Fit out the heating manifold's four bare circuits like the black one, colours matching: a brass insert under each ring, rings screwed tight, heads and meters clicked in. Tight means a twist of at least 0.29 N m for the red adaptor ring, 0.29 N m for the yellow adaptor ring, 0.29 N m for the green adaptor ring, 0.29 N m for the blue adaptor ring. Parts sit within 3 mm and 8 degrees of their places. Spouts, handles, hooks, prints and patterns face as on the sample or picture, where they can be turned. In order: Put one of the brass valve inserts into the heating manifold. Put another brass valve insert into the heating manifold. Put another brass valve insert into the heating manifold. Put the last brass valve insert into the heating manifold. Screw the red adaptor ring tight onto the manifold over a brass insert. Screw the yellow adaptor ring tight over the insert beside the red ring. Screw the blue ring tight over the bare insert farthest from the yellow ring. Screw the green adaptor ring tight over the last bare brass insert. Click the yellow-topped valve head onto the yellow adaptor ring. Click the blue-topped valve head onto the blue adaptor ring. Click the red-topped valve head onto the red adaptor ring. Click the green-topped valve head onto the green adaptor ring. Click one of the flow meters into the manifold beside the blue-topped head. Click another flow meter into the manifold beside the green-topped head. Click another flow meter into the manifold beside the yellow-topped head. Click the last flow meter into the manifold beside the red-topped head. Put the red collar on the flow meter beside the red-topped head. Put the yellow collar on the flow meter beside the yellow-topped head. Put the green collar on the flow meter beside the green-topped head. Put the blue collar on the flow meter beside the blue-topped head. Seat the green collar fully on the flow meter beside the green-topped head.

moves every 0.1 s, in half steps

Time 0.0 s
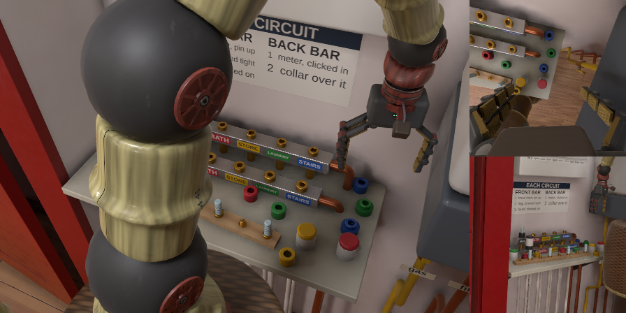C545 R565655398500600500599500484132e512509348

R497496498
B498503500
B494511500
B488522500
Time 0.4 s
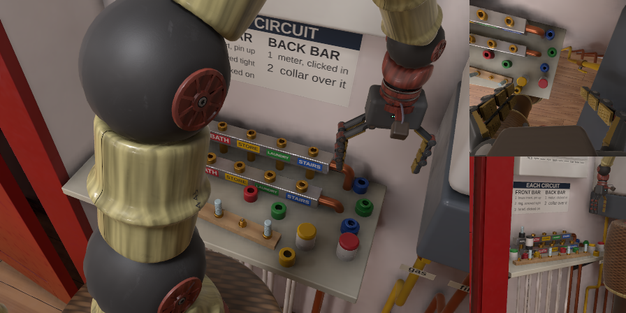C545 R563655397500600500599500484132e510509347

R491494496 B482532500
B478540500
B475545500
B474546501
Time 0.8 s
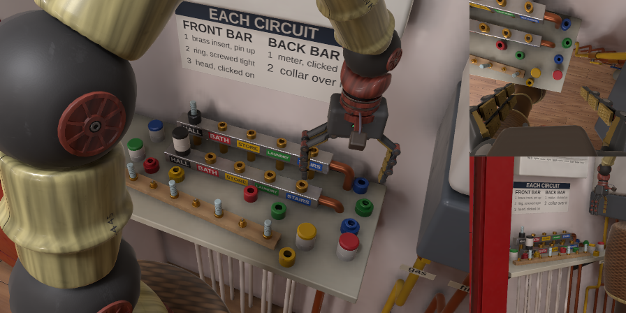C545 R546655391500600500599500484132e493509341

B475544501
B479538500
B484530500
B489520500
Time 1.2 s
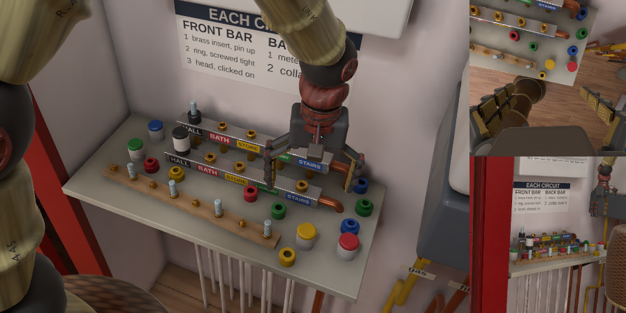C545 R528655385500600500599500484132e478510336

hold
hold
hold
hold
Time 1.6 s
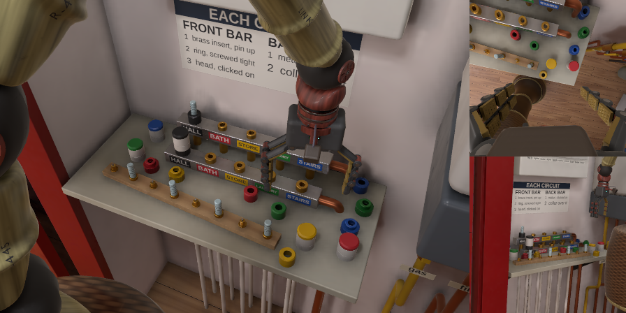C545 R528655385500600500599500484132e475510335

hold
hold
hold
hold
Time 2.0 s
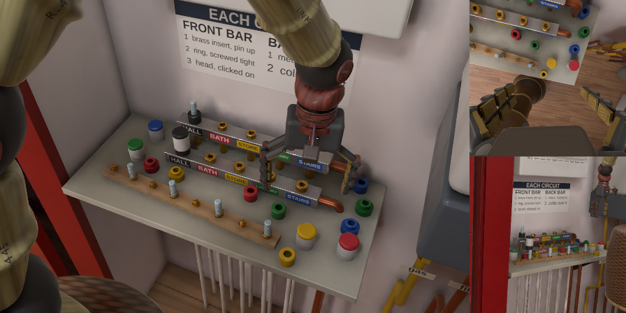C545 R527655384500600500599500484132e475509335

hold
hold
R497494498500500500460
R487482498503504499460
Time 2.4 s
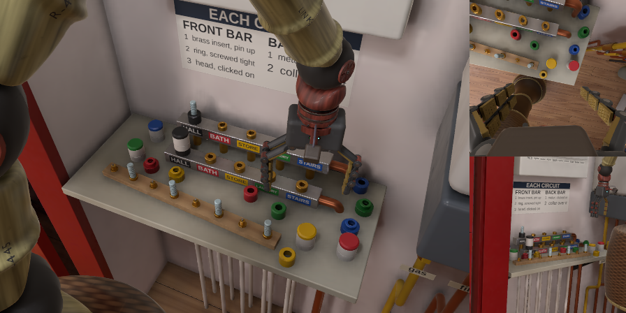C545 R528655384500600500599500484132e475509335

R476468500504508498460
R457446502507508497500
R444428508507508497460
R432414514506510499460
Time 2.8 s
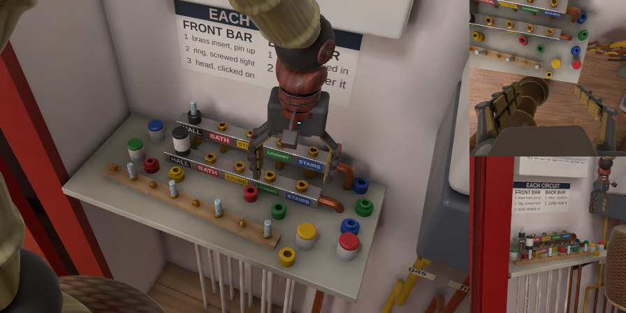C545 R519644386502600504598499478110e466503329

R424412518506510499460
R421414526506508499460
R420418532506508499460
R417424543504510501460
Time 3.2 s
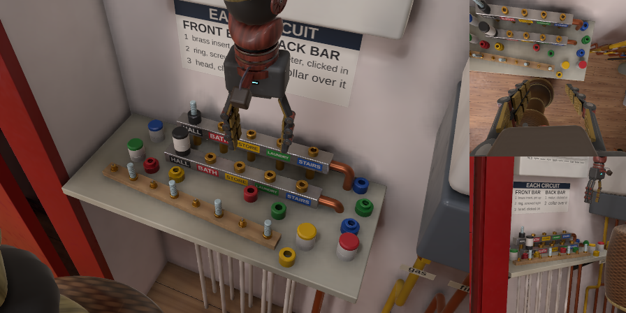C545 R503627392505600508596498472073e451496319

R417430550506510502460
R418442560506510502460
R421454565507508500464
R431468565507508500500
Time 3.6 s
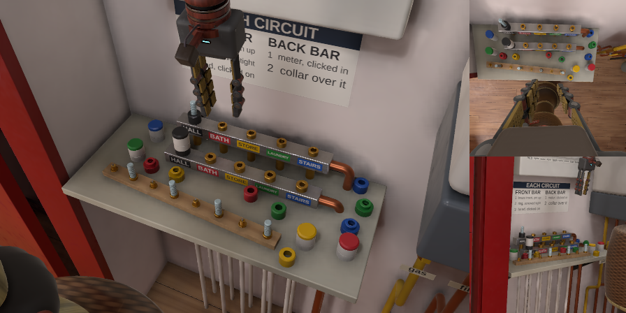C545 R487616404506599512594498465037e444494315

R446480558507508500500
R463490543507510500500
R476496527507508500500
R489496512504506501500
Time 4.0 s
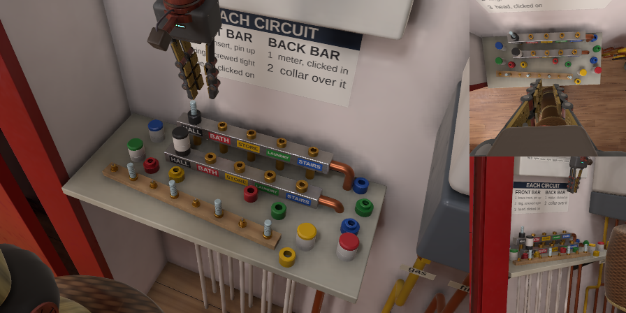C545 R480615412508599515592499460024e442494316

hold
hold
hold
hold
hold
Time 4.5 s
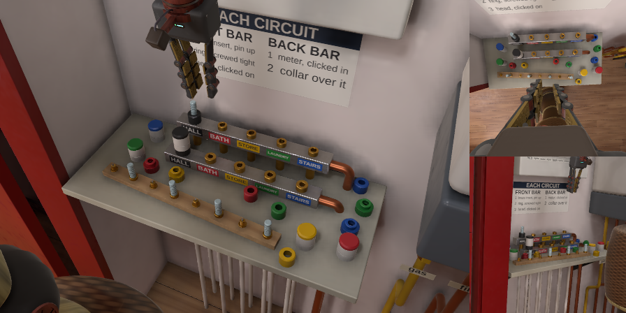C545 R479615412507598516591500459024e442494317

hold
R502496494
R502494494
hold
hold
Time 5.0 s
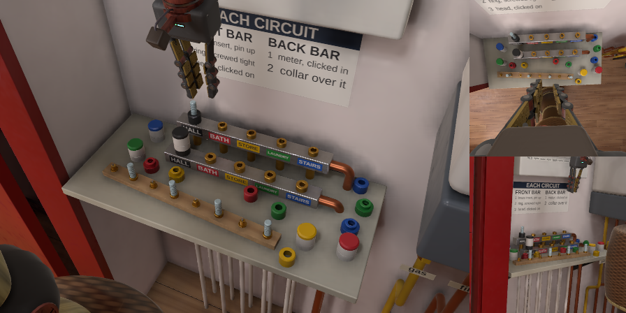C545 R480614412507598516591500459024e442494316

hold
hold
R501504498
R499512497e503516507
R501524496e503530507
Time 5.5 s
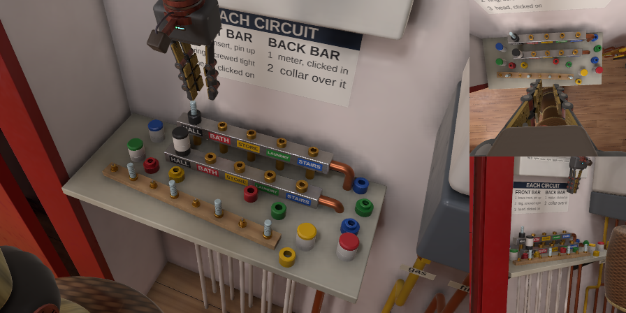C545 R480617412507598516591500459024e442495317

R501536496e501540506
R501542498e503542509
R499548497e504544512
R499542497e503542509
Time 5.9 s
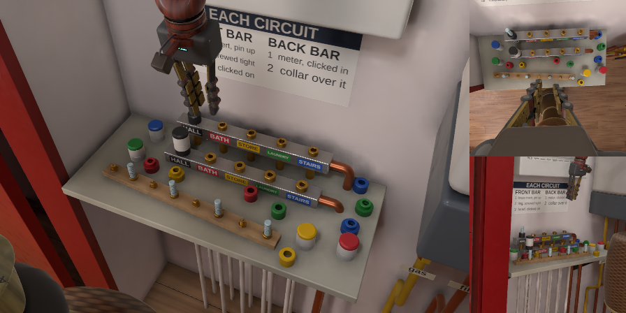C545 R480626412507598516591500459024e442503317

R499538497e503542507
R501538498e503542507
R501538496e503542507
R502536497e503540507
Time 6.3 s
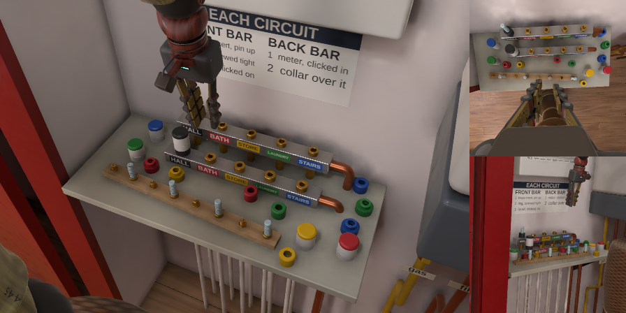C545 R480634412507598516591500459024e442511317

R501534498e501540506
R499536497e503542507
R499536497e501542506
R499536497e501542506
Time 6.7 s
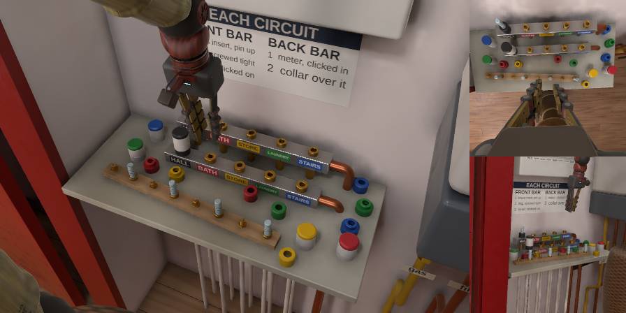C545 R480642412507598516591500459024e442519317

R501536498e501542506
R499538497e503542507
R499536497e503542507
R499538497e503542507
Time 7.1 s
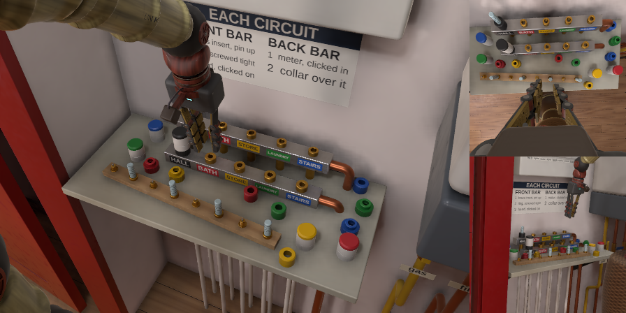C545 R479650412507598516591500459024e442527317

R502538497e503542507
R502538497e503542507
R501534498e501540506
R499534497e501540506
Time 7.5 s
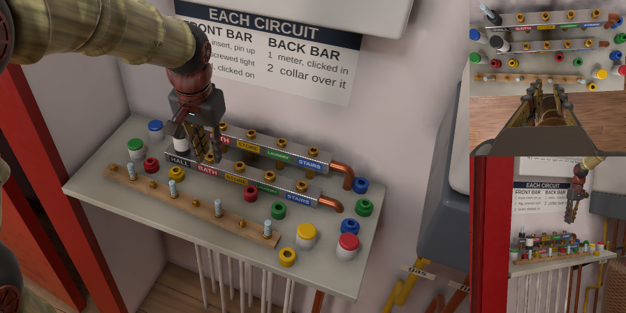C545 R480658412507598516591500459024e442535317

R499534497e501540506
R499536497e501540506
R501530498e502540504
R501522498e500536500
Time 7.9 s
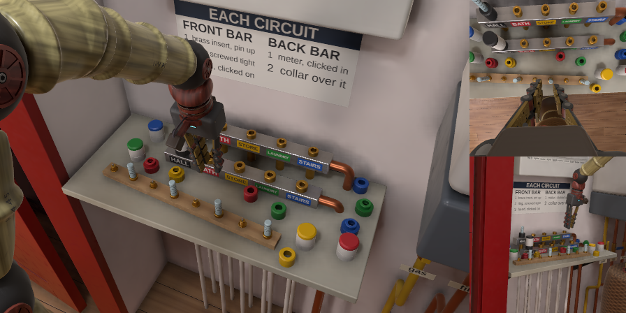C545 R480666412507598516591500459024e442543317

Re498524499
hold
hold
hold
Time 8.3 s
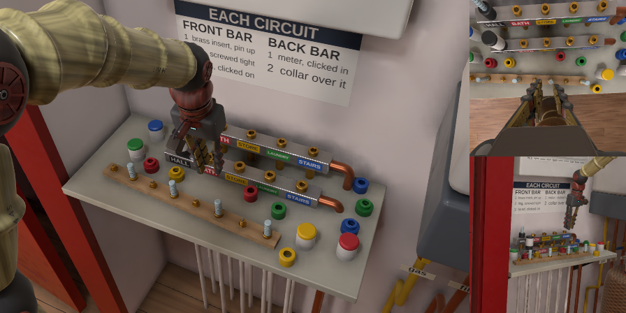C545 R480666412507598516591500459024e442546316

hold
hold
R510512492496500502500
R521528488493500503500
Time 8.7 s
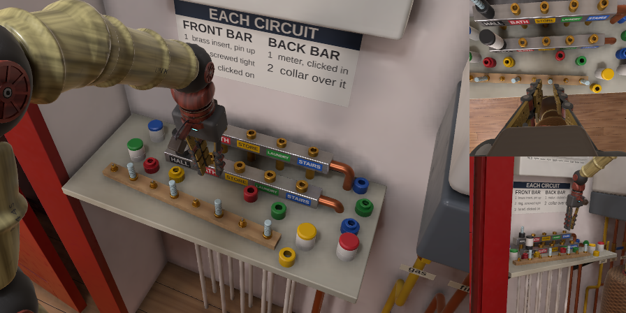C545 R480667412507599515591500459024e442546317

R535552481492500504500
R547568477492498504500
R556582471489500505500
R556586471491500503500
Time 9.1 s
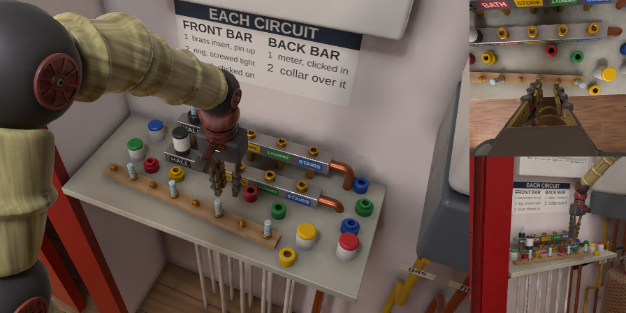C545 R489680408504600509591500459024e449550326

R549578475491500503500
R536566479492500502500
R523546484492500502500
R510532490493500503500
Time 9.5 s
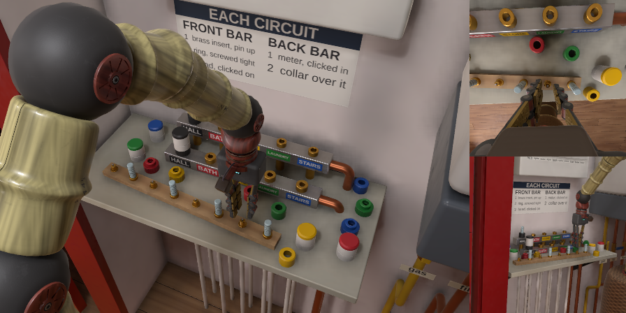C545 R498696404501600501591500459024e457555335

R503514495
R499502497497500501500
hold
hold
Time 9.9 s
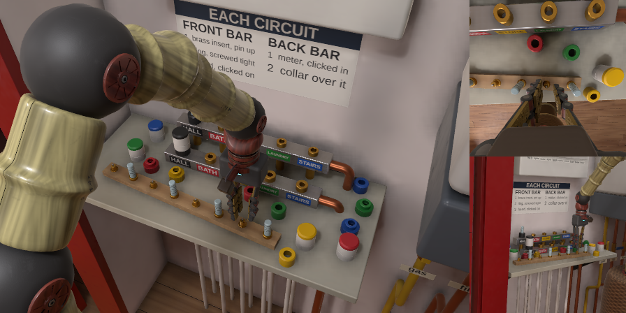C545 R498697404500600500591500459024e459556337

R498498499
hold
hold
R497498501
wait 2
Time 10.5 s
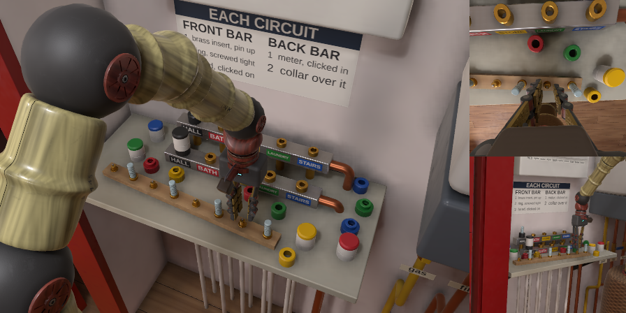C545 R498697404500600500591500459024e459557338

hold
R496508495
R495522494503498499500
R496528495
R499522497
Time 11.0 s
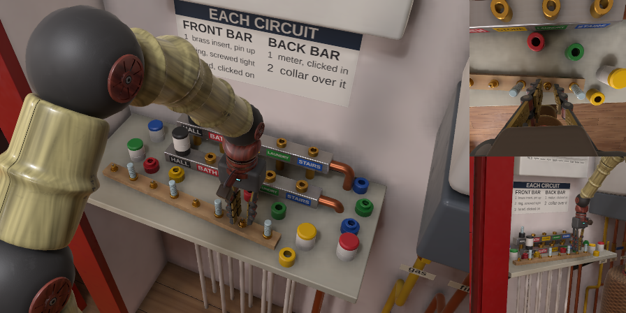C545 R497701404500600501592500460024e459558339

R499514497
R497510498
hold
hold
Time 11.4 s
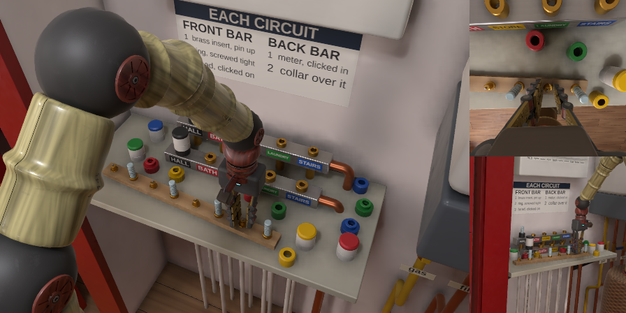C545 R497704404500600501592500460024e460559340

hold
R501496498500500500476
hold
hold
hold
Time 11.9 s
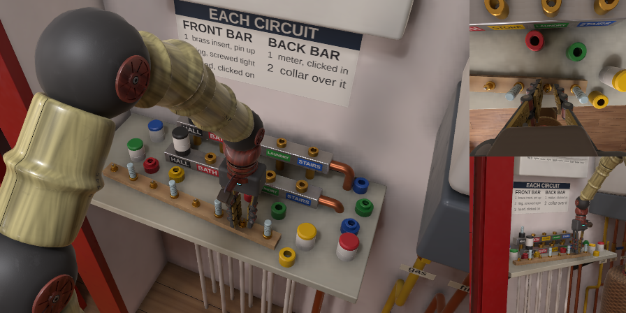C545 R497704404500600501592500460023e460559340

hold
hold
hold
hold
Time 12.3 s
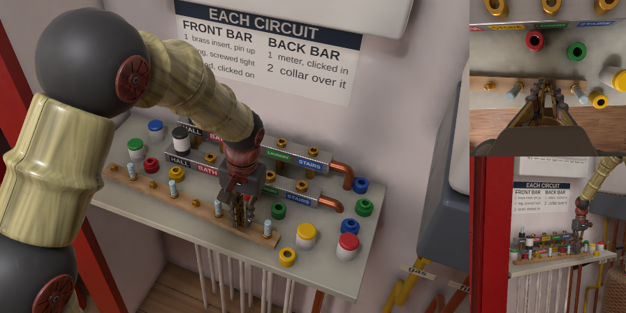C545 R497704404500600501592500460011e460559340

hold
hold
R498492499
R498486499
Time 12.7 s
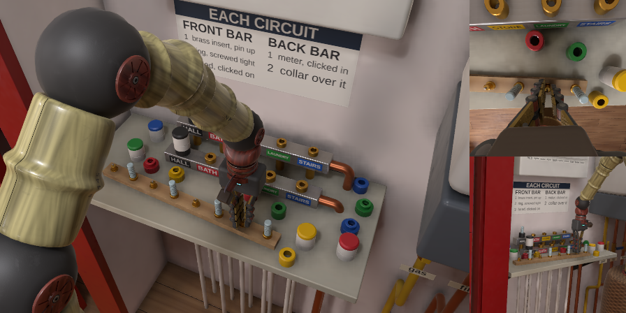C545 R497704404500600501592500460010e460559340

R499476497
R498466496
R504458501
R513452509
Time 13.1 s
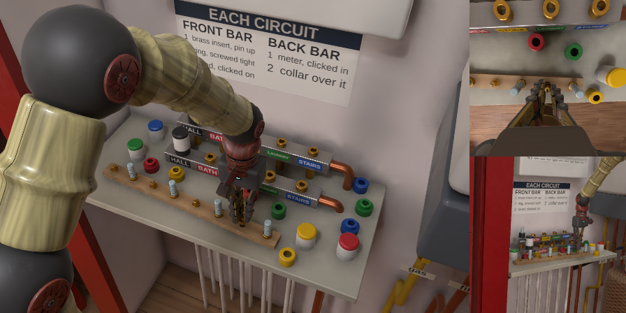C545 R497699403500600501592500460010e458556337

R535454524
R560458539
R581468551
R591474558
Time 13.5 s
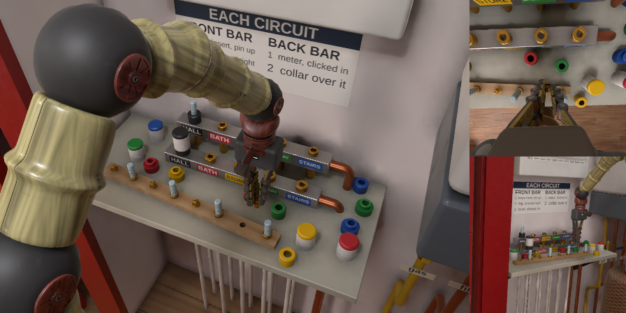C545 R506690409500600500592500460010e463558340

R591482558
R590488557
R580494550
R567498544
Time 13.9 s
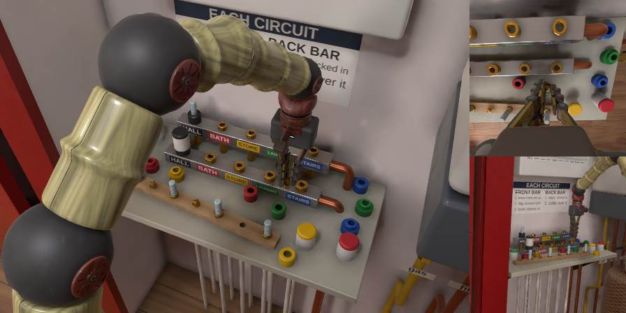C545 R526688423499600500592501460010e473565349

R548500533
R531502522
R516502509
hold
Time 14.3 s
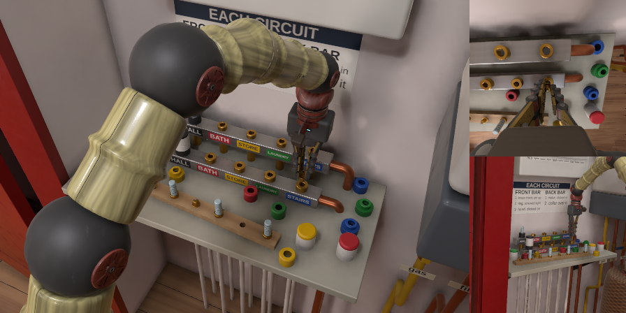C545 R534689428500600500592500460010e478570353

R498496499
hold
hold
hold
hold
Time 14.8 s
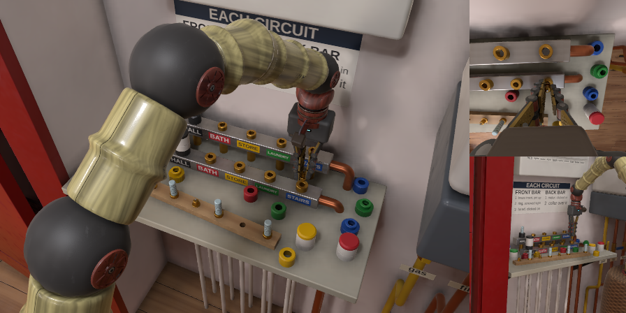C545 R534689428500600501592500460010e478570353

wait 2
R497494498
hold
R497496498
hold
R497498498
R497506498
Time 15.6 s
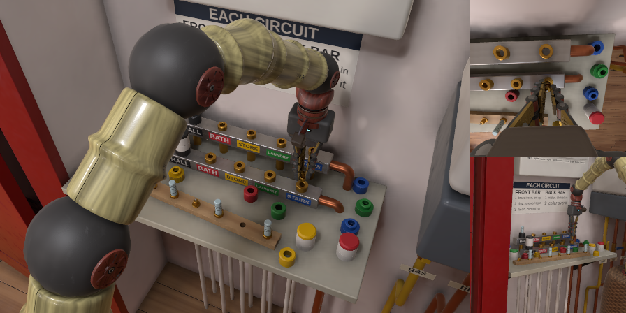C545 R534689428500600501592500460010e478570353

R496516495500502500500
R498520496
R498516499
R498516499
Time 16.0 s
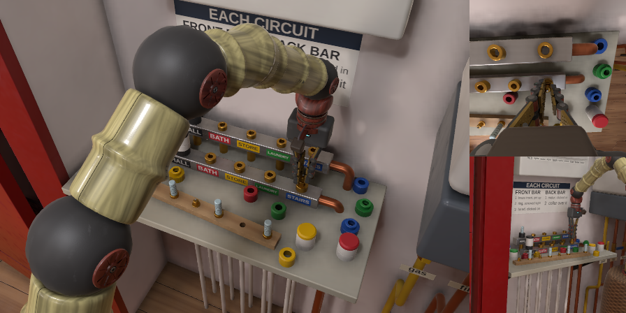C545 R534693428500600500591500459010e479571354

R495522497
R495528494
R495530494
R495526494498500499500
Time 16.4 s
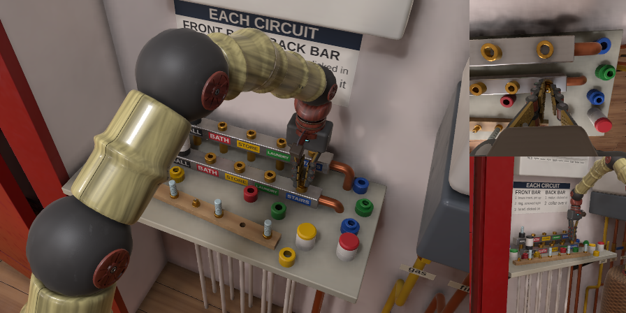C545 R534696428500600501591500459010e479572355

R495524494
R493516495
R495508497
R495500497
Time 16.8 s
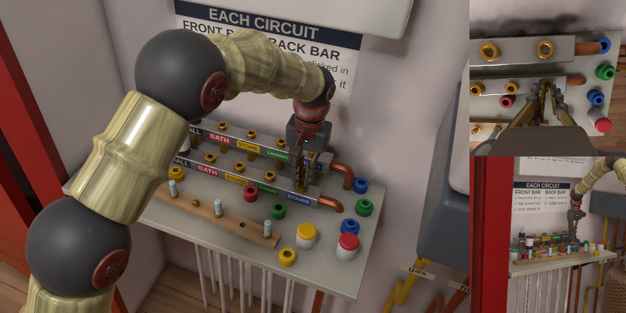C545 R534696428501600501591499459010e479573355

R497496498
hold
hold
R497496498502500501514
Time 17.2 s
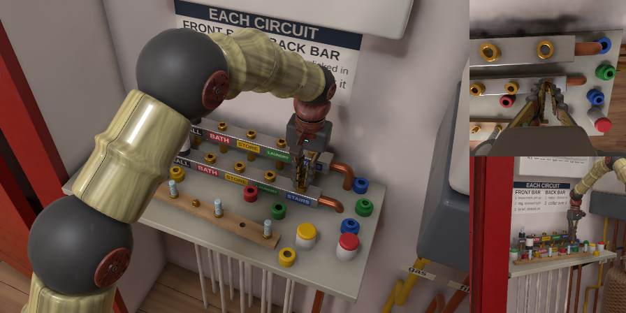C545 R534696428501600500591499459010e479573355

hold
R497496498500500500500
hold
hold
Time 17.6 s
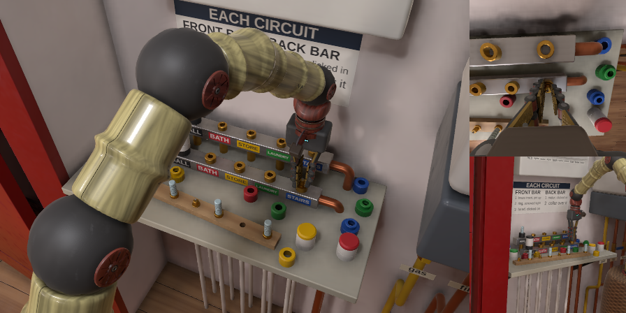C545 R534696428501600500591499459017e479572355

hold
hold
hold
R498494499
R497486498
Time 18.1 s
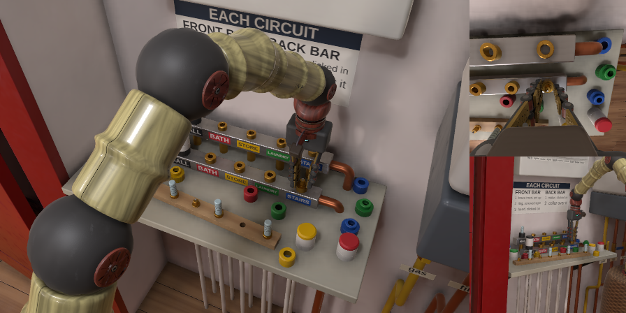C545 R534696428501600500591500459024e479572355

R497476498
R497466498
R494462498
R478462497
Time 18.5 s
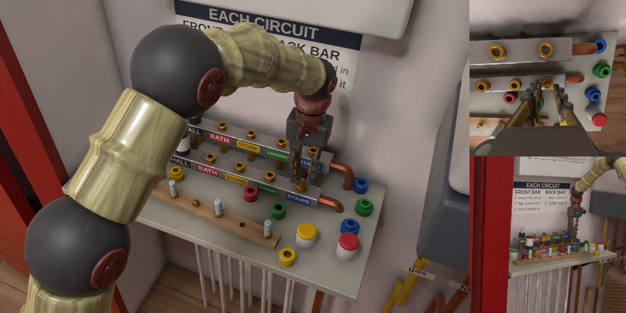C545 R534691427501600500591500459024e478570353

R454466493
R423474488
R403482486
R392490484
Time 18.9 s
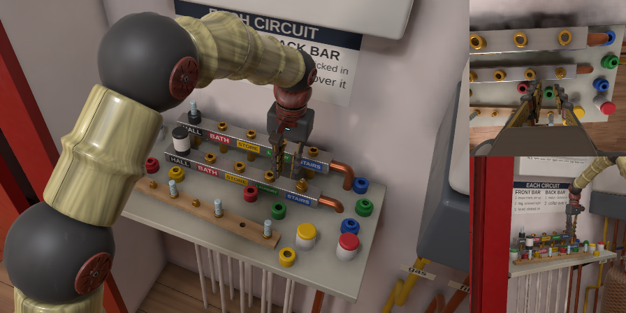C545 R521686426501600501591499459024e469564349

R388494484
R388498484
R389502485
R389508485
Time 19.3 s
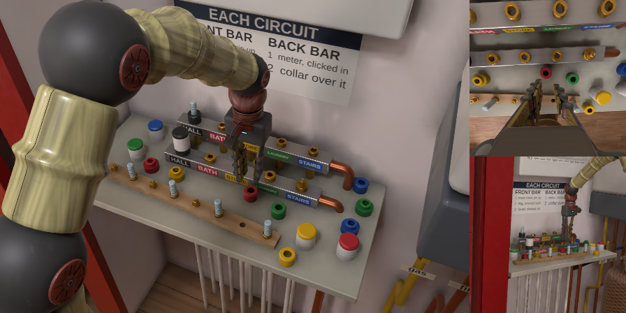C545 R498686423501600500591499459024e458559344

R389512485
R393518482
R402524484
R419530488
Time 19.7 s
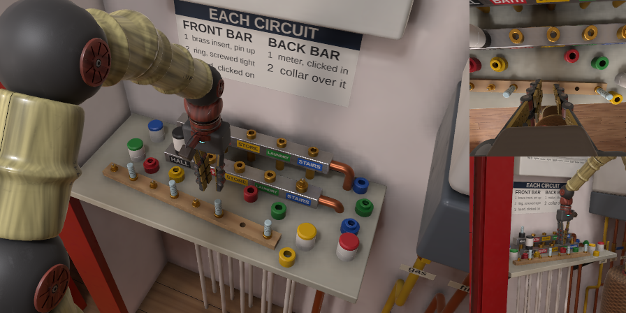C545 R477690420502600500591499459024e449556341

R441532491
R466530493
R483524496
hold
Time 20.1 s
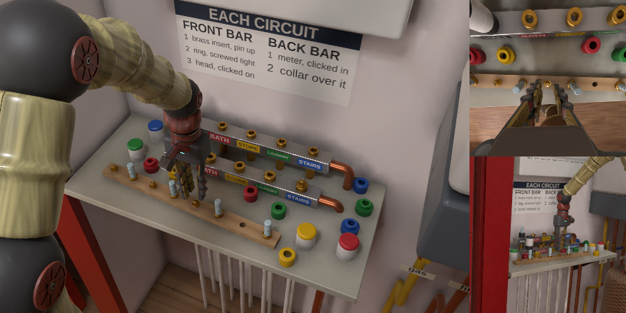C545 R468696419501600500591499459024e447557343

hold
R502496497
hold
hold
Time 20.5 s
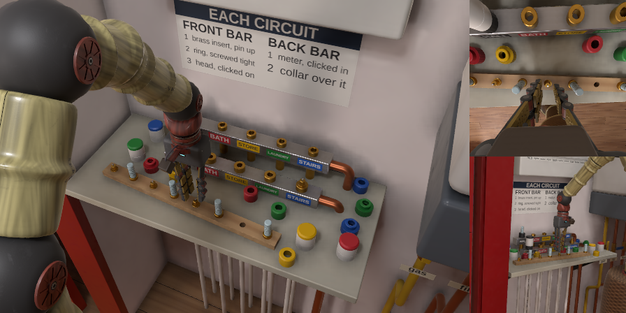C545 R468698419501600500591500459024e447558343

hold
hold
R504498498
hold
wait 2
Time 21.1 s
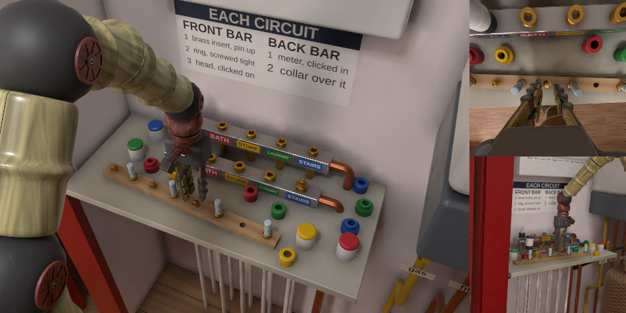C545 R468698419501600500591500459024e447558344

R501508498
R500520500
R500526500
R502522501
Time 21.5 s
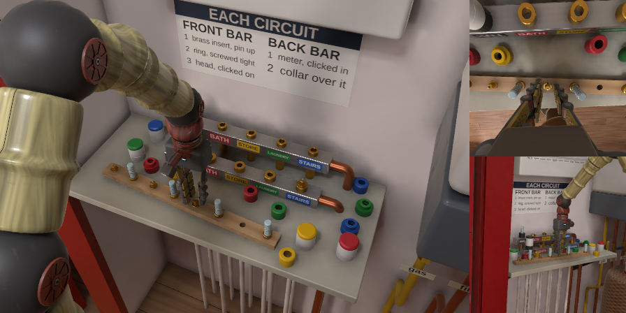C545 R468701419501600500591500459024e448559346

R501514498
R501508496
hold
hold
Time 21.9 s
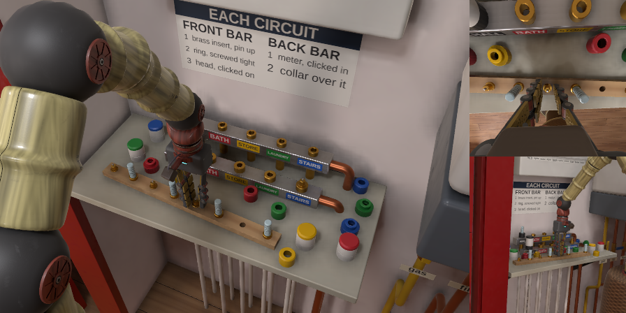C545 R468704419501600500591500459024e448560347

hold
R501496498500500500475
hold
hold
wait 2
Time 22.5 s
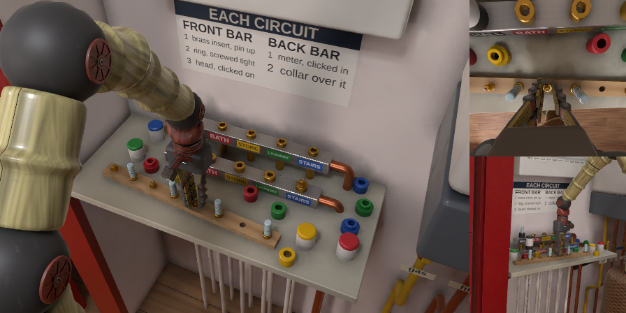C545 R468704419501600500591499459014e448560347

hold
hold
hold
hold
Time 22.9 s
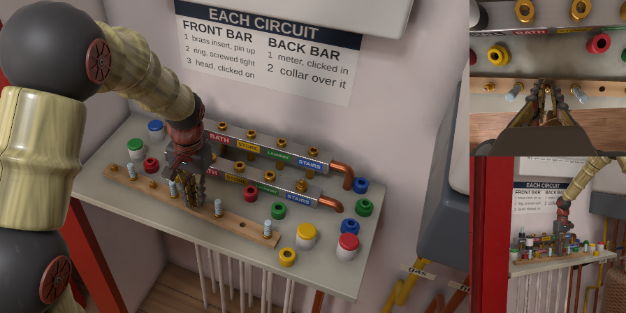C545 R468704419501600500591499459011e448560347

hold
R501494498
R501486498
R501474498
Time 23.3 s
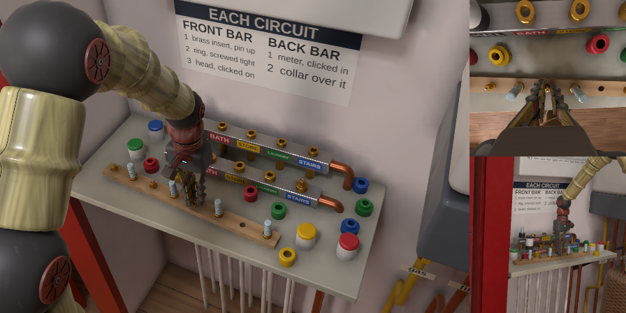C545 R468703419501600500591499459011e448560347

R499466497
R507460500
R523454506
R549450517
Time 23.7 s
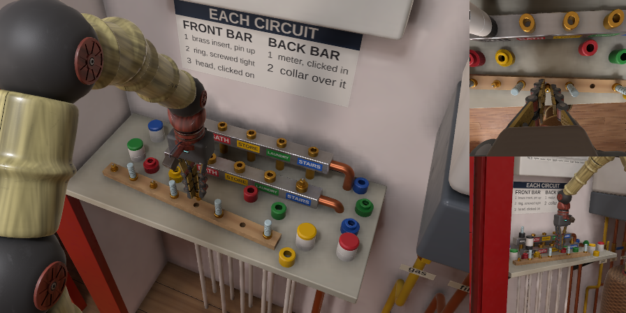C545 R471694420501600500591500459011e448557343

R578456527
R600466535
R609478539
R614484539
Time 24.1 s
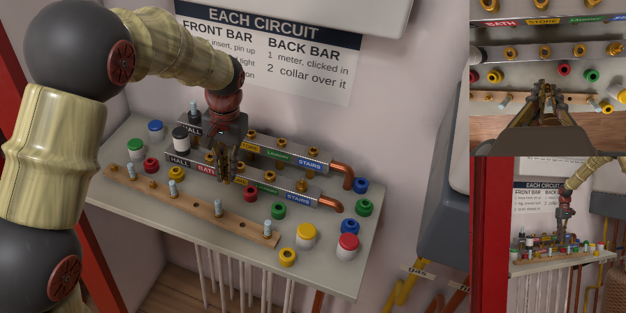C545 R488689427500600500591500459011e455559347

R612490538
R601494533
R586498530
R565502523
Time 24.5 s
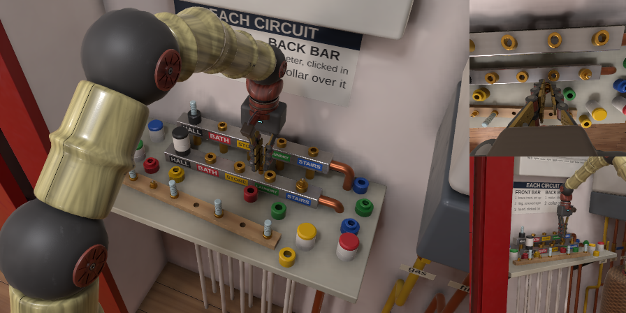C545 R511688435500600500591500459011e466566354

R541506514
R520506506
R506500502
hold
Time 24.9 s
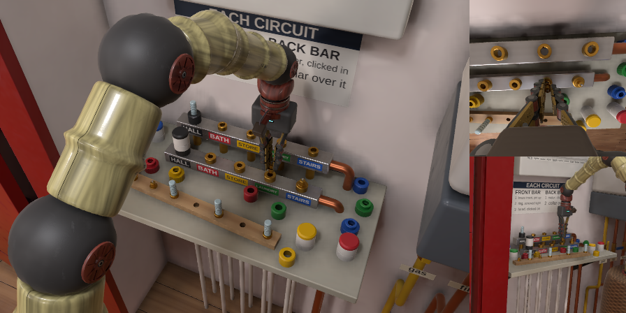C545 R515690436500600500591500459011e469569356

hold
hold
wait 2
R497496498
R494496498
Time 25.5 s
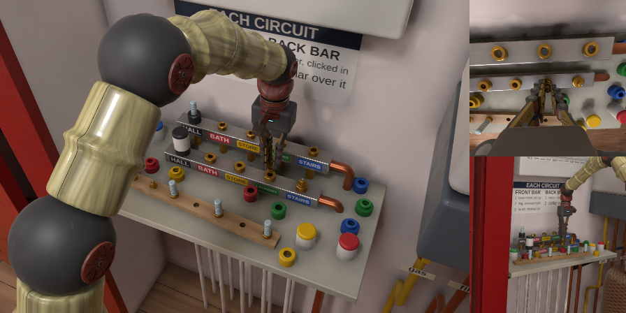C545 R515689436501600500591500459011e469569356

hold
hold
hold
R498506499
R498514499
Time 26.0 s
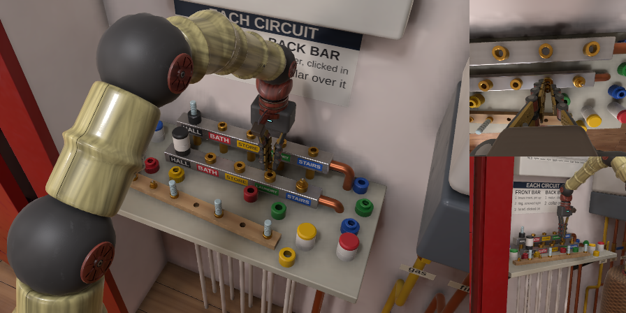C545 R515690437501600500591500459011e469569356

R497518498
R497514498
R498516496
R498522496
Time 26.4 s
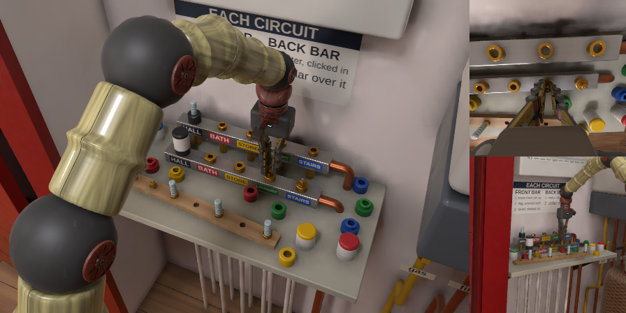C545 R515693437501600500591499459011e469570358

R496526495
R495528494
R495526494
R495522494
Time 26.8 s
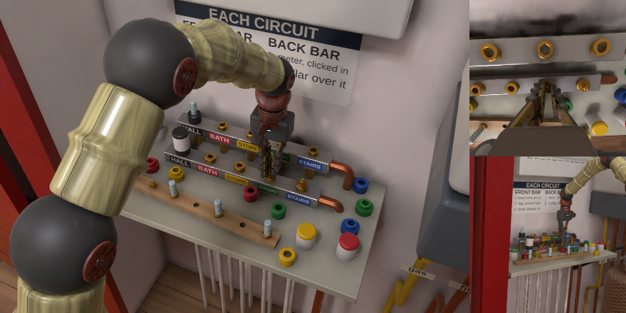C545 R515696436501600501591499459010e470571358

R496516495
R497508498
R497500498
R498496499
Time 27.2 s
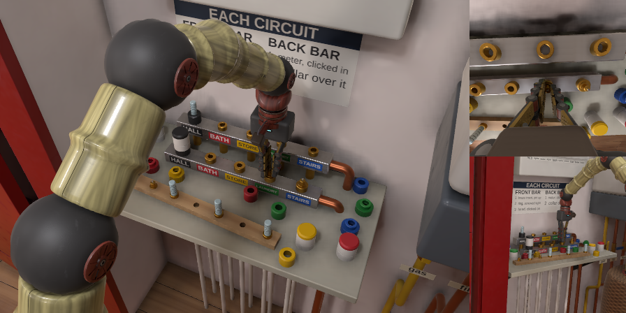C545 R515696436501600500591499459010e470571359

R498494499
R498494499502500501500
hold
hold
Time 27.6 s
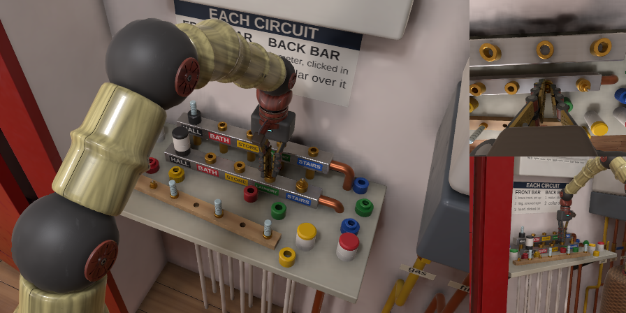C545 R515696436500600500591500459010e470571358

R497494498500500500514
hold
hold
hold
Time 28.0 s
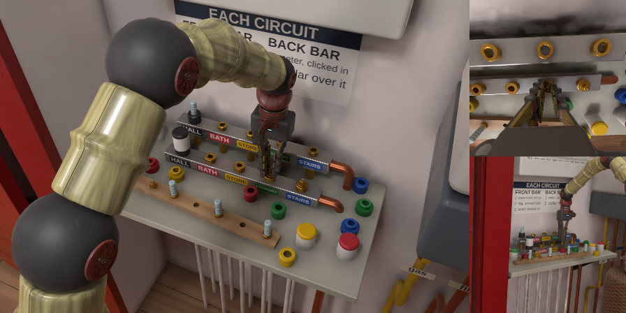C545 R515696436500600500591500459018e470571358

hold
R498498499
R498496499
R498488499
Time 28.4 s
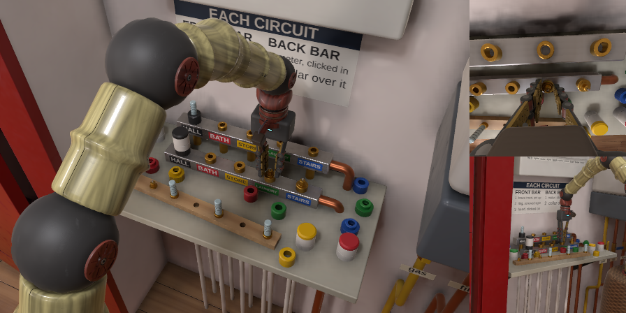C545 R515696437500600500591500459024e470571358

R497478498
R497468498
R495460497
R481456499
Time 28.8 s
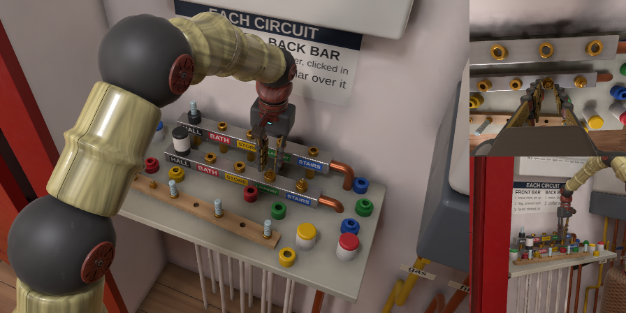C545 R514690436500600500591500459024e469569357

R461460497
R429468497
R406474496
R391480496
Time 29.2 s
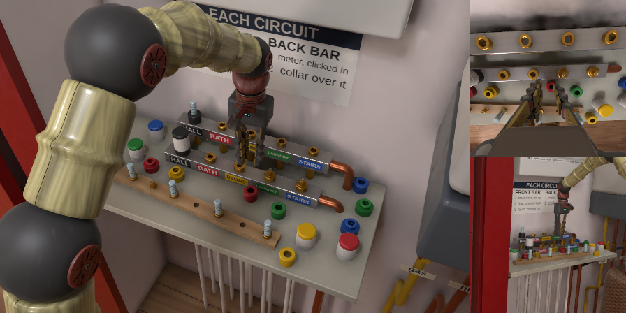C545 R499684436500600500591500459024e462564353

R389486496
R389494496
R389498496
R390502495
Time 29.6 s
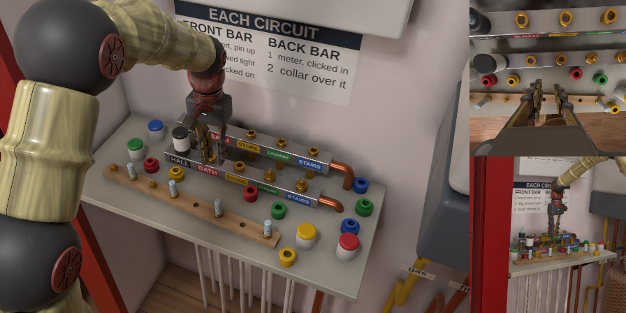C545 R477684436501600500591499459024e451560349

R390506495
R390510495
R393516497
R399524496
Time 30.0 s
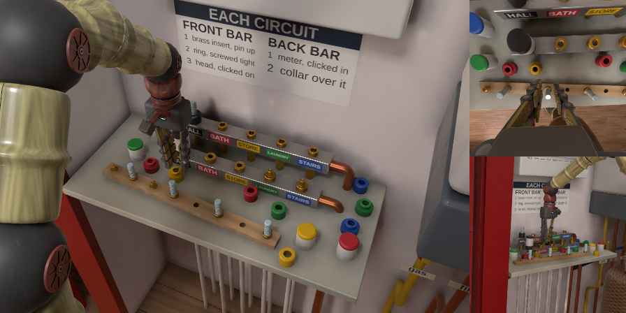C545 R454687435501600500591499459024e443558348

R406532496
R425536497
R445538496
R471534497
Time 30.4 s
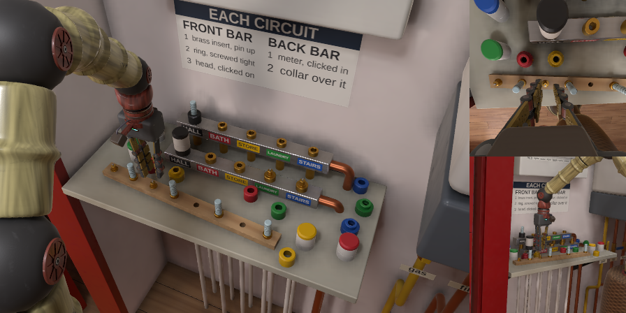C545 R440695435501600500591499459024e437560351

R488526497
R499512497
hold
hold
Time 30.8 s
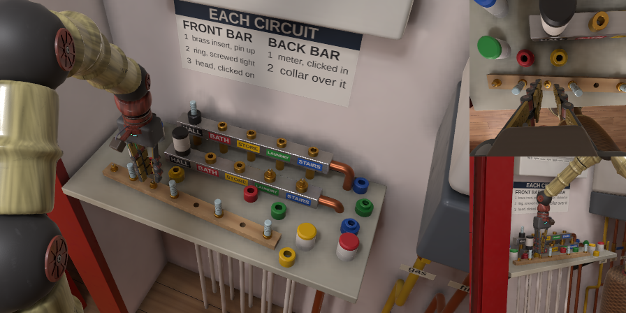C545 R439697435500600500591500459024e436562353

hold
hold
R501498498
hold
R504498498
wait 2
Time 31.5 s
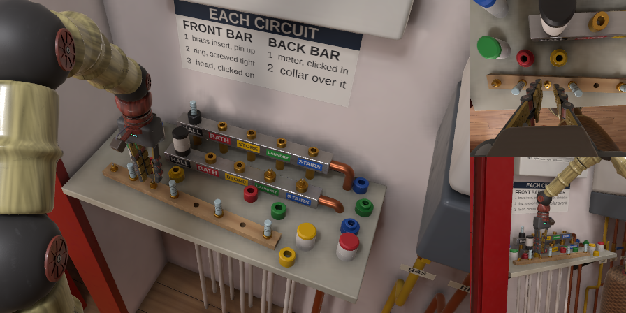C545 R439698435500600500591500459024e436562353

hold
R502510497
R501520496
R501526496
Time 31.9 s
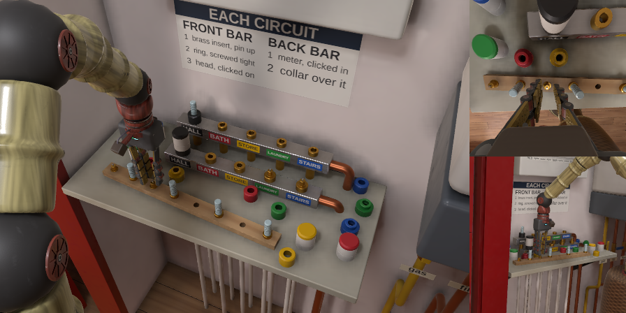C545 R439701435500600500591500459024e437563354

R501520498
R502514497
R502506497
hold
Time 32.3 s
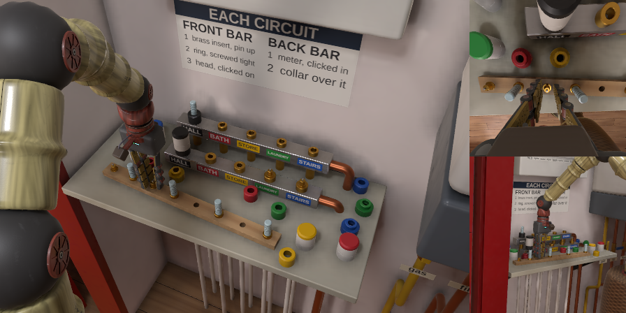C545 R439704435500600500591500459024e437564356

R501498498
R501498498500500500475
hold
Re499496512
hold
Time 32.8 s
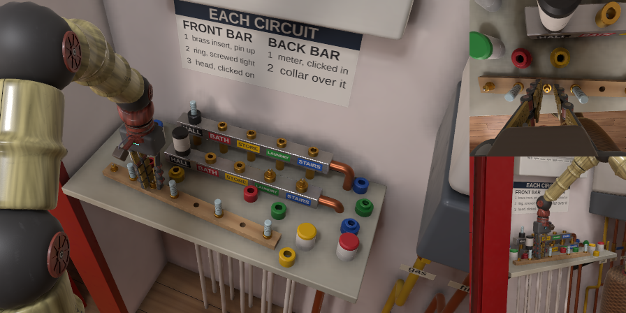C545 R439704435500600500591500459024e437564356

hold
hold
hold
hold
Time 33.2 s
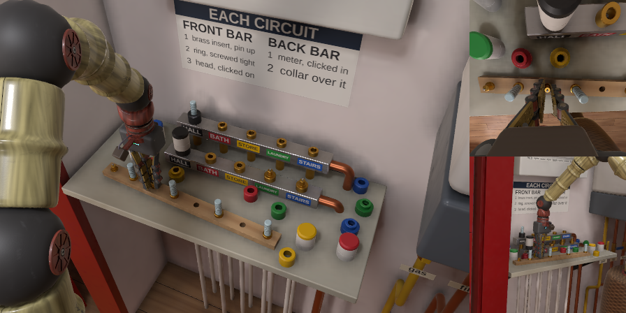C545 R439704435500600500591500459011e437564357

hold
hold
R501494498
R501488498
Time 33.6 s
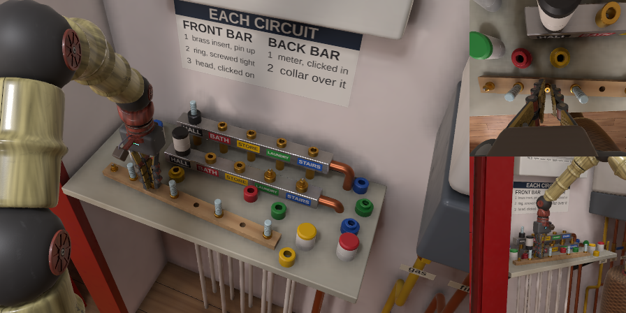C545 R439704435500600500591500459010e437564357

R501480498
R502470497
R504464498
R516456499
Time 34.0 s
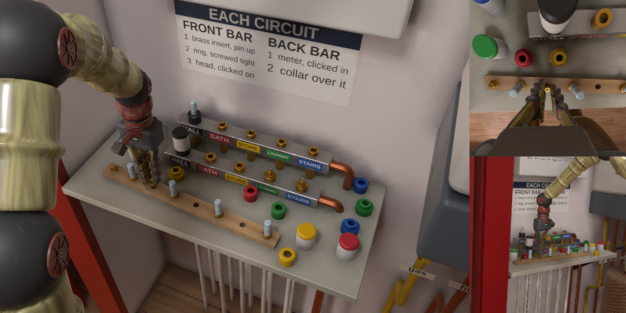C545 R439699435500600500591500459010e436562354

R532454503
R563456511
R589462515
R605470516
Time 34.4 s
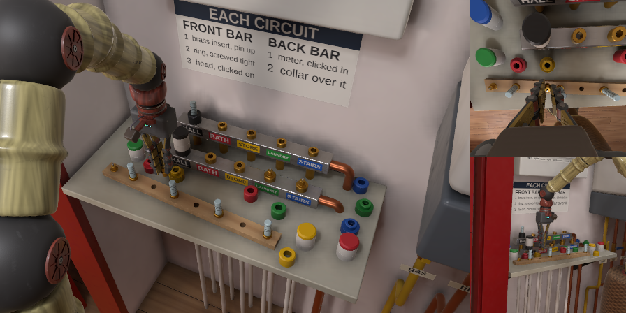C545 R450691437500600500591500459010e441560352

R610478517
R611484518
R611488518
R610492517
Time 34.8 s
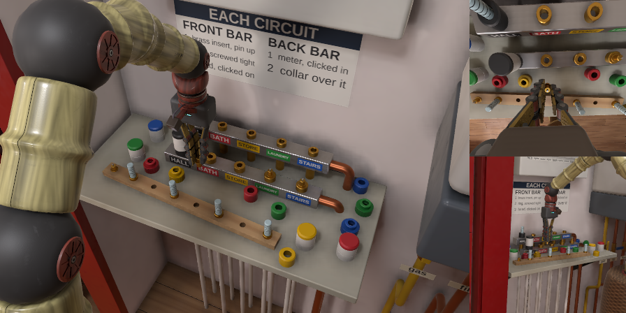C545 R473688441499600500591501459010e450562355

R605498516
R592500515
R574502512
R549504507
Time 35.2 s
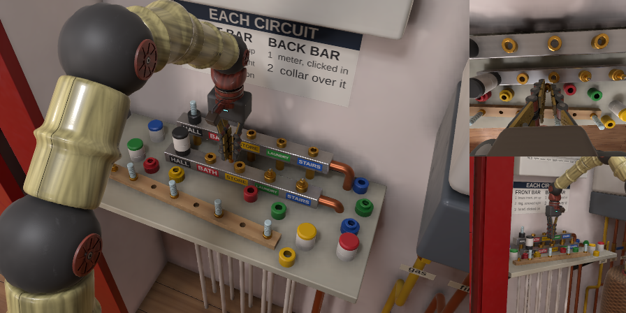C545 R492688444499600500591500459010e459567359

R529506503
R512504501
R503500499
hold
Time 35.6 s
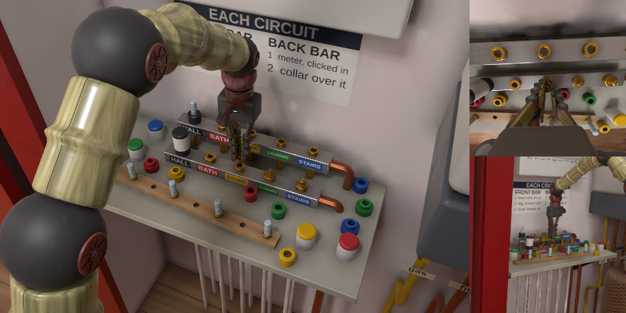C545 R496690445500600500591500459010e461568360

hold
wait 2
R497496498
hold
hold
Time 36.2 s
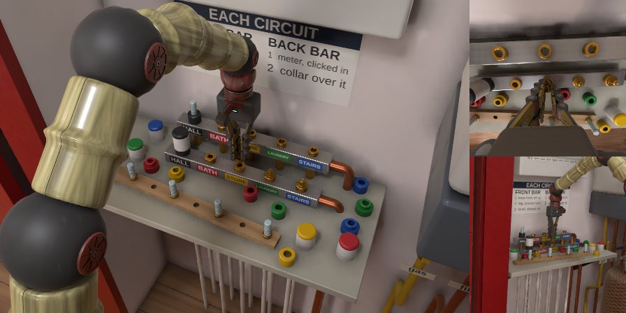C545 R495689445500600500591500459010e461568360

hold
R498506496
R496514495
R496518495
R498514499
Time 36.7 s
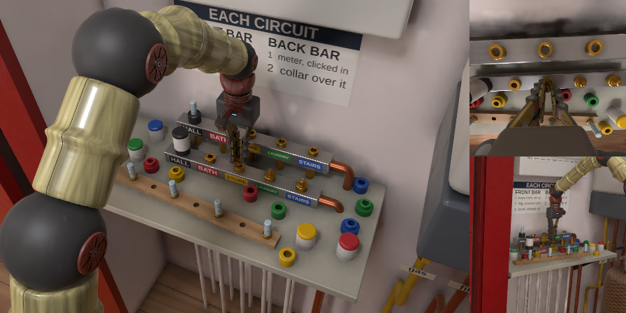C545 R495692445500600500591500459010e461569361

R498516499
R498522496
R499526494
R497528493500500500500
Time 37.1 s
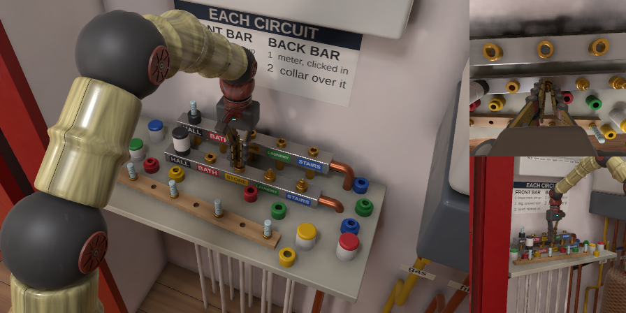C545 R495696445500600501591500459010e461570362

R497526493
R497522493
R497514493
R498506496
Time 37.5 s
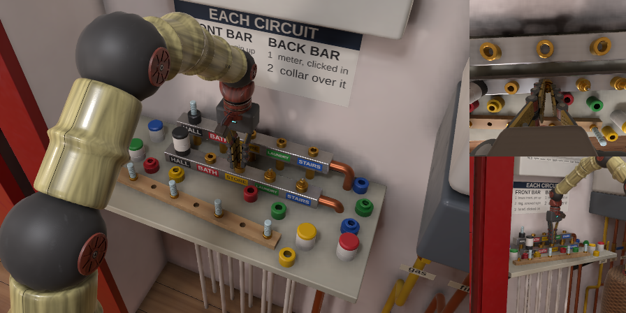C545 R495697445501600501591500459010e461571362

R498500496
R499496497
R499494497
hold
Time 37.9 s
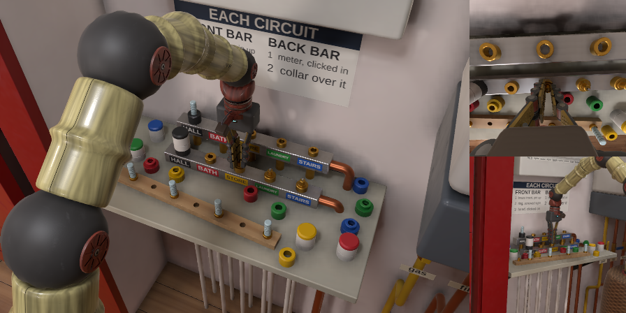C545 R495697445500600500591500459010e461571362

hold
hold
R498494496500500500514
hold
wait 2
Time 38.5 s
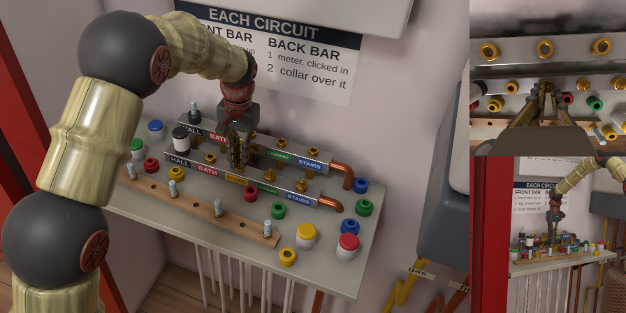C545 R495696445500600500591500459011e461570362

hold
hold
R500498500
R500490500
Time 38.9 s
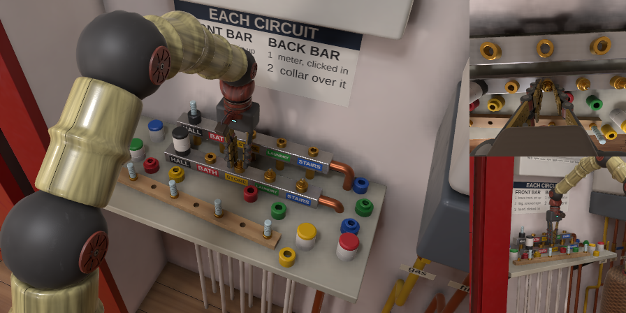C545 R495696445500600500591500459024e461570362

R499478497
R499466497
R497460498
R484456499
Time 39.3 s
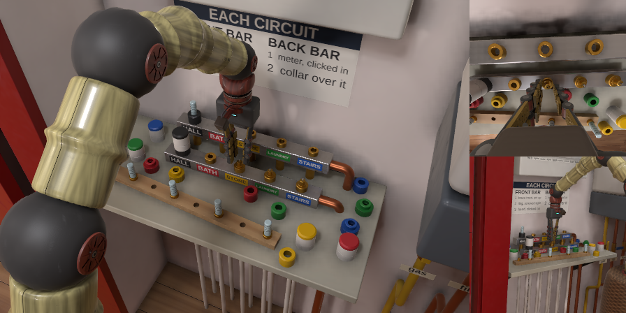C545 R495691445500600500591500459024e460568360

R466454501
R436456502
R410462504
R393472504
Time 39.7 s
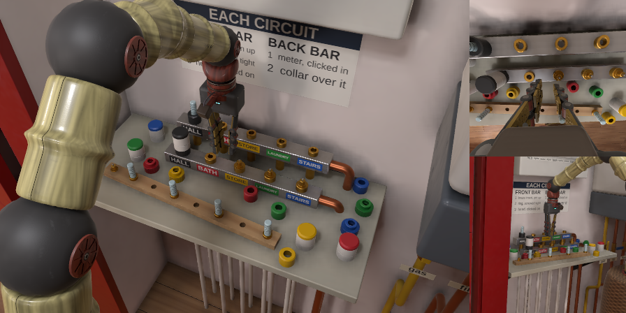C545 R484683445501600500591500459024e454564356

R390480505
R389488506
R390494505
R388498503
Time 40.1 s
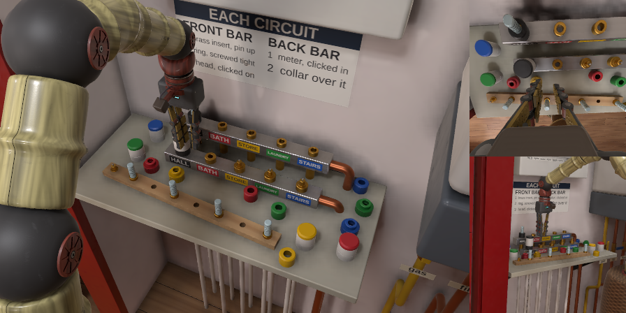C545 R461680447501600500591499459024e445561355

R390500505
R392504506
R393510504
R393516504
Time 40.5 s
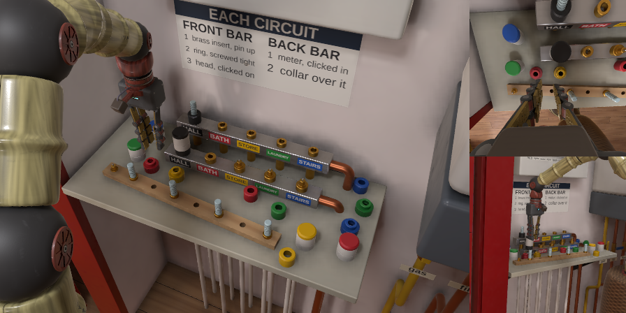C545 R438682448501600500591499459024e436562356

R395522505
R399530506
R409538505
R430544500
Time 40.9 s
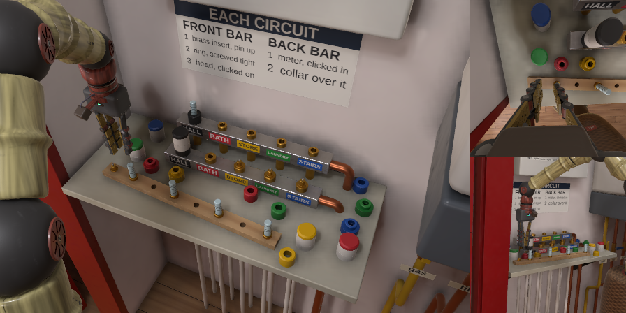C545 R417688450501600500591499459024e427565360

R452544499
R475538497
R491526499
R498512499502500501500
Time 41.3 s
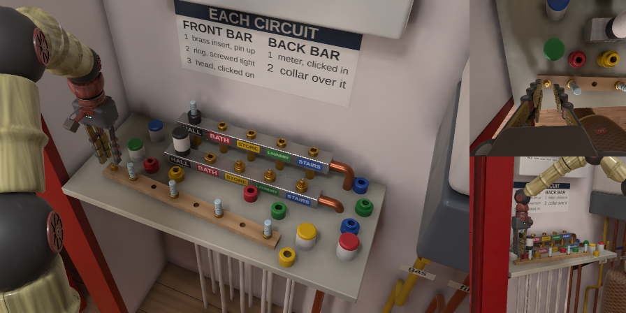C545 R410696450501600500591499459024e424568363

hold
hold
hold
hold
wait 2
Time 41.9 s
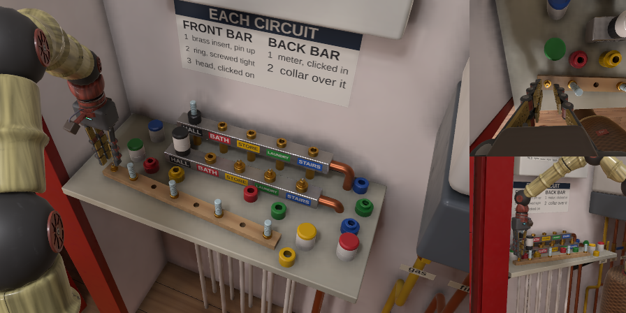C545 R410697450500600500591500459024e424568364

R504496498
hold
R504496498
hold
hold
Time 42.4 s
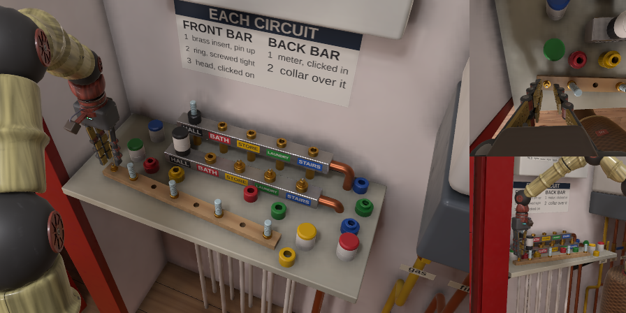C545 R410697450500600500591500459024e424568364

Re498498511
hold
hold
R501508498
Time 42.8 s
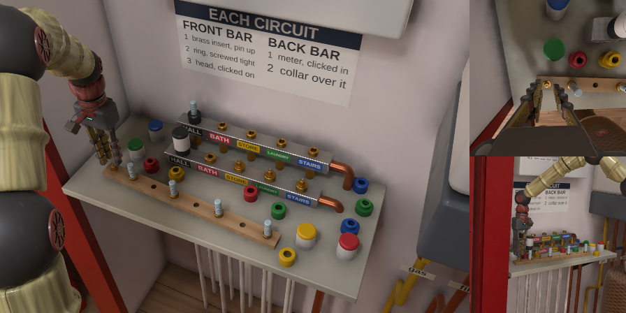C545 R410698450500600500591500459024e424568364

R501520498
R499526497
R501522498
R502514497
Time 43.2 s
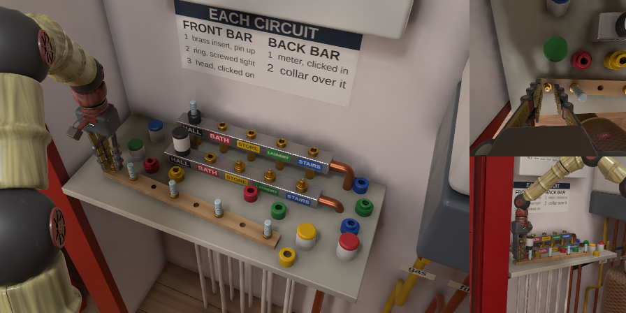C545 R410703450500600500591500459024e423570366

R502506497
R502500497
hold
R501498498500500500475
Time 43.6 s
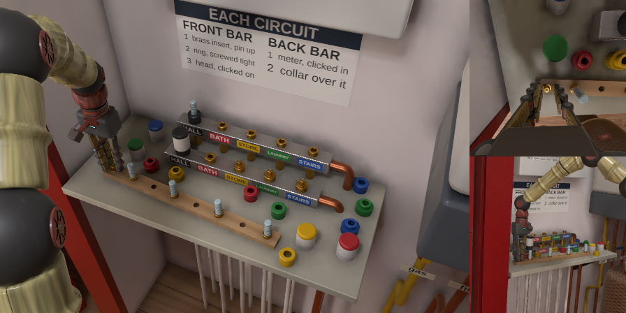C545 R410704450500600500591500459024e423571367

R501496498
hold
hold
hold
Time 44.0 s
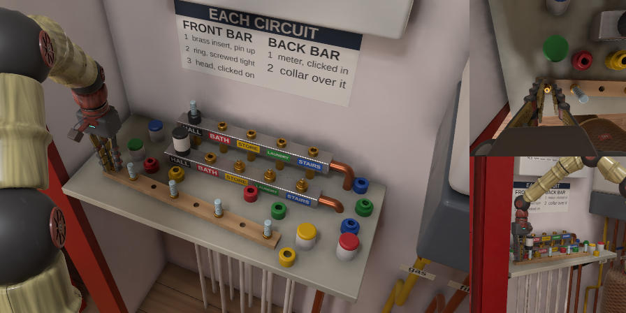C545 R410704450501600500591500459012e423571367

hold
hold
hold
hold
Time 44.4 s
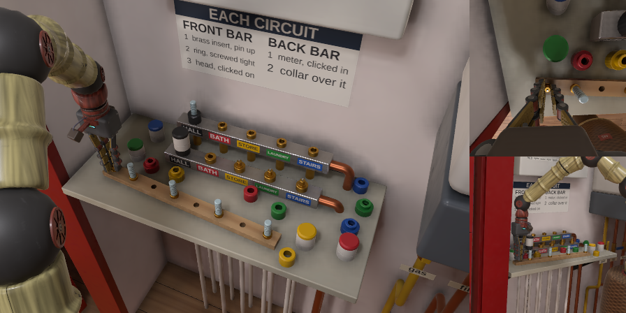C545 R410704450501600500591500459011e423571367

hold
R501492498
R501484498
R501474498
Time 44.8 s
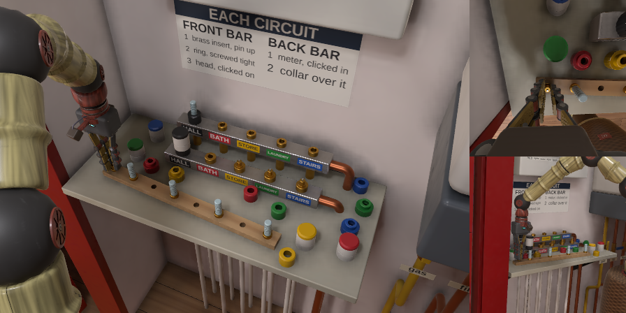C545 R410702450501600500591500459010e423570366

R502466497
R506456495
R515446493
R536436486
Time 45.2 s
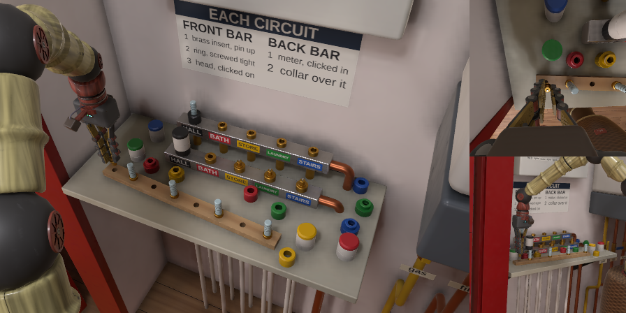C545 R412693450500600501591500459010e424567362

R565434476
R591440473
R607452474
R615466482
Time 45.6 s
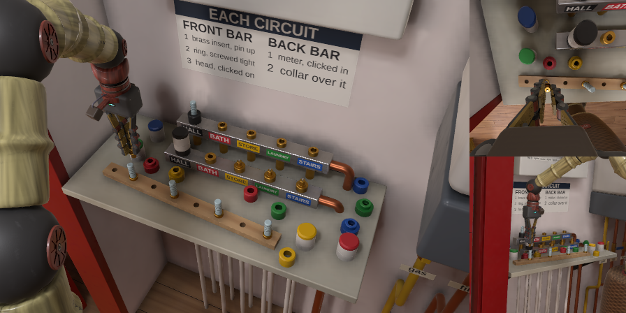C545 R430683445500600501591500459010e432560354

R618478491
R620486502
R621494511
R618502518
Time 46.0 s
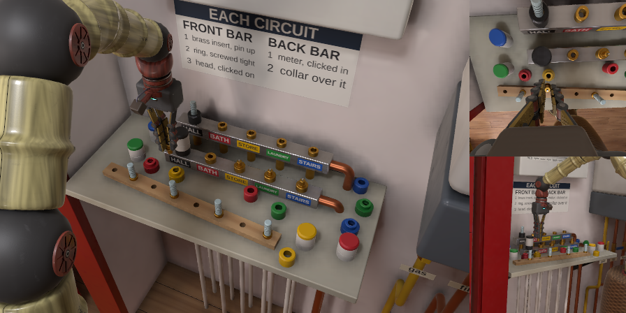C545 R454681446500600500591500459010e441560354

R614512528
R601520530
R582528529
R556530521
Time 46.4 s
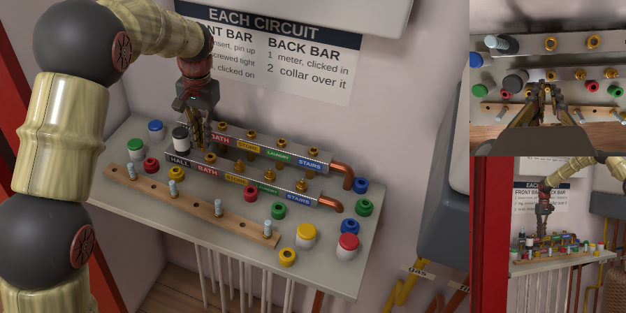C545 R473686452500600500591500459010e450566361

R533526513
R512518503
hold
R498500499
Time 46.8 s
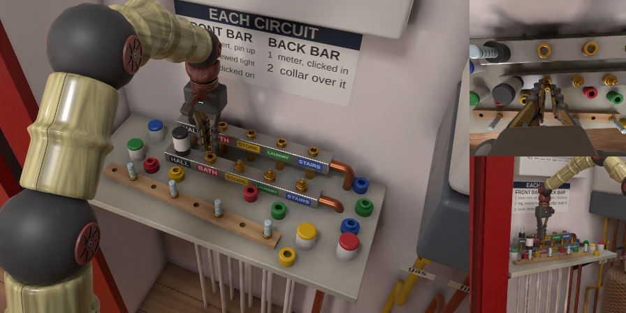C545 R476689453501600500591500459010e452569364

hold
hold
hold
R501496498502500501500
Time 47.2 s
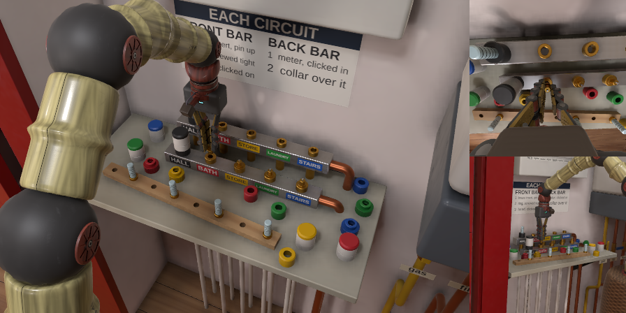C545 R476690454501600500591500459010e452569364

R499500497
R499510497
R499516497
R499516497
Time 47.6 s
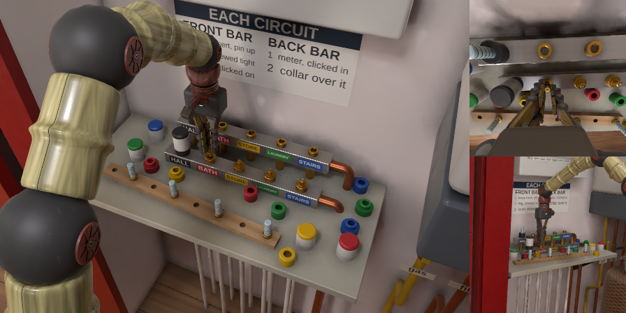C545 R476692454500600501591500459010e453570365

R499516497
R499520497
R501524496
R501526496
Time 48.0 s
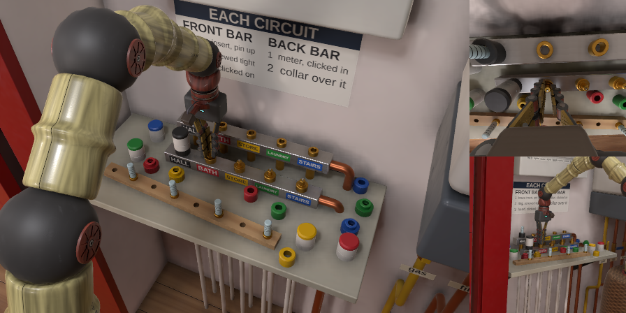C545 R476696454500600501591500459010e453571366

R500526493
R500524493
R500520493
R501512496
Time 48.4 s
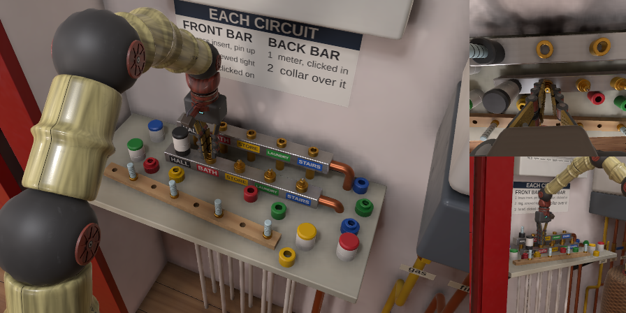C545 R476696454500600502591500459010e453571366

R501504496
R502498497
R501496498
hold
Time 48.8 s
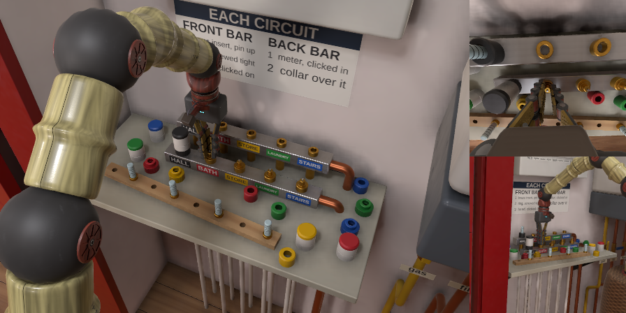C545 R476696454500600500591500459010e453571366

hold
R502494497500500500514
hold
hold
hold
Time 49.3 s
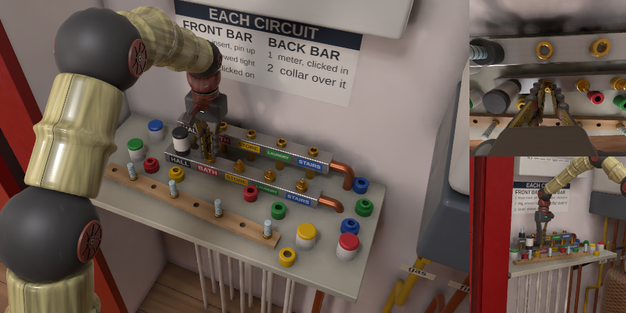C545 R476696454500600500591500459016e453571366

R499496497
hold
hold
hold
R499492497
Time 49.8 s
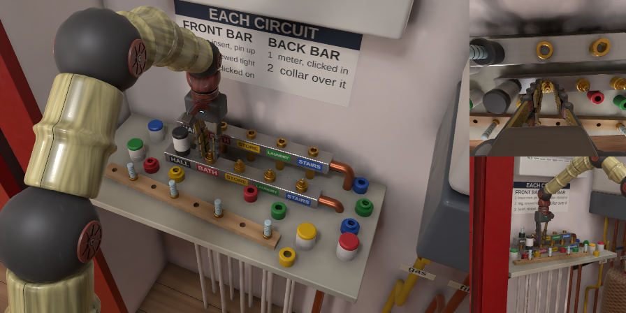C545 R476696454500600500591500459024e453571366

R499484497
R501472498
R501464498
R495462487500498500531
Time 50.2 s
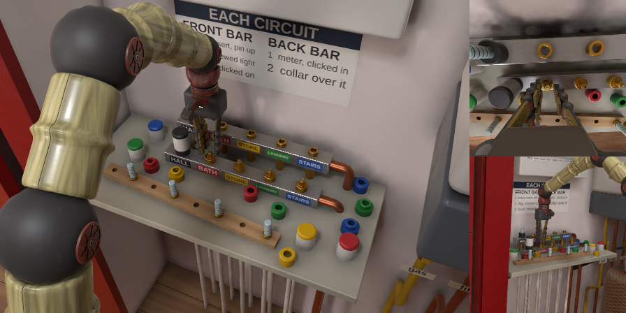C545 R476692454500600500591500459024e453570365

R481468468500492500500
R461476447500488500500
R441484430500486500500
R423490432500484500500
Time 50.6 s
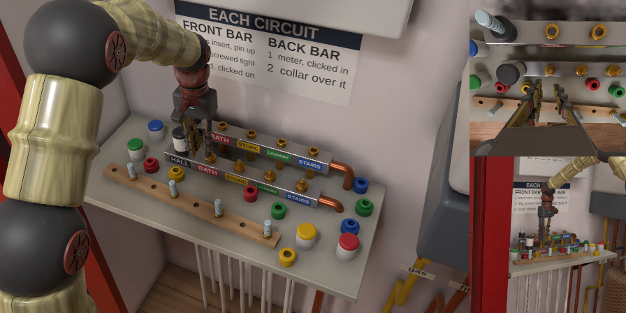C545 R469687445500600501594500466026e448563356

R408496444500484500500
R400504475499482502500
R400512511499480502500
R411520545499478502500
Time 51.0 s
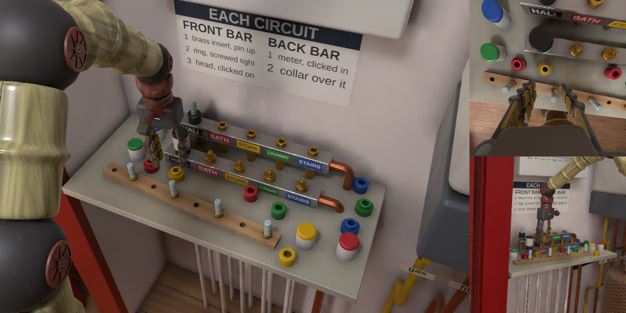C545 R449688439501600501598500478056e440560352

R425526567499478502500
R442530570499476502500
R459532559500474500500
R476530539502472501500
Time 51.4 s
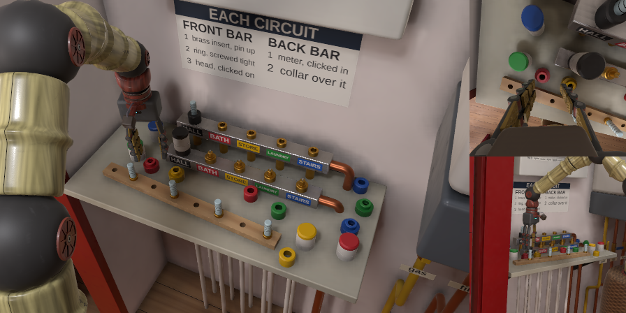C545 R436695452501600499600499495055e435568364

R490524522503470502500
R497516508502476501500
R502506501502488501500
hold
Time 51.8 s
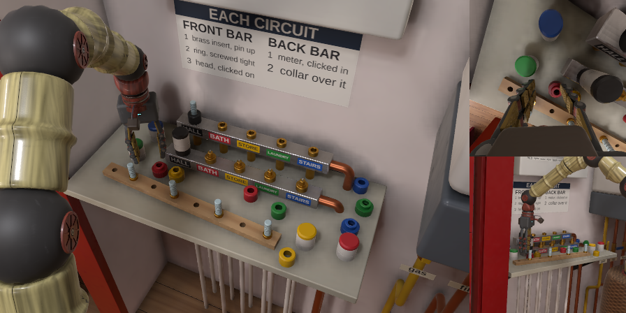C545 R434699455501600500599499510055e434571367

hold
hold
R506494495500472500494
R510492492500442500500
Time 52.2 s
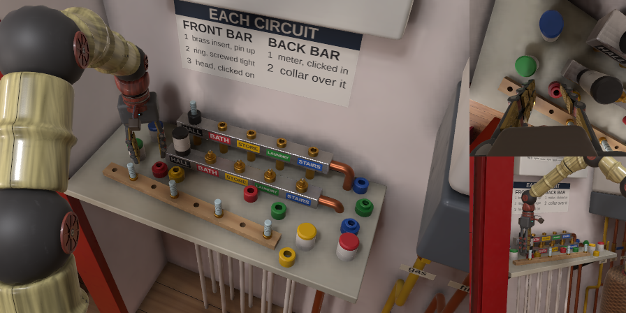C545 R435699455500600500599500516055e435570367

R516492487500426500500
R521496483500426500500
R524498483500426500500
R522498486500426500500
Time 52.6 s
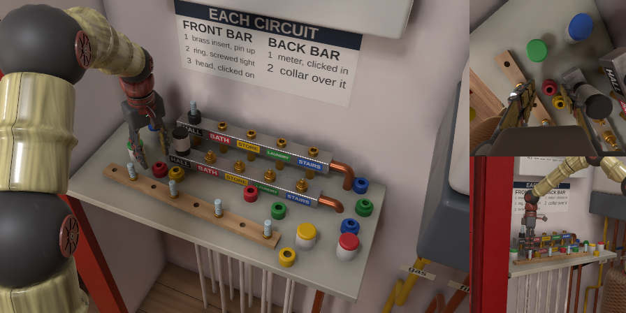C545 R438698453500600500577500563055e436569365

R517498490500426500500
R510500492500430500500
R505500493500454500500
hold
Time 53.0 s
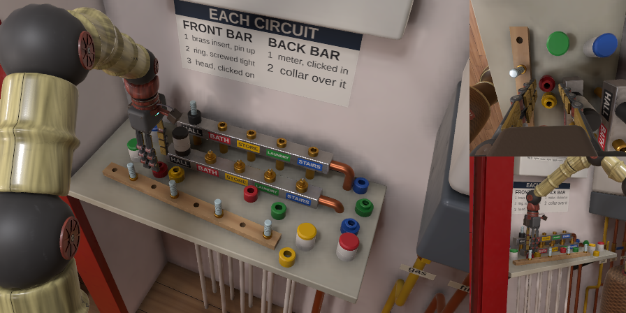C545 R440699452500600500542500591049e437569365

hold
R502498497500500500500
hold
hold
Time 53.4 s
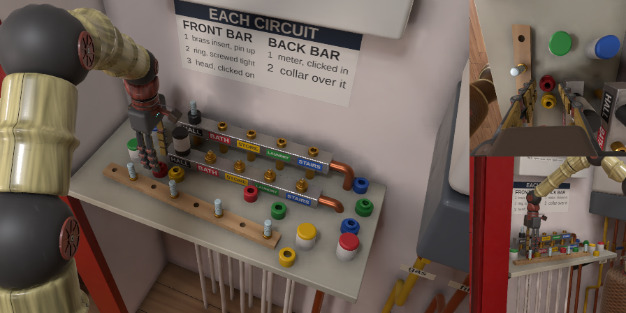C545 R441699452500600500540500591049e437569365

R501514498
R499530497
R501540496
R501532498
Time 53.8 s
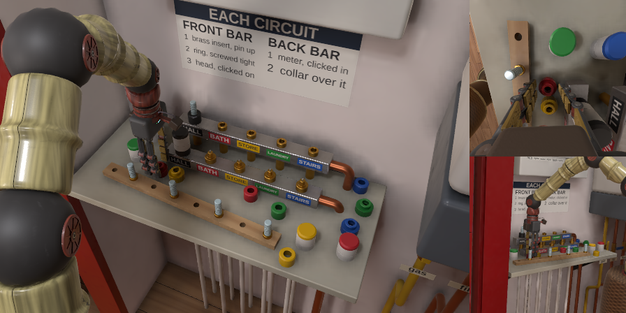C545 R440705452500600500541500591049e437571367

R502520497
R502512497501500498488
hold
hold
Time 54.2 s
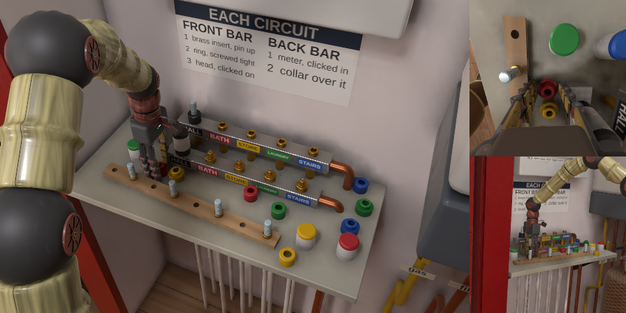C545 R440708451501600500541499591049e437573369

hold
hold
hold
R501496498500500500494
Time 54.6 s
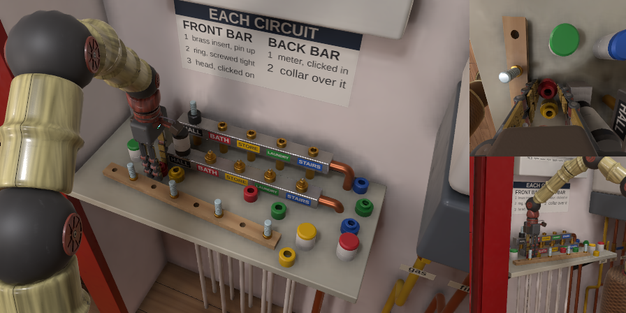C545 R440708451501600500541499591041e437573369

R501488498
R501476498502494501500
R503460495502462501500
R508446488500428500500
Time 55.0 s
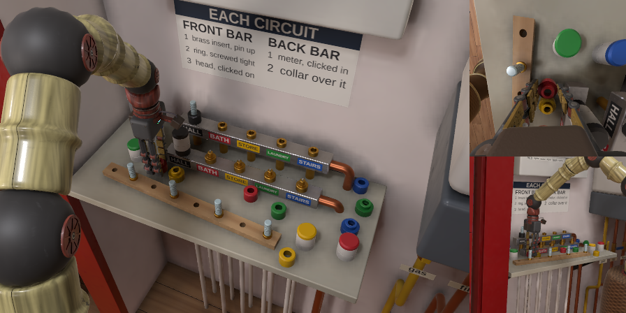C545 R441703451500600501525499597040e437571367

R522428479500410500500
R541418468498410499500
R570424468499416502500
R594442477497422501500
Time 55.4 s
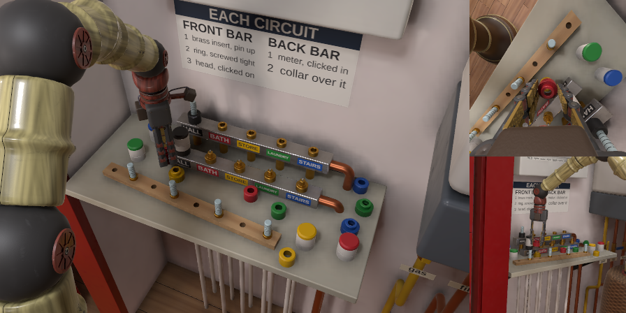C545 R451689445500600501465499594040e440563357

R607466503498430499500
R606482526498434499500
R592498536500440500500
R573506535501446498500
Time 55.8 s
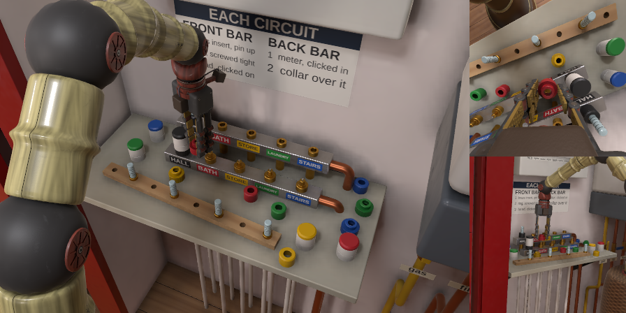C545 R470686451499600500428499569040e449565360

R549510524501452498500
R529508515501460498500
R513504506501474498500
hold
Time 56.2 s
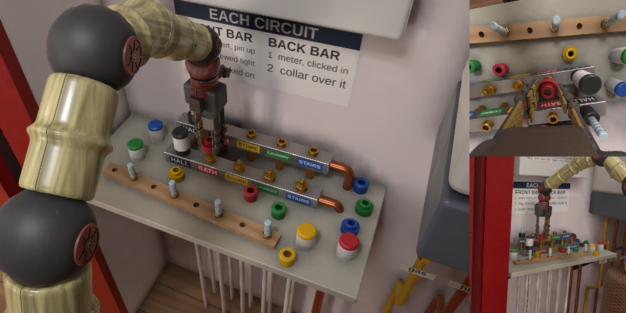C545 R476688454500600500413500550040e452569364

hold
hold
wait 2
R498498499
hold
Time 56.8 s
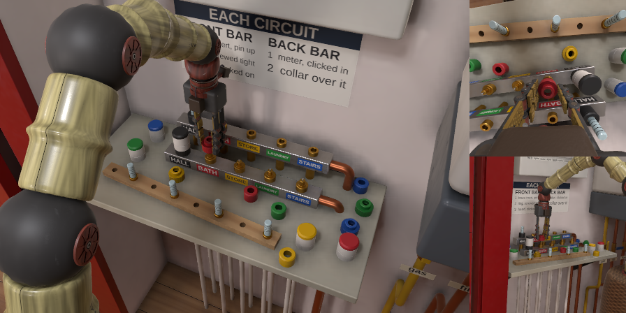C545 R476688454500600500413500550040e452569364

hold
R499496497
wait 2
R501508496
R499520494502500501500
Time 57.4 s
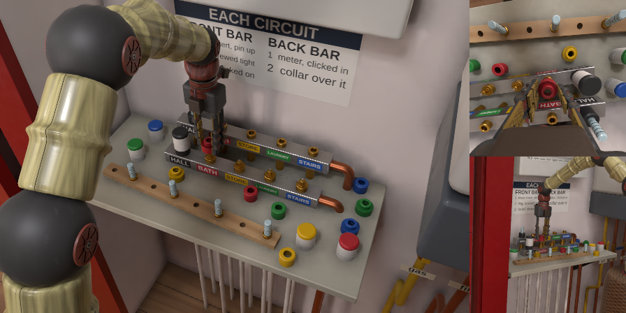C545 R476689454500600500413500550040e452569364

R499530494
R499530497
R501528496
R501522496
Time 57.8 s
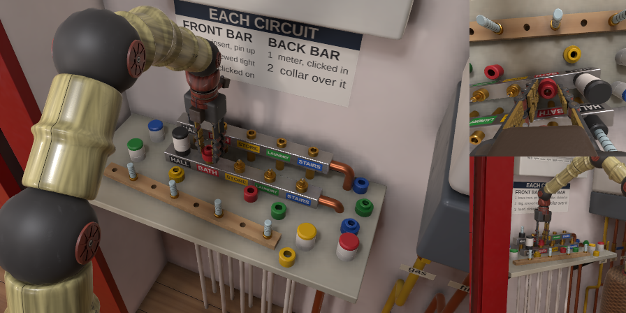C545 R475696454500600501413500550040e453571366

R501514498
R501508498500508500500
R499504497500546500500
R499502497500588500500
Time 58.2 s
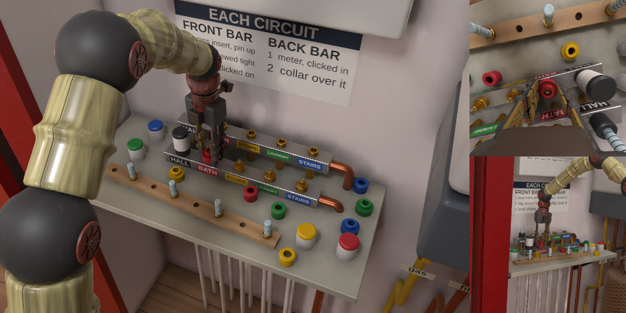C545 R475698454500600501425500566040e453572367

R499502497500612500500
R499502497500618500500
R499500497500620500500
R499500497499620502500
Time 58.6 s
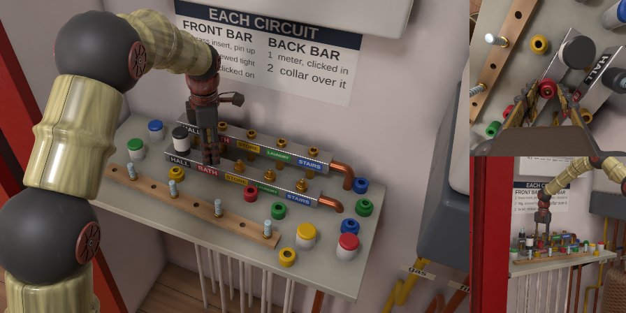C545 R476698454501600501496499600040e453572367

R499500497501618503500
R499500497502618501500
R499500497500620500500
R499500497500620500500
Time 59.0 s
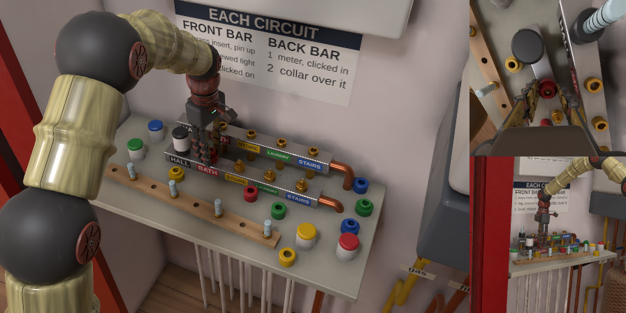C545 R476698454500600500571499571040e453572367

R499500497500618500500
R499500497500618500500
R499500497502620501500
R499498497502620501500
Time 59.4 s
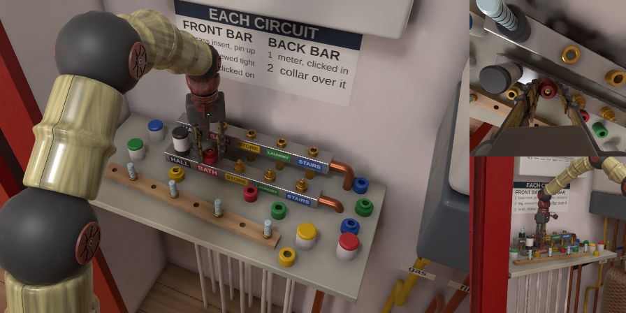C545 R476698454500600501600500496040e453572367

R499498497500618500500
R499498497500618500500
R499498497502618501500
R499498497502618501500
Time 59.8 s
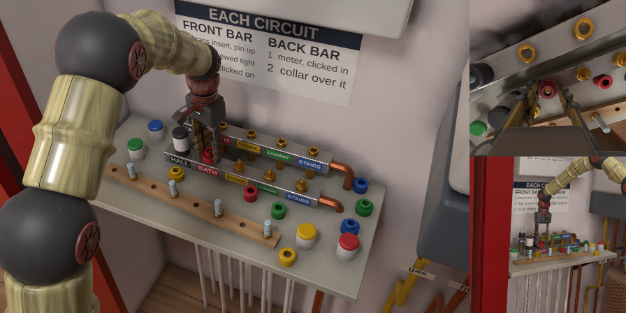C545 R476698454501600501572500431040e453572366

R499498497502618501500
R499498497502618501500
R499498497502618501500
R499498497502618501500
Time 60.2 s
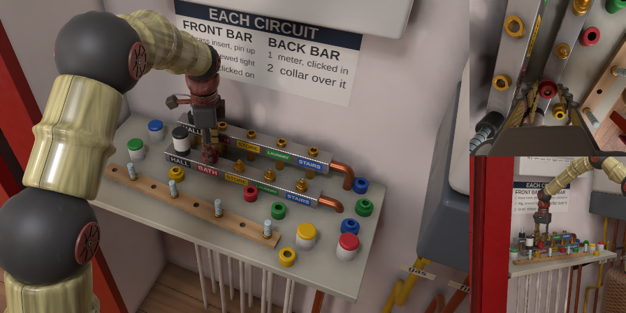C545 R475698454501600501499501400040e453572366

R499496497502618501500
R499496497502618501500
R501496496502618501500
R501496496502618501500
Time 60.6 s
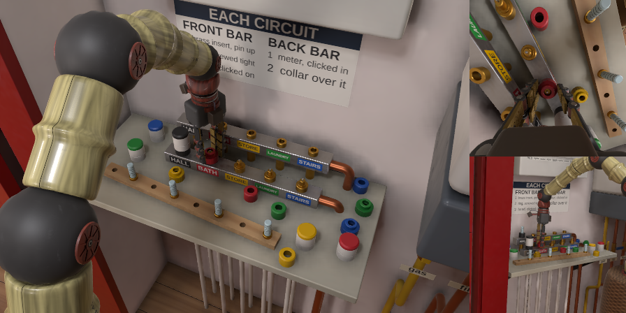C545 R475698454500600501419501441040e453572366

R501496496500618500500
R501496496500610500510
R501496496500572500509
hold
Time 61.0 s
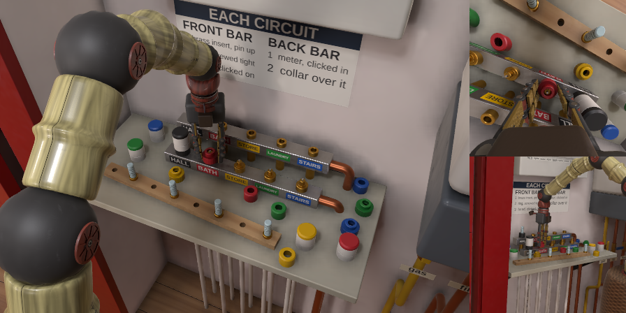C545 R475698454500600501400500500043e453572366

hold
R500494500500500500500
hold
R500496500500492500500
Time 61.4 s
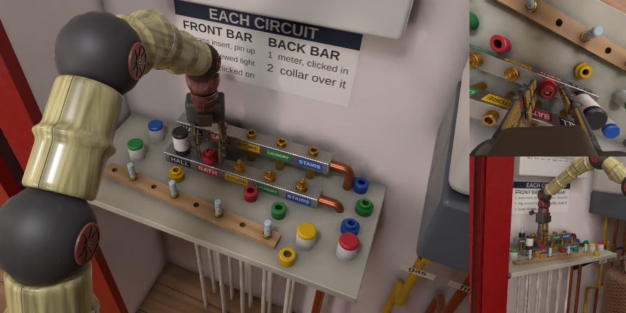C545 R475698454500600500400500500049e453572366

R501498498500454500500
R501496498500412500500
R501496496500388500500
R499496497500382500500
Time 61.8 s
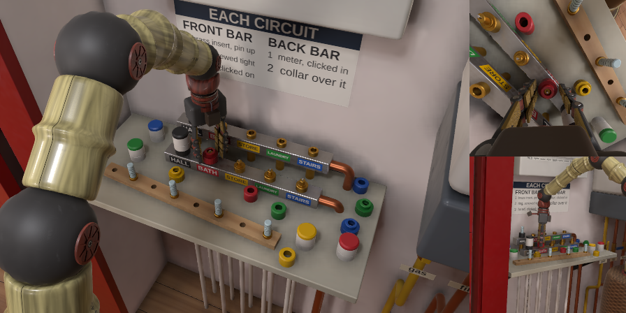C545 R475698454500600500418500443049e453573366

R499498497500382500500
R501496498500382500500
R502496497500382500500
R502496497500382500500
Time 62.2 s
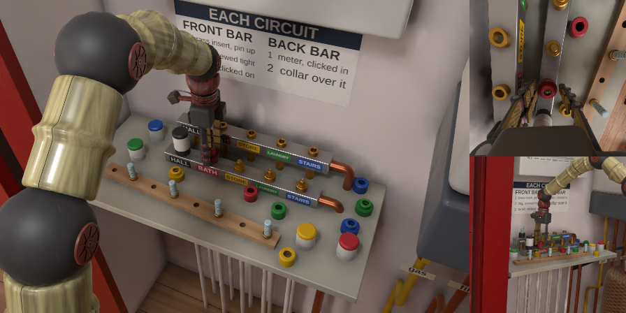C545 R476698454500600500486501401049e453573366

R499498497500384500500
R499498497500384500500
R501496498500382500500
R501496498500382500500
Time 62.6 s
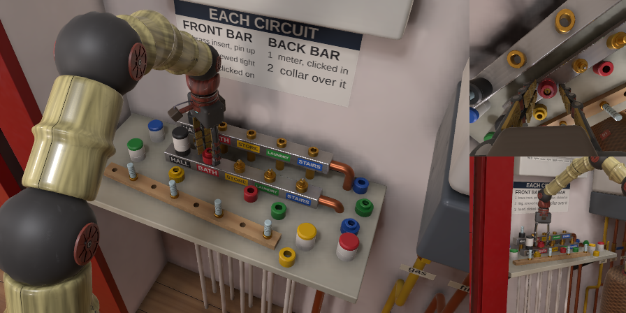C545 R475698454500600501563500423049e453573366

R501496498500382500500
R501498498500382500500
R501496498500382500500
R499496497500384500500
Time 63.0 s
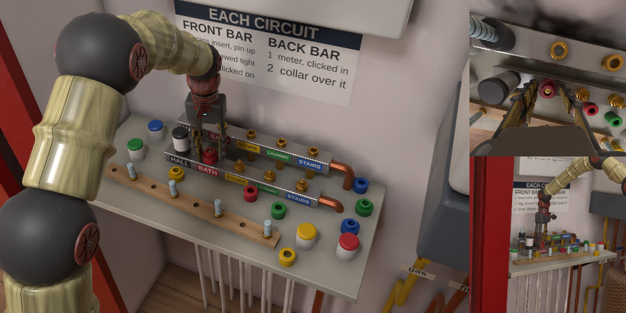C545 R476698454500600500600500494049e453573366

R499496497500384500500
R499498497500382500500
R501498498500382500500
R501498498500382500500
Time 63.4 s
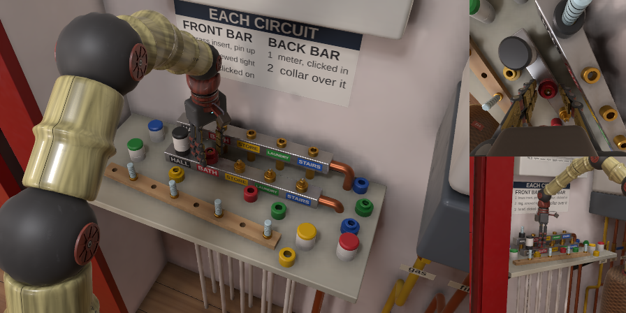C545 R476698454500600500573500569049e453573366

R501496498501382498500
R499496497501382498500
R499496497500384500500
R499498497500384500500
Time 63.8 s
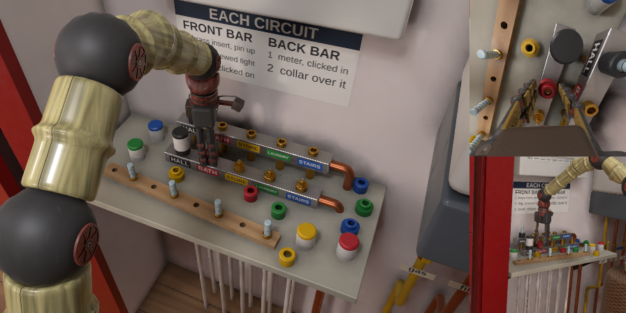C545 R475698454500600500509500600049e453573366

R501498498500382500500
R499496497500382500488
R499496497500382500500
R499496497500390500500
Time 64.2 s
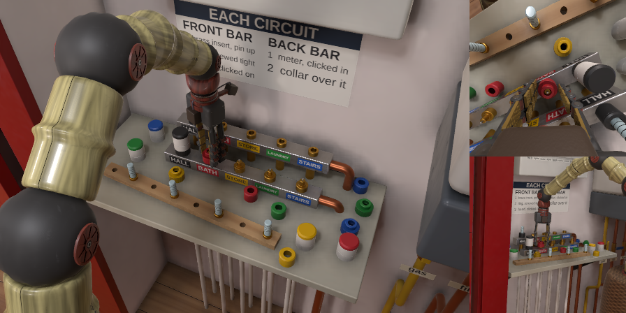C545 R475698454500600500433500575049e453573366

R499498497500428500500
hold
R499498497500496500494
hold
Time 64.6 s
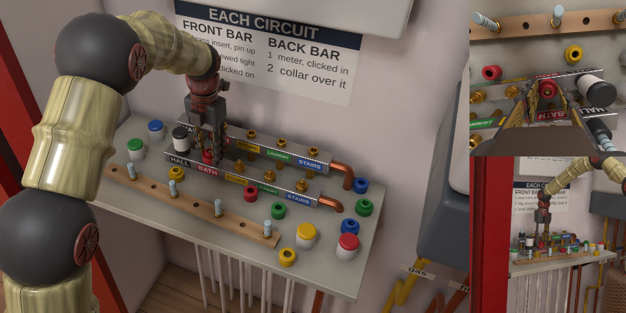C545 R475698454501600500413500550041e453573366

hold
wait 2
R501498498502546501500
R501498498502592501500
R501498498500616500500
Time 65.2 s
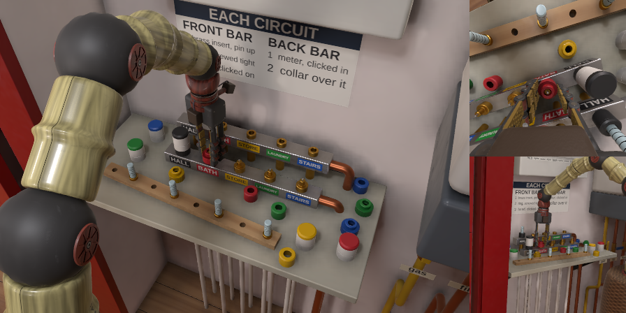C545 R475698454500600500432500573040e453573366

R501498498502616501500
R501498498502616501500
R501498498502618501500
R501498498502618501500
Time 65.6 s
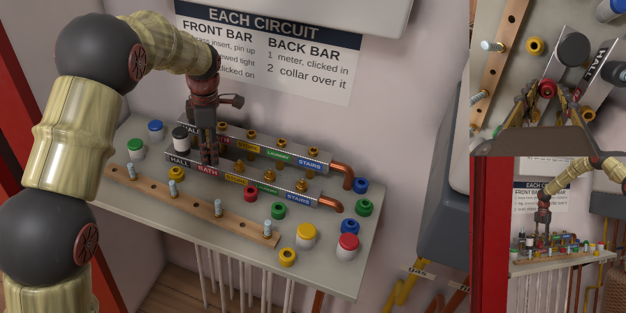C545 R475698454500600500496500600040e453573366

R502498497502618501500
R501498496502618501500
R501498496500618500500
R501498496500618500500
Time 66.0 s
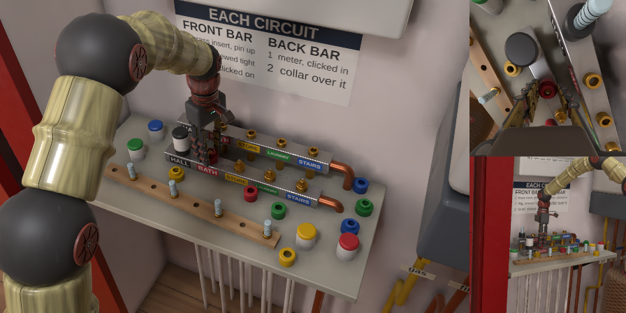C545 R475698454500600500578500563040e453573366

R501498496500618500500
R501498496500618500500
R501498496500618500500
R501498496500618500500
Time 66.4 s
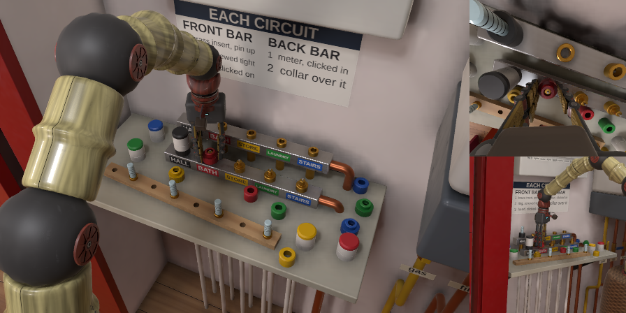C545 R476698454500600500599500485040e453573366

R501498496500618500500
R501498496500616500500
R501498496500616500500
R501498496500618500500
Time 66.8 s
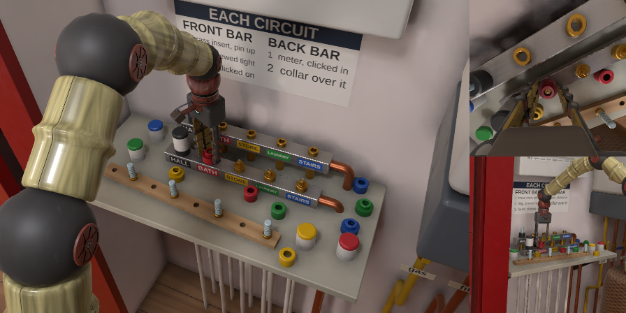C545 R476698454500600501557500418040e453573366

R499498497500618500500
R499498497500618500500
R499498497500618500500
R499498497500618500500
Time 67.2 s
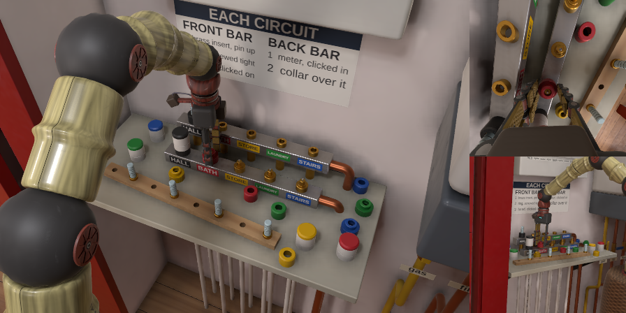C545 R476698454500600501478501402040e453573366

R499498497500618500500
R499498497500618500500
R499498497500618500500
R499498497500618500500
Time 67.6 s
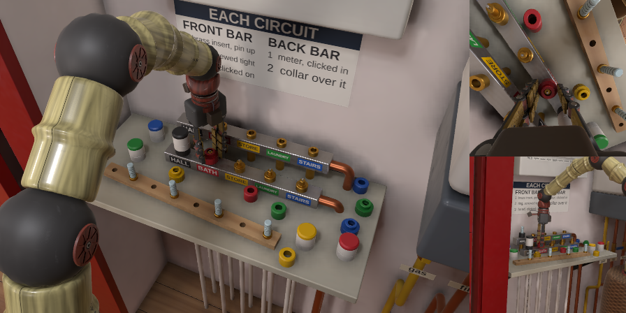C545 R476698454500600500414501450040e453573366

R499498497500610500510
R499496497500572500508
hold
hold
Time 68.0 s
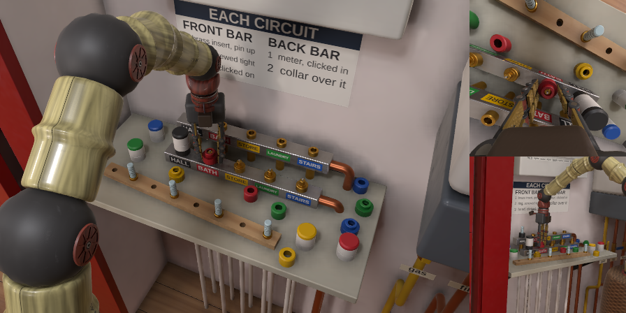C545 R475698454500600500400500500042e453573366

R501496498502500501500
hold
R501496498500492500500
R499496497500454500500
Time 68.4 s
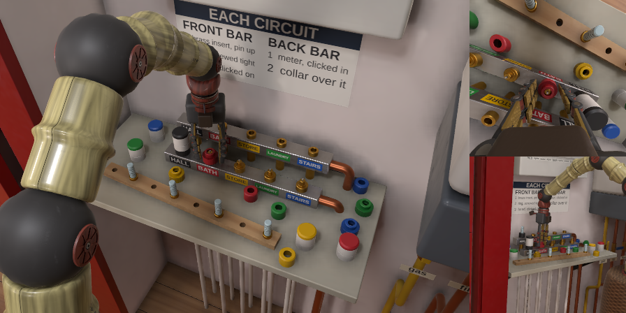C545 R476698454500600501400500498049e453573366

R499496497500412500500
R499498497500388500500
R501498498500382500500
R501498498500382500500
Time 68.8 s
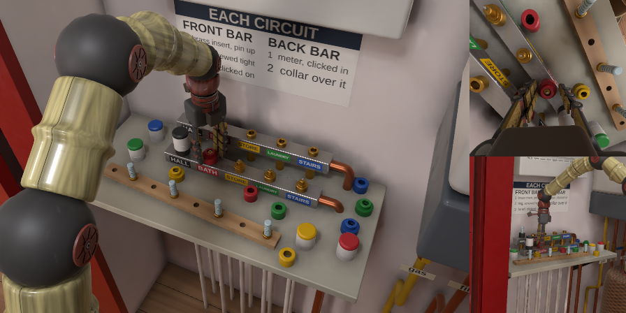C545 R475698454500600500424500435049e453573366

R501496498500382500500
R501496496500382500500
R499496497500382500500
R501496498500384500500
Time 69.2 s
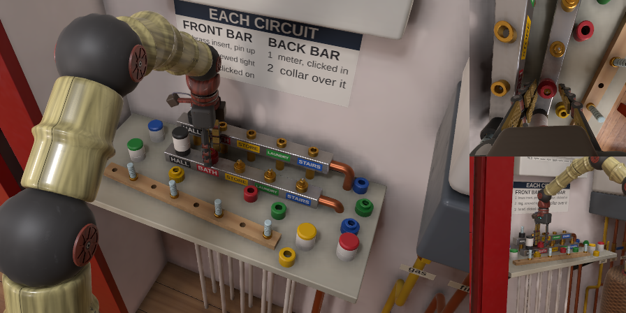C545 R475698453500600500497500400049e453573366

R501496498500384500500
R501496498500382500500
R501496498500382500500
R501496498500382500500
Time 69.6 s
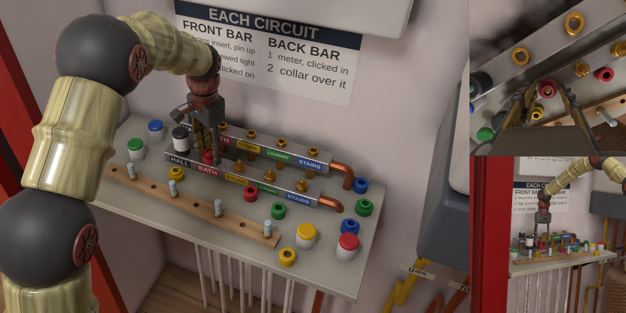C545 R475698454500600500563500423049e453573366

R502498497500382500500
R499498497500382500500
R499496497500384500500
R499496497500384500500
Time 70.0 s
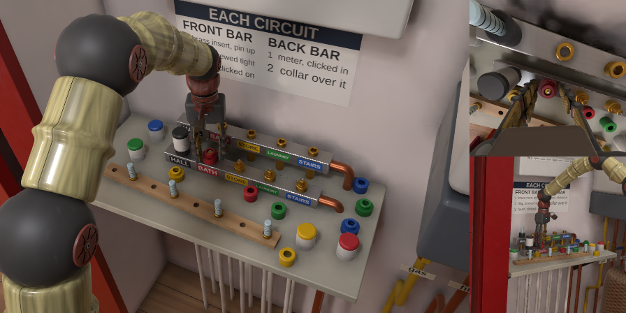C545 R475698454500600500600500504049e453573366

R501496498500382500500
R501498498500382500500
R501498498500382500500
R499498497500382500500
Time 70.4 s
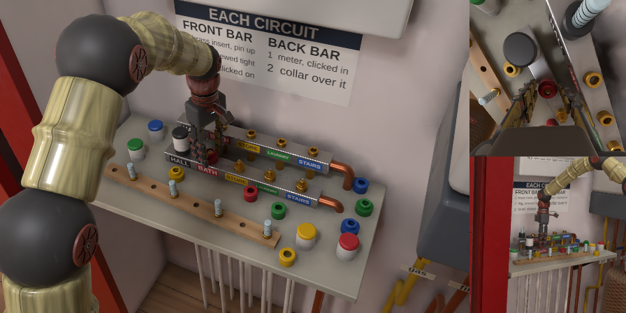C545 R476698454500600500565500576049e453573366

R499496497502382501500
R499496497502384501500
R501496498500384500500
R501496498501382498500
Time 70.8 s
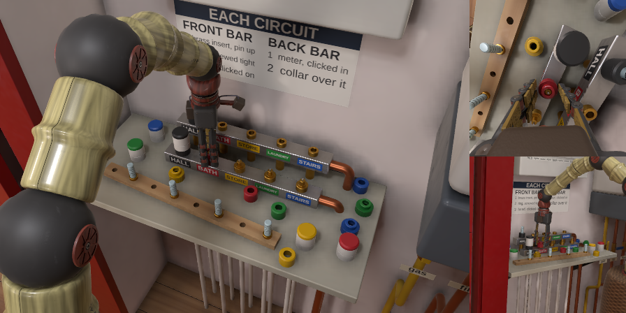C545 R475698454500600500489500599049e453573366

R501496498500382500486
R499496497500382500500
R499498497500390500500
R499498497500428500500
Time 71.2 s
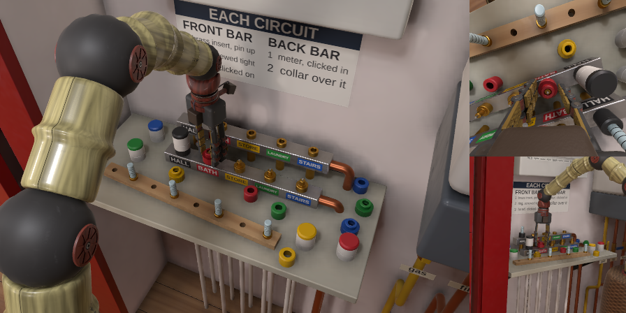C545 R476698454500600500426500567048e453573366

hold
Re504492515
Re504490515
Re504492515
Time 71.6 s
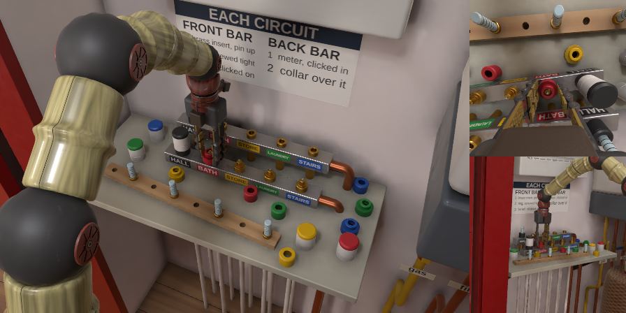C545 R475698454500600500413500550040e453573367

R501496498500500500490
Re503494514
Re504494512
hold
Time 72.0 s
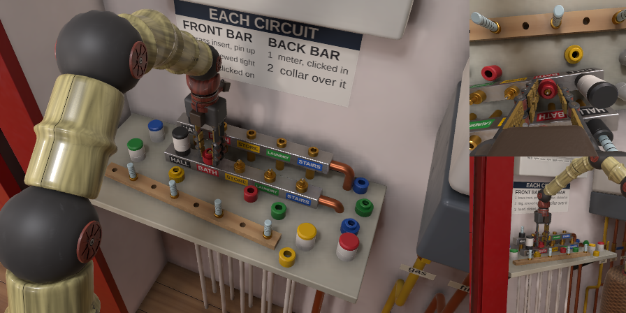C545 R475698454500600500413500550040e453572367

hold
R501496498500534500500
R501496498500568500500
R501496498500586500500
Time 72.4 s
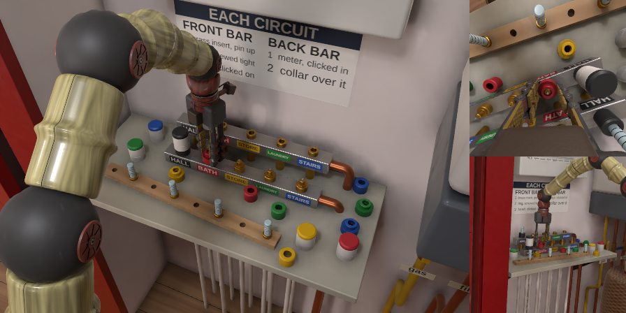C545 R475698454500600500432500573040e453572367

R501496498500586500500
R501496498500586500500
R501496498500586500500
R501496498500586500500
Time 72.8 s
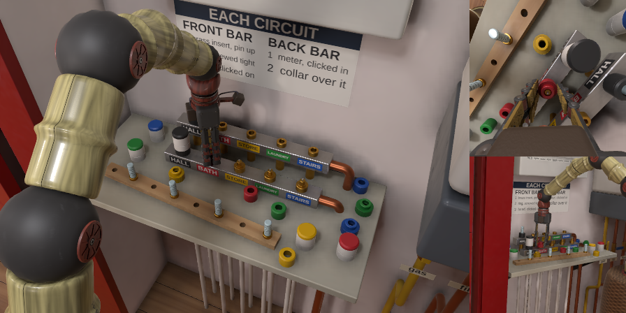C545 R475698454500600500478500598040e453572367

R501496498500586500500
R502496497500586500500
R502496497500586500500
R502496497500586500500
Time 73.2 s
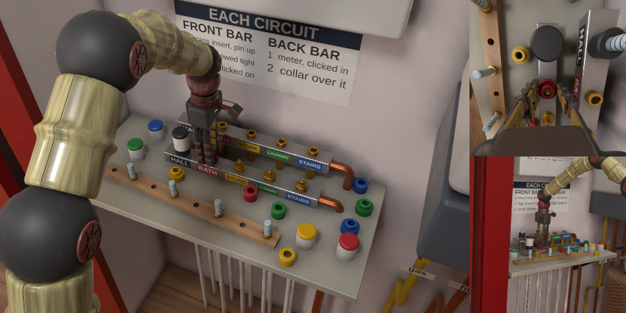C545 R475698454500600500544500590040e453572367

R502496497500586500500
R502496497500588500500
R502496497500588500500
R502496497500586500500
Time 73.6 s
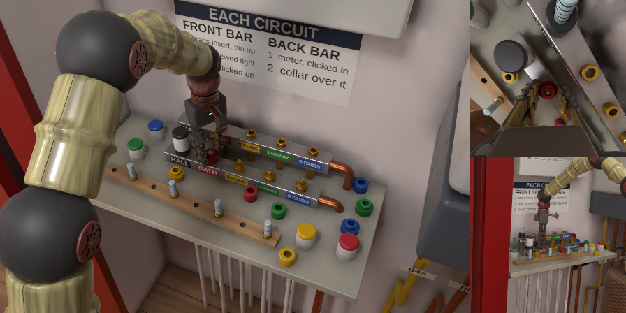C545 R475698454500600501584500555040e453572367

R501496496500586500500
R501496496500586500500
R501496496500586500500
R501496496500586500500
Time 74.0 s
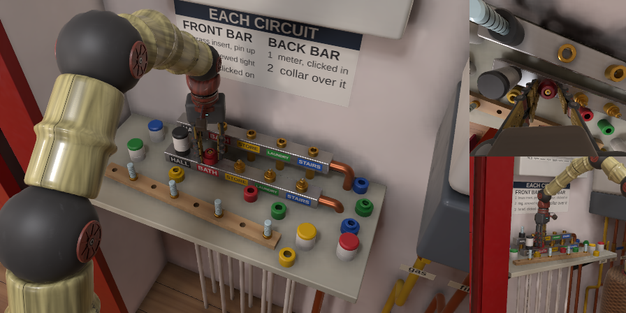C545 R476698454500600501600500490040e453572367

R501496496500586500500
R501496496500586500500
R501496496500588500500
R501496496500588500500
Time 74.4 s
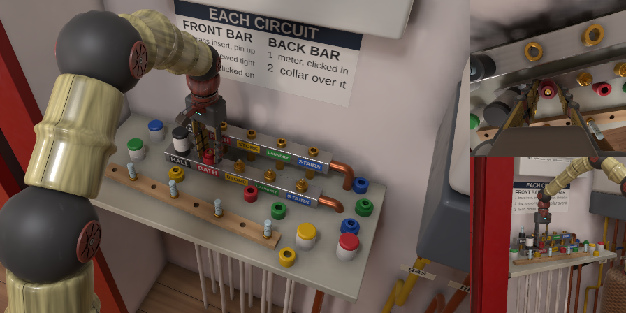C545 R476698454500600500576500435040e453572367

R501496496500586500500
R501496496500586500500
R501496496502586501500
R499496494502586501500
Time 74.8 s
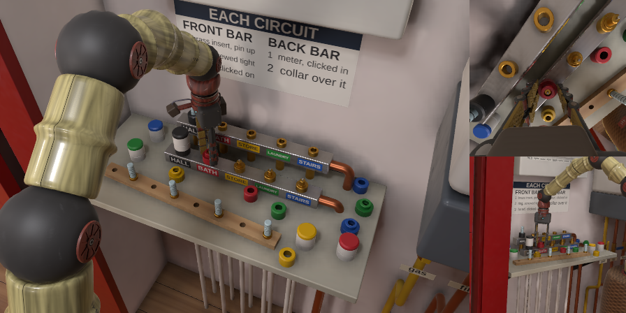C545 R476698454500600500526500403040e453572367

R499496494502586501500
R498496496502586501500
R498496496502586501500
R499496497502586501500
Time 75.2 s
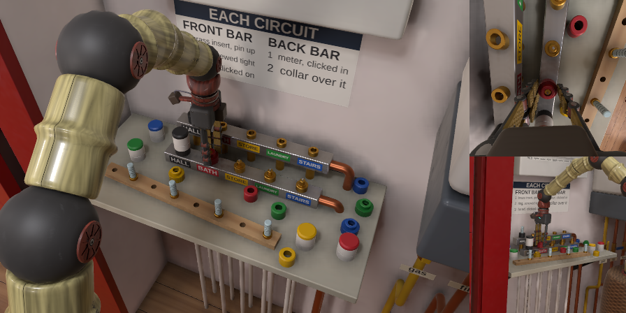C545 R476699454500600500466500406040e453573367

R499496497500588500500
R499496497500588500500
R499496497500586500500
R499496497500586500500
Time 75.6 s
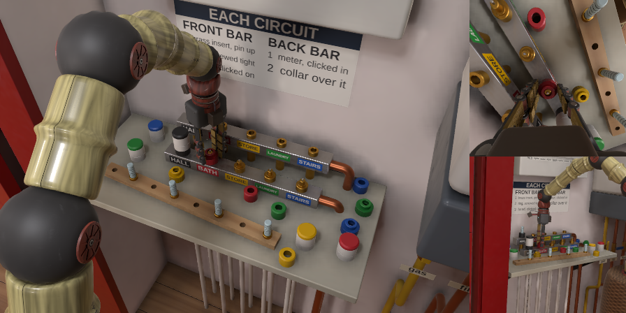C545 R476699454500600500418500442040e453573367

R499496497500586500500
R499496497500586500500
R499496497500580500500
R499496497500554500500
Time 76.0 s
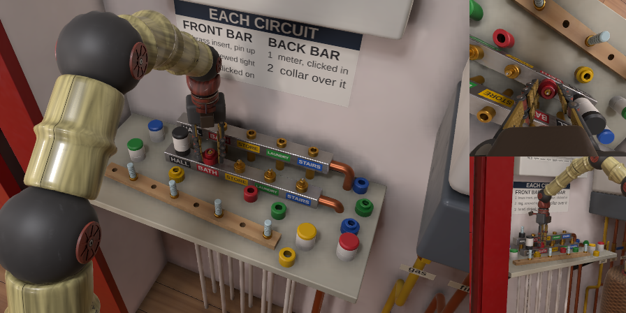C545 R476699454500600500400500496040e453573367

hold
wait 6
R499496497500500500510
R499494497500500500509
hold
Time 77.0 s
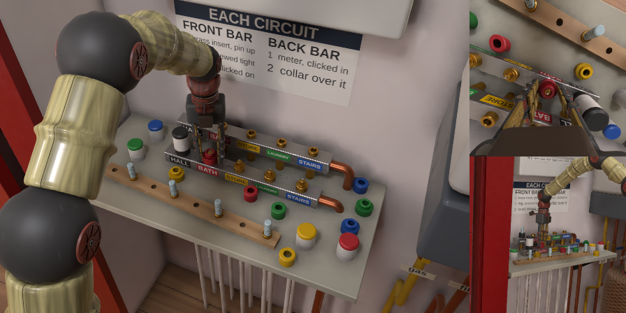C545 R475699454500600500400500500040e453573367

hold
hold
hold
R501498498500476500500
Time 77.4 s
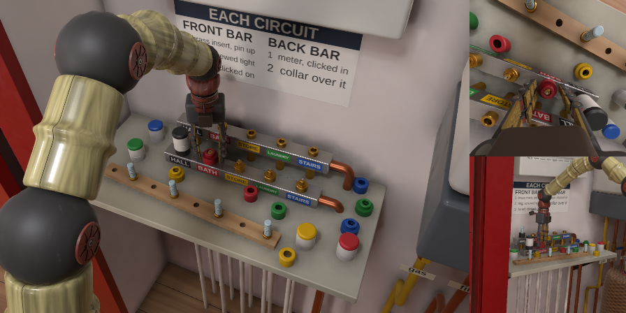C545 R475698454500600500400500499049e453573367

R501498498500432500500
R499498497500396500500
R499496497500384500500
R499496497500382500500
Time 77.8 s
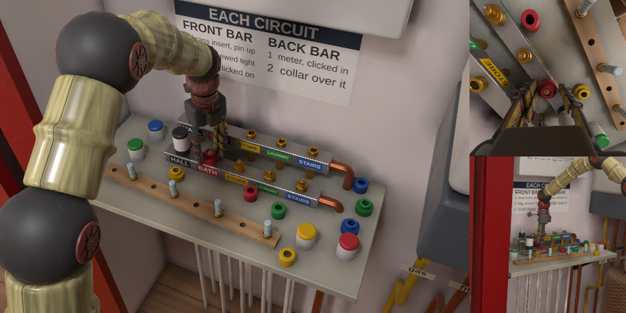C545 R475698454500600500424500435049e453573367

R501496498500382500500
R502498497500382500500
R502496497502384501500
R501496496502384501500
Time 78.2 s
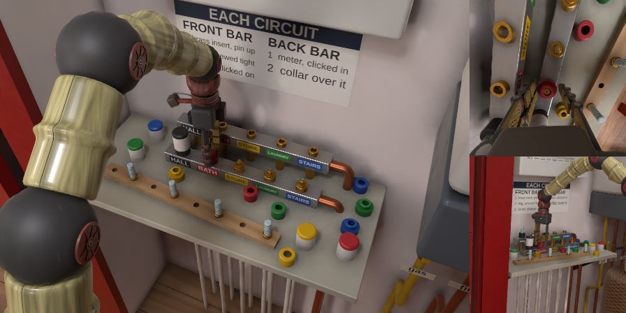C545 R475698453500600501496501400049e453573366

R499496497500382500500
R501498498500382500500
R500498500500382500500
R501496498500382500500
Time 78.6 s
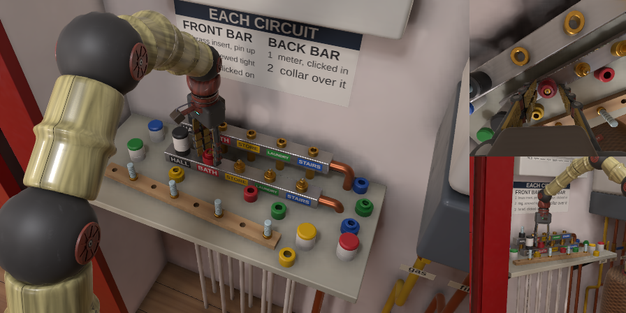C545 R475699454500600500563500422049e453573367

R501496498501382498500
R501496498501384498500
R499496497500384500500
R501496498500382500500
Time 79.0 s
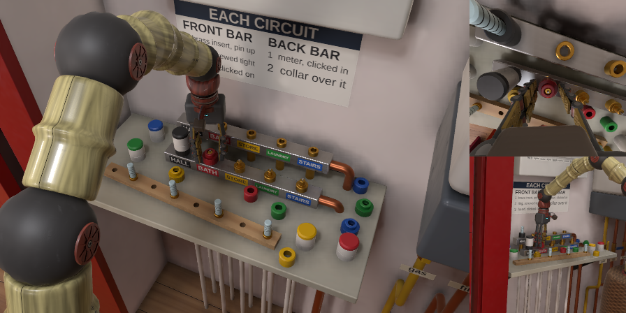C545 R475698453500600500600500503049e453573366

R501496498500382500500
R501498498500382500500
R499496497500382500500
R499496497500382500500
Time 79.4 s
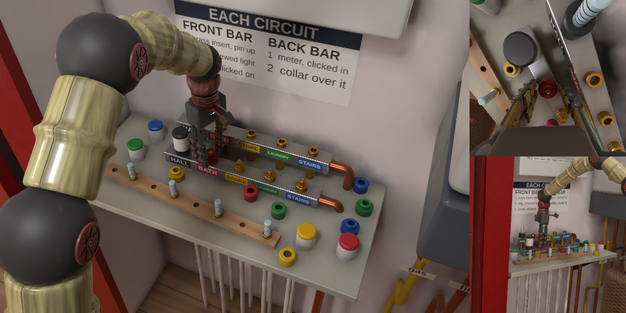C545 R476698454500600500565500576049e453573367

R499496497500384500500
R501496498500384500500
R501498498500382500500
R499498497502382501500
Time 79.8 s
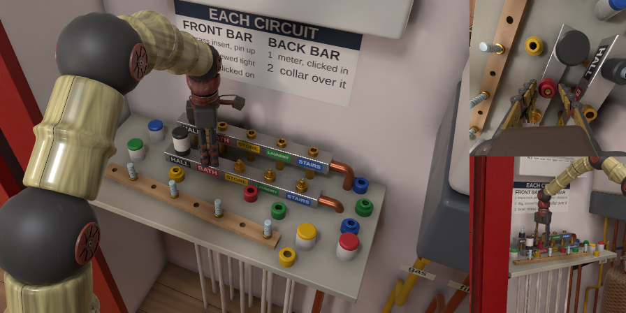C545 R476698454500600500489500599049e453573367

R499498497502382501500
R499496497501382498485
R501496498501382498500
R499496497500408500500
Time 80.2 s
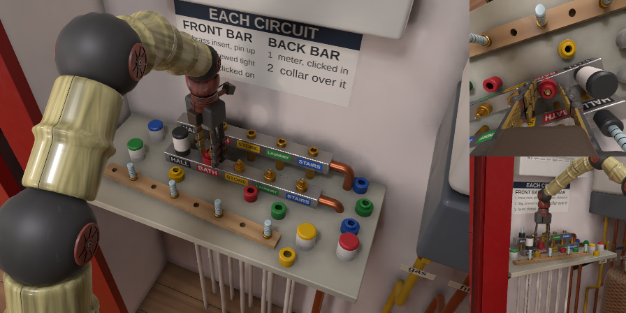C545 R475698454500600501420500560049e453573366

R501496498500452500500
R501496498500486500500
hold
hold
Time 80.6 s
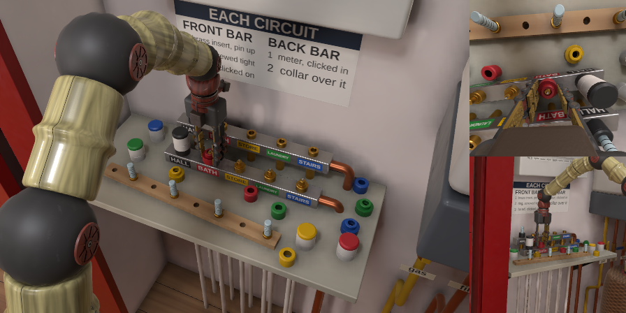C545 R475698454500600500413500550041e453573366

hold
hold
R499496497500534500490
R499496497500568500500
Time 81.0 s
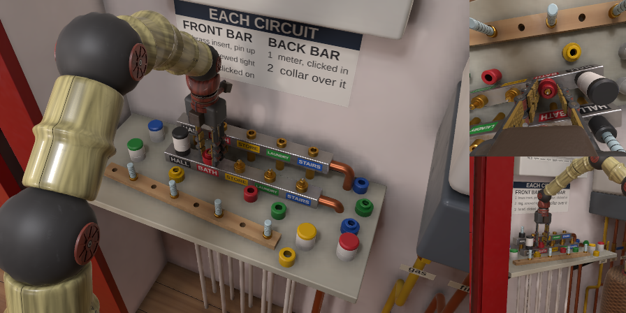C545 R475698454500600500421500562040e453573366

R499496497500586500500
R499496497500586500500
R499496497500586500500
R501496496500586500500
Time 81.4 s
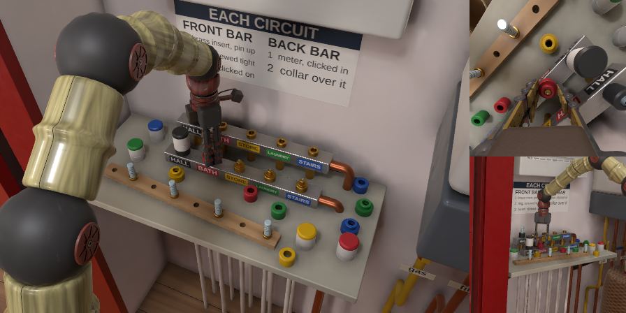C545 R475698454500600500471500596040e453573366

R501496496500586500500
R501496496500586500500
R501496496500586500500
R501496496500588500500
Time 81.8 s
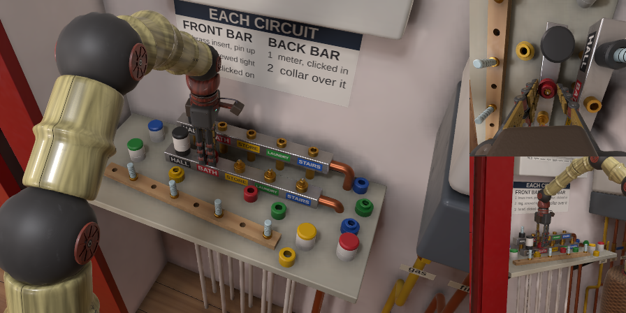C545 R475698454500600500523500597040e453573366

R501496496502588501500
R501496496500586500500
R501496496500586500500
R501496496500586500500
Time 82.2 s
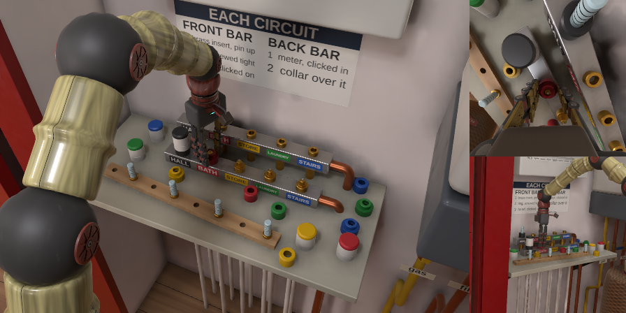C545 R475698454500600500579500562040e453573366

R501496496500588500500
R501496496500586500500
R501496496500470500500
hold
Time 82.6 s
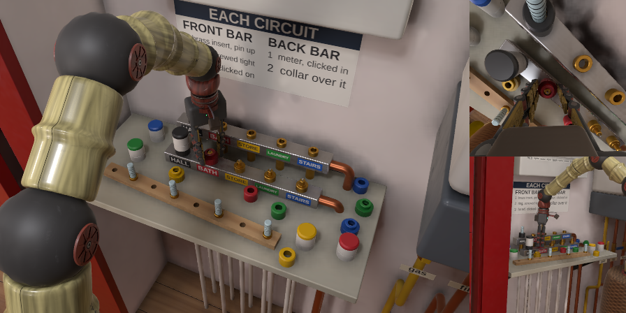C545 R475698454500600501589499545041e453573366

R499498497
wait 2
R501498496500496500510
R501498496500496500509
hold
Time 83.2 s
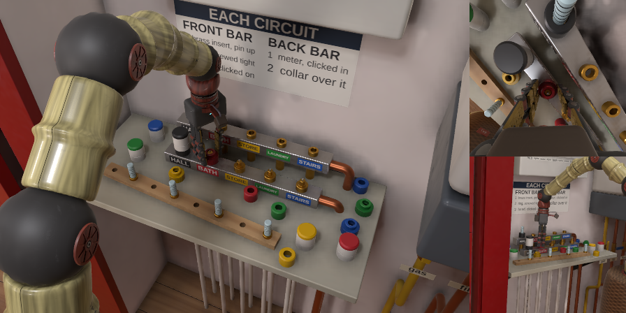C545 R475698454500600501585499553040e453573366

hold
hold
hold
R501492498
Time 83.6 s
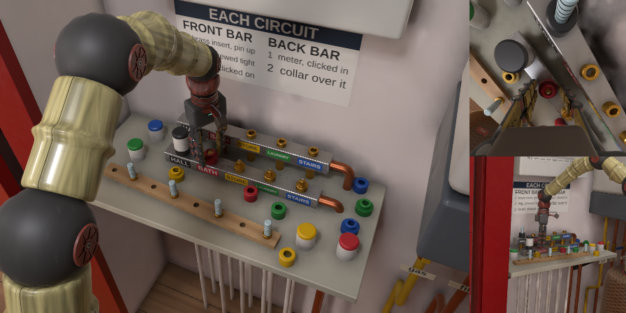C545 R475698454500600501584499554049e453573366

R501478498
R501462498
R501448498
R486448493500506500506
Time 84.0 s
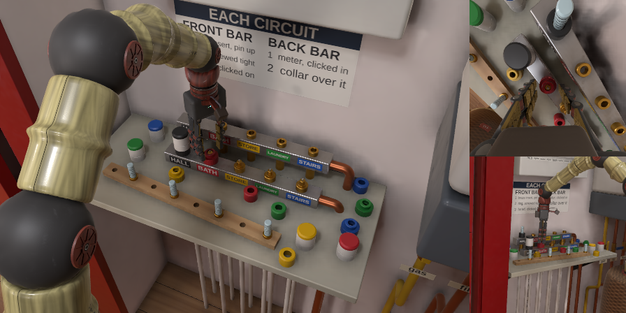C545 R475691454500600501584499554049e452571364

R458456483499518502500
R427482472497528501500
R409506467498532499500
R412532466498532499500
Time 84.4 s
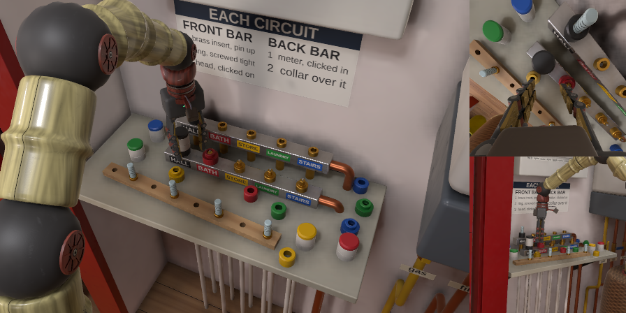C545 R460689449501600500593499537055e446566359

R433546474499532502500
R462548481499532502500
R486538493499532502500
R496522495499526502500
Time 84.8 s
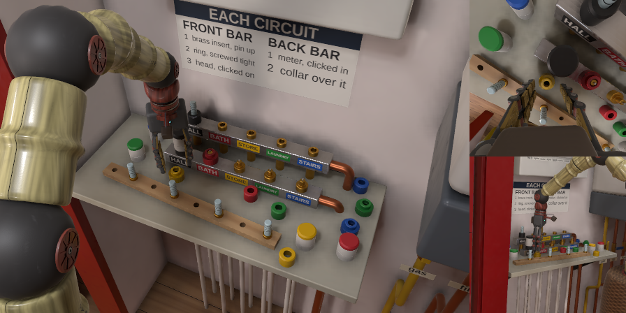C545 R453698446500600499599500516055e442567361

hold
R501498496
hold
hold
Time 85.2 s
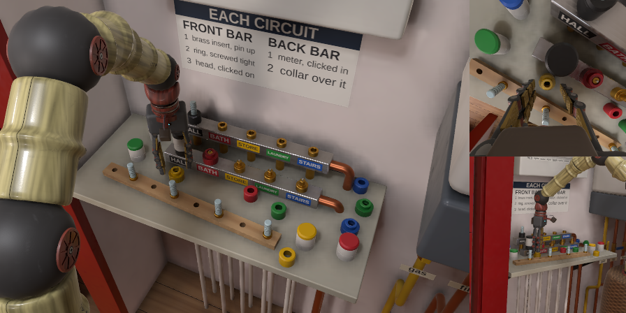C545 R453699446500600499599500513055e442568361

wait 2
R503498499
hold
R504498498
hold
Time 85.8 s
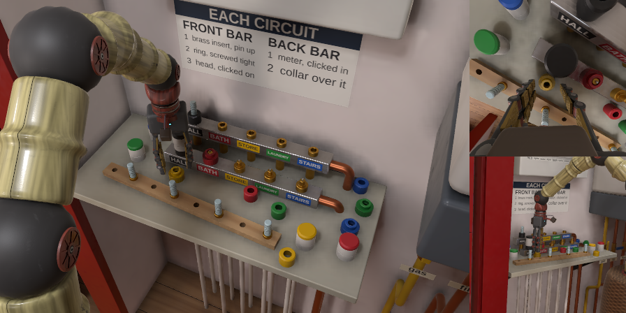C545 R453699446500600499599500513055e443568361

hold
R501496498
hold
R499500502503502499500
R496506502503506499500
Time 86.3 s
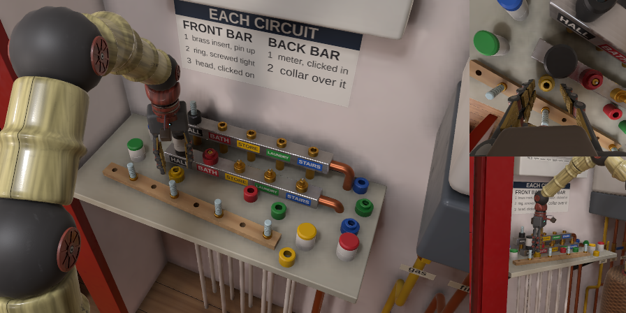C545 R453700446500600500599500512055e443568361

R496516502
R500524500
R501530498
R502528497
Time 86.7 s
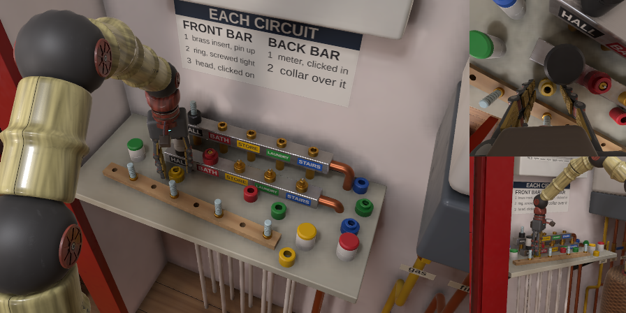C545 R452705447500600500599500510055e443570364

R502520497
R502512497503500499482
R501504498
R499500497500500500500
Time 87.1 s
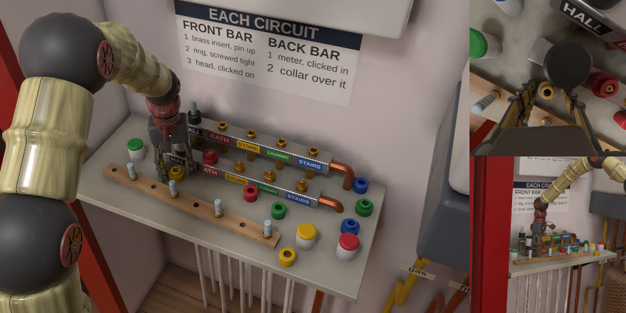C545 R452708447500600501599499510055e443572365

R501496498
hold
hold
hold
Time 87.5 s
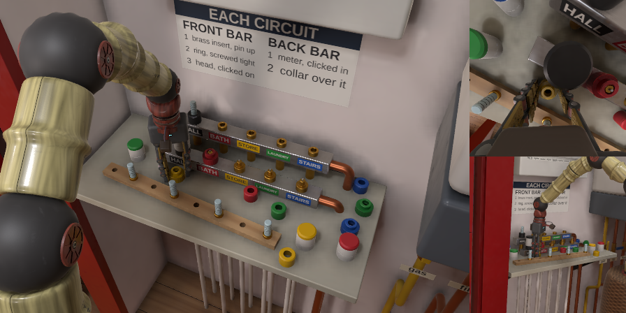C545 R453708447500600500599500510041e443572365

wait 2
R501496498500500500494
hold
R501488498
R502478497502494501500
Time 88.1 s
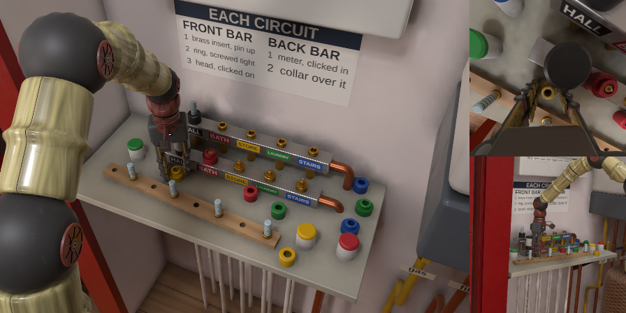C545 R452707447500600500599499510041e443572365

R502470497502462501500
R503468495500426500500
R509462497498408499500
R516456499498408499500
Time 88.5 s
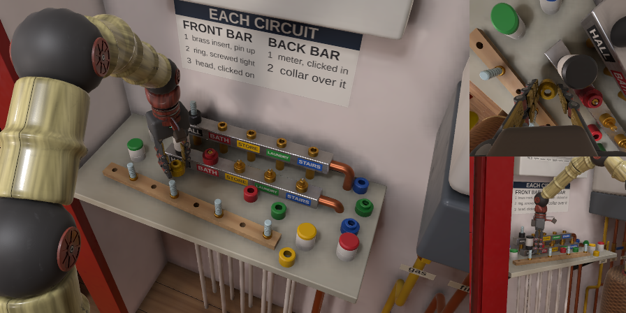C545 R454700447500600501582499557041e443569362

R528448498500410500500
R541446497500414500500
R554448496500418500500
R561458496500420500500
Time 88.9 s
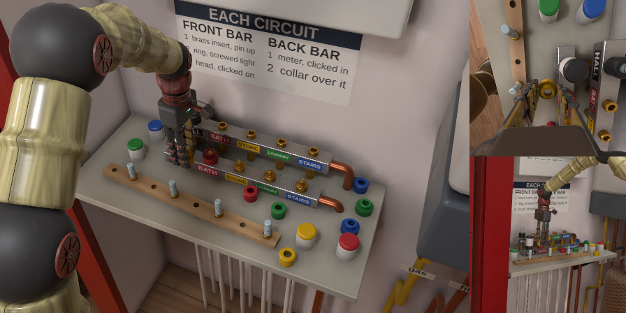C545 R462691446500600501536499593041e445566358

R568466496500424500500
R571472495500426500500
R571480495501430498500
R572484494501434498500
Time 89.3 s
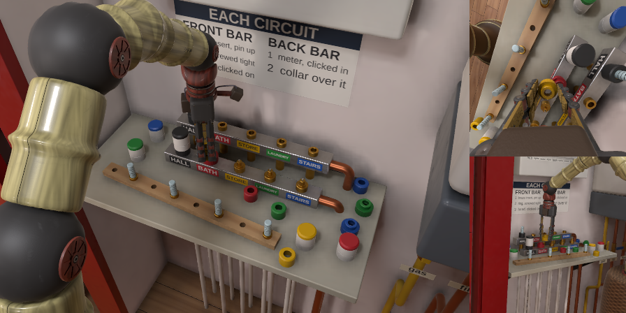C545 R476686446500600501486499599041e451565357

R571488495501438498500
R568492496501442498500
R558500496499444497500
R549502495499448497500
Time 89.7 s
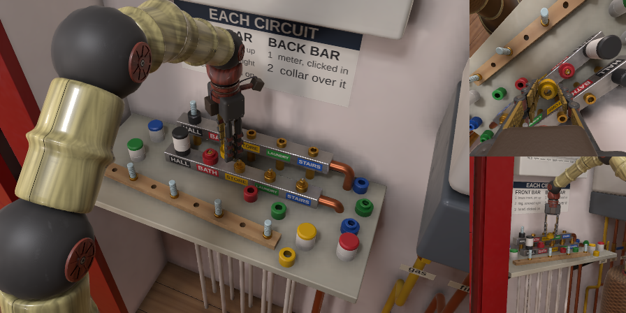C545 R489686446500600501448499586041e456566357

R538504497500452500500
R529506496500456500500
R519508496501458498500
R509506497501462498500
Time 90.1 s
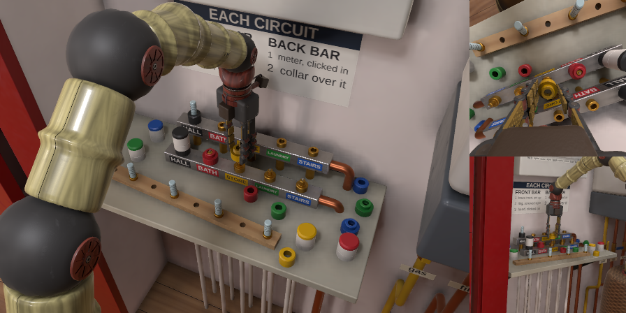C545 R495687445500600501427500568041e460568358

R504502498500478500500
R501498498500492500500
hold
hold
hold
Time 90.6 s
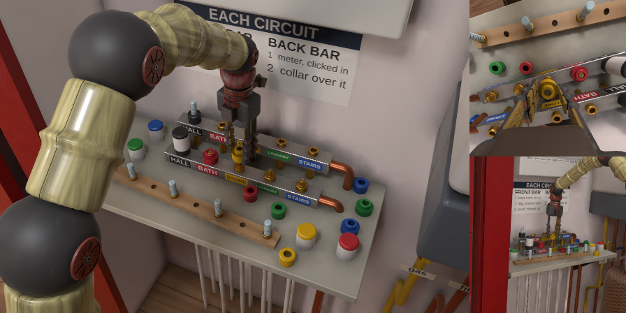C545 R495688445500600501420500560041e460568359

hold
R497496498
hold
R497496498
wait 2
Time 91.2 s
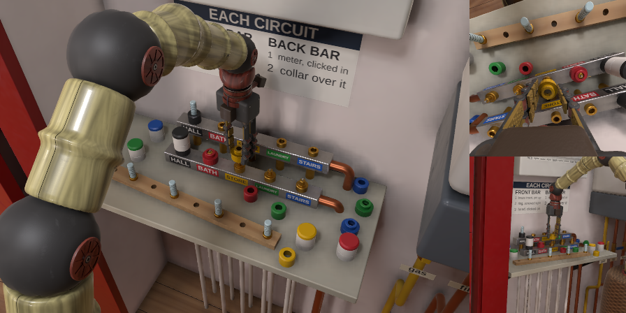C545 R495688445500600501420500560041e460568358

hold
R498508496
R498520496
R498530496
R499530497
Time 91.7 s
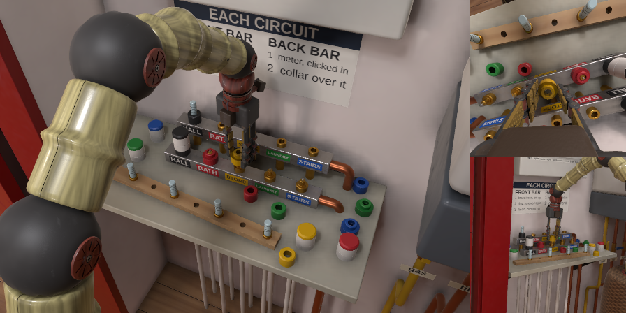C545 R495692445500600501420500560041e460570360

R498528496
R499522497
R499516497
R499510497500506500500
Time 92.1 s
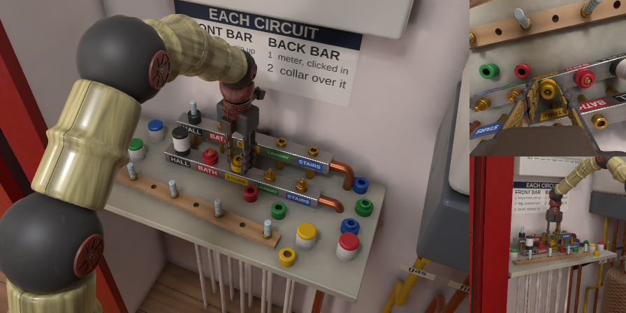C545 R495697445500600501420500560041e461572361

R499504497500544500500
R499500497500588500500
R499500497500614500500
R499500497500618500500
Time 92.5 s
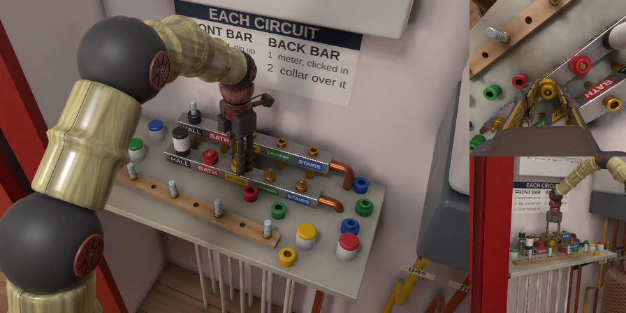C545 R495698445500600501449500586041e461572362

R499500497500618500500
R499500497500620500500
R501500496500620500500
R499500494502620501500
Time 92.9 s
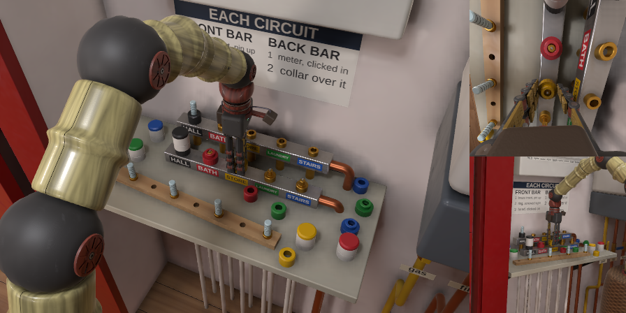C545 R495698445501600500538499592041e461572362

R499500494502618501500
R499500494499618502500
R499498494499620502500
R499498494499620502500
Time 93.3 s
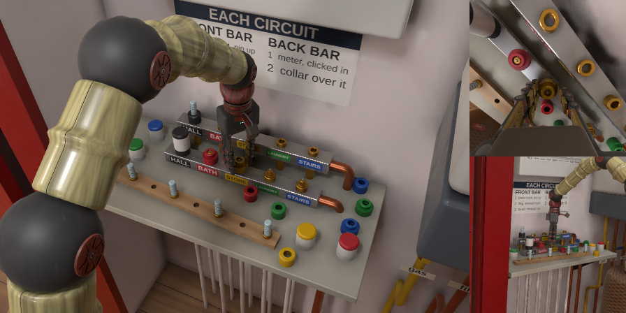C545 R495698445501600501594499535041e461572362

R497498493500620500500
R497498493500618500500
R497498493499618502500
R497498493501620503500
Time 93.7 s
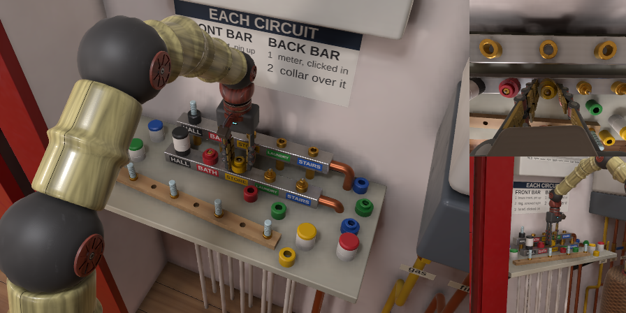C545 R495698445501600501589500455040e461572361

R496498495501620503500
R496496495499620502500
R498496496499618502500
R498496496500618500500
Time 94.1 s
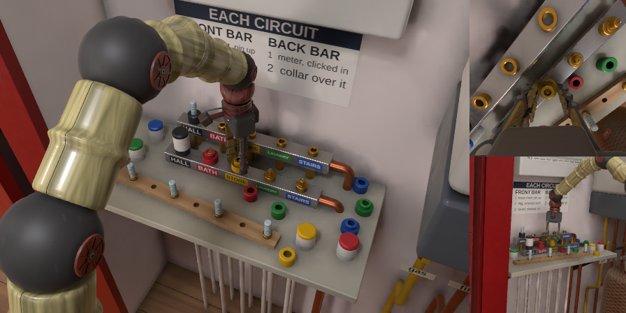C545 R495698445500600501528500404040e461572362

R498496496500620500500
R498496496500620500500
R498496496502620501500
R498496496502618501500
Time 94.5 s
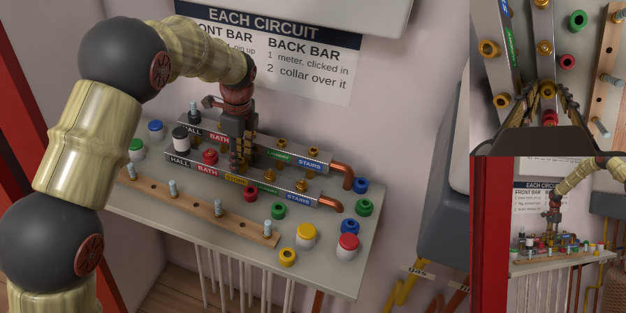C545 R495698445501600500448501414040e461572362

R498496496502618501500
R498496496500620500500
R498494496500620500500
R498494496500612500510
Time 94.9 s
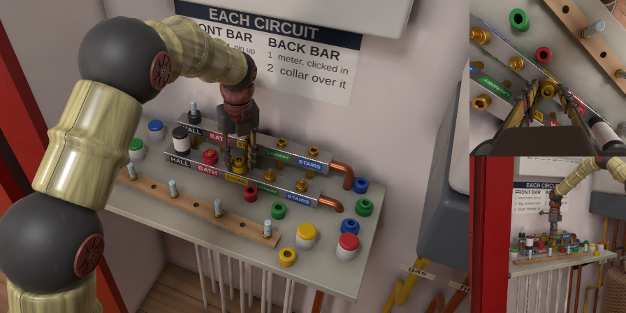C545 R495698445500600501402501480040e461572361

R496494495500574500509
hold
hold
hold
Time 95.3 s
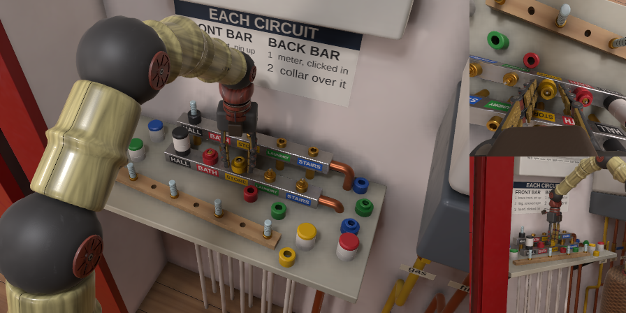C545 R495698445501600501401500512049e461572361

R500498500
R500498500500492500500
R501496498500454500500
R499496497500412500500
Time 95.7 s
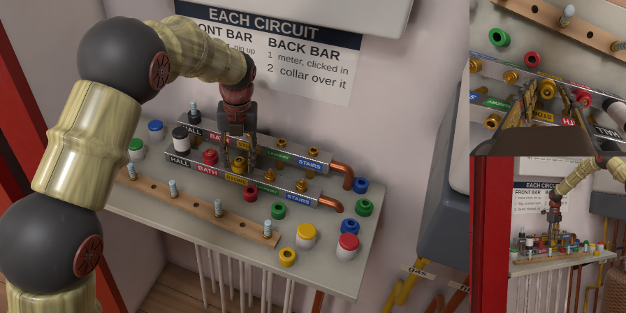C545 R495698445501600501400501500049e461572361

R499496497500388500500
R499498497500384500500
R499496497500384500500
R499496497500382500500
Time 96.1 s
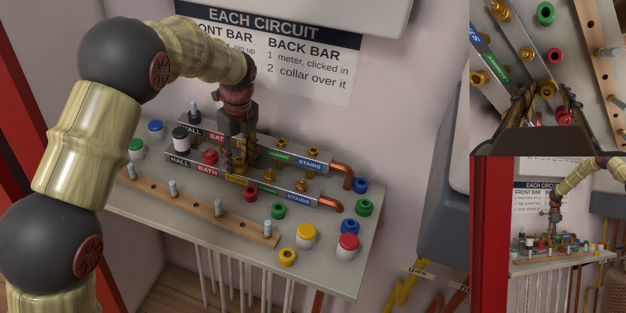C545 R495698445500600501430501429049e461572361

R499496497500382500500
R499498497500382500500
R499498497500384500500
R499496497500382500500
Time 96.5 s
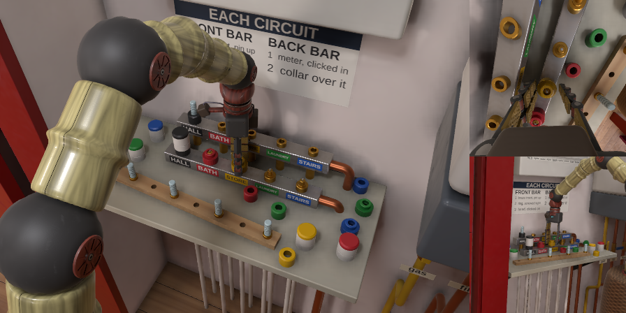C545 R495698445500600501504501400049e461572361

R499496497500382500500
R501496498500382500500
R501498498500384500500
R498498499501384498500
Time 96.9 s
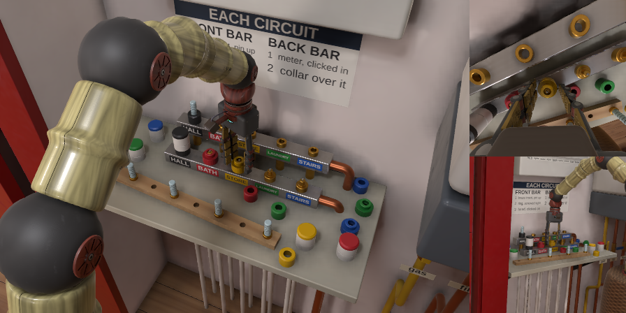C545 R495698445500600500576500435049e461572362

R498496499501382498500
R499496497500382500500
R499496497500382500500
R499498497500382500500
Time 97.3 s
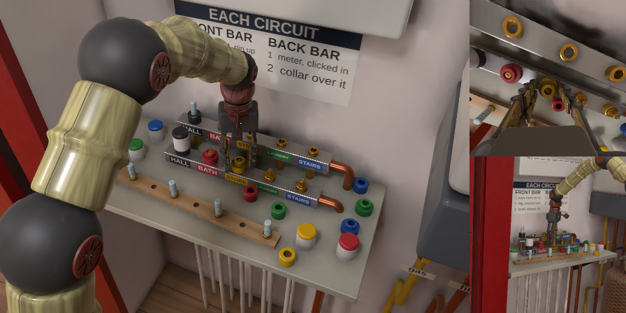C545 R495698445500600500599500512049e461572361

R498496499501382498500
R498496499501384498500
R498496499500384500500
R499498497500382500500
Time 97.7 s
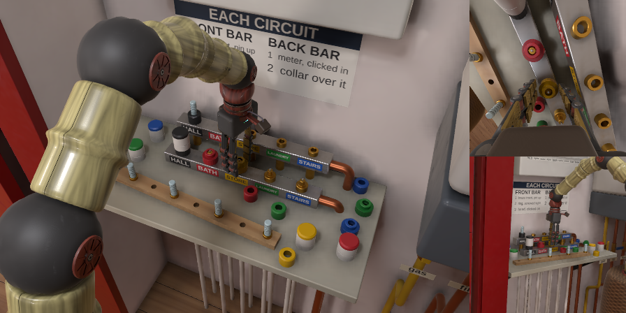C545 R495698445500600501559500581049e461572361

R501498498500382500500
R499498497501382498500
R498496499501382498500
R497496498500382500488
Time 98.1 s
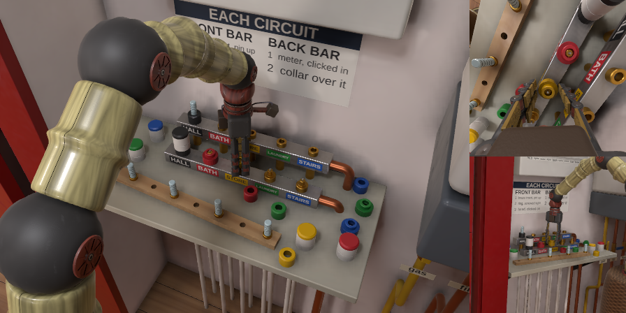C545 R495698445500600501491499600049e461572361

R498496499500384500500
R499496497500390500500
R499496497500428500500
R499496497500470500500
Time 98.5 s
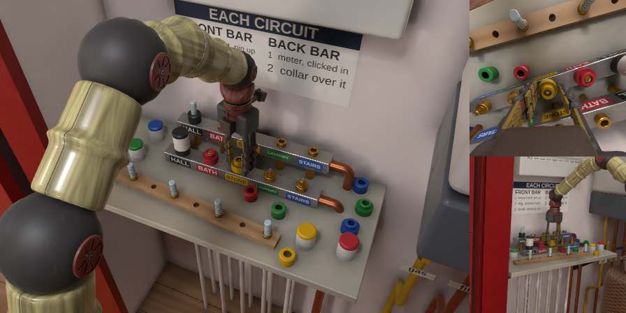C545 R495698445500600500421500562044e461572361

hold
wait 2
R498498499500500500494
hold
hold
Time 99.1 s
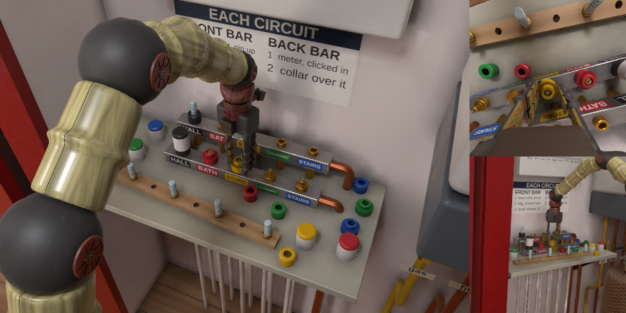C545 R495698445500600500420500560041e461572362

R498498499500546500500
R498498499500592500500
R499498497500616500500
R499498497500618500500
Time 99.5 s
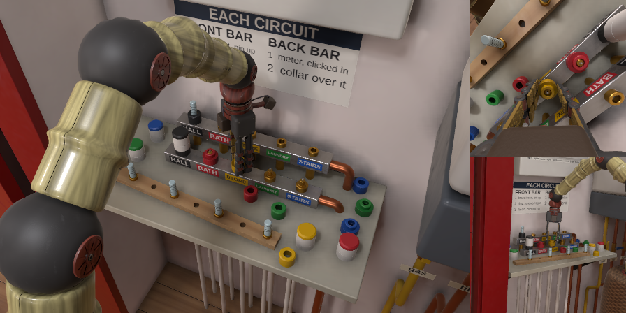C545 R495698445500600500468500595041e461572362

R499498497500618500500
R501498496500618500500
R501498496500618500500
R501498496500618500500
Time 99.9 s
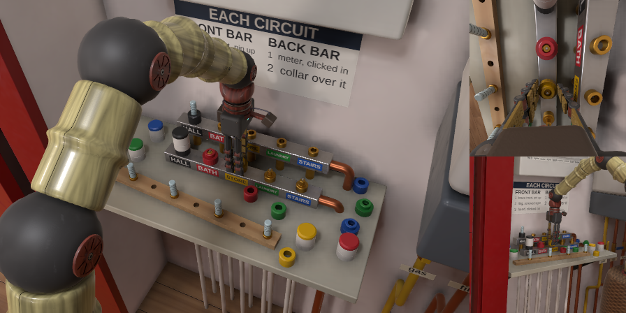C545 R495698445500600501548499588041e461572362

R501498496500618500500
R499498494500618500500
R500498493500618500500
R500498493500618500500
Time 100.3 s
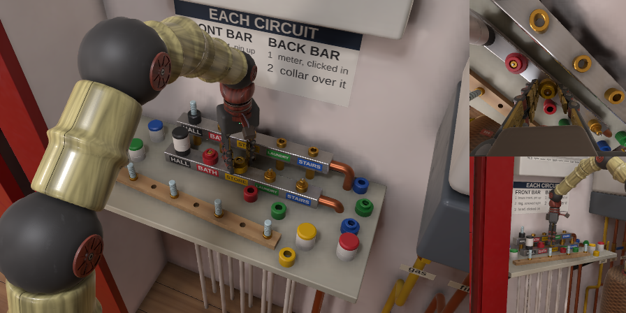C545 R495698445500600501597499524040e461572361

R499498494499618502500
R499498494499616502500
R497498493499616502500
R497498493499618502500
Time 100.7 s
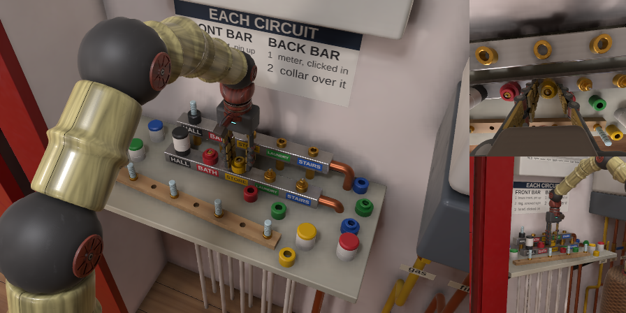C545 R495698445501600501589500455040e461572361

R497498493499618502500
R497498493500618500500
R497498493502618501500
R496498495501618503500
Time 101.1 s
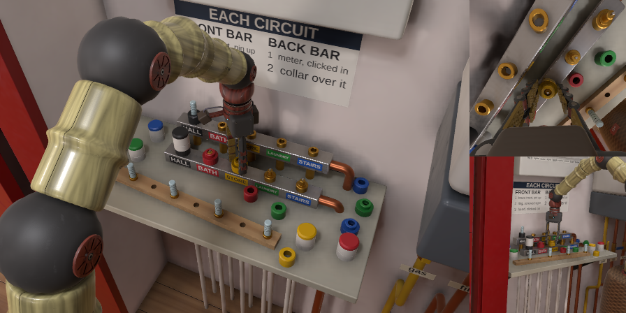C545 R495698445501600501527500404040e461572361

R496498495501618503500
R496498495499618502500
R496498495500618500500
R496498495500618500500
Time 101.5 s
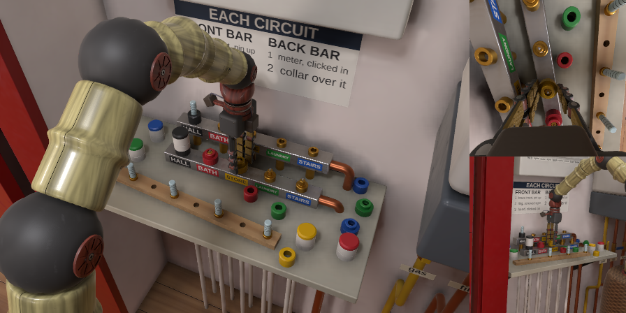C545 R495698445501600500439501421040e461572361

R496498495500618500500
R496498495500618500500
R496498495502618501500
R496498495502610501510
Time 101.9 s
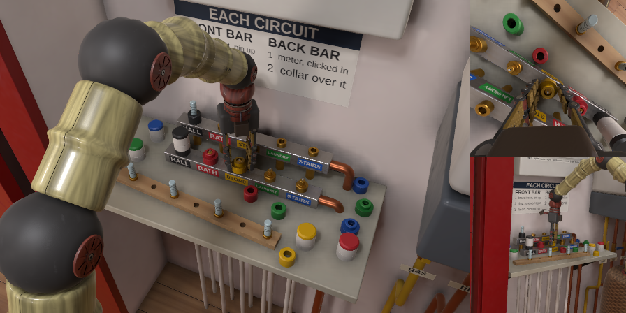C545 R495698445500600501400500490040e461572361

R496496495500572500509
hold
hold
R497496498500500500500
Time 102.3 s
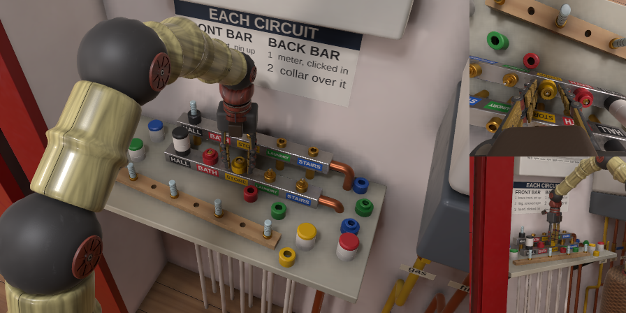C545 R495698444500600500401500512050e461572361

hold
R500498500500492500500
R501496498500454500500
R499496497500412500500
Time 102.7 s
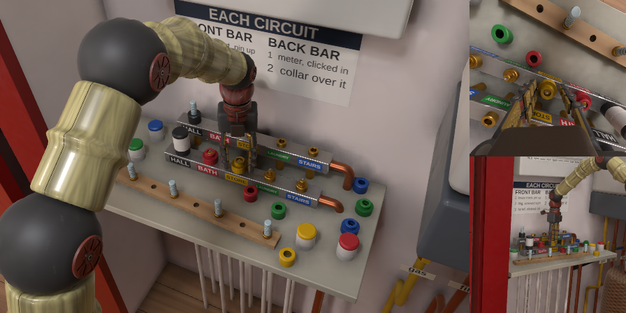C545 R495698445500600500400500501049e461572361

R499496497500388500500
R499498497500382500500
R499496497500382500500
R498496499500382500500
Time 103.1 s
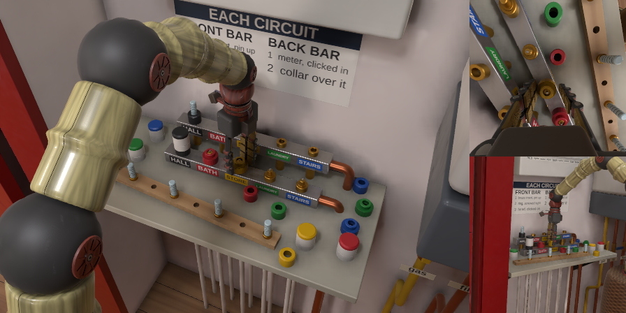C545 R495698445500600500437500422049e461572361

R498496499500382500500
R499498497500382500500
R499496497500384500500
R501496498500384500500
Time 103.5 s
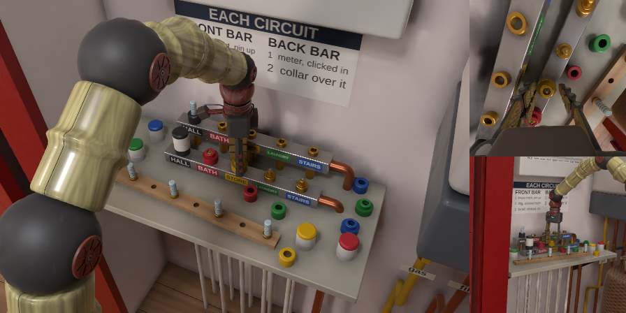C545 R495698445500600500504500400049e461572361

R501496498500382500500
R499498497500382500500
R499498497500382500500
R499496497500382500500
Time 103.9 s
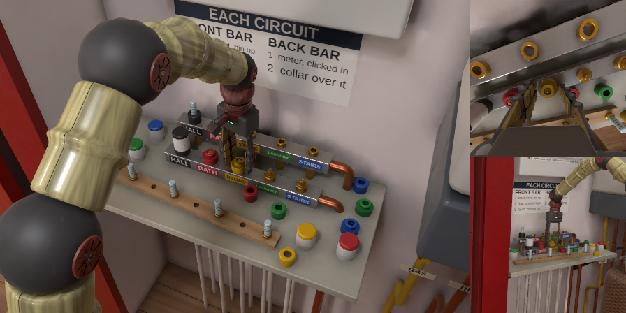C545 R495698445500600500583500444049e461572361

R499496497500382500500
R498496499501384498500
R500496500501384498500
R498496499500382500500
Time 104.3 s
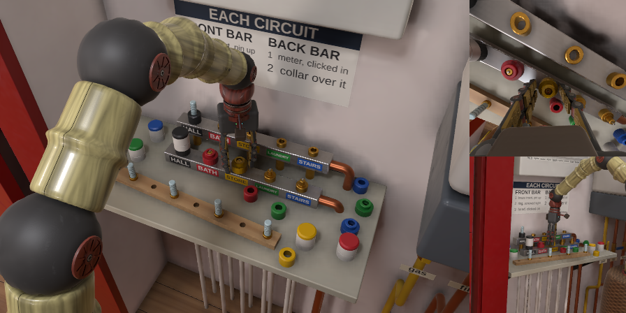C545 R495698445500600501598500522049e461572361

R499498497500382500500
R499498497500382500500
R499496497500382500500
R498496499500382500500
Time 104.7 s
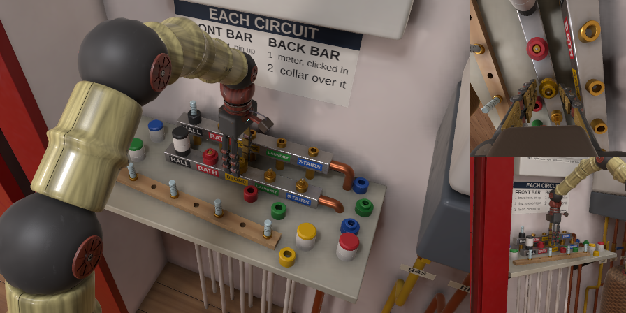C545 R495698445500600500550500587049e461572361

R498496499501384498500
R498498499501384498500
R499496497500382500500
R499496497500382500488
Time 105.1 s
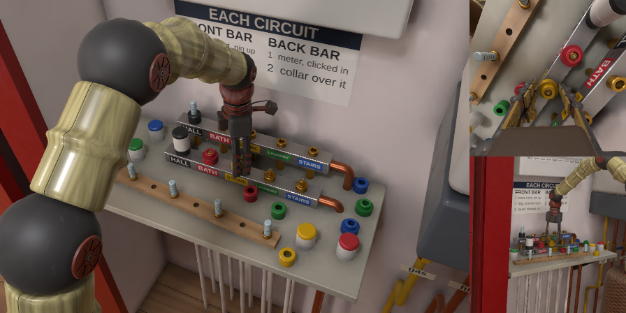C545 R495698445500600500471500596049e461572361

R501496498500382500500
R499498497500390500500
R498498499500428500500
R498496499
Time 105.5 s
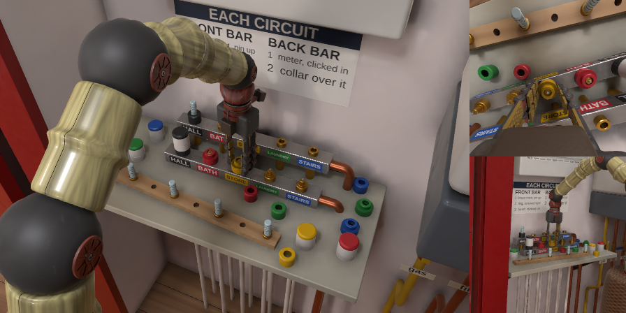C545 R495698445500600500420500560041e461573362

hold
hold
R499496497500500500495
hold
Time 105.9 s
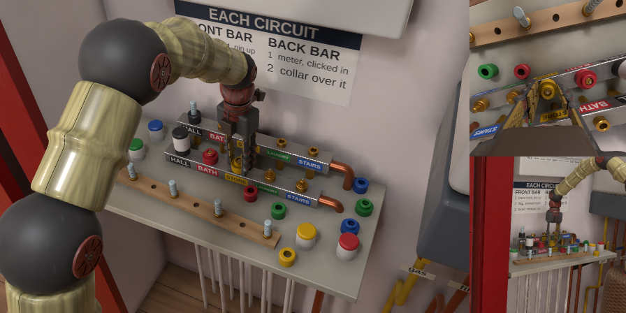C545 R495698445500600500420500560041e461573362

hold
R499496497500546500500
R499496497500592500500
R499496497500616500500
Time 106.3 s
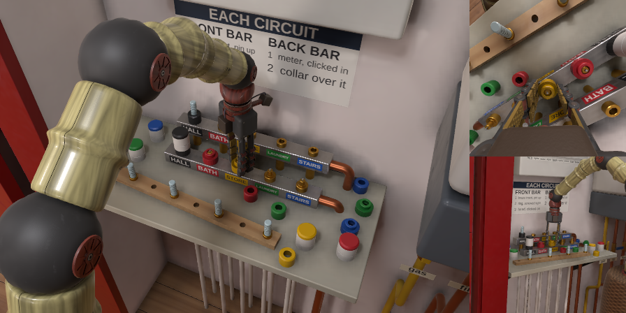C545 R495698445500600500450500587040e461573362

R499496497500616500500
R499496497500618500500
R501496496500618500500
R501496496500618500500
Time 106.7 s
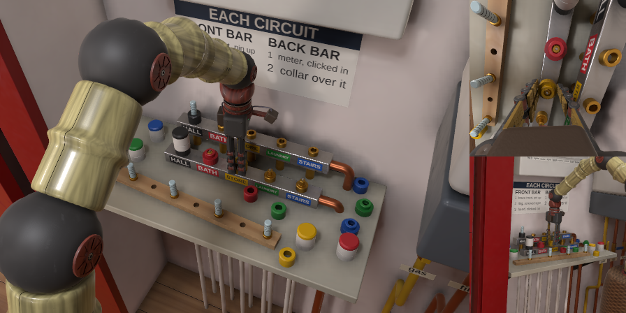C545 R495698445500600500529500596040e461573362

R501496496500618500500
R499496494500618500500
R499496494500618500500
R500496493500618500500
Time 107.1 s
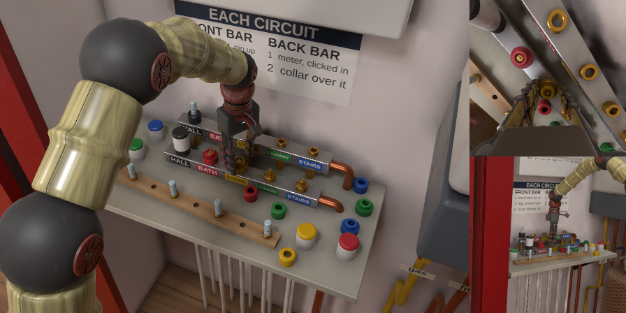C545 R495698445500600500590500543040e461573362

R500496493500618500500
R498496492500616500500
R498496492500616500500
R497496493500618500500
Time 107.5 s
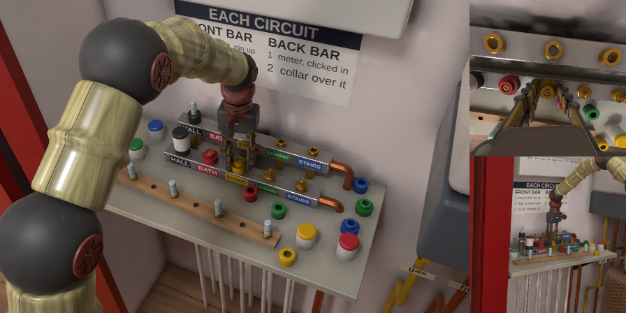C545 R495698445500600501593500464040e461572361

R497496493497618501500
R496496492499618502500
R496496492499618502500
R495496494499618502500
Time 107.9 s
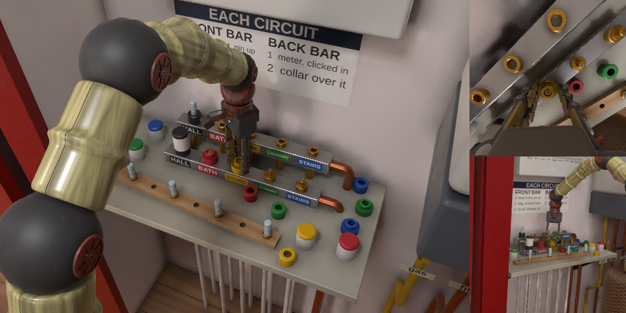C545 R495698445501600501537501407040e461572361

R495496494499618502500
R495496494499618502500
R495496494500618500500
R495496497500618500500
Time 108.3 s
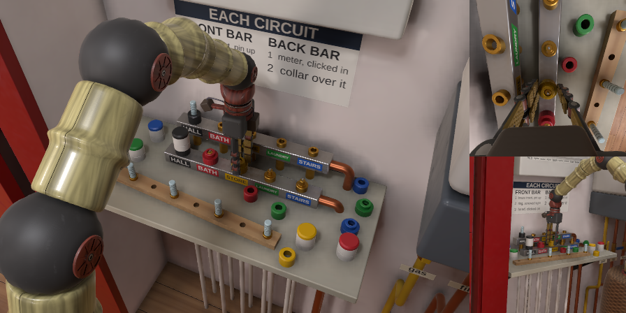C545 R495698445501600501466501406040e461572361

R495496497499618502500
R495496497501616503500
R495496497502616501500
R497496498500618500500
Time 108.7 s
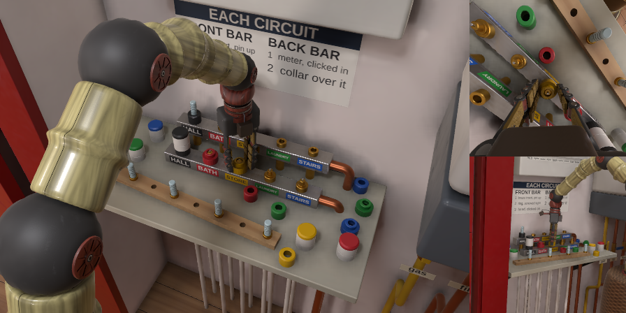C545 R495698445501600501405501470040e461572361

R497496498499612502510
R497496498499572502508
R497496498500530500500
hold
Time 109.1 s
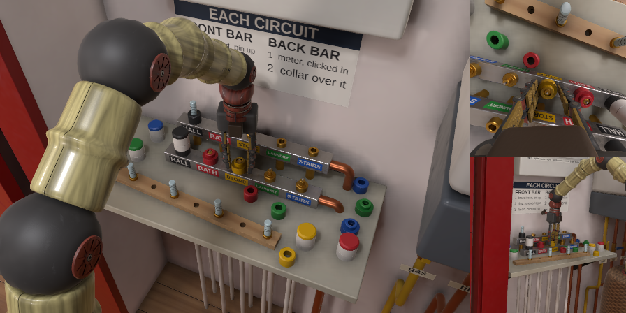C545 R495698445501600501401501513047e461573361

hold
hold
R501496498499492502500
R499496497500456500500
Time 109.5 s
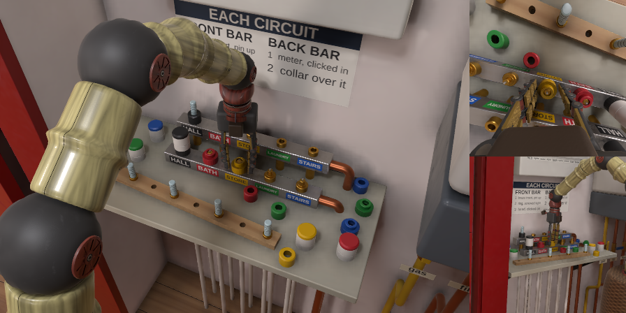C545 R495698445500600500400500508049e461573362

R499496497500416500500
R499496497500392500500
R498496499500388500500
R498498499500388500500
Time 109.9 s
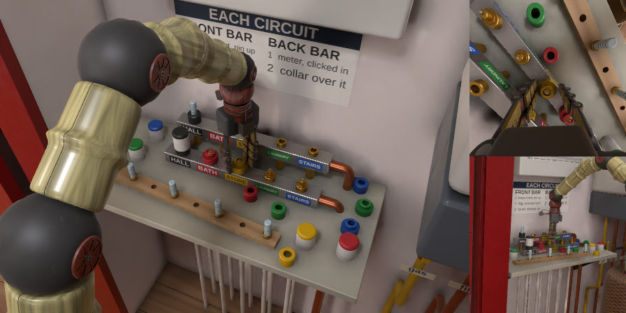C545 R495698445500600500420501439049e461573361

R499498497500388500500
R499496497500386500500
R499496497500386500500
R499496497500388500500
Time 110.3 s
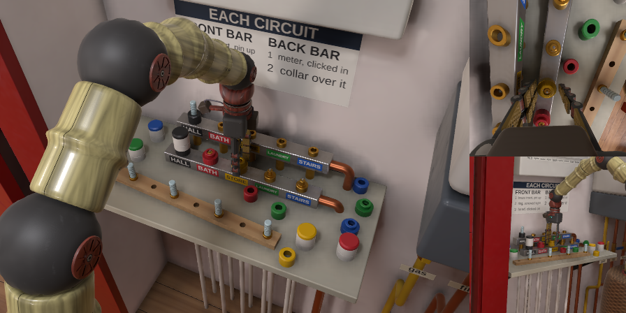C545 R495698445500600500487501401049e461573361

R499496497500388500500
R501496498500388500500
R501498498500388500500
R499498497500388500500
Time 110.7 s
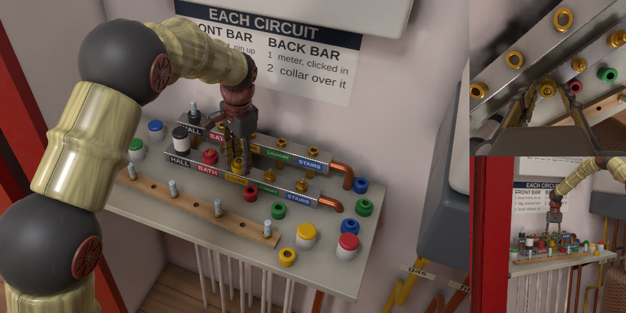C545 R495698445500600501561500421049e461573361

R499496497500388500500
R498496499500388500500
R498496499500388500486
R498498499500386500500
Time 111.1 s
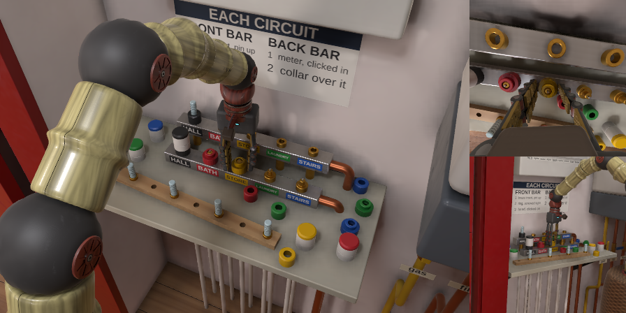C545 R495698445500600500597500478049e461573362

R501496498501394498500
R501496498501432498500
R499496497500472500500
hold
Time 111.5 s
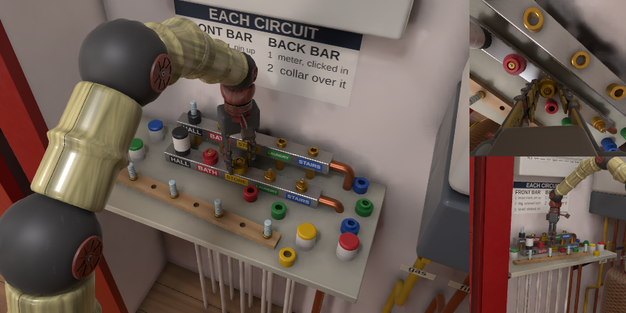C545 R495698445500600501596500528041e461573361

R497498498500500500500
hold
hold
R497498498500500500490
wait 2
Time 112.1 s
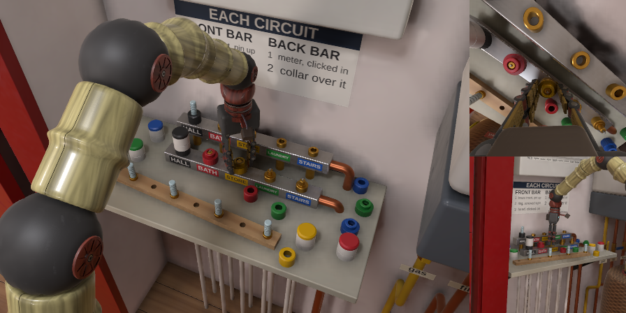C545 R495698445500600501596500528041e461573361

R497498498500548500500
R497498498500594500500
R497498498500618500500
R497498498500618500500
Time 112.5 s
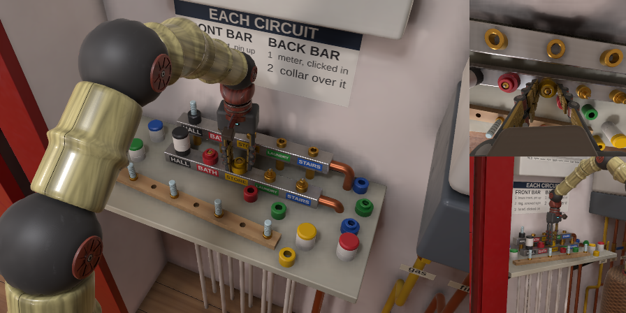C545 R495698445500600500597500477040e461573362

R498496496500620500500
R499496497500616500500
R499496497500592500500
R499496497500564500500
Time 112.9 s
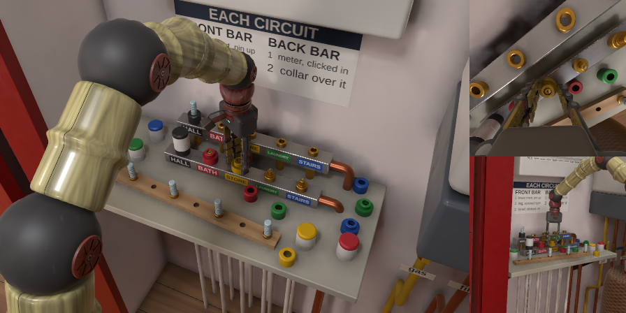C545 R495698445500600500550500413040e461573362

R499496497500550500500
R499496497500546500500
R501496496500546500500
R501496496500546500500
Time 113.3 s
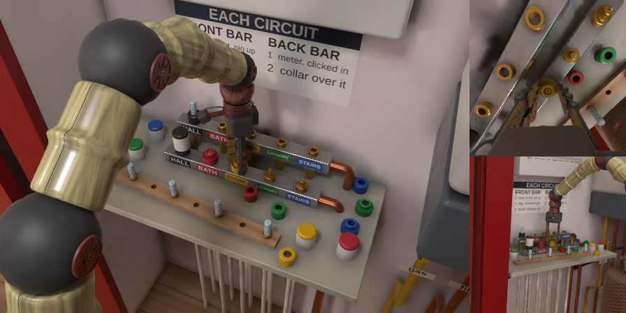C545 R495698445500600500524500403040e461573362

R501496496500546500500
R501496496500546500500
R501496496500548500500
R499496494500548500500
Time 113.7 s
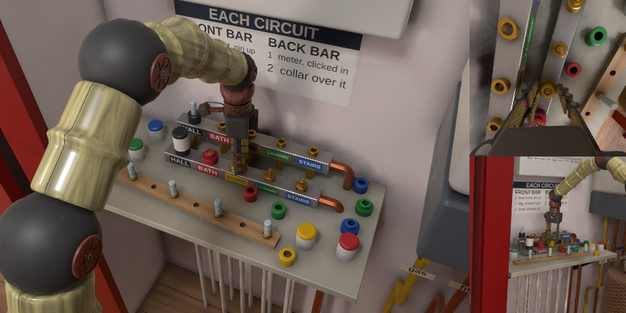C545 R495698445500600500487500401040e461573361

R499496494500548500500
R499496494500546500500
R499496497500494500500
R499496497500478500500
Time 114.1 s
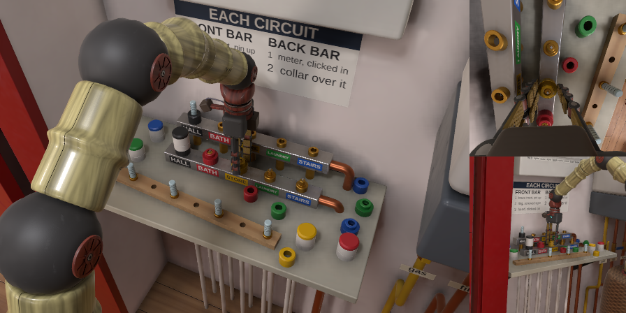C545 R495698445500600500475500403040e461573361

hold
hold
hold
R497496498500508500500
R497496498500520500500
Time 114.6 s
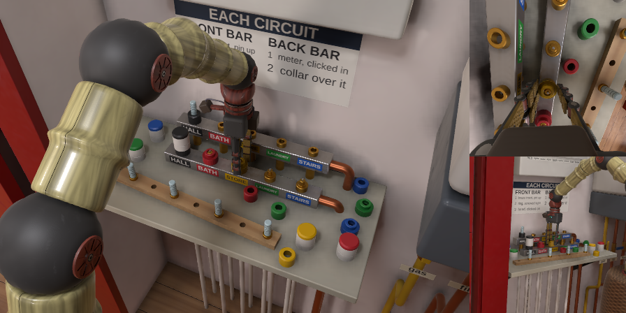C545 R495698445500600500474500404040e461573362

R498496499500500500500
hold
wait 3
R498496499500496500510
R498496499500498500509
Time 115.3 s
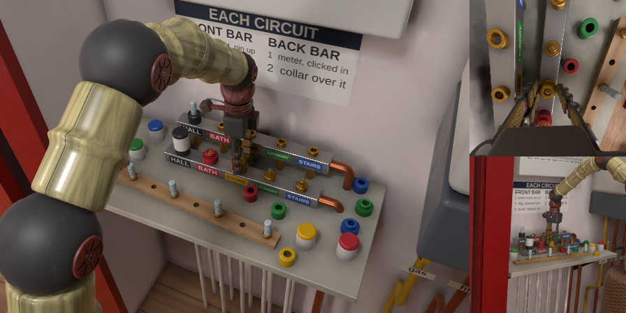C545 R495698445500600500474500403040e461573362

hold
hold
hold
hold
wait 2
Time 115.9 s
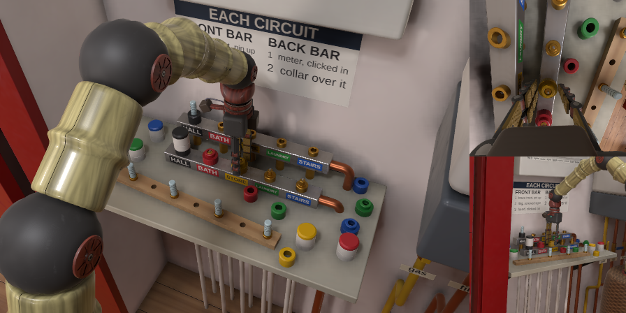C545 R495698445500600500475500403049e461573362

hold
R501490496
R499476497
R499460497
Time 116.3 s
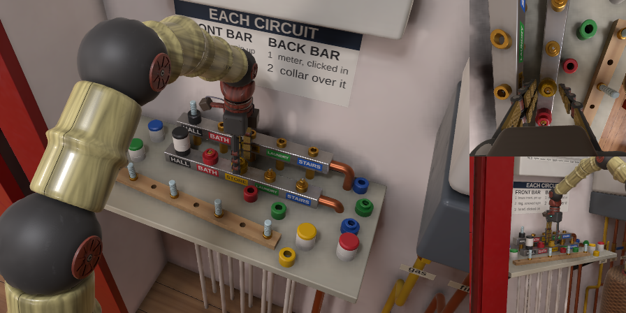C545 R495696445500600500475500403049e461572361

R499448497500498500506
R515450489500486500500
R537462474500468500500
R564478456500454500500
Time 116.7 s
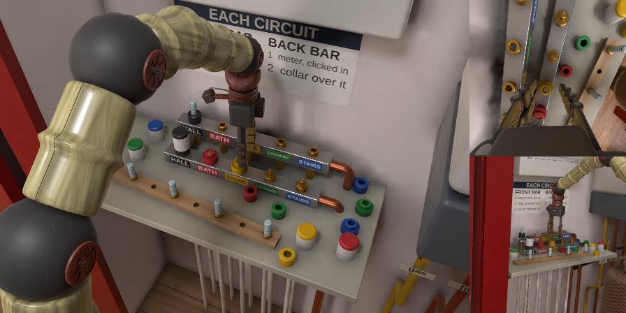C545 R500688442500600500489500401051e461569357

R581486446500448500500
R590492440500446500500
R591498439500446500500
R591500439498446499500
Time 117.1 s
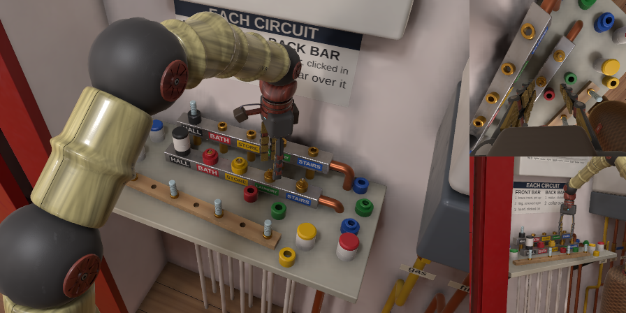C545 R518687430500600501526501404055e468567351

R591500439498446499500
R590502440499448497500
R590506440499448497500
R588508439498446499500
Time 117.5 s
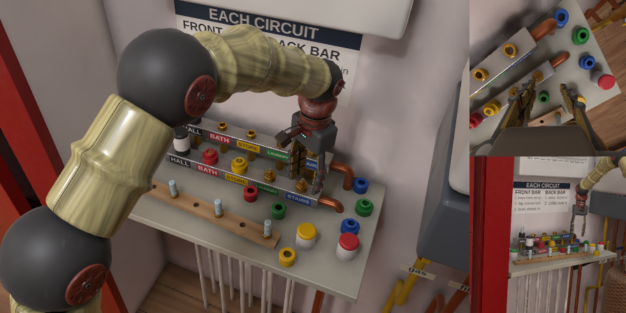C545 R537688418500600501560501420055e476568347

R587512441498446499500
R586516442501448498500
R582522445501448498500
R570524451499446497500
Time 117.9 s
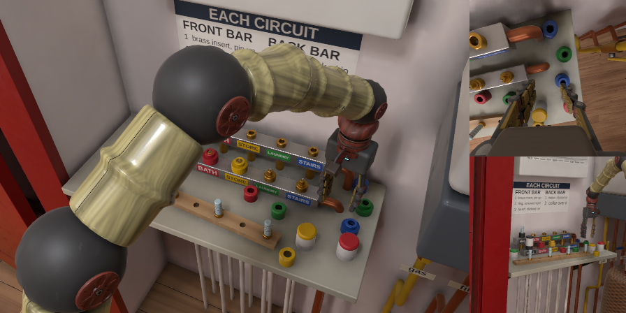C545 R553692408499600501582501443055e486572344

R555530462499446497500
R534528475499448497500
R516526487499448497500
R506514495499460497500
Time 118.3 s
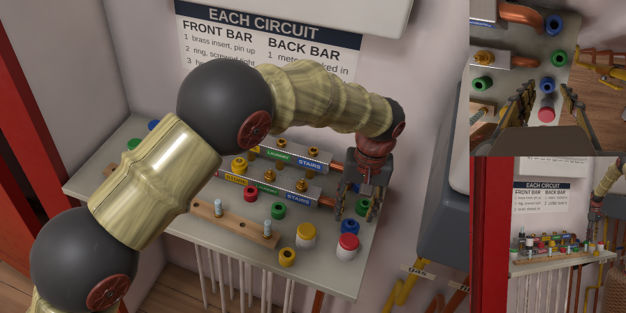C545 R562699403500600500598500481055e491576344

R499504497500480500500
hold
hold
hold
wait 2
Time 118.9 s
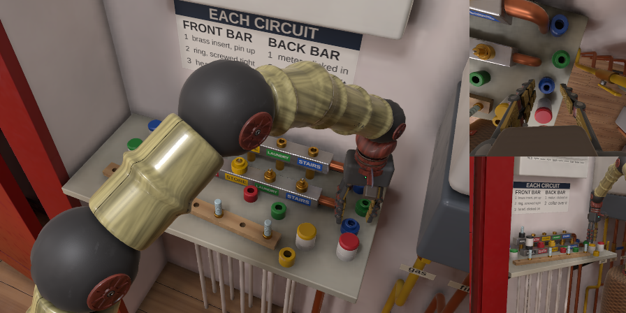C545 R562699403500600500599500486055e492576344

R496496499
hold
R496496499
hold
hold
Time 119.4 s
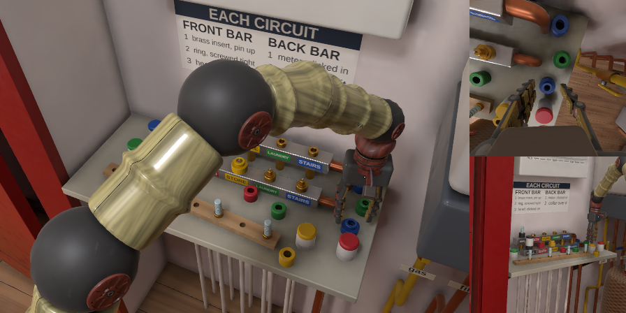C545 R561699403500600500599500486055e492576344

R497498498
R496500492
R495506489499502497500
R496514492
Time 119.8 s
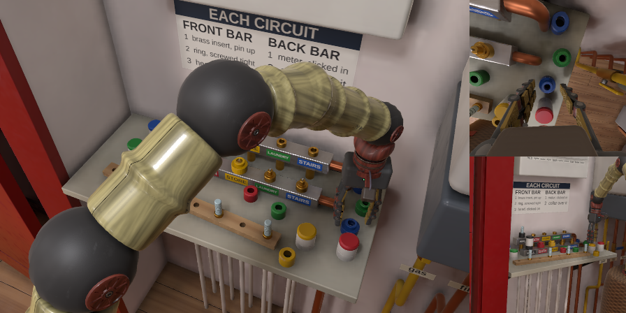C545 R561700402501600500599499485055e492576344

R495524497
R497530498
R498530499
R498522499
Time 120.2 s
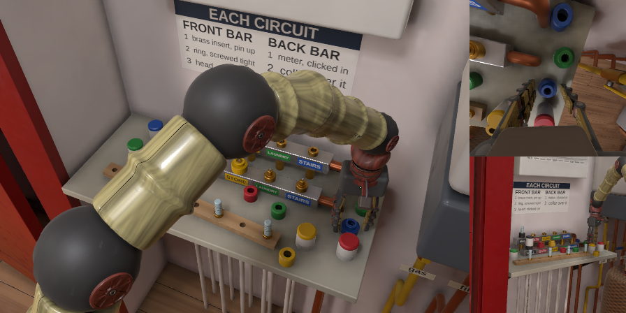C545 R561707402501600500599499485055e493579345

R497512498500500500482
R497502498
hold
hold
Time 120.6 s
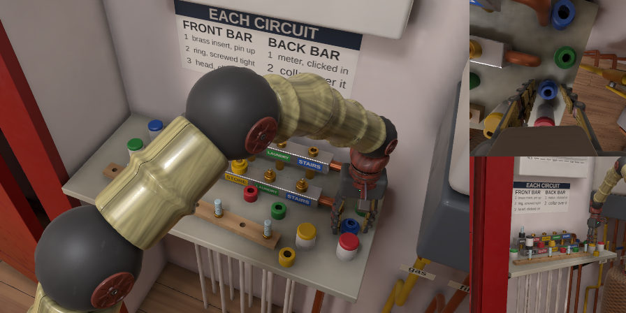C545 R561708402501600500599499485053e494579346

hold
hold
hold
hold
hold
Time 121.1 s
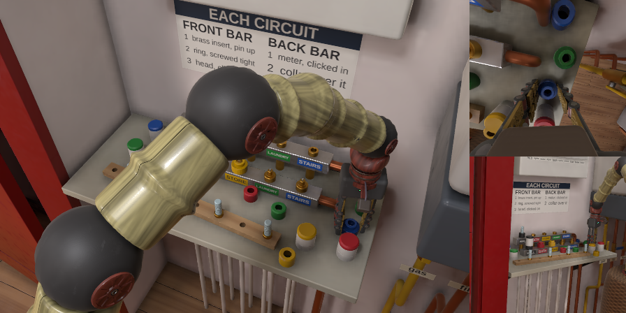C545 R561708402501600500599499485041e494579346

R498486499500500500495
R498476499500496500500
R498468499500468500500
R494466501500436500500
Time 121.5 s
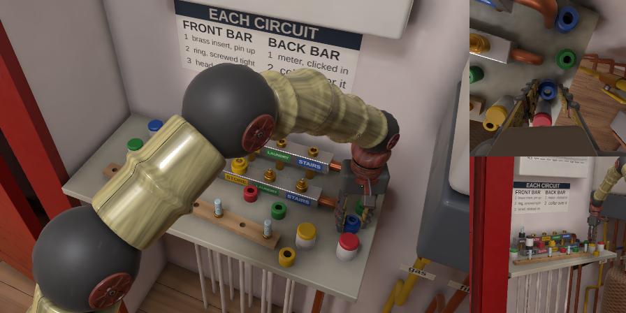C545 R561704402501600500600499499041e493578345

R488456506500418500500
R480446515500414500500
R469442527500414500500
R457446538500416500500
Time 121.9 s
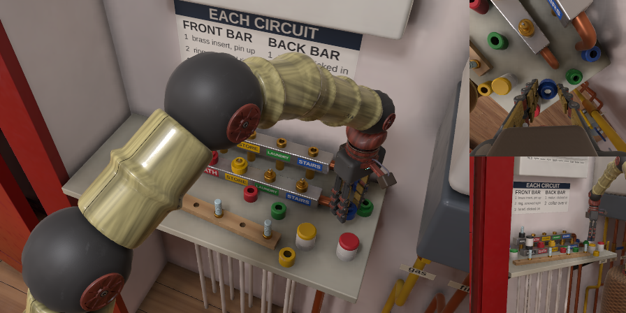C545 R557694406501600500583499556041e488574344

R448456547499416502500
R443464551499414502500
R441472554500414500500
R441480554500416500500
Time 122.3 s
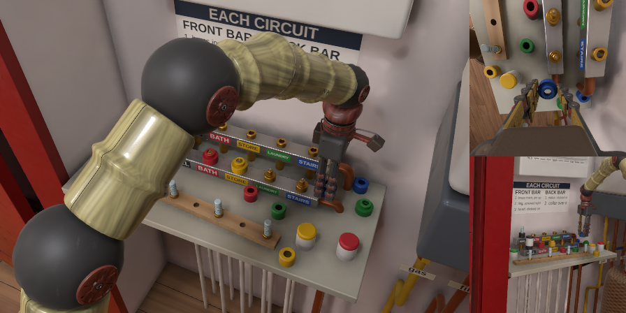C545 R545688417501600500537500593041e482571347

R447486549502416501500
R453492543502414501500
R460498533502414501500
R467500526500416500500
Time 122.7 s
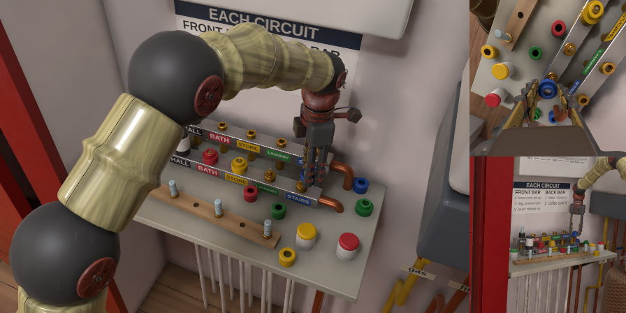C545 R537687425501600500486500599041e478571351

R478502519500416500500
R485500511500420500500
R491500503502448501500
hold
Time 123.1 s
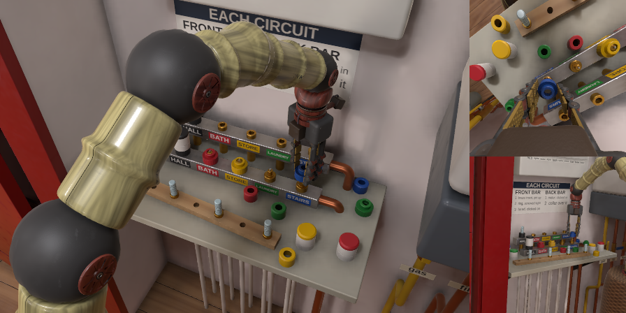C545 R534689428500600500438500579041e477571352

R499496497500496500500
hold
hold
R497508498
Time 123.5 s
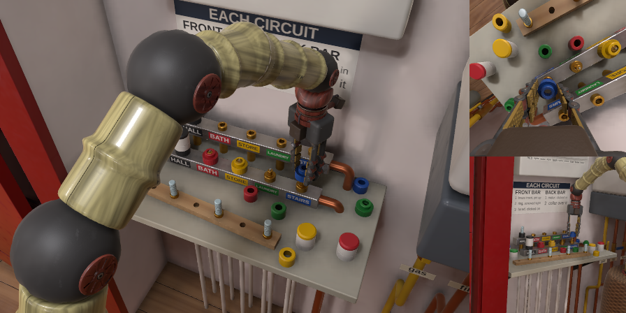C545 R534689428501600500437500578041e477572352

R496518495
R496528495
R498528499
R498528499
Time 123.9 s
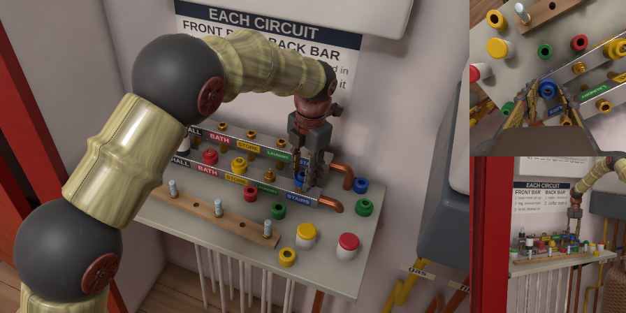C545 R534695428500600500437500578041e478573354

R498522499
R497516498
R497510498500508500500
R497510498500546500500
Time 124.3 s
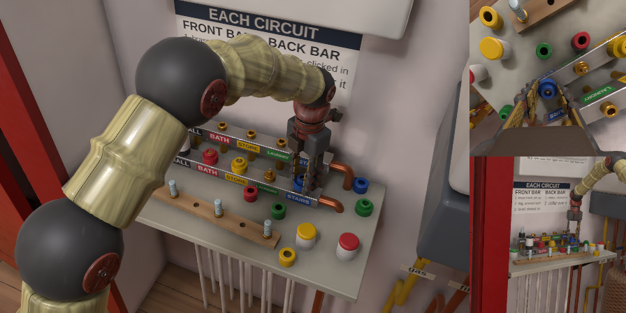C545 R534698428501600500441500581041e479575355

R498504496500588500500
R498500496500612500500
R498498496500618500500
R498498496500620500500
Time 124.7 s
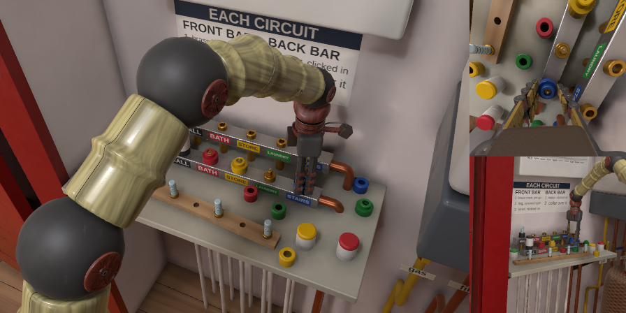C545 R534698428501600500513500599040e479575355

R498498496500620500500
R498498496500618500500
R498498496500618500500
R498498496501618498500
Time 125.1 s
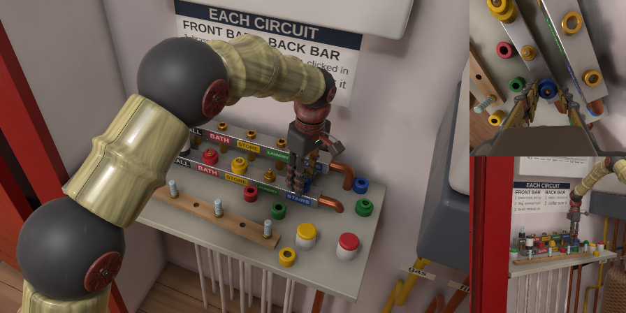C545 R534698428500600500582500558040e479575355

R498498496501618498500
R497498498501618498500
R497498498500618500500
R497498498500618500500
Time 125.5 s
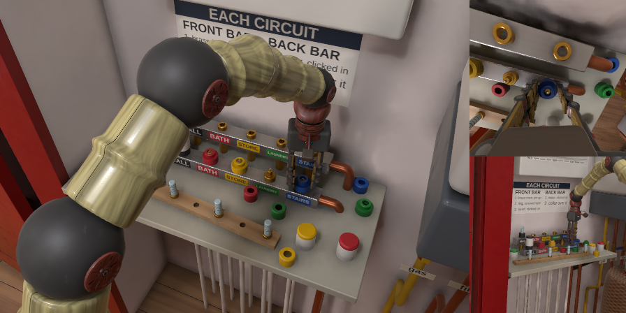C545 R534698428500600500598500479040e479575355

R498496496501618498500
R498496496501618498500
R498496496500618500500
R498496496500618500500
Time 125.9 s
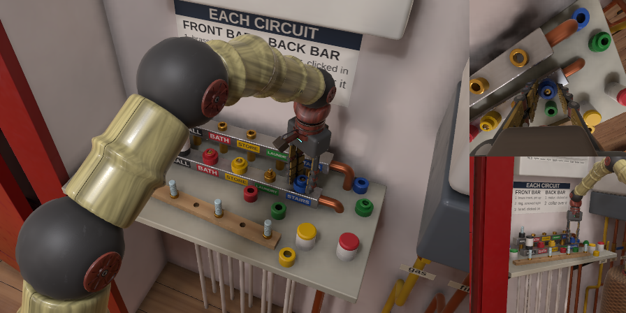C545 R534698428500600500551500414040e479575355

R498496496500618500500
R498496496501618498500
R498496496501618498500
R498496496500618500500
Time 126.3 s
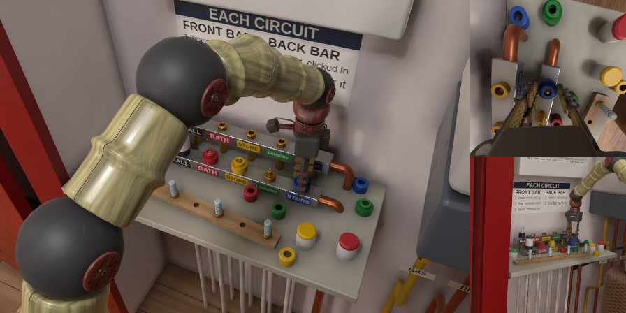C545 R534698428501600500472500404040e479575355

R498496496500618500500
R498496496500618500500
R498494496501618498500
R498494496501618498500
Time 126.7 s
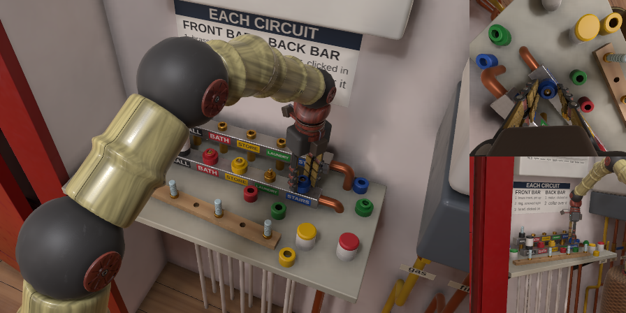C545 R534698428500600500410500456040e479575355

R498494496500616500500
R498494496500616500500
R498494496500610500510
R498494496498572499509
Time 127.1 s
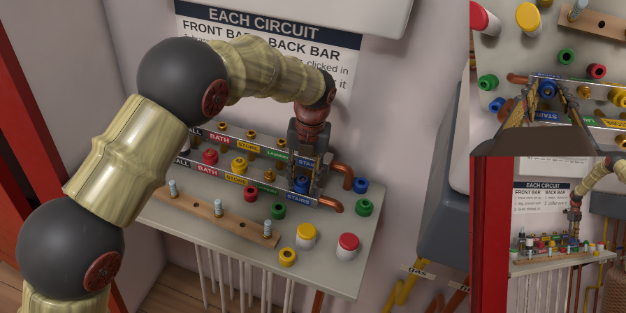C545 R534698428500600501403500524040e479575355

R498494496498530499500
hold
R497494498500500500500
hold
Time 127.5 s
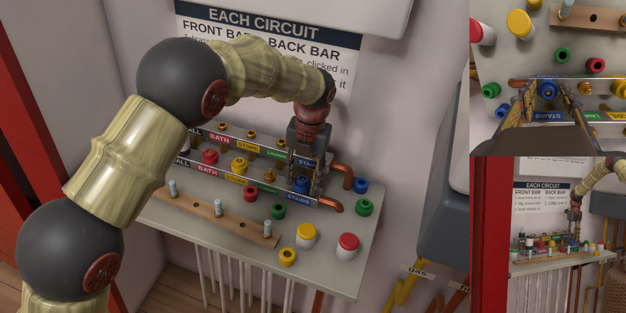C545 R534698427500600500407500537049e479575355

R497496501500492500500
R498496499500454500500
R498496499500412500500
R499496497500388500500
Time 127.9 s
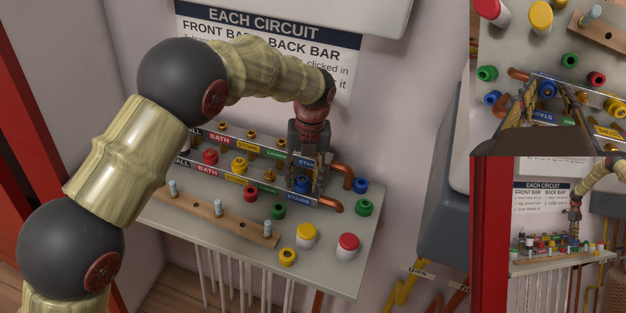C545 R534698428500600500400500497049e479575355

R497496498500382500500
R497494498500382500500
R497496498500382500500
R499496497500384500500
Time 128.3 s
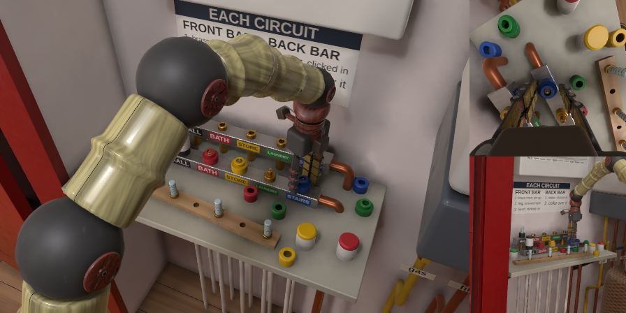C545 R534698428500600500434500425049e479575355

R499496497500384500500
R498496499500382500500
R497496498500382500500
R497496498500382500500
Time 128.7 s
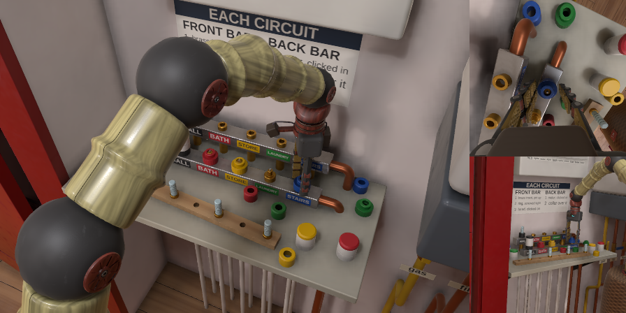C545 R534698428500600500510500401049e479575355

R498496499500382500500
R498496499500382500500
R498498499500384500500
R499496497500384500500
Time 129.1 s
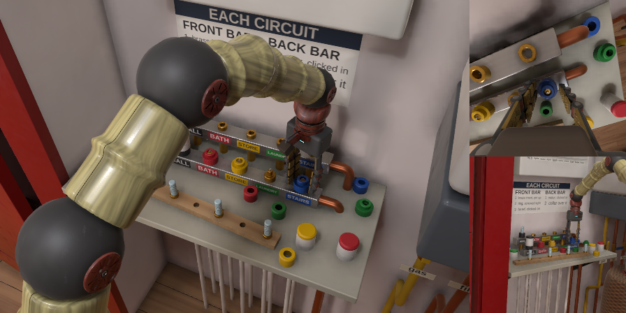C545 R534698428500600500573500432049e479575355

R498496496500382500500
R497496498500382500500
R496496499500382500500
R497496501498382499500
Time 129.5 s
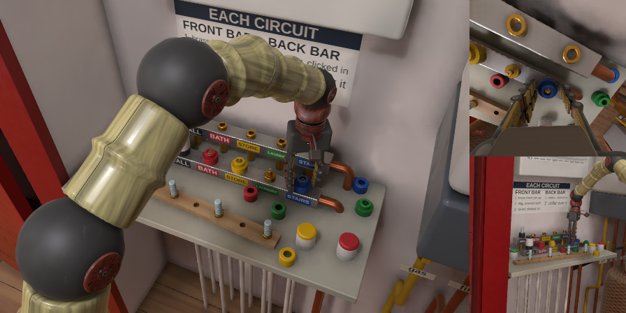C545 R534698428500600500598500518049e479575355

R498496499500382500500
R498496499500382500500
R499496497500384500500
R497496498501384498500
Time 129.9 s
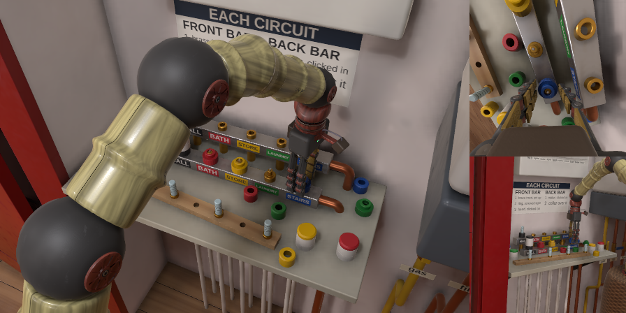C545 R534698428500600500554500584049e479575355

R497496498500382500500
R497496498500382500500
R498496499500382500488
R498498499500382500500
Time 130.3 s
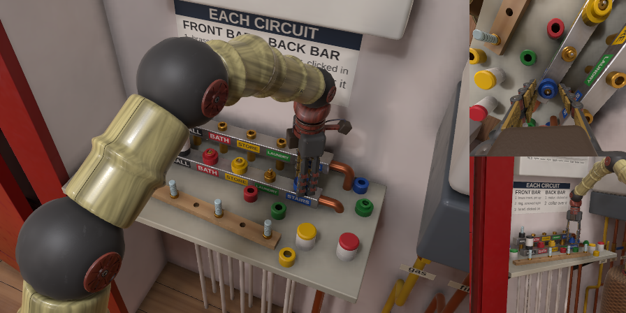C545 R534698428500600500475500597049e479575355

R497496498500390500500
R497496498500428500500
hold
hold
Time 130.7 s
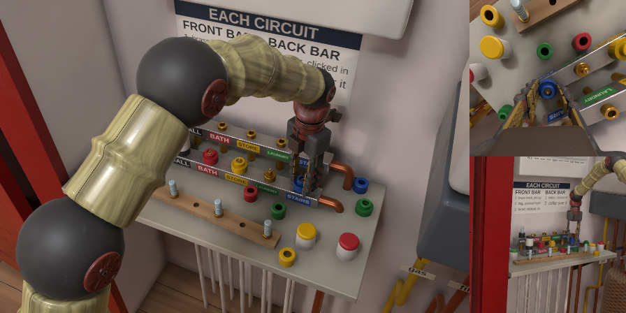C545 R534698428500600500437500578041e479575355

hold
R498496499500500500495
hold
hold
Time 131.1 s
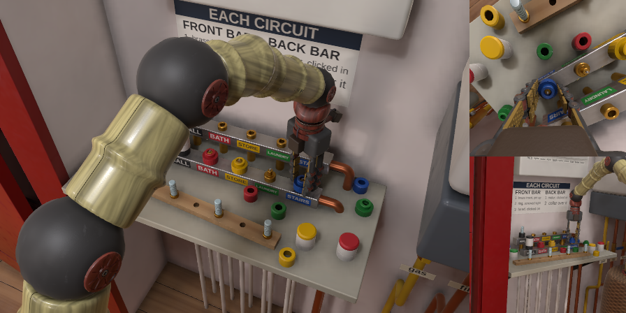C545 R534698428500600500437500578041e479575355

R498496499501546498500
R498496499501592498500
R498496499500616500500
R499496497500616500500
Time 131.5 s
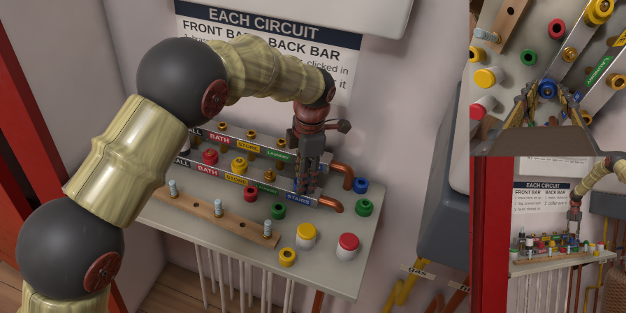C545 R534698428500600500493500600041e479575355

R499496497500618500500
R498496496501618498500
R498496496501618498500
R497496498500618500500
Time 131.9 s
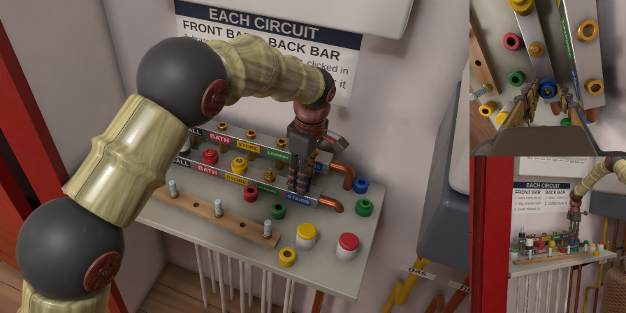C545 R534698428500600500568500573040e479575355

R498496496500618500500
R498496496501618498500
R498496496501618498500
R498496496501618498500
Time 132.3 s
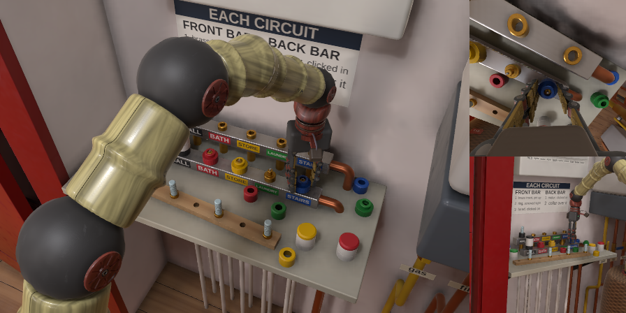C545 R534698428500600500600500499040e479575355

R498496496501618498500
R498496496500618500500
R498496496500618500500
R498496496500618500500
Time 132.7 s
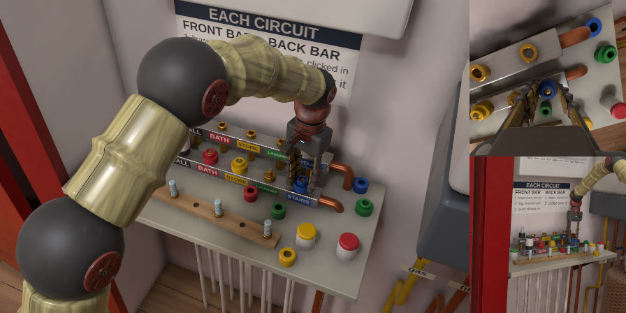C545 R534698428500600500567500426040e479575355

R498496496500616500500
R498496496500616500500
R498496496500618500500
R498496496500618500500
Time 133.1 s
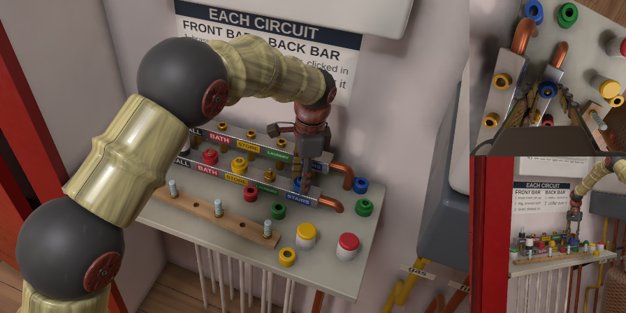C545 R534698428500600500492500400040e479575355

R498496496500618500500
R498496496498618499500
R498496496498618499500
R498496496500618500500
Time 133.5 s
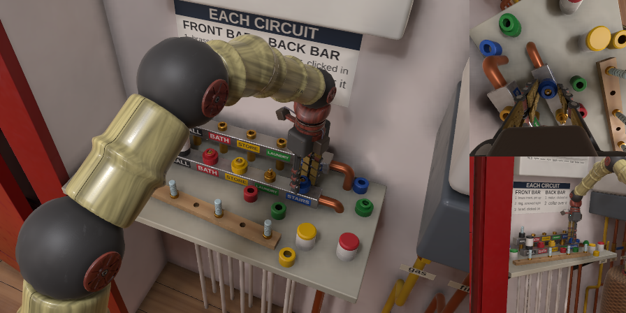C545 R534698428500600500428500430040e479575355

R498496496500618500500
R498496496500618500500
R497496498498618499500
R497496498498610499510
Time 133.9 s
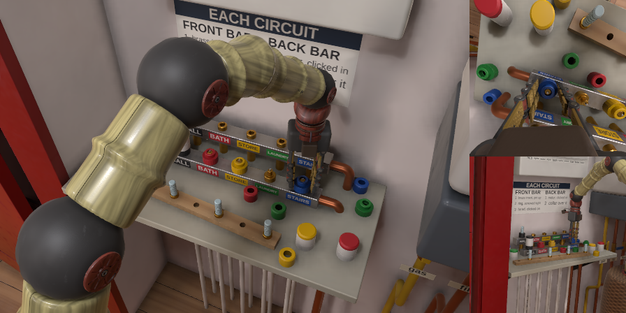C545 R534698428500600500401500515040e479575355

R497496498500572500509
hold
hold
hold
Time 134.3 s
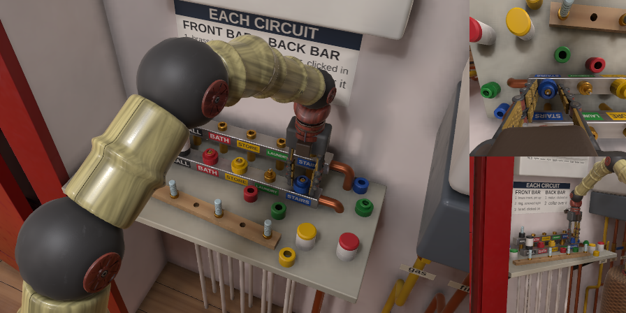C545 R534698428500600500407500536048e479575355

R498496499500500500500
R498496499500492500500
R498496499500454500500
R497496498500412500500
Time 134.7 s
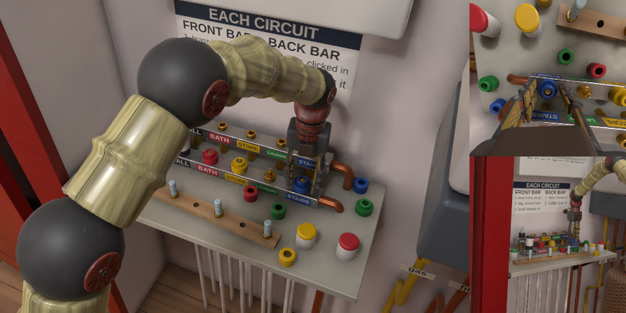C545 R534698428500600500401500517049e479575355

R497496498500388500500
R497496498500384500500
R499496497500382500500
R499496497500382500500
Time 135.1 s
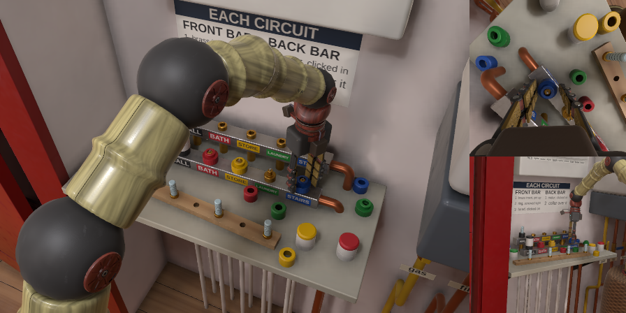C545 R534698428500600500420500440049e479575355

R499496497500382500500
R497496498500384500500
R497496498500382500500
R497496498500382500500
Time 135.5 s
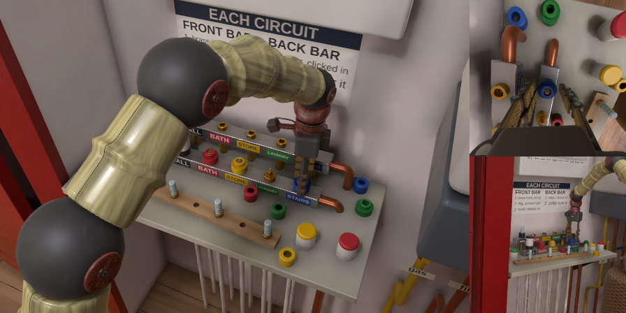C545 R534698427500600500490500401049e479575355

R498496499500382500500
R498496499500384500500
R498496499500384500500
R497496498500382500500
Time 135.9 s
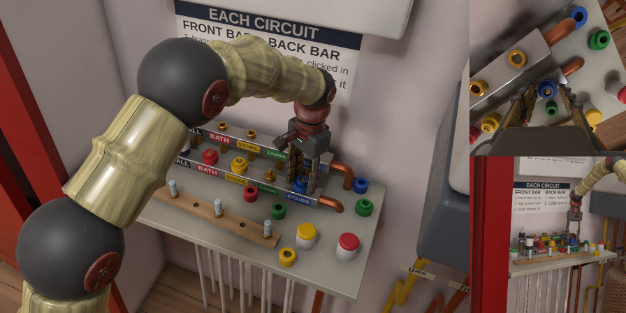C545 R534698428500600500566500424049e479575355

R497496498500382500500
R498496499500382500500
R498496499500382500500
R498496499500382500500
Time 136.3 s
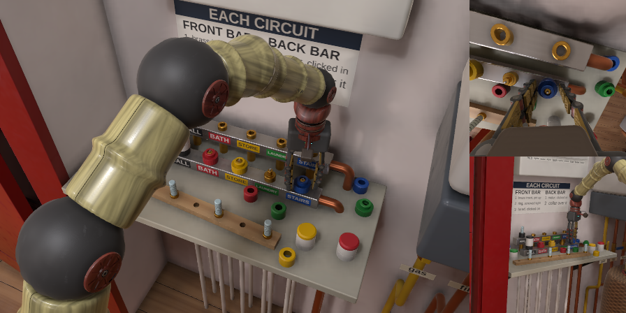C545 R534698428500600500600500497049e479575355

R498496499500384500500
R498496499500384500500
R497496498500382500500
R497496498500382500500
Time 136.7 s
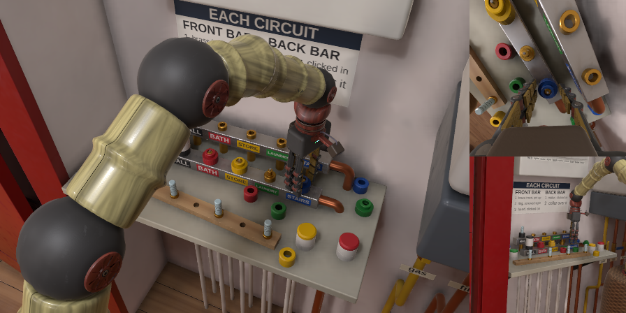C545 R534698428500600500570500571049e479575355

R497496498500382500500
R498496499500382500500
R498496499500382500500
R497496498500384500488
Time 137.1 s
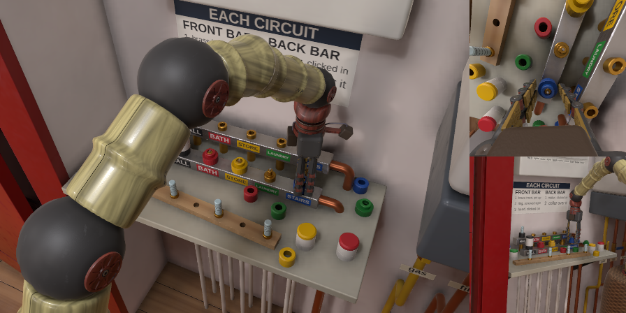C545 R534698428500600500495500600049e479575355

R497496498500384500500
R497496498500390500500
R498496499500428500500
R498498499500470500500
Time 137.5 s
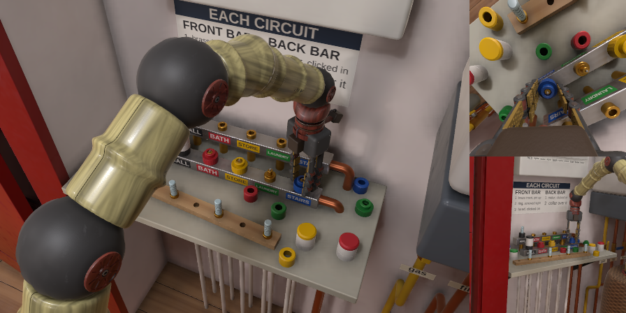C545 R534698428500600499438501579041e479575355

R499498497500494500494
hold
hold
hold
hold
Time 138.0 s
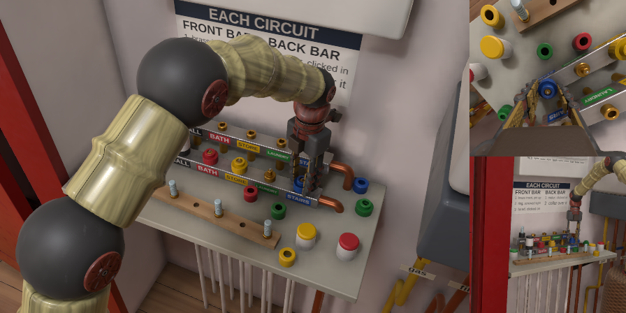C545 R534698428500600500437501578041e479576355

R497498498501548498500
R498498499501592498500
R499498497501616498500
R499498497502618501500
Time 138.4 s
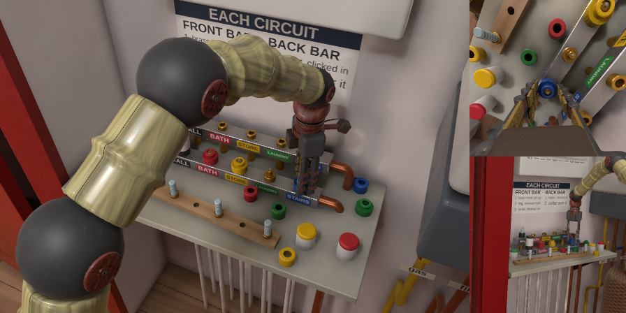C545 R534698428501600500493500600041e479575355

R499498497503618499500
R499498497501618498500
R499498497501618498500
R498498496501618498500
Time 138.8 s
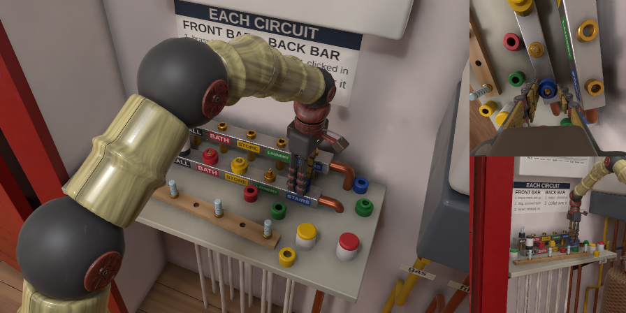C545 R534698428500600500568500573041e479576355

R498498496501618498500
R498498496501618498500
R498498496501618498500
R498498496501618498500
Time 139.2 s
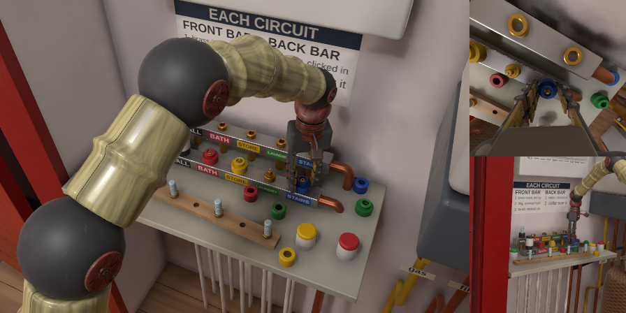C545 R534698428500600500600500500041e479576355

R498498496501618498500
R498498496499618497500
R498498496498618499500
R498498496498618499500
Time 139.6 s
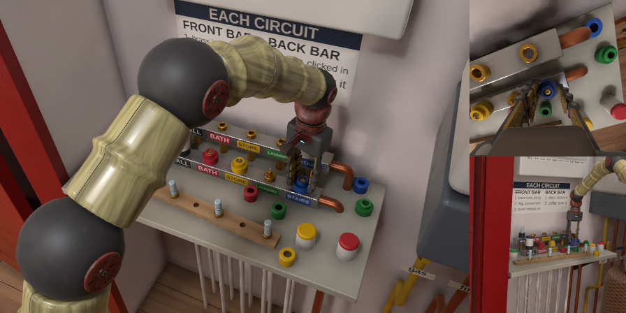C545 R534698428500600501575501434041e479575355

R498498496498618499500
R498498496498618499500
R498498496498618499500
R498498496498618499500
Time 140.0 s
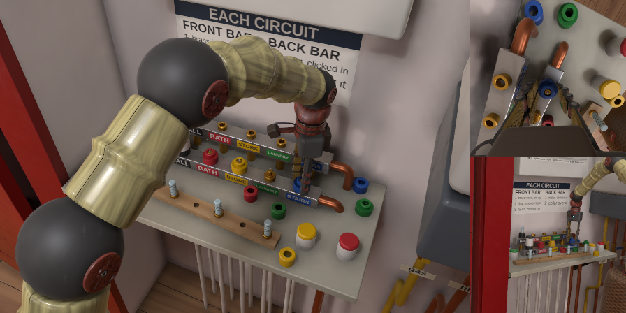C545 R534698428500600501502501400041e479575355

R497498498498618499500
R497498498498618499500
R497498498500618500500
R497498498500618500500
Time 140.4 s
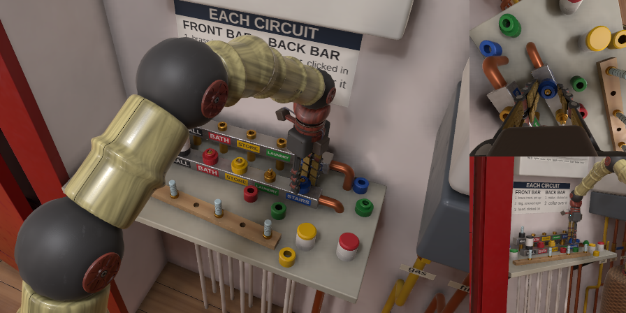C545 R534698428501600501421501438041e479575355

R497498498500618500500
R497498498500618500500
R497498498500616500500
R497496498500610500510
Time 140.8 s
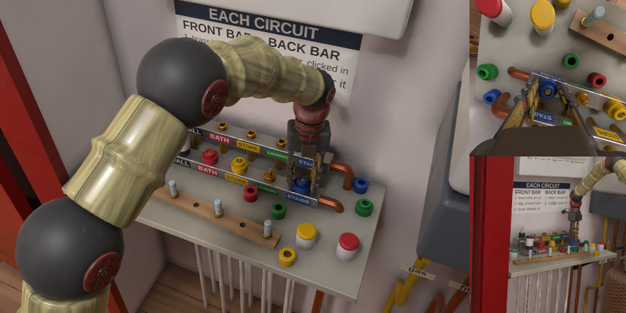C545 R534699428501600500401501515041e479575355

R497496498500572500508
R497496498500530500500
hold
hold
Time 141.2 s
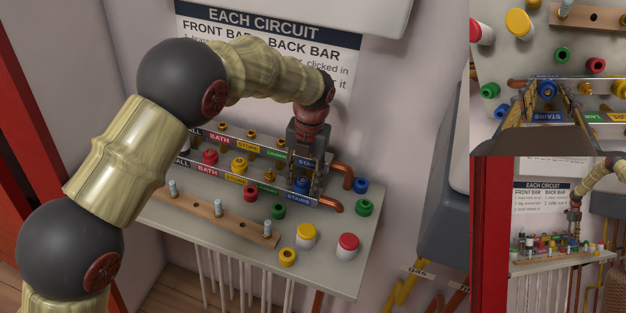C545 R534699428501600500407501537049e479575355

hold
R498496499500492500500
R499496497500456500500
R499496497500416500500
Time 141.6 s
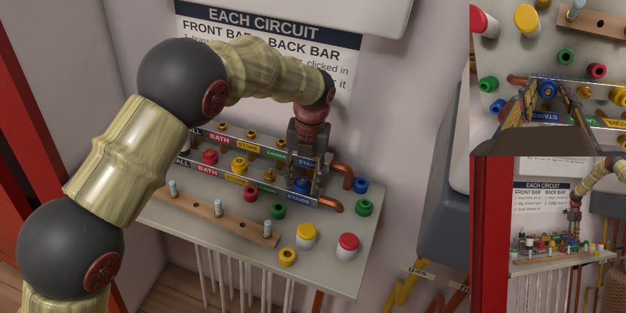C545 R534699428500600500402501518049e479575355

R498496499500394500500
R497496498500388500500
R497496498500388500500
R497496498500388500500
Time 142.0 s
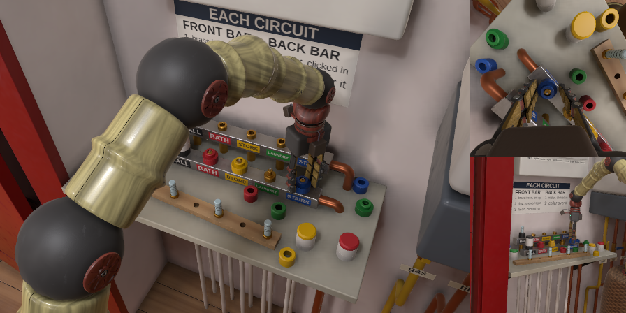C545 R534699428501600500417501444049e479575355

R498496499500388500500
R498496499500386500500
R499496497500386500500
R499496497500388500500
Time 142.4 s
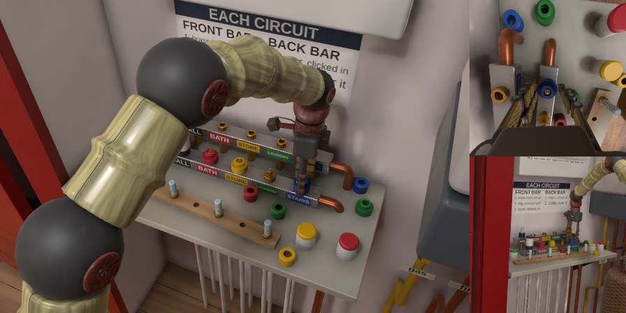C545 R534698428501600500482500402049e479575355

R497496498500388500500
R497496498500388500500
R497496498500388500500
R498496499500388500500
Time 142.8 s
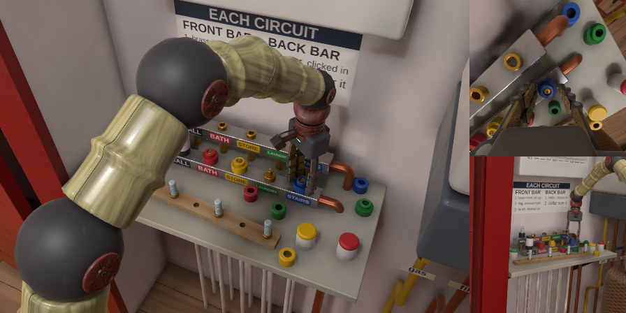C545 R534698427500600501548500412049e479575355

R498498499498388499500
R498498499498388499486
R498496499500386500500
R498494499500394500500
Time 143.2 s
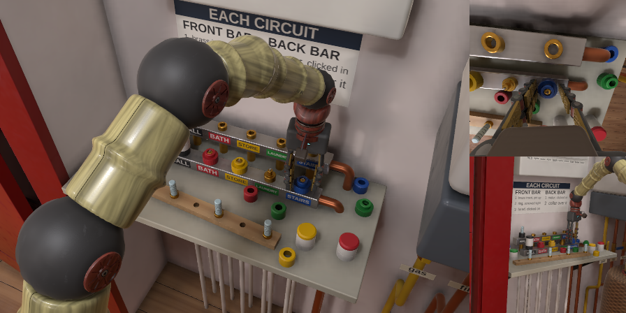C545 R534699428500600500598500482046e479575355

R499496497500432500500
R497496498500472500500
hold
hold
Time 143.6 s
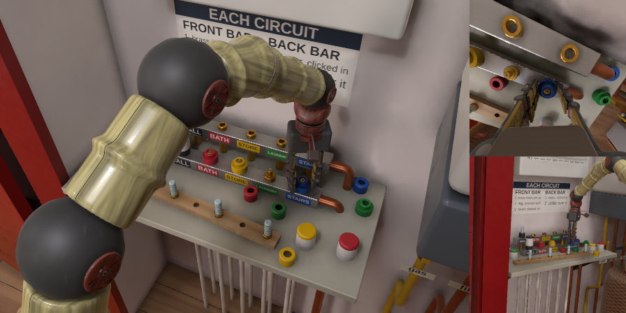C545 R534698428500600500600500503040e479575355

hold
R497496498500500500490
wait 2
R497496498500546500500
R497496498500594500500
R497496498500618500500
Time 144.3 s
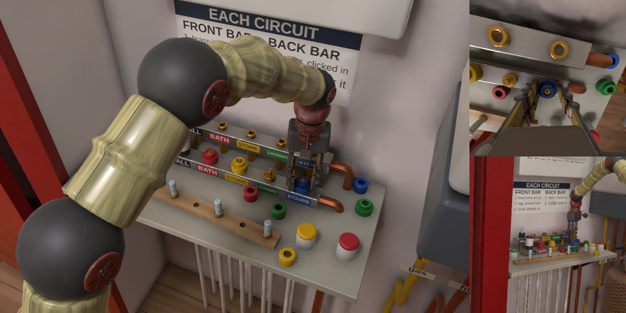C545 R534698428500600500599500483040e479575355

R497496498500618500500
R498496499500618500500
R499496497500616500500
R499496497501592498500
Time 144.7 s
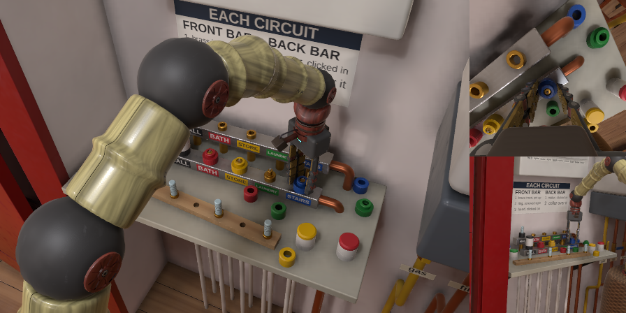C545 R534699428500600500546500411040e479576355

R499496497501566498500
R499496497500550500500
R499496497500546500500
R499496497500546500500
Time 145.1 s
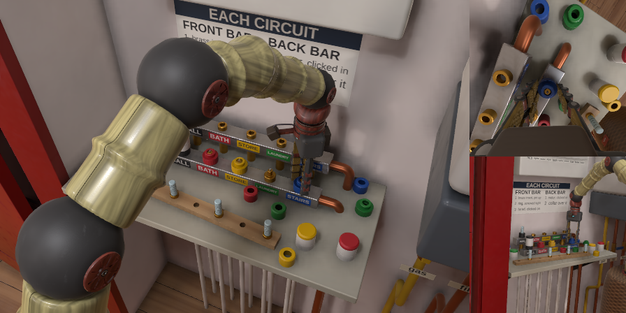C545 R534699428500600500507500400040e479576355

R499496497501546498500
R499496497501546498500
R499496497500546500500
R499496497500546500500
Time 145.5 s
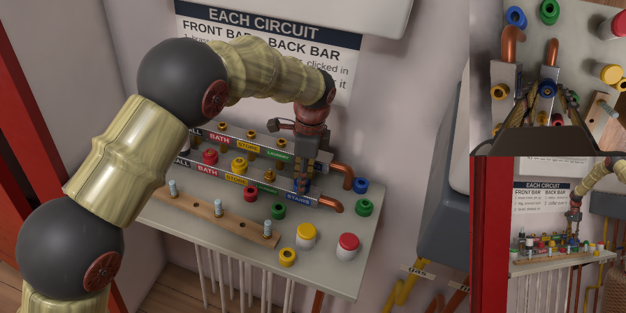C545 R534699428500600500474500403040e479576355

R499496497501546498500
R499496497501548498500
R499496497501548498500
R501496496501548498500
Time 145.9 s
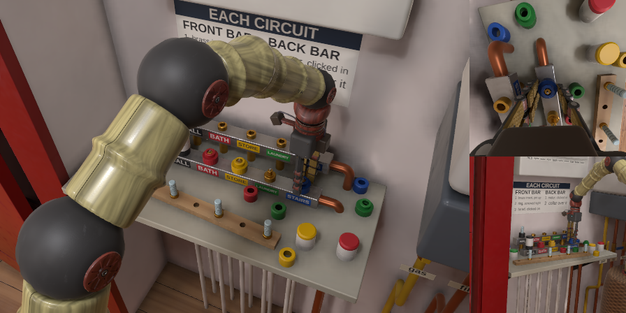C545 R534699428500600500448500414040e479576355

R497496498500496500500
hold
hold
hold
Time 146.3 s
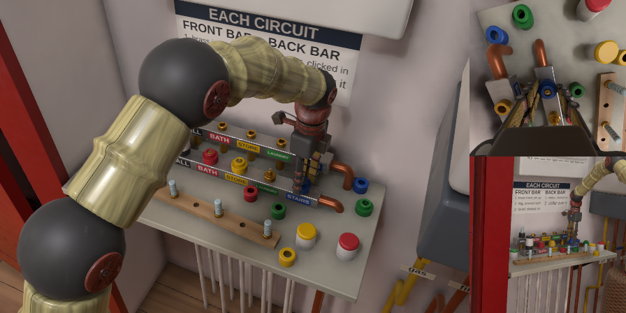C545 R534699428500600500445500416040e479576355

hold
R496496499500498500510
R496496499500498500509
hold
hold
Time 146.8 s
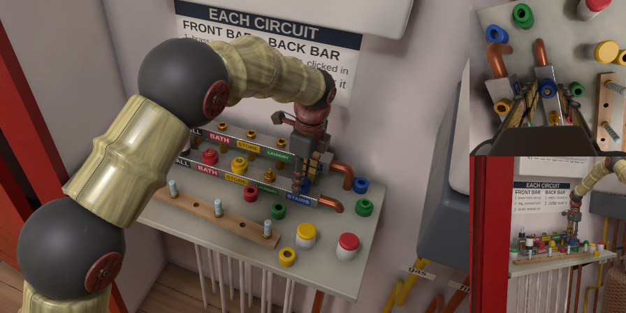C545 R534699428500600500446500416047e479576355

hold
R499486497
R499472497
R498456499
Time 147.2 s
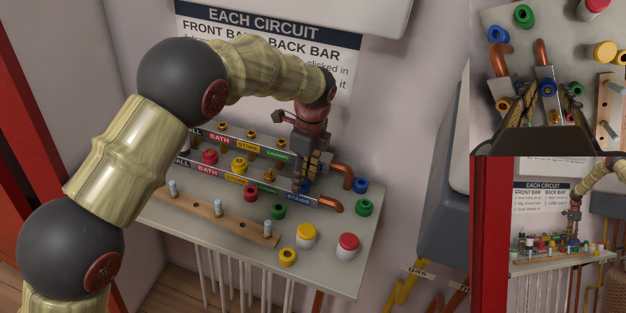C545 R534696428500600500446500416049e479575354

R498448496500498500500
R512454489500474500500
R530470477500444500500
R553486469500424500500
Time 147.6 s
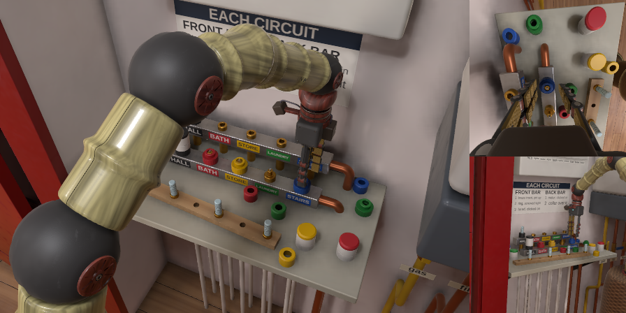C545 R537688426500600500462500407049e478572352

R567496463500418500500
R575500464500418500500
R579504469501420498500
R581508478501420498500
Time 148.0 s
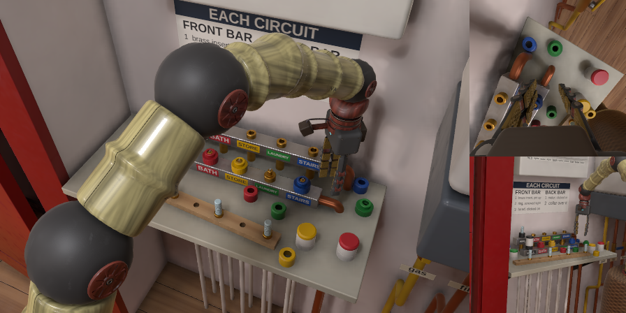C545 R550689420499600500511500401049e486575350

R579514484499418497500
R572520491499418497500
R564522495501418498500
R547526498501418498500
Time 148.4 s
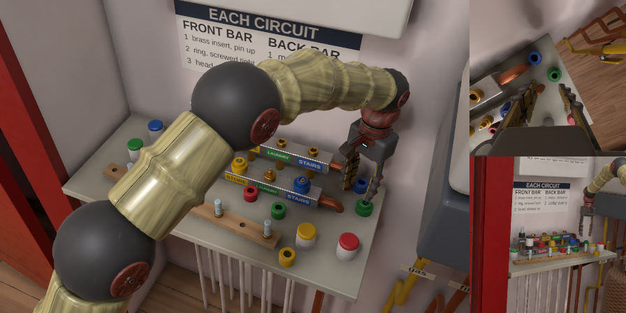C545 R567693417500600500568501427049e495582351

R534526499501420498500
R517522500499420497500
R506516499499422497500
R498508499501444498500
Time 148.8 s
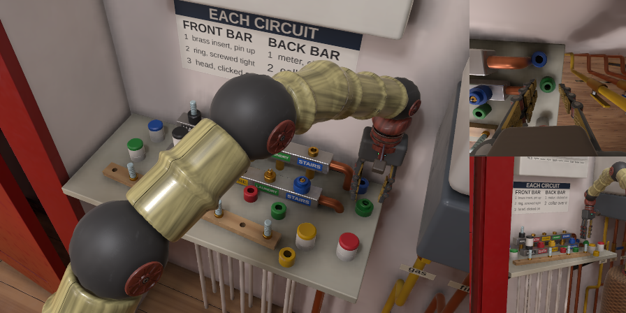C545 R573698418500600500597500475049e499587353

R497502498501474498500
hold
hold
hold
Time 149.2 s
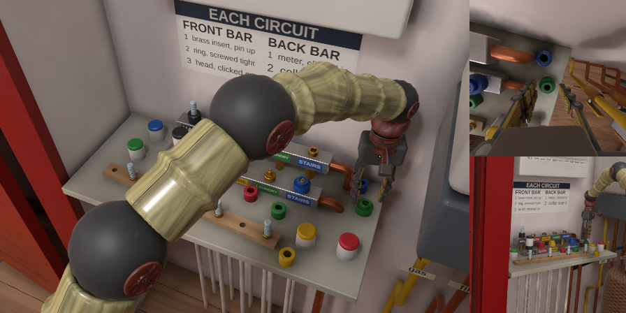C545 R573699417501600501599499486049e499587353

R495514497500502500500
R495530494499504502500
R494538491
R498530496
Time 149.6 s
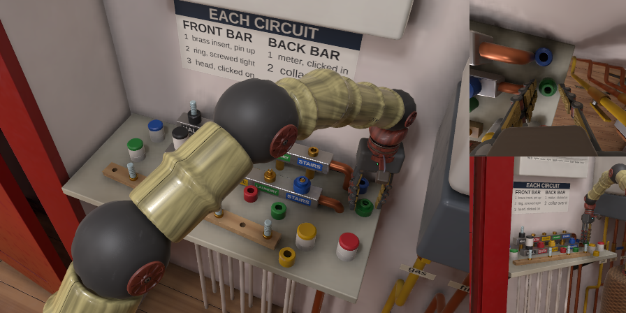C545 R572705417500600500599500484049e501590354

R497520498
R497512498501500498488
hold
hold
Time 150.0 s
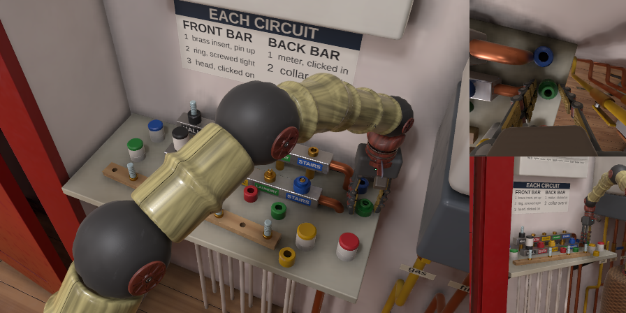C545 R572708417500600500599500484047e501591354

hold
R498496499
hold
hold
R497486498500500500495
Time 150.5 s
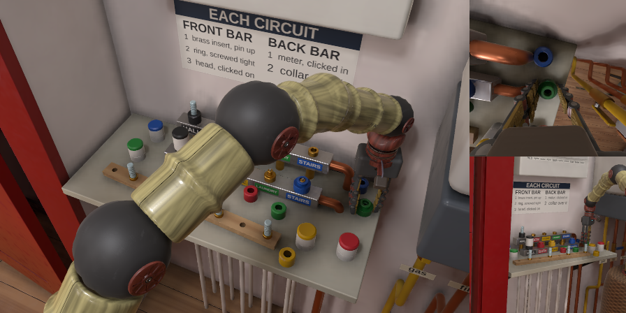C545 R572708417500600500599500484040e501591354

R497476498500498500500
R497466498500486500500
R489460498500470500500
R478450497500458500500
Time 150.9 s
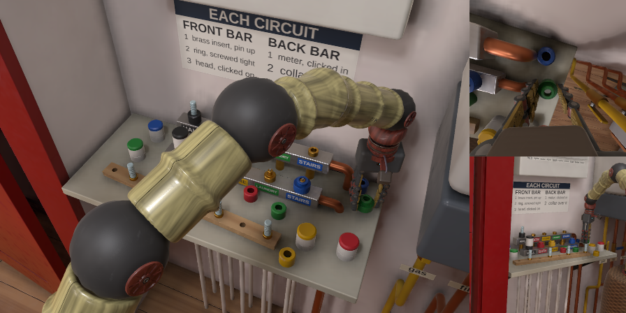C545 R572704417500600500600500490040e500588353

R462442496500454500500
R442440496500452500500
R426444498500448500500
R417454501499444502500
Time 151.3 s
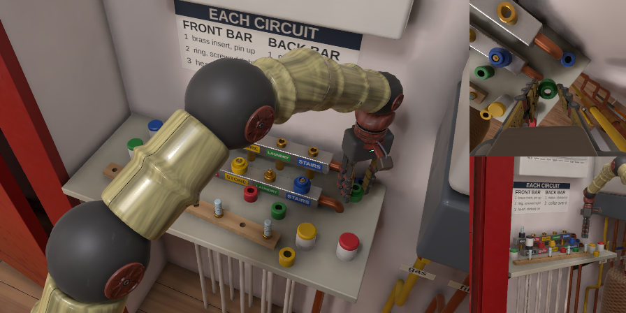C545 R563693416501600501597499523040e491578350

R412462508499440502500
R410472514499436502500
R410476521499434502500
R411482527499430502500
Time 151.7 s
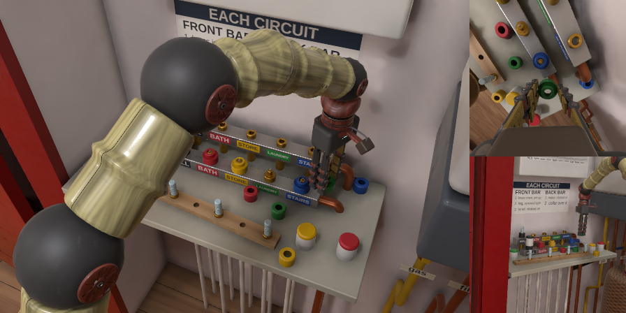C545 R544687419501600500575500566040e480571348

R412484532500426500500
R416490537502422501500
R420494542502420501500
R428498545499416502500
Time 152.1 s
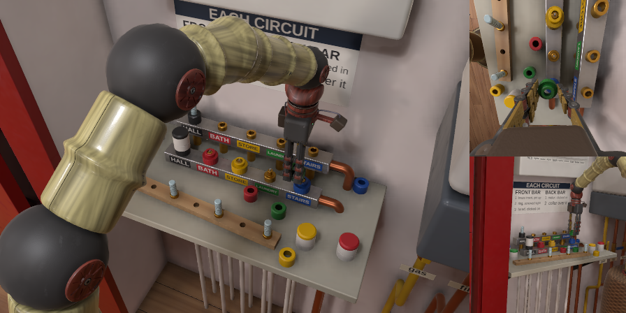C545 R527685427501600500530500595040e472568350

R435502545499412502500
R448506540502408501500
R460508531502404501500
R475508519502400501500
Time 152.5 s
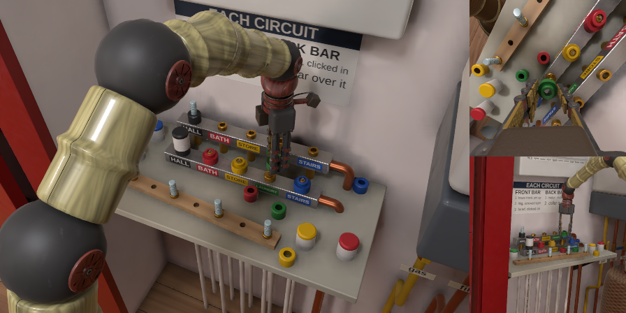C545 R516687435500600500467500594040e468569354

R485508511502404501500
R493504503502438501500
R497500501500474500500
hold
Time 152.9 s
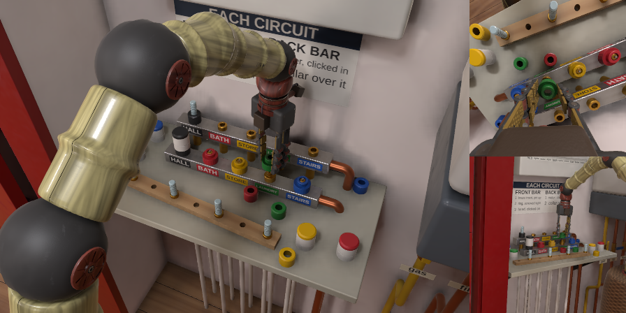C545 R514688437500600500428500570040e468570355

hold
hold
R499508494
R498520492
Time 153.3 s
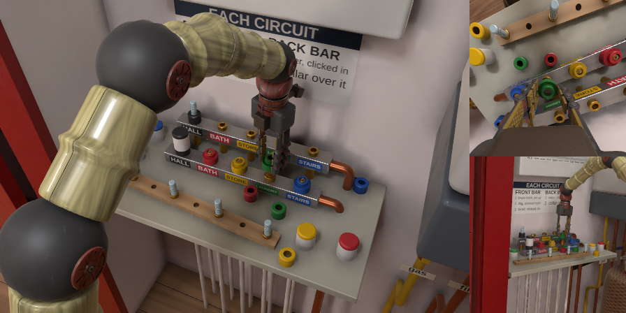C545 R514690437500600500428500570040e468570356

R498530492
R498530496
R497526498
R497522498
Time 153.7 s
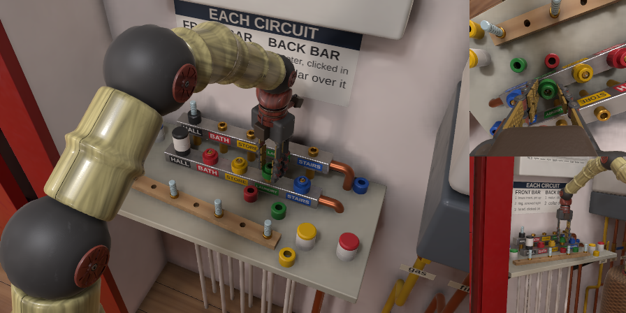C545 R514696436500600500428500570040e469573357

R498514496503500499500
R499510497503508499500
R498502499500546500500
R498500499500588500500
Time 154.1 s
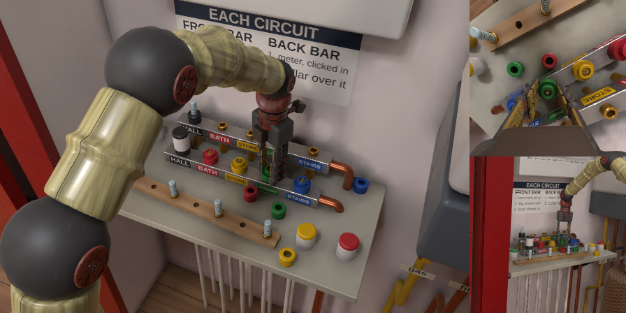C545 R514698436500600500444500583040e470573358

R498500499500612500500
R498500499500618500500
R498500499500618500500
R499500497500618500500
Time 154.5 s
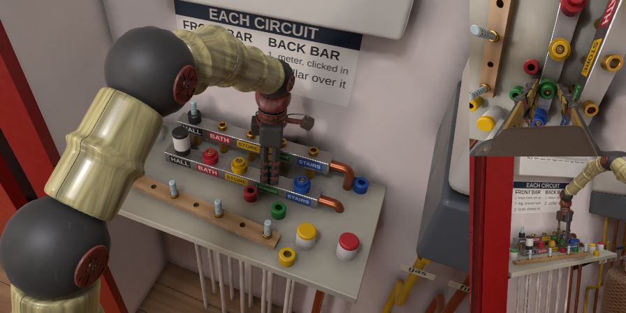C545 R514698437501600500521499598040e470573358

R499500497500618500500
R499500497502620501500
R499500497502620501500
R498500496500618500500
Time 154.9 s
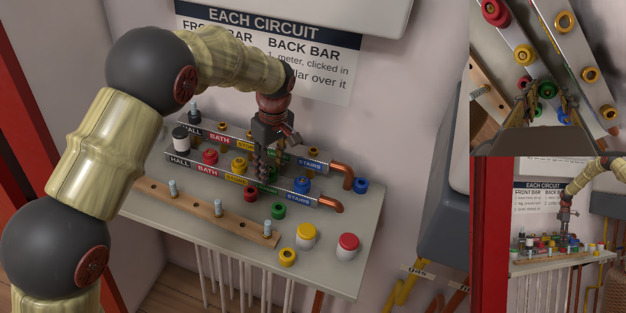C545 R515698437500600501581499559040e470573358

R498500496500618500500
R498498496500618500500
R498498496502618501500
R498498496502618501500
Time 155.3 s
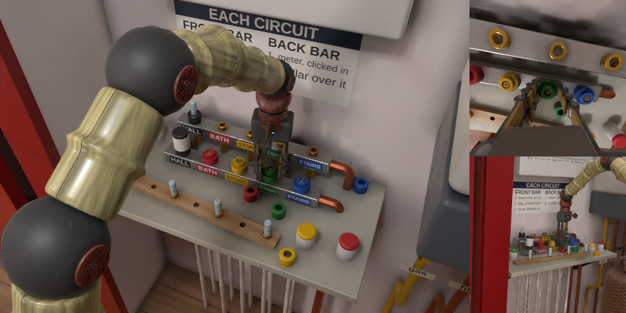C545 R515698437501600501596500471040e470573358

R498498496500618500500
R496498495499618502500
R496498495502618501500
R496498495502618501500
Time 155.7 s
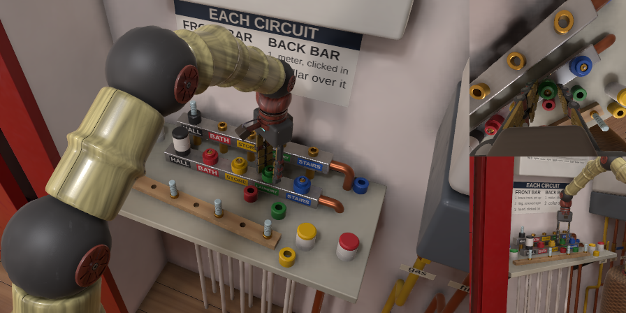C545 R515698437501600500553500415040e470573358

R495498497502618501500
R495498497502618501500
R495496497502618501500
R495496497502618501500
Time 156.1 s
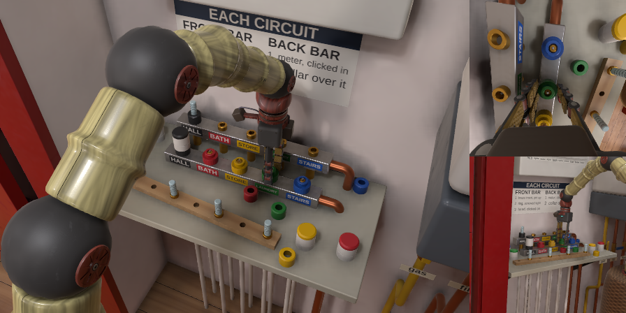C545 R515698436501600500464501407040e470573358

R495496497502618501500
R497496498502618501500
R497496498500618500500
R496496499500618500500
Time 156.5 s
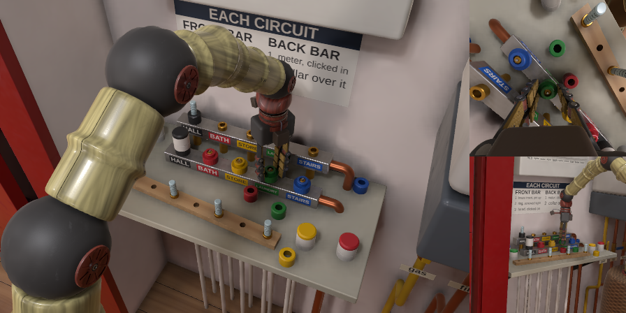C545 R515698436500600501411501454040e470573358

R496496499500618500500
R496496499500610500510
R497496498500572500509
hold
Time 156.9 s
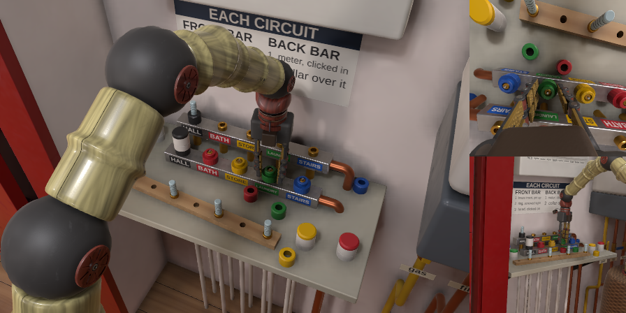C545 R514698436500600500403500524043e470573358

R498494499
hold
R498496499
R497498498500492500500
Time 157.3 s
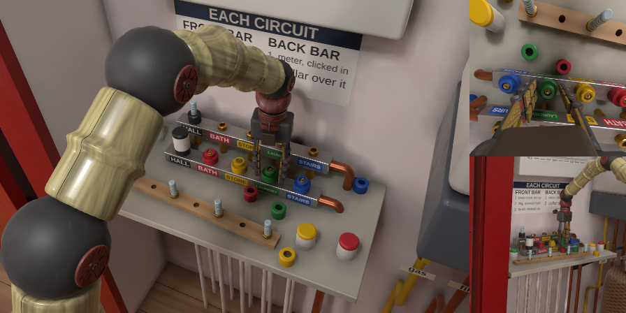C545 R514698436500600500403500524049e470573358

R497496498500454500500
R498496499500414500500
R499496497500388500500
R499498497500382500500
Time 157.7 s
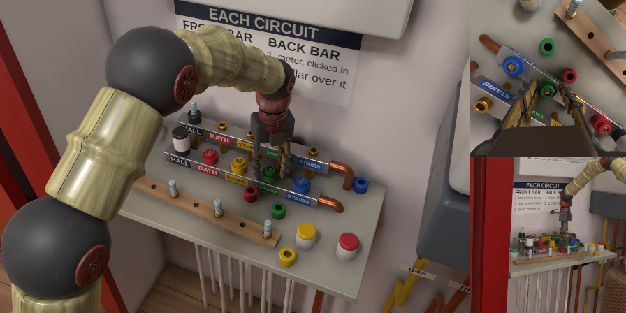C545 R515698436500600500406500465049e470573358

R498496496500382500500
R497496498500384500500
R497496498500384500500
R498496499500382500500
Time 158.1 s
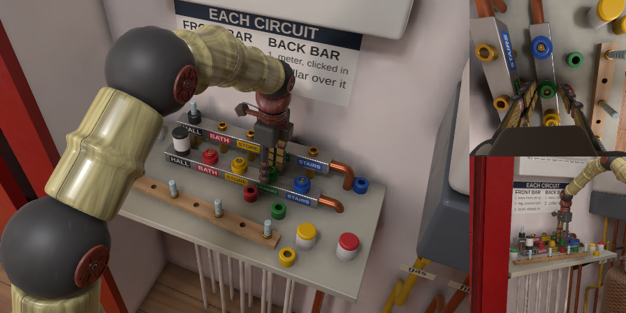C545 R514698436500600500461500408049e470573358

R498496499500382500500
R499496497500382500500
R499496497500382500500
R499496497500382500500
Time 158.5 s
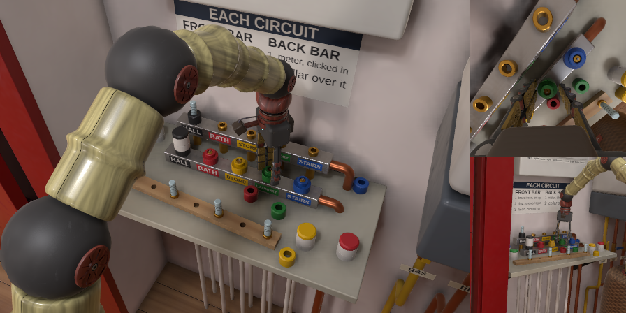C545 R515698436500600500542500409049e470573358

R498496499500382500500
R498498499500384500500
R498498499500384500500
R498496499501382498500
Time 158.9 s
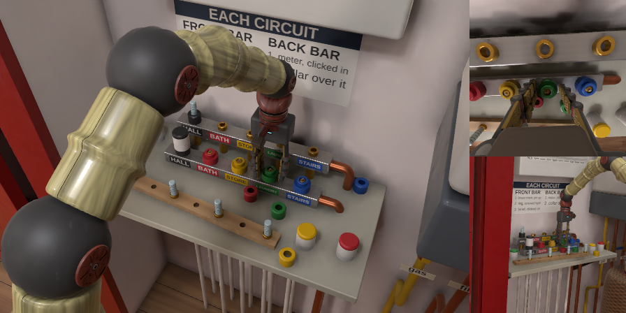C545 R515698436500600500591500459049e470573358

R498496499501382498500
R497496498500382500500
R497498498500382500500
R498496499500382500500
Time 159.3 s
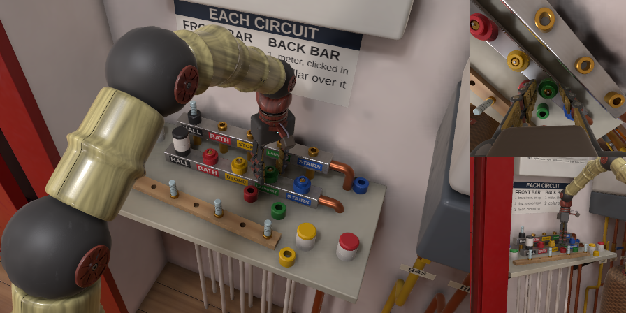C545 R515698436500600500592500539049e470573358

R498496499500384500500
R498496499501384498500
R497496498501382498500
R497496498500382500500
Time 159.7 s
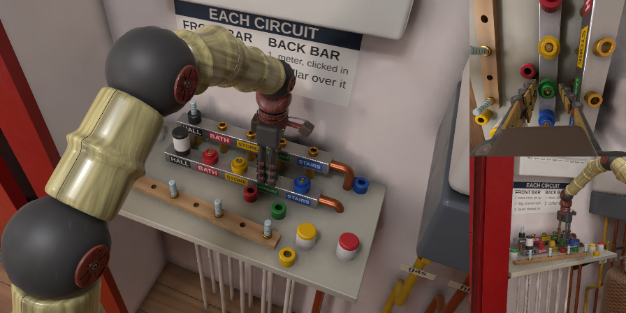C545 R514698436500600501524499597049e470573358

R497496498500382500500
R498498499500382500488
R499496497501382498500
R499496497501390498500
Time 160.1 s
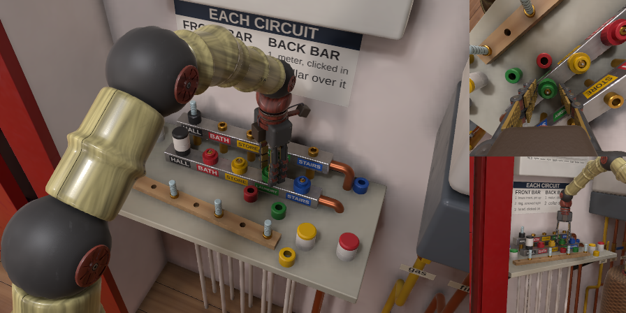C545 R515698436500600501445500584049e470573358

R497496498500428500500
hold
hold
hold
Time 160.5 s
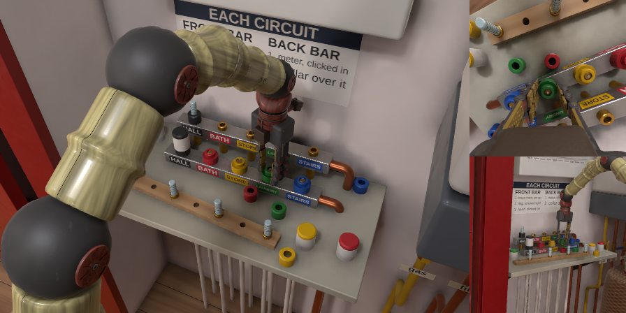C545 R514698436500600500428500570041e470573358

R498496499500500500495
hold
hold
R498496499501546498500
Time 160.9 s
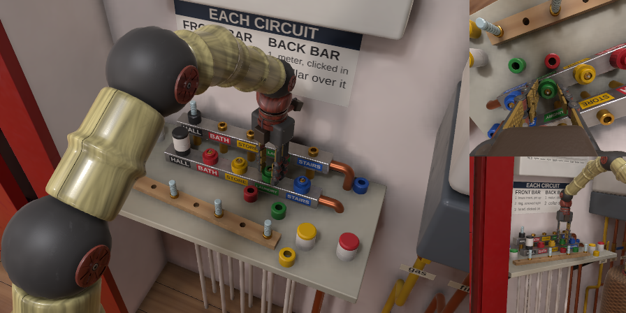C545 R514698436500600500429500571040e470573358

R498496499501592498500
R498496499500616500500
R498496499500618500500
R499496497500618500500
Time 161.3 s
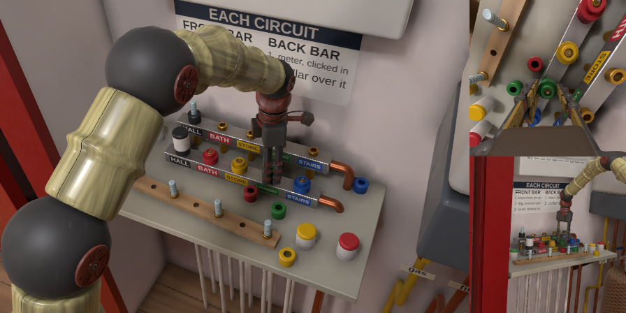C545 R514698437500600500501500600040e470573358

R499496497500618500500
R499496497500618500500
R498496496500618500500
R498496496500618500500
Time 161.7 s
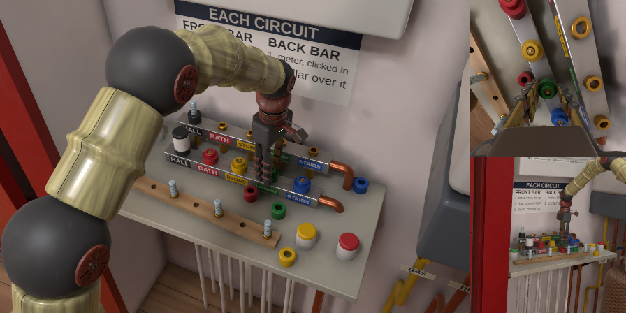C545 R515698437500600500574499567040e470573358

R498496496500618500500
R498496496500618500500
R498496496500618500500
R498496496500618500500
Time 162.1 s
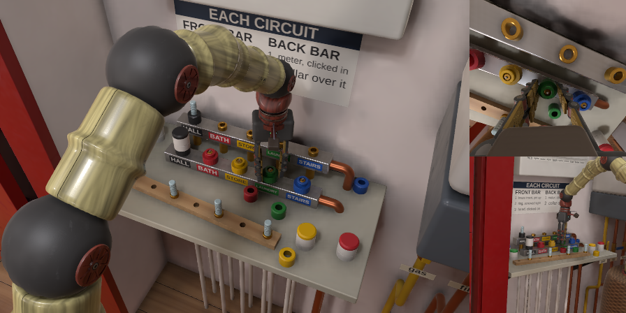C545 R515698437500600500600500491040e470573358

R498496496500616500500
R498496496500616500500
R496496495500618500500
R496496495500618500500
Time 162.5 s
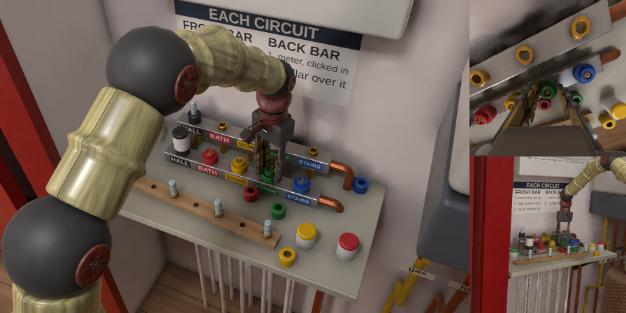C545 R515698436500600500561500421040e470573358

R496496495500618500500
R495496497500618500500
R495496497500618500500
R495496497500618500500
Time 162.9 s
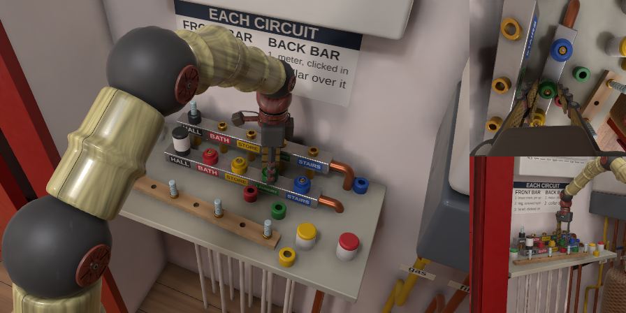C545 R515698436500600500494500400040e470573358

R495496497500618500500
R497496498500618500500
R497496498500618500500
R497496498500618500500
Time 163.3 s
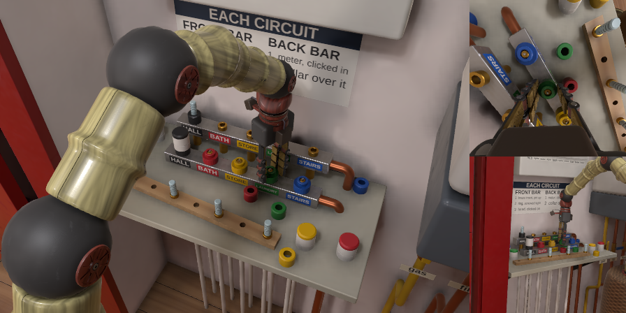C545 R515698436500600500417500445040e470573358

R497496498500618500500
R497496498500618500500
R497496498501610498510
R497496498500572500509
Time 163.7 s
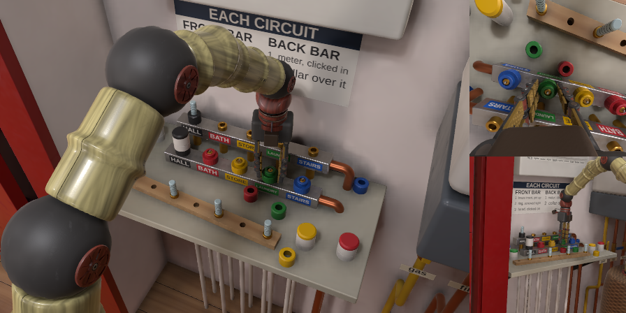C545 R515698436500600500401500512040e470573358

R497496498500530500500
hold
hold
R498496499
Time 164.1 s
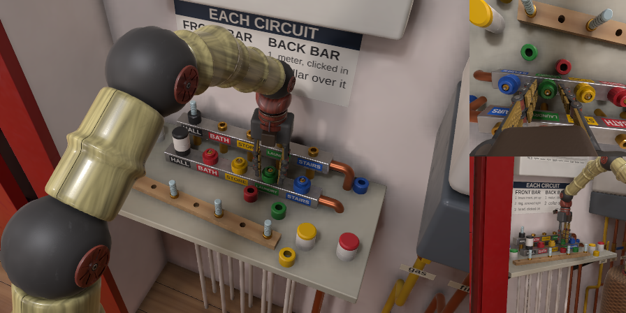C545 R514698436500600500403500525049e470573358

hold
hold
R498496499500492500500
R497496498500454500500
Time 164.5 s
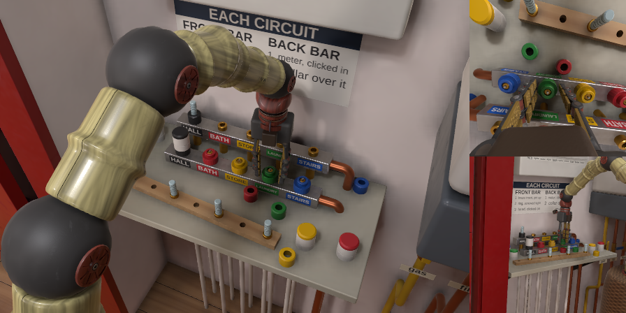C545 R515698436500600500402500520049e470573358

R497496498500412500500
R498496496500388500500
R499496497500384500500
R499496497500382500500
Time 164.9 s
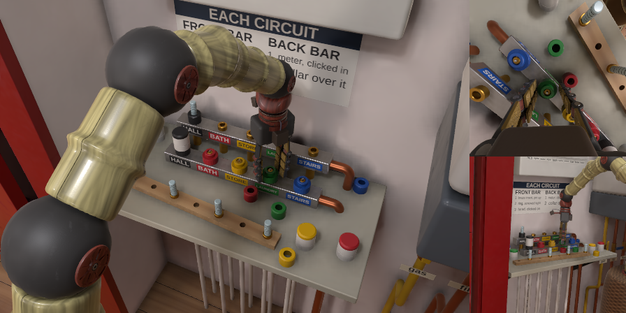C545 R515698436500600500415500447049e470573358

R498498499500382500500
R497498498500382500500
R497496498500382500500
R499496497500382500500
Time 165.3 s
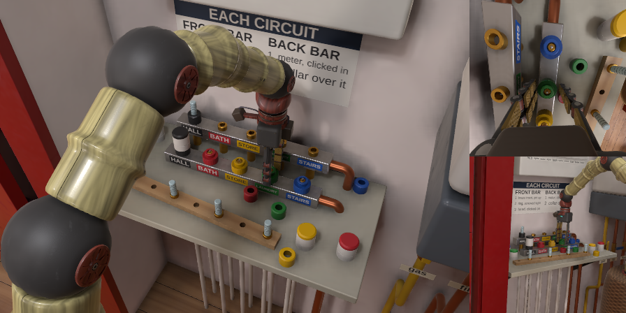C545 R514698436500600500482500402049e470573358

R499496497500384500500
R499496497500384500500
R498496499500382500500
R498496499500382500500
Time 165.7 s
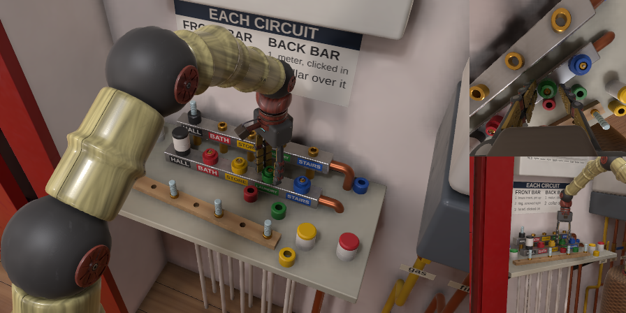C545 R515698436500600500551500414049e470573358

R498498499500382500500
R498496499500382500500
R497496498500382500500
R497496498500384500500
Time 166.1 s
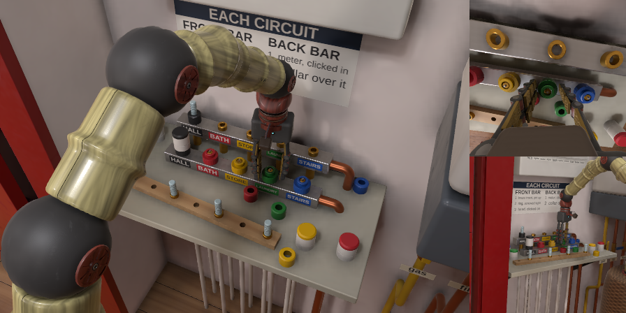C545 R515698436500600500599500489049e470573358

R497496498500384500500
R498496499500382500500
R498496499501382498500
R498498499501382498500
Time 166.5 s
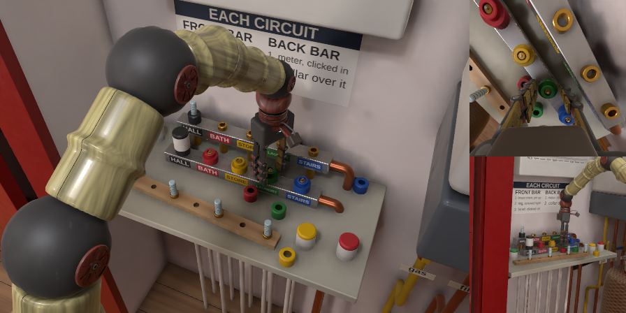C545 R515698436500600500576499565049e470573358

R498496499500382500500
R498496499500382500500
R498496499500384500500
R498498496500384500500
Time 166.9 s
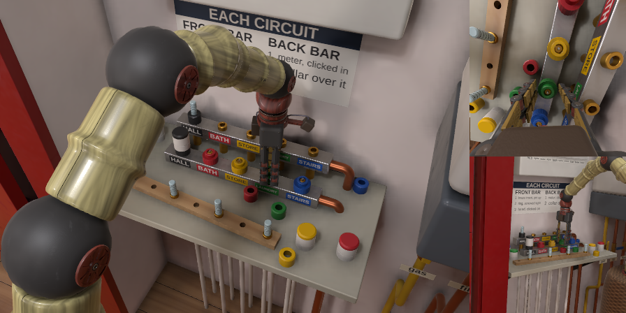C545 R515698436500600500514500599049e470573358

R497496498500382500488
R497496498500382500500
R498496499501390498500
R499496497501428498500
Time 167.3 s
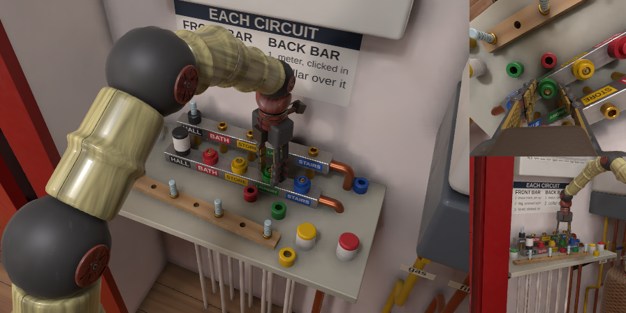C545 R515698436500600501432500574049e470573358

R498496496500470500500
hold
hold
hold
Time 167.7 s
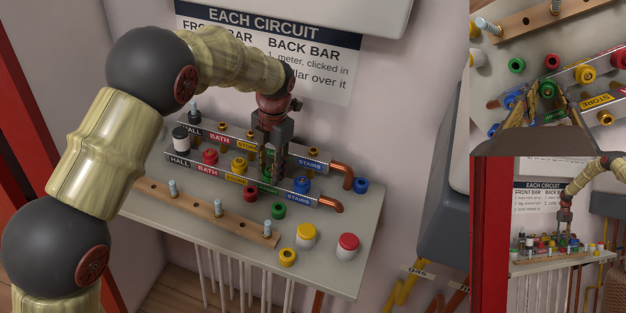C545 R514698436500600500428500570041e470573358

R498498499500502500495
hold
R498498499500500500500
hold
hold
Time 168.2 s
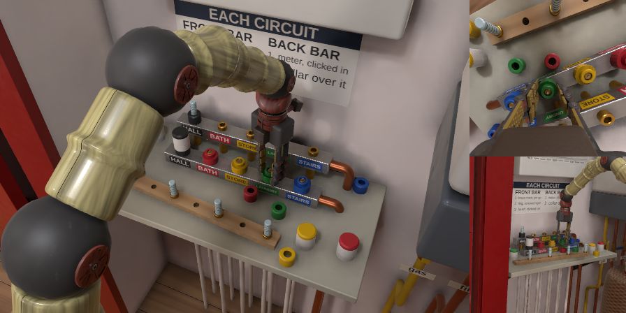C545 R514698436500600500428500570040e470573358

R498498499500546500500
R498498499500592500500
R498498499500616500500
R499498497500616500500
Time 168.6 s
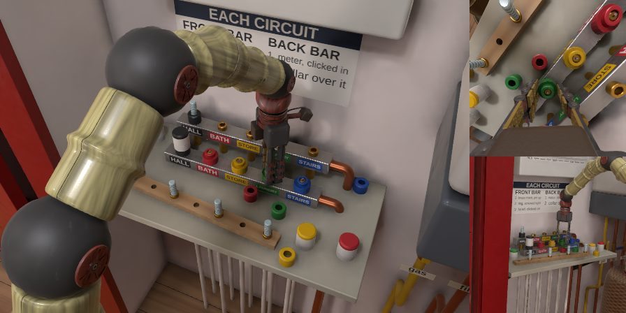C545 R514698436500600500471500596040e470573358

R499498497500618500500
R499498497500618500500
R499498497500618500500
R498498496500618500500
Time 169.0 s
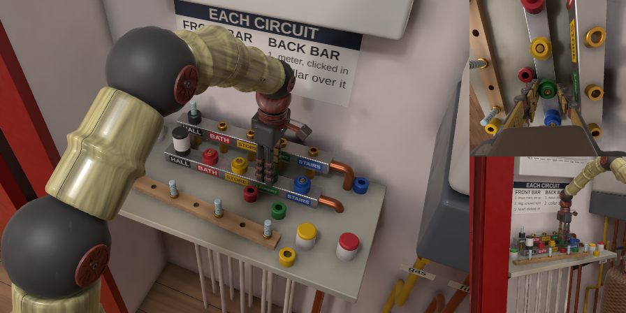C545 R515698437500600500550499586040e470573358

R498498496500618500500
R498498496500618500500
R498498496500618500500
R498498496500618500500
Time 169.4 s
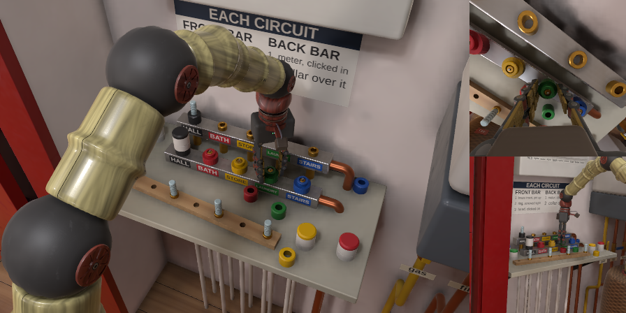C545 R515698437500600500599500512040e470573358

R498498496500618500500
R498498496500618500500
R496498495500616500500
R496498495500616500500
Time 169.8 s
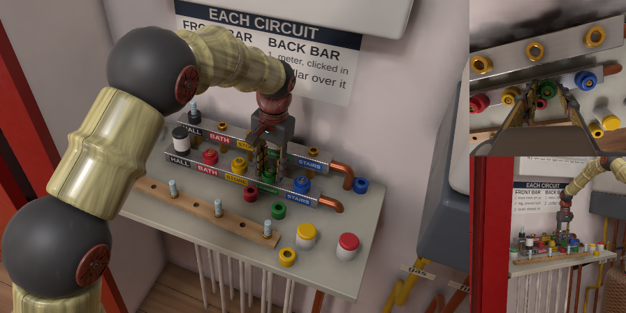C545 R515698437500600500576500436040e470574358

R496498495500618500500
R496498495500618500500
R495498497500618500500
R495498497500618500500
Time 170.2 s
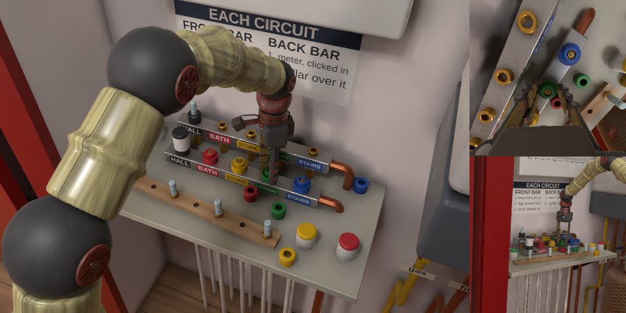C545 R515698436500600500505500400040e470573358

R495498497500618500500
R495498497500618500500
R497498498500618500500
R497498498500618500500
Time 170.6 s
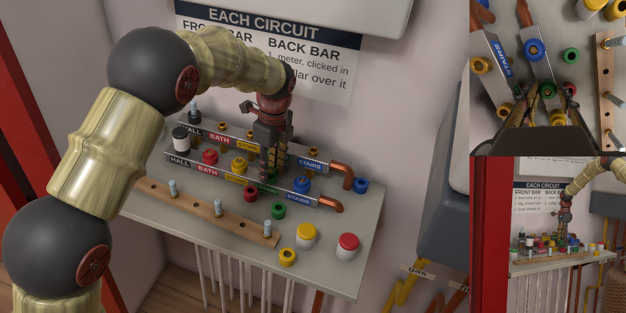C545 R515698436500600500430500429040e470574358

R497498498501618498500
R497498498500618500500
R497498498500618500500
R497498498500610500510
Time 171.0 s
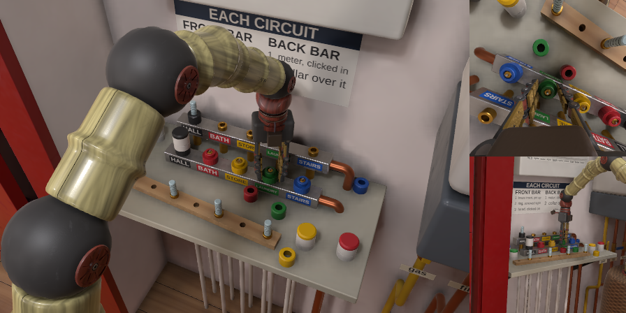C545 R515698436500600500400500503040e470574358

R497496498500572500509
hold
hold
R498496499
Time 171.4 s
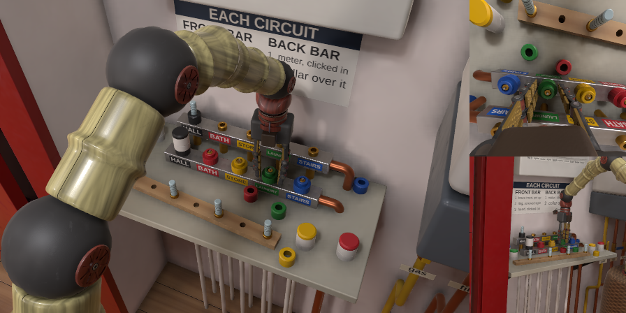C545 R514698436500600500403500524049e470574358

R498496499501500498500
R498496499501494498500
R498496499500456500500
R498496499500416500500
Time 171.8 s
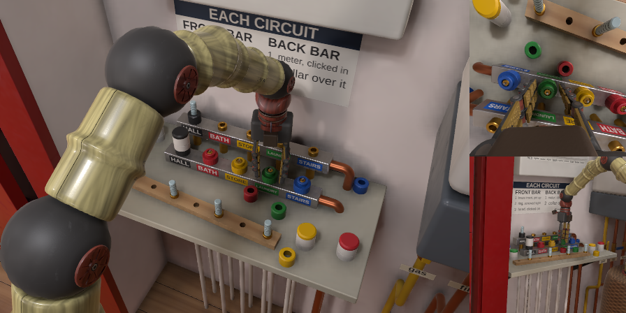C545 R514698436500600500400500506049e470573358

R498496499500392500500
R497496498500388500500
R498496496500388500500
R499496497500388500500
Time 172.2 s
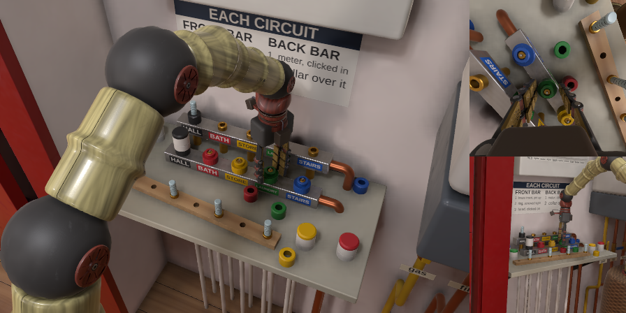C545 R514698436500600500425500434049e470573358

R499496497500388500500
R498496499500388500500
R497498498500386500500
R498498499500386500500
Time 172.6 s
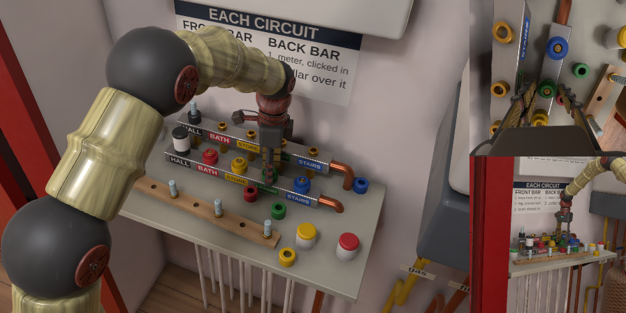C545 R514698436500600500495500400049e470573358

R498496499500388500500
R499496497500388500500
R498496496500388500500
R498496496501388498500
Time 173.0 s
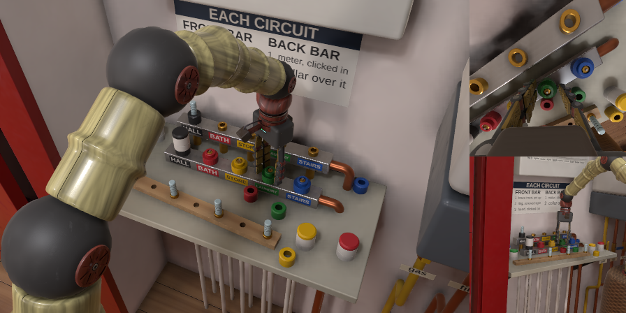C545 R515698436500600500567500425049e470573358

R498496499501388498500
R498496499500388500485
R498496499500388500500
R498498499500394500500
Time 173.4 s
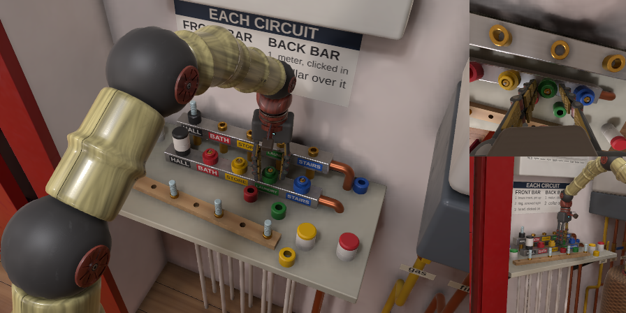C545 R515698436500600501600500494049e470573358

R498498499500430500500
hold
R498496499501496498500
hold
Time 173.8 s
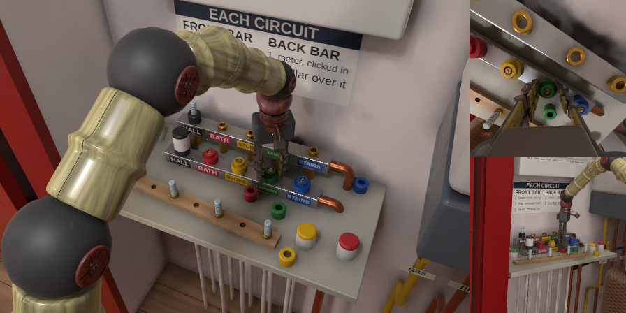C545 R515699436500600501599500516041e470574358

hold
R497496498500500500490
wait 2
R497496498500546500500
R497496498500592500500
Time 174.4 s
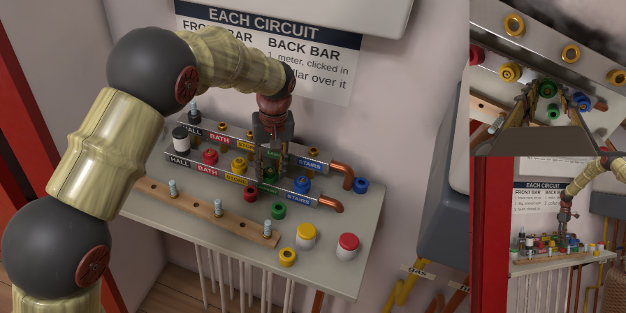C545 R515699436500600501600500496040e470573358

R497496498500618500500
R497496498500620500500
R498496499500620500500
R498496499500614500500
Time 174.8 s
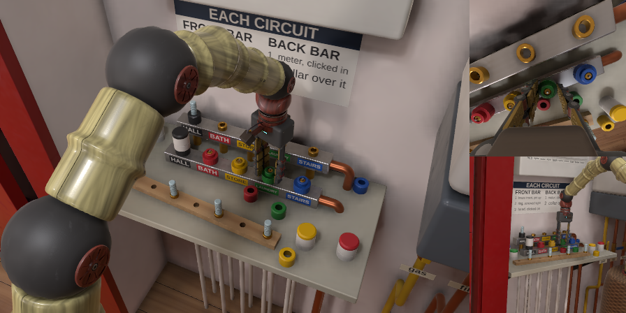C545 R515699436500600500564500423040e470573358

R498494499500592500500
R498494499500566500500
R499494497500550500500
R499494497500546500500
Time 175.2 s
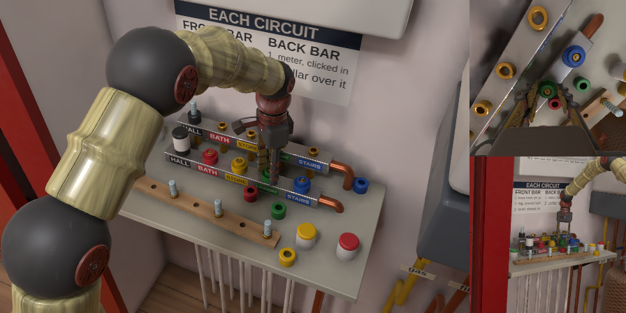C545 R514699436500600500523500403040e470574358

R499494497500546500500
R499494497500546500500
R499494497500546500500
R499494497500548500500
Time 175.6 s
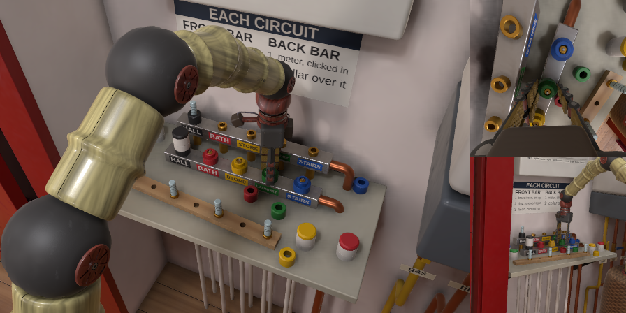C545 R514699436500600500491500400040e470573358

R499494497500548500500
R499494497500546500500
R499494497500536500500
R498496499500490500500
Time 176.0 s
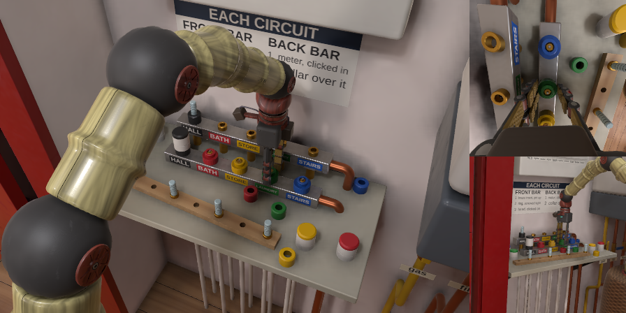C545 R515699436500600500467500406040e470574358

hold
R497496498
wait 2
R497496498500498500510
R497496498500498500509
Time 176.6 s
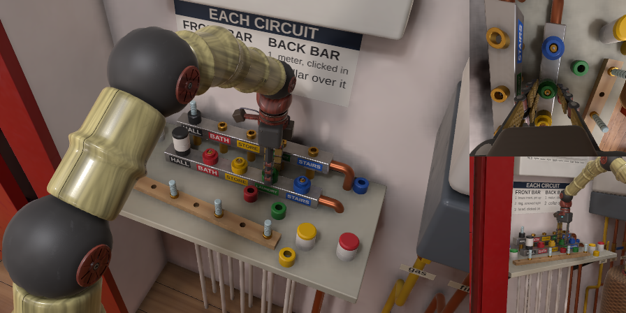C545 R515699436500600500475500403040e470574358

hold
hold
hold
hold
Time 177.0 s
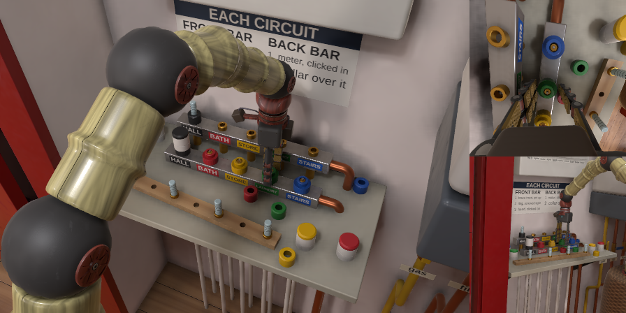C545 R514699436500600500476500403049e470574358

R498494499
R498482499
R498466499
R497450498
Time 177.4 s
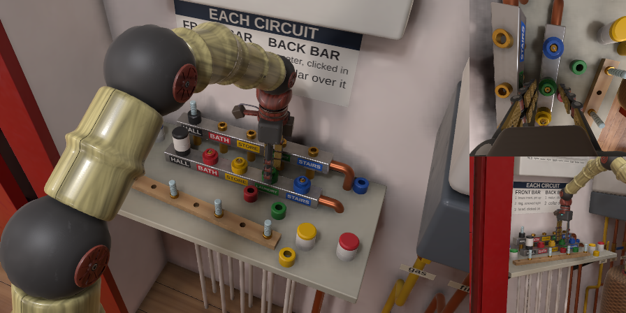C545 R515695436500600500476500403049e469573357

R500446490501492498507
R510452468504472498500
R524464441505452496500
R536478416506440495500
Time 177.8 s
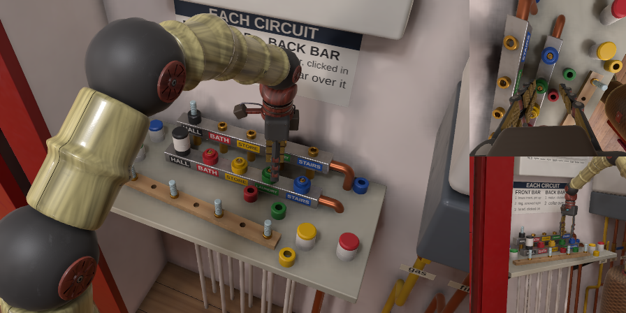C545 R518687429502600503499503400055e467567350

R541486402506438492500
R541496397506440492500
R540500399503440492500
R541508402501440491500
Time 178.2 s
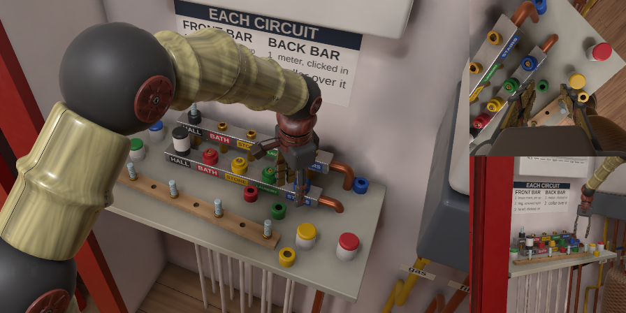C545 R527686408505600509540506409056e467561336

R538512410502440489500
R530518424502440489500
R522520440502440487500
R512520465502440487500
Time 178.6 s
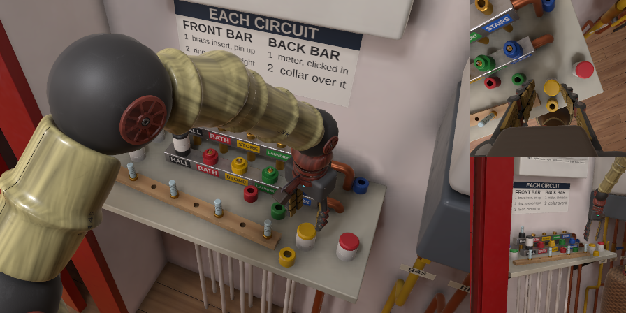C545 R533691394508599514574503433056e467559328

R504518481501448488500
R500508493500468493500
hold
hold
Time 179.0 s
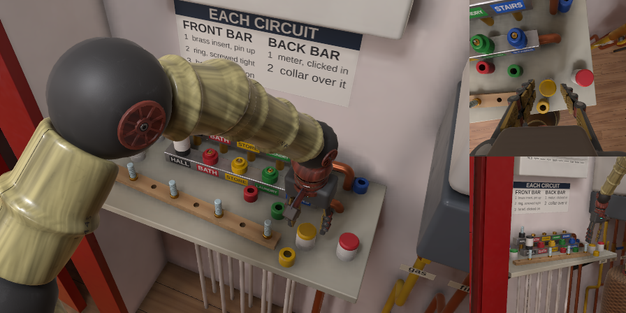C545 R534693393509598516586500449056e467559326

R498516496498502499500
R498534496498504499500
R497544498
R498534499
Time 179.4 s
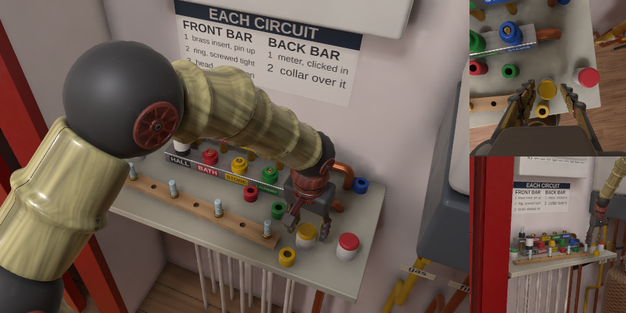C545 R534700393509598515585500448056e469561329

R497524498
R496514495
R497504498
hold
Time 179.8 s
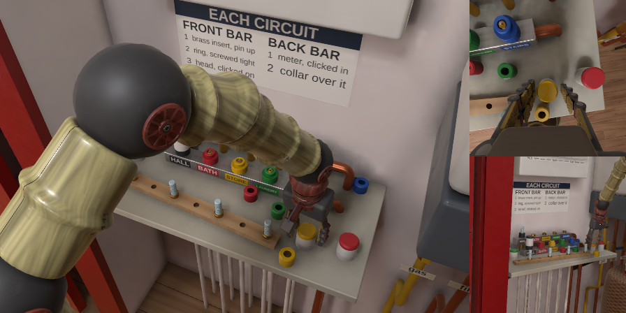C545 R533703392510598515585500448056e471563330

hold
R498496499500500500476
hold
hold
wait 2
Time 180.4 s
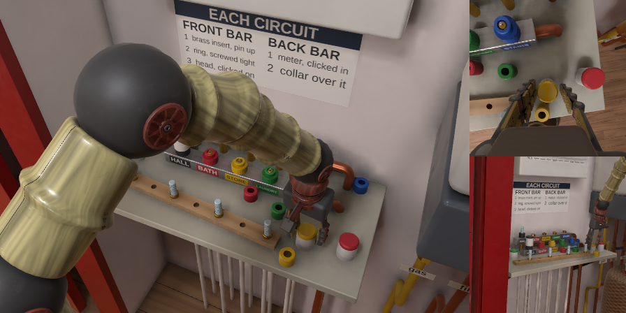C545 R533703393509598515585500448053e471563330

hold
hold
hold
hold
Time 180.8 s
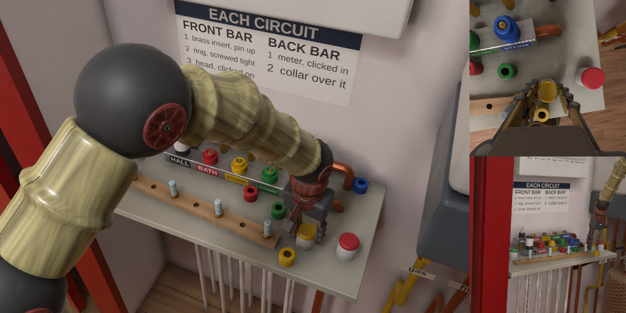C545 R533703393509598515585500448042e471563330

hold
R498492499
R498482499
R497468501
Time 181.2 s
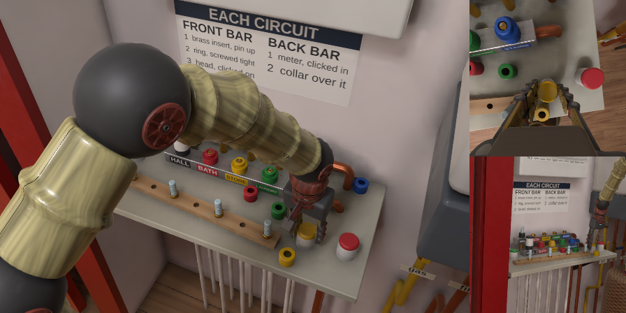C545 R534702393509598515585500448041e470562330

R493456503500498500500
R483444518500496500500
R467434541500494500500
R453432562500494500500
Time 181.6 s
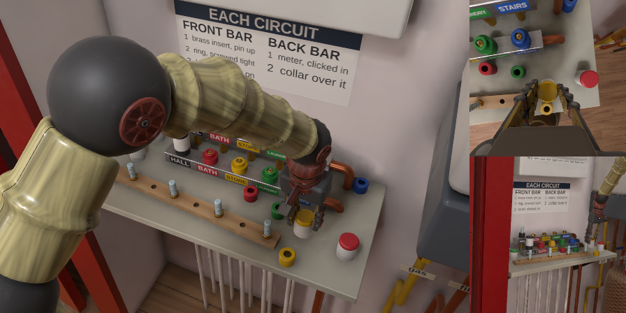C545 R532694395509598515586500449041e466559328

R441444576
R436456587500496500500
R433466590500494500500
R431476591502494501500
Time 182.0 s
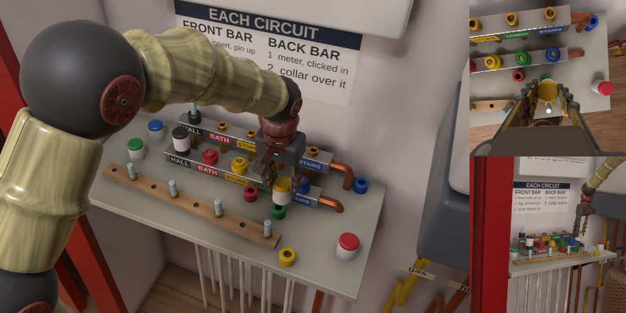C545 R518683414509599514588498452041e460557332

R431480591
R431486591502496501500
R433490590502494501500
R439496582502494501500
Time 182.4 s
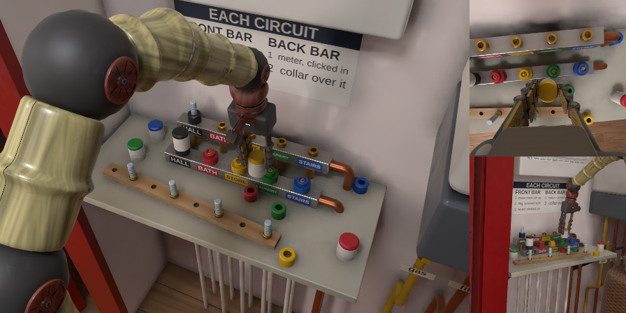C545 R504680432509599514589499455041e457559341

R448500569502494501500
R460504551
R473506532502496501500
R486504517
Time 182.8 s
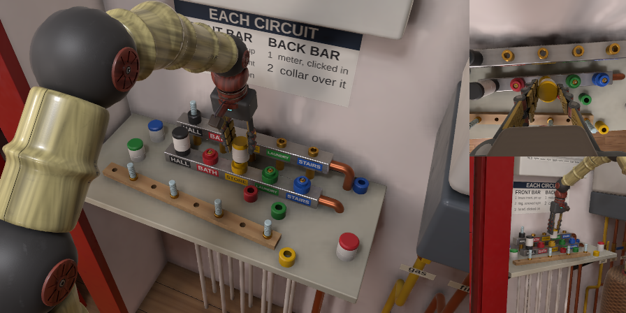C545 R496681444508599515591499458041e455562348

R495502504502498501500
hold
hold
hold
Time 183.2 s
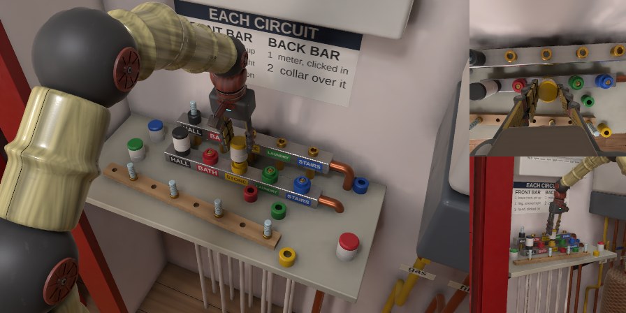C545 R495682445507599515591500459041e455563348

hold
hold
R501496498
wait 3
R501506498
R501514498503498499500
R499518497
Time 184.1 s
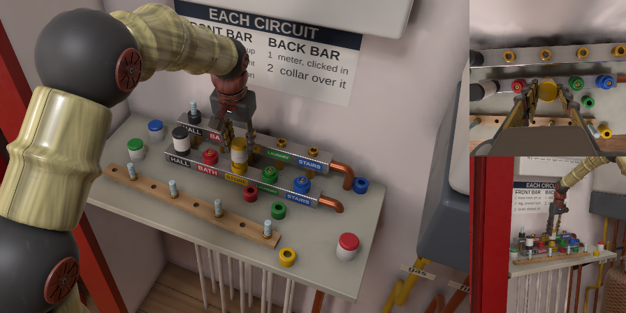C545 R495683445507599515591500459041e456563349

R499514497
R499514497
R499514497
R499516497
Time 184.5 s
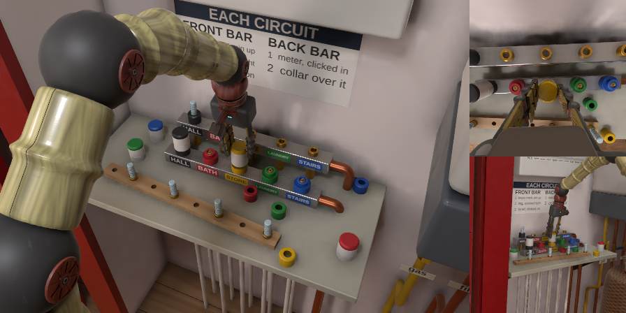C545 R495687445507598516591500460041e456564350

R499524494
R499532494
R498538492
R498538492
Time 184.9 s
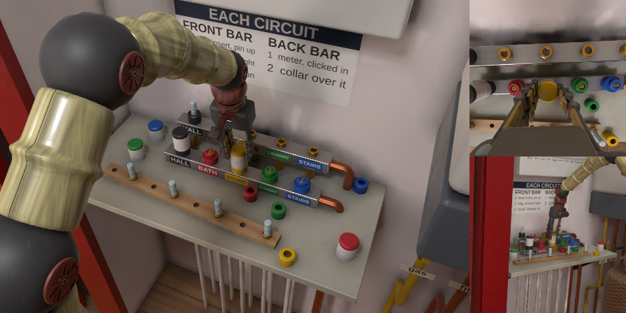C545 R495689445508598517591500460041e457565351

hold
R500528493
R501514496
R502504497
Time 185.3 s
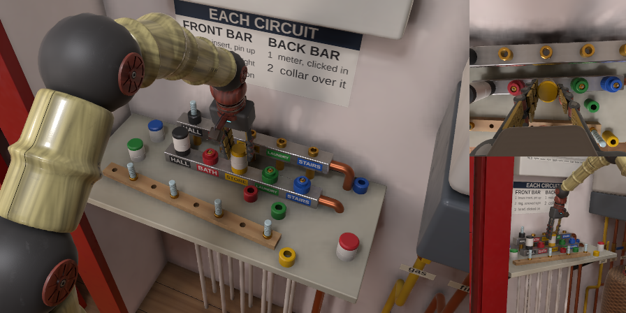C545 R495689445508598518592500460041e457565351

R501494498
R501492498
hold
hold
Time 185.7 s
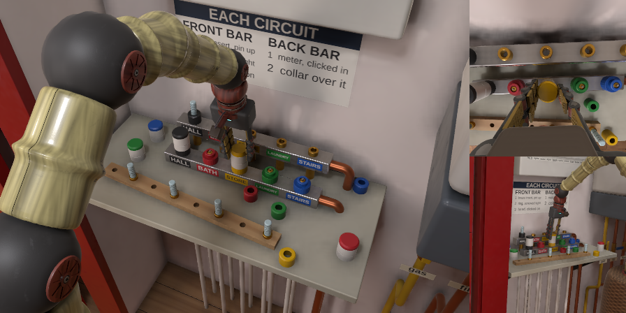C545 R495689445507598516592500460041e456565351

R501492498500500500514
hold
hold
hold
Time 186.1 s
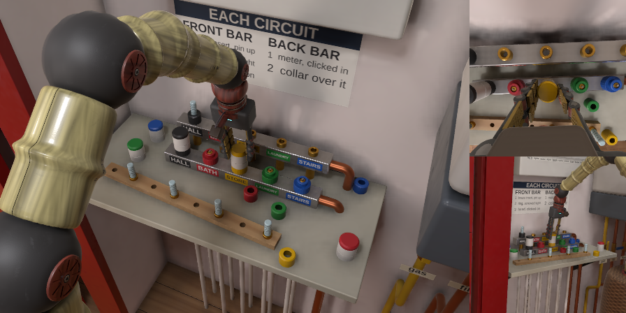C545 R495689445507598516592500460041e457565351

hold
hold
hold
hold
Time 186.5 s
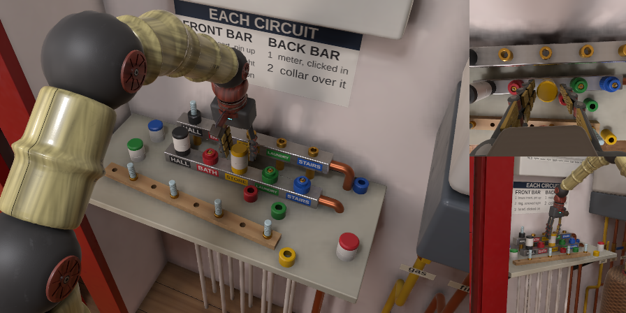C545 R495688445507598516592500460055e456565351

R499490497
R499476497
R499458497
R499442497
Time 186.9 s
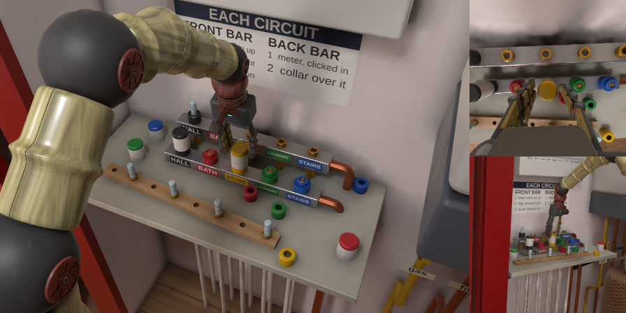C545 R495685445507598516592500460055e456563349

R485442504
R460452516500498500500
R434470530
R414480540500496500500
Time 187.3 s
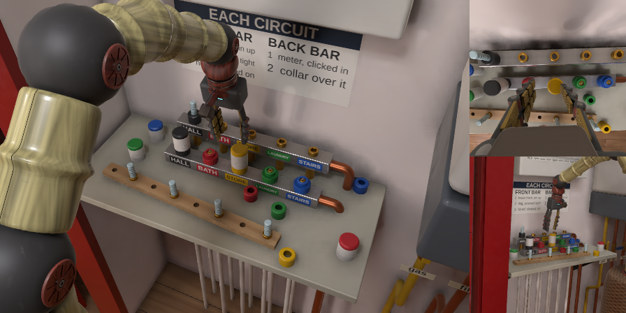C545 R488675448507598516592500460055e452561347

R407490548500496500500
R404496551500494500500
R408500553
R411502555502496501500
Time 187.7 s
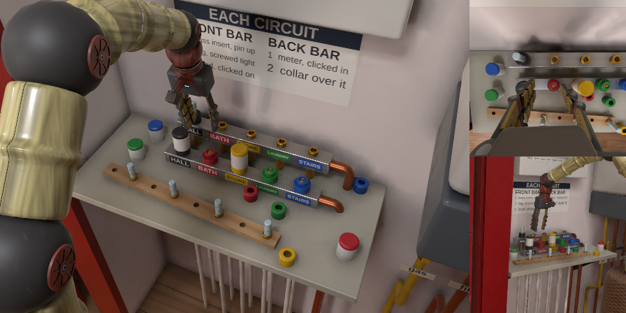C545 R469674459508598516593499463055e446563353

R413508557502496501500
R413512559502496501500
R417518562502496501500
R421522565502494501500
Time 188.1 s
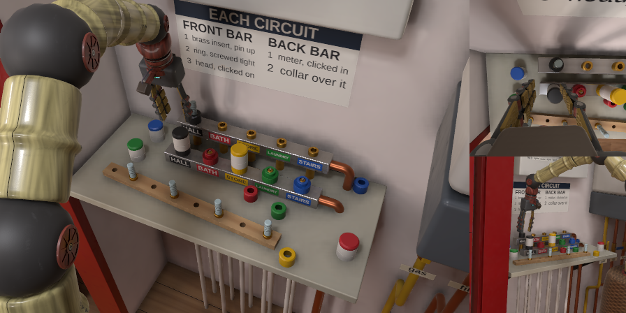C545 R451677471507598516594499466055e439568363

R428530562
R435538560502496501500
R447546549502496501500
R463546536502494501500
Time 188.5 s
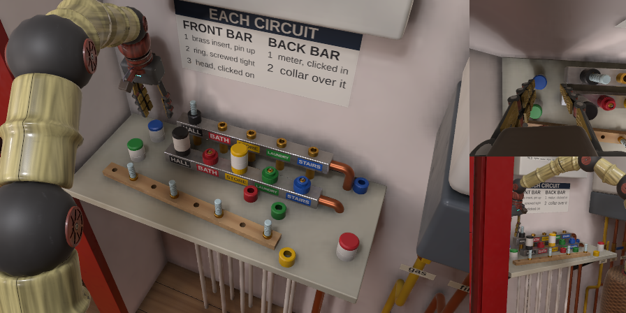C545 R437686484507598516595499468055e434577374

R479542520
R493530507502496501500
R500518500
R501506498502498501500
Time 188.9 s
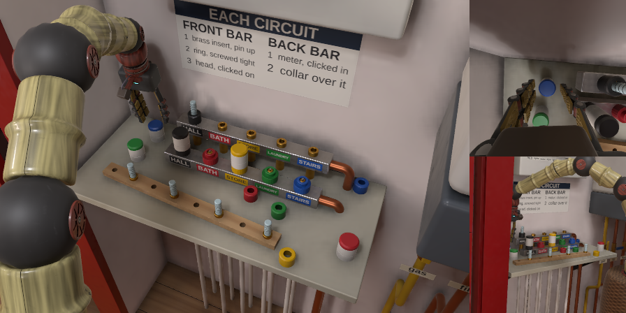C545 R434693487506598516596499471055e433582378

hold
hold
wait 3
R505494496
hold
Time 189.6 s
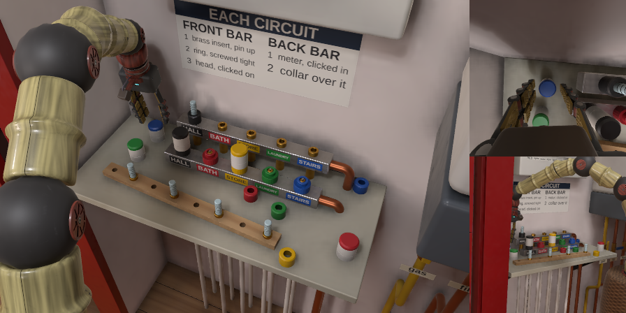C545 R434693487506598517596499471055e433582378

hold
hold
R499516494
R497536493
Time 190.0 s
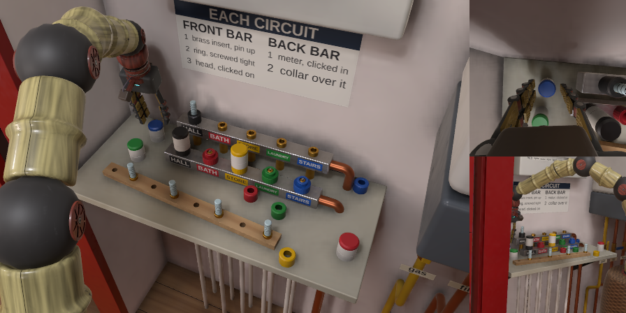C545 R434695487506598517596499471055e433582378

R499546494
R501536498
R502522497
R501512496
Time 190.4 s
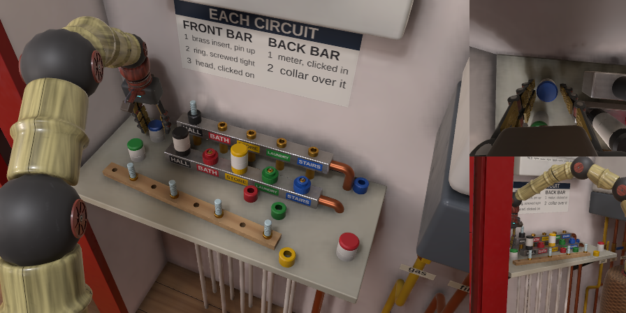C545 R434703487506598517596499471055e433585380

R502502497
hold
R502498497500500500477
hold
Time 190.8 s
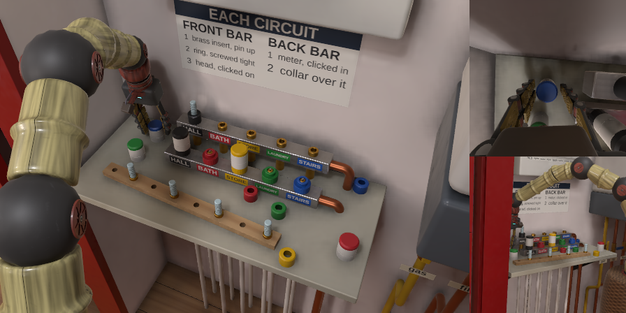C545 R434703486506598517596499471055e433586381

hold
hold
hold
hold
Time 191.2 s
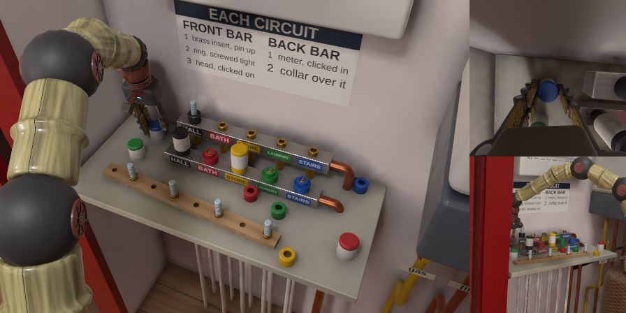C545 R434703486506598517596499471042e433586381

hold
hold
R501494498
R501486498
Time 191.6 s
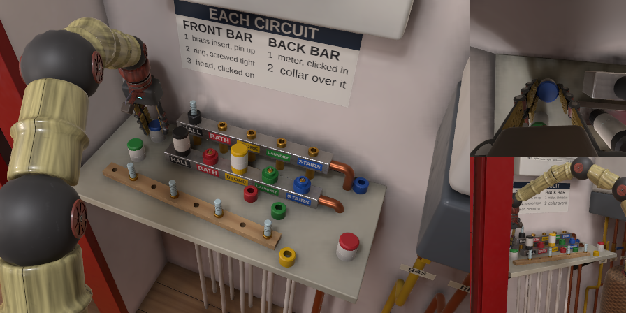C545 R434703486506598517596499471041e433586381

R501474498
R502458497
R506444492
R514424480499502502500
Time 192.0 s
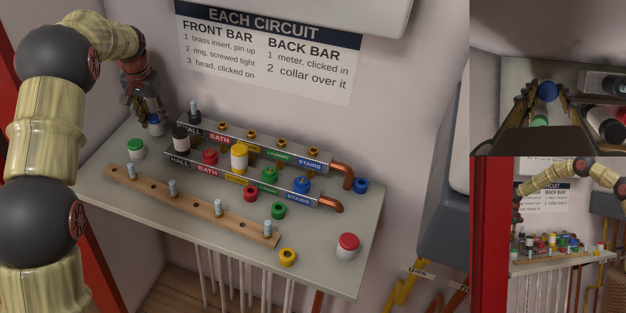C545 R435695486506598517596499471041e433583378

R522408464499504502500
R535402449
R545406434500502500500
R556418425500504500500
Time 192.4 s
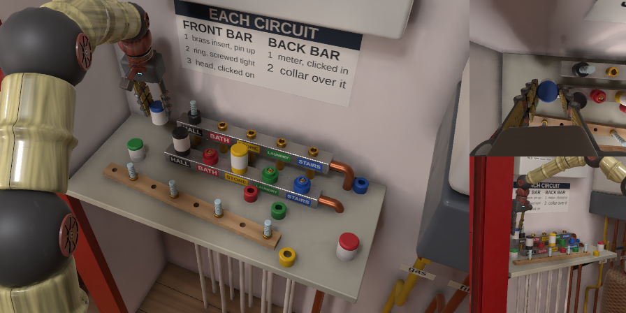C545 R442676475505598518595500470041e436571366

R563430419
R569444417
R577450417497502501500
R584458417497504501500
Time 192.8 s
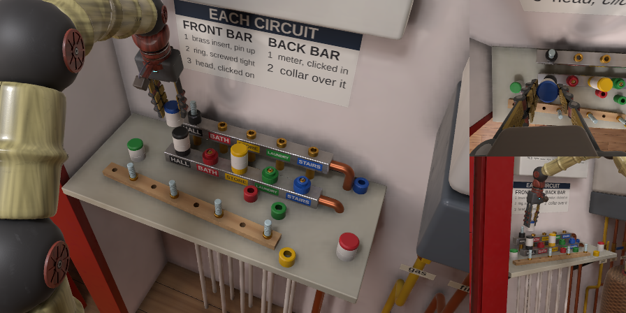C545 R456665459505598518595501468041e440560351

R587464419
R592472422498504499500
R596476428
R602482432498504499500
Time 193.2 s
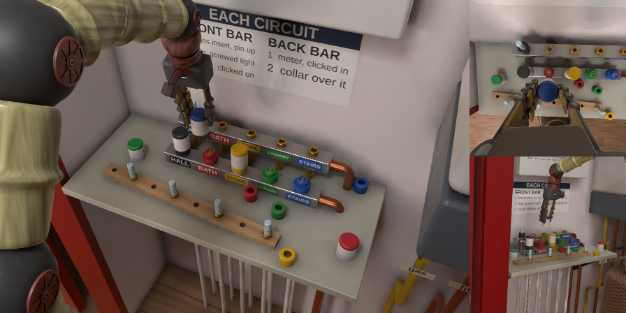C545 R474660444506598517594501466041e445555338

R608490438
R611498445498504499500
R612502450
R614508457
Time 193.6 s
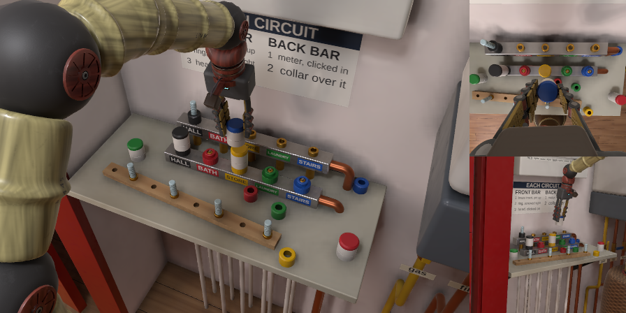C545 R496660434506598517593501464041e450554333

R615514463499502497500
R614524472499504497500
R612532478498504499500
R606546483498504499500
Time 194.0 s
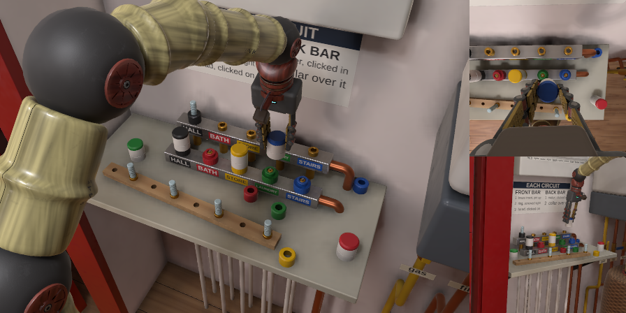C545 R520666428506599516593501462041e460557336

R597556489
R575562493501502498500
R549560495502504497500
R524548497
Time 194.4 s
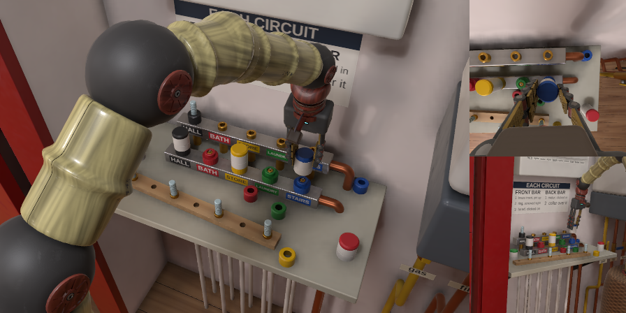C545 R534678427507599516592500460041e470563342

R507534497
R498516499
R498504499500502500500
hold
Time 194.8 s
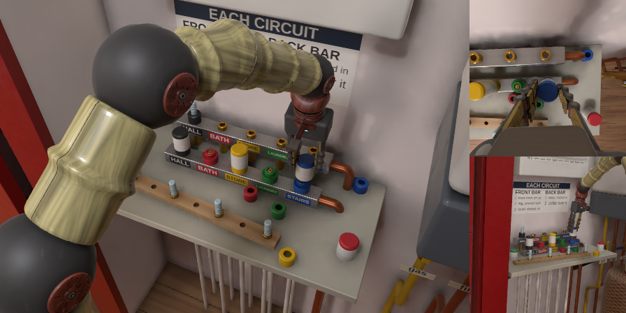C545 R535682428507598516591500459041e471565343

R498496499
hold
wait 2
R494496498
R491496499
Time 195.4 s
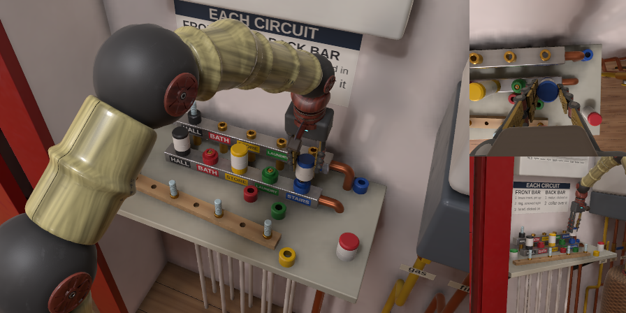C545 R535682428507598516591500459041e472565343

hold
hold
hold
R498506499
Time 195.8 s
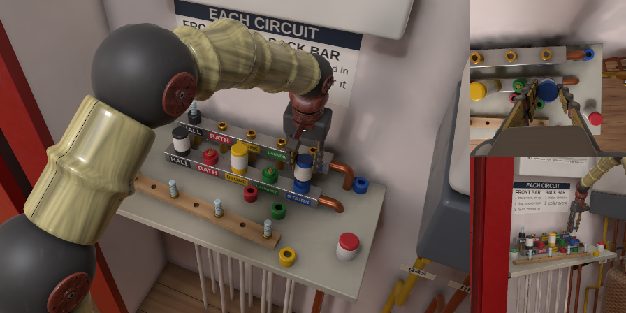C545 R534682428507598516591500459041e471565343

R498516499
R497520498
R498514499
R498512496
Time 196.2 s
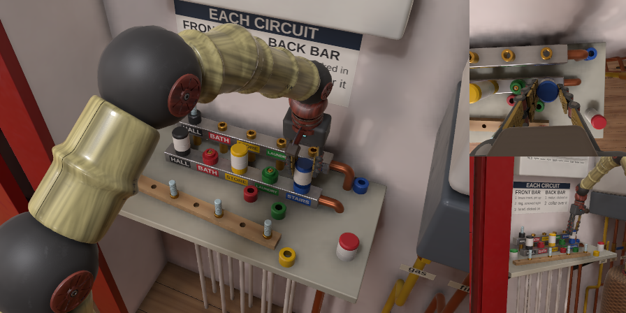C545 R534686428507598516591500459041e472566344

R498512496
R498516496
R495522497
R493532495
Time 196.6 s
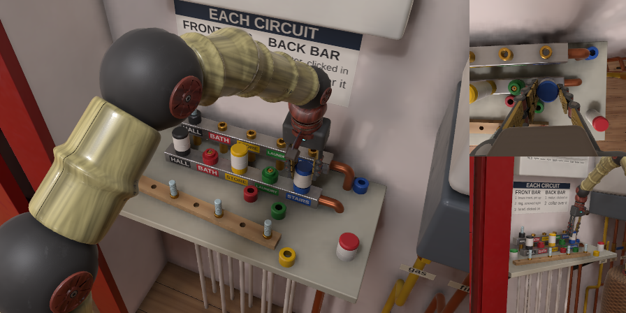C545 R534688427508598517591500459041e473567345

R495538494
R493536493
R493534493
R495524494
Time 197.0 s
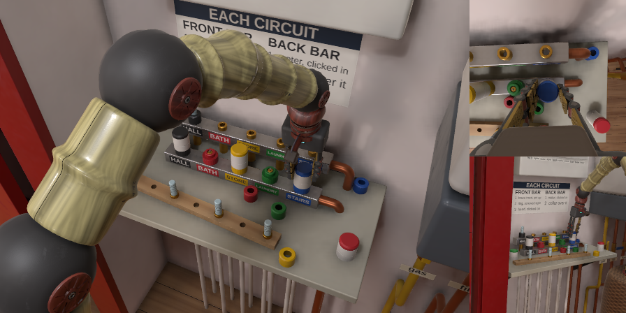C545 R534689427509598517591499459041e473567345

R495510497
R497500498
R498490499
R498488499
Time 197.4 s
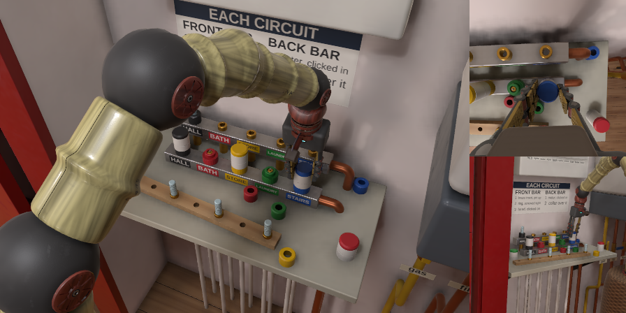C545 R534689428507598516591500459041e473567345

hold
hold
R497488498501500498514
hold
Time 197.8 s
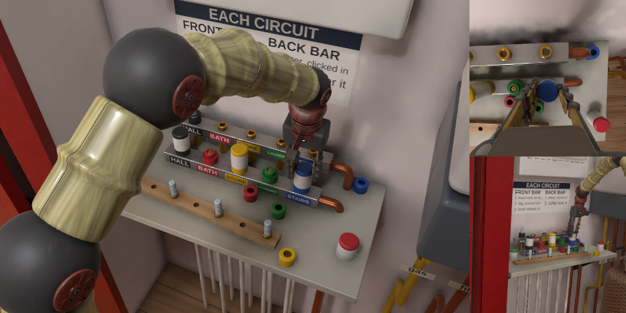C545 R534689428508598516591499459041e473567345

hold
hold
hold
hold
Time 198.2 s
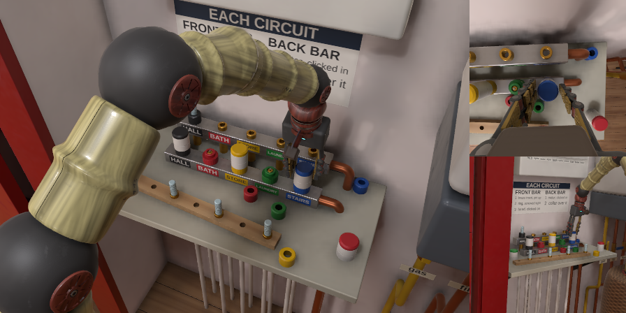C545 R534688427508598516591499459055e472566345

hold
hold
R498490499
R497476498
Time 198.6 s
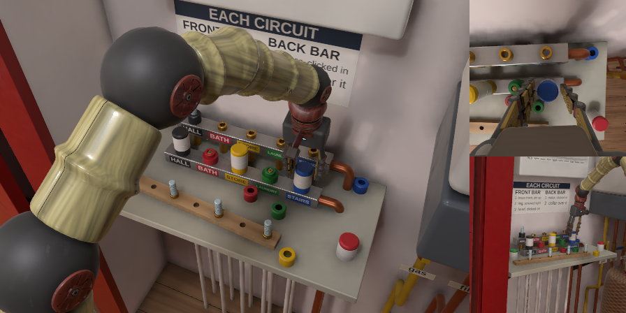C545 R534687428508598516591499459055e472567345

R497458498
R497442498
R507440483
R522452454500502500500
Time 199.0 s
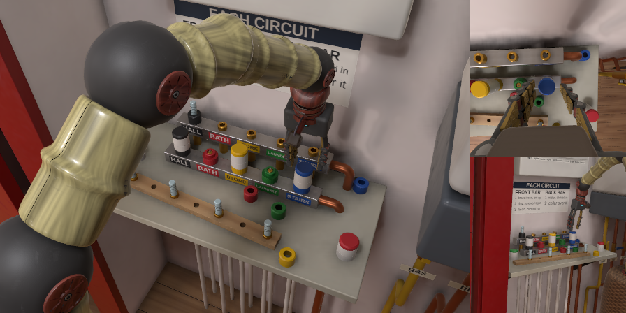C545 R534678427508598516591499459055e470563341

R536474423499506502500
R547488404502506501500
R552502395500506500500
R551512394500506500500
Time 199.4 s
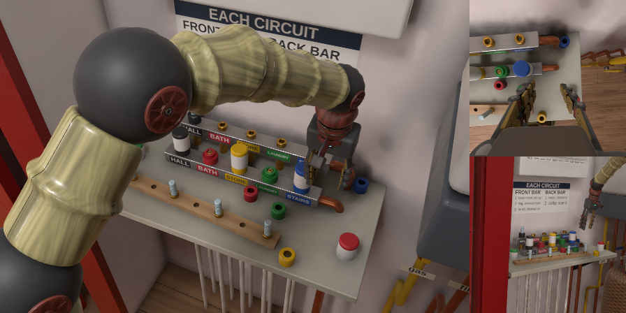C545 R545676406508598516590500456055e471560332

R547526399498506499500
R546538405498508499500
R538550420
R526556440498506499500
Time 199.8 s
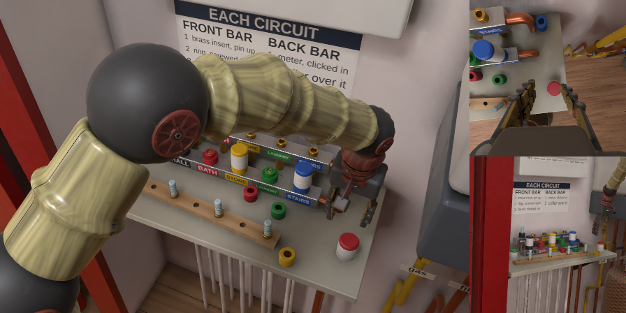C545 R553683390508598516588500452055e475560326

R515552464498506499500
R504540483498508499500
R499522494
hold
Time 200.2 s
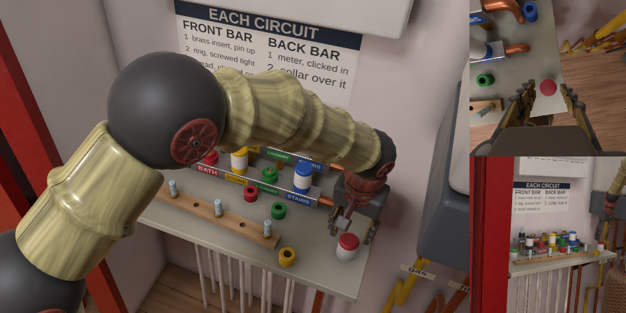C545 R556693386509598515586500448055e479563327

hold
hold
hold
R498498499
hold
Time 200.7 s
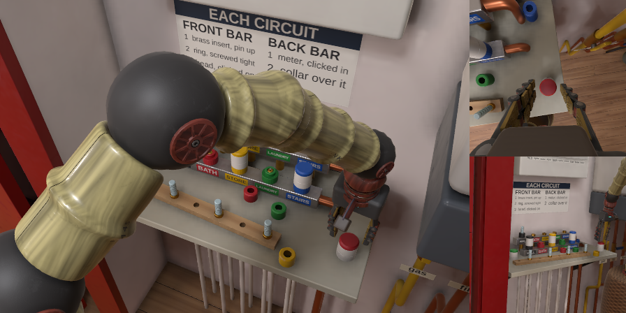C545 R556693386509598515586500448055e479563327

R498498499
hold
R499498497
hold
R498496499
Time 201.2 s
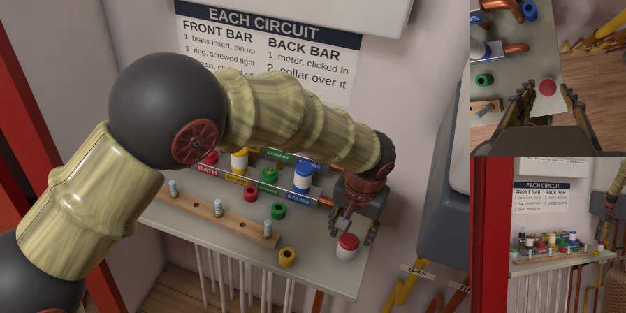C545 R556693386509598515586500448055e479563327

hold
R498498499
R498516496500502500500
R498534496
R497542498
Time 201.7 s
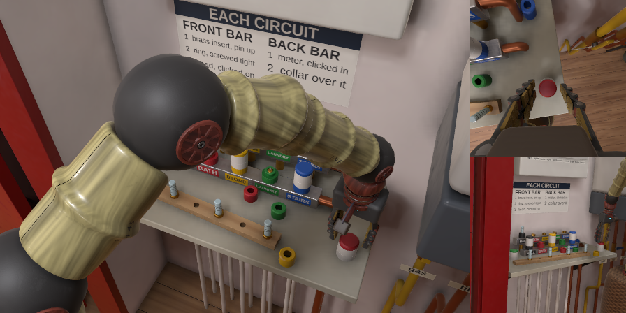C545 R556697386509598515585500448055e481565328

R498534499
R498522499
R497512498
R497504498
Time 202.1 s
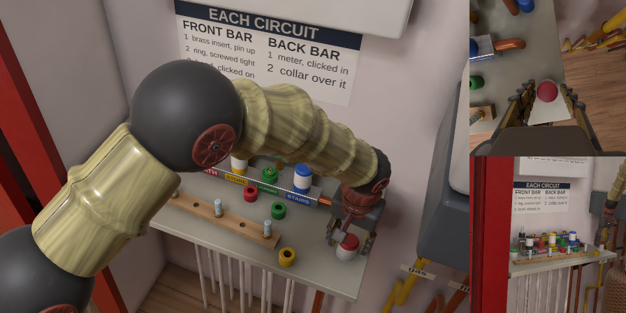C545 R556703386509598515585500448055e483567330

hold
hold
R498498499500500500477
hold
hold
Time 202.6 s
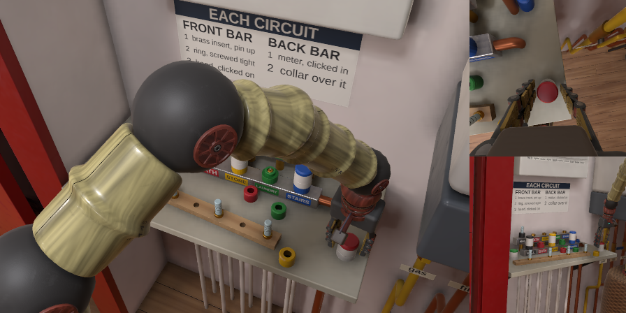C545 R556703386509599515585500448055e483567330

hold
hold
hold
hold
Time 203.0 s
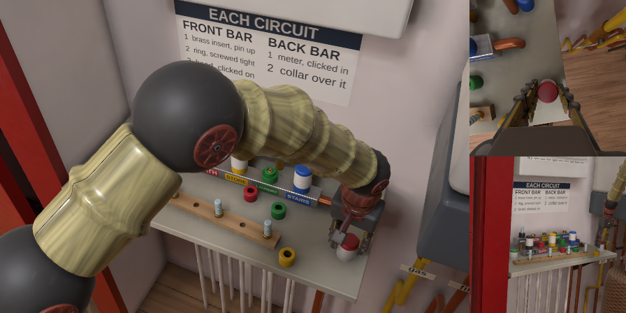C545 R556703386509599515585500448042e483567330

hold
hold
hold
R497490498
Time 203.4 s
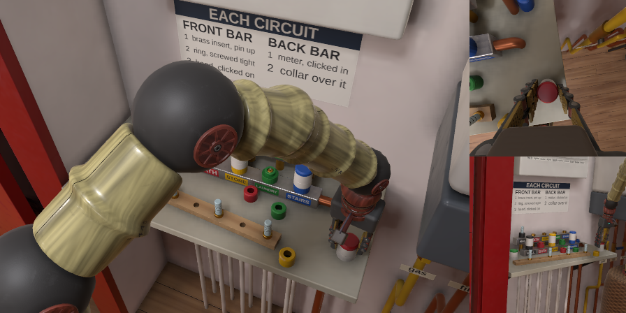C545 R556703386509599515585500448041e483567330

R497480498
R494468498
R488458499500498500500
R472448502
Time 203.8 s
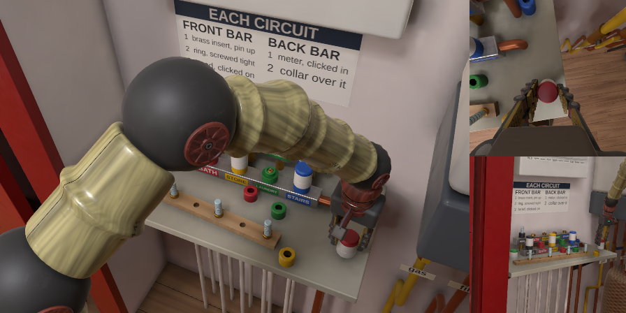C545 R555698386509598515585500448041e481565328

R445438506500496500500
R419438512
R402444520500496500500
R396458528
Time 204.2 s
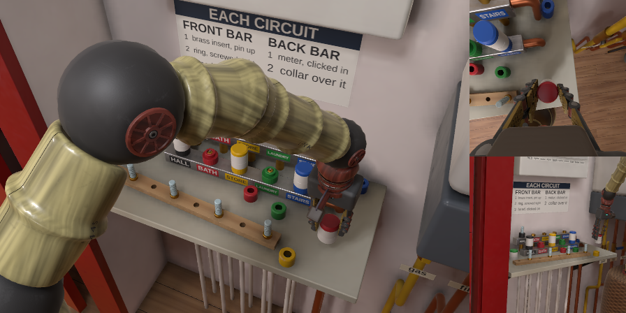C545 R541687388510598515586499450041e468558324

R396468535501496503500
R397474544501496503500
R401476553501496503500
R400480560
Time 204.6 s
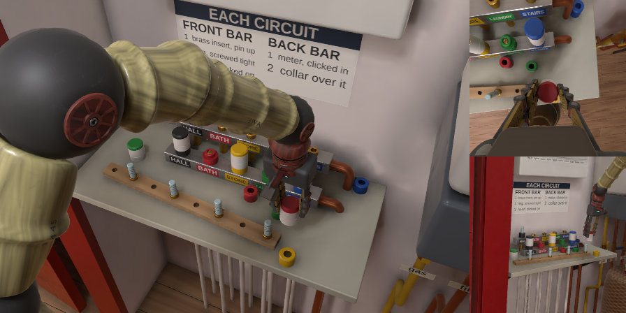C545 R521681397509598515588499452041e457554322

R404484565502496501500
R410488571502496501500
R415488578502496501500
R421490584501496503500
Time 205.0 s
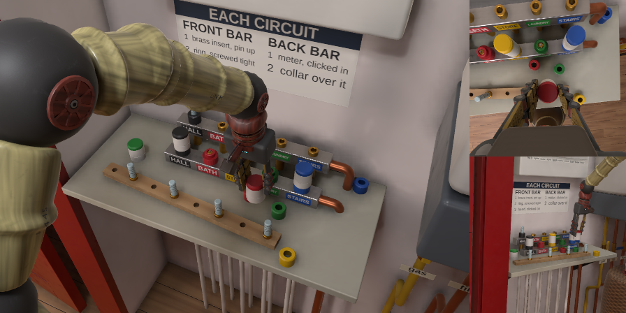C545 R502679411509598515589499454041e451553325

R426494590
R429498592502496501500
R434500596502496501500
R439500596
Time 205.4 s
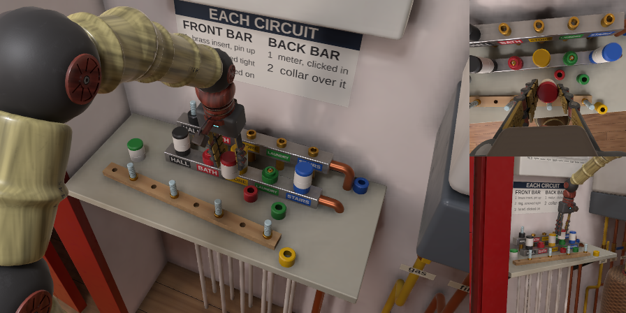C545 R488679430509598515590499456041e449556336

R445500598502496501500
R452504591
R462506576502496501500
R473508557
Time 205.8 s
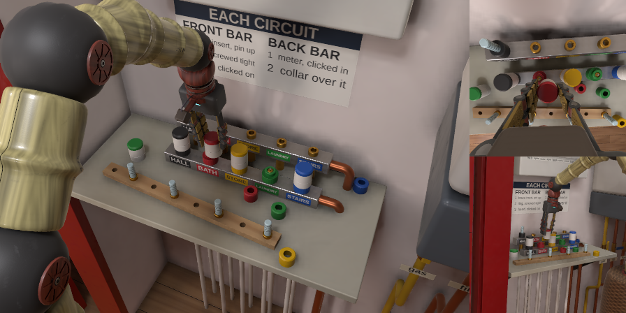C545 R478680448508599515591499458041e448561348

R484508538503496502500
R492506519
R498502506
hold
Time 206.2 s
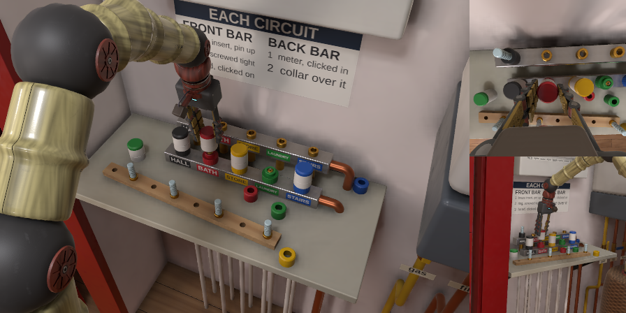C545 R475682454507598516591500459041e448563352

hold
hold
hold
R502496497
hold
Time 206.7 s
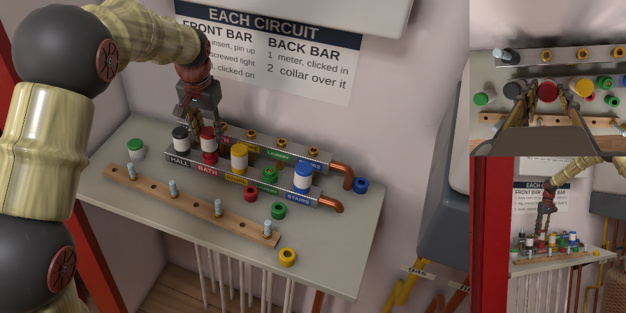C545 R476682454507598516591500459041e448564353

R502496497
hold
hold
R501506496501500498500
R501516496
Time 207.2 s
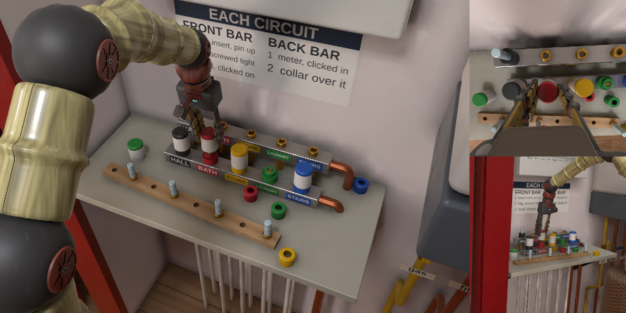C545 R476683454507598516591500459041e448564352

R501520496
R501516498
R501512498
R499514497
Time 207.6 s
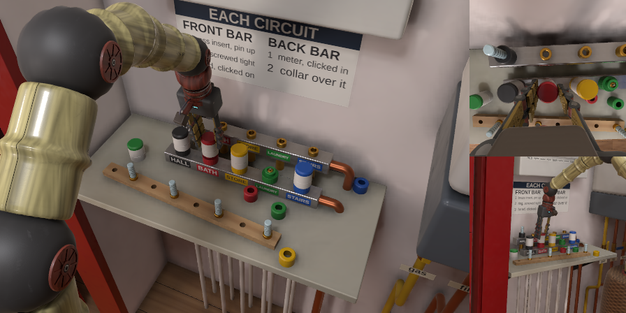C545 R476687454507598517591500459041e449565354

R501516496
R500524493
R500528493498500499500
R501534491
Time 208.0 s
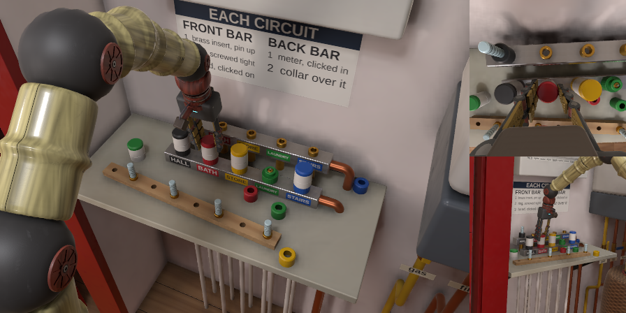C545 R476689454508598517591500459041e449566355

R501534491
R501536491
R500526493
R502512494
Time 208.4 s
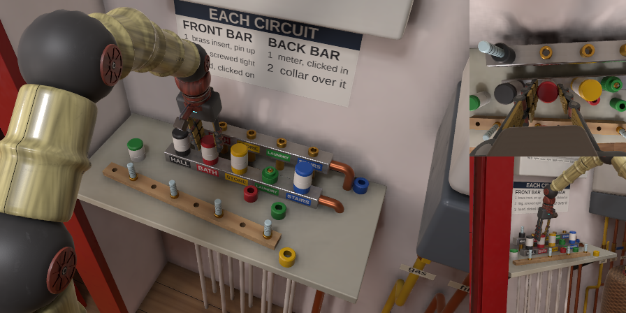C545 R476689454508598518591500459041e449566355

R502500497
R502490497
R502488497
hold
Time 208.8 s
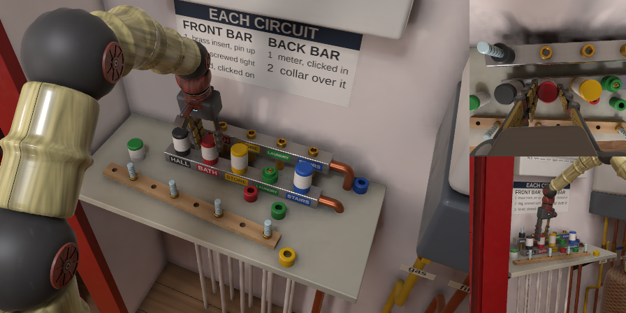C545 R476689454508598516591500459041e449566355

hold
R501494496
hold
R501494496500500500500
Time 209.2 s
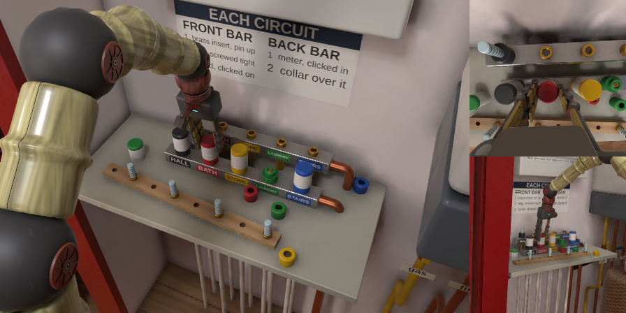C545 R476689454508598516591500459041e449566355

hold
R501494496499500502514
hold
hold
hold
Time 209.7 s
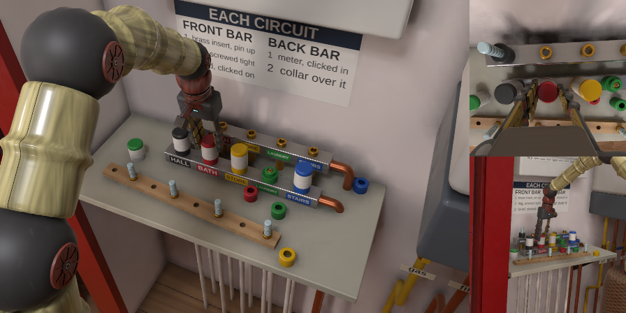C545 R476689454507598516591500459042e449566355

hold
hold
hold
R501500498
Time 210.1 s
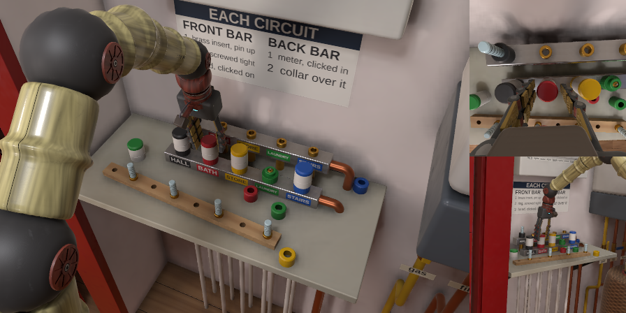C545 R476689454507598516591500459056e449566355

R501492498
R501476498501500498500
R503456499
R501442498
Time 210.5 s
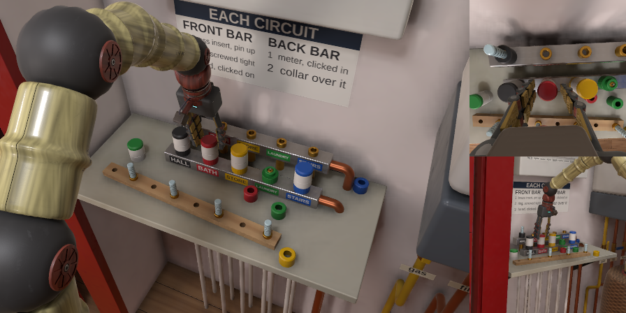C545 R476685454508598516591499459056e448564353

R488442499500498500500
R458458501
R428478502500496500500
R405492505500494500500
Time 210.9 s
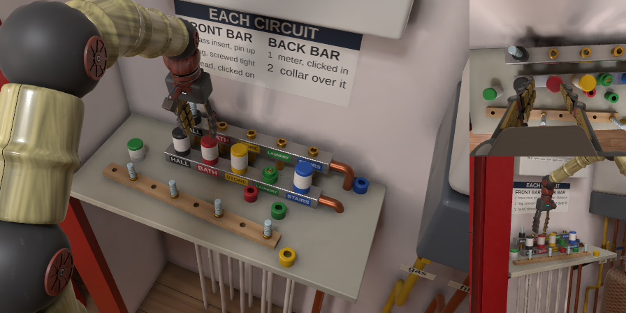C545 R468677454508598516592499461056e445561350

R394498510500494500500
R391504515499494502500
R393510521499494502500
R399516527
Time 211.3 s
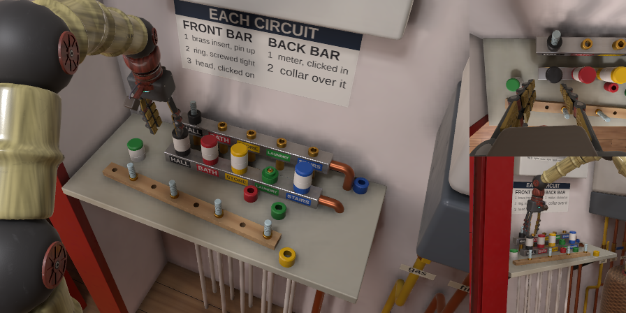C545 R446678457507598516593499464056e437562352

R404524531502494501500
R410532533502494501500
R424540530501494503500
R444546525501494503500
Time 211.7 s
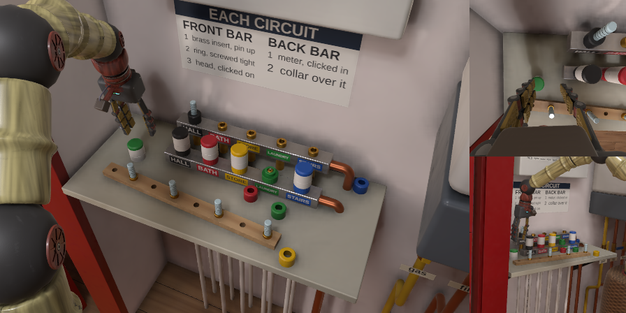C545 R429683464507598516595499467056e430567360

R467544516502494501500
R485534507502494501500
R496520499
R501506498
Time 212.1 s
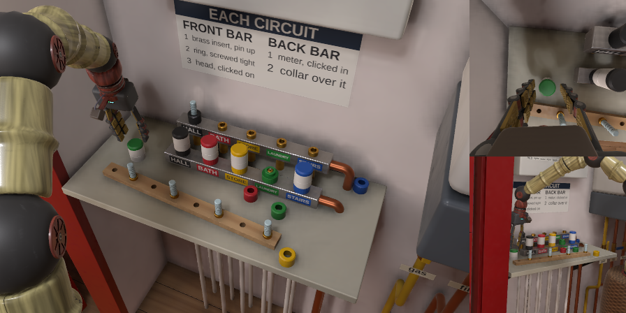C545 R423692467506598516596499471056e428571364

R502500497
hold
hold
R499516497
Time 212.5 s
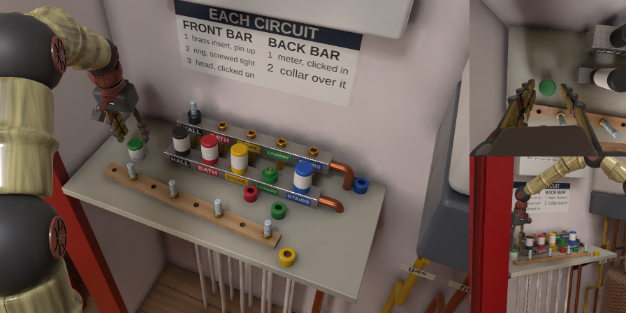C545 R423693467506598517596499471056e428571364

R499534497
R501544496500498500500
R502536497
R501524496
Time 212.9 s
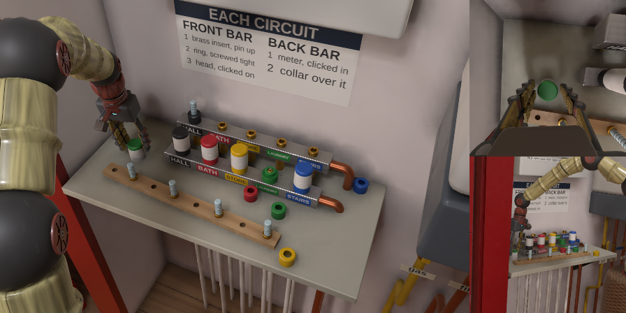C545 R422702467506598517596499472056e428574367

R501514496
hold
hold
R503496499
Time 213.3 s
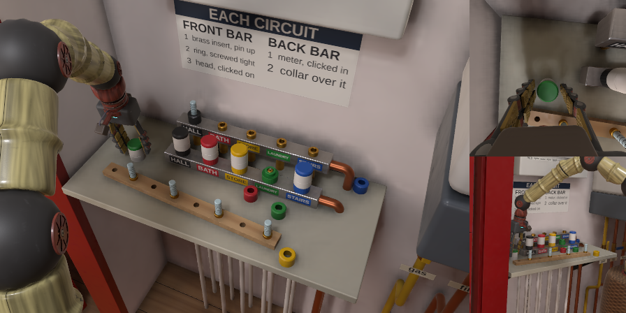C545 R422703467506598517596499472056e427575368

R503496499502500501477
hold
R502496497500500500500
hold
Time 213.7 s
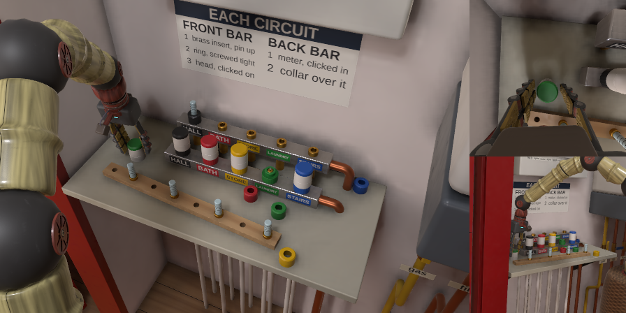C545 R423703467505598517596500472053e428575368

hold
hold
hold
hold
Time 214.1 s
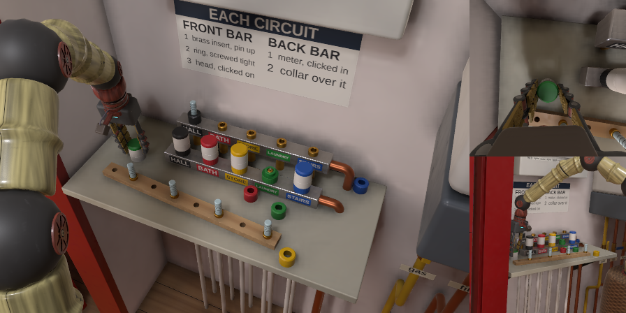C545 R422703467505598517596500472042e428575368

hold
hold
R501492498
R501482498
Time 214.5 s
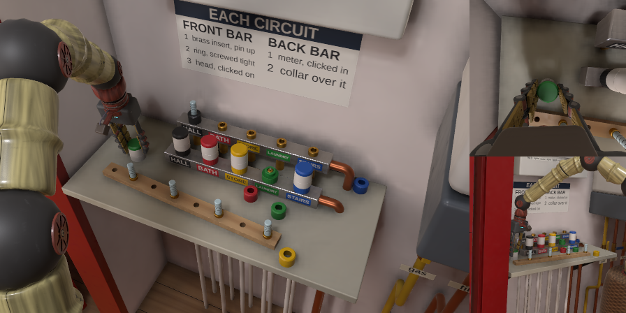C545 R422703467505598517596500472041e428575368

R502468497
R503454495500502500500
R513436492500504500500
R527418489500504500500
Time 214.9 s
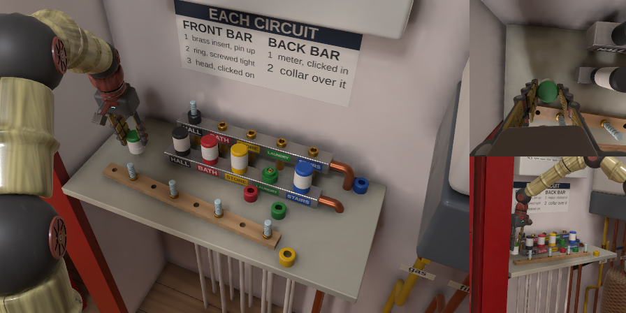C545 R424693466506598517596499471041e428571364

R547408484
R565408479499504502500
R582420472
R592432469498504499500
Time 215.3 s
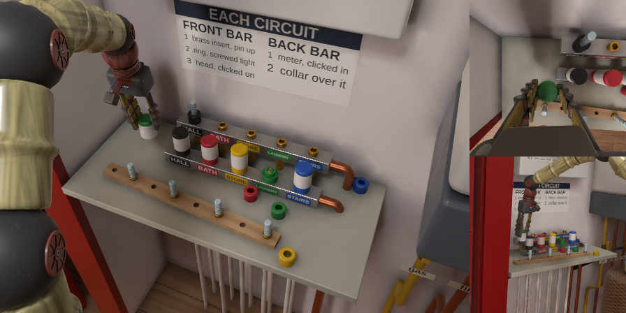C545 R437676462505598517595500469041e433564355

R599444466
R601454465500504500500
R606464461500504500500
R611472462
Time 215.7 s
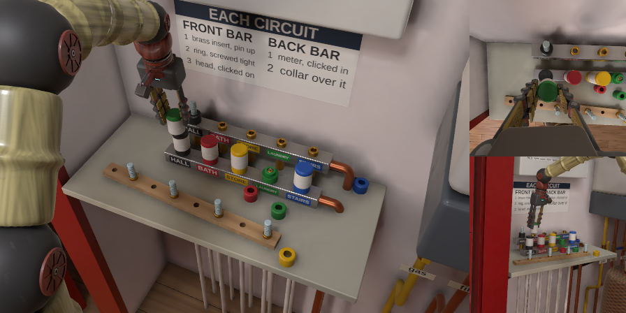C545 R455668456505598517594501467041e440559348

R611478462499504497500
R611486462
R611492462498504499500
R611498462500504500500
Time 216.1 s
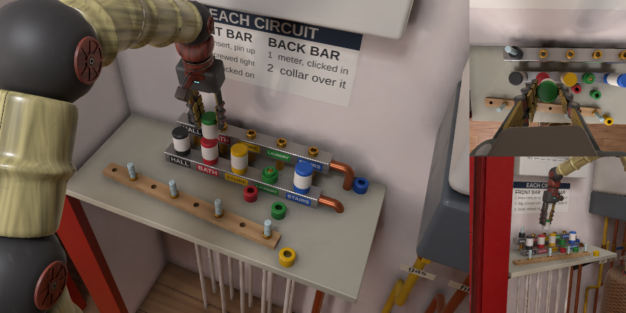C545 R478666449506598517594500465041e447557343

R611506462
R609512461499504497500
R605524463499504497500
R601534465
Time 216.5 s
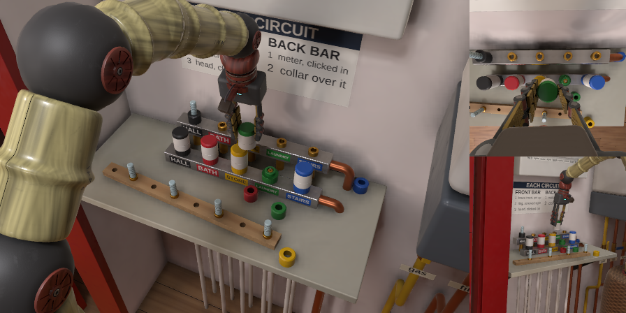C545 R503670441506598516593500462041e455558342

R586544470501502498500
R562550477501504498500
R537546484
R516536491499504497500
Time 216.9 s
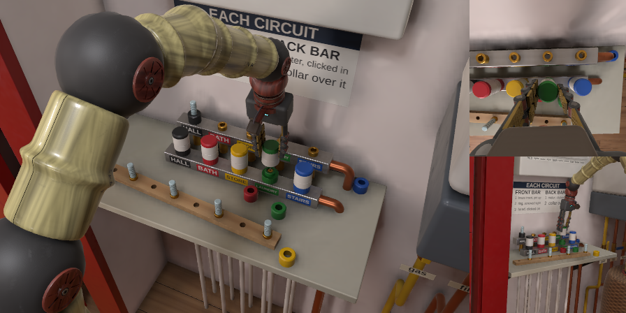C545 R515680437507598517592500461041e462562344

R503522495
hold
R497498498500500500500
hold
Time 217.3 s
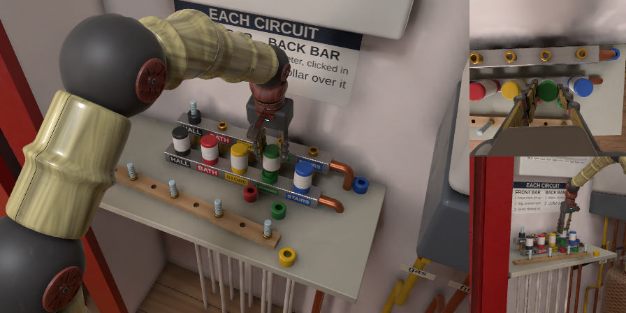C545 R515682436508598516591500460041e463563345

hold
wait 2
R496496499
R496494499
hold
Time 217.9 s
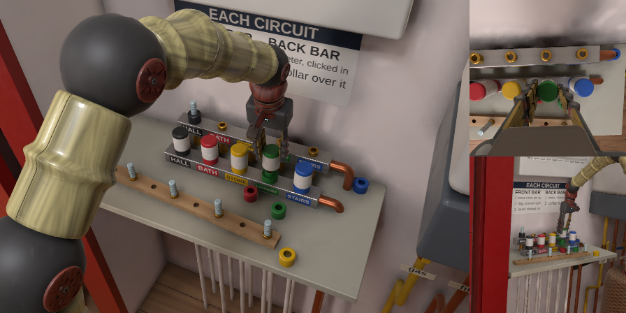C545 R515682437507598516591500460041e463563345

hold
hold
R498508496
R496518495
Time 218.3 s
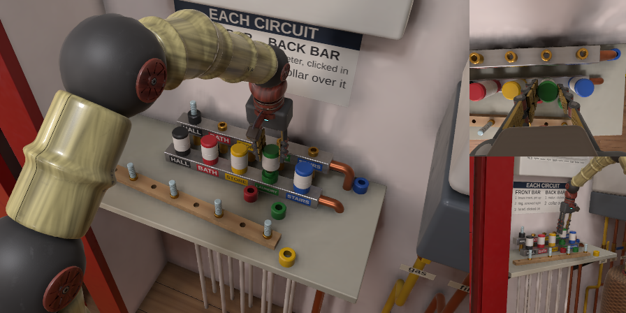C545 R515683436507598516591500460041e463563346

R496520495
R498514499
R498512499
R497514498
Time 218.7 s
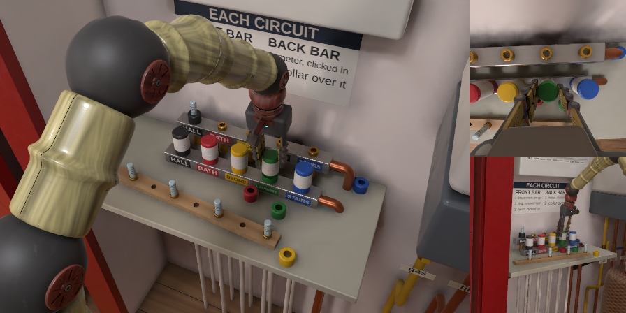C545 R515686436507598516591500460041e464564347

R498516496
R496524495
R496530495
R495538494
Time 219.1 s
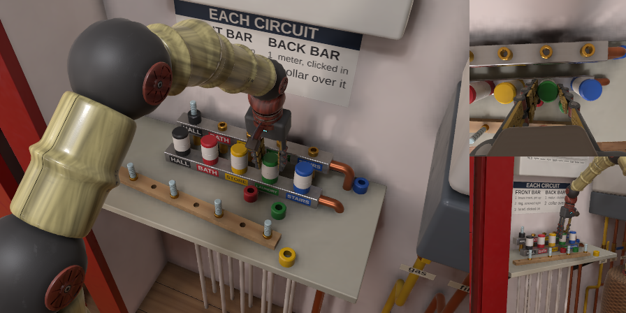C545 R515689436508598517591499460041e464565348

R494536491
hold
R495526494
R498512496
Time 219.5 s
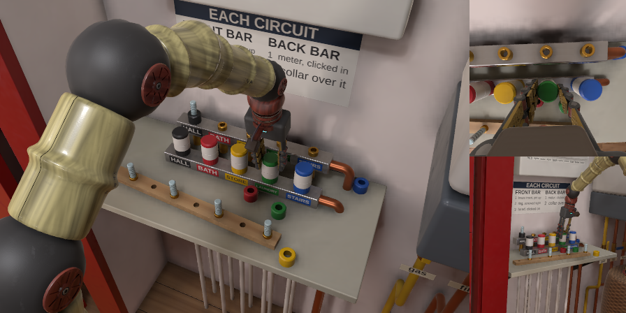C545 R515689436509598517592499460041e464566348

R497500498
R498492499
R498488499
hold
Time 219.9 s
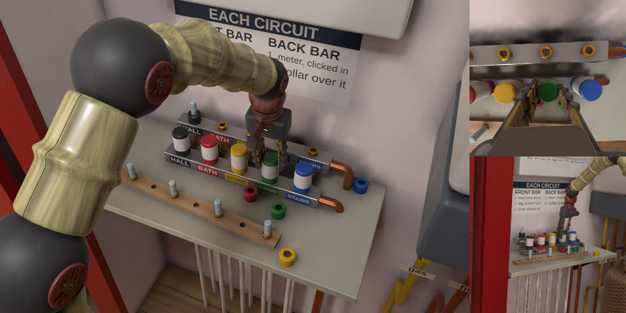C545 R515689436507599515592500460041e464565348

hold
R496494495
hold
hold
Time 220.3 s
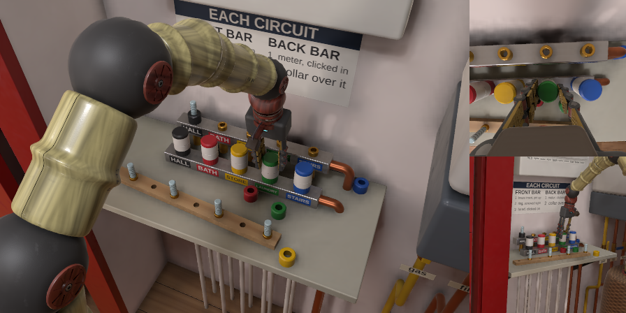C545 R515689436508598517591500460041e464565347

hold
R497496498497500501514
hold
hold
R498496496500500500500
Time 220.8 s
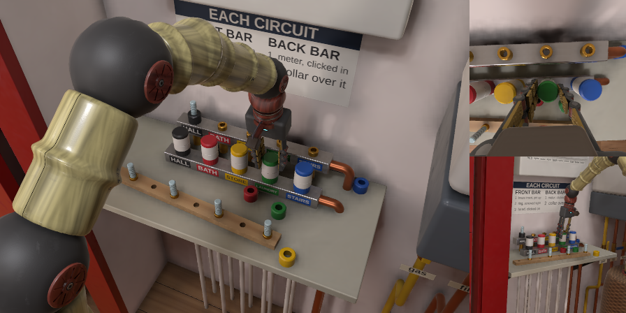C545 R514689436508599515591499460045e464565348

hold
hold
R498492499
R497476501502500501500
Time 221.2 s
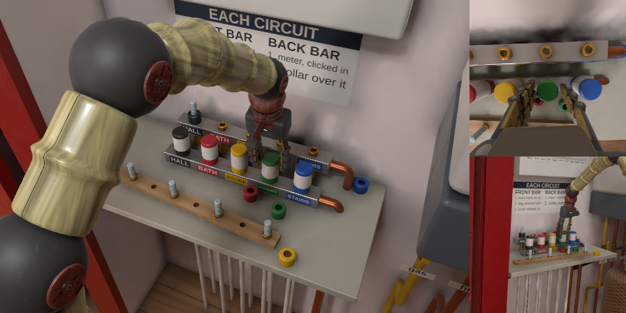C545 R515689436508599515591499460055e464565348

R497456501
R498440499
R498436489501502498475
R497442466504504498500
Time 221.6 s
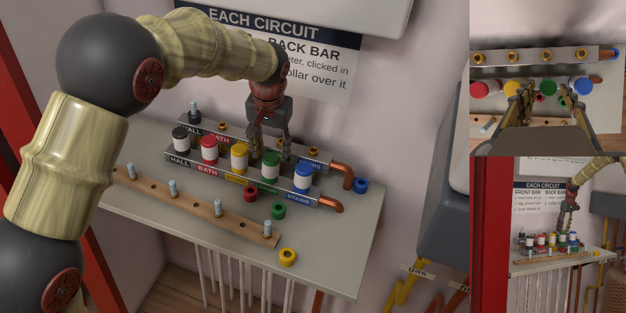C545 R514679436508598517591500459055e462562344

R493456437505506496500
R490472408507506497500
R488488394507506497500
R488506390507506497500
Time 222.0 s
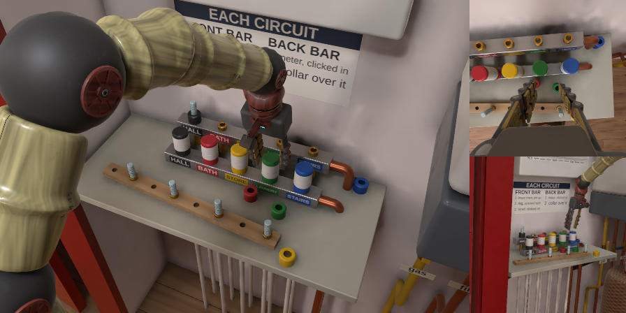C545 R513673420510597521590500456046e455554328

R488520394505506496500
R489536403505506496500
R491546418505506496500
R493552439505506496500
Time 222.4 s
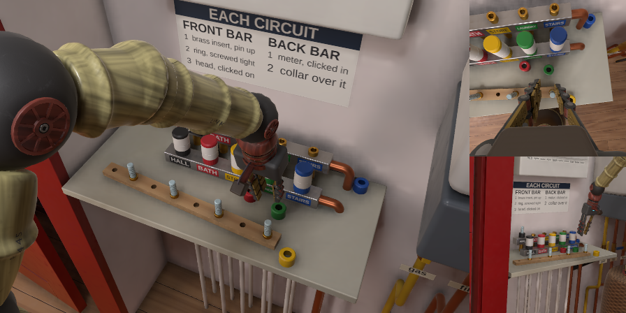C545 R511680400514596526588500452030e449552316

R496546463505506496500
R498538482505506496500
R498522492505506496500
R498508496504504498500
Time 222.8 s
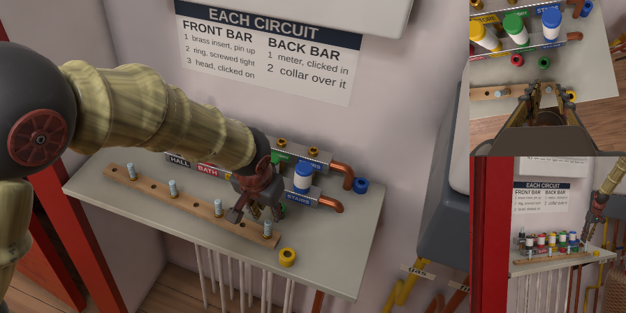C545 R511688396518594529586500448030e449553315

hold
hold
hold
hold
hold
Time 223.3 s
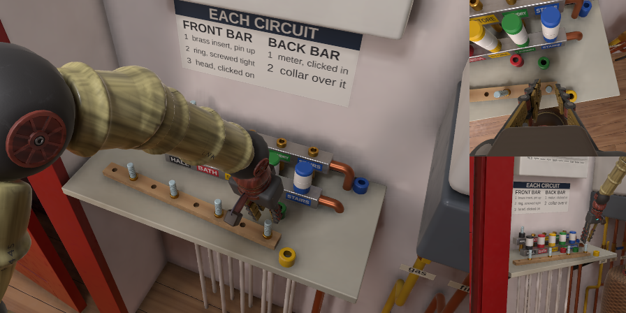C545 R511688396518594529585500448030e449553315

hold
R501498498
hold
hold
R498498499
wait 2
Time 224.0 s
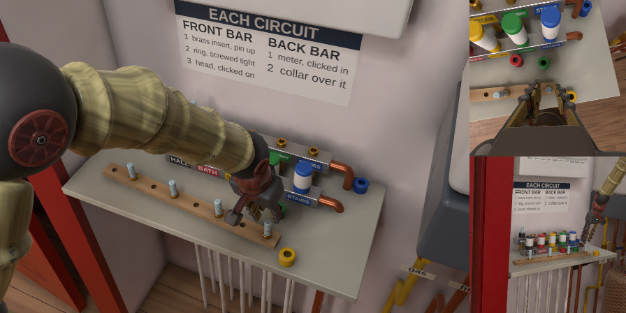C545 R511689396518594529585500448030e449553315

R499516497
R501538496
R500552493
R501546496
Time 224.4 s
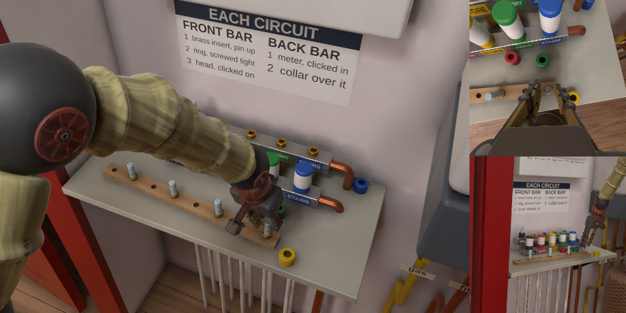C545 R511695395518594529585500448030e452555319

R499534497
R498520499
hold
R498502496
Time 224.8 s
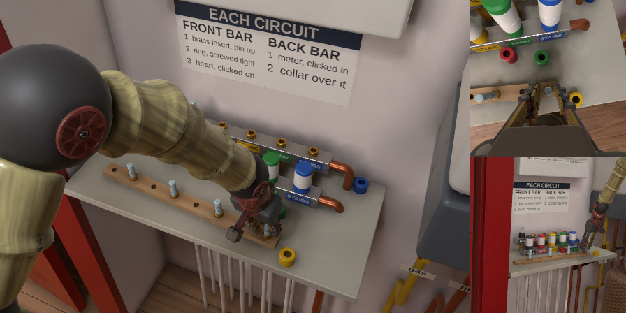C545 R511701395518594529585500448030e455557321

hold
R499498497500500500476
hold
hold
hold
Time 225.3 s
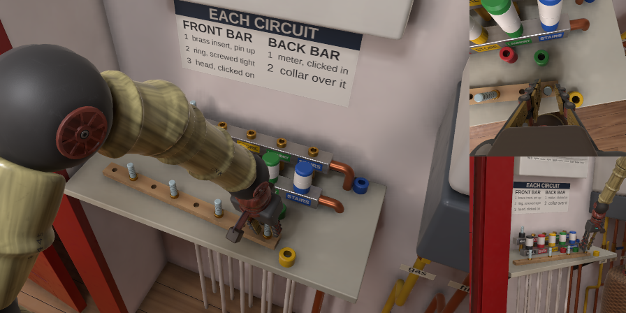C545 R511701395518594529585500448027e455558322

hold
hold
hold
hold
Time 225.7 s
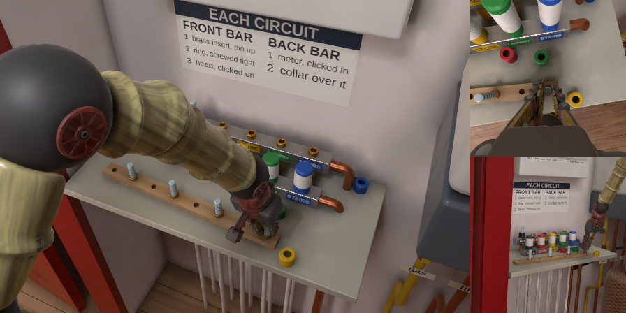C545 R511701395518594529585500448015e455558322

hold
hold
R498494499
R498486499
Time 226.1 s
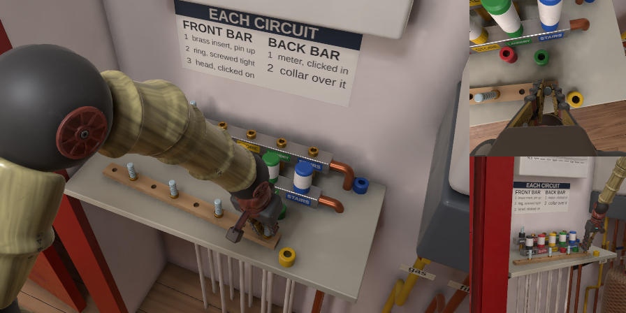C545 R511701395518594529585500448015e455557321

R498478499
R499470497
R499462497
R502448501500498500500
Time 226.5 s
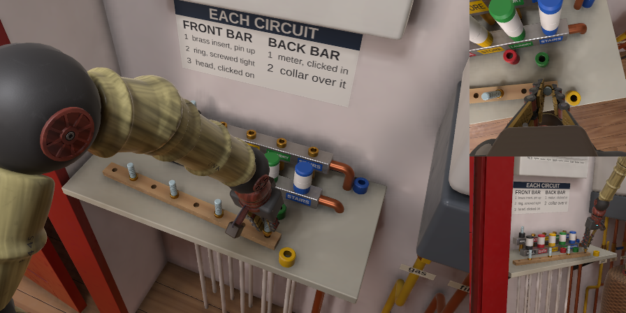C545 R511696395518594529585500448015e452556319

R508436510500496500500
R518424527500494500500
R530418548
R542426565500496500500
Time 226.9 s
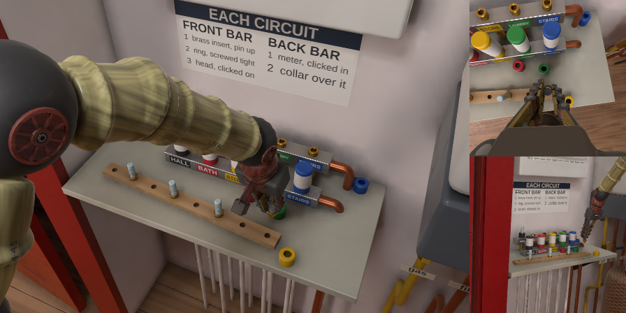C545 R514682400517594530587500450014e450553316

R552442579500496500500
R557458587502494501500
R559470591503494499500
R559480591
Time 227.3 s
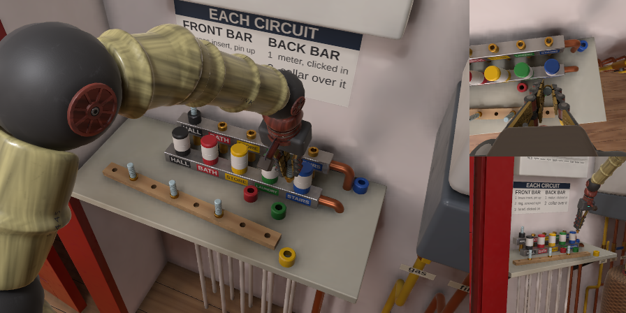C545 R525673418515594530589500454015e458555326

R558486593501496498500
R554492591501496498500
R550498586503494499500
R541504572
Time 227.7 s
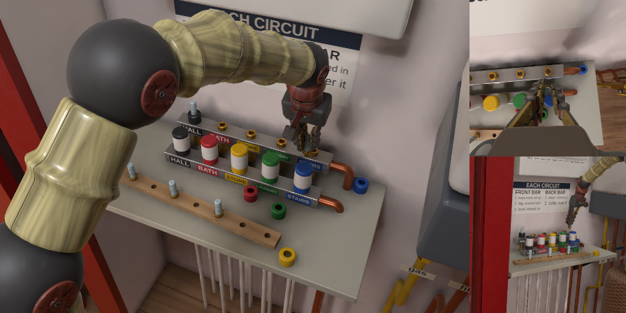C545 R537672437514594530590500456014e468562340

R530506555504496498500
R518508534502496497500
R508508517501496498500
R501504506
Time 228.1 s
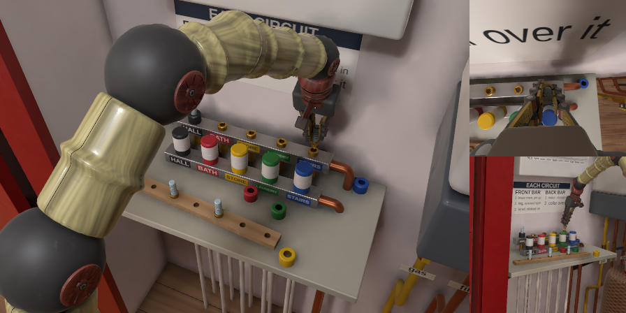C545 R542674445514594531591500459014e473567347

hold
hold
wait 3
R497494498
hold
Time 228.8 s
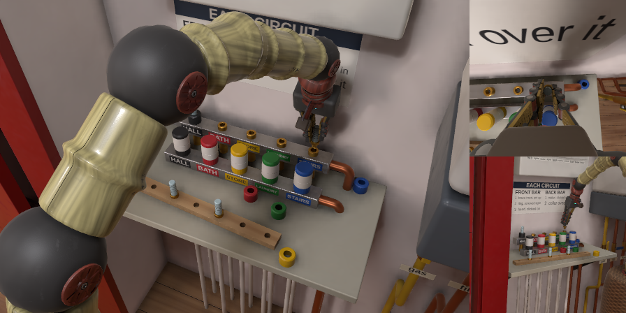C545 R542675446514594531591500459014e474567347

hold
R497496498
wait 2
R497504498
R495512497501498498500
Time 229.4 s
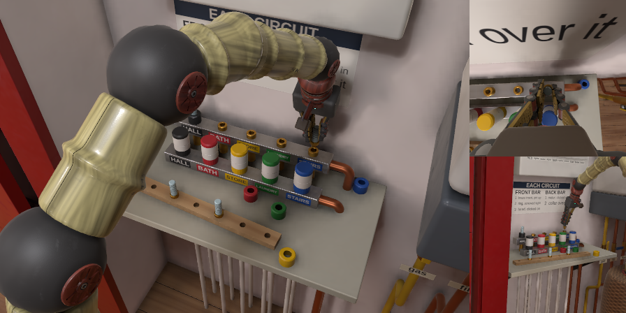C545 R542675446514594531591500459014e474567347

R495516497
R497512498
R498512499
R498514496
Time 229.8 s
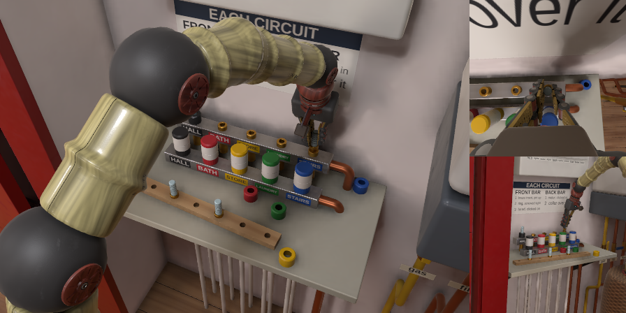C545 R542679446514594532592500460015e474568348

R496518495
R496520495
R495524494
R493536493
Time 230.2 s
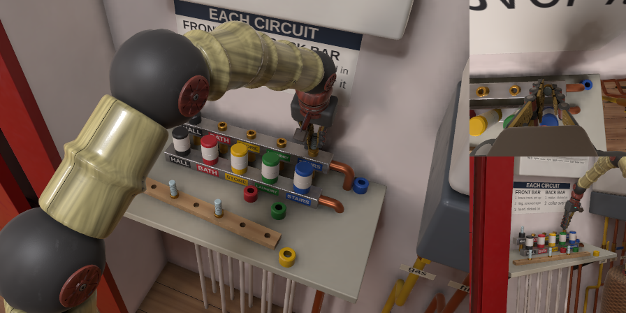C545 R542681445515593533592499460015e474569348

R493540493
hold
R495528494
R495516497
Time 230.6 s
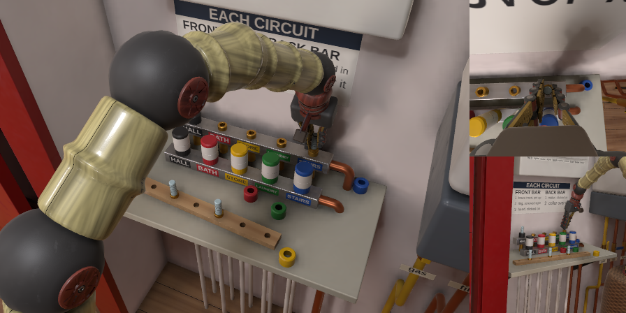C545 R542681445515593533592499460014e475569348

R497504498
R497494498
R497492498
hold
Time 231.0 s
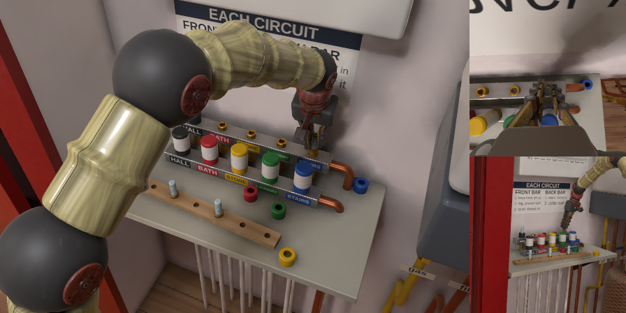C545 R542681445514594532592500460015e474569348

hold
R497492498500500500516
hold
hold
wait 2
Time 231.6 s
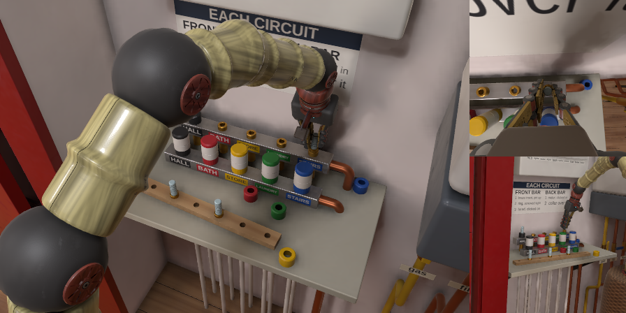C545 R542680446514594532592500460020e474569348

hold
hold
hold
R497488498
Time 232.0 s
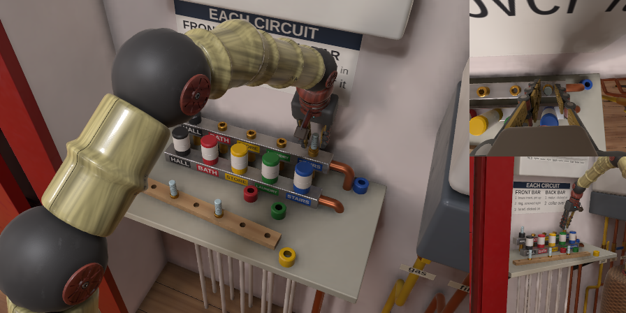C545 R542680446514594532592500460031e474569348

R497470498
R497448498
R498430499
R482432488
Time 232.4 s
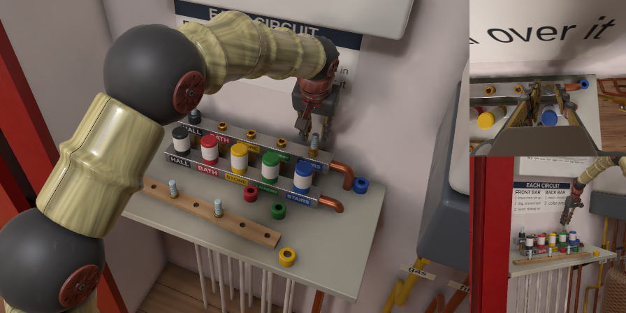C545 R542672445514594532592500460031e473566346

R448452469
R417478451
R401488442
R398496440
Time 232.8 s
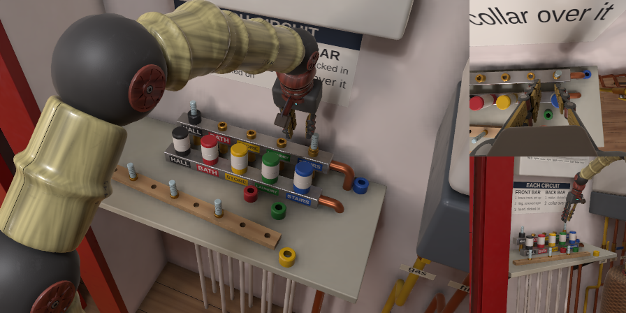C545 R528666437515594532591500460031e462558336

R398506440
R400512441
R400516441
R401520442
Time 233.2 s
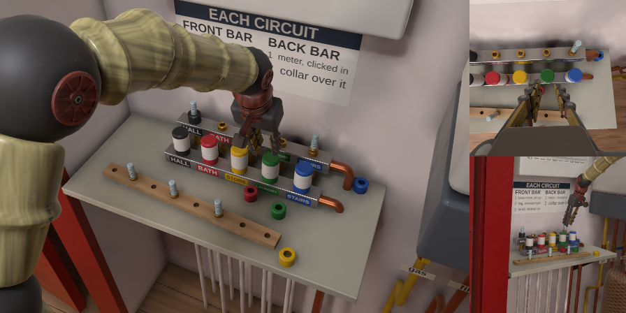C545 R508668426515593532591499460031e451553324

R403528443
R409538445
R414550448
R430556457
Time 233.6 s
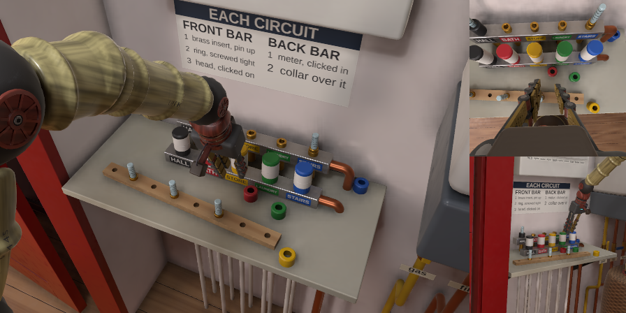C545 R489676415515594532591499460031e443551315

R451558469
R472552481
R487540491
R496522495
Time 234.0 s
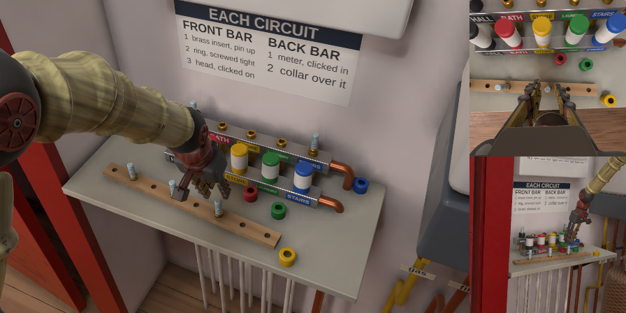C545 R482686411515594532591499460031e442553316

hold
R501500496
hold
hold
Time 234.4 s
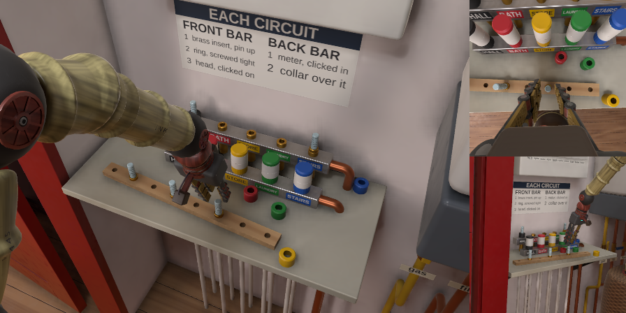C545 R482689411514594532592500460031e443553317

hold
hold
R501496498
R504496498
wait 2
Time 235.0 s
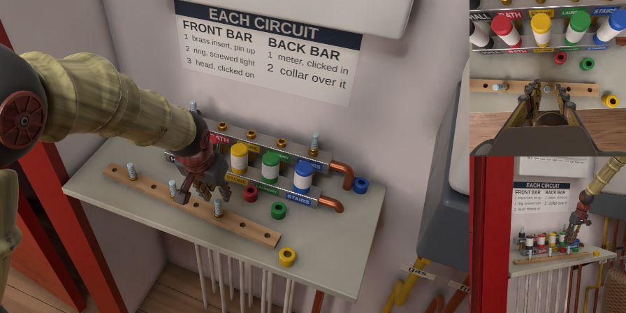C545 R482688411514594532592500460031e443553317

hold
R498522499
R498546499
R499556497
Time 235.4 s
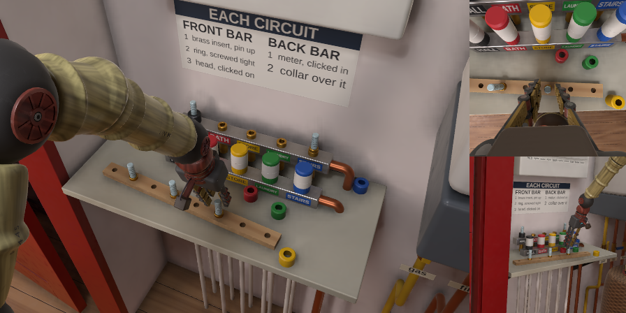C545 R482693411514594531592500460031e444554320

R501544498
R499530497
R498518496
R499506497
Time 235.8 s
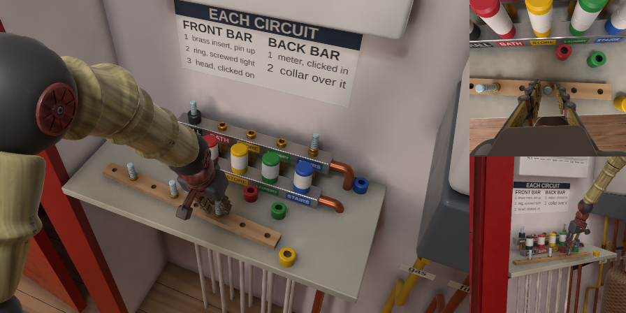C545 R482701411514594532592500460031e446557325

hold
hold
R501498498500500500476
hold
hold
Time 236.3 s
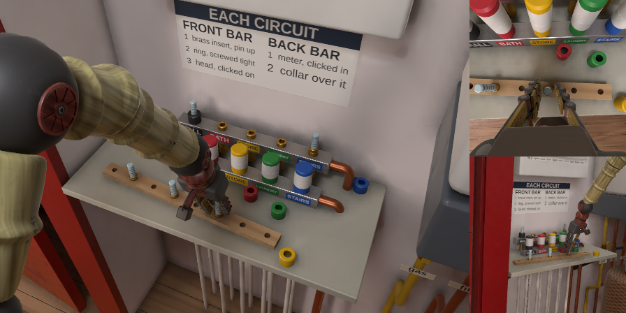C545 R482701411514594532592500460031e446557326

R499496497
hold
hold
hold
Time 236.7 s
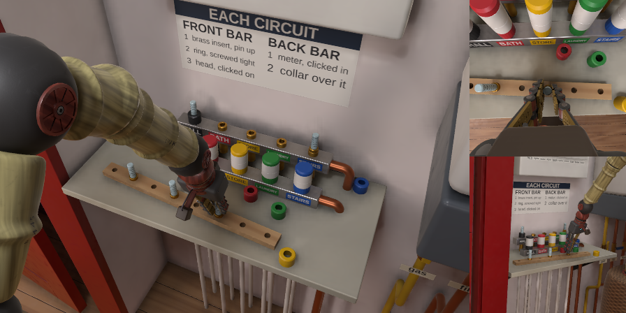C545 R482701411514594532592500460015e446557325

hold
hold
hold
hold
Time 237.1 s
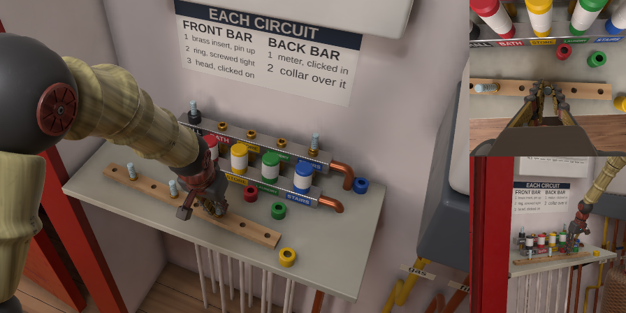C545 R482701411514594532592500460015e446557325

R501490498
R501480498
R501470498
R499464497
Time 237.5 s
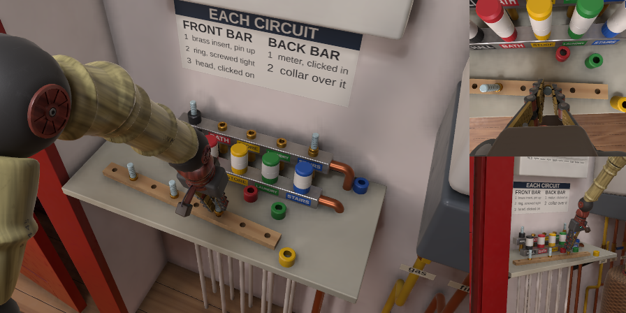C545 R482697411514594532592500460014e445556323

R503456499
R508444506
R523430523
R537422538
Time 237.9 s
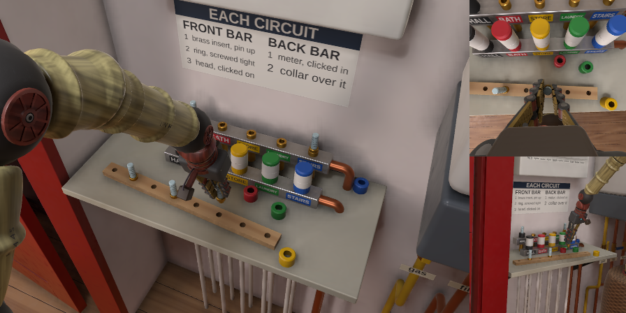C545 R485686414514594532592500460014e443553319

R554428556
R564440566
R571454573
R573462577
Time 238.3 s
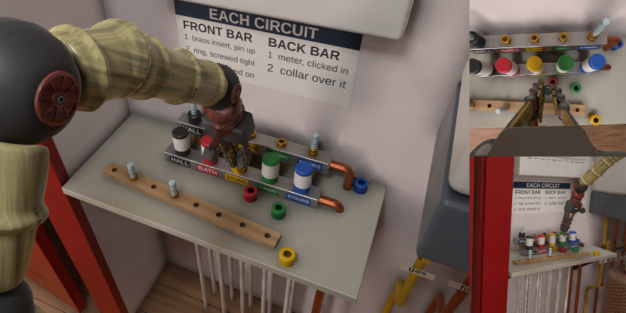C545 R498675428514594531592500460014e448553325

R575472578
R576480576
R574488575
R571496573
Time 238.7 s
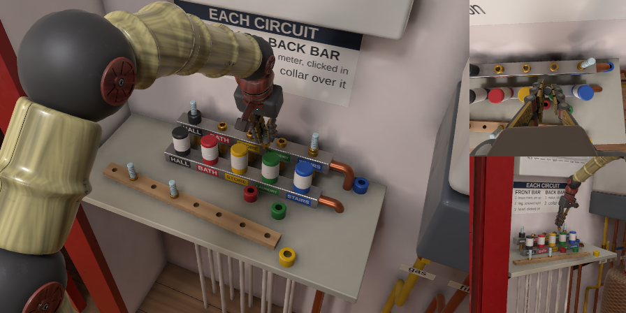C545 R513672444514594531592500460014e457558338

R561502564
R548506550
R531508533
R515510517
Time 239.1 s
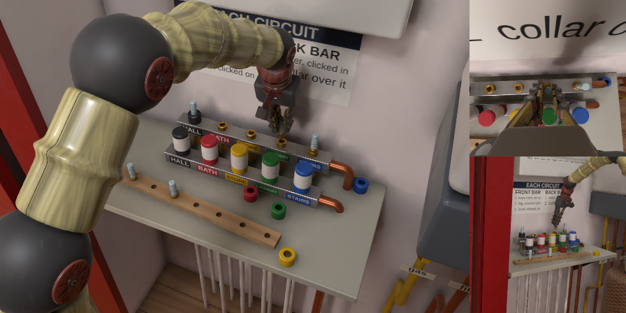C545 R522674453514594531592500460014e464564348

R504506505
hold
hold
R498496499
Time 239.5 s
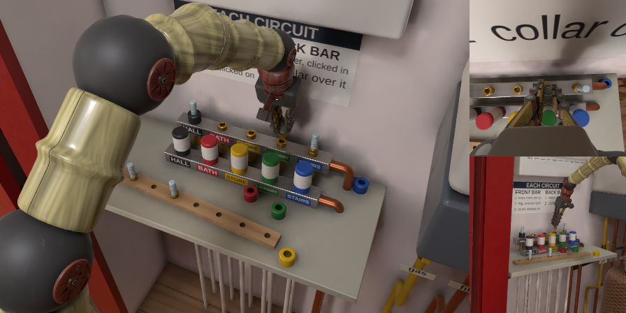C545 R523675454514594532592500460014e465565349

hold
R498500499
R497508498
R495512497
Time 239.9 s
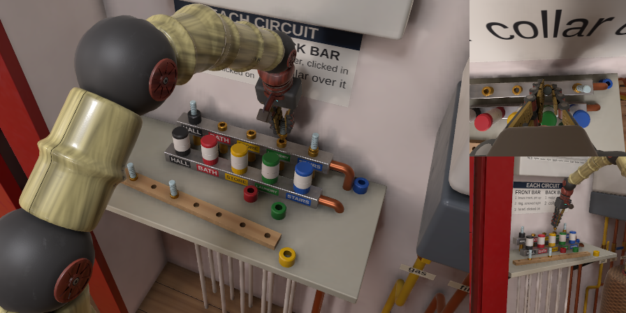C545 R523676454514594532592500460014e465566349

R497514498
R497512498
R497512498
R498514496
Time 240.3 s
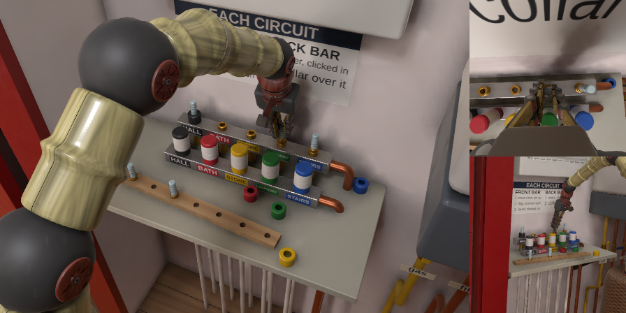C545 R522680454514594531592500460014e466567350

R498518496
R496522495
R496532492499502502500
R496538492
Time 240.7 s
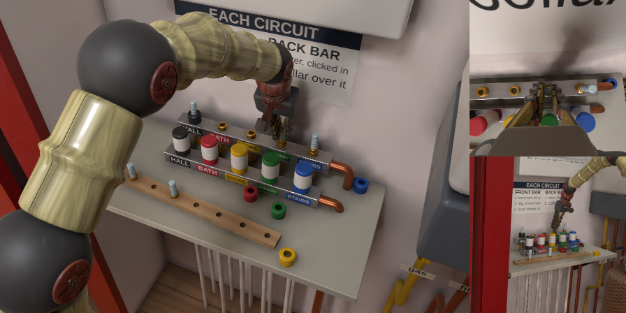C545 R522680454515593533591500459014e466567351

R496542492
R496538492
R496522495
R498510496
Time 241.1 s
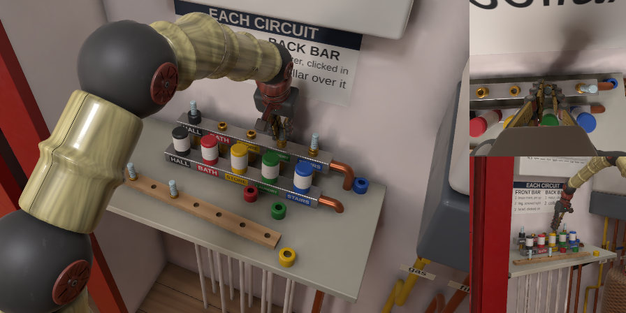C545 R522681454515593533591500459014e466567351

R499498497
R499494497
hold
hold
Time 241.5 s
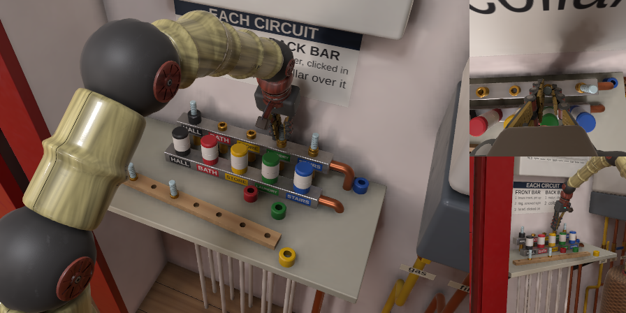C545 R522681454514594531591500459014e466567351

R499492497500500500516
hold
hold
hold
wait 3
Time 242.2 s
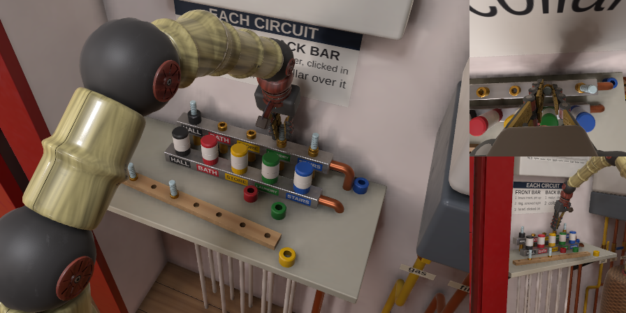C545 R523680454514594532591500459019e466567350

hold
hold
hold
R497488498
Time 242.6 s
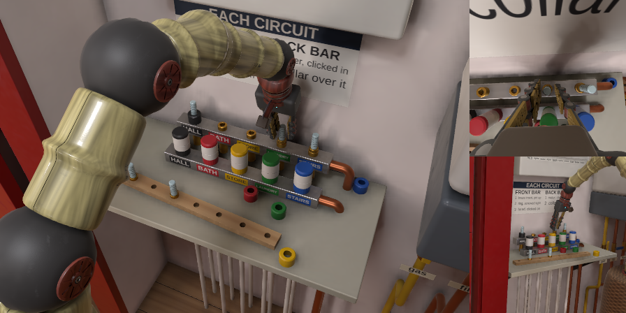C545 R523680454514594531591500459031e466567351

R497472498
R497448498
R497430498
R480432491500498500500
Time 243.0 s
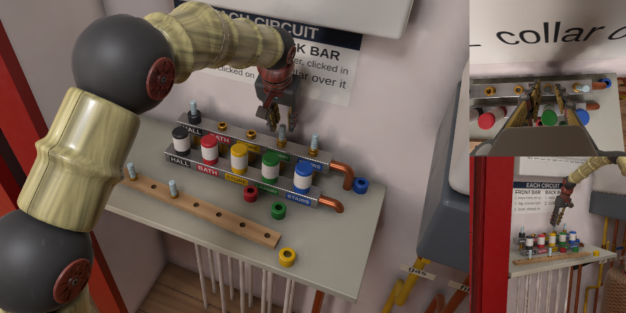C545 R522672454514594532591500459031e464564348

R450454478
R419476466500496500500
R403488460500496500500
R397496459500496500500
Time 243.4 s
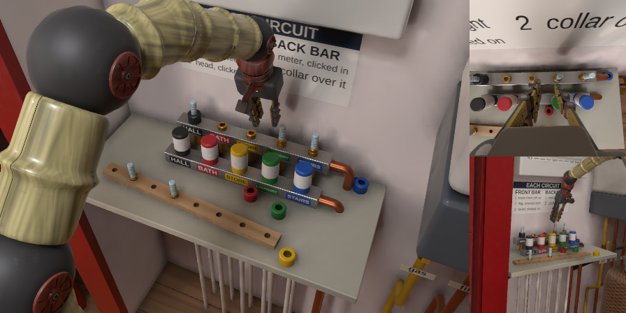C545 R509665449514594532592500461031e456558340

R399502457499496502500
R400506458499496502500
R400510458499496502500
R400516458499494502500
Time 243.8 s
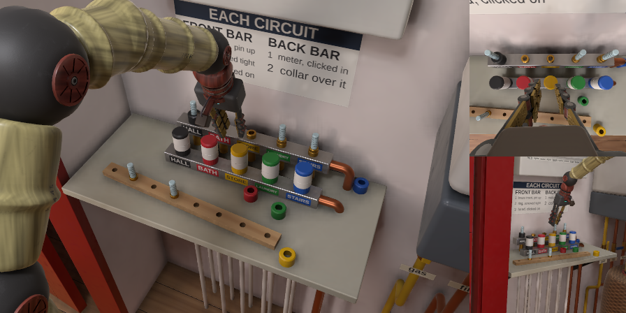C545 R489667440513594532593500463031e447554330

R400516458
R402522459499496502500
R405530459499496502500
R412540462499494502500
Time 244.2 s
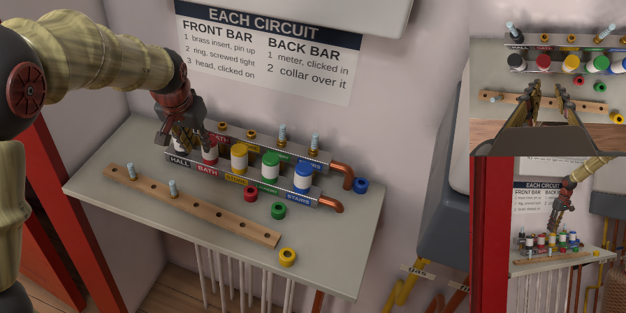C545 R468672433512594533594500466031e440552323

R420550465
R436552473501496503500
R456554479501496503500
R476546489502494501500
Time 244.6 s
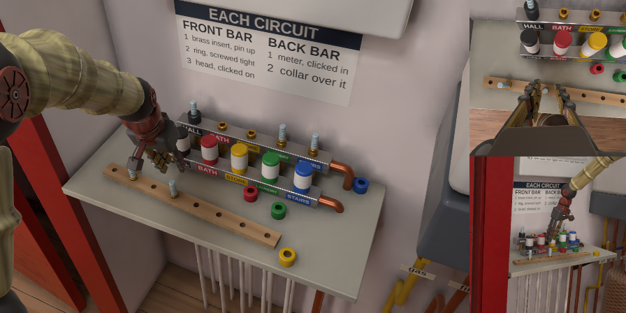C545 R455683427511594533595500469031e437553322

R490536490
R498518496500496500500
R501506496
hold
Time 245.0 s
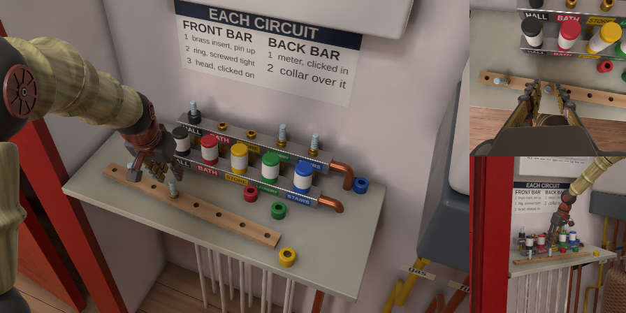C545 R453688426510594533596499472031e437554325

hold
hold
R501520498
R501544498
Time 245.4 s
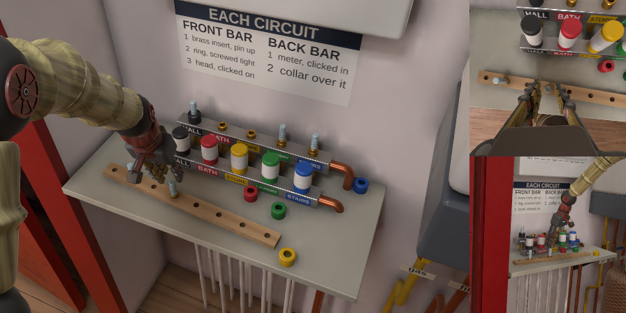C545 R453691426510594533596500472031e437555326

R501556498
R500544500
R499530497
R501516496
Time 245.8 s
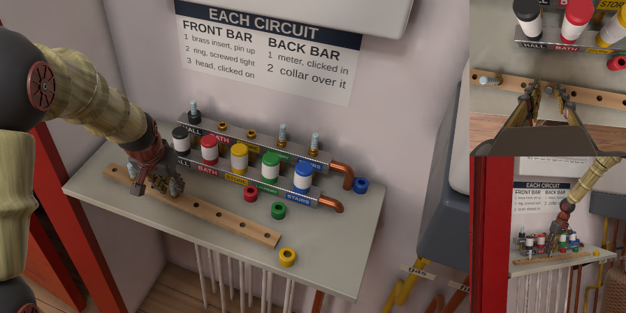C545 R453700427510594533596500472031e438558332

R503506495
R502500497
hold
R501498498500500500476
hold
R501496498
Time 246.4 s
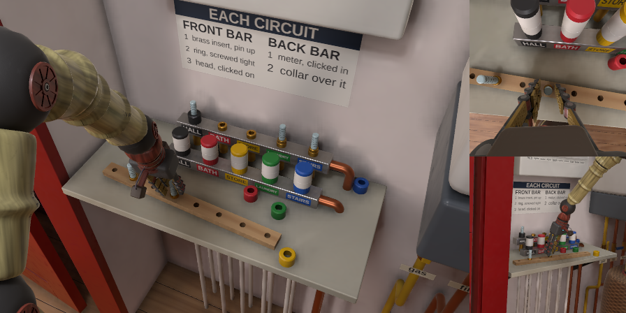C545 R453701426510594533596499472031e438559333

hold
hold
hold
hold
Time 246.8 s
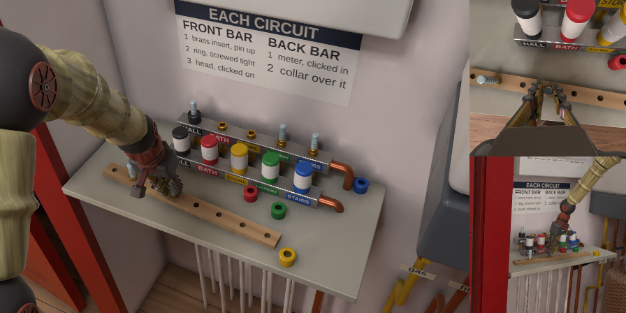C545 R453701427510594533596499472016e438559333

hold
hold
hold
hold
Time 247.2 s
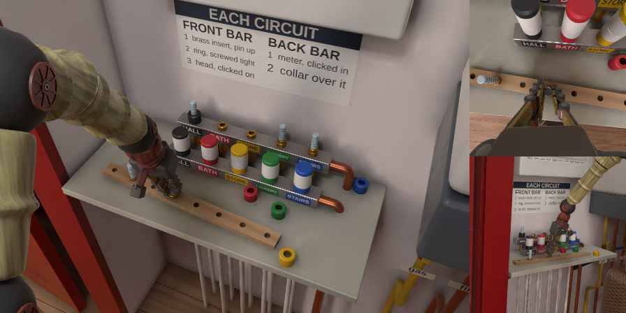C545 R453701427510594533596499472015e438559333

R502490497
R502482497
R501470498
R501464498
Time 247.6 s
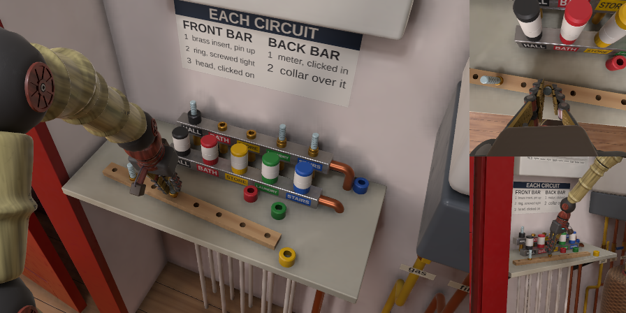C545 R453698426510594533596500472014e438558331

R504452501499502502500
R513442506499504502500
R531428519500506500500
R548422533
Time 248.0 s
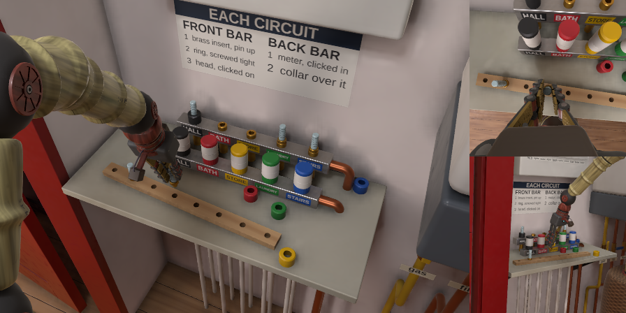C545 R455687428511594533595500469014e438554326

R566428545500504500500
R581440555500506500500
R589456561
R591464562501504498500
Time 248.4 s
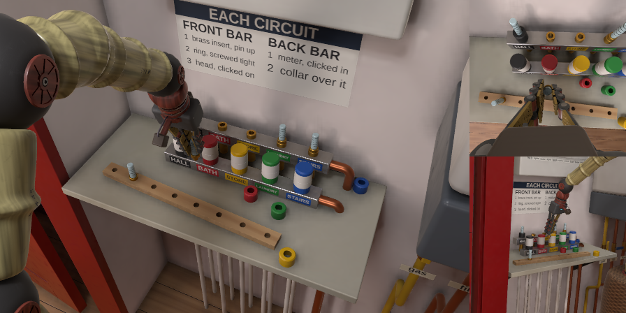C545 R470675439511594532594500467014e442554330

R591474562501506498500
R592480563503506499500
R592490563503506499500
R589494561
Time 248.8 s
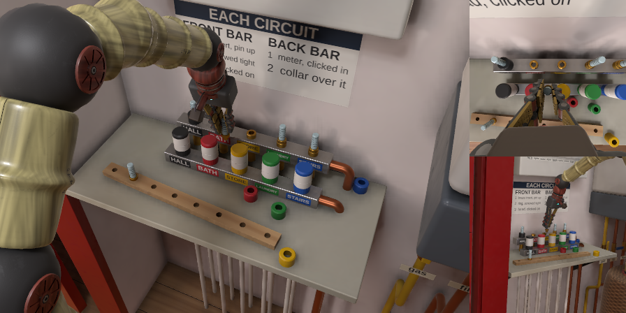C545 R489672452512594531593501463014e450558342

R576502552501504498500
R559508541501504498500
R541510526501506498500
R523510513
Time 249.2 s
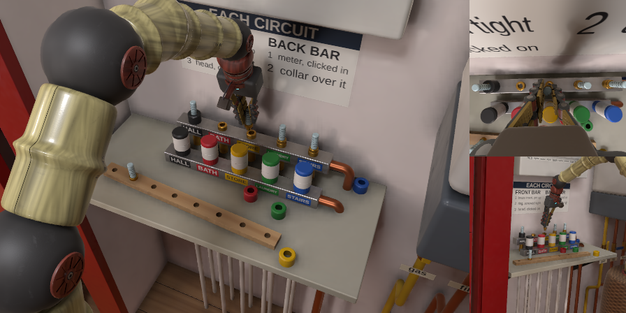C545 R502674462513594531592501461014e457564351

R509506504501504498500
R500500500501502498500
hold
hold
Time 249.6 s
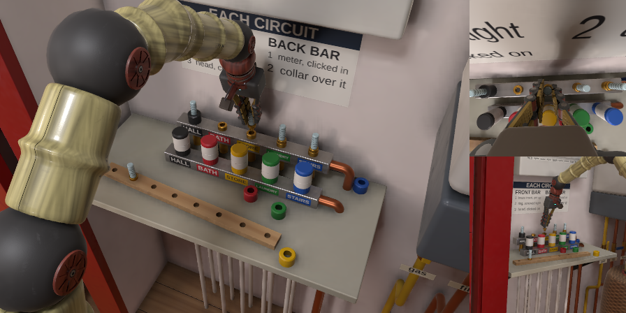C545 R503675463514594531591500459014e457565352

hold
hold
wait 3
R498504496
R497510498
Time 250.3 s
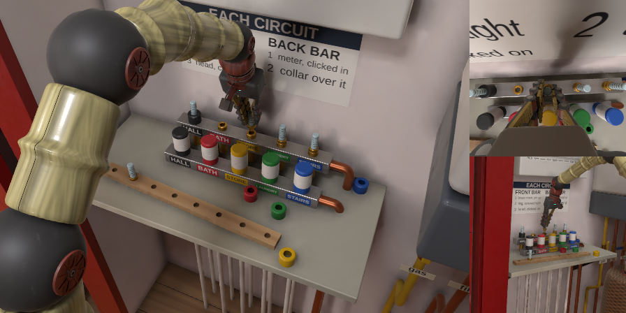C545 R503676462514594531591500459014e457565352

R498514499
R500512500
R499512497
R499514497
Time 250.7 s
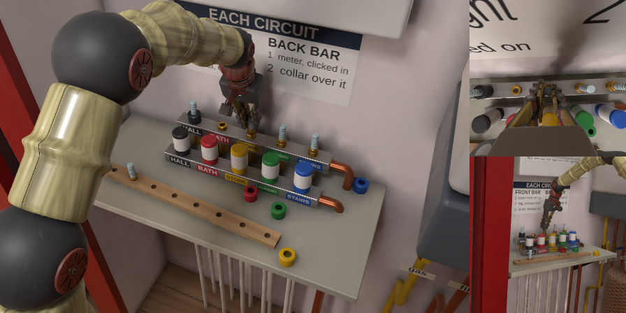C545 R503679463514594531591500459014e458566353

R498516496
R499520494
R497524493
R497536491
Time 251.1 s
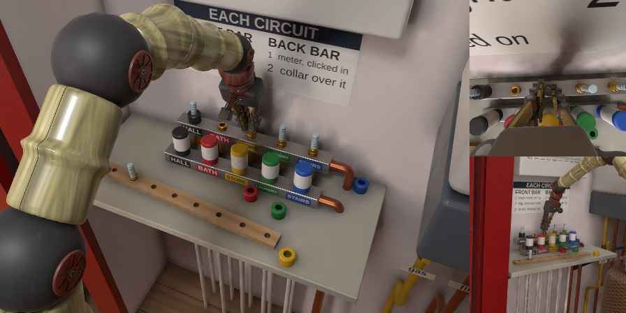C545 R503680463515593533591500459014e458567354

R497542491
hold
R496530492
R496516495
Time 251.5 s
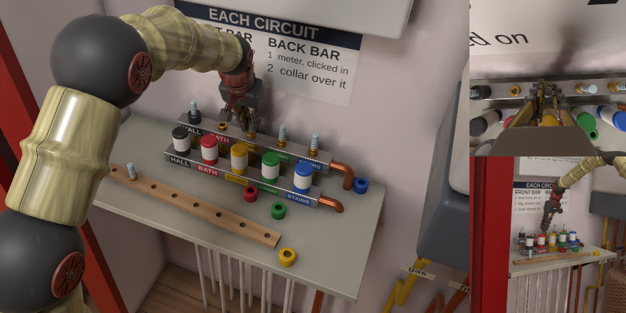C545 R503681463515593533591500459014e458567354

R498504496
R498496496
R499494497
hold
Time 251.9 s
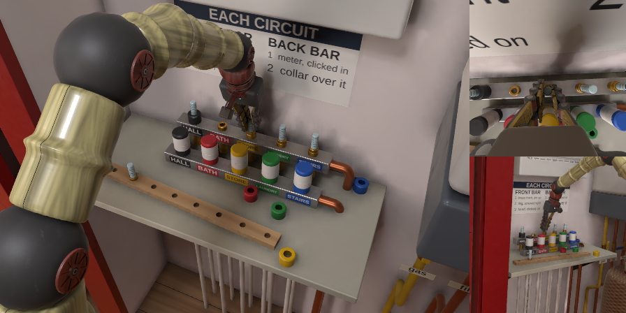C545 R503681463514594531591500459014e458567354

hold
R498494496500500500516
hold
hold
hold
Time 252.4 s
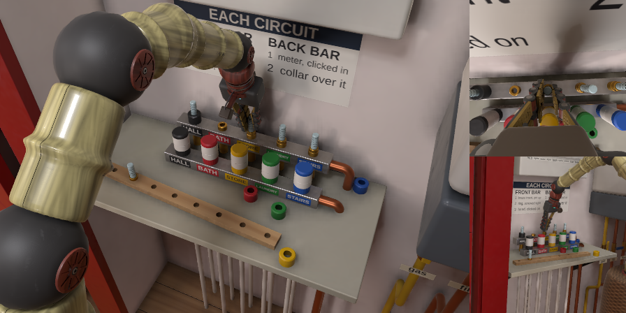C545 R503680463514594531591500459018e458567354

hold
hold
hold
hold
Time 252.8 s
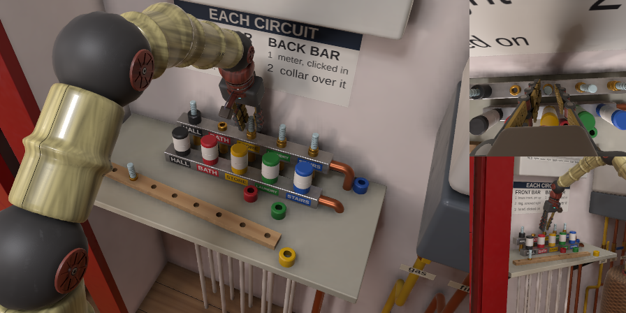C545 R503680463514594531591500459031e458567354

R499486497
R499470497
R500448500
R498430499
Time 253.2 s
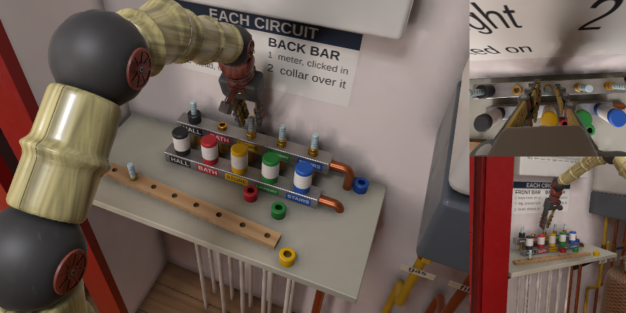C545 R503677463514594531591500459031e457565352

R480432494500498500500
R444452483500494500500
R412476473500492500500
R392488470500492500500
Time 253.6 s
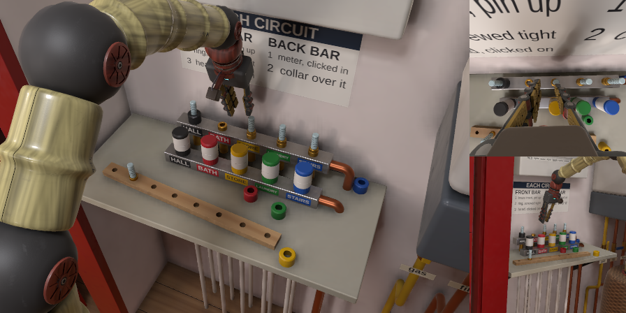C545 R493666460513594532593500462031e452560346

R388494469500492500500
R386502468499492502500
R389508467499492502500
R391508469499492502500
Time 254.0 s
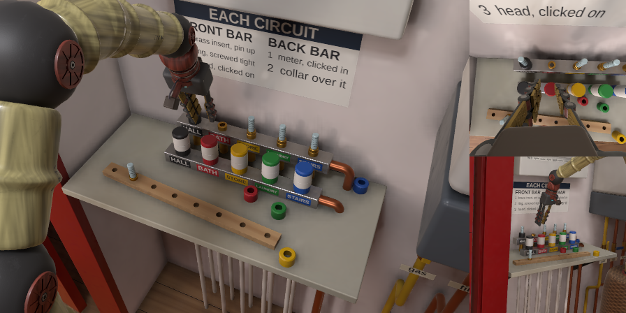C545 R470666454512594533594499467031e443556338

R391512469499490502500
R391516469499490502500
R393522468499492502500
R395528469501492503500
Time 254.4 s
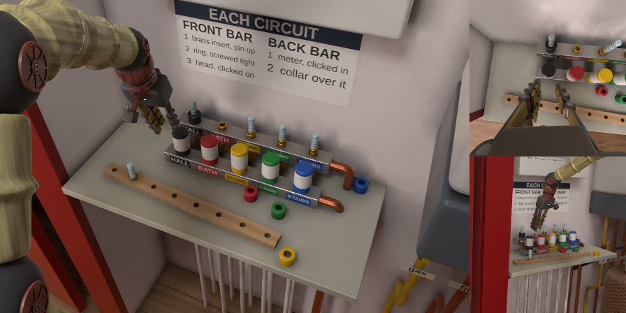C545 R451669449511594533596499472031e436554333

R399538470501492503500
R406548472501490503500
R422554476499490502500
R445558482499492502500
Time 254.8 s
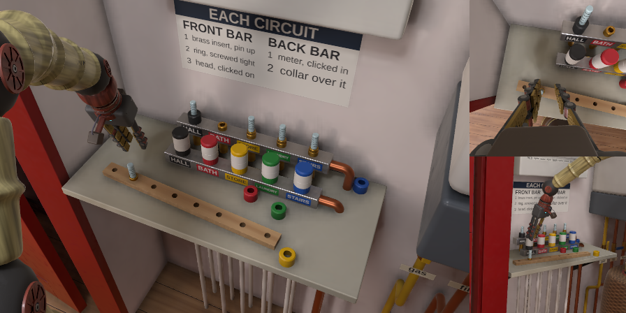C545 R429679443508594534598499479031e431555333

R468550490501492503500
R486538493501492503500
R498520496502492501500
R501508496
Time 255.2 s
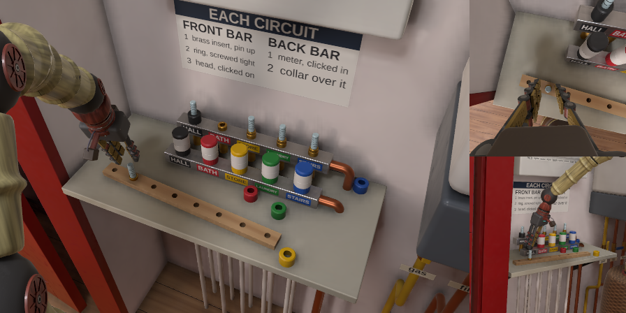C545 R424687442506594534599500483031e430558336

R502500497
hold
hold
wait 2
R504496498
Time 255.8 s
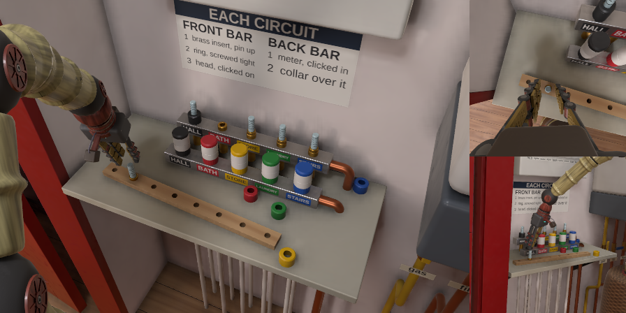C545 R424688442505594534599500485031e430558336

hold
hold
hold
R502522497
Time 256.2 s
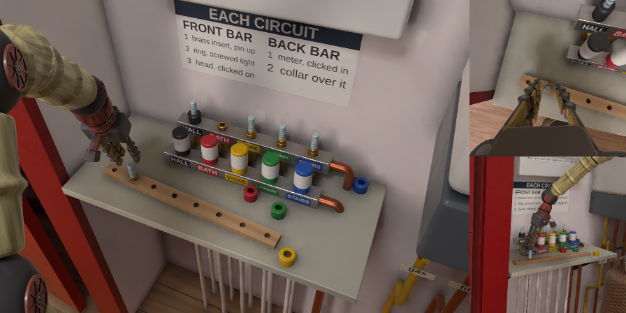C545 R424688442505594535599500485031e430558336

R502544497
R502556497
R500544500500500500500
R501530496
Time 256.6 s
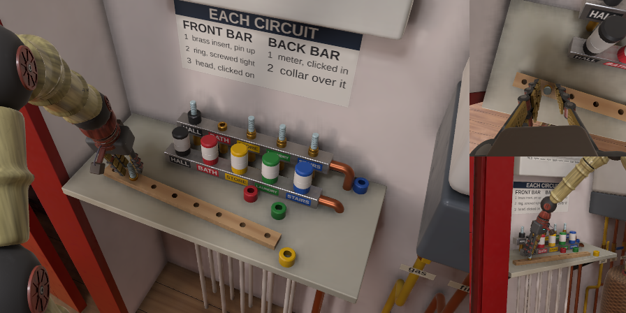C545 R424698442506594534599500484031e429561342

R501516496
R502504497
hold
hold
R501496498500500500476
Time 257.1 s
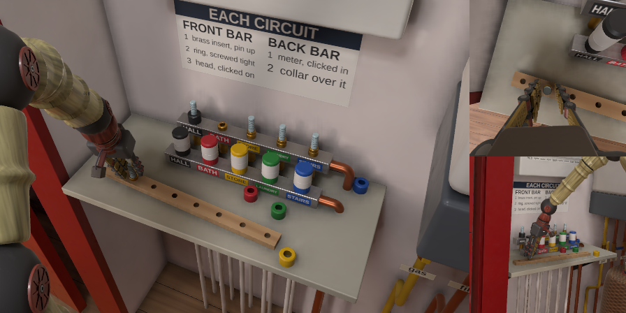C545 R424701442506594534599500484031e429562343

hold
hold
hold
hold
hold
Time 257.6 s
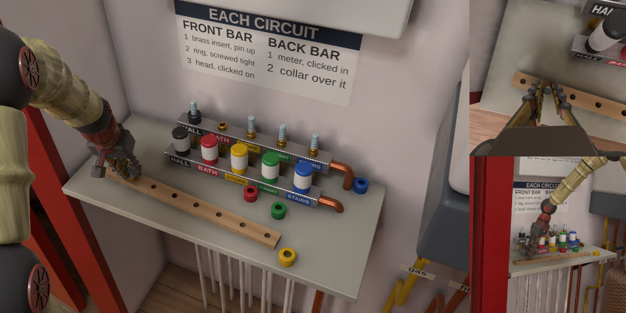C545 R424701442506594534599500485016e429562343

hold
hold
hold
hold
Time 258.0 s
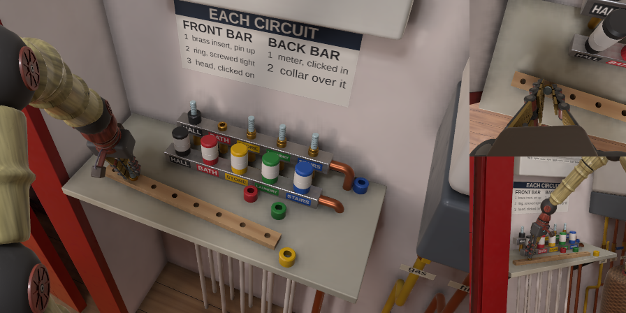C545 R424701442506594534599500485015e429562343

hold
R501490498
R501482498
R501470498
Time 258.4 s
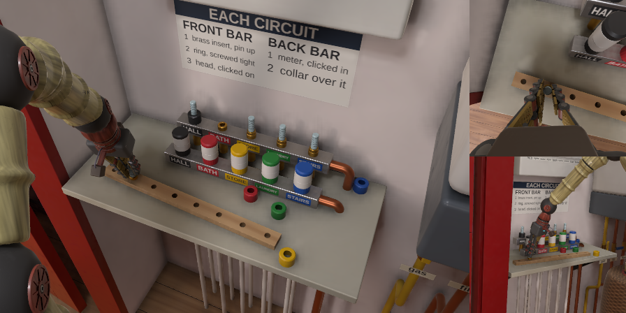C545 R424700442506594534599500485014e429562343

R502464497
R506452499500504500500
R511444502500506500500
R525430510500508500500
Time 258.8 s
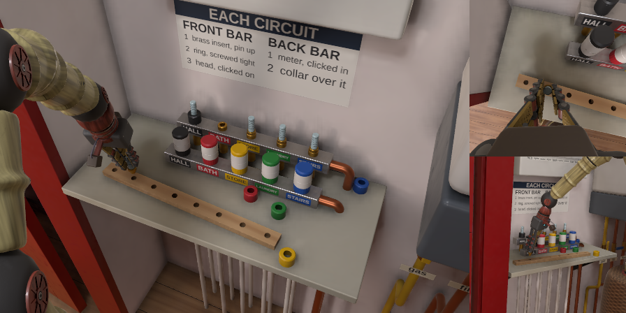C545 R425691442506594534598500482014e430559338

R542422519500508500500
R565422530499510502500
R579434537500508500500
R588448541500508500500
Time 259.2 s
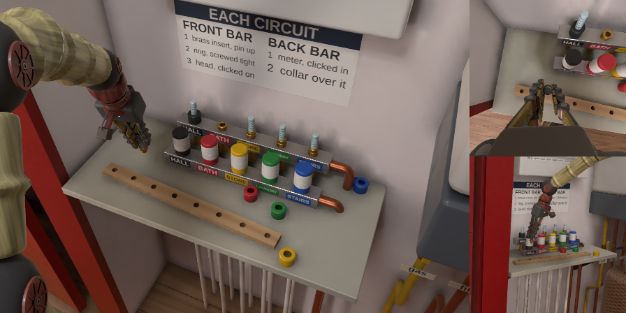C545 R436677448507594533597501477014e433556336

R592458543501508498500
R594466543501510498500
R596476544501510498500
R598484545501508498500
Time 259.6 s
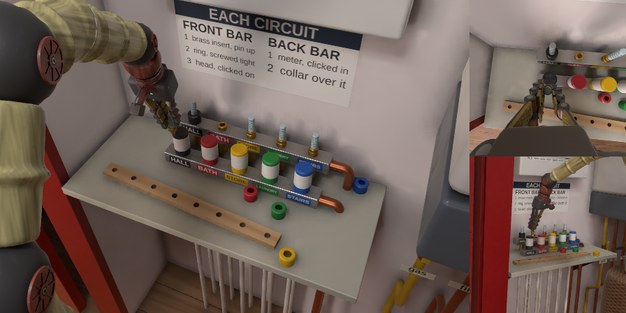C545 R455670457509594532596500471014e439557341

R599490546501508498500
R598496545501508498500
R590502542501508498500
R576510535501508498500
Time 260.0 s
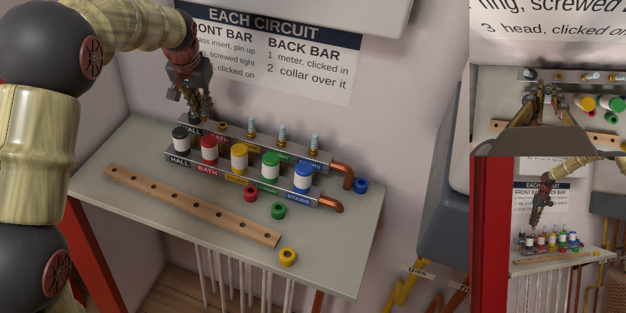C545 R474670467511594531594500466014e446562351

R560516526501510498500
R539518514503510499500
R520516506503508499500
R506510499
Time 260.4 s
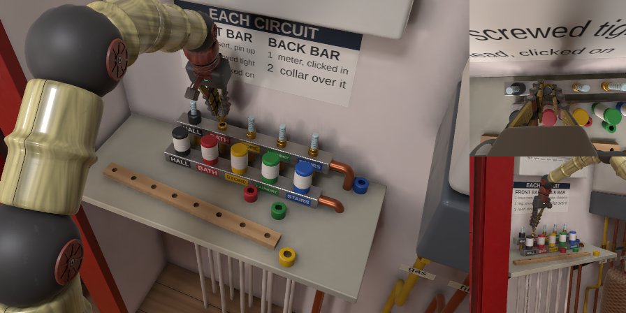C545 R484674471513594531592500460014e450565356

R501500498
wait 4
R499496497
hold
hold
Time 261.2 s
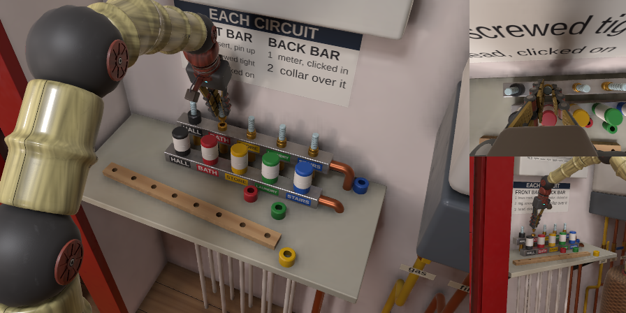C545 R484675471514594532591500460014e450566356

R497504498
R497510498
R498516496
R499514497
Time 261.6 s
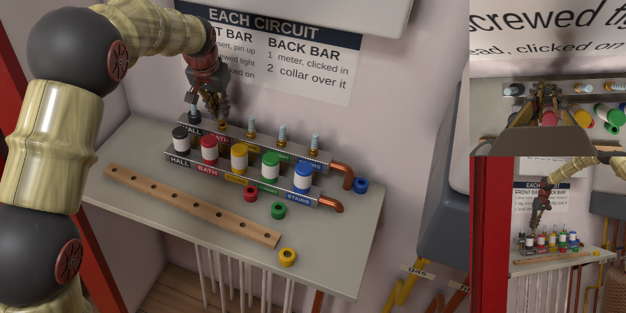C545 R483677471514594531591500460014e450566357

R502514497
R501512498
R501518496
R499520494
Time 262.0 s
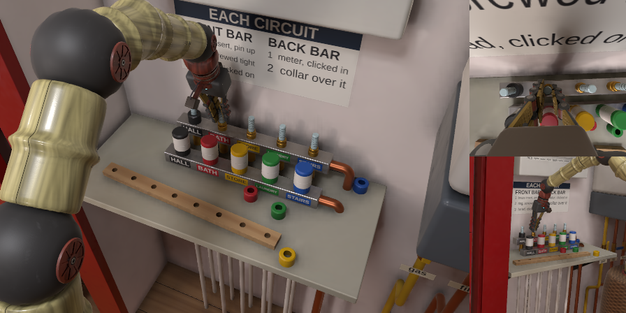C545 R483680471514594532591500460014e450567358

R498526492
R498536492
R498542492
hold
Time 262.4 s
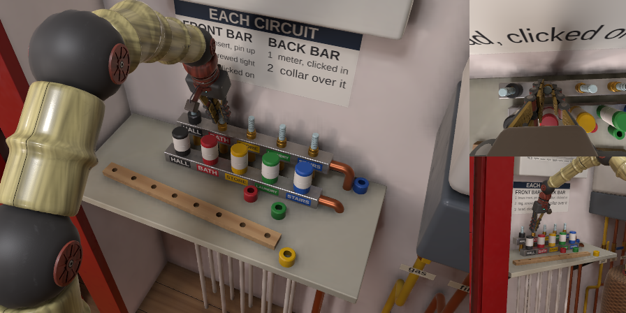C545 R483681471515593534591500460014e450568358

R498530492
R499518494
R499506494
R499496497
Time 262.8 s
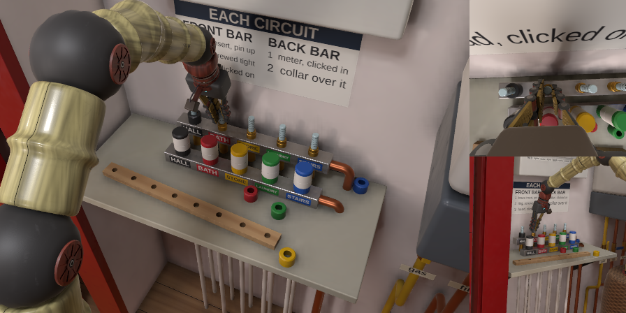C545 R483681471514593533591500460014e450568358

R499494497
hold
hold
R499494497500502500516
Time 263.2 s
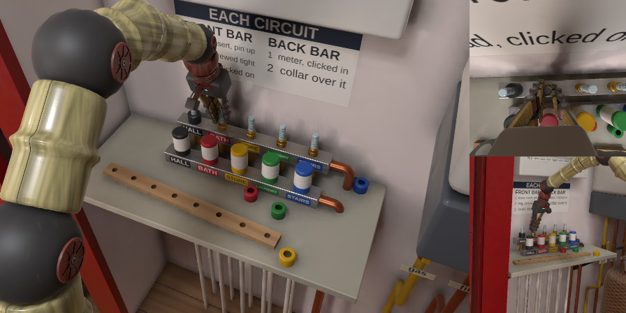C545 R483681471514594531591500460014e450568358

hold
hold
hold
hold
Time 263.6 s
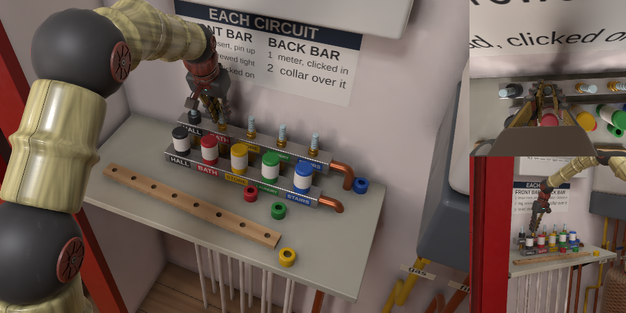C545 R483680471514594531591500459017e450567358

hold
hold
hold
R501488496
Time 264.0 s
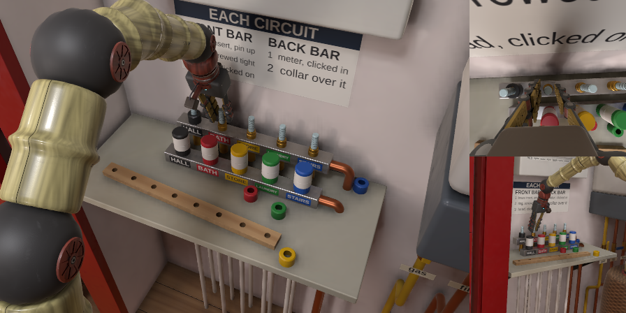C545 R483680471514594531591500459031e450567358

R501470496
R499448497
R501430498
R500434478500500500519
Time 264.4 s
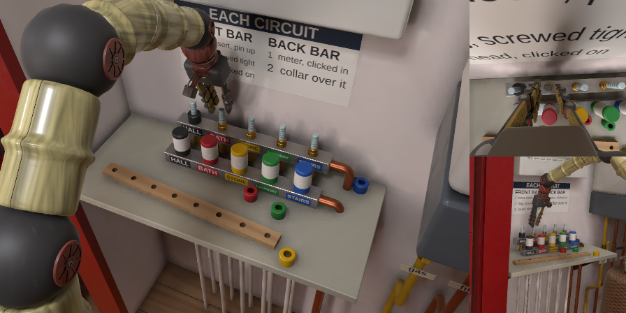C545 R483672471514594531591500459031e449565355

R498456443
R496484407
R498494390
R505500387
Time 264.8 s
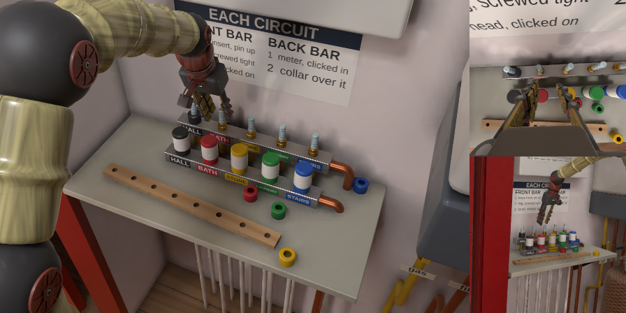C545 R483666453515594532591500459043e447557341

R511508389
R520518393
R533528399
R548542416
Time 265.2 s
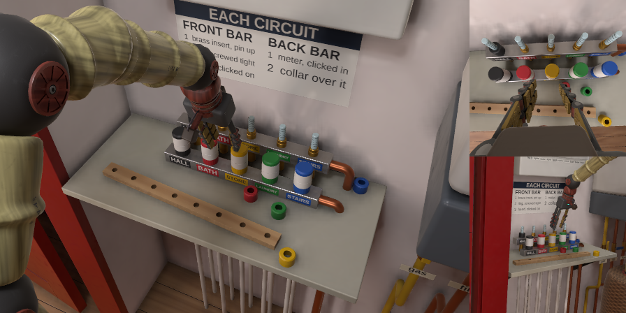C545 R486670434514594532591500459050e445553326

R560560441
R563576468
R556586490
R540584501
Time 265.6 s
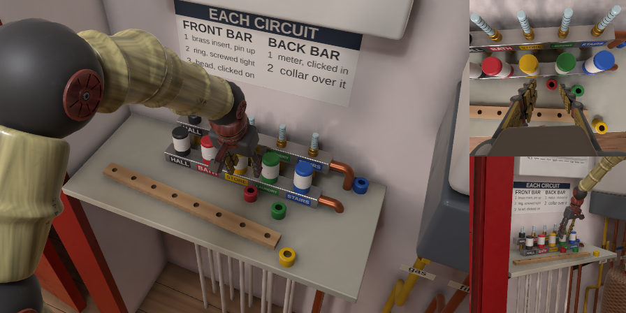C545 R498685427514594531591500459050e451556330

R523574501
R510556500
R503536499
R500518500
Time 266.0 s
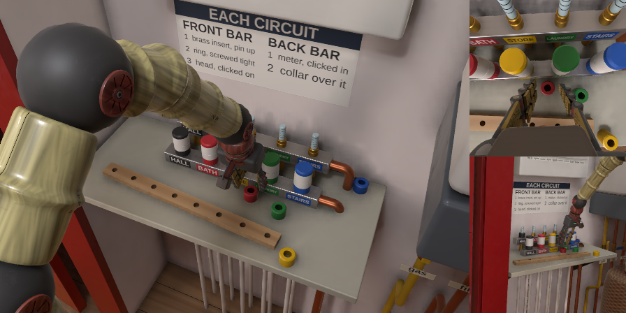C545 R502698427514594531591500459050e456561337

R498506499
hold
hold
hold
R499512497
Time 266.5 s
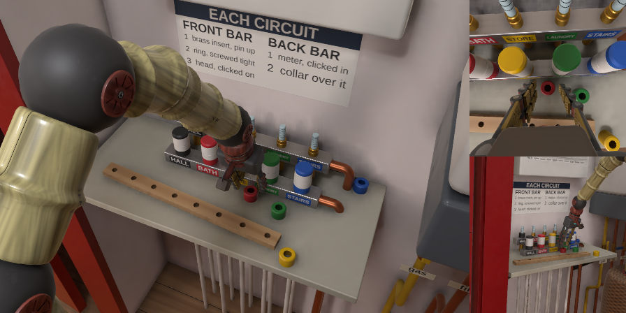C545 R502699427514594531591500459050e456562338

R499528497500498500500
R499534497
R500526500
R499518497
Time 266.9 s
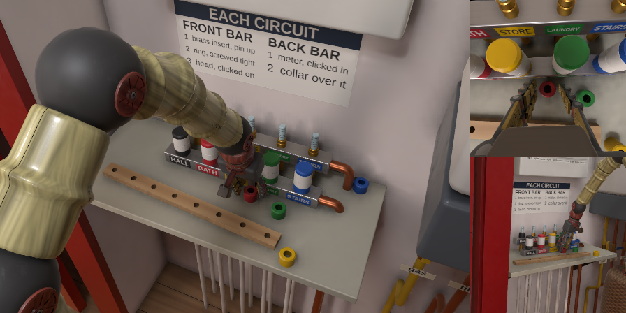C545 R502706428514594531591500460050e458564341

R498512496
hold
hold
R499496497500500500476
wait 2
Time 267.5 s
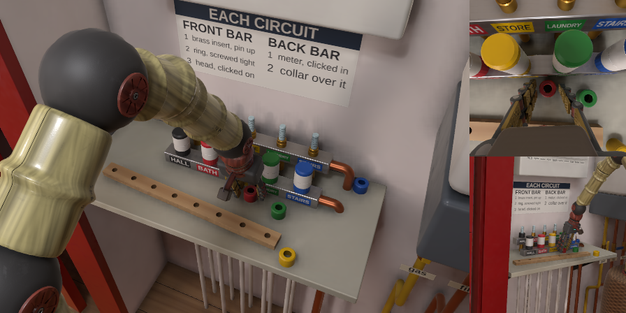C545 R502707427514594531591500460050e458565342

hold
hold
hold
hold
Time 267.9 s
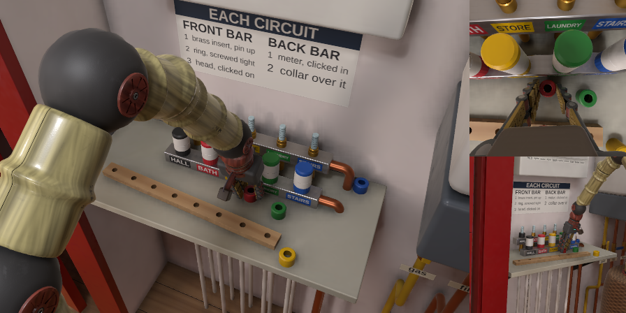C545 R502707427514594531591500460035e458565342

hold
hold
hold
hold
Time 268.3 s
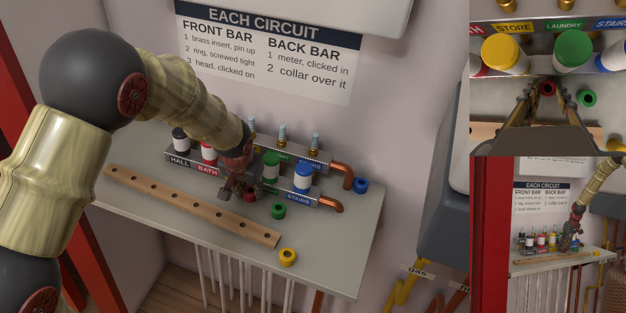C545 R502707427514594531591500460035e458565342

R498488499
R498476499
R498460499500496500500
R497446498500490500500
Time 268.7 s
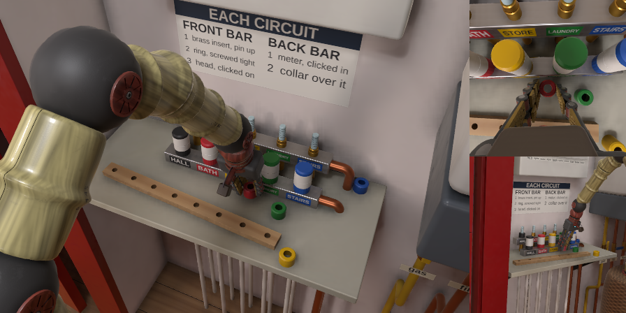C545 R501702427514594531592500461035e457564340

R493422503500488500500
R485402507500488500500
R473390515500488500500
R461390524500488500500
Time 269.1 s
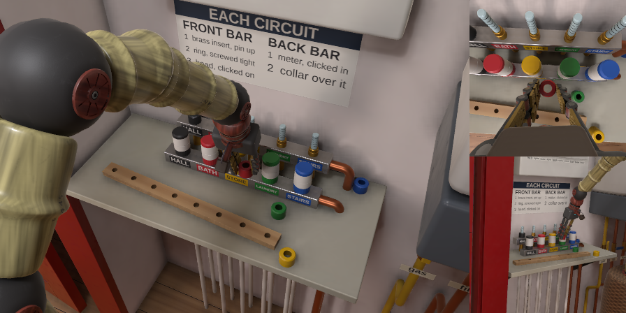C545 R498683429511594533595499469035e452557332

R455400544499488502500
R451414564499490502500
R454436585499490502500
R458454600502490501500
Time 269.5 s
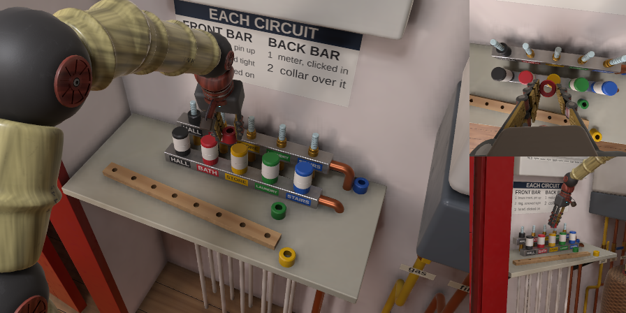C545 R489668441509594532597499475035e448554332

R468474607502492501500
R477484608503492499500
R485496596503492499500
R490502578
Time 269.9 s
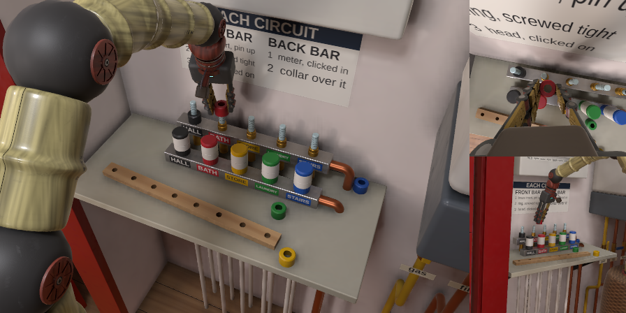C545 R484665464507594532598499482035e450560346

R497506551504494501500
R500508529
R500506510502496501500
hold
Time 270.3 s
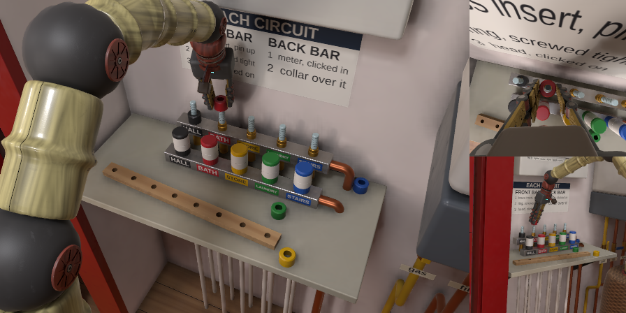C545 R483667471505594534599500484035e451563353

hold
hold
R499512497
R499526497
R499534497
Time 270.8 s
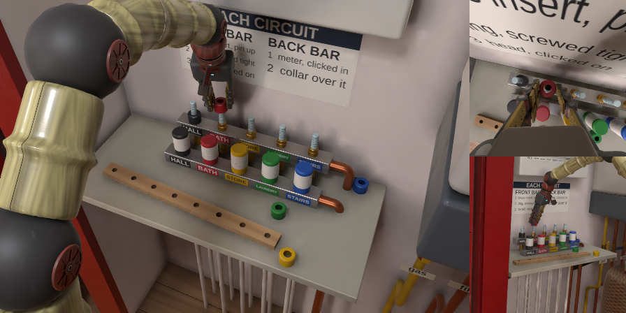C545 R483670470505594534599500484035e452564354

R501526498
R502518497
R501512496
R501514496
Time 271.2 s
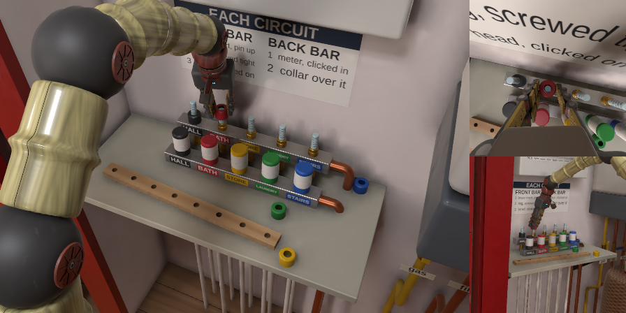C545 R483675471505594534599500484035e452565355

R499522497
R499540497
R499556497
R499554494
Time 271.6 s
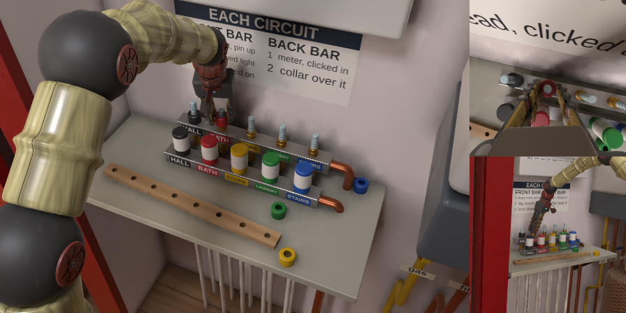C545 R483682470505594534599500484035e453568358

R499540494
R497526493
R498528492
R498532492
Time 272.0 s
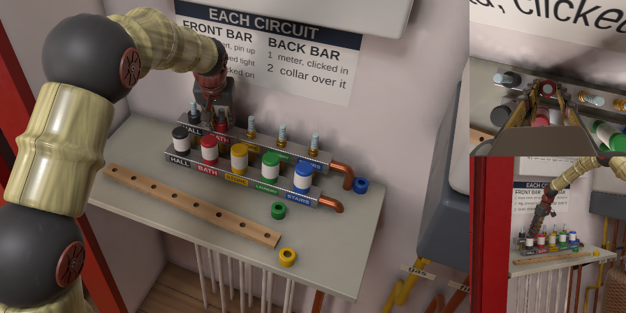C545 R483686470506593536599500484035e453569358

hold
R499522494
R499512494
R499504497
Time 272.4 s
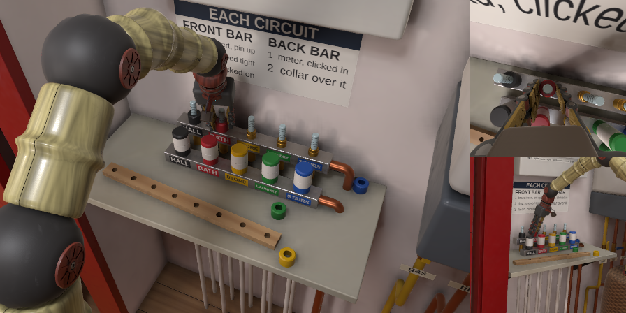C545 R483686470506593535599500484035e453569359

R499498497497500501500
hold
R499498497
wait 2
R499498497500500500515
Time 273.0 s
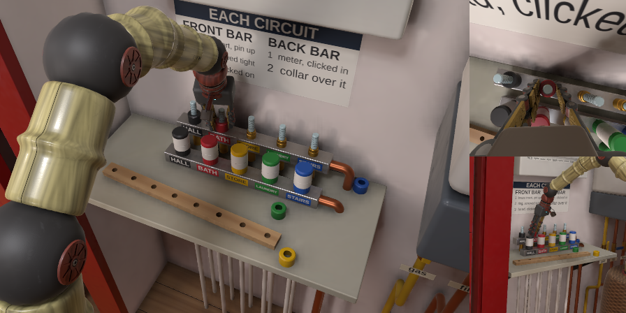C545 R483686470506594535599500484035e453569358

hold
hold
hold
hold
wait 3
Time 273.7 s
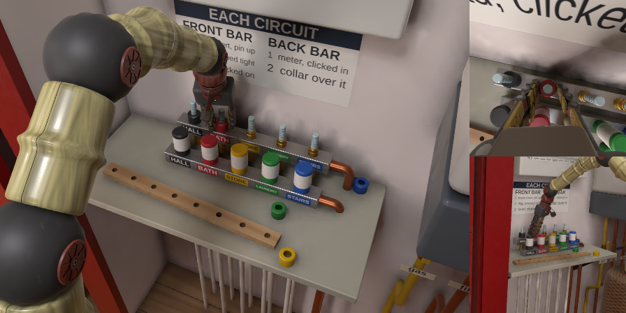C545 R483686470506594534599500484040e453569358

hold
hold
R501490498
R501480498
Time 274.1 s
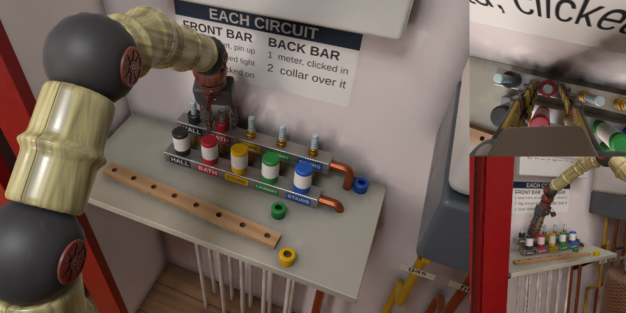C545 R483686470506594534599500484050e453569358

R501464498
R499454497
R502452482
R505462457500498500500
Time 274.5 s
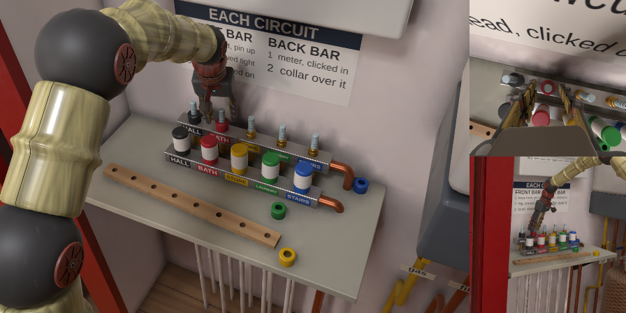C545 R483679470506594534599500484050e452566355

R511474427500496500500
R515486404
R520492393500496500500
R524496388
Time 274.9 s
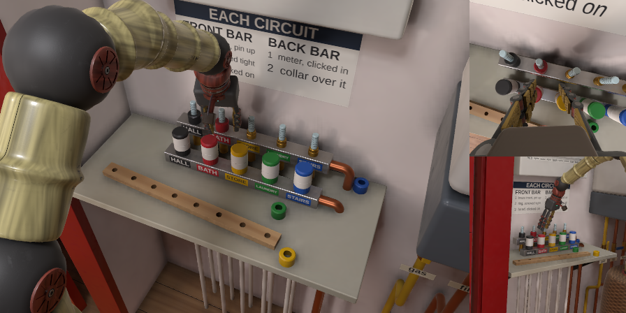C545 R486675452505594535599500487050e451559341

R528498388497496501500
R531502391
R538506392497496501500
R539508393
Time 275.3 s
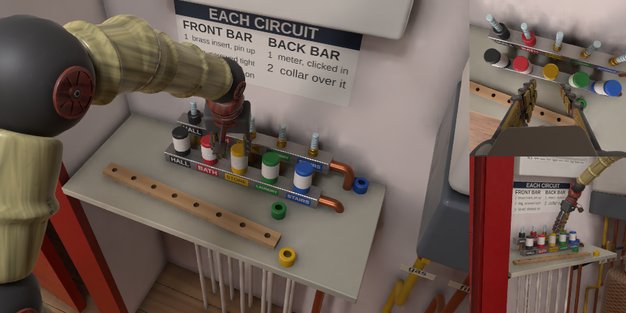C545 R492675430504594535599500489050e450554327

R544510394498498499500
R545512395498498499500
R549518397497496501500
R553520401
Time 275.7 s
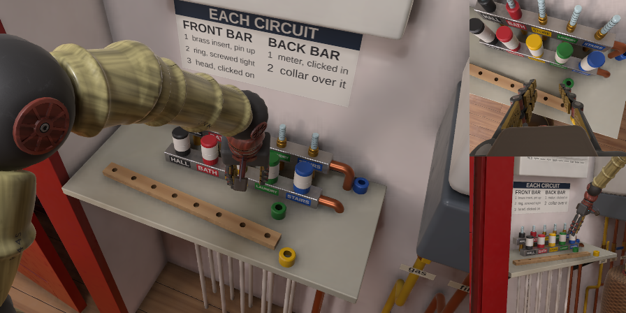C545 R502678410503594535600500492050e449553317

R556526405498496499500
R558530409
R557538413498498499500
R555546419498498499500
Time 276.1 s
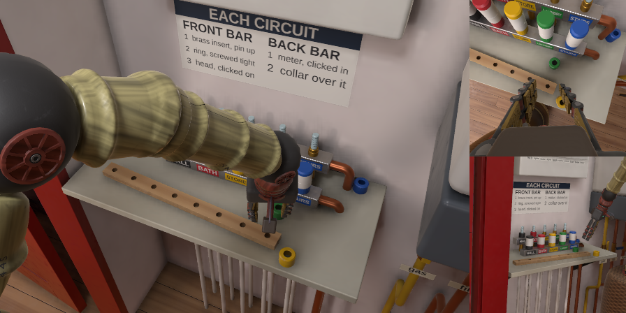C545 R513685391502594535600500494050e451554312

R548552434498496499500
R537556450
R523550470498498499500
R510538485498498499500
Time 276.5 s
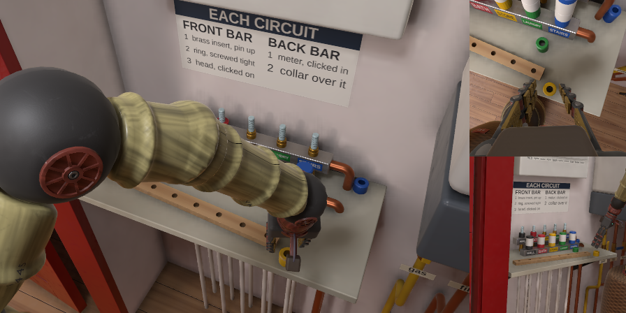C545 R521696381501594535600500496050e459558314

R502520494498498499500
hold
R497500498
hold
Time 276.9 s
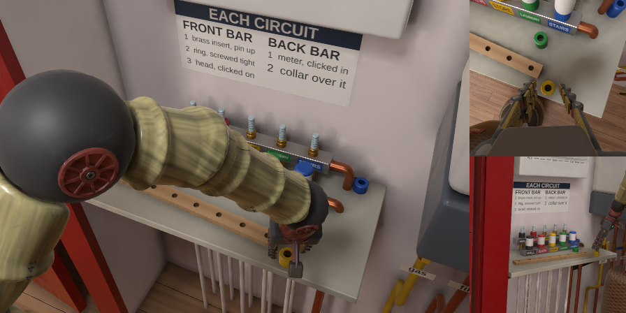C545 R522699380501594534600500497050e460559315

hold
hold
hold
R496496499
hold
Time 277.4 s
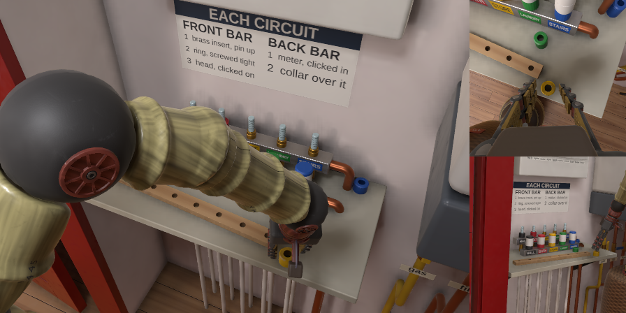C545 R522699380501594534600500497050e460559315

hold
hold
R499512497
R501528498
R499534497
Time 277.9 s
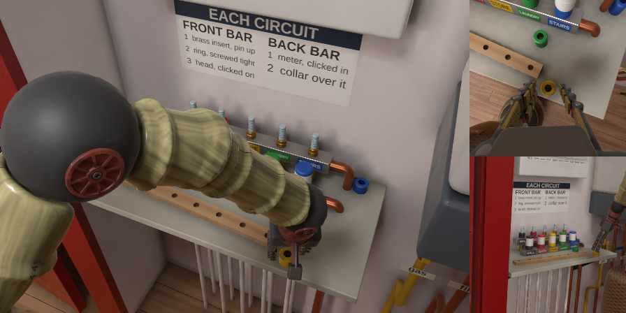C545 R522702380501594534600500497050e462561316

R500528500
R498516499
R497510498
hold
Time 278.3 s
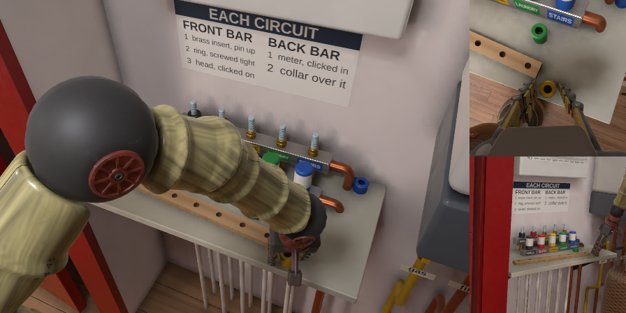C545 R522707381501594534600500497050e464563317

hold
hold
R498498499500500500476
hold
hold
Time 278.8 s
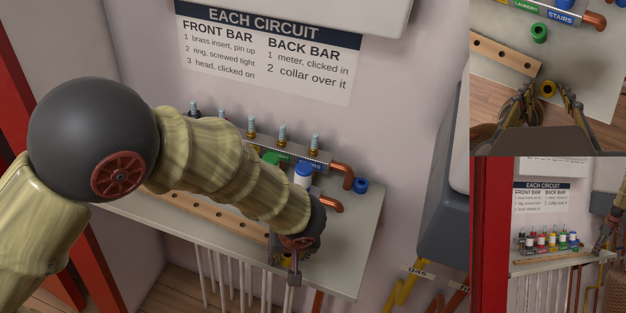C545 R522707381501594534600500497049e465563318

hold
hold
hold
hold
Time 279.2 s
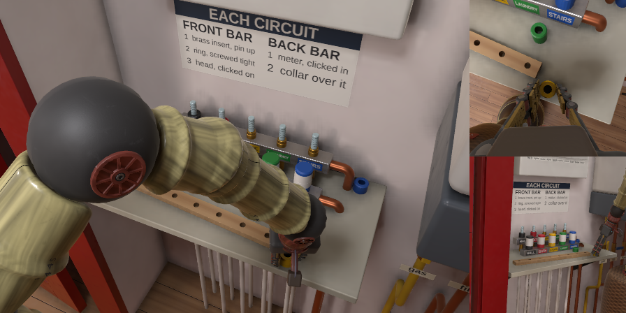C545 R522707381501594534600500497035e465563318

hold
hold
hold
R497492498
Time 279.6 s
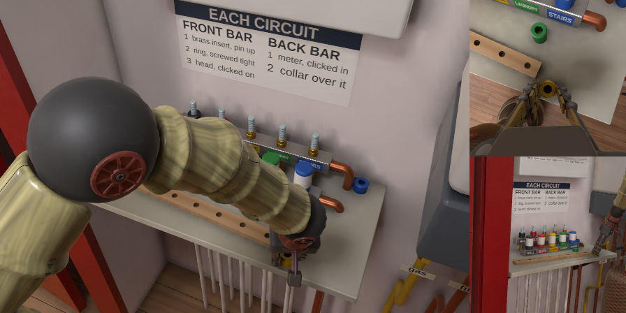C545 R522707380501594534600500497035e465563318

R497482498
R498468499
R499456502
R496440509501502498500
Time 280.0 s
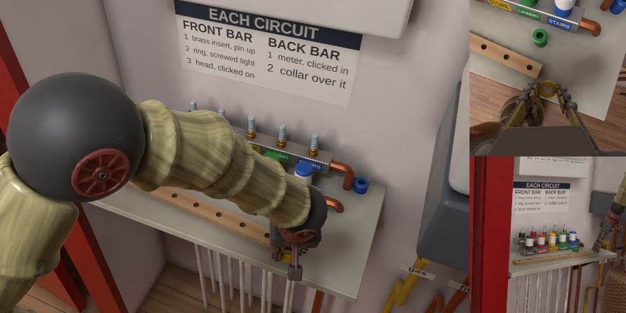C545 R522701381501594534600500497035e462561316

R494424520500504500500
R490412536500504500500
R485410553
R483418571502502501500
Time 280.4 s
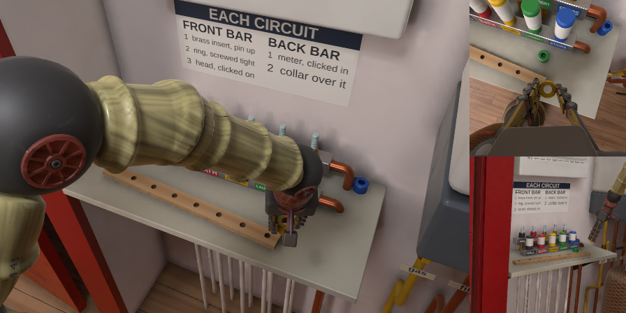C545 R520686387503594534600499494035e455555313

R479428583502504501500
R478440589
R476448595502502501500
R476454598502502501500
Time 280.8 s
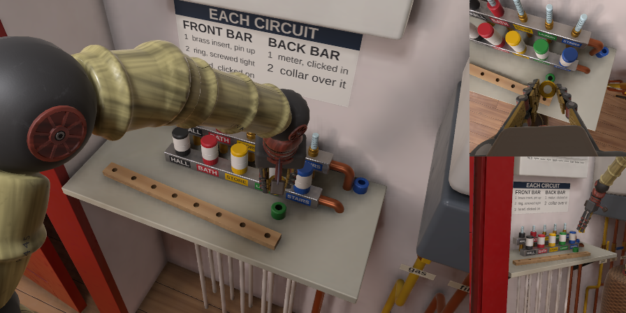C545 R516674406503594534600499492035e453553317

R475462600502504501500
R474468601
R473472603503502499500
R475478604503504499500
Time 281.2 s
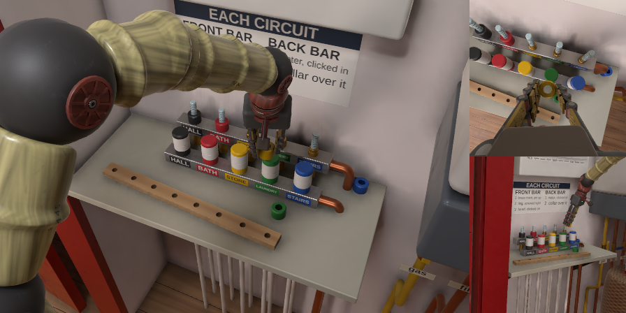C545 R510667429504594534599500490035e455554326

R474482606
R475488604502504501500
R474492601
R478496592503502499500
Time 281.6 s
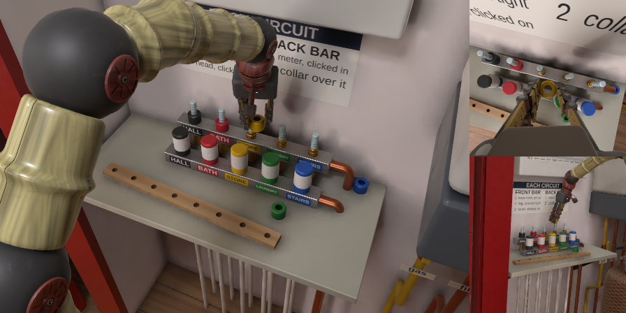C545 R505665451504594533599500487035e457559340

R480500576503502499500
R484502555503504499500
R491506535503504499500
R495504518
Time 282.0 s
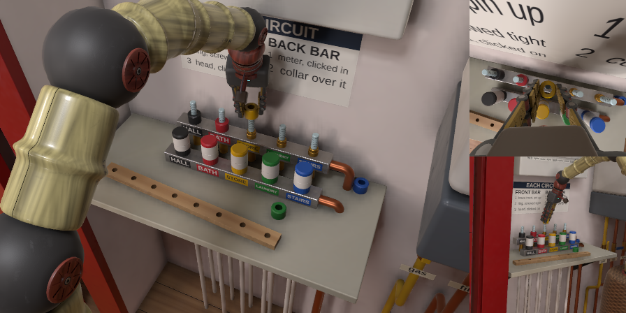C545 R503667462506594534599500485035e458563348

hold
hold
hold
hold
hold
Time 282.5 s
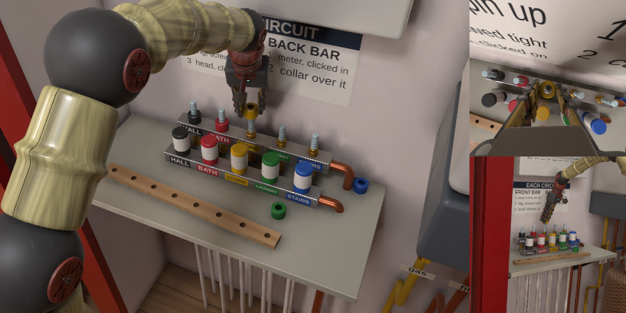C545 R503667462505594534599500485035e458563349

R501498498
R502498497
hold
hold
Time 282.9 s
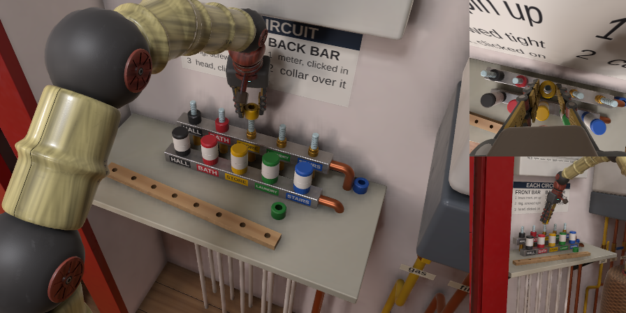C545 R503667462505594534599500485035e458563349

hold
R498510499
R498526499
R498532499
R498526499
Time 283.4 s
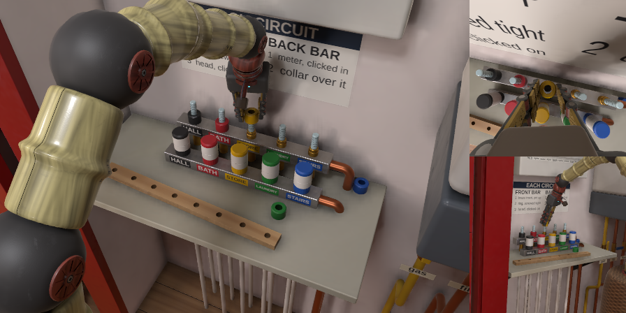C545 R503671462505594534599500485035e459564350

R498516496500502500500
R498512496
R498514496500500500500
R498524496
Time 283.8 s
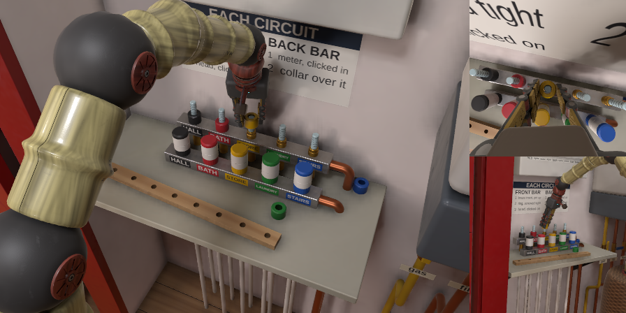C545 R503676462506594534599500484035e459565351

R499540497
R498556496
R498556496
R497544493
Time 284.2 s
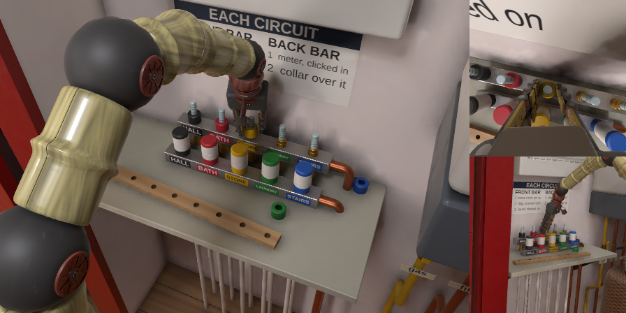C545 R503685462506594534599500485035e461569354

R497528493
R497526491
R497530491
R497528491
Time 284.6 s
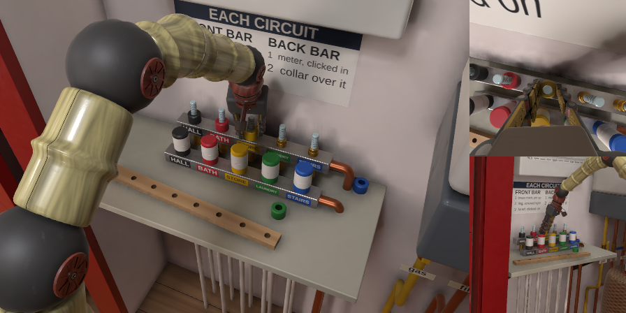C545 R503686462506593536599500484035e461569354

R497520493
R497510493
R498502496
R498496496
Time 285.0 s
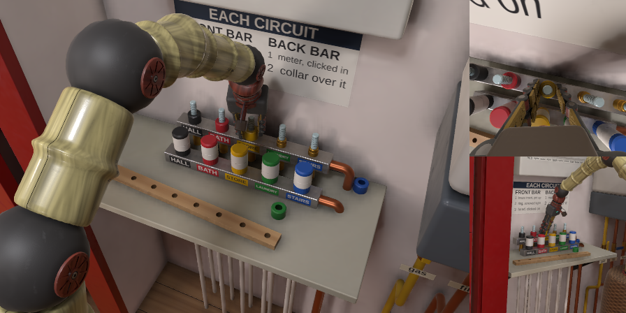C545 R503686462506593535599500484035e461569354

hold
hold
R498496496500500500515
hold
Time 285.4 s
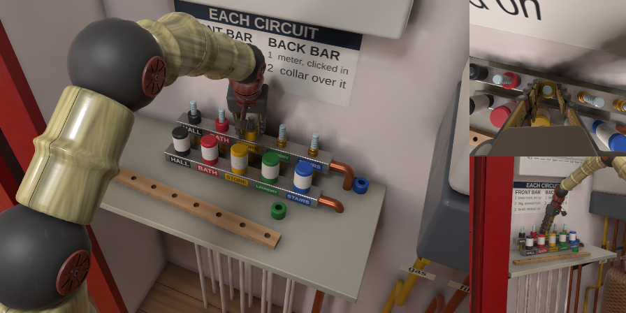C545 R503686462506594534599500484035e461569354

hold
hold
hold
hold
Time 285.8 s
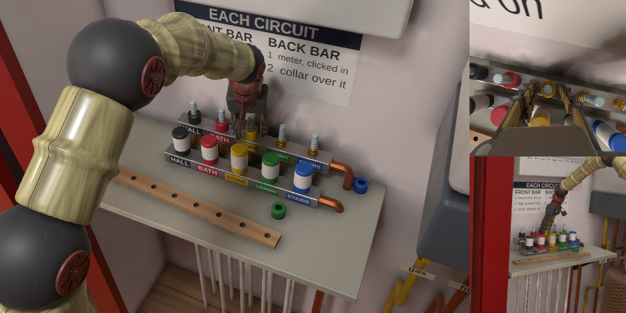C545 R503686462506594534599500484050e461569354

R501494498
R499484497
R499472497
R498458499
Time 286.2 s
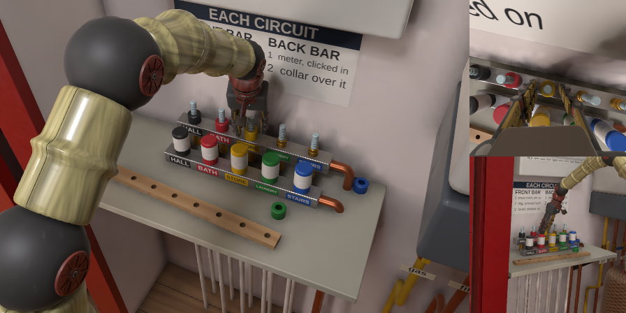C545 R503682462506594534599500484050e460568353

R499454494
R500462468500506500500
R503478436499512502500
R504488406499516502500
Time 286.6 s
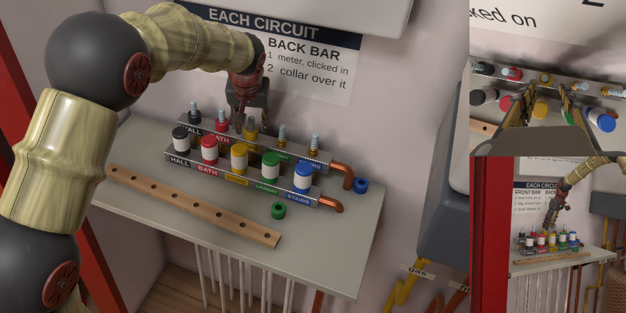C545 R503676454507594534598500479050e458563347

R507494391500516500500
R514502384498516499500
R520510385497516501500
R531520391497516501500
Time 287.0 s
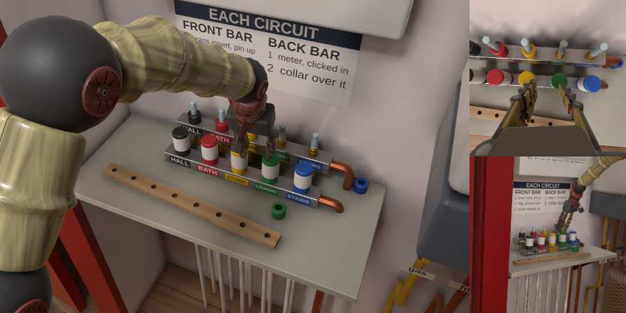C545 R507677431511594533595500468050e455557333

R539534398497516501500
R547550414498516499500
R548566431498516499500
R537570457500516500500
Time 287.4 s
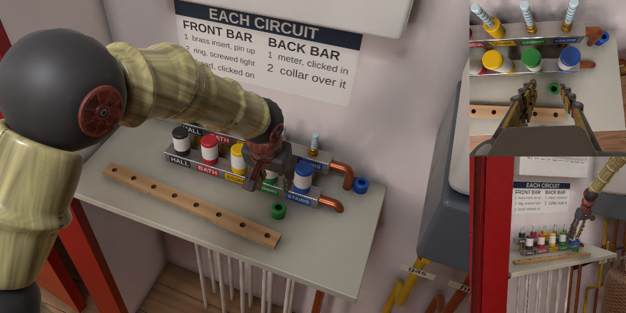C545 R516689415514594531591500458050e457557328

R524566475500516500500
R511550491498516499500
R502534494499516497500
R498512499501510498500
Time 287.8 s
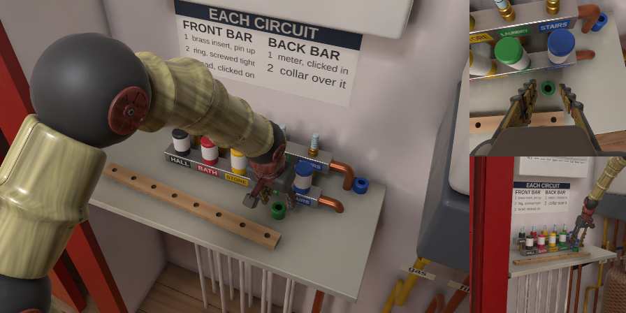C545 R519698414517594529586500449050e461561332

hold
hold
hold
R498498499
hold
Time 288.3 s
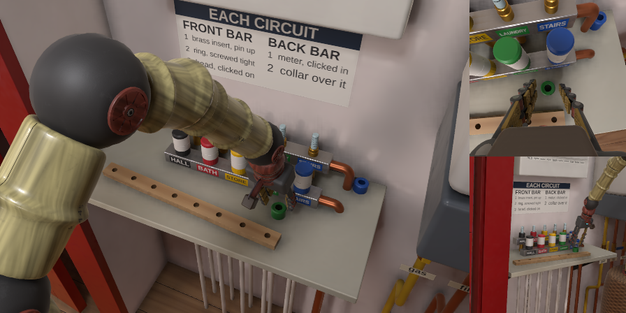C545 R518699414518594530585500448050e461561332

hold
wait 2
R498512496
R498528496
R498536496
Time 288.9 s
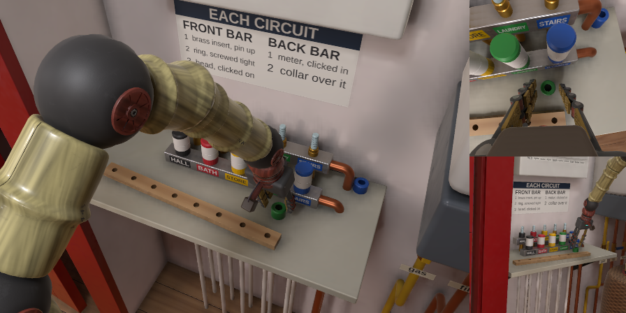C545 R518702413518594530585500448050e462562334

R500528500
R498516499
R498508499
R498502496
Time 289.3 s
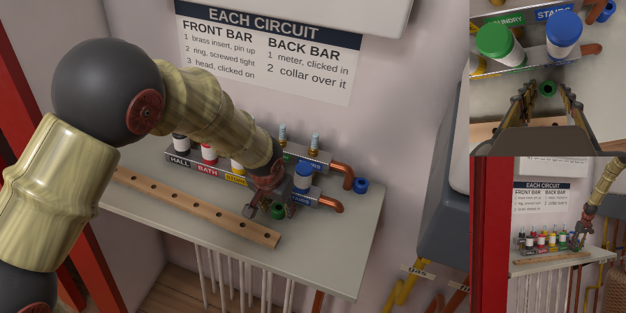C545 R518707414518594530585500448050e464564336

hold
hold
R498498499500500500476
hold
hold
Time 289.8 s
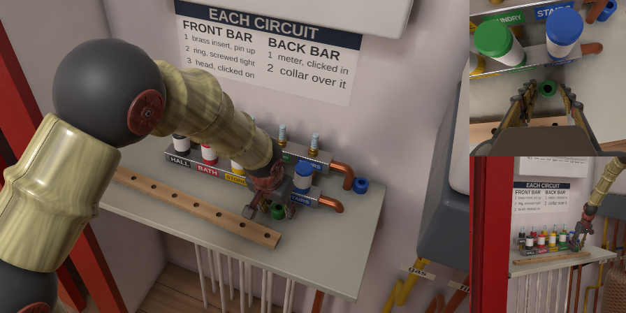C545 R518707413518594530585500448049e464565336

hold
hold
hold
hold
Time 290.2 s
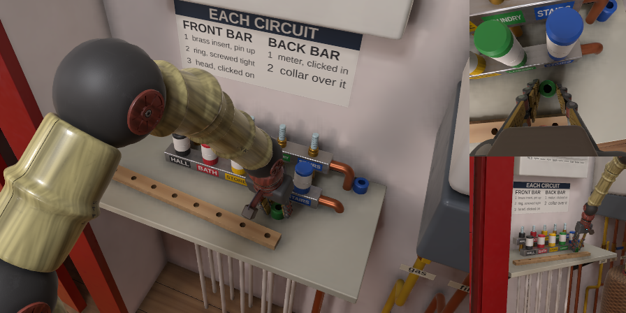C545 R518707413518594530585500448035e464565336

hold
R498494499
R498486499
R498476499
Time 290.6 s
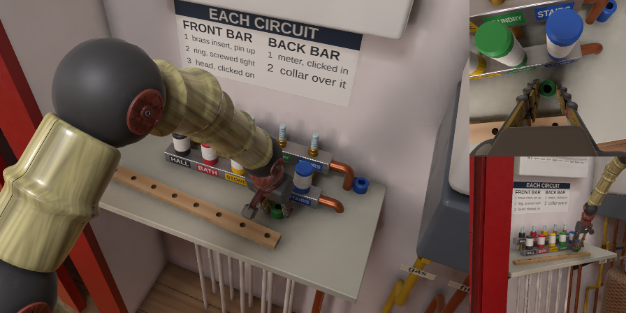C545 R518707414518594530585500448035e464564336

R498462499500494500500
R499446502500488500500
R500420510500484500500
R501402520500484500500
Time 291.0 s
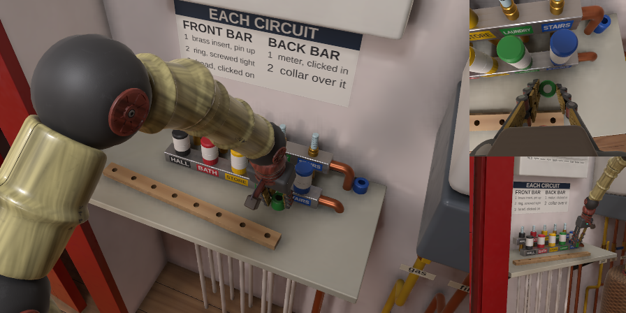C545 R518696414516594531589500454035e461561331

R503394538497484501500
R504398554497484501500
R508408573500484500500
R509422589502484501500
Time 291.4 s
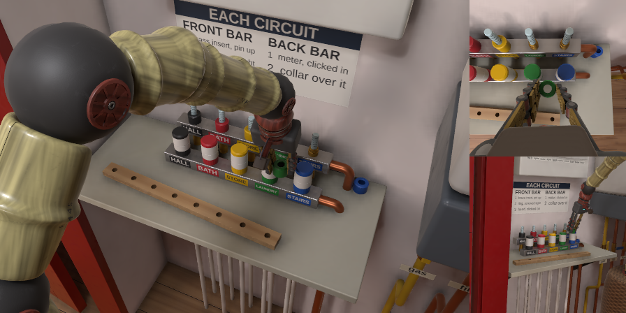C545 R519676424512594531593500464035e458557330

R510438599502484501500
R510454602501484498500
R509472593503484499500
R506484577503484499500
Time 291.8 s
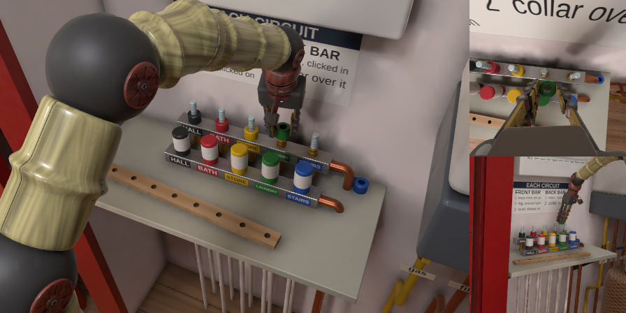C545 R522667445509594532597500475035e463561341

R504494554503484499500
R502500533504486498500
R498500513503490499500
hold
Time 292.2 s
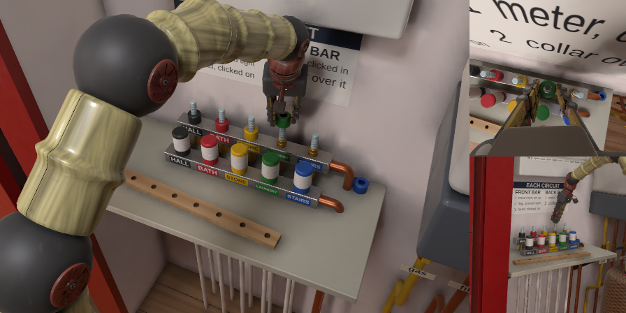C545 R523667453506594534599500484035e466564346

hold
hold
R498498499
R498506499
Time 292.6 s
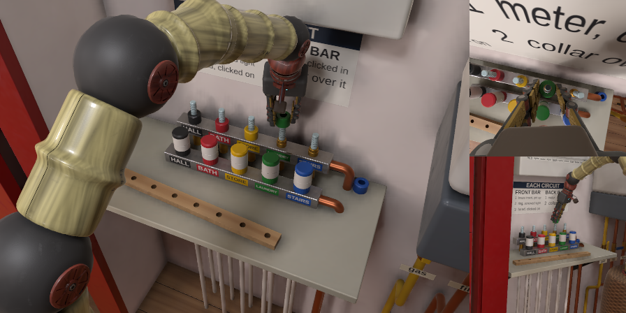C545 R522667453505594534599500485035e466564346

R499520497
R498530496
R498530496
R497522498
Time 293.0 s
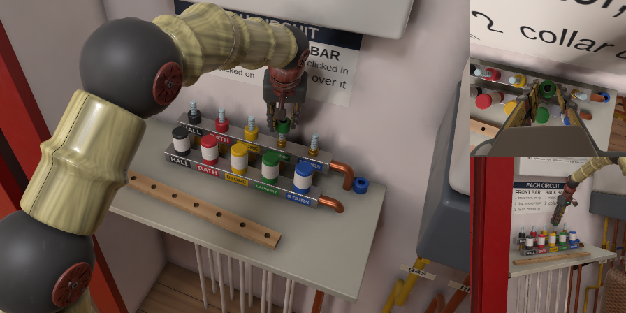C545 R523673453505594534599500485035e467566348

R497516498
R498512499
R497516498
R498530496
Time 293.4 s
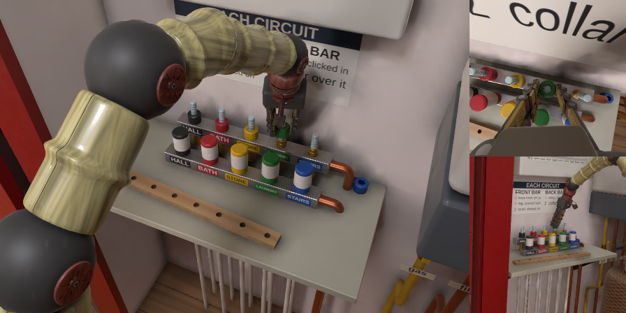C545 R523676453505594534599500485035e468567349

R498548496
R498556496
R496548495
R496534495
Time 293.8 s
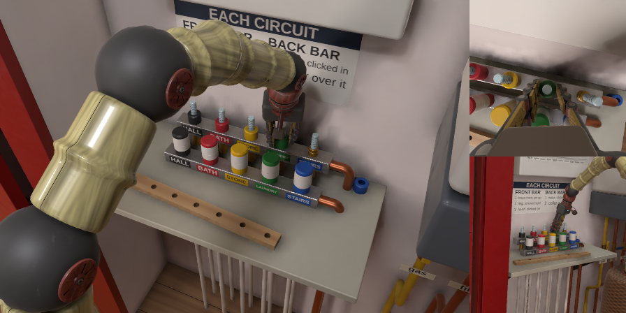C545 R523686453505594534599500485035e469570351

R495526494
R495530494
R495532494
R495526494
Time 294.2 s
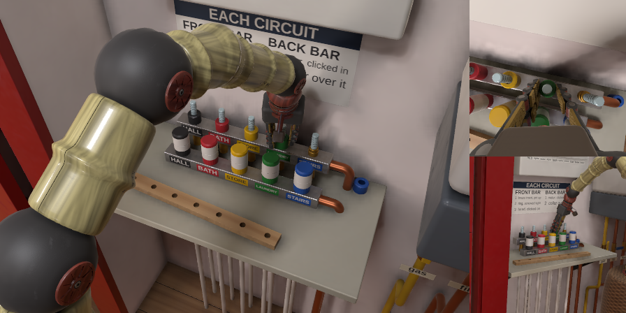C545 R522686453506593536599500485035e470570351

R496514495
R497506498
R497498498497500501500
R498496499
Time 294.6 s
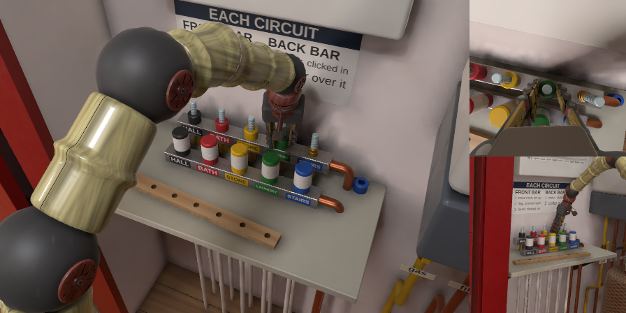C545 R523686453506594534599500484035e469570351

hold
R497494498
hold
hold
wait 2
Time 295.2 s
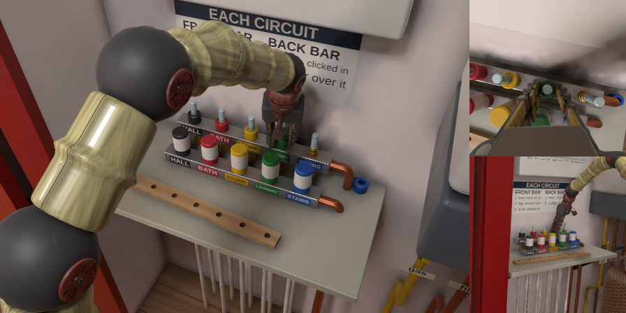C545 R522686453505594534599500484035e469570351

R497492498
hold
hold
hold
R496510495
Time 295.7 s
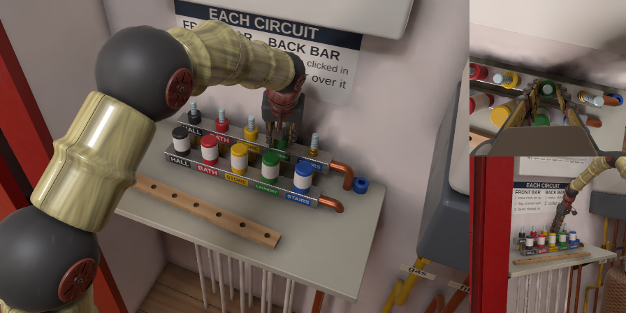C545 R522686453506594534599500484035e469570351

R495524494
R494536491
R492546490
R492552490
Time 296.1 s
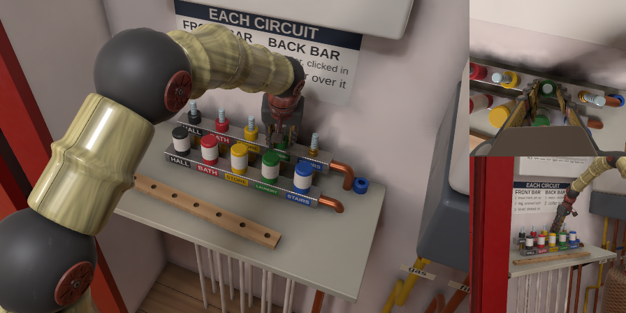C545 R522687453506593537599500484035e469570351

R492550490
R494534491
R496516495
R497502498
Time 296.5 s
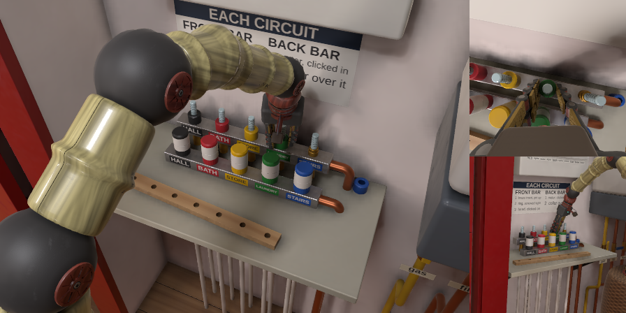C545 R522687453506593536599500484035e470570352

R498490499
R498488499
hold
hold
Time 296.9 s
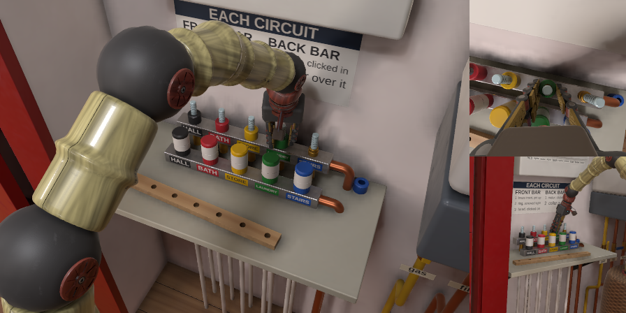C545 R522686453505594534599500484035e469570351

hold
hold
R497502498
R497508498
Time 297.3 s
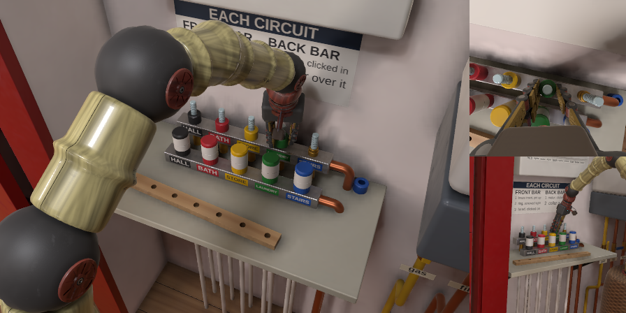C545 R522686453506594534599500484035e469570351

R497512498
R496514495
R496514495
hold
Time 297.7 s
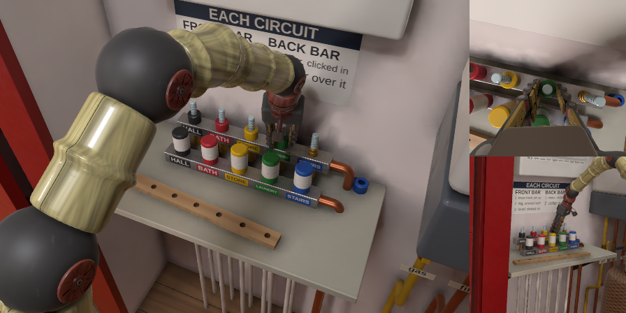C545 R522687453506594535599500484035e469570351

R497512498
R497506498
R497504498
R497502498
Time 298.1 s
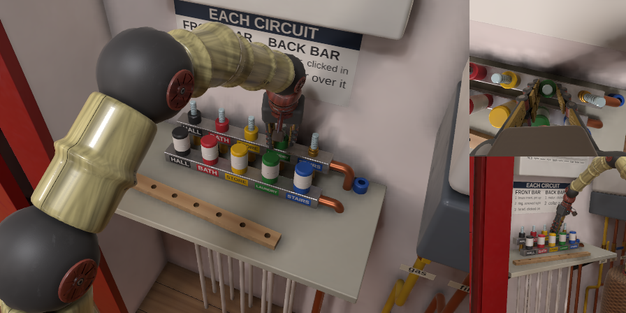C545 R522687453506594534599500484035e469570352

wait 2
R497500498500500500515
R497494498
R497484498
R497468498
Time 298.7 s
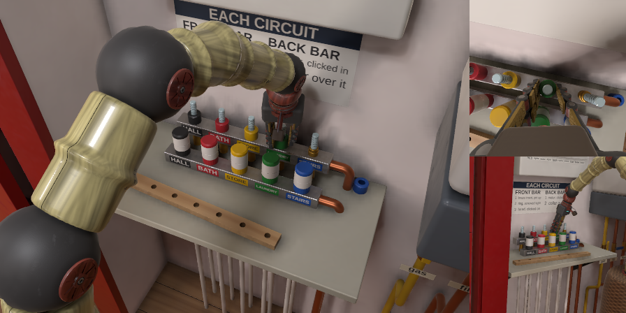C545 R522686453505594534599500484037e469570351

R497450498
R499440494500504500500
R503434485499528509500
R508432471498554518500
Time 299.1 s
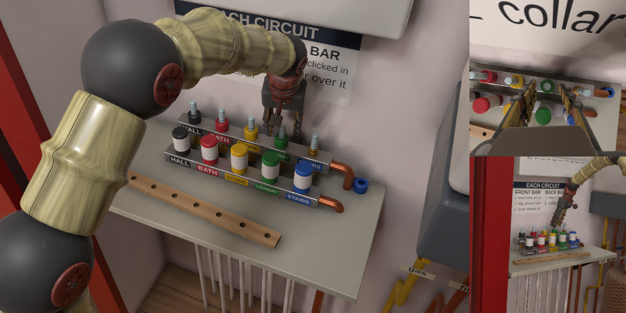C545 R523674451506594533596504472050e467566348

R517434446499568523500
R529442423500568522500
R542456407499566519500
R552470410498562518500
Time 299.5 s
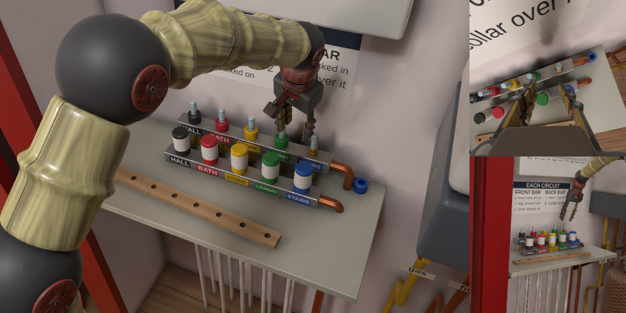C545 R529664436507595530571516432050e465560338

R569488421498560518500
R582506437498558518500
R592524459497556515500
R595534478498554513500
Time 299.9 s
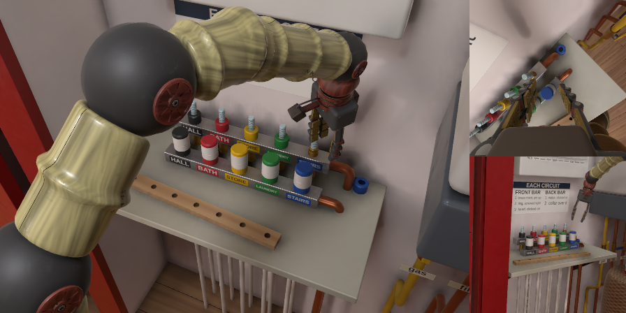C545 R544665425507596527541522411050e472561336

R593546498498552511500
R586556508499548509500
R577566519500546507500
R566574524500544507500
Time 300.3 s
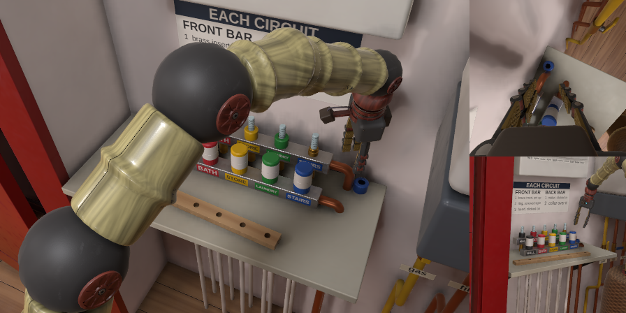C545 R564678427507597522502522403050e486571344

R552580523501542506500
R540584520501538506500
R524576511502536504500
R513564506502534504500
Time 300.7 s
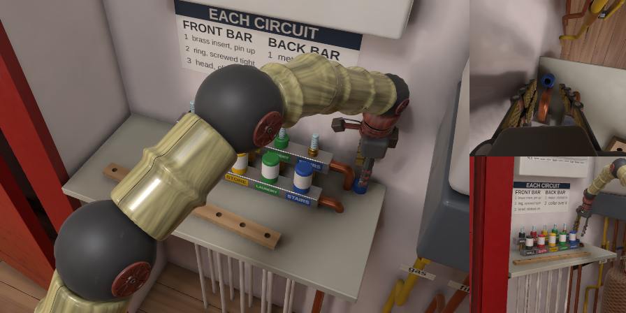C545 R572695431508598520475522406050e495583351

R503544502501530503500
R499528502501526503500
R497510501502516501500
hold
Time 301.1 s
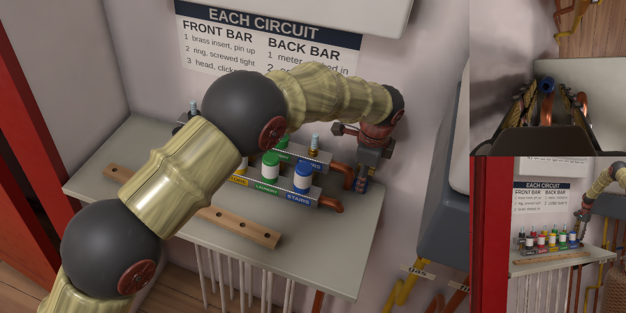C545 R573701432509598519460521411050e497586354

hold
R498496499500500500500
hold
hold
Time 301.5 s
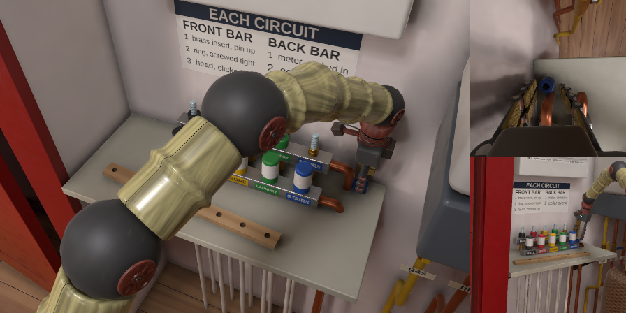C545 R573701432509598519460521411050e497586354

R497496498
R497498498
R497504498
R498512499
R500516500
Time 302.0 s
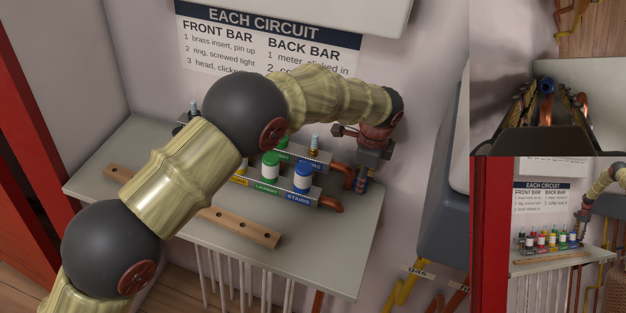C545 R573703432509598519460521411050e497587354

R500514500
R499510502
R498506499
R497500493
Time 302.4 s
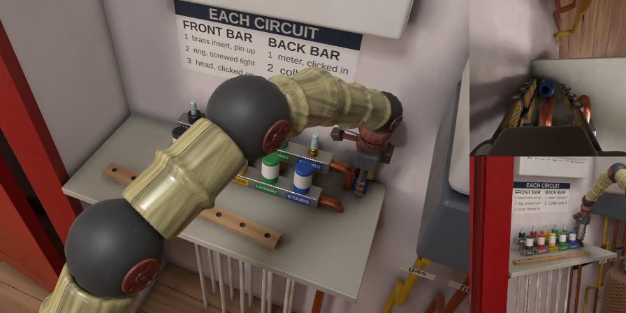C545 R573706432509598519460521411050e498589355

R496498485
R495496479
R494496474
R495496472
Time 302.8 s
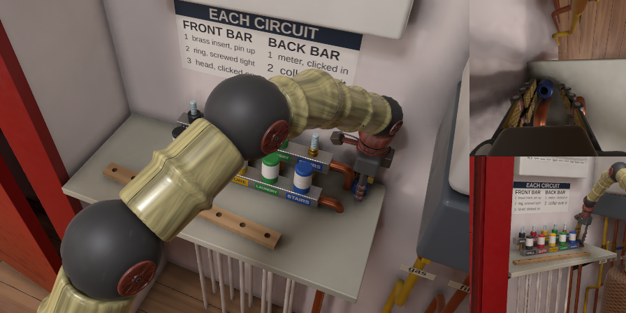C545 R572706429509598519460521411050e498587353

R496496471497498498500
R496496471491494492500
R493498468486488485500
R492498470480484479500
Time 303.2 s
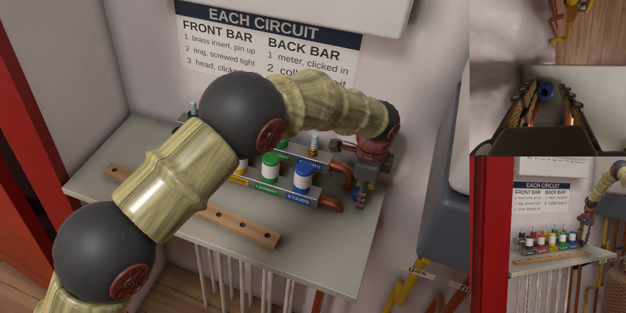C545 R572706423513598515465519408050e495584351

R494496469477482477500
R495498472474484477500
R497498476476484479500
R496498481478484480500
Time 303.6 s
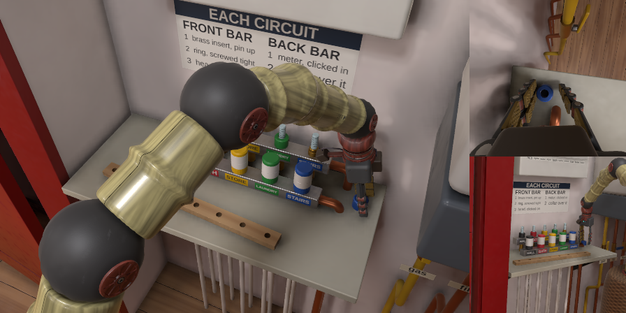C545 R571707418527596502478508403050e491583353

R496496485481488485500
R497496491488494492500
R499496494495498497500
hold
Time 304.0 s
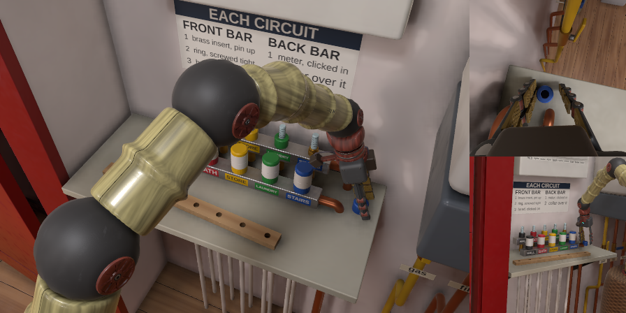C545 R571707416534594495484501401050e488583354

hold
hold
hold
hold
R496498499
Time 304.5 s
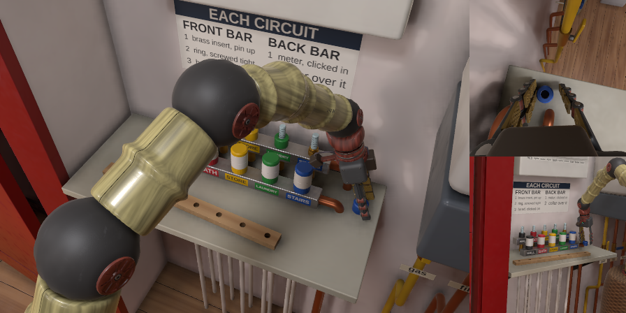C545 R571707416534594495484500401050e488583355

hold
R497498498
hold
hold
R495496504
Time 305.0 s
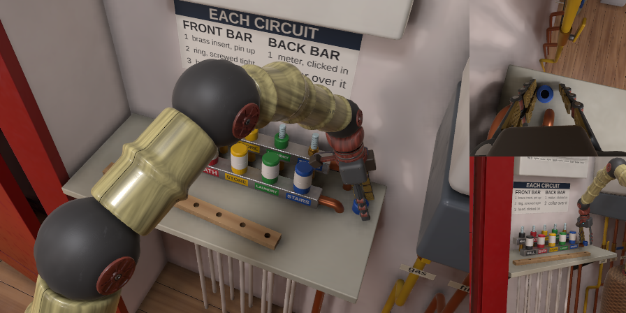C545 R571707416534594495484500401050e488583355

R492496509
R486498510
R485498504500500500476
R488496499
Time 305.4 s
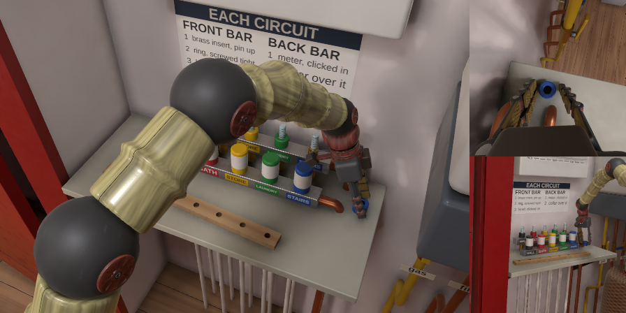C545 R569707417534594495484500401050e488583356

R494494498
hold
hold
hold
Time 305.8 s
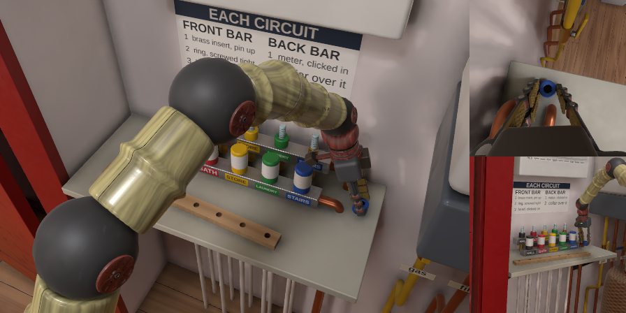C545 R569707417534594495484500401036e487583355

hold
hold
hold
hold
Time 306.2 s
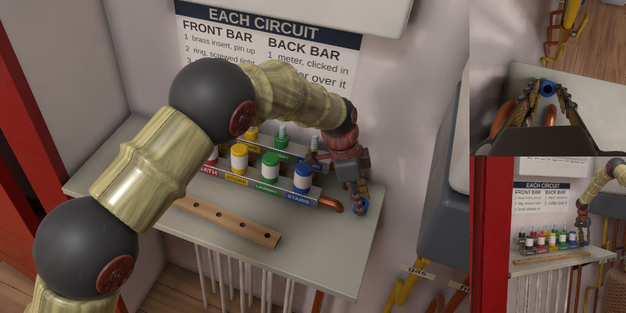C545 R569707417534594495484500401035e487583355

hold
R498488499
R498476499500494500500
R497460501498466506500
R494450501497436512500
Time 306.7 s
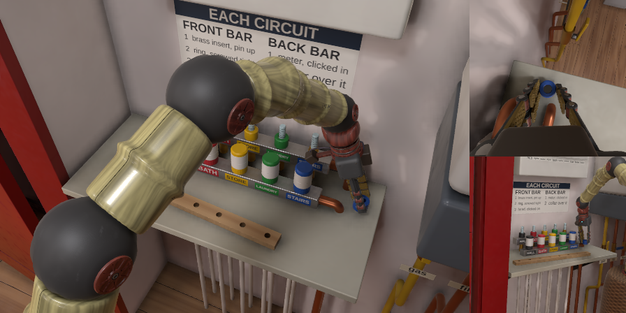C545 R569704418533594497493499400035e486580354

R492426504497418515500
R485406511499416512500
R476394525502420508500
R463396536501424506500
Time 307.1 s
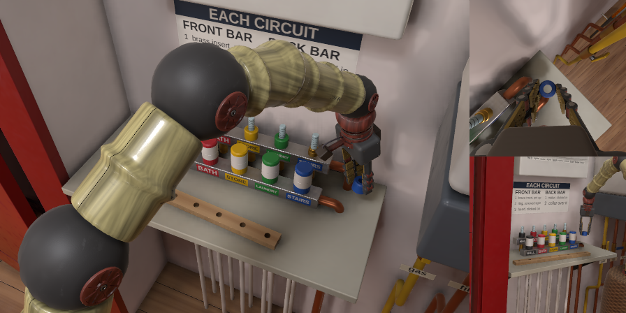C545 R567690419524596510541499409035e484571346

R452402549503428502500
R440414559504432501500
R430432566506438499500
R428448569507442497500
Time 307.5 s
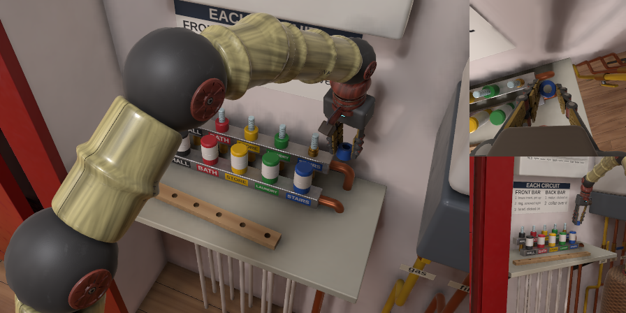C545 R557672430515596522579501439035e478566343

R433468566507448497500
R443482555509452497500
R457494538509458497500
R471498524508464496500
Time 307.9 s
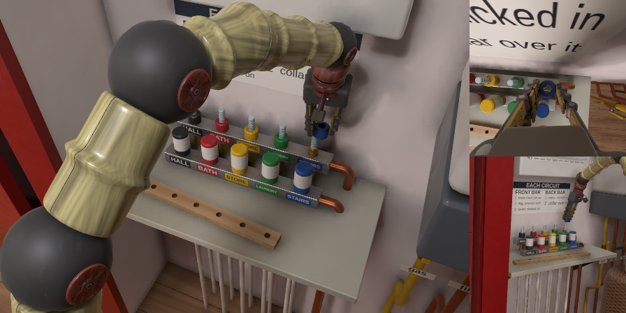C545 R544667442508595530596501471035e475565345

R485498511505476496500
hold
hold
hold
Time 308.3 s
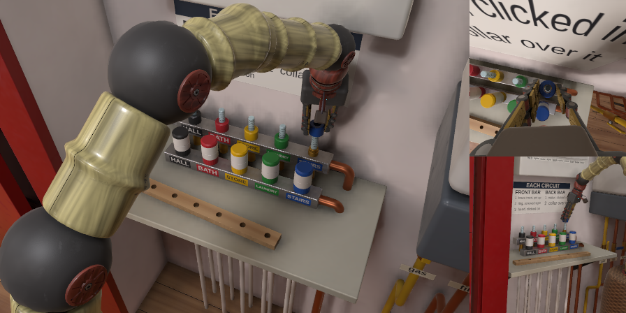C545 R542667445506594534599499484035e475565345

R497512498
R497526498
R497534498
R498526499
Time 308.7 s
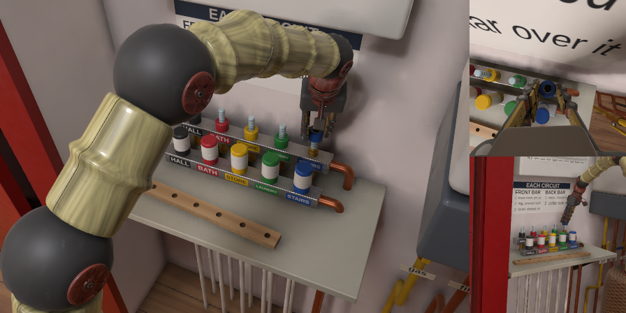C545 R542672445506594534599499484035e476566346

R498518496
R498512496
R497514498
R497520498
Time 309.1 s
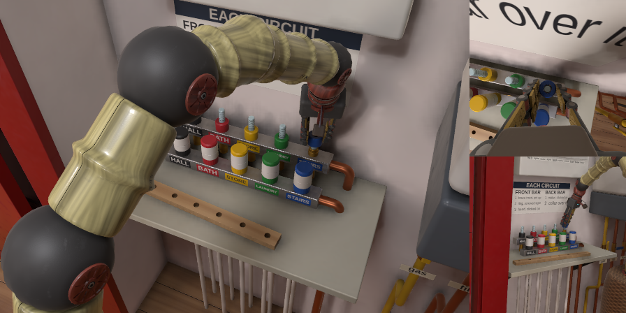C545 R542676445506594534599499484035e476567347

R497530498
R497538498
R497538498
R495534497
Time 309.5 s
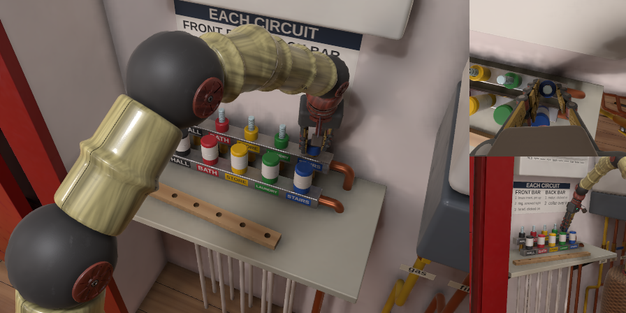C545 R542683445506594534599500484035e478570349

R496526495
R496520495
R496518495
R496520495
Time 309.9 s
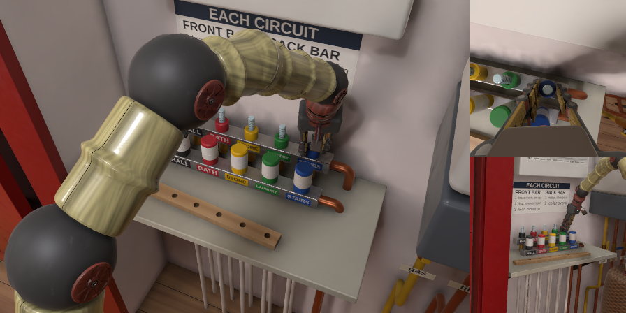C545 R542686445506593535599499484035e479571349

R495516497
R497510498
R497504498
R497500498
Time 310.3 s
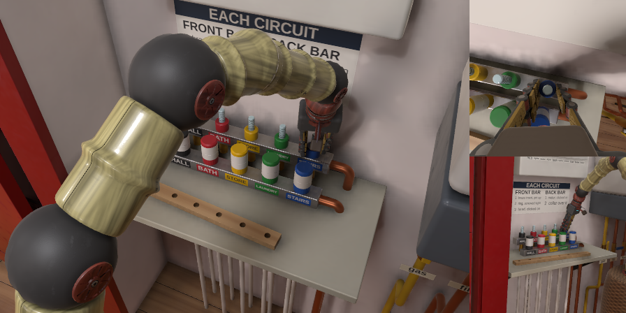C545 R542686445506594534599499484035e479571349

hold
hold
R497496498
hold
hold
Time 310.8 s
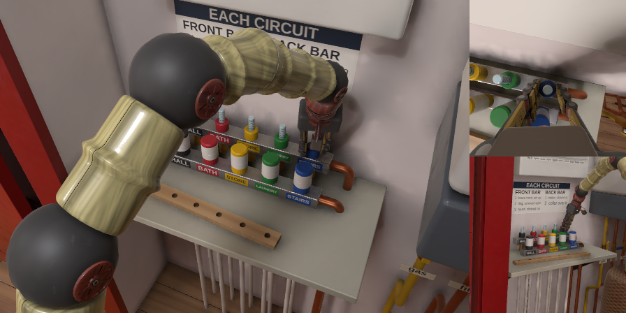C545 R542686445506594534599499484035e478571349

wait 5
R497496498500500500515
hold
hold
hold
hold
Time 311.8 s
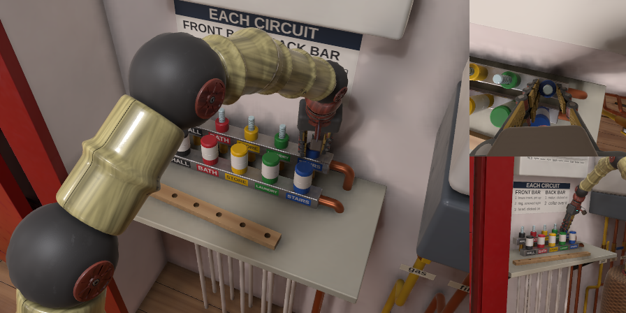C545 R542686445506594534599499484036e478571349

hold
hold
hold
R498494499
R498486499
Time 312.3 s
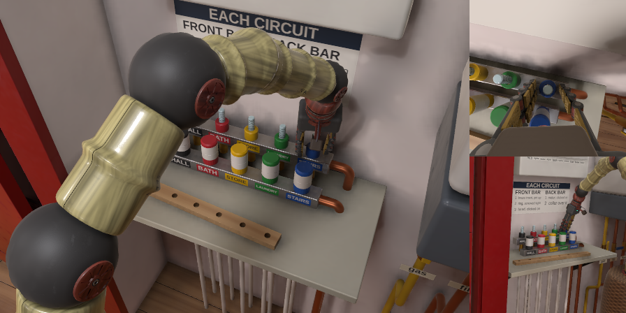C545 R542686445506594534599500484050e478571349

R498474499
R498458499
R497448498
R493438495
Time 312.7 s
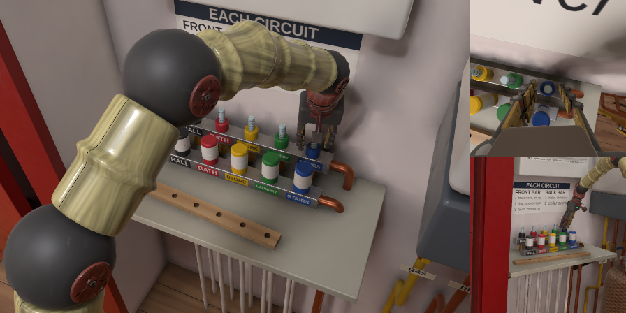C545 R542680445506594534599499484050e477568347

R484434491
R467426485
R445428484
R425448500
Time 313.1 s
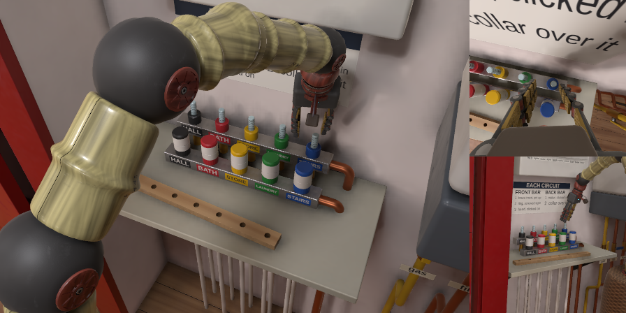C545 R536666442506594534599499484050e470562342

R420478521
R436520544
R461546553
R481560542
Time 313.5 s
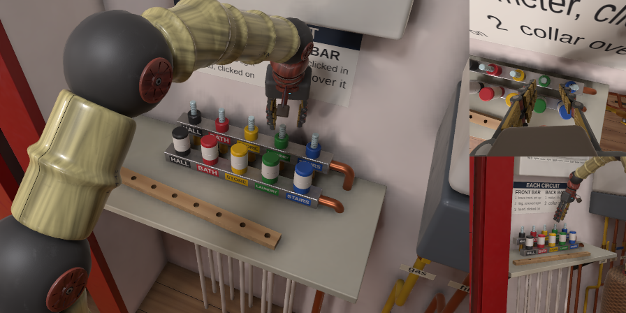C545 R524666448506594534599499484050e466562345

R493550524
R495536504
R497524498
R497526498
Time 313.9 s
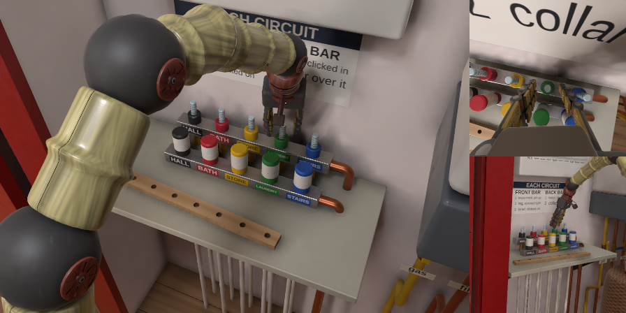C545 R523676453506594534599500484050e468565349

R497534501
R497534501
R498526499
R498514496
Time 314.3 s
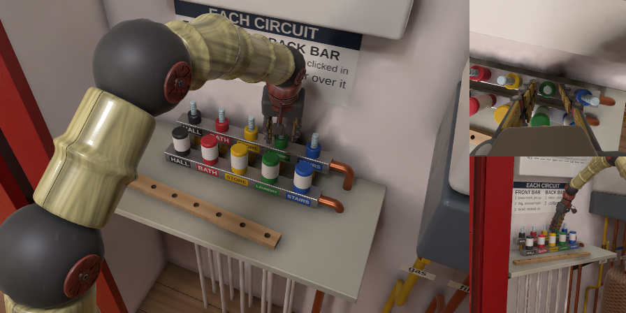C545 R522683454506594534599500484050e469568351

R496508495
hold
hold
R498496499500500500476
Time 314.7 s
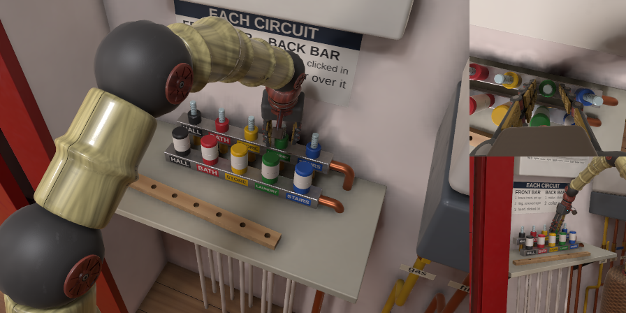C545 R522685453506594534599500484050e469568352

hold
hold
hold
hold
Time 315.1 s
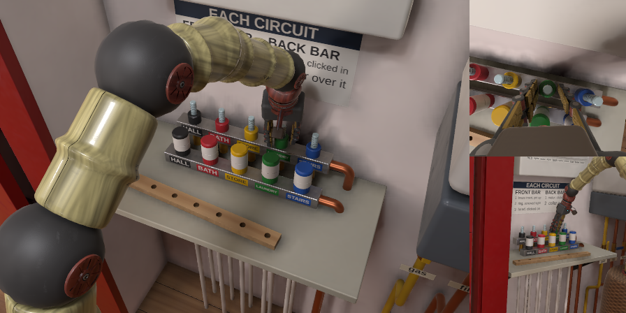C545 R522685453506594534599500484041e469568352

hold
R498496499
hold
hold
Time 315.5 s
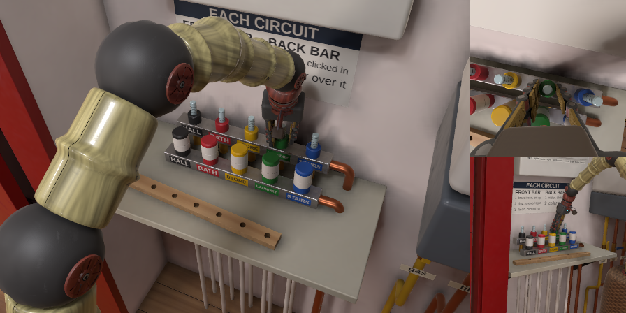C545 R522685453506594534599500484035e469568352

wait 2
R497498498
R497502498
R497508498
R496514495
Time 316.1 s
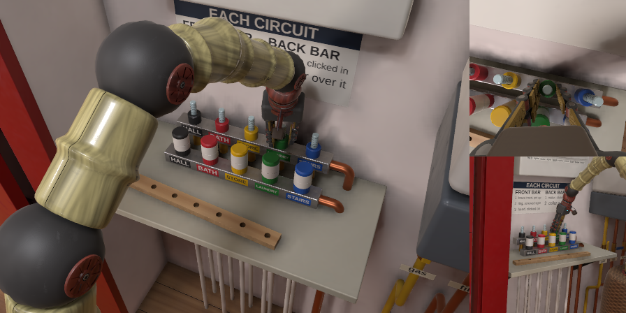C545 R522685453506594534599500484035e469569352

R496516495
R496518495
R496514495
R496508495
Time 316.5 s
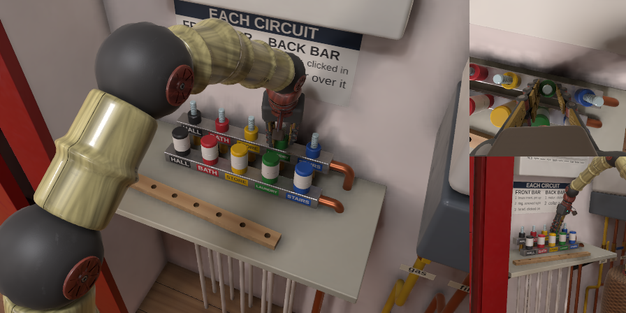C545 R522685453506594535599500484035e470569352

R497504498
R497502498
hold
hold
R497496498500500500500
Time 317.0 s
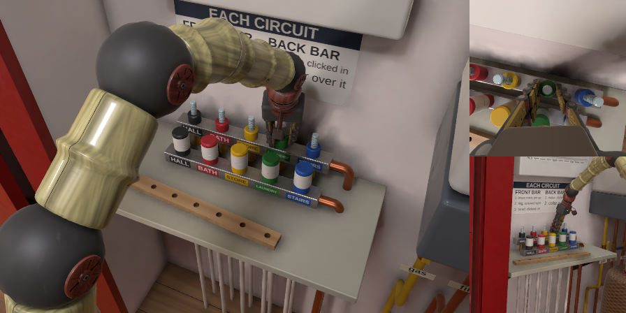C545 R522685453506594534599500484035e470569352

hold
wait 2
R498496499500500500515
hold
hold
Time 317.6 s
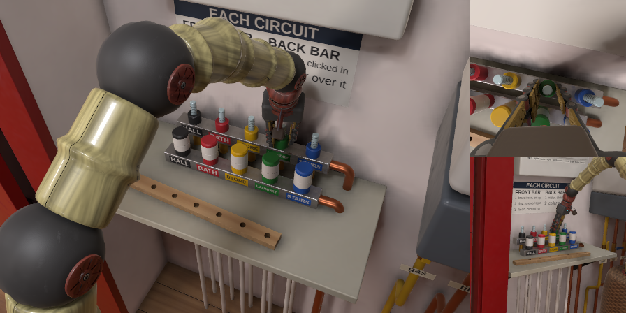C545 R522685453505594534599500484035e470569352

hold
hold
hold
R498496496
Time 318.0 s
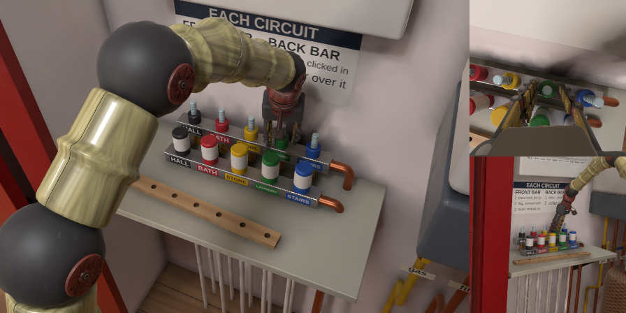C545 R522685453505594534599500484050e470569352

hold
hold
R497488498
R497478498
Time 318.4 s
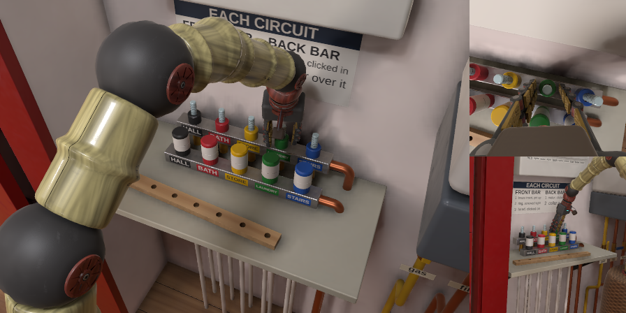C545 R522685453505594534599500484050e469568352

R497462498
R497452498500500500540
R496440495501504498500
R493430493503510499500
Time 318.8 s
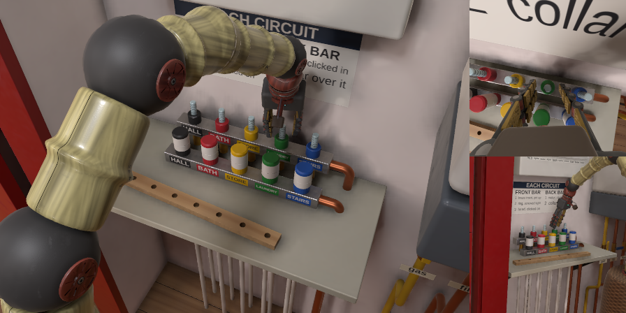C545 R522675453507594534598500482050e467565349

R485418480503514499500
R475410466504516498500
R462414452504516498500
R455426445503514499500
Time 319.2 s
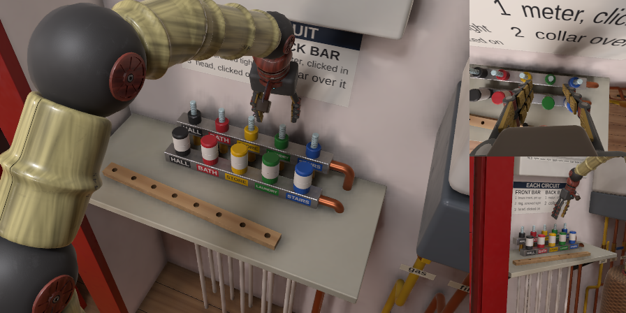C545 R517658446511592536596499472071e459557338

R455446449503514499500
R459464457503514499500
R466484472503514499500
R475494483503514499500
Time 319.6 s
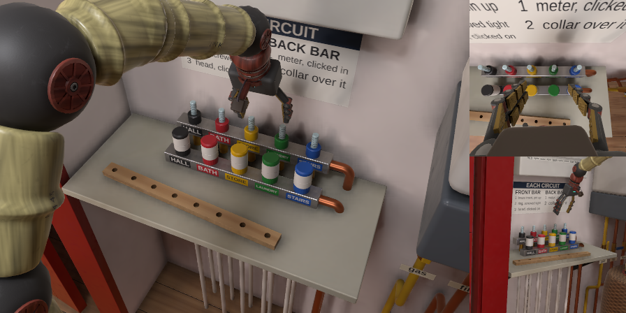C545 R509652438516591538593500462090e451551327

R487500491
R493498495502504501500
R499496497
hold
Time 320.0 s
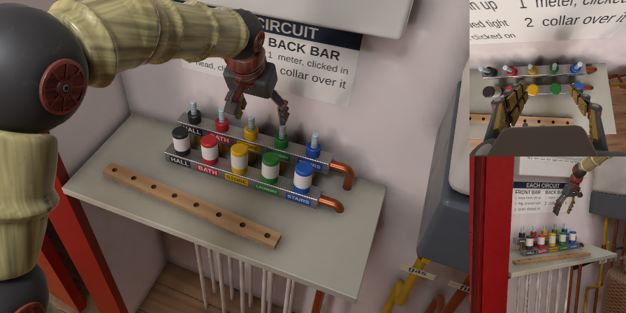C545 R508653438517591538591500459090e450551325

hold
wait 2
R501496498
hold
hold
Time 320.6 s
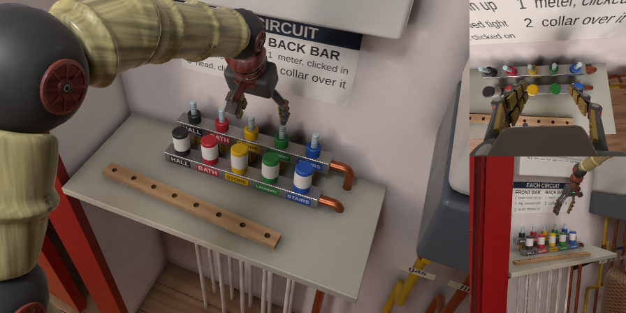C545 R508652438517591538591500459090e450551325

hold
hold
hold
hold
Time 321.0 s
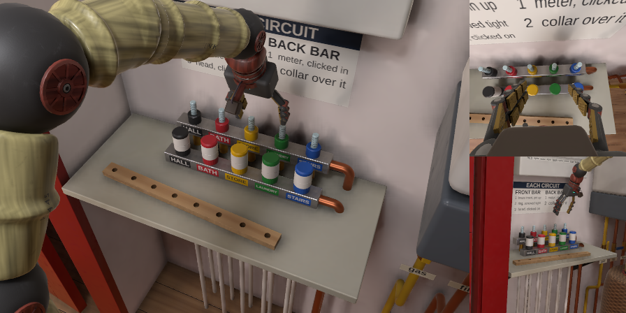C545 R508652438517591538591500459090e450551325

hold
hold
hold
hold
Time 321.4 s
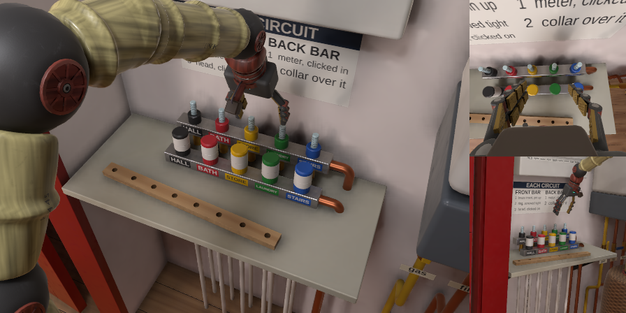C545 R508652438517591538591500459090e450551325

done
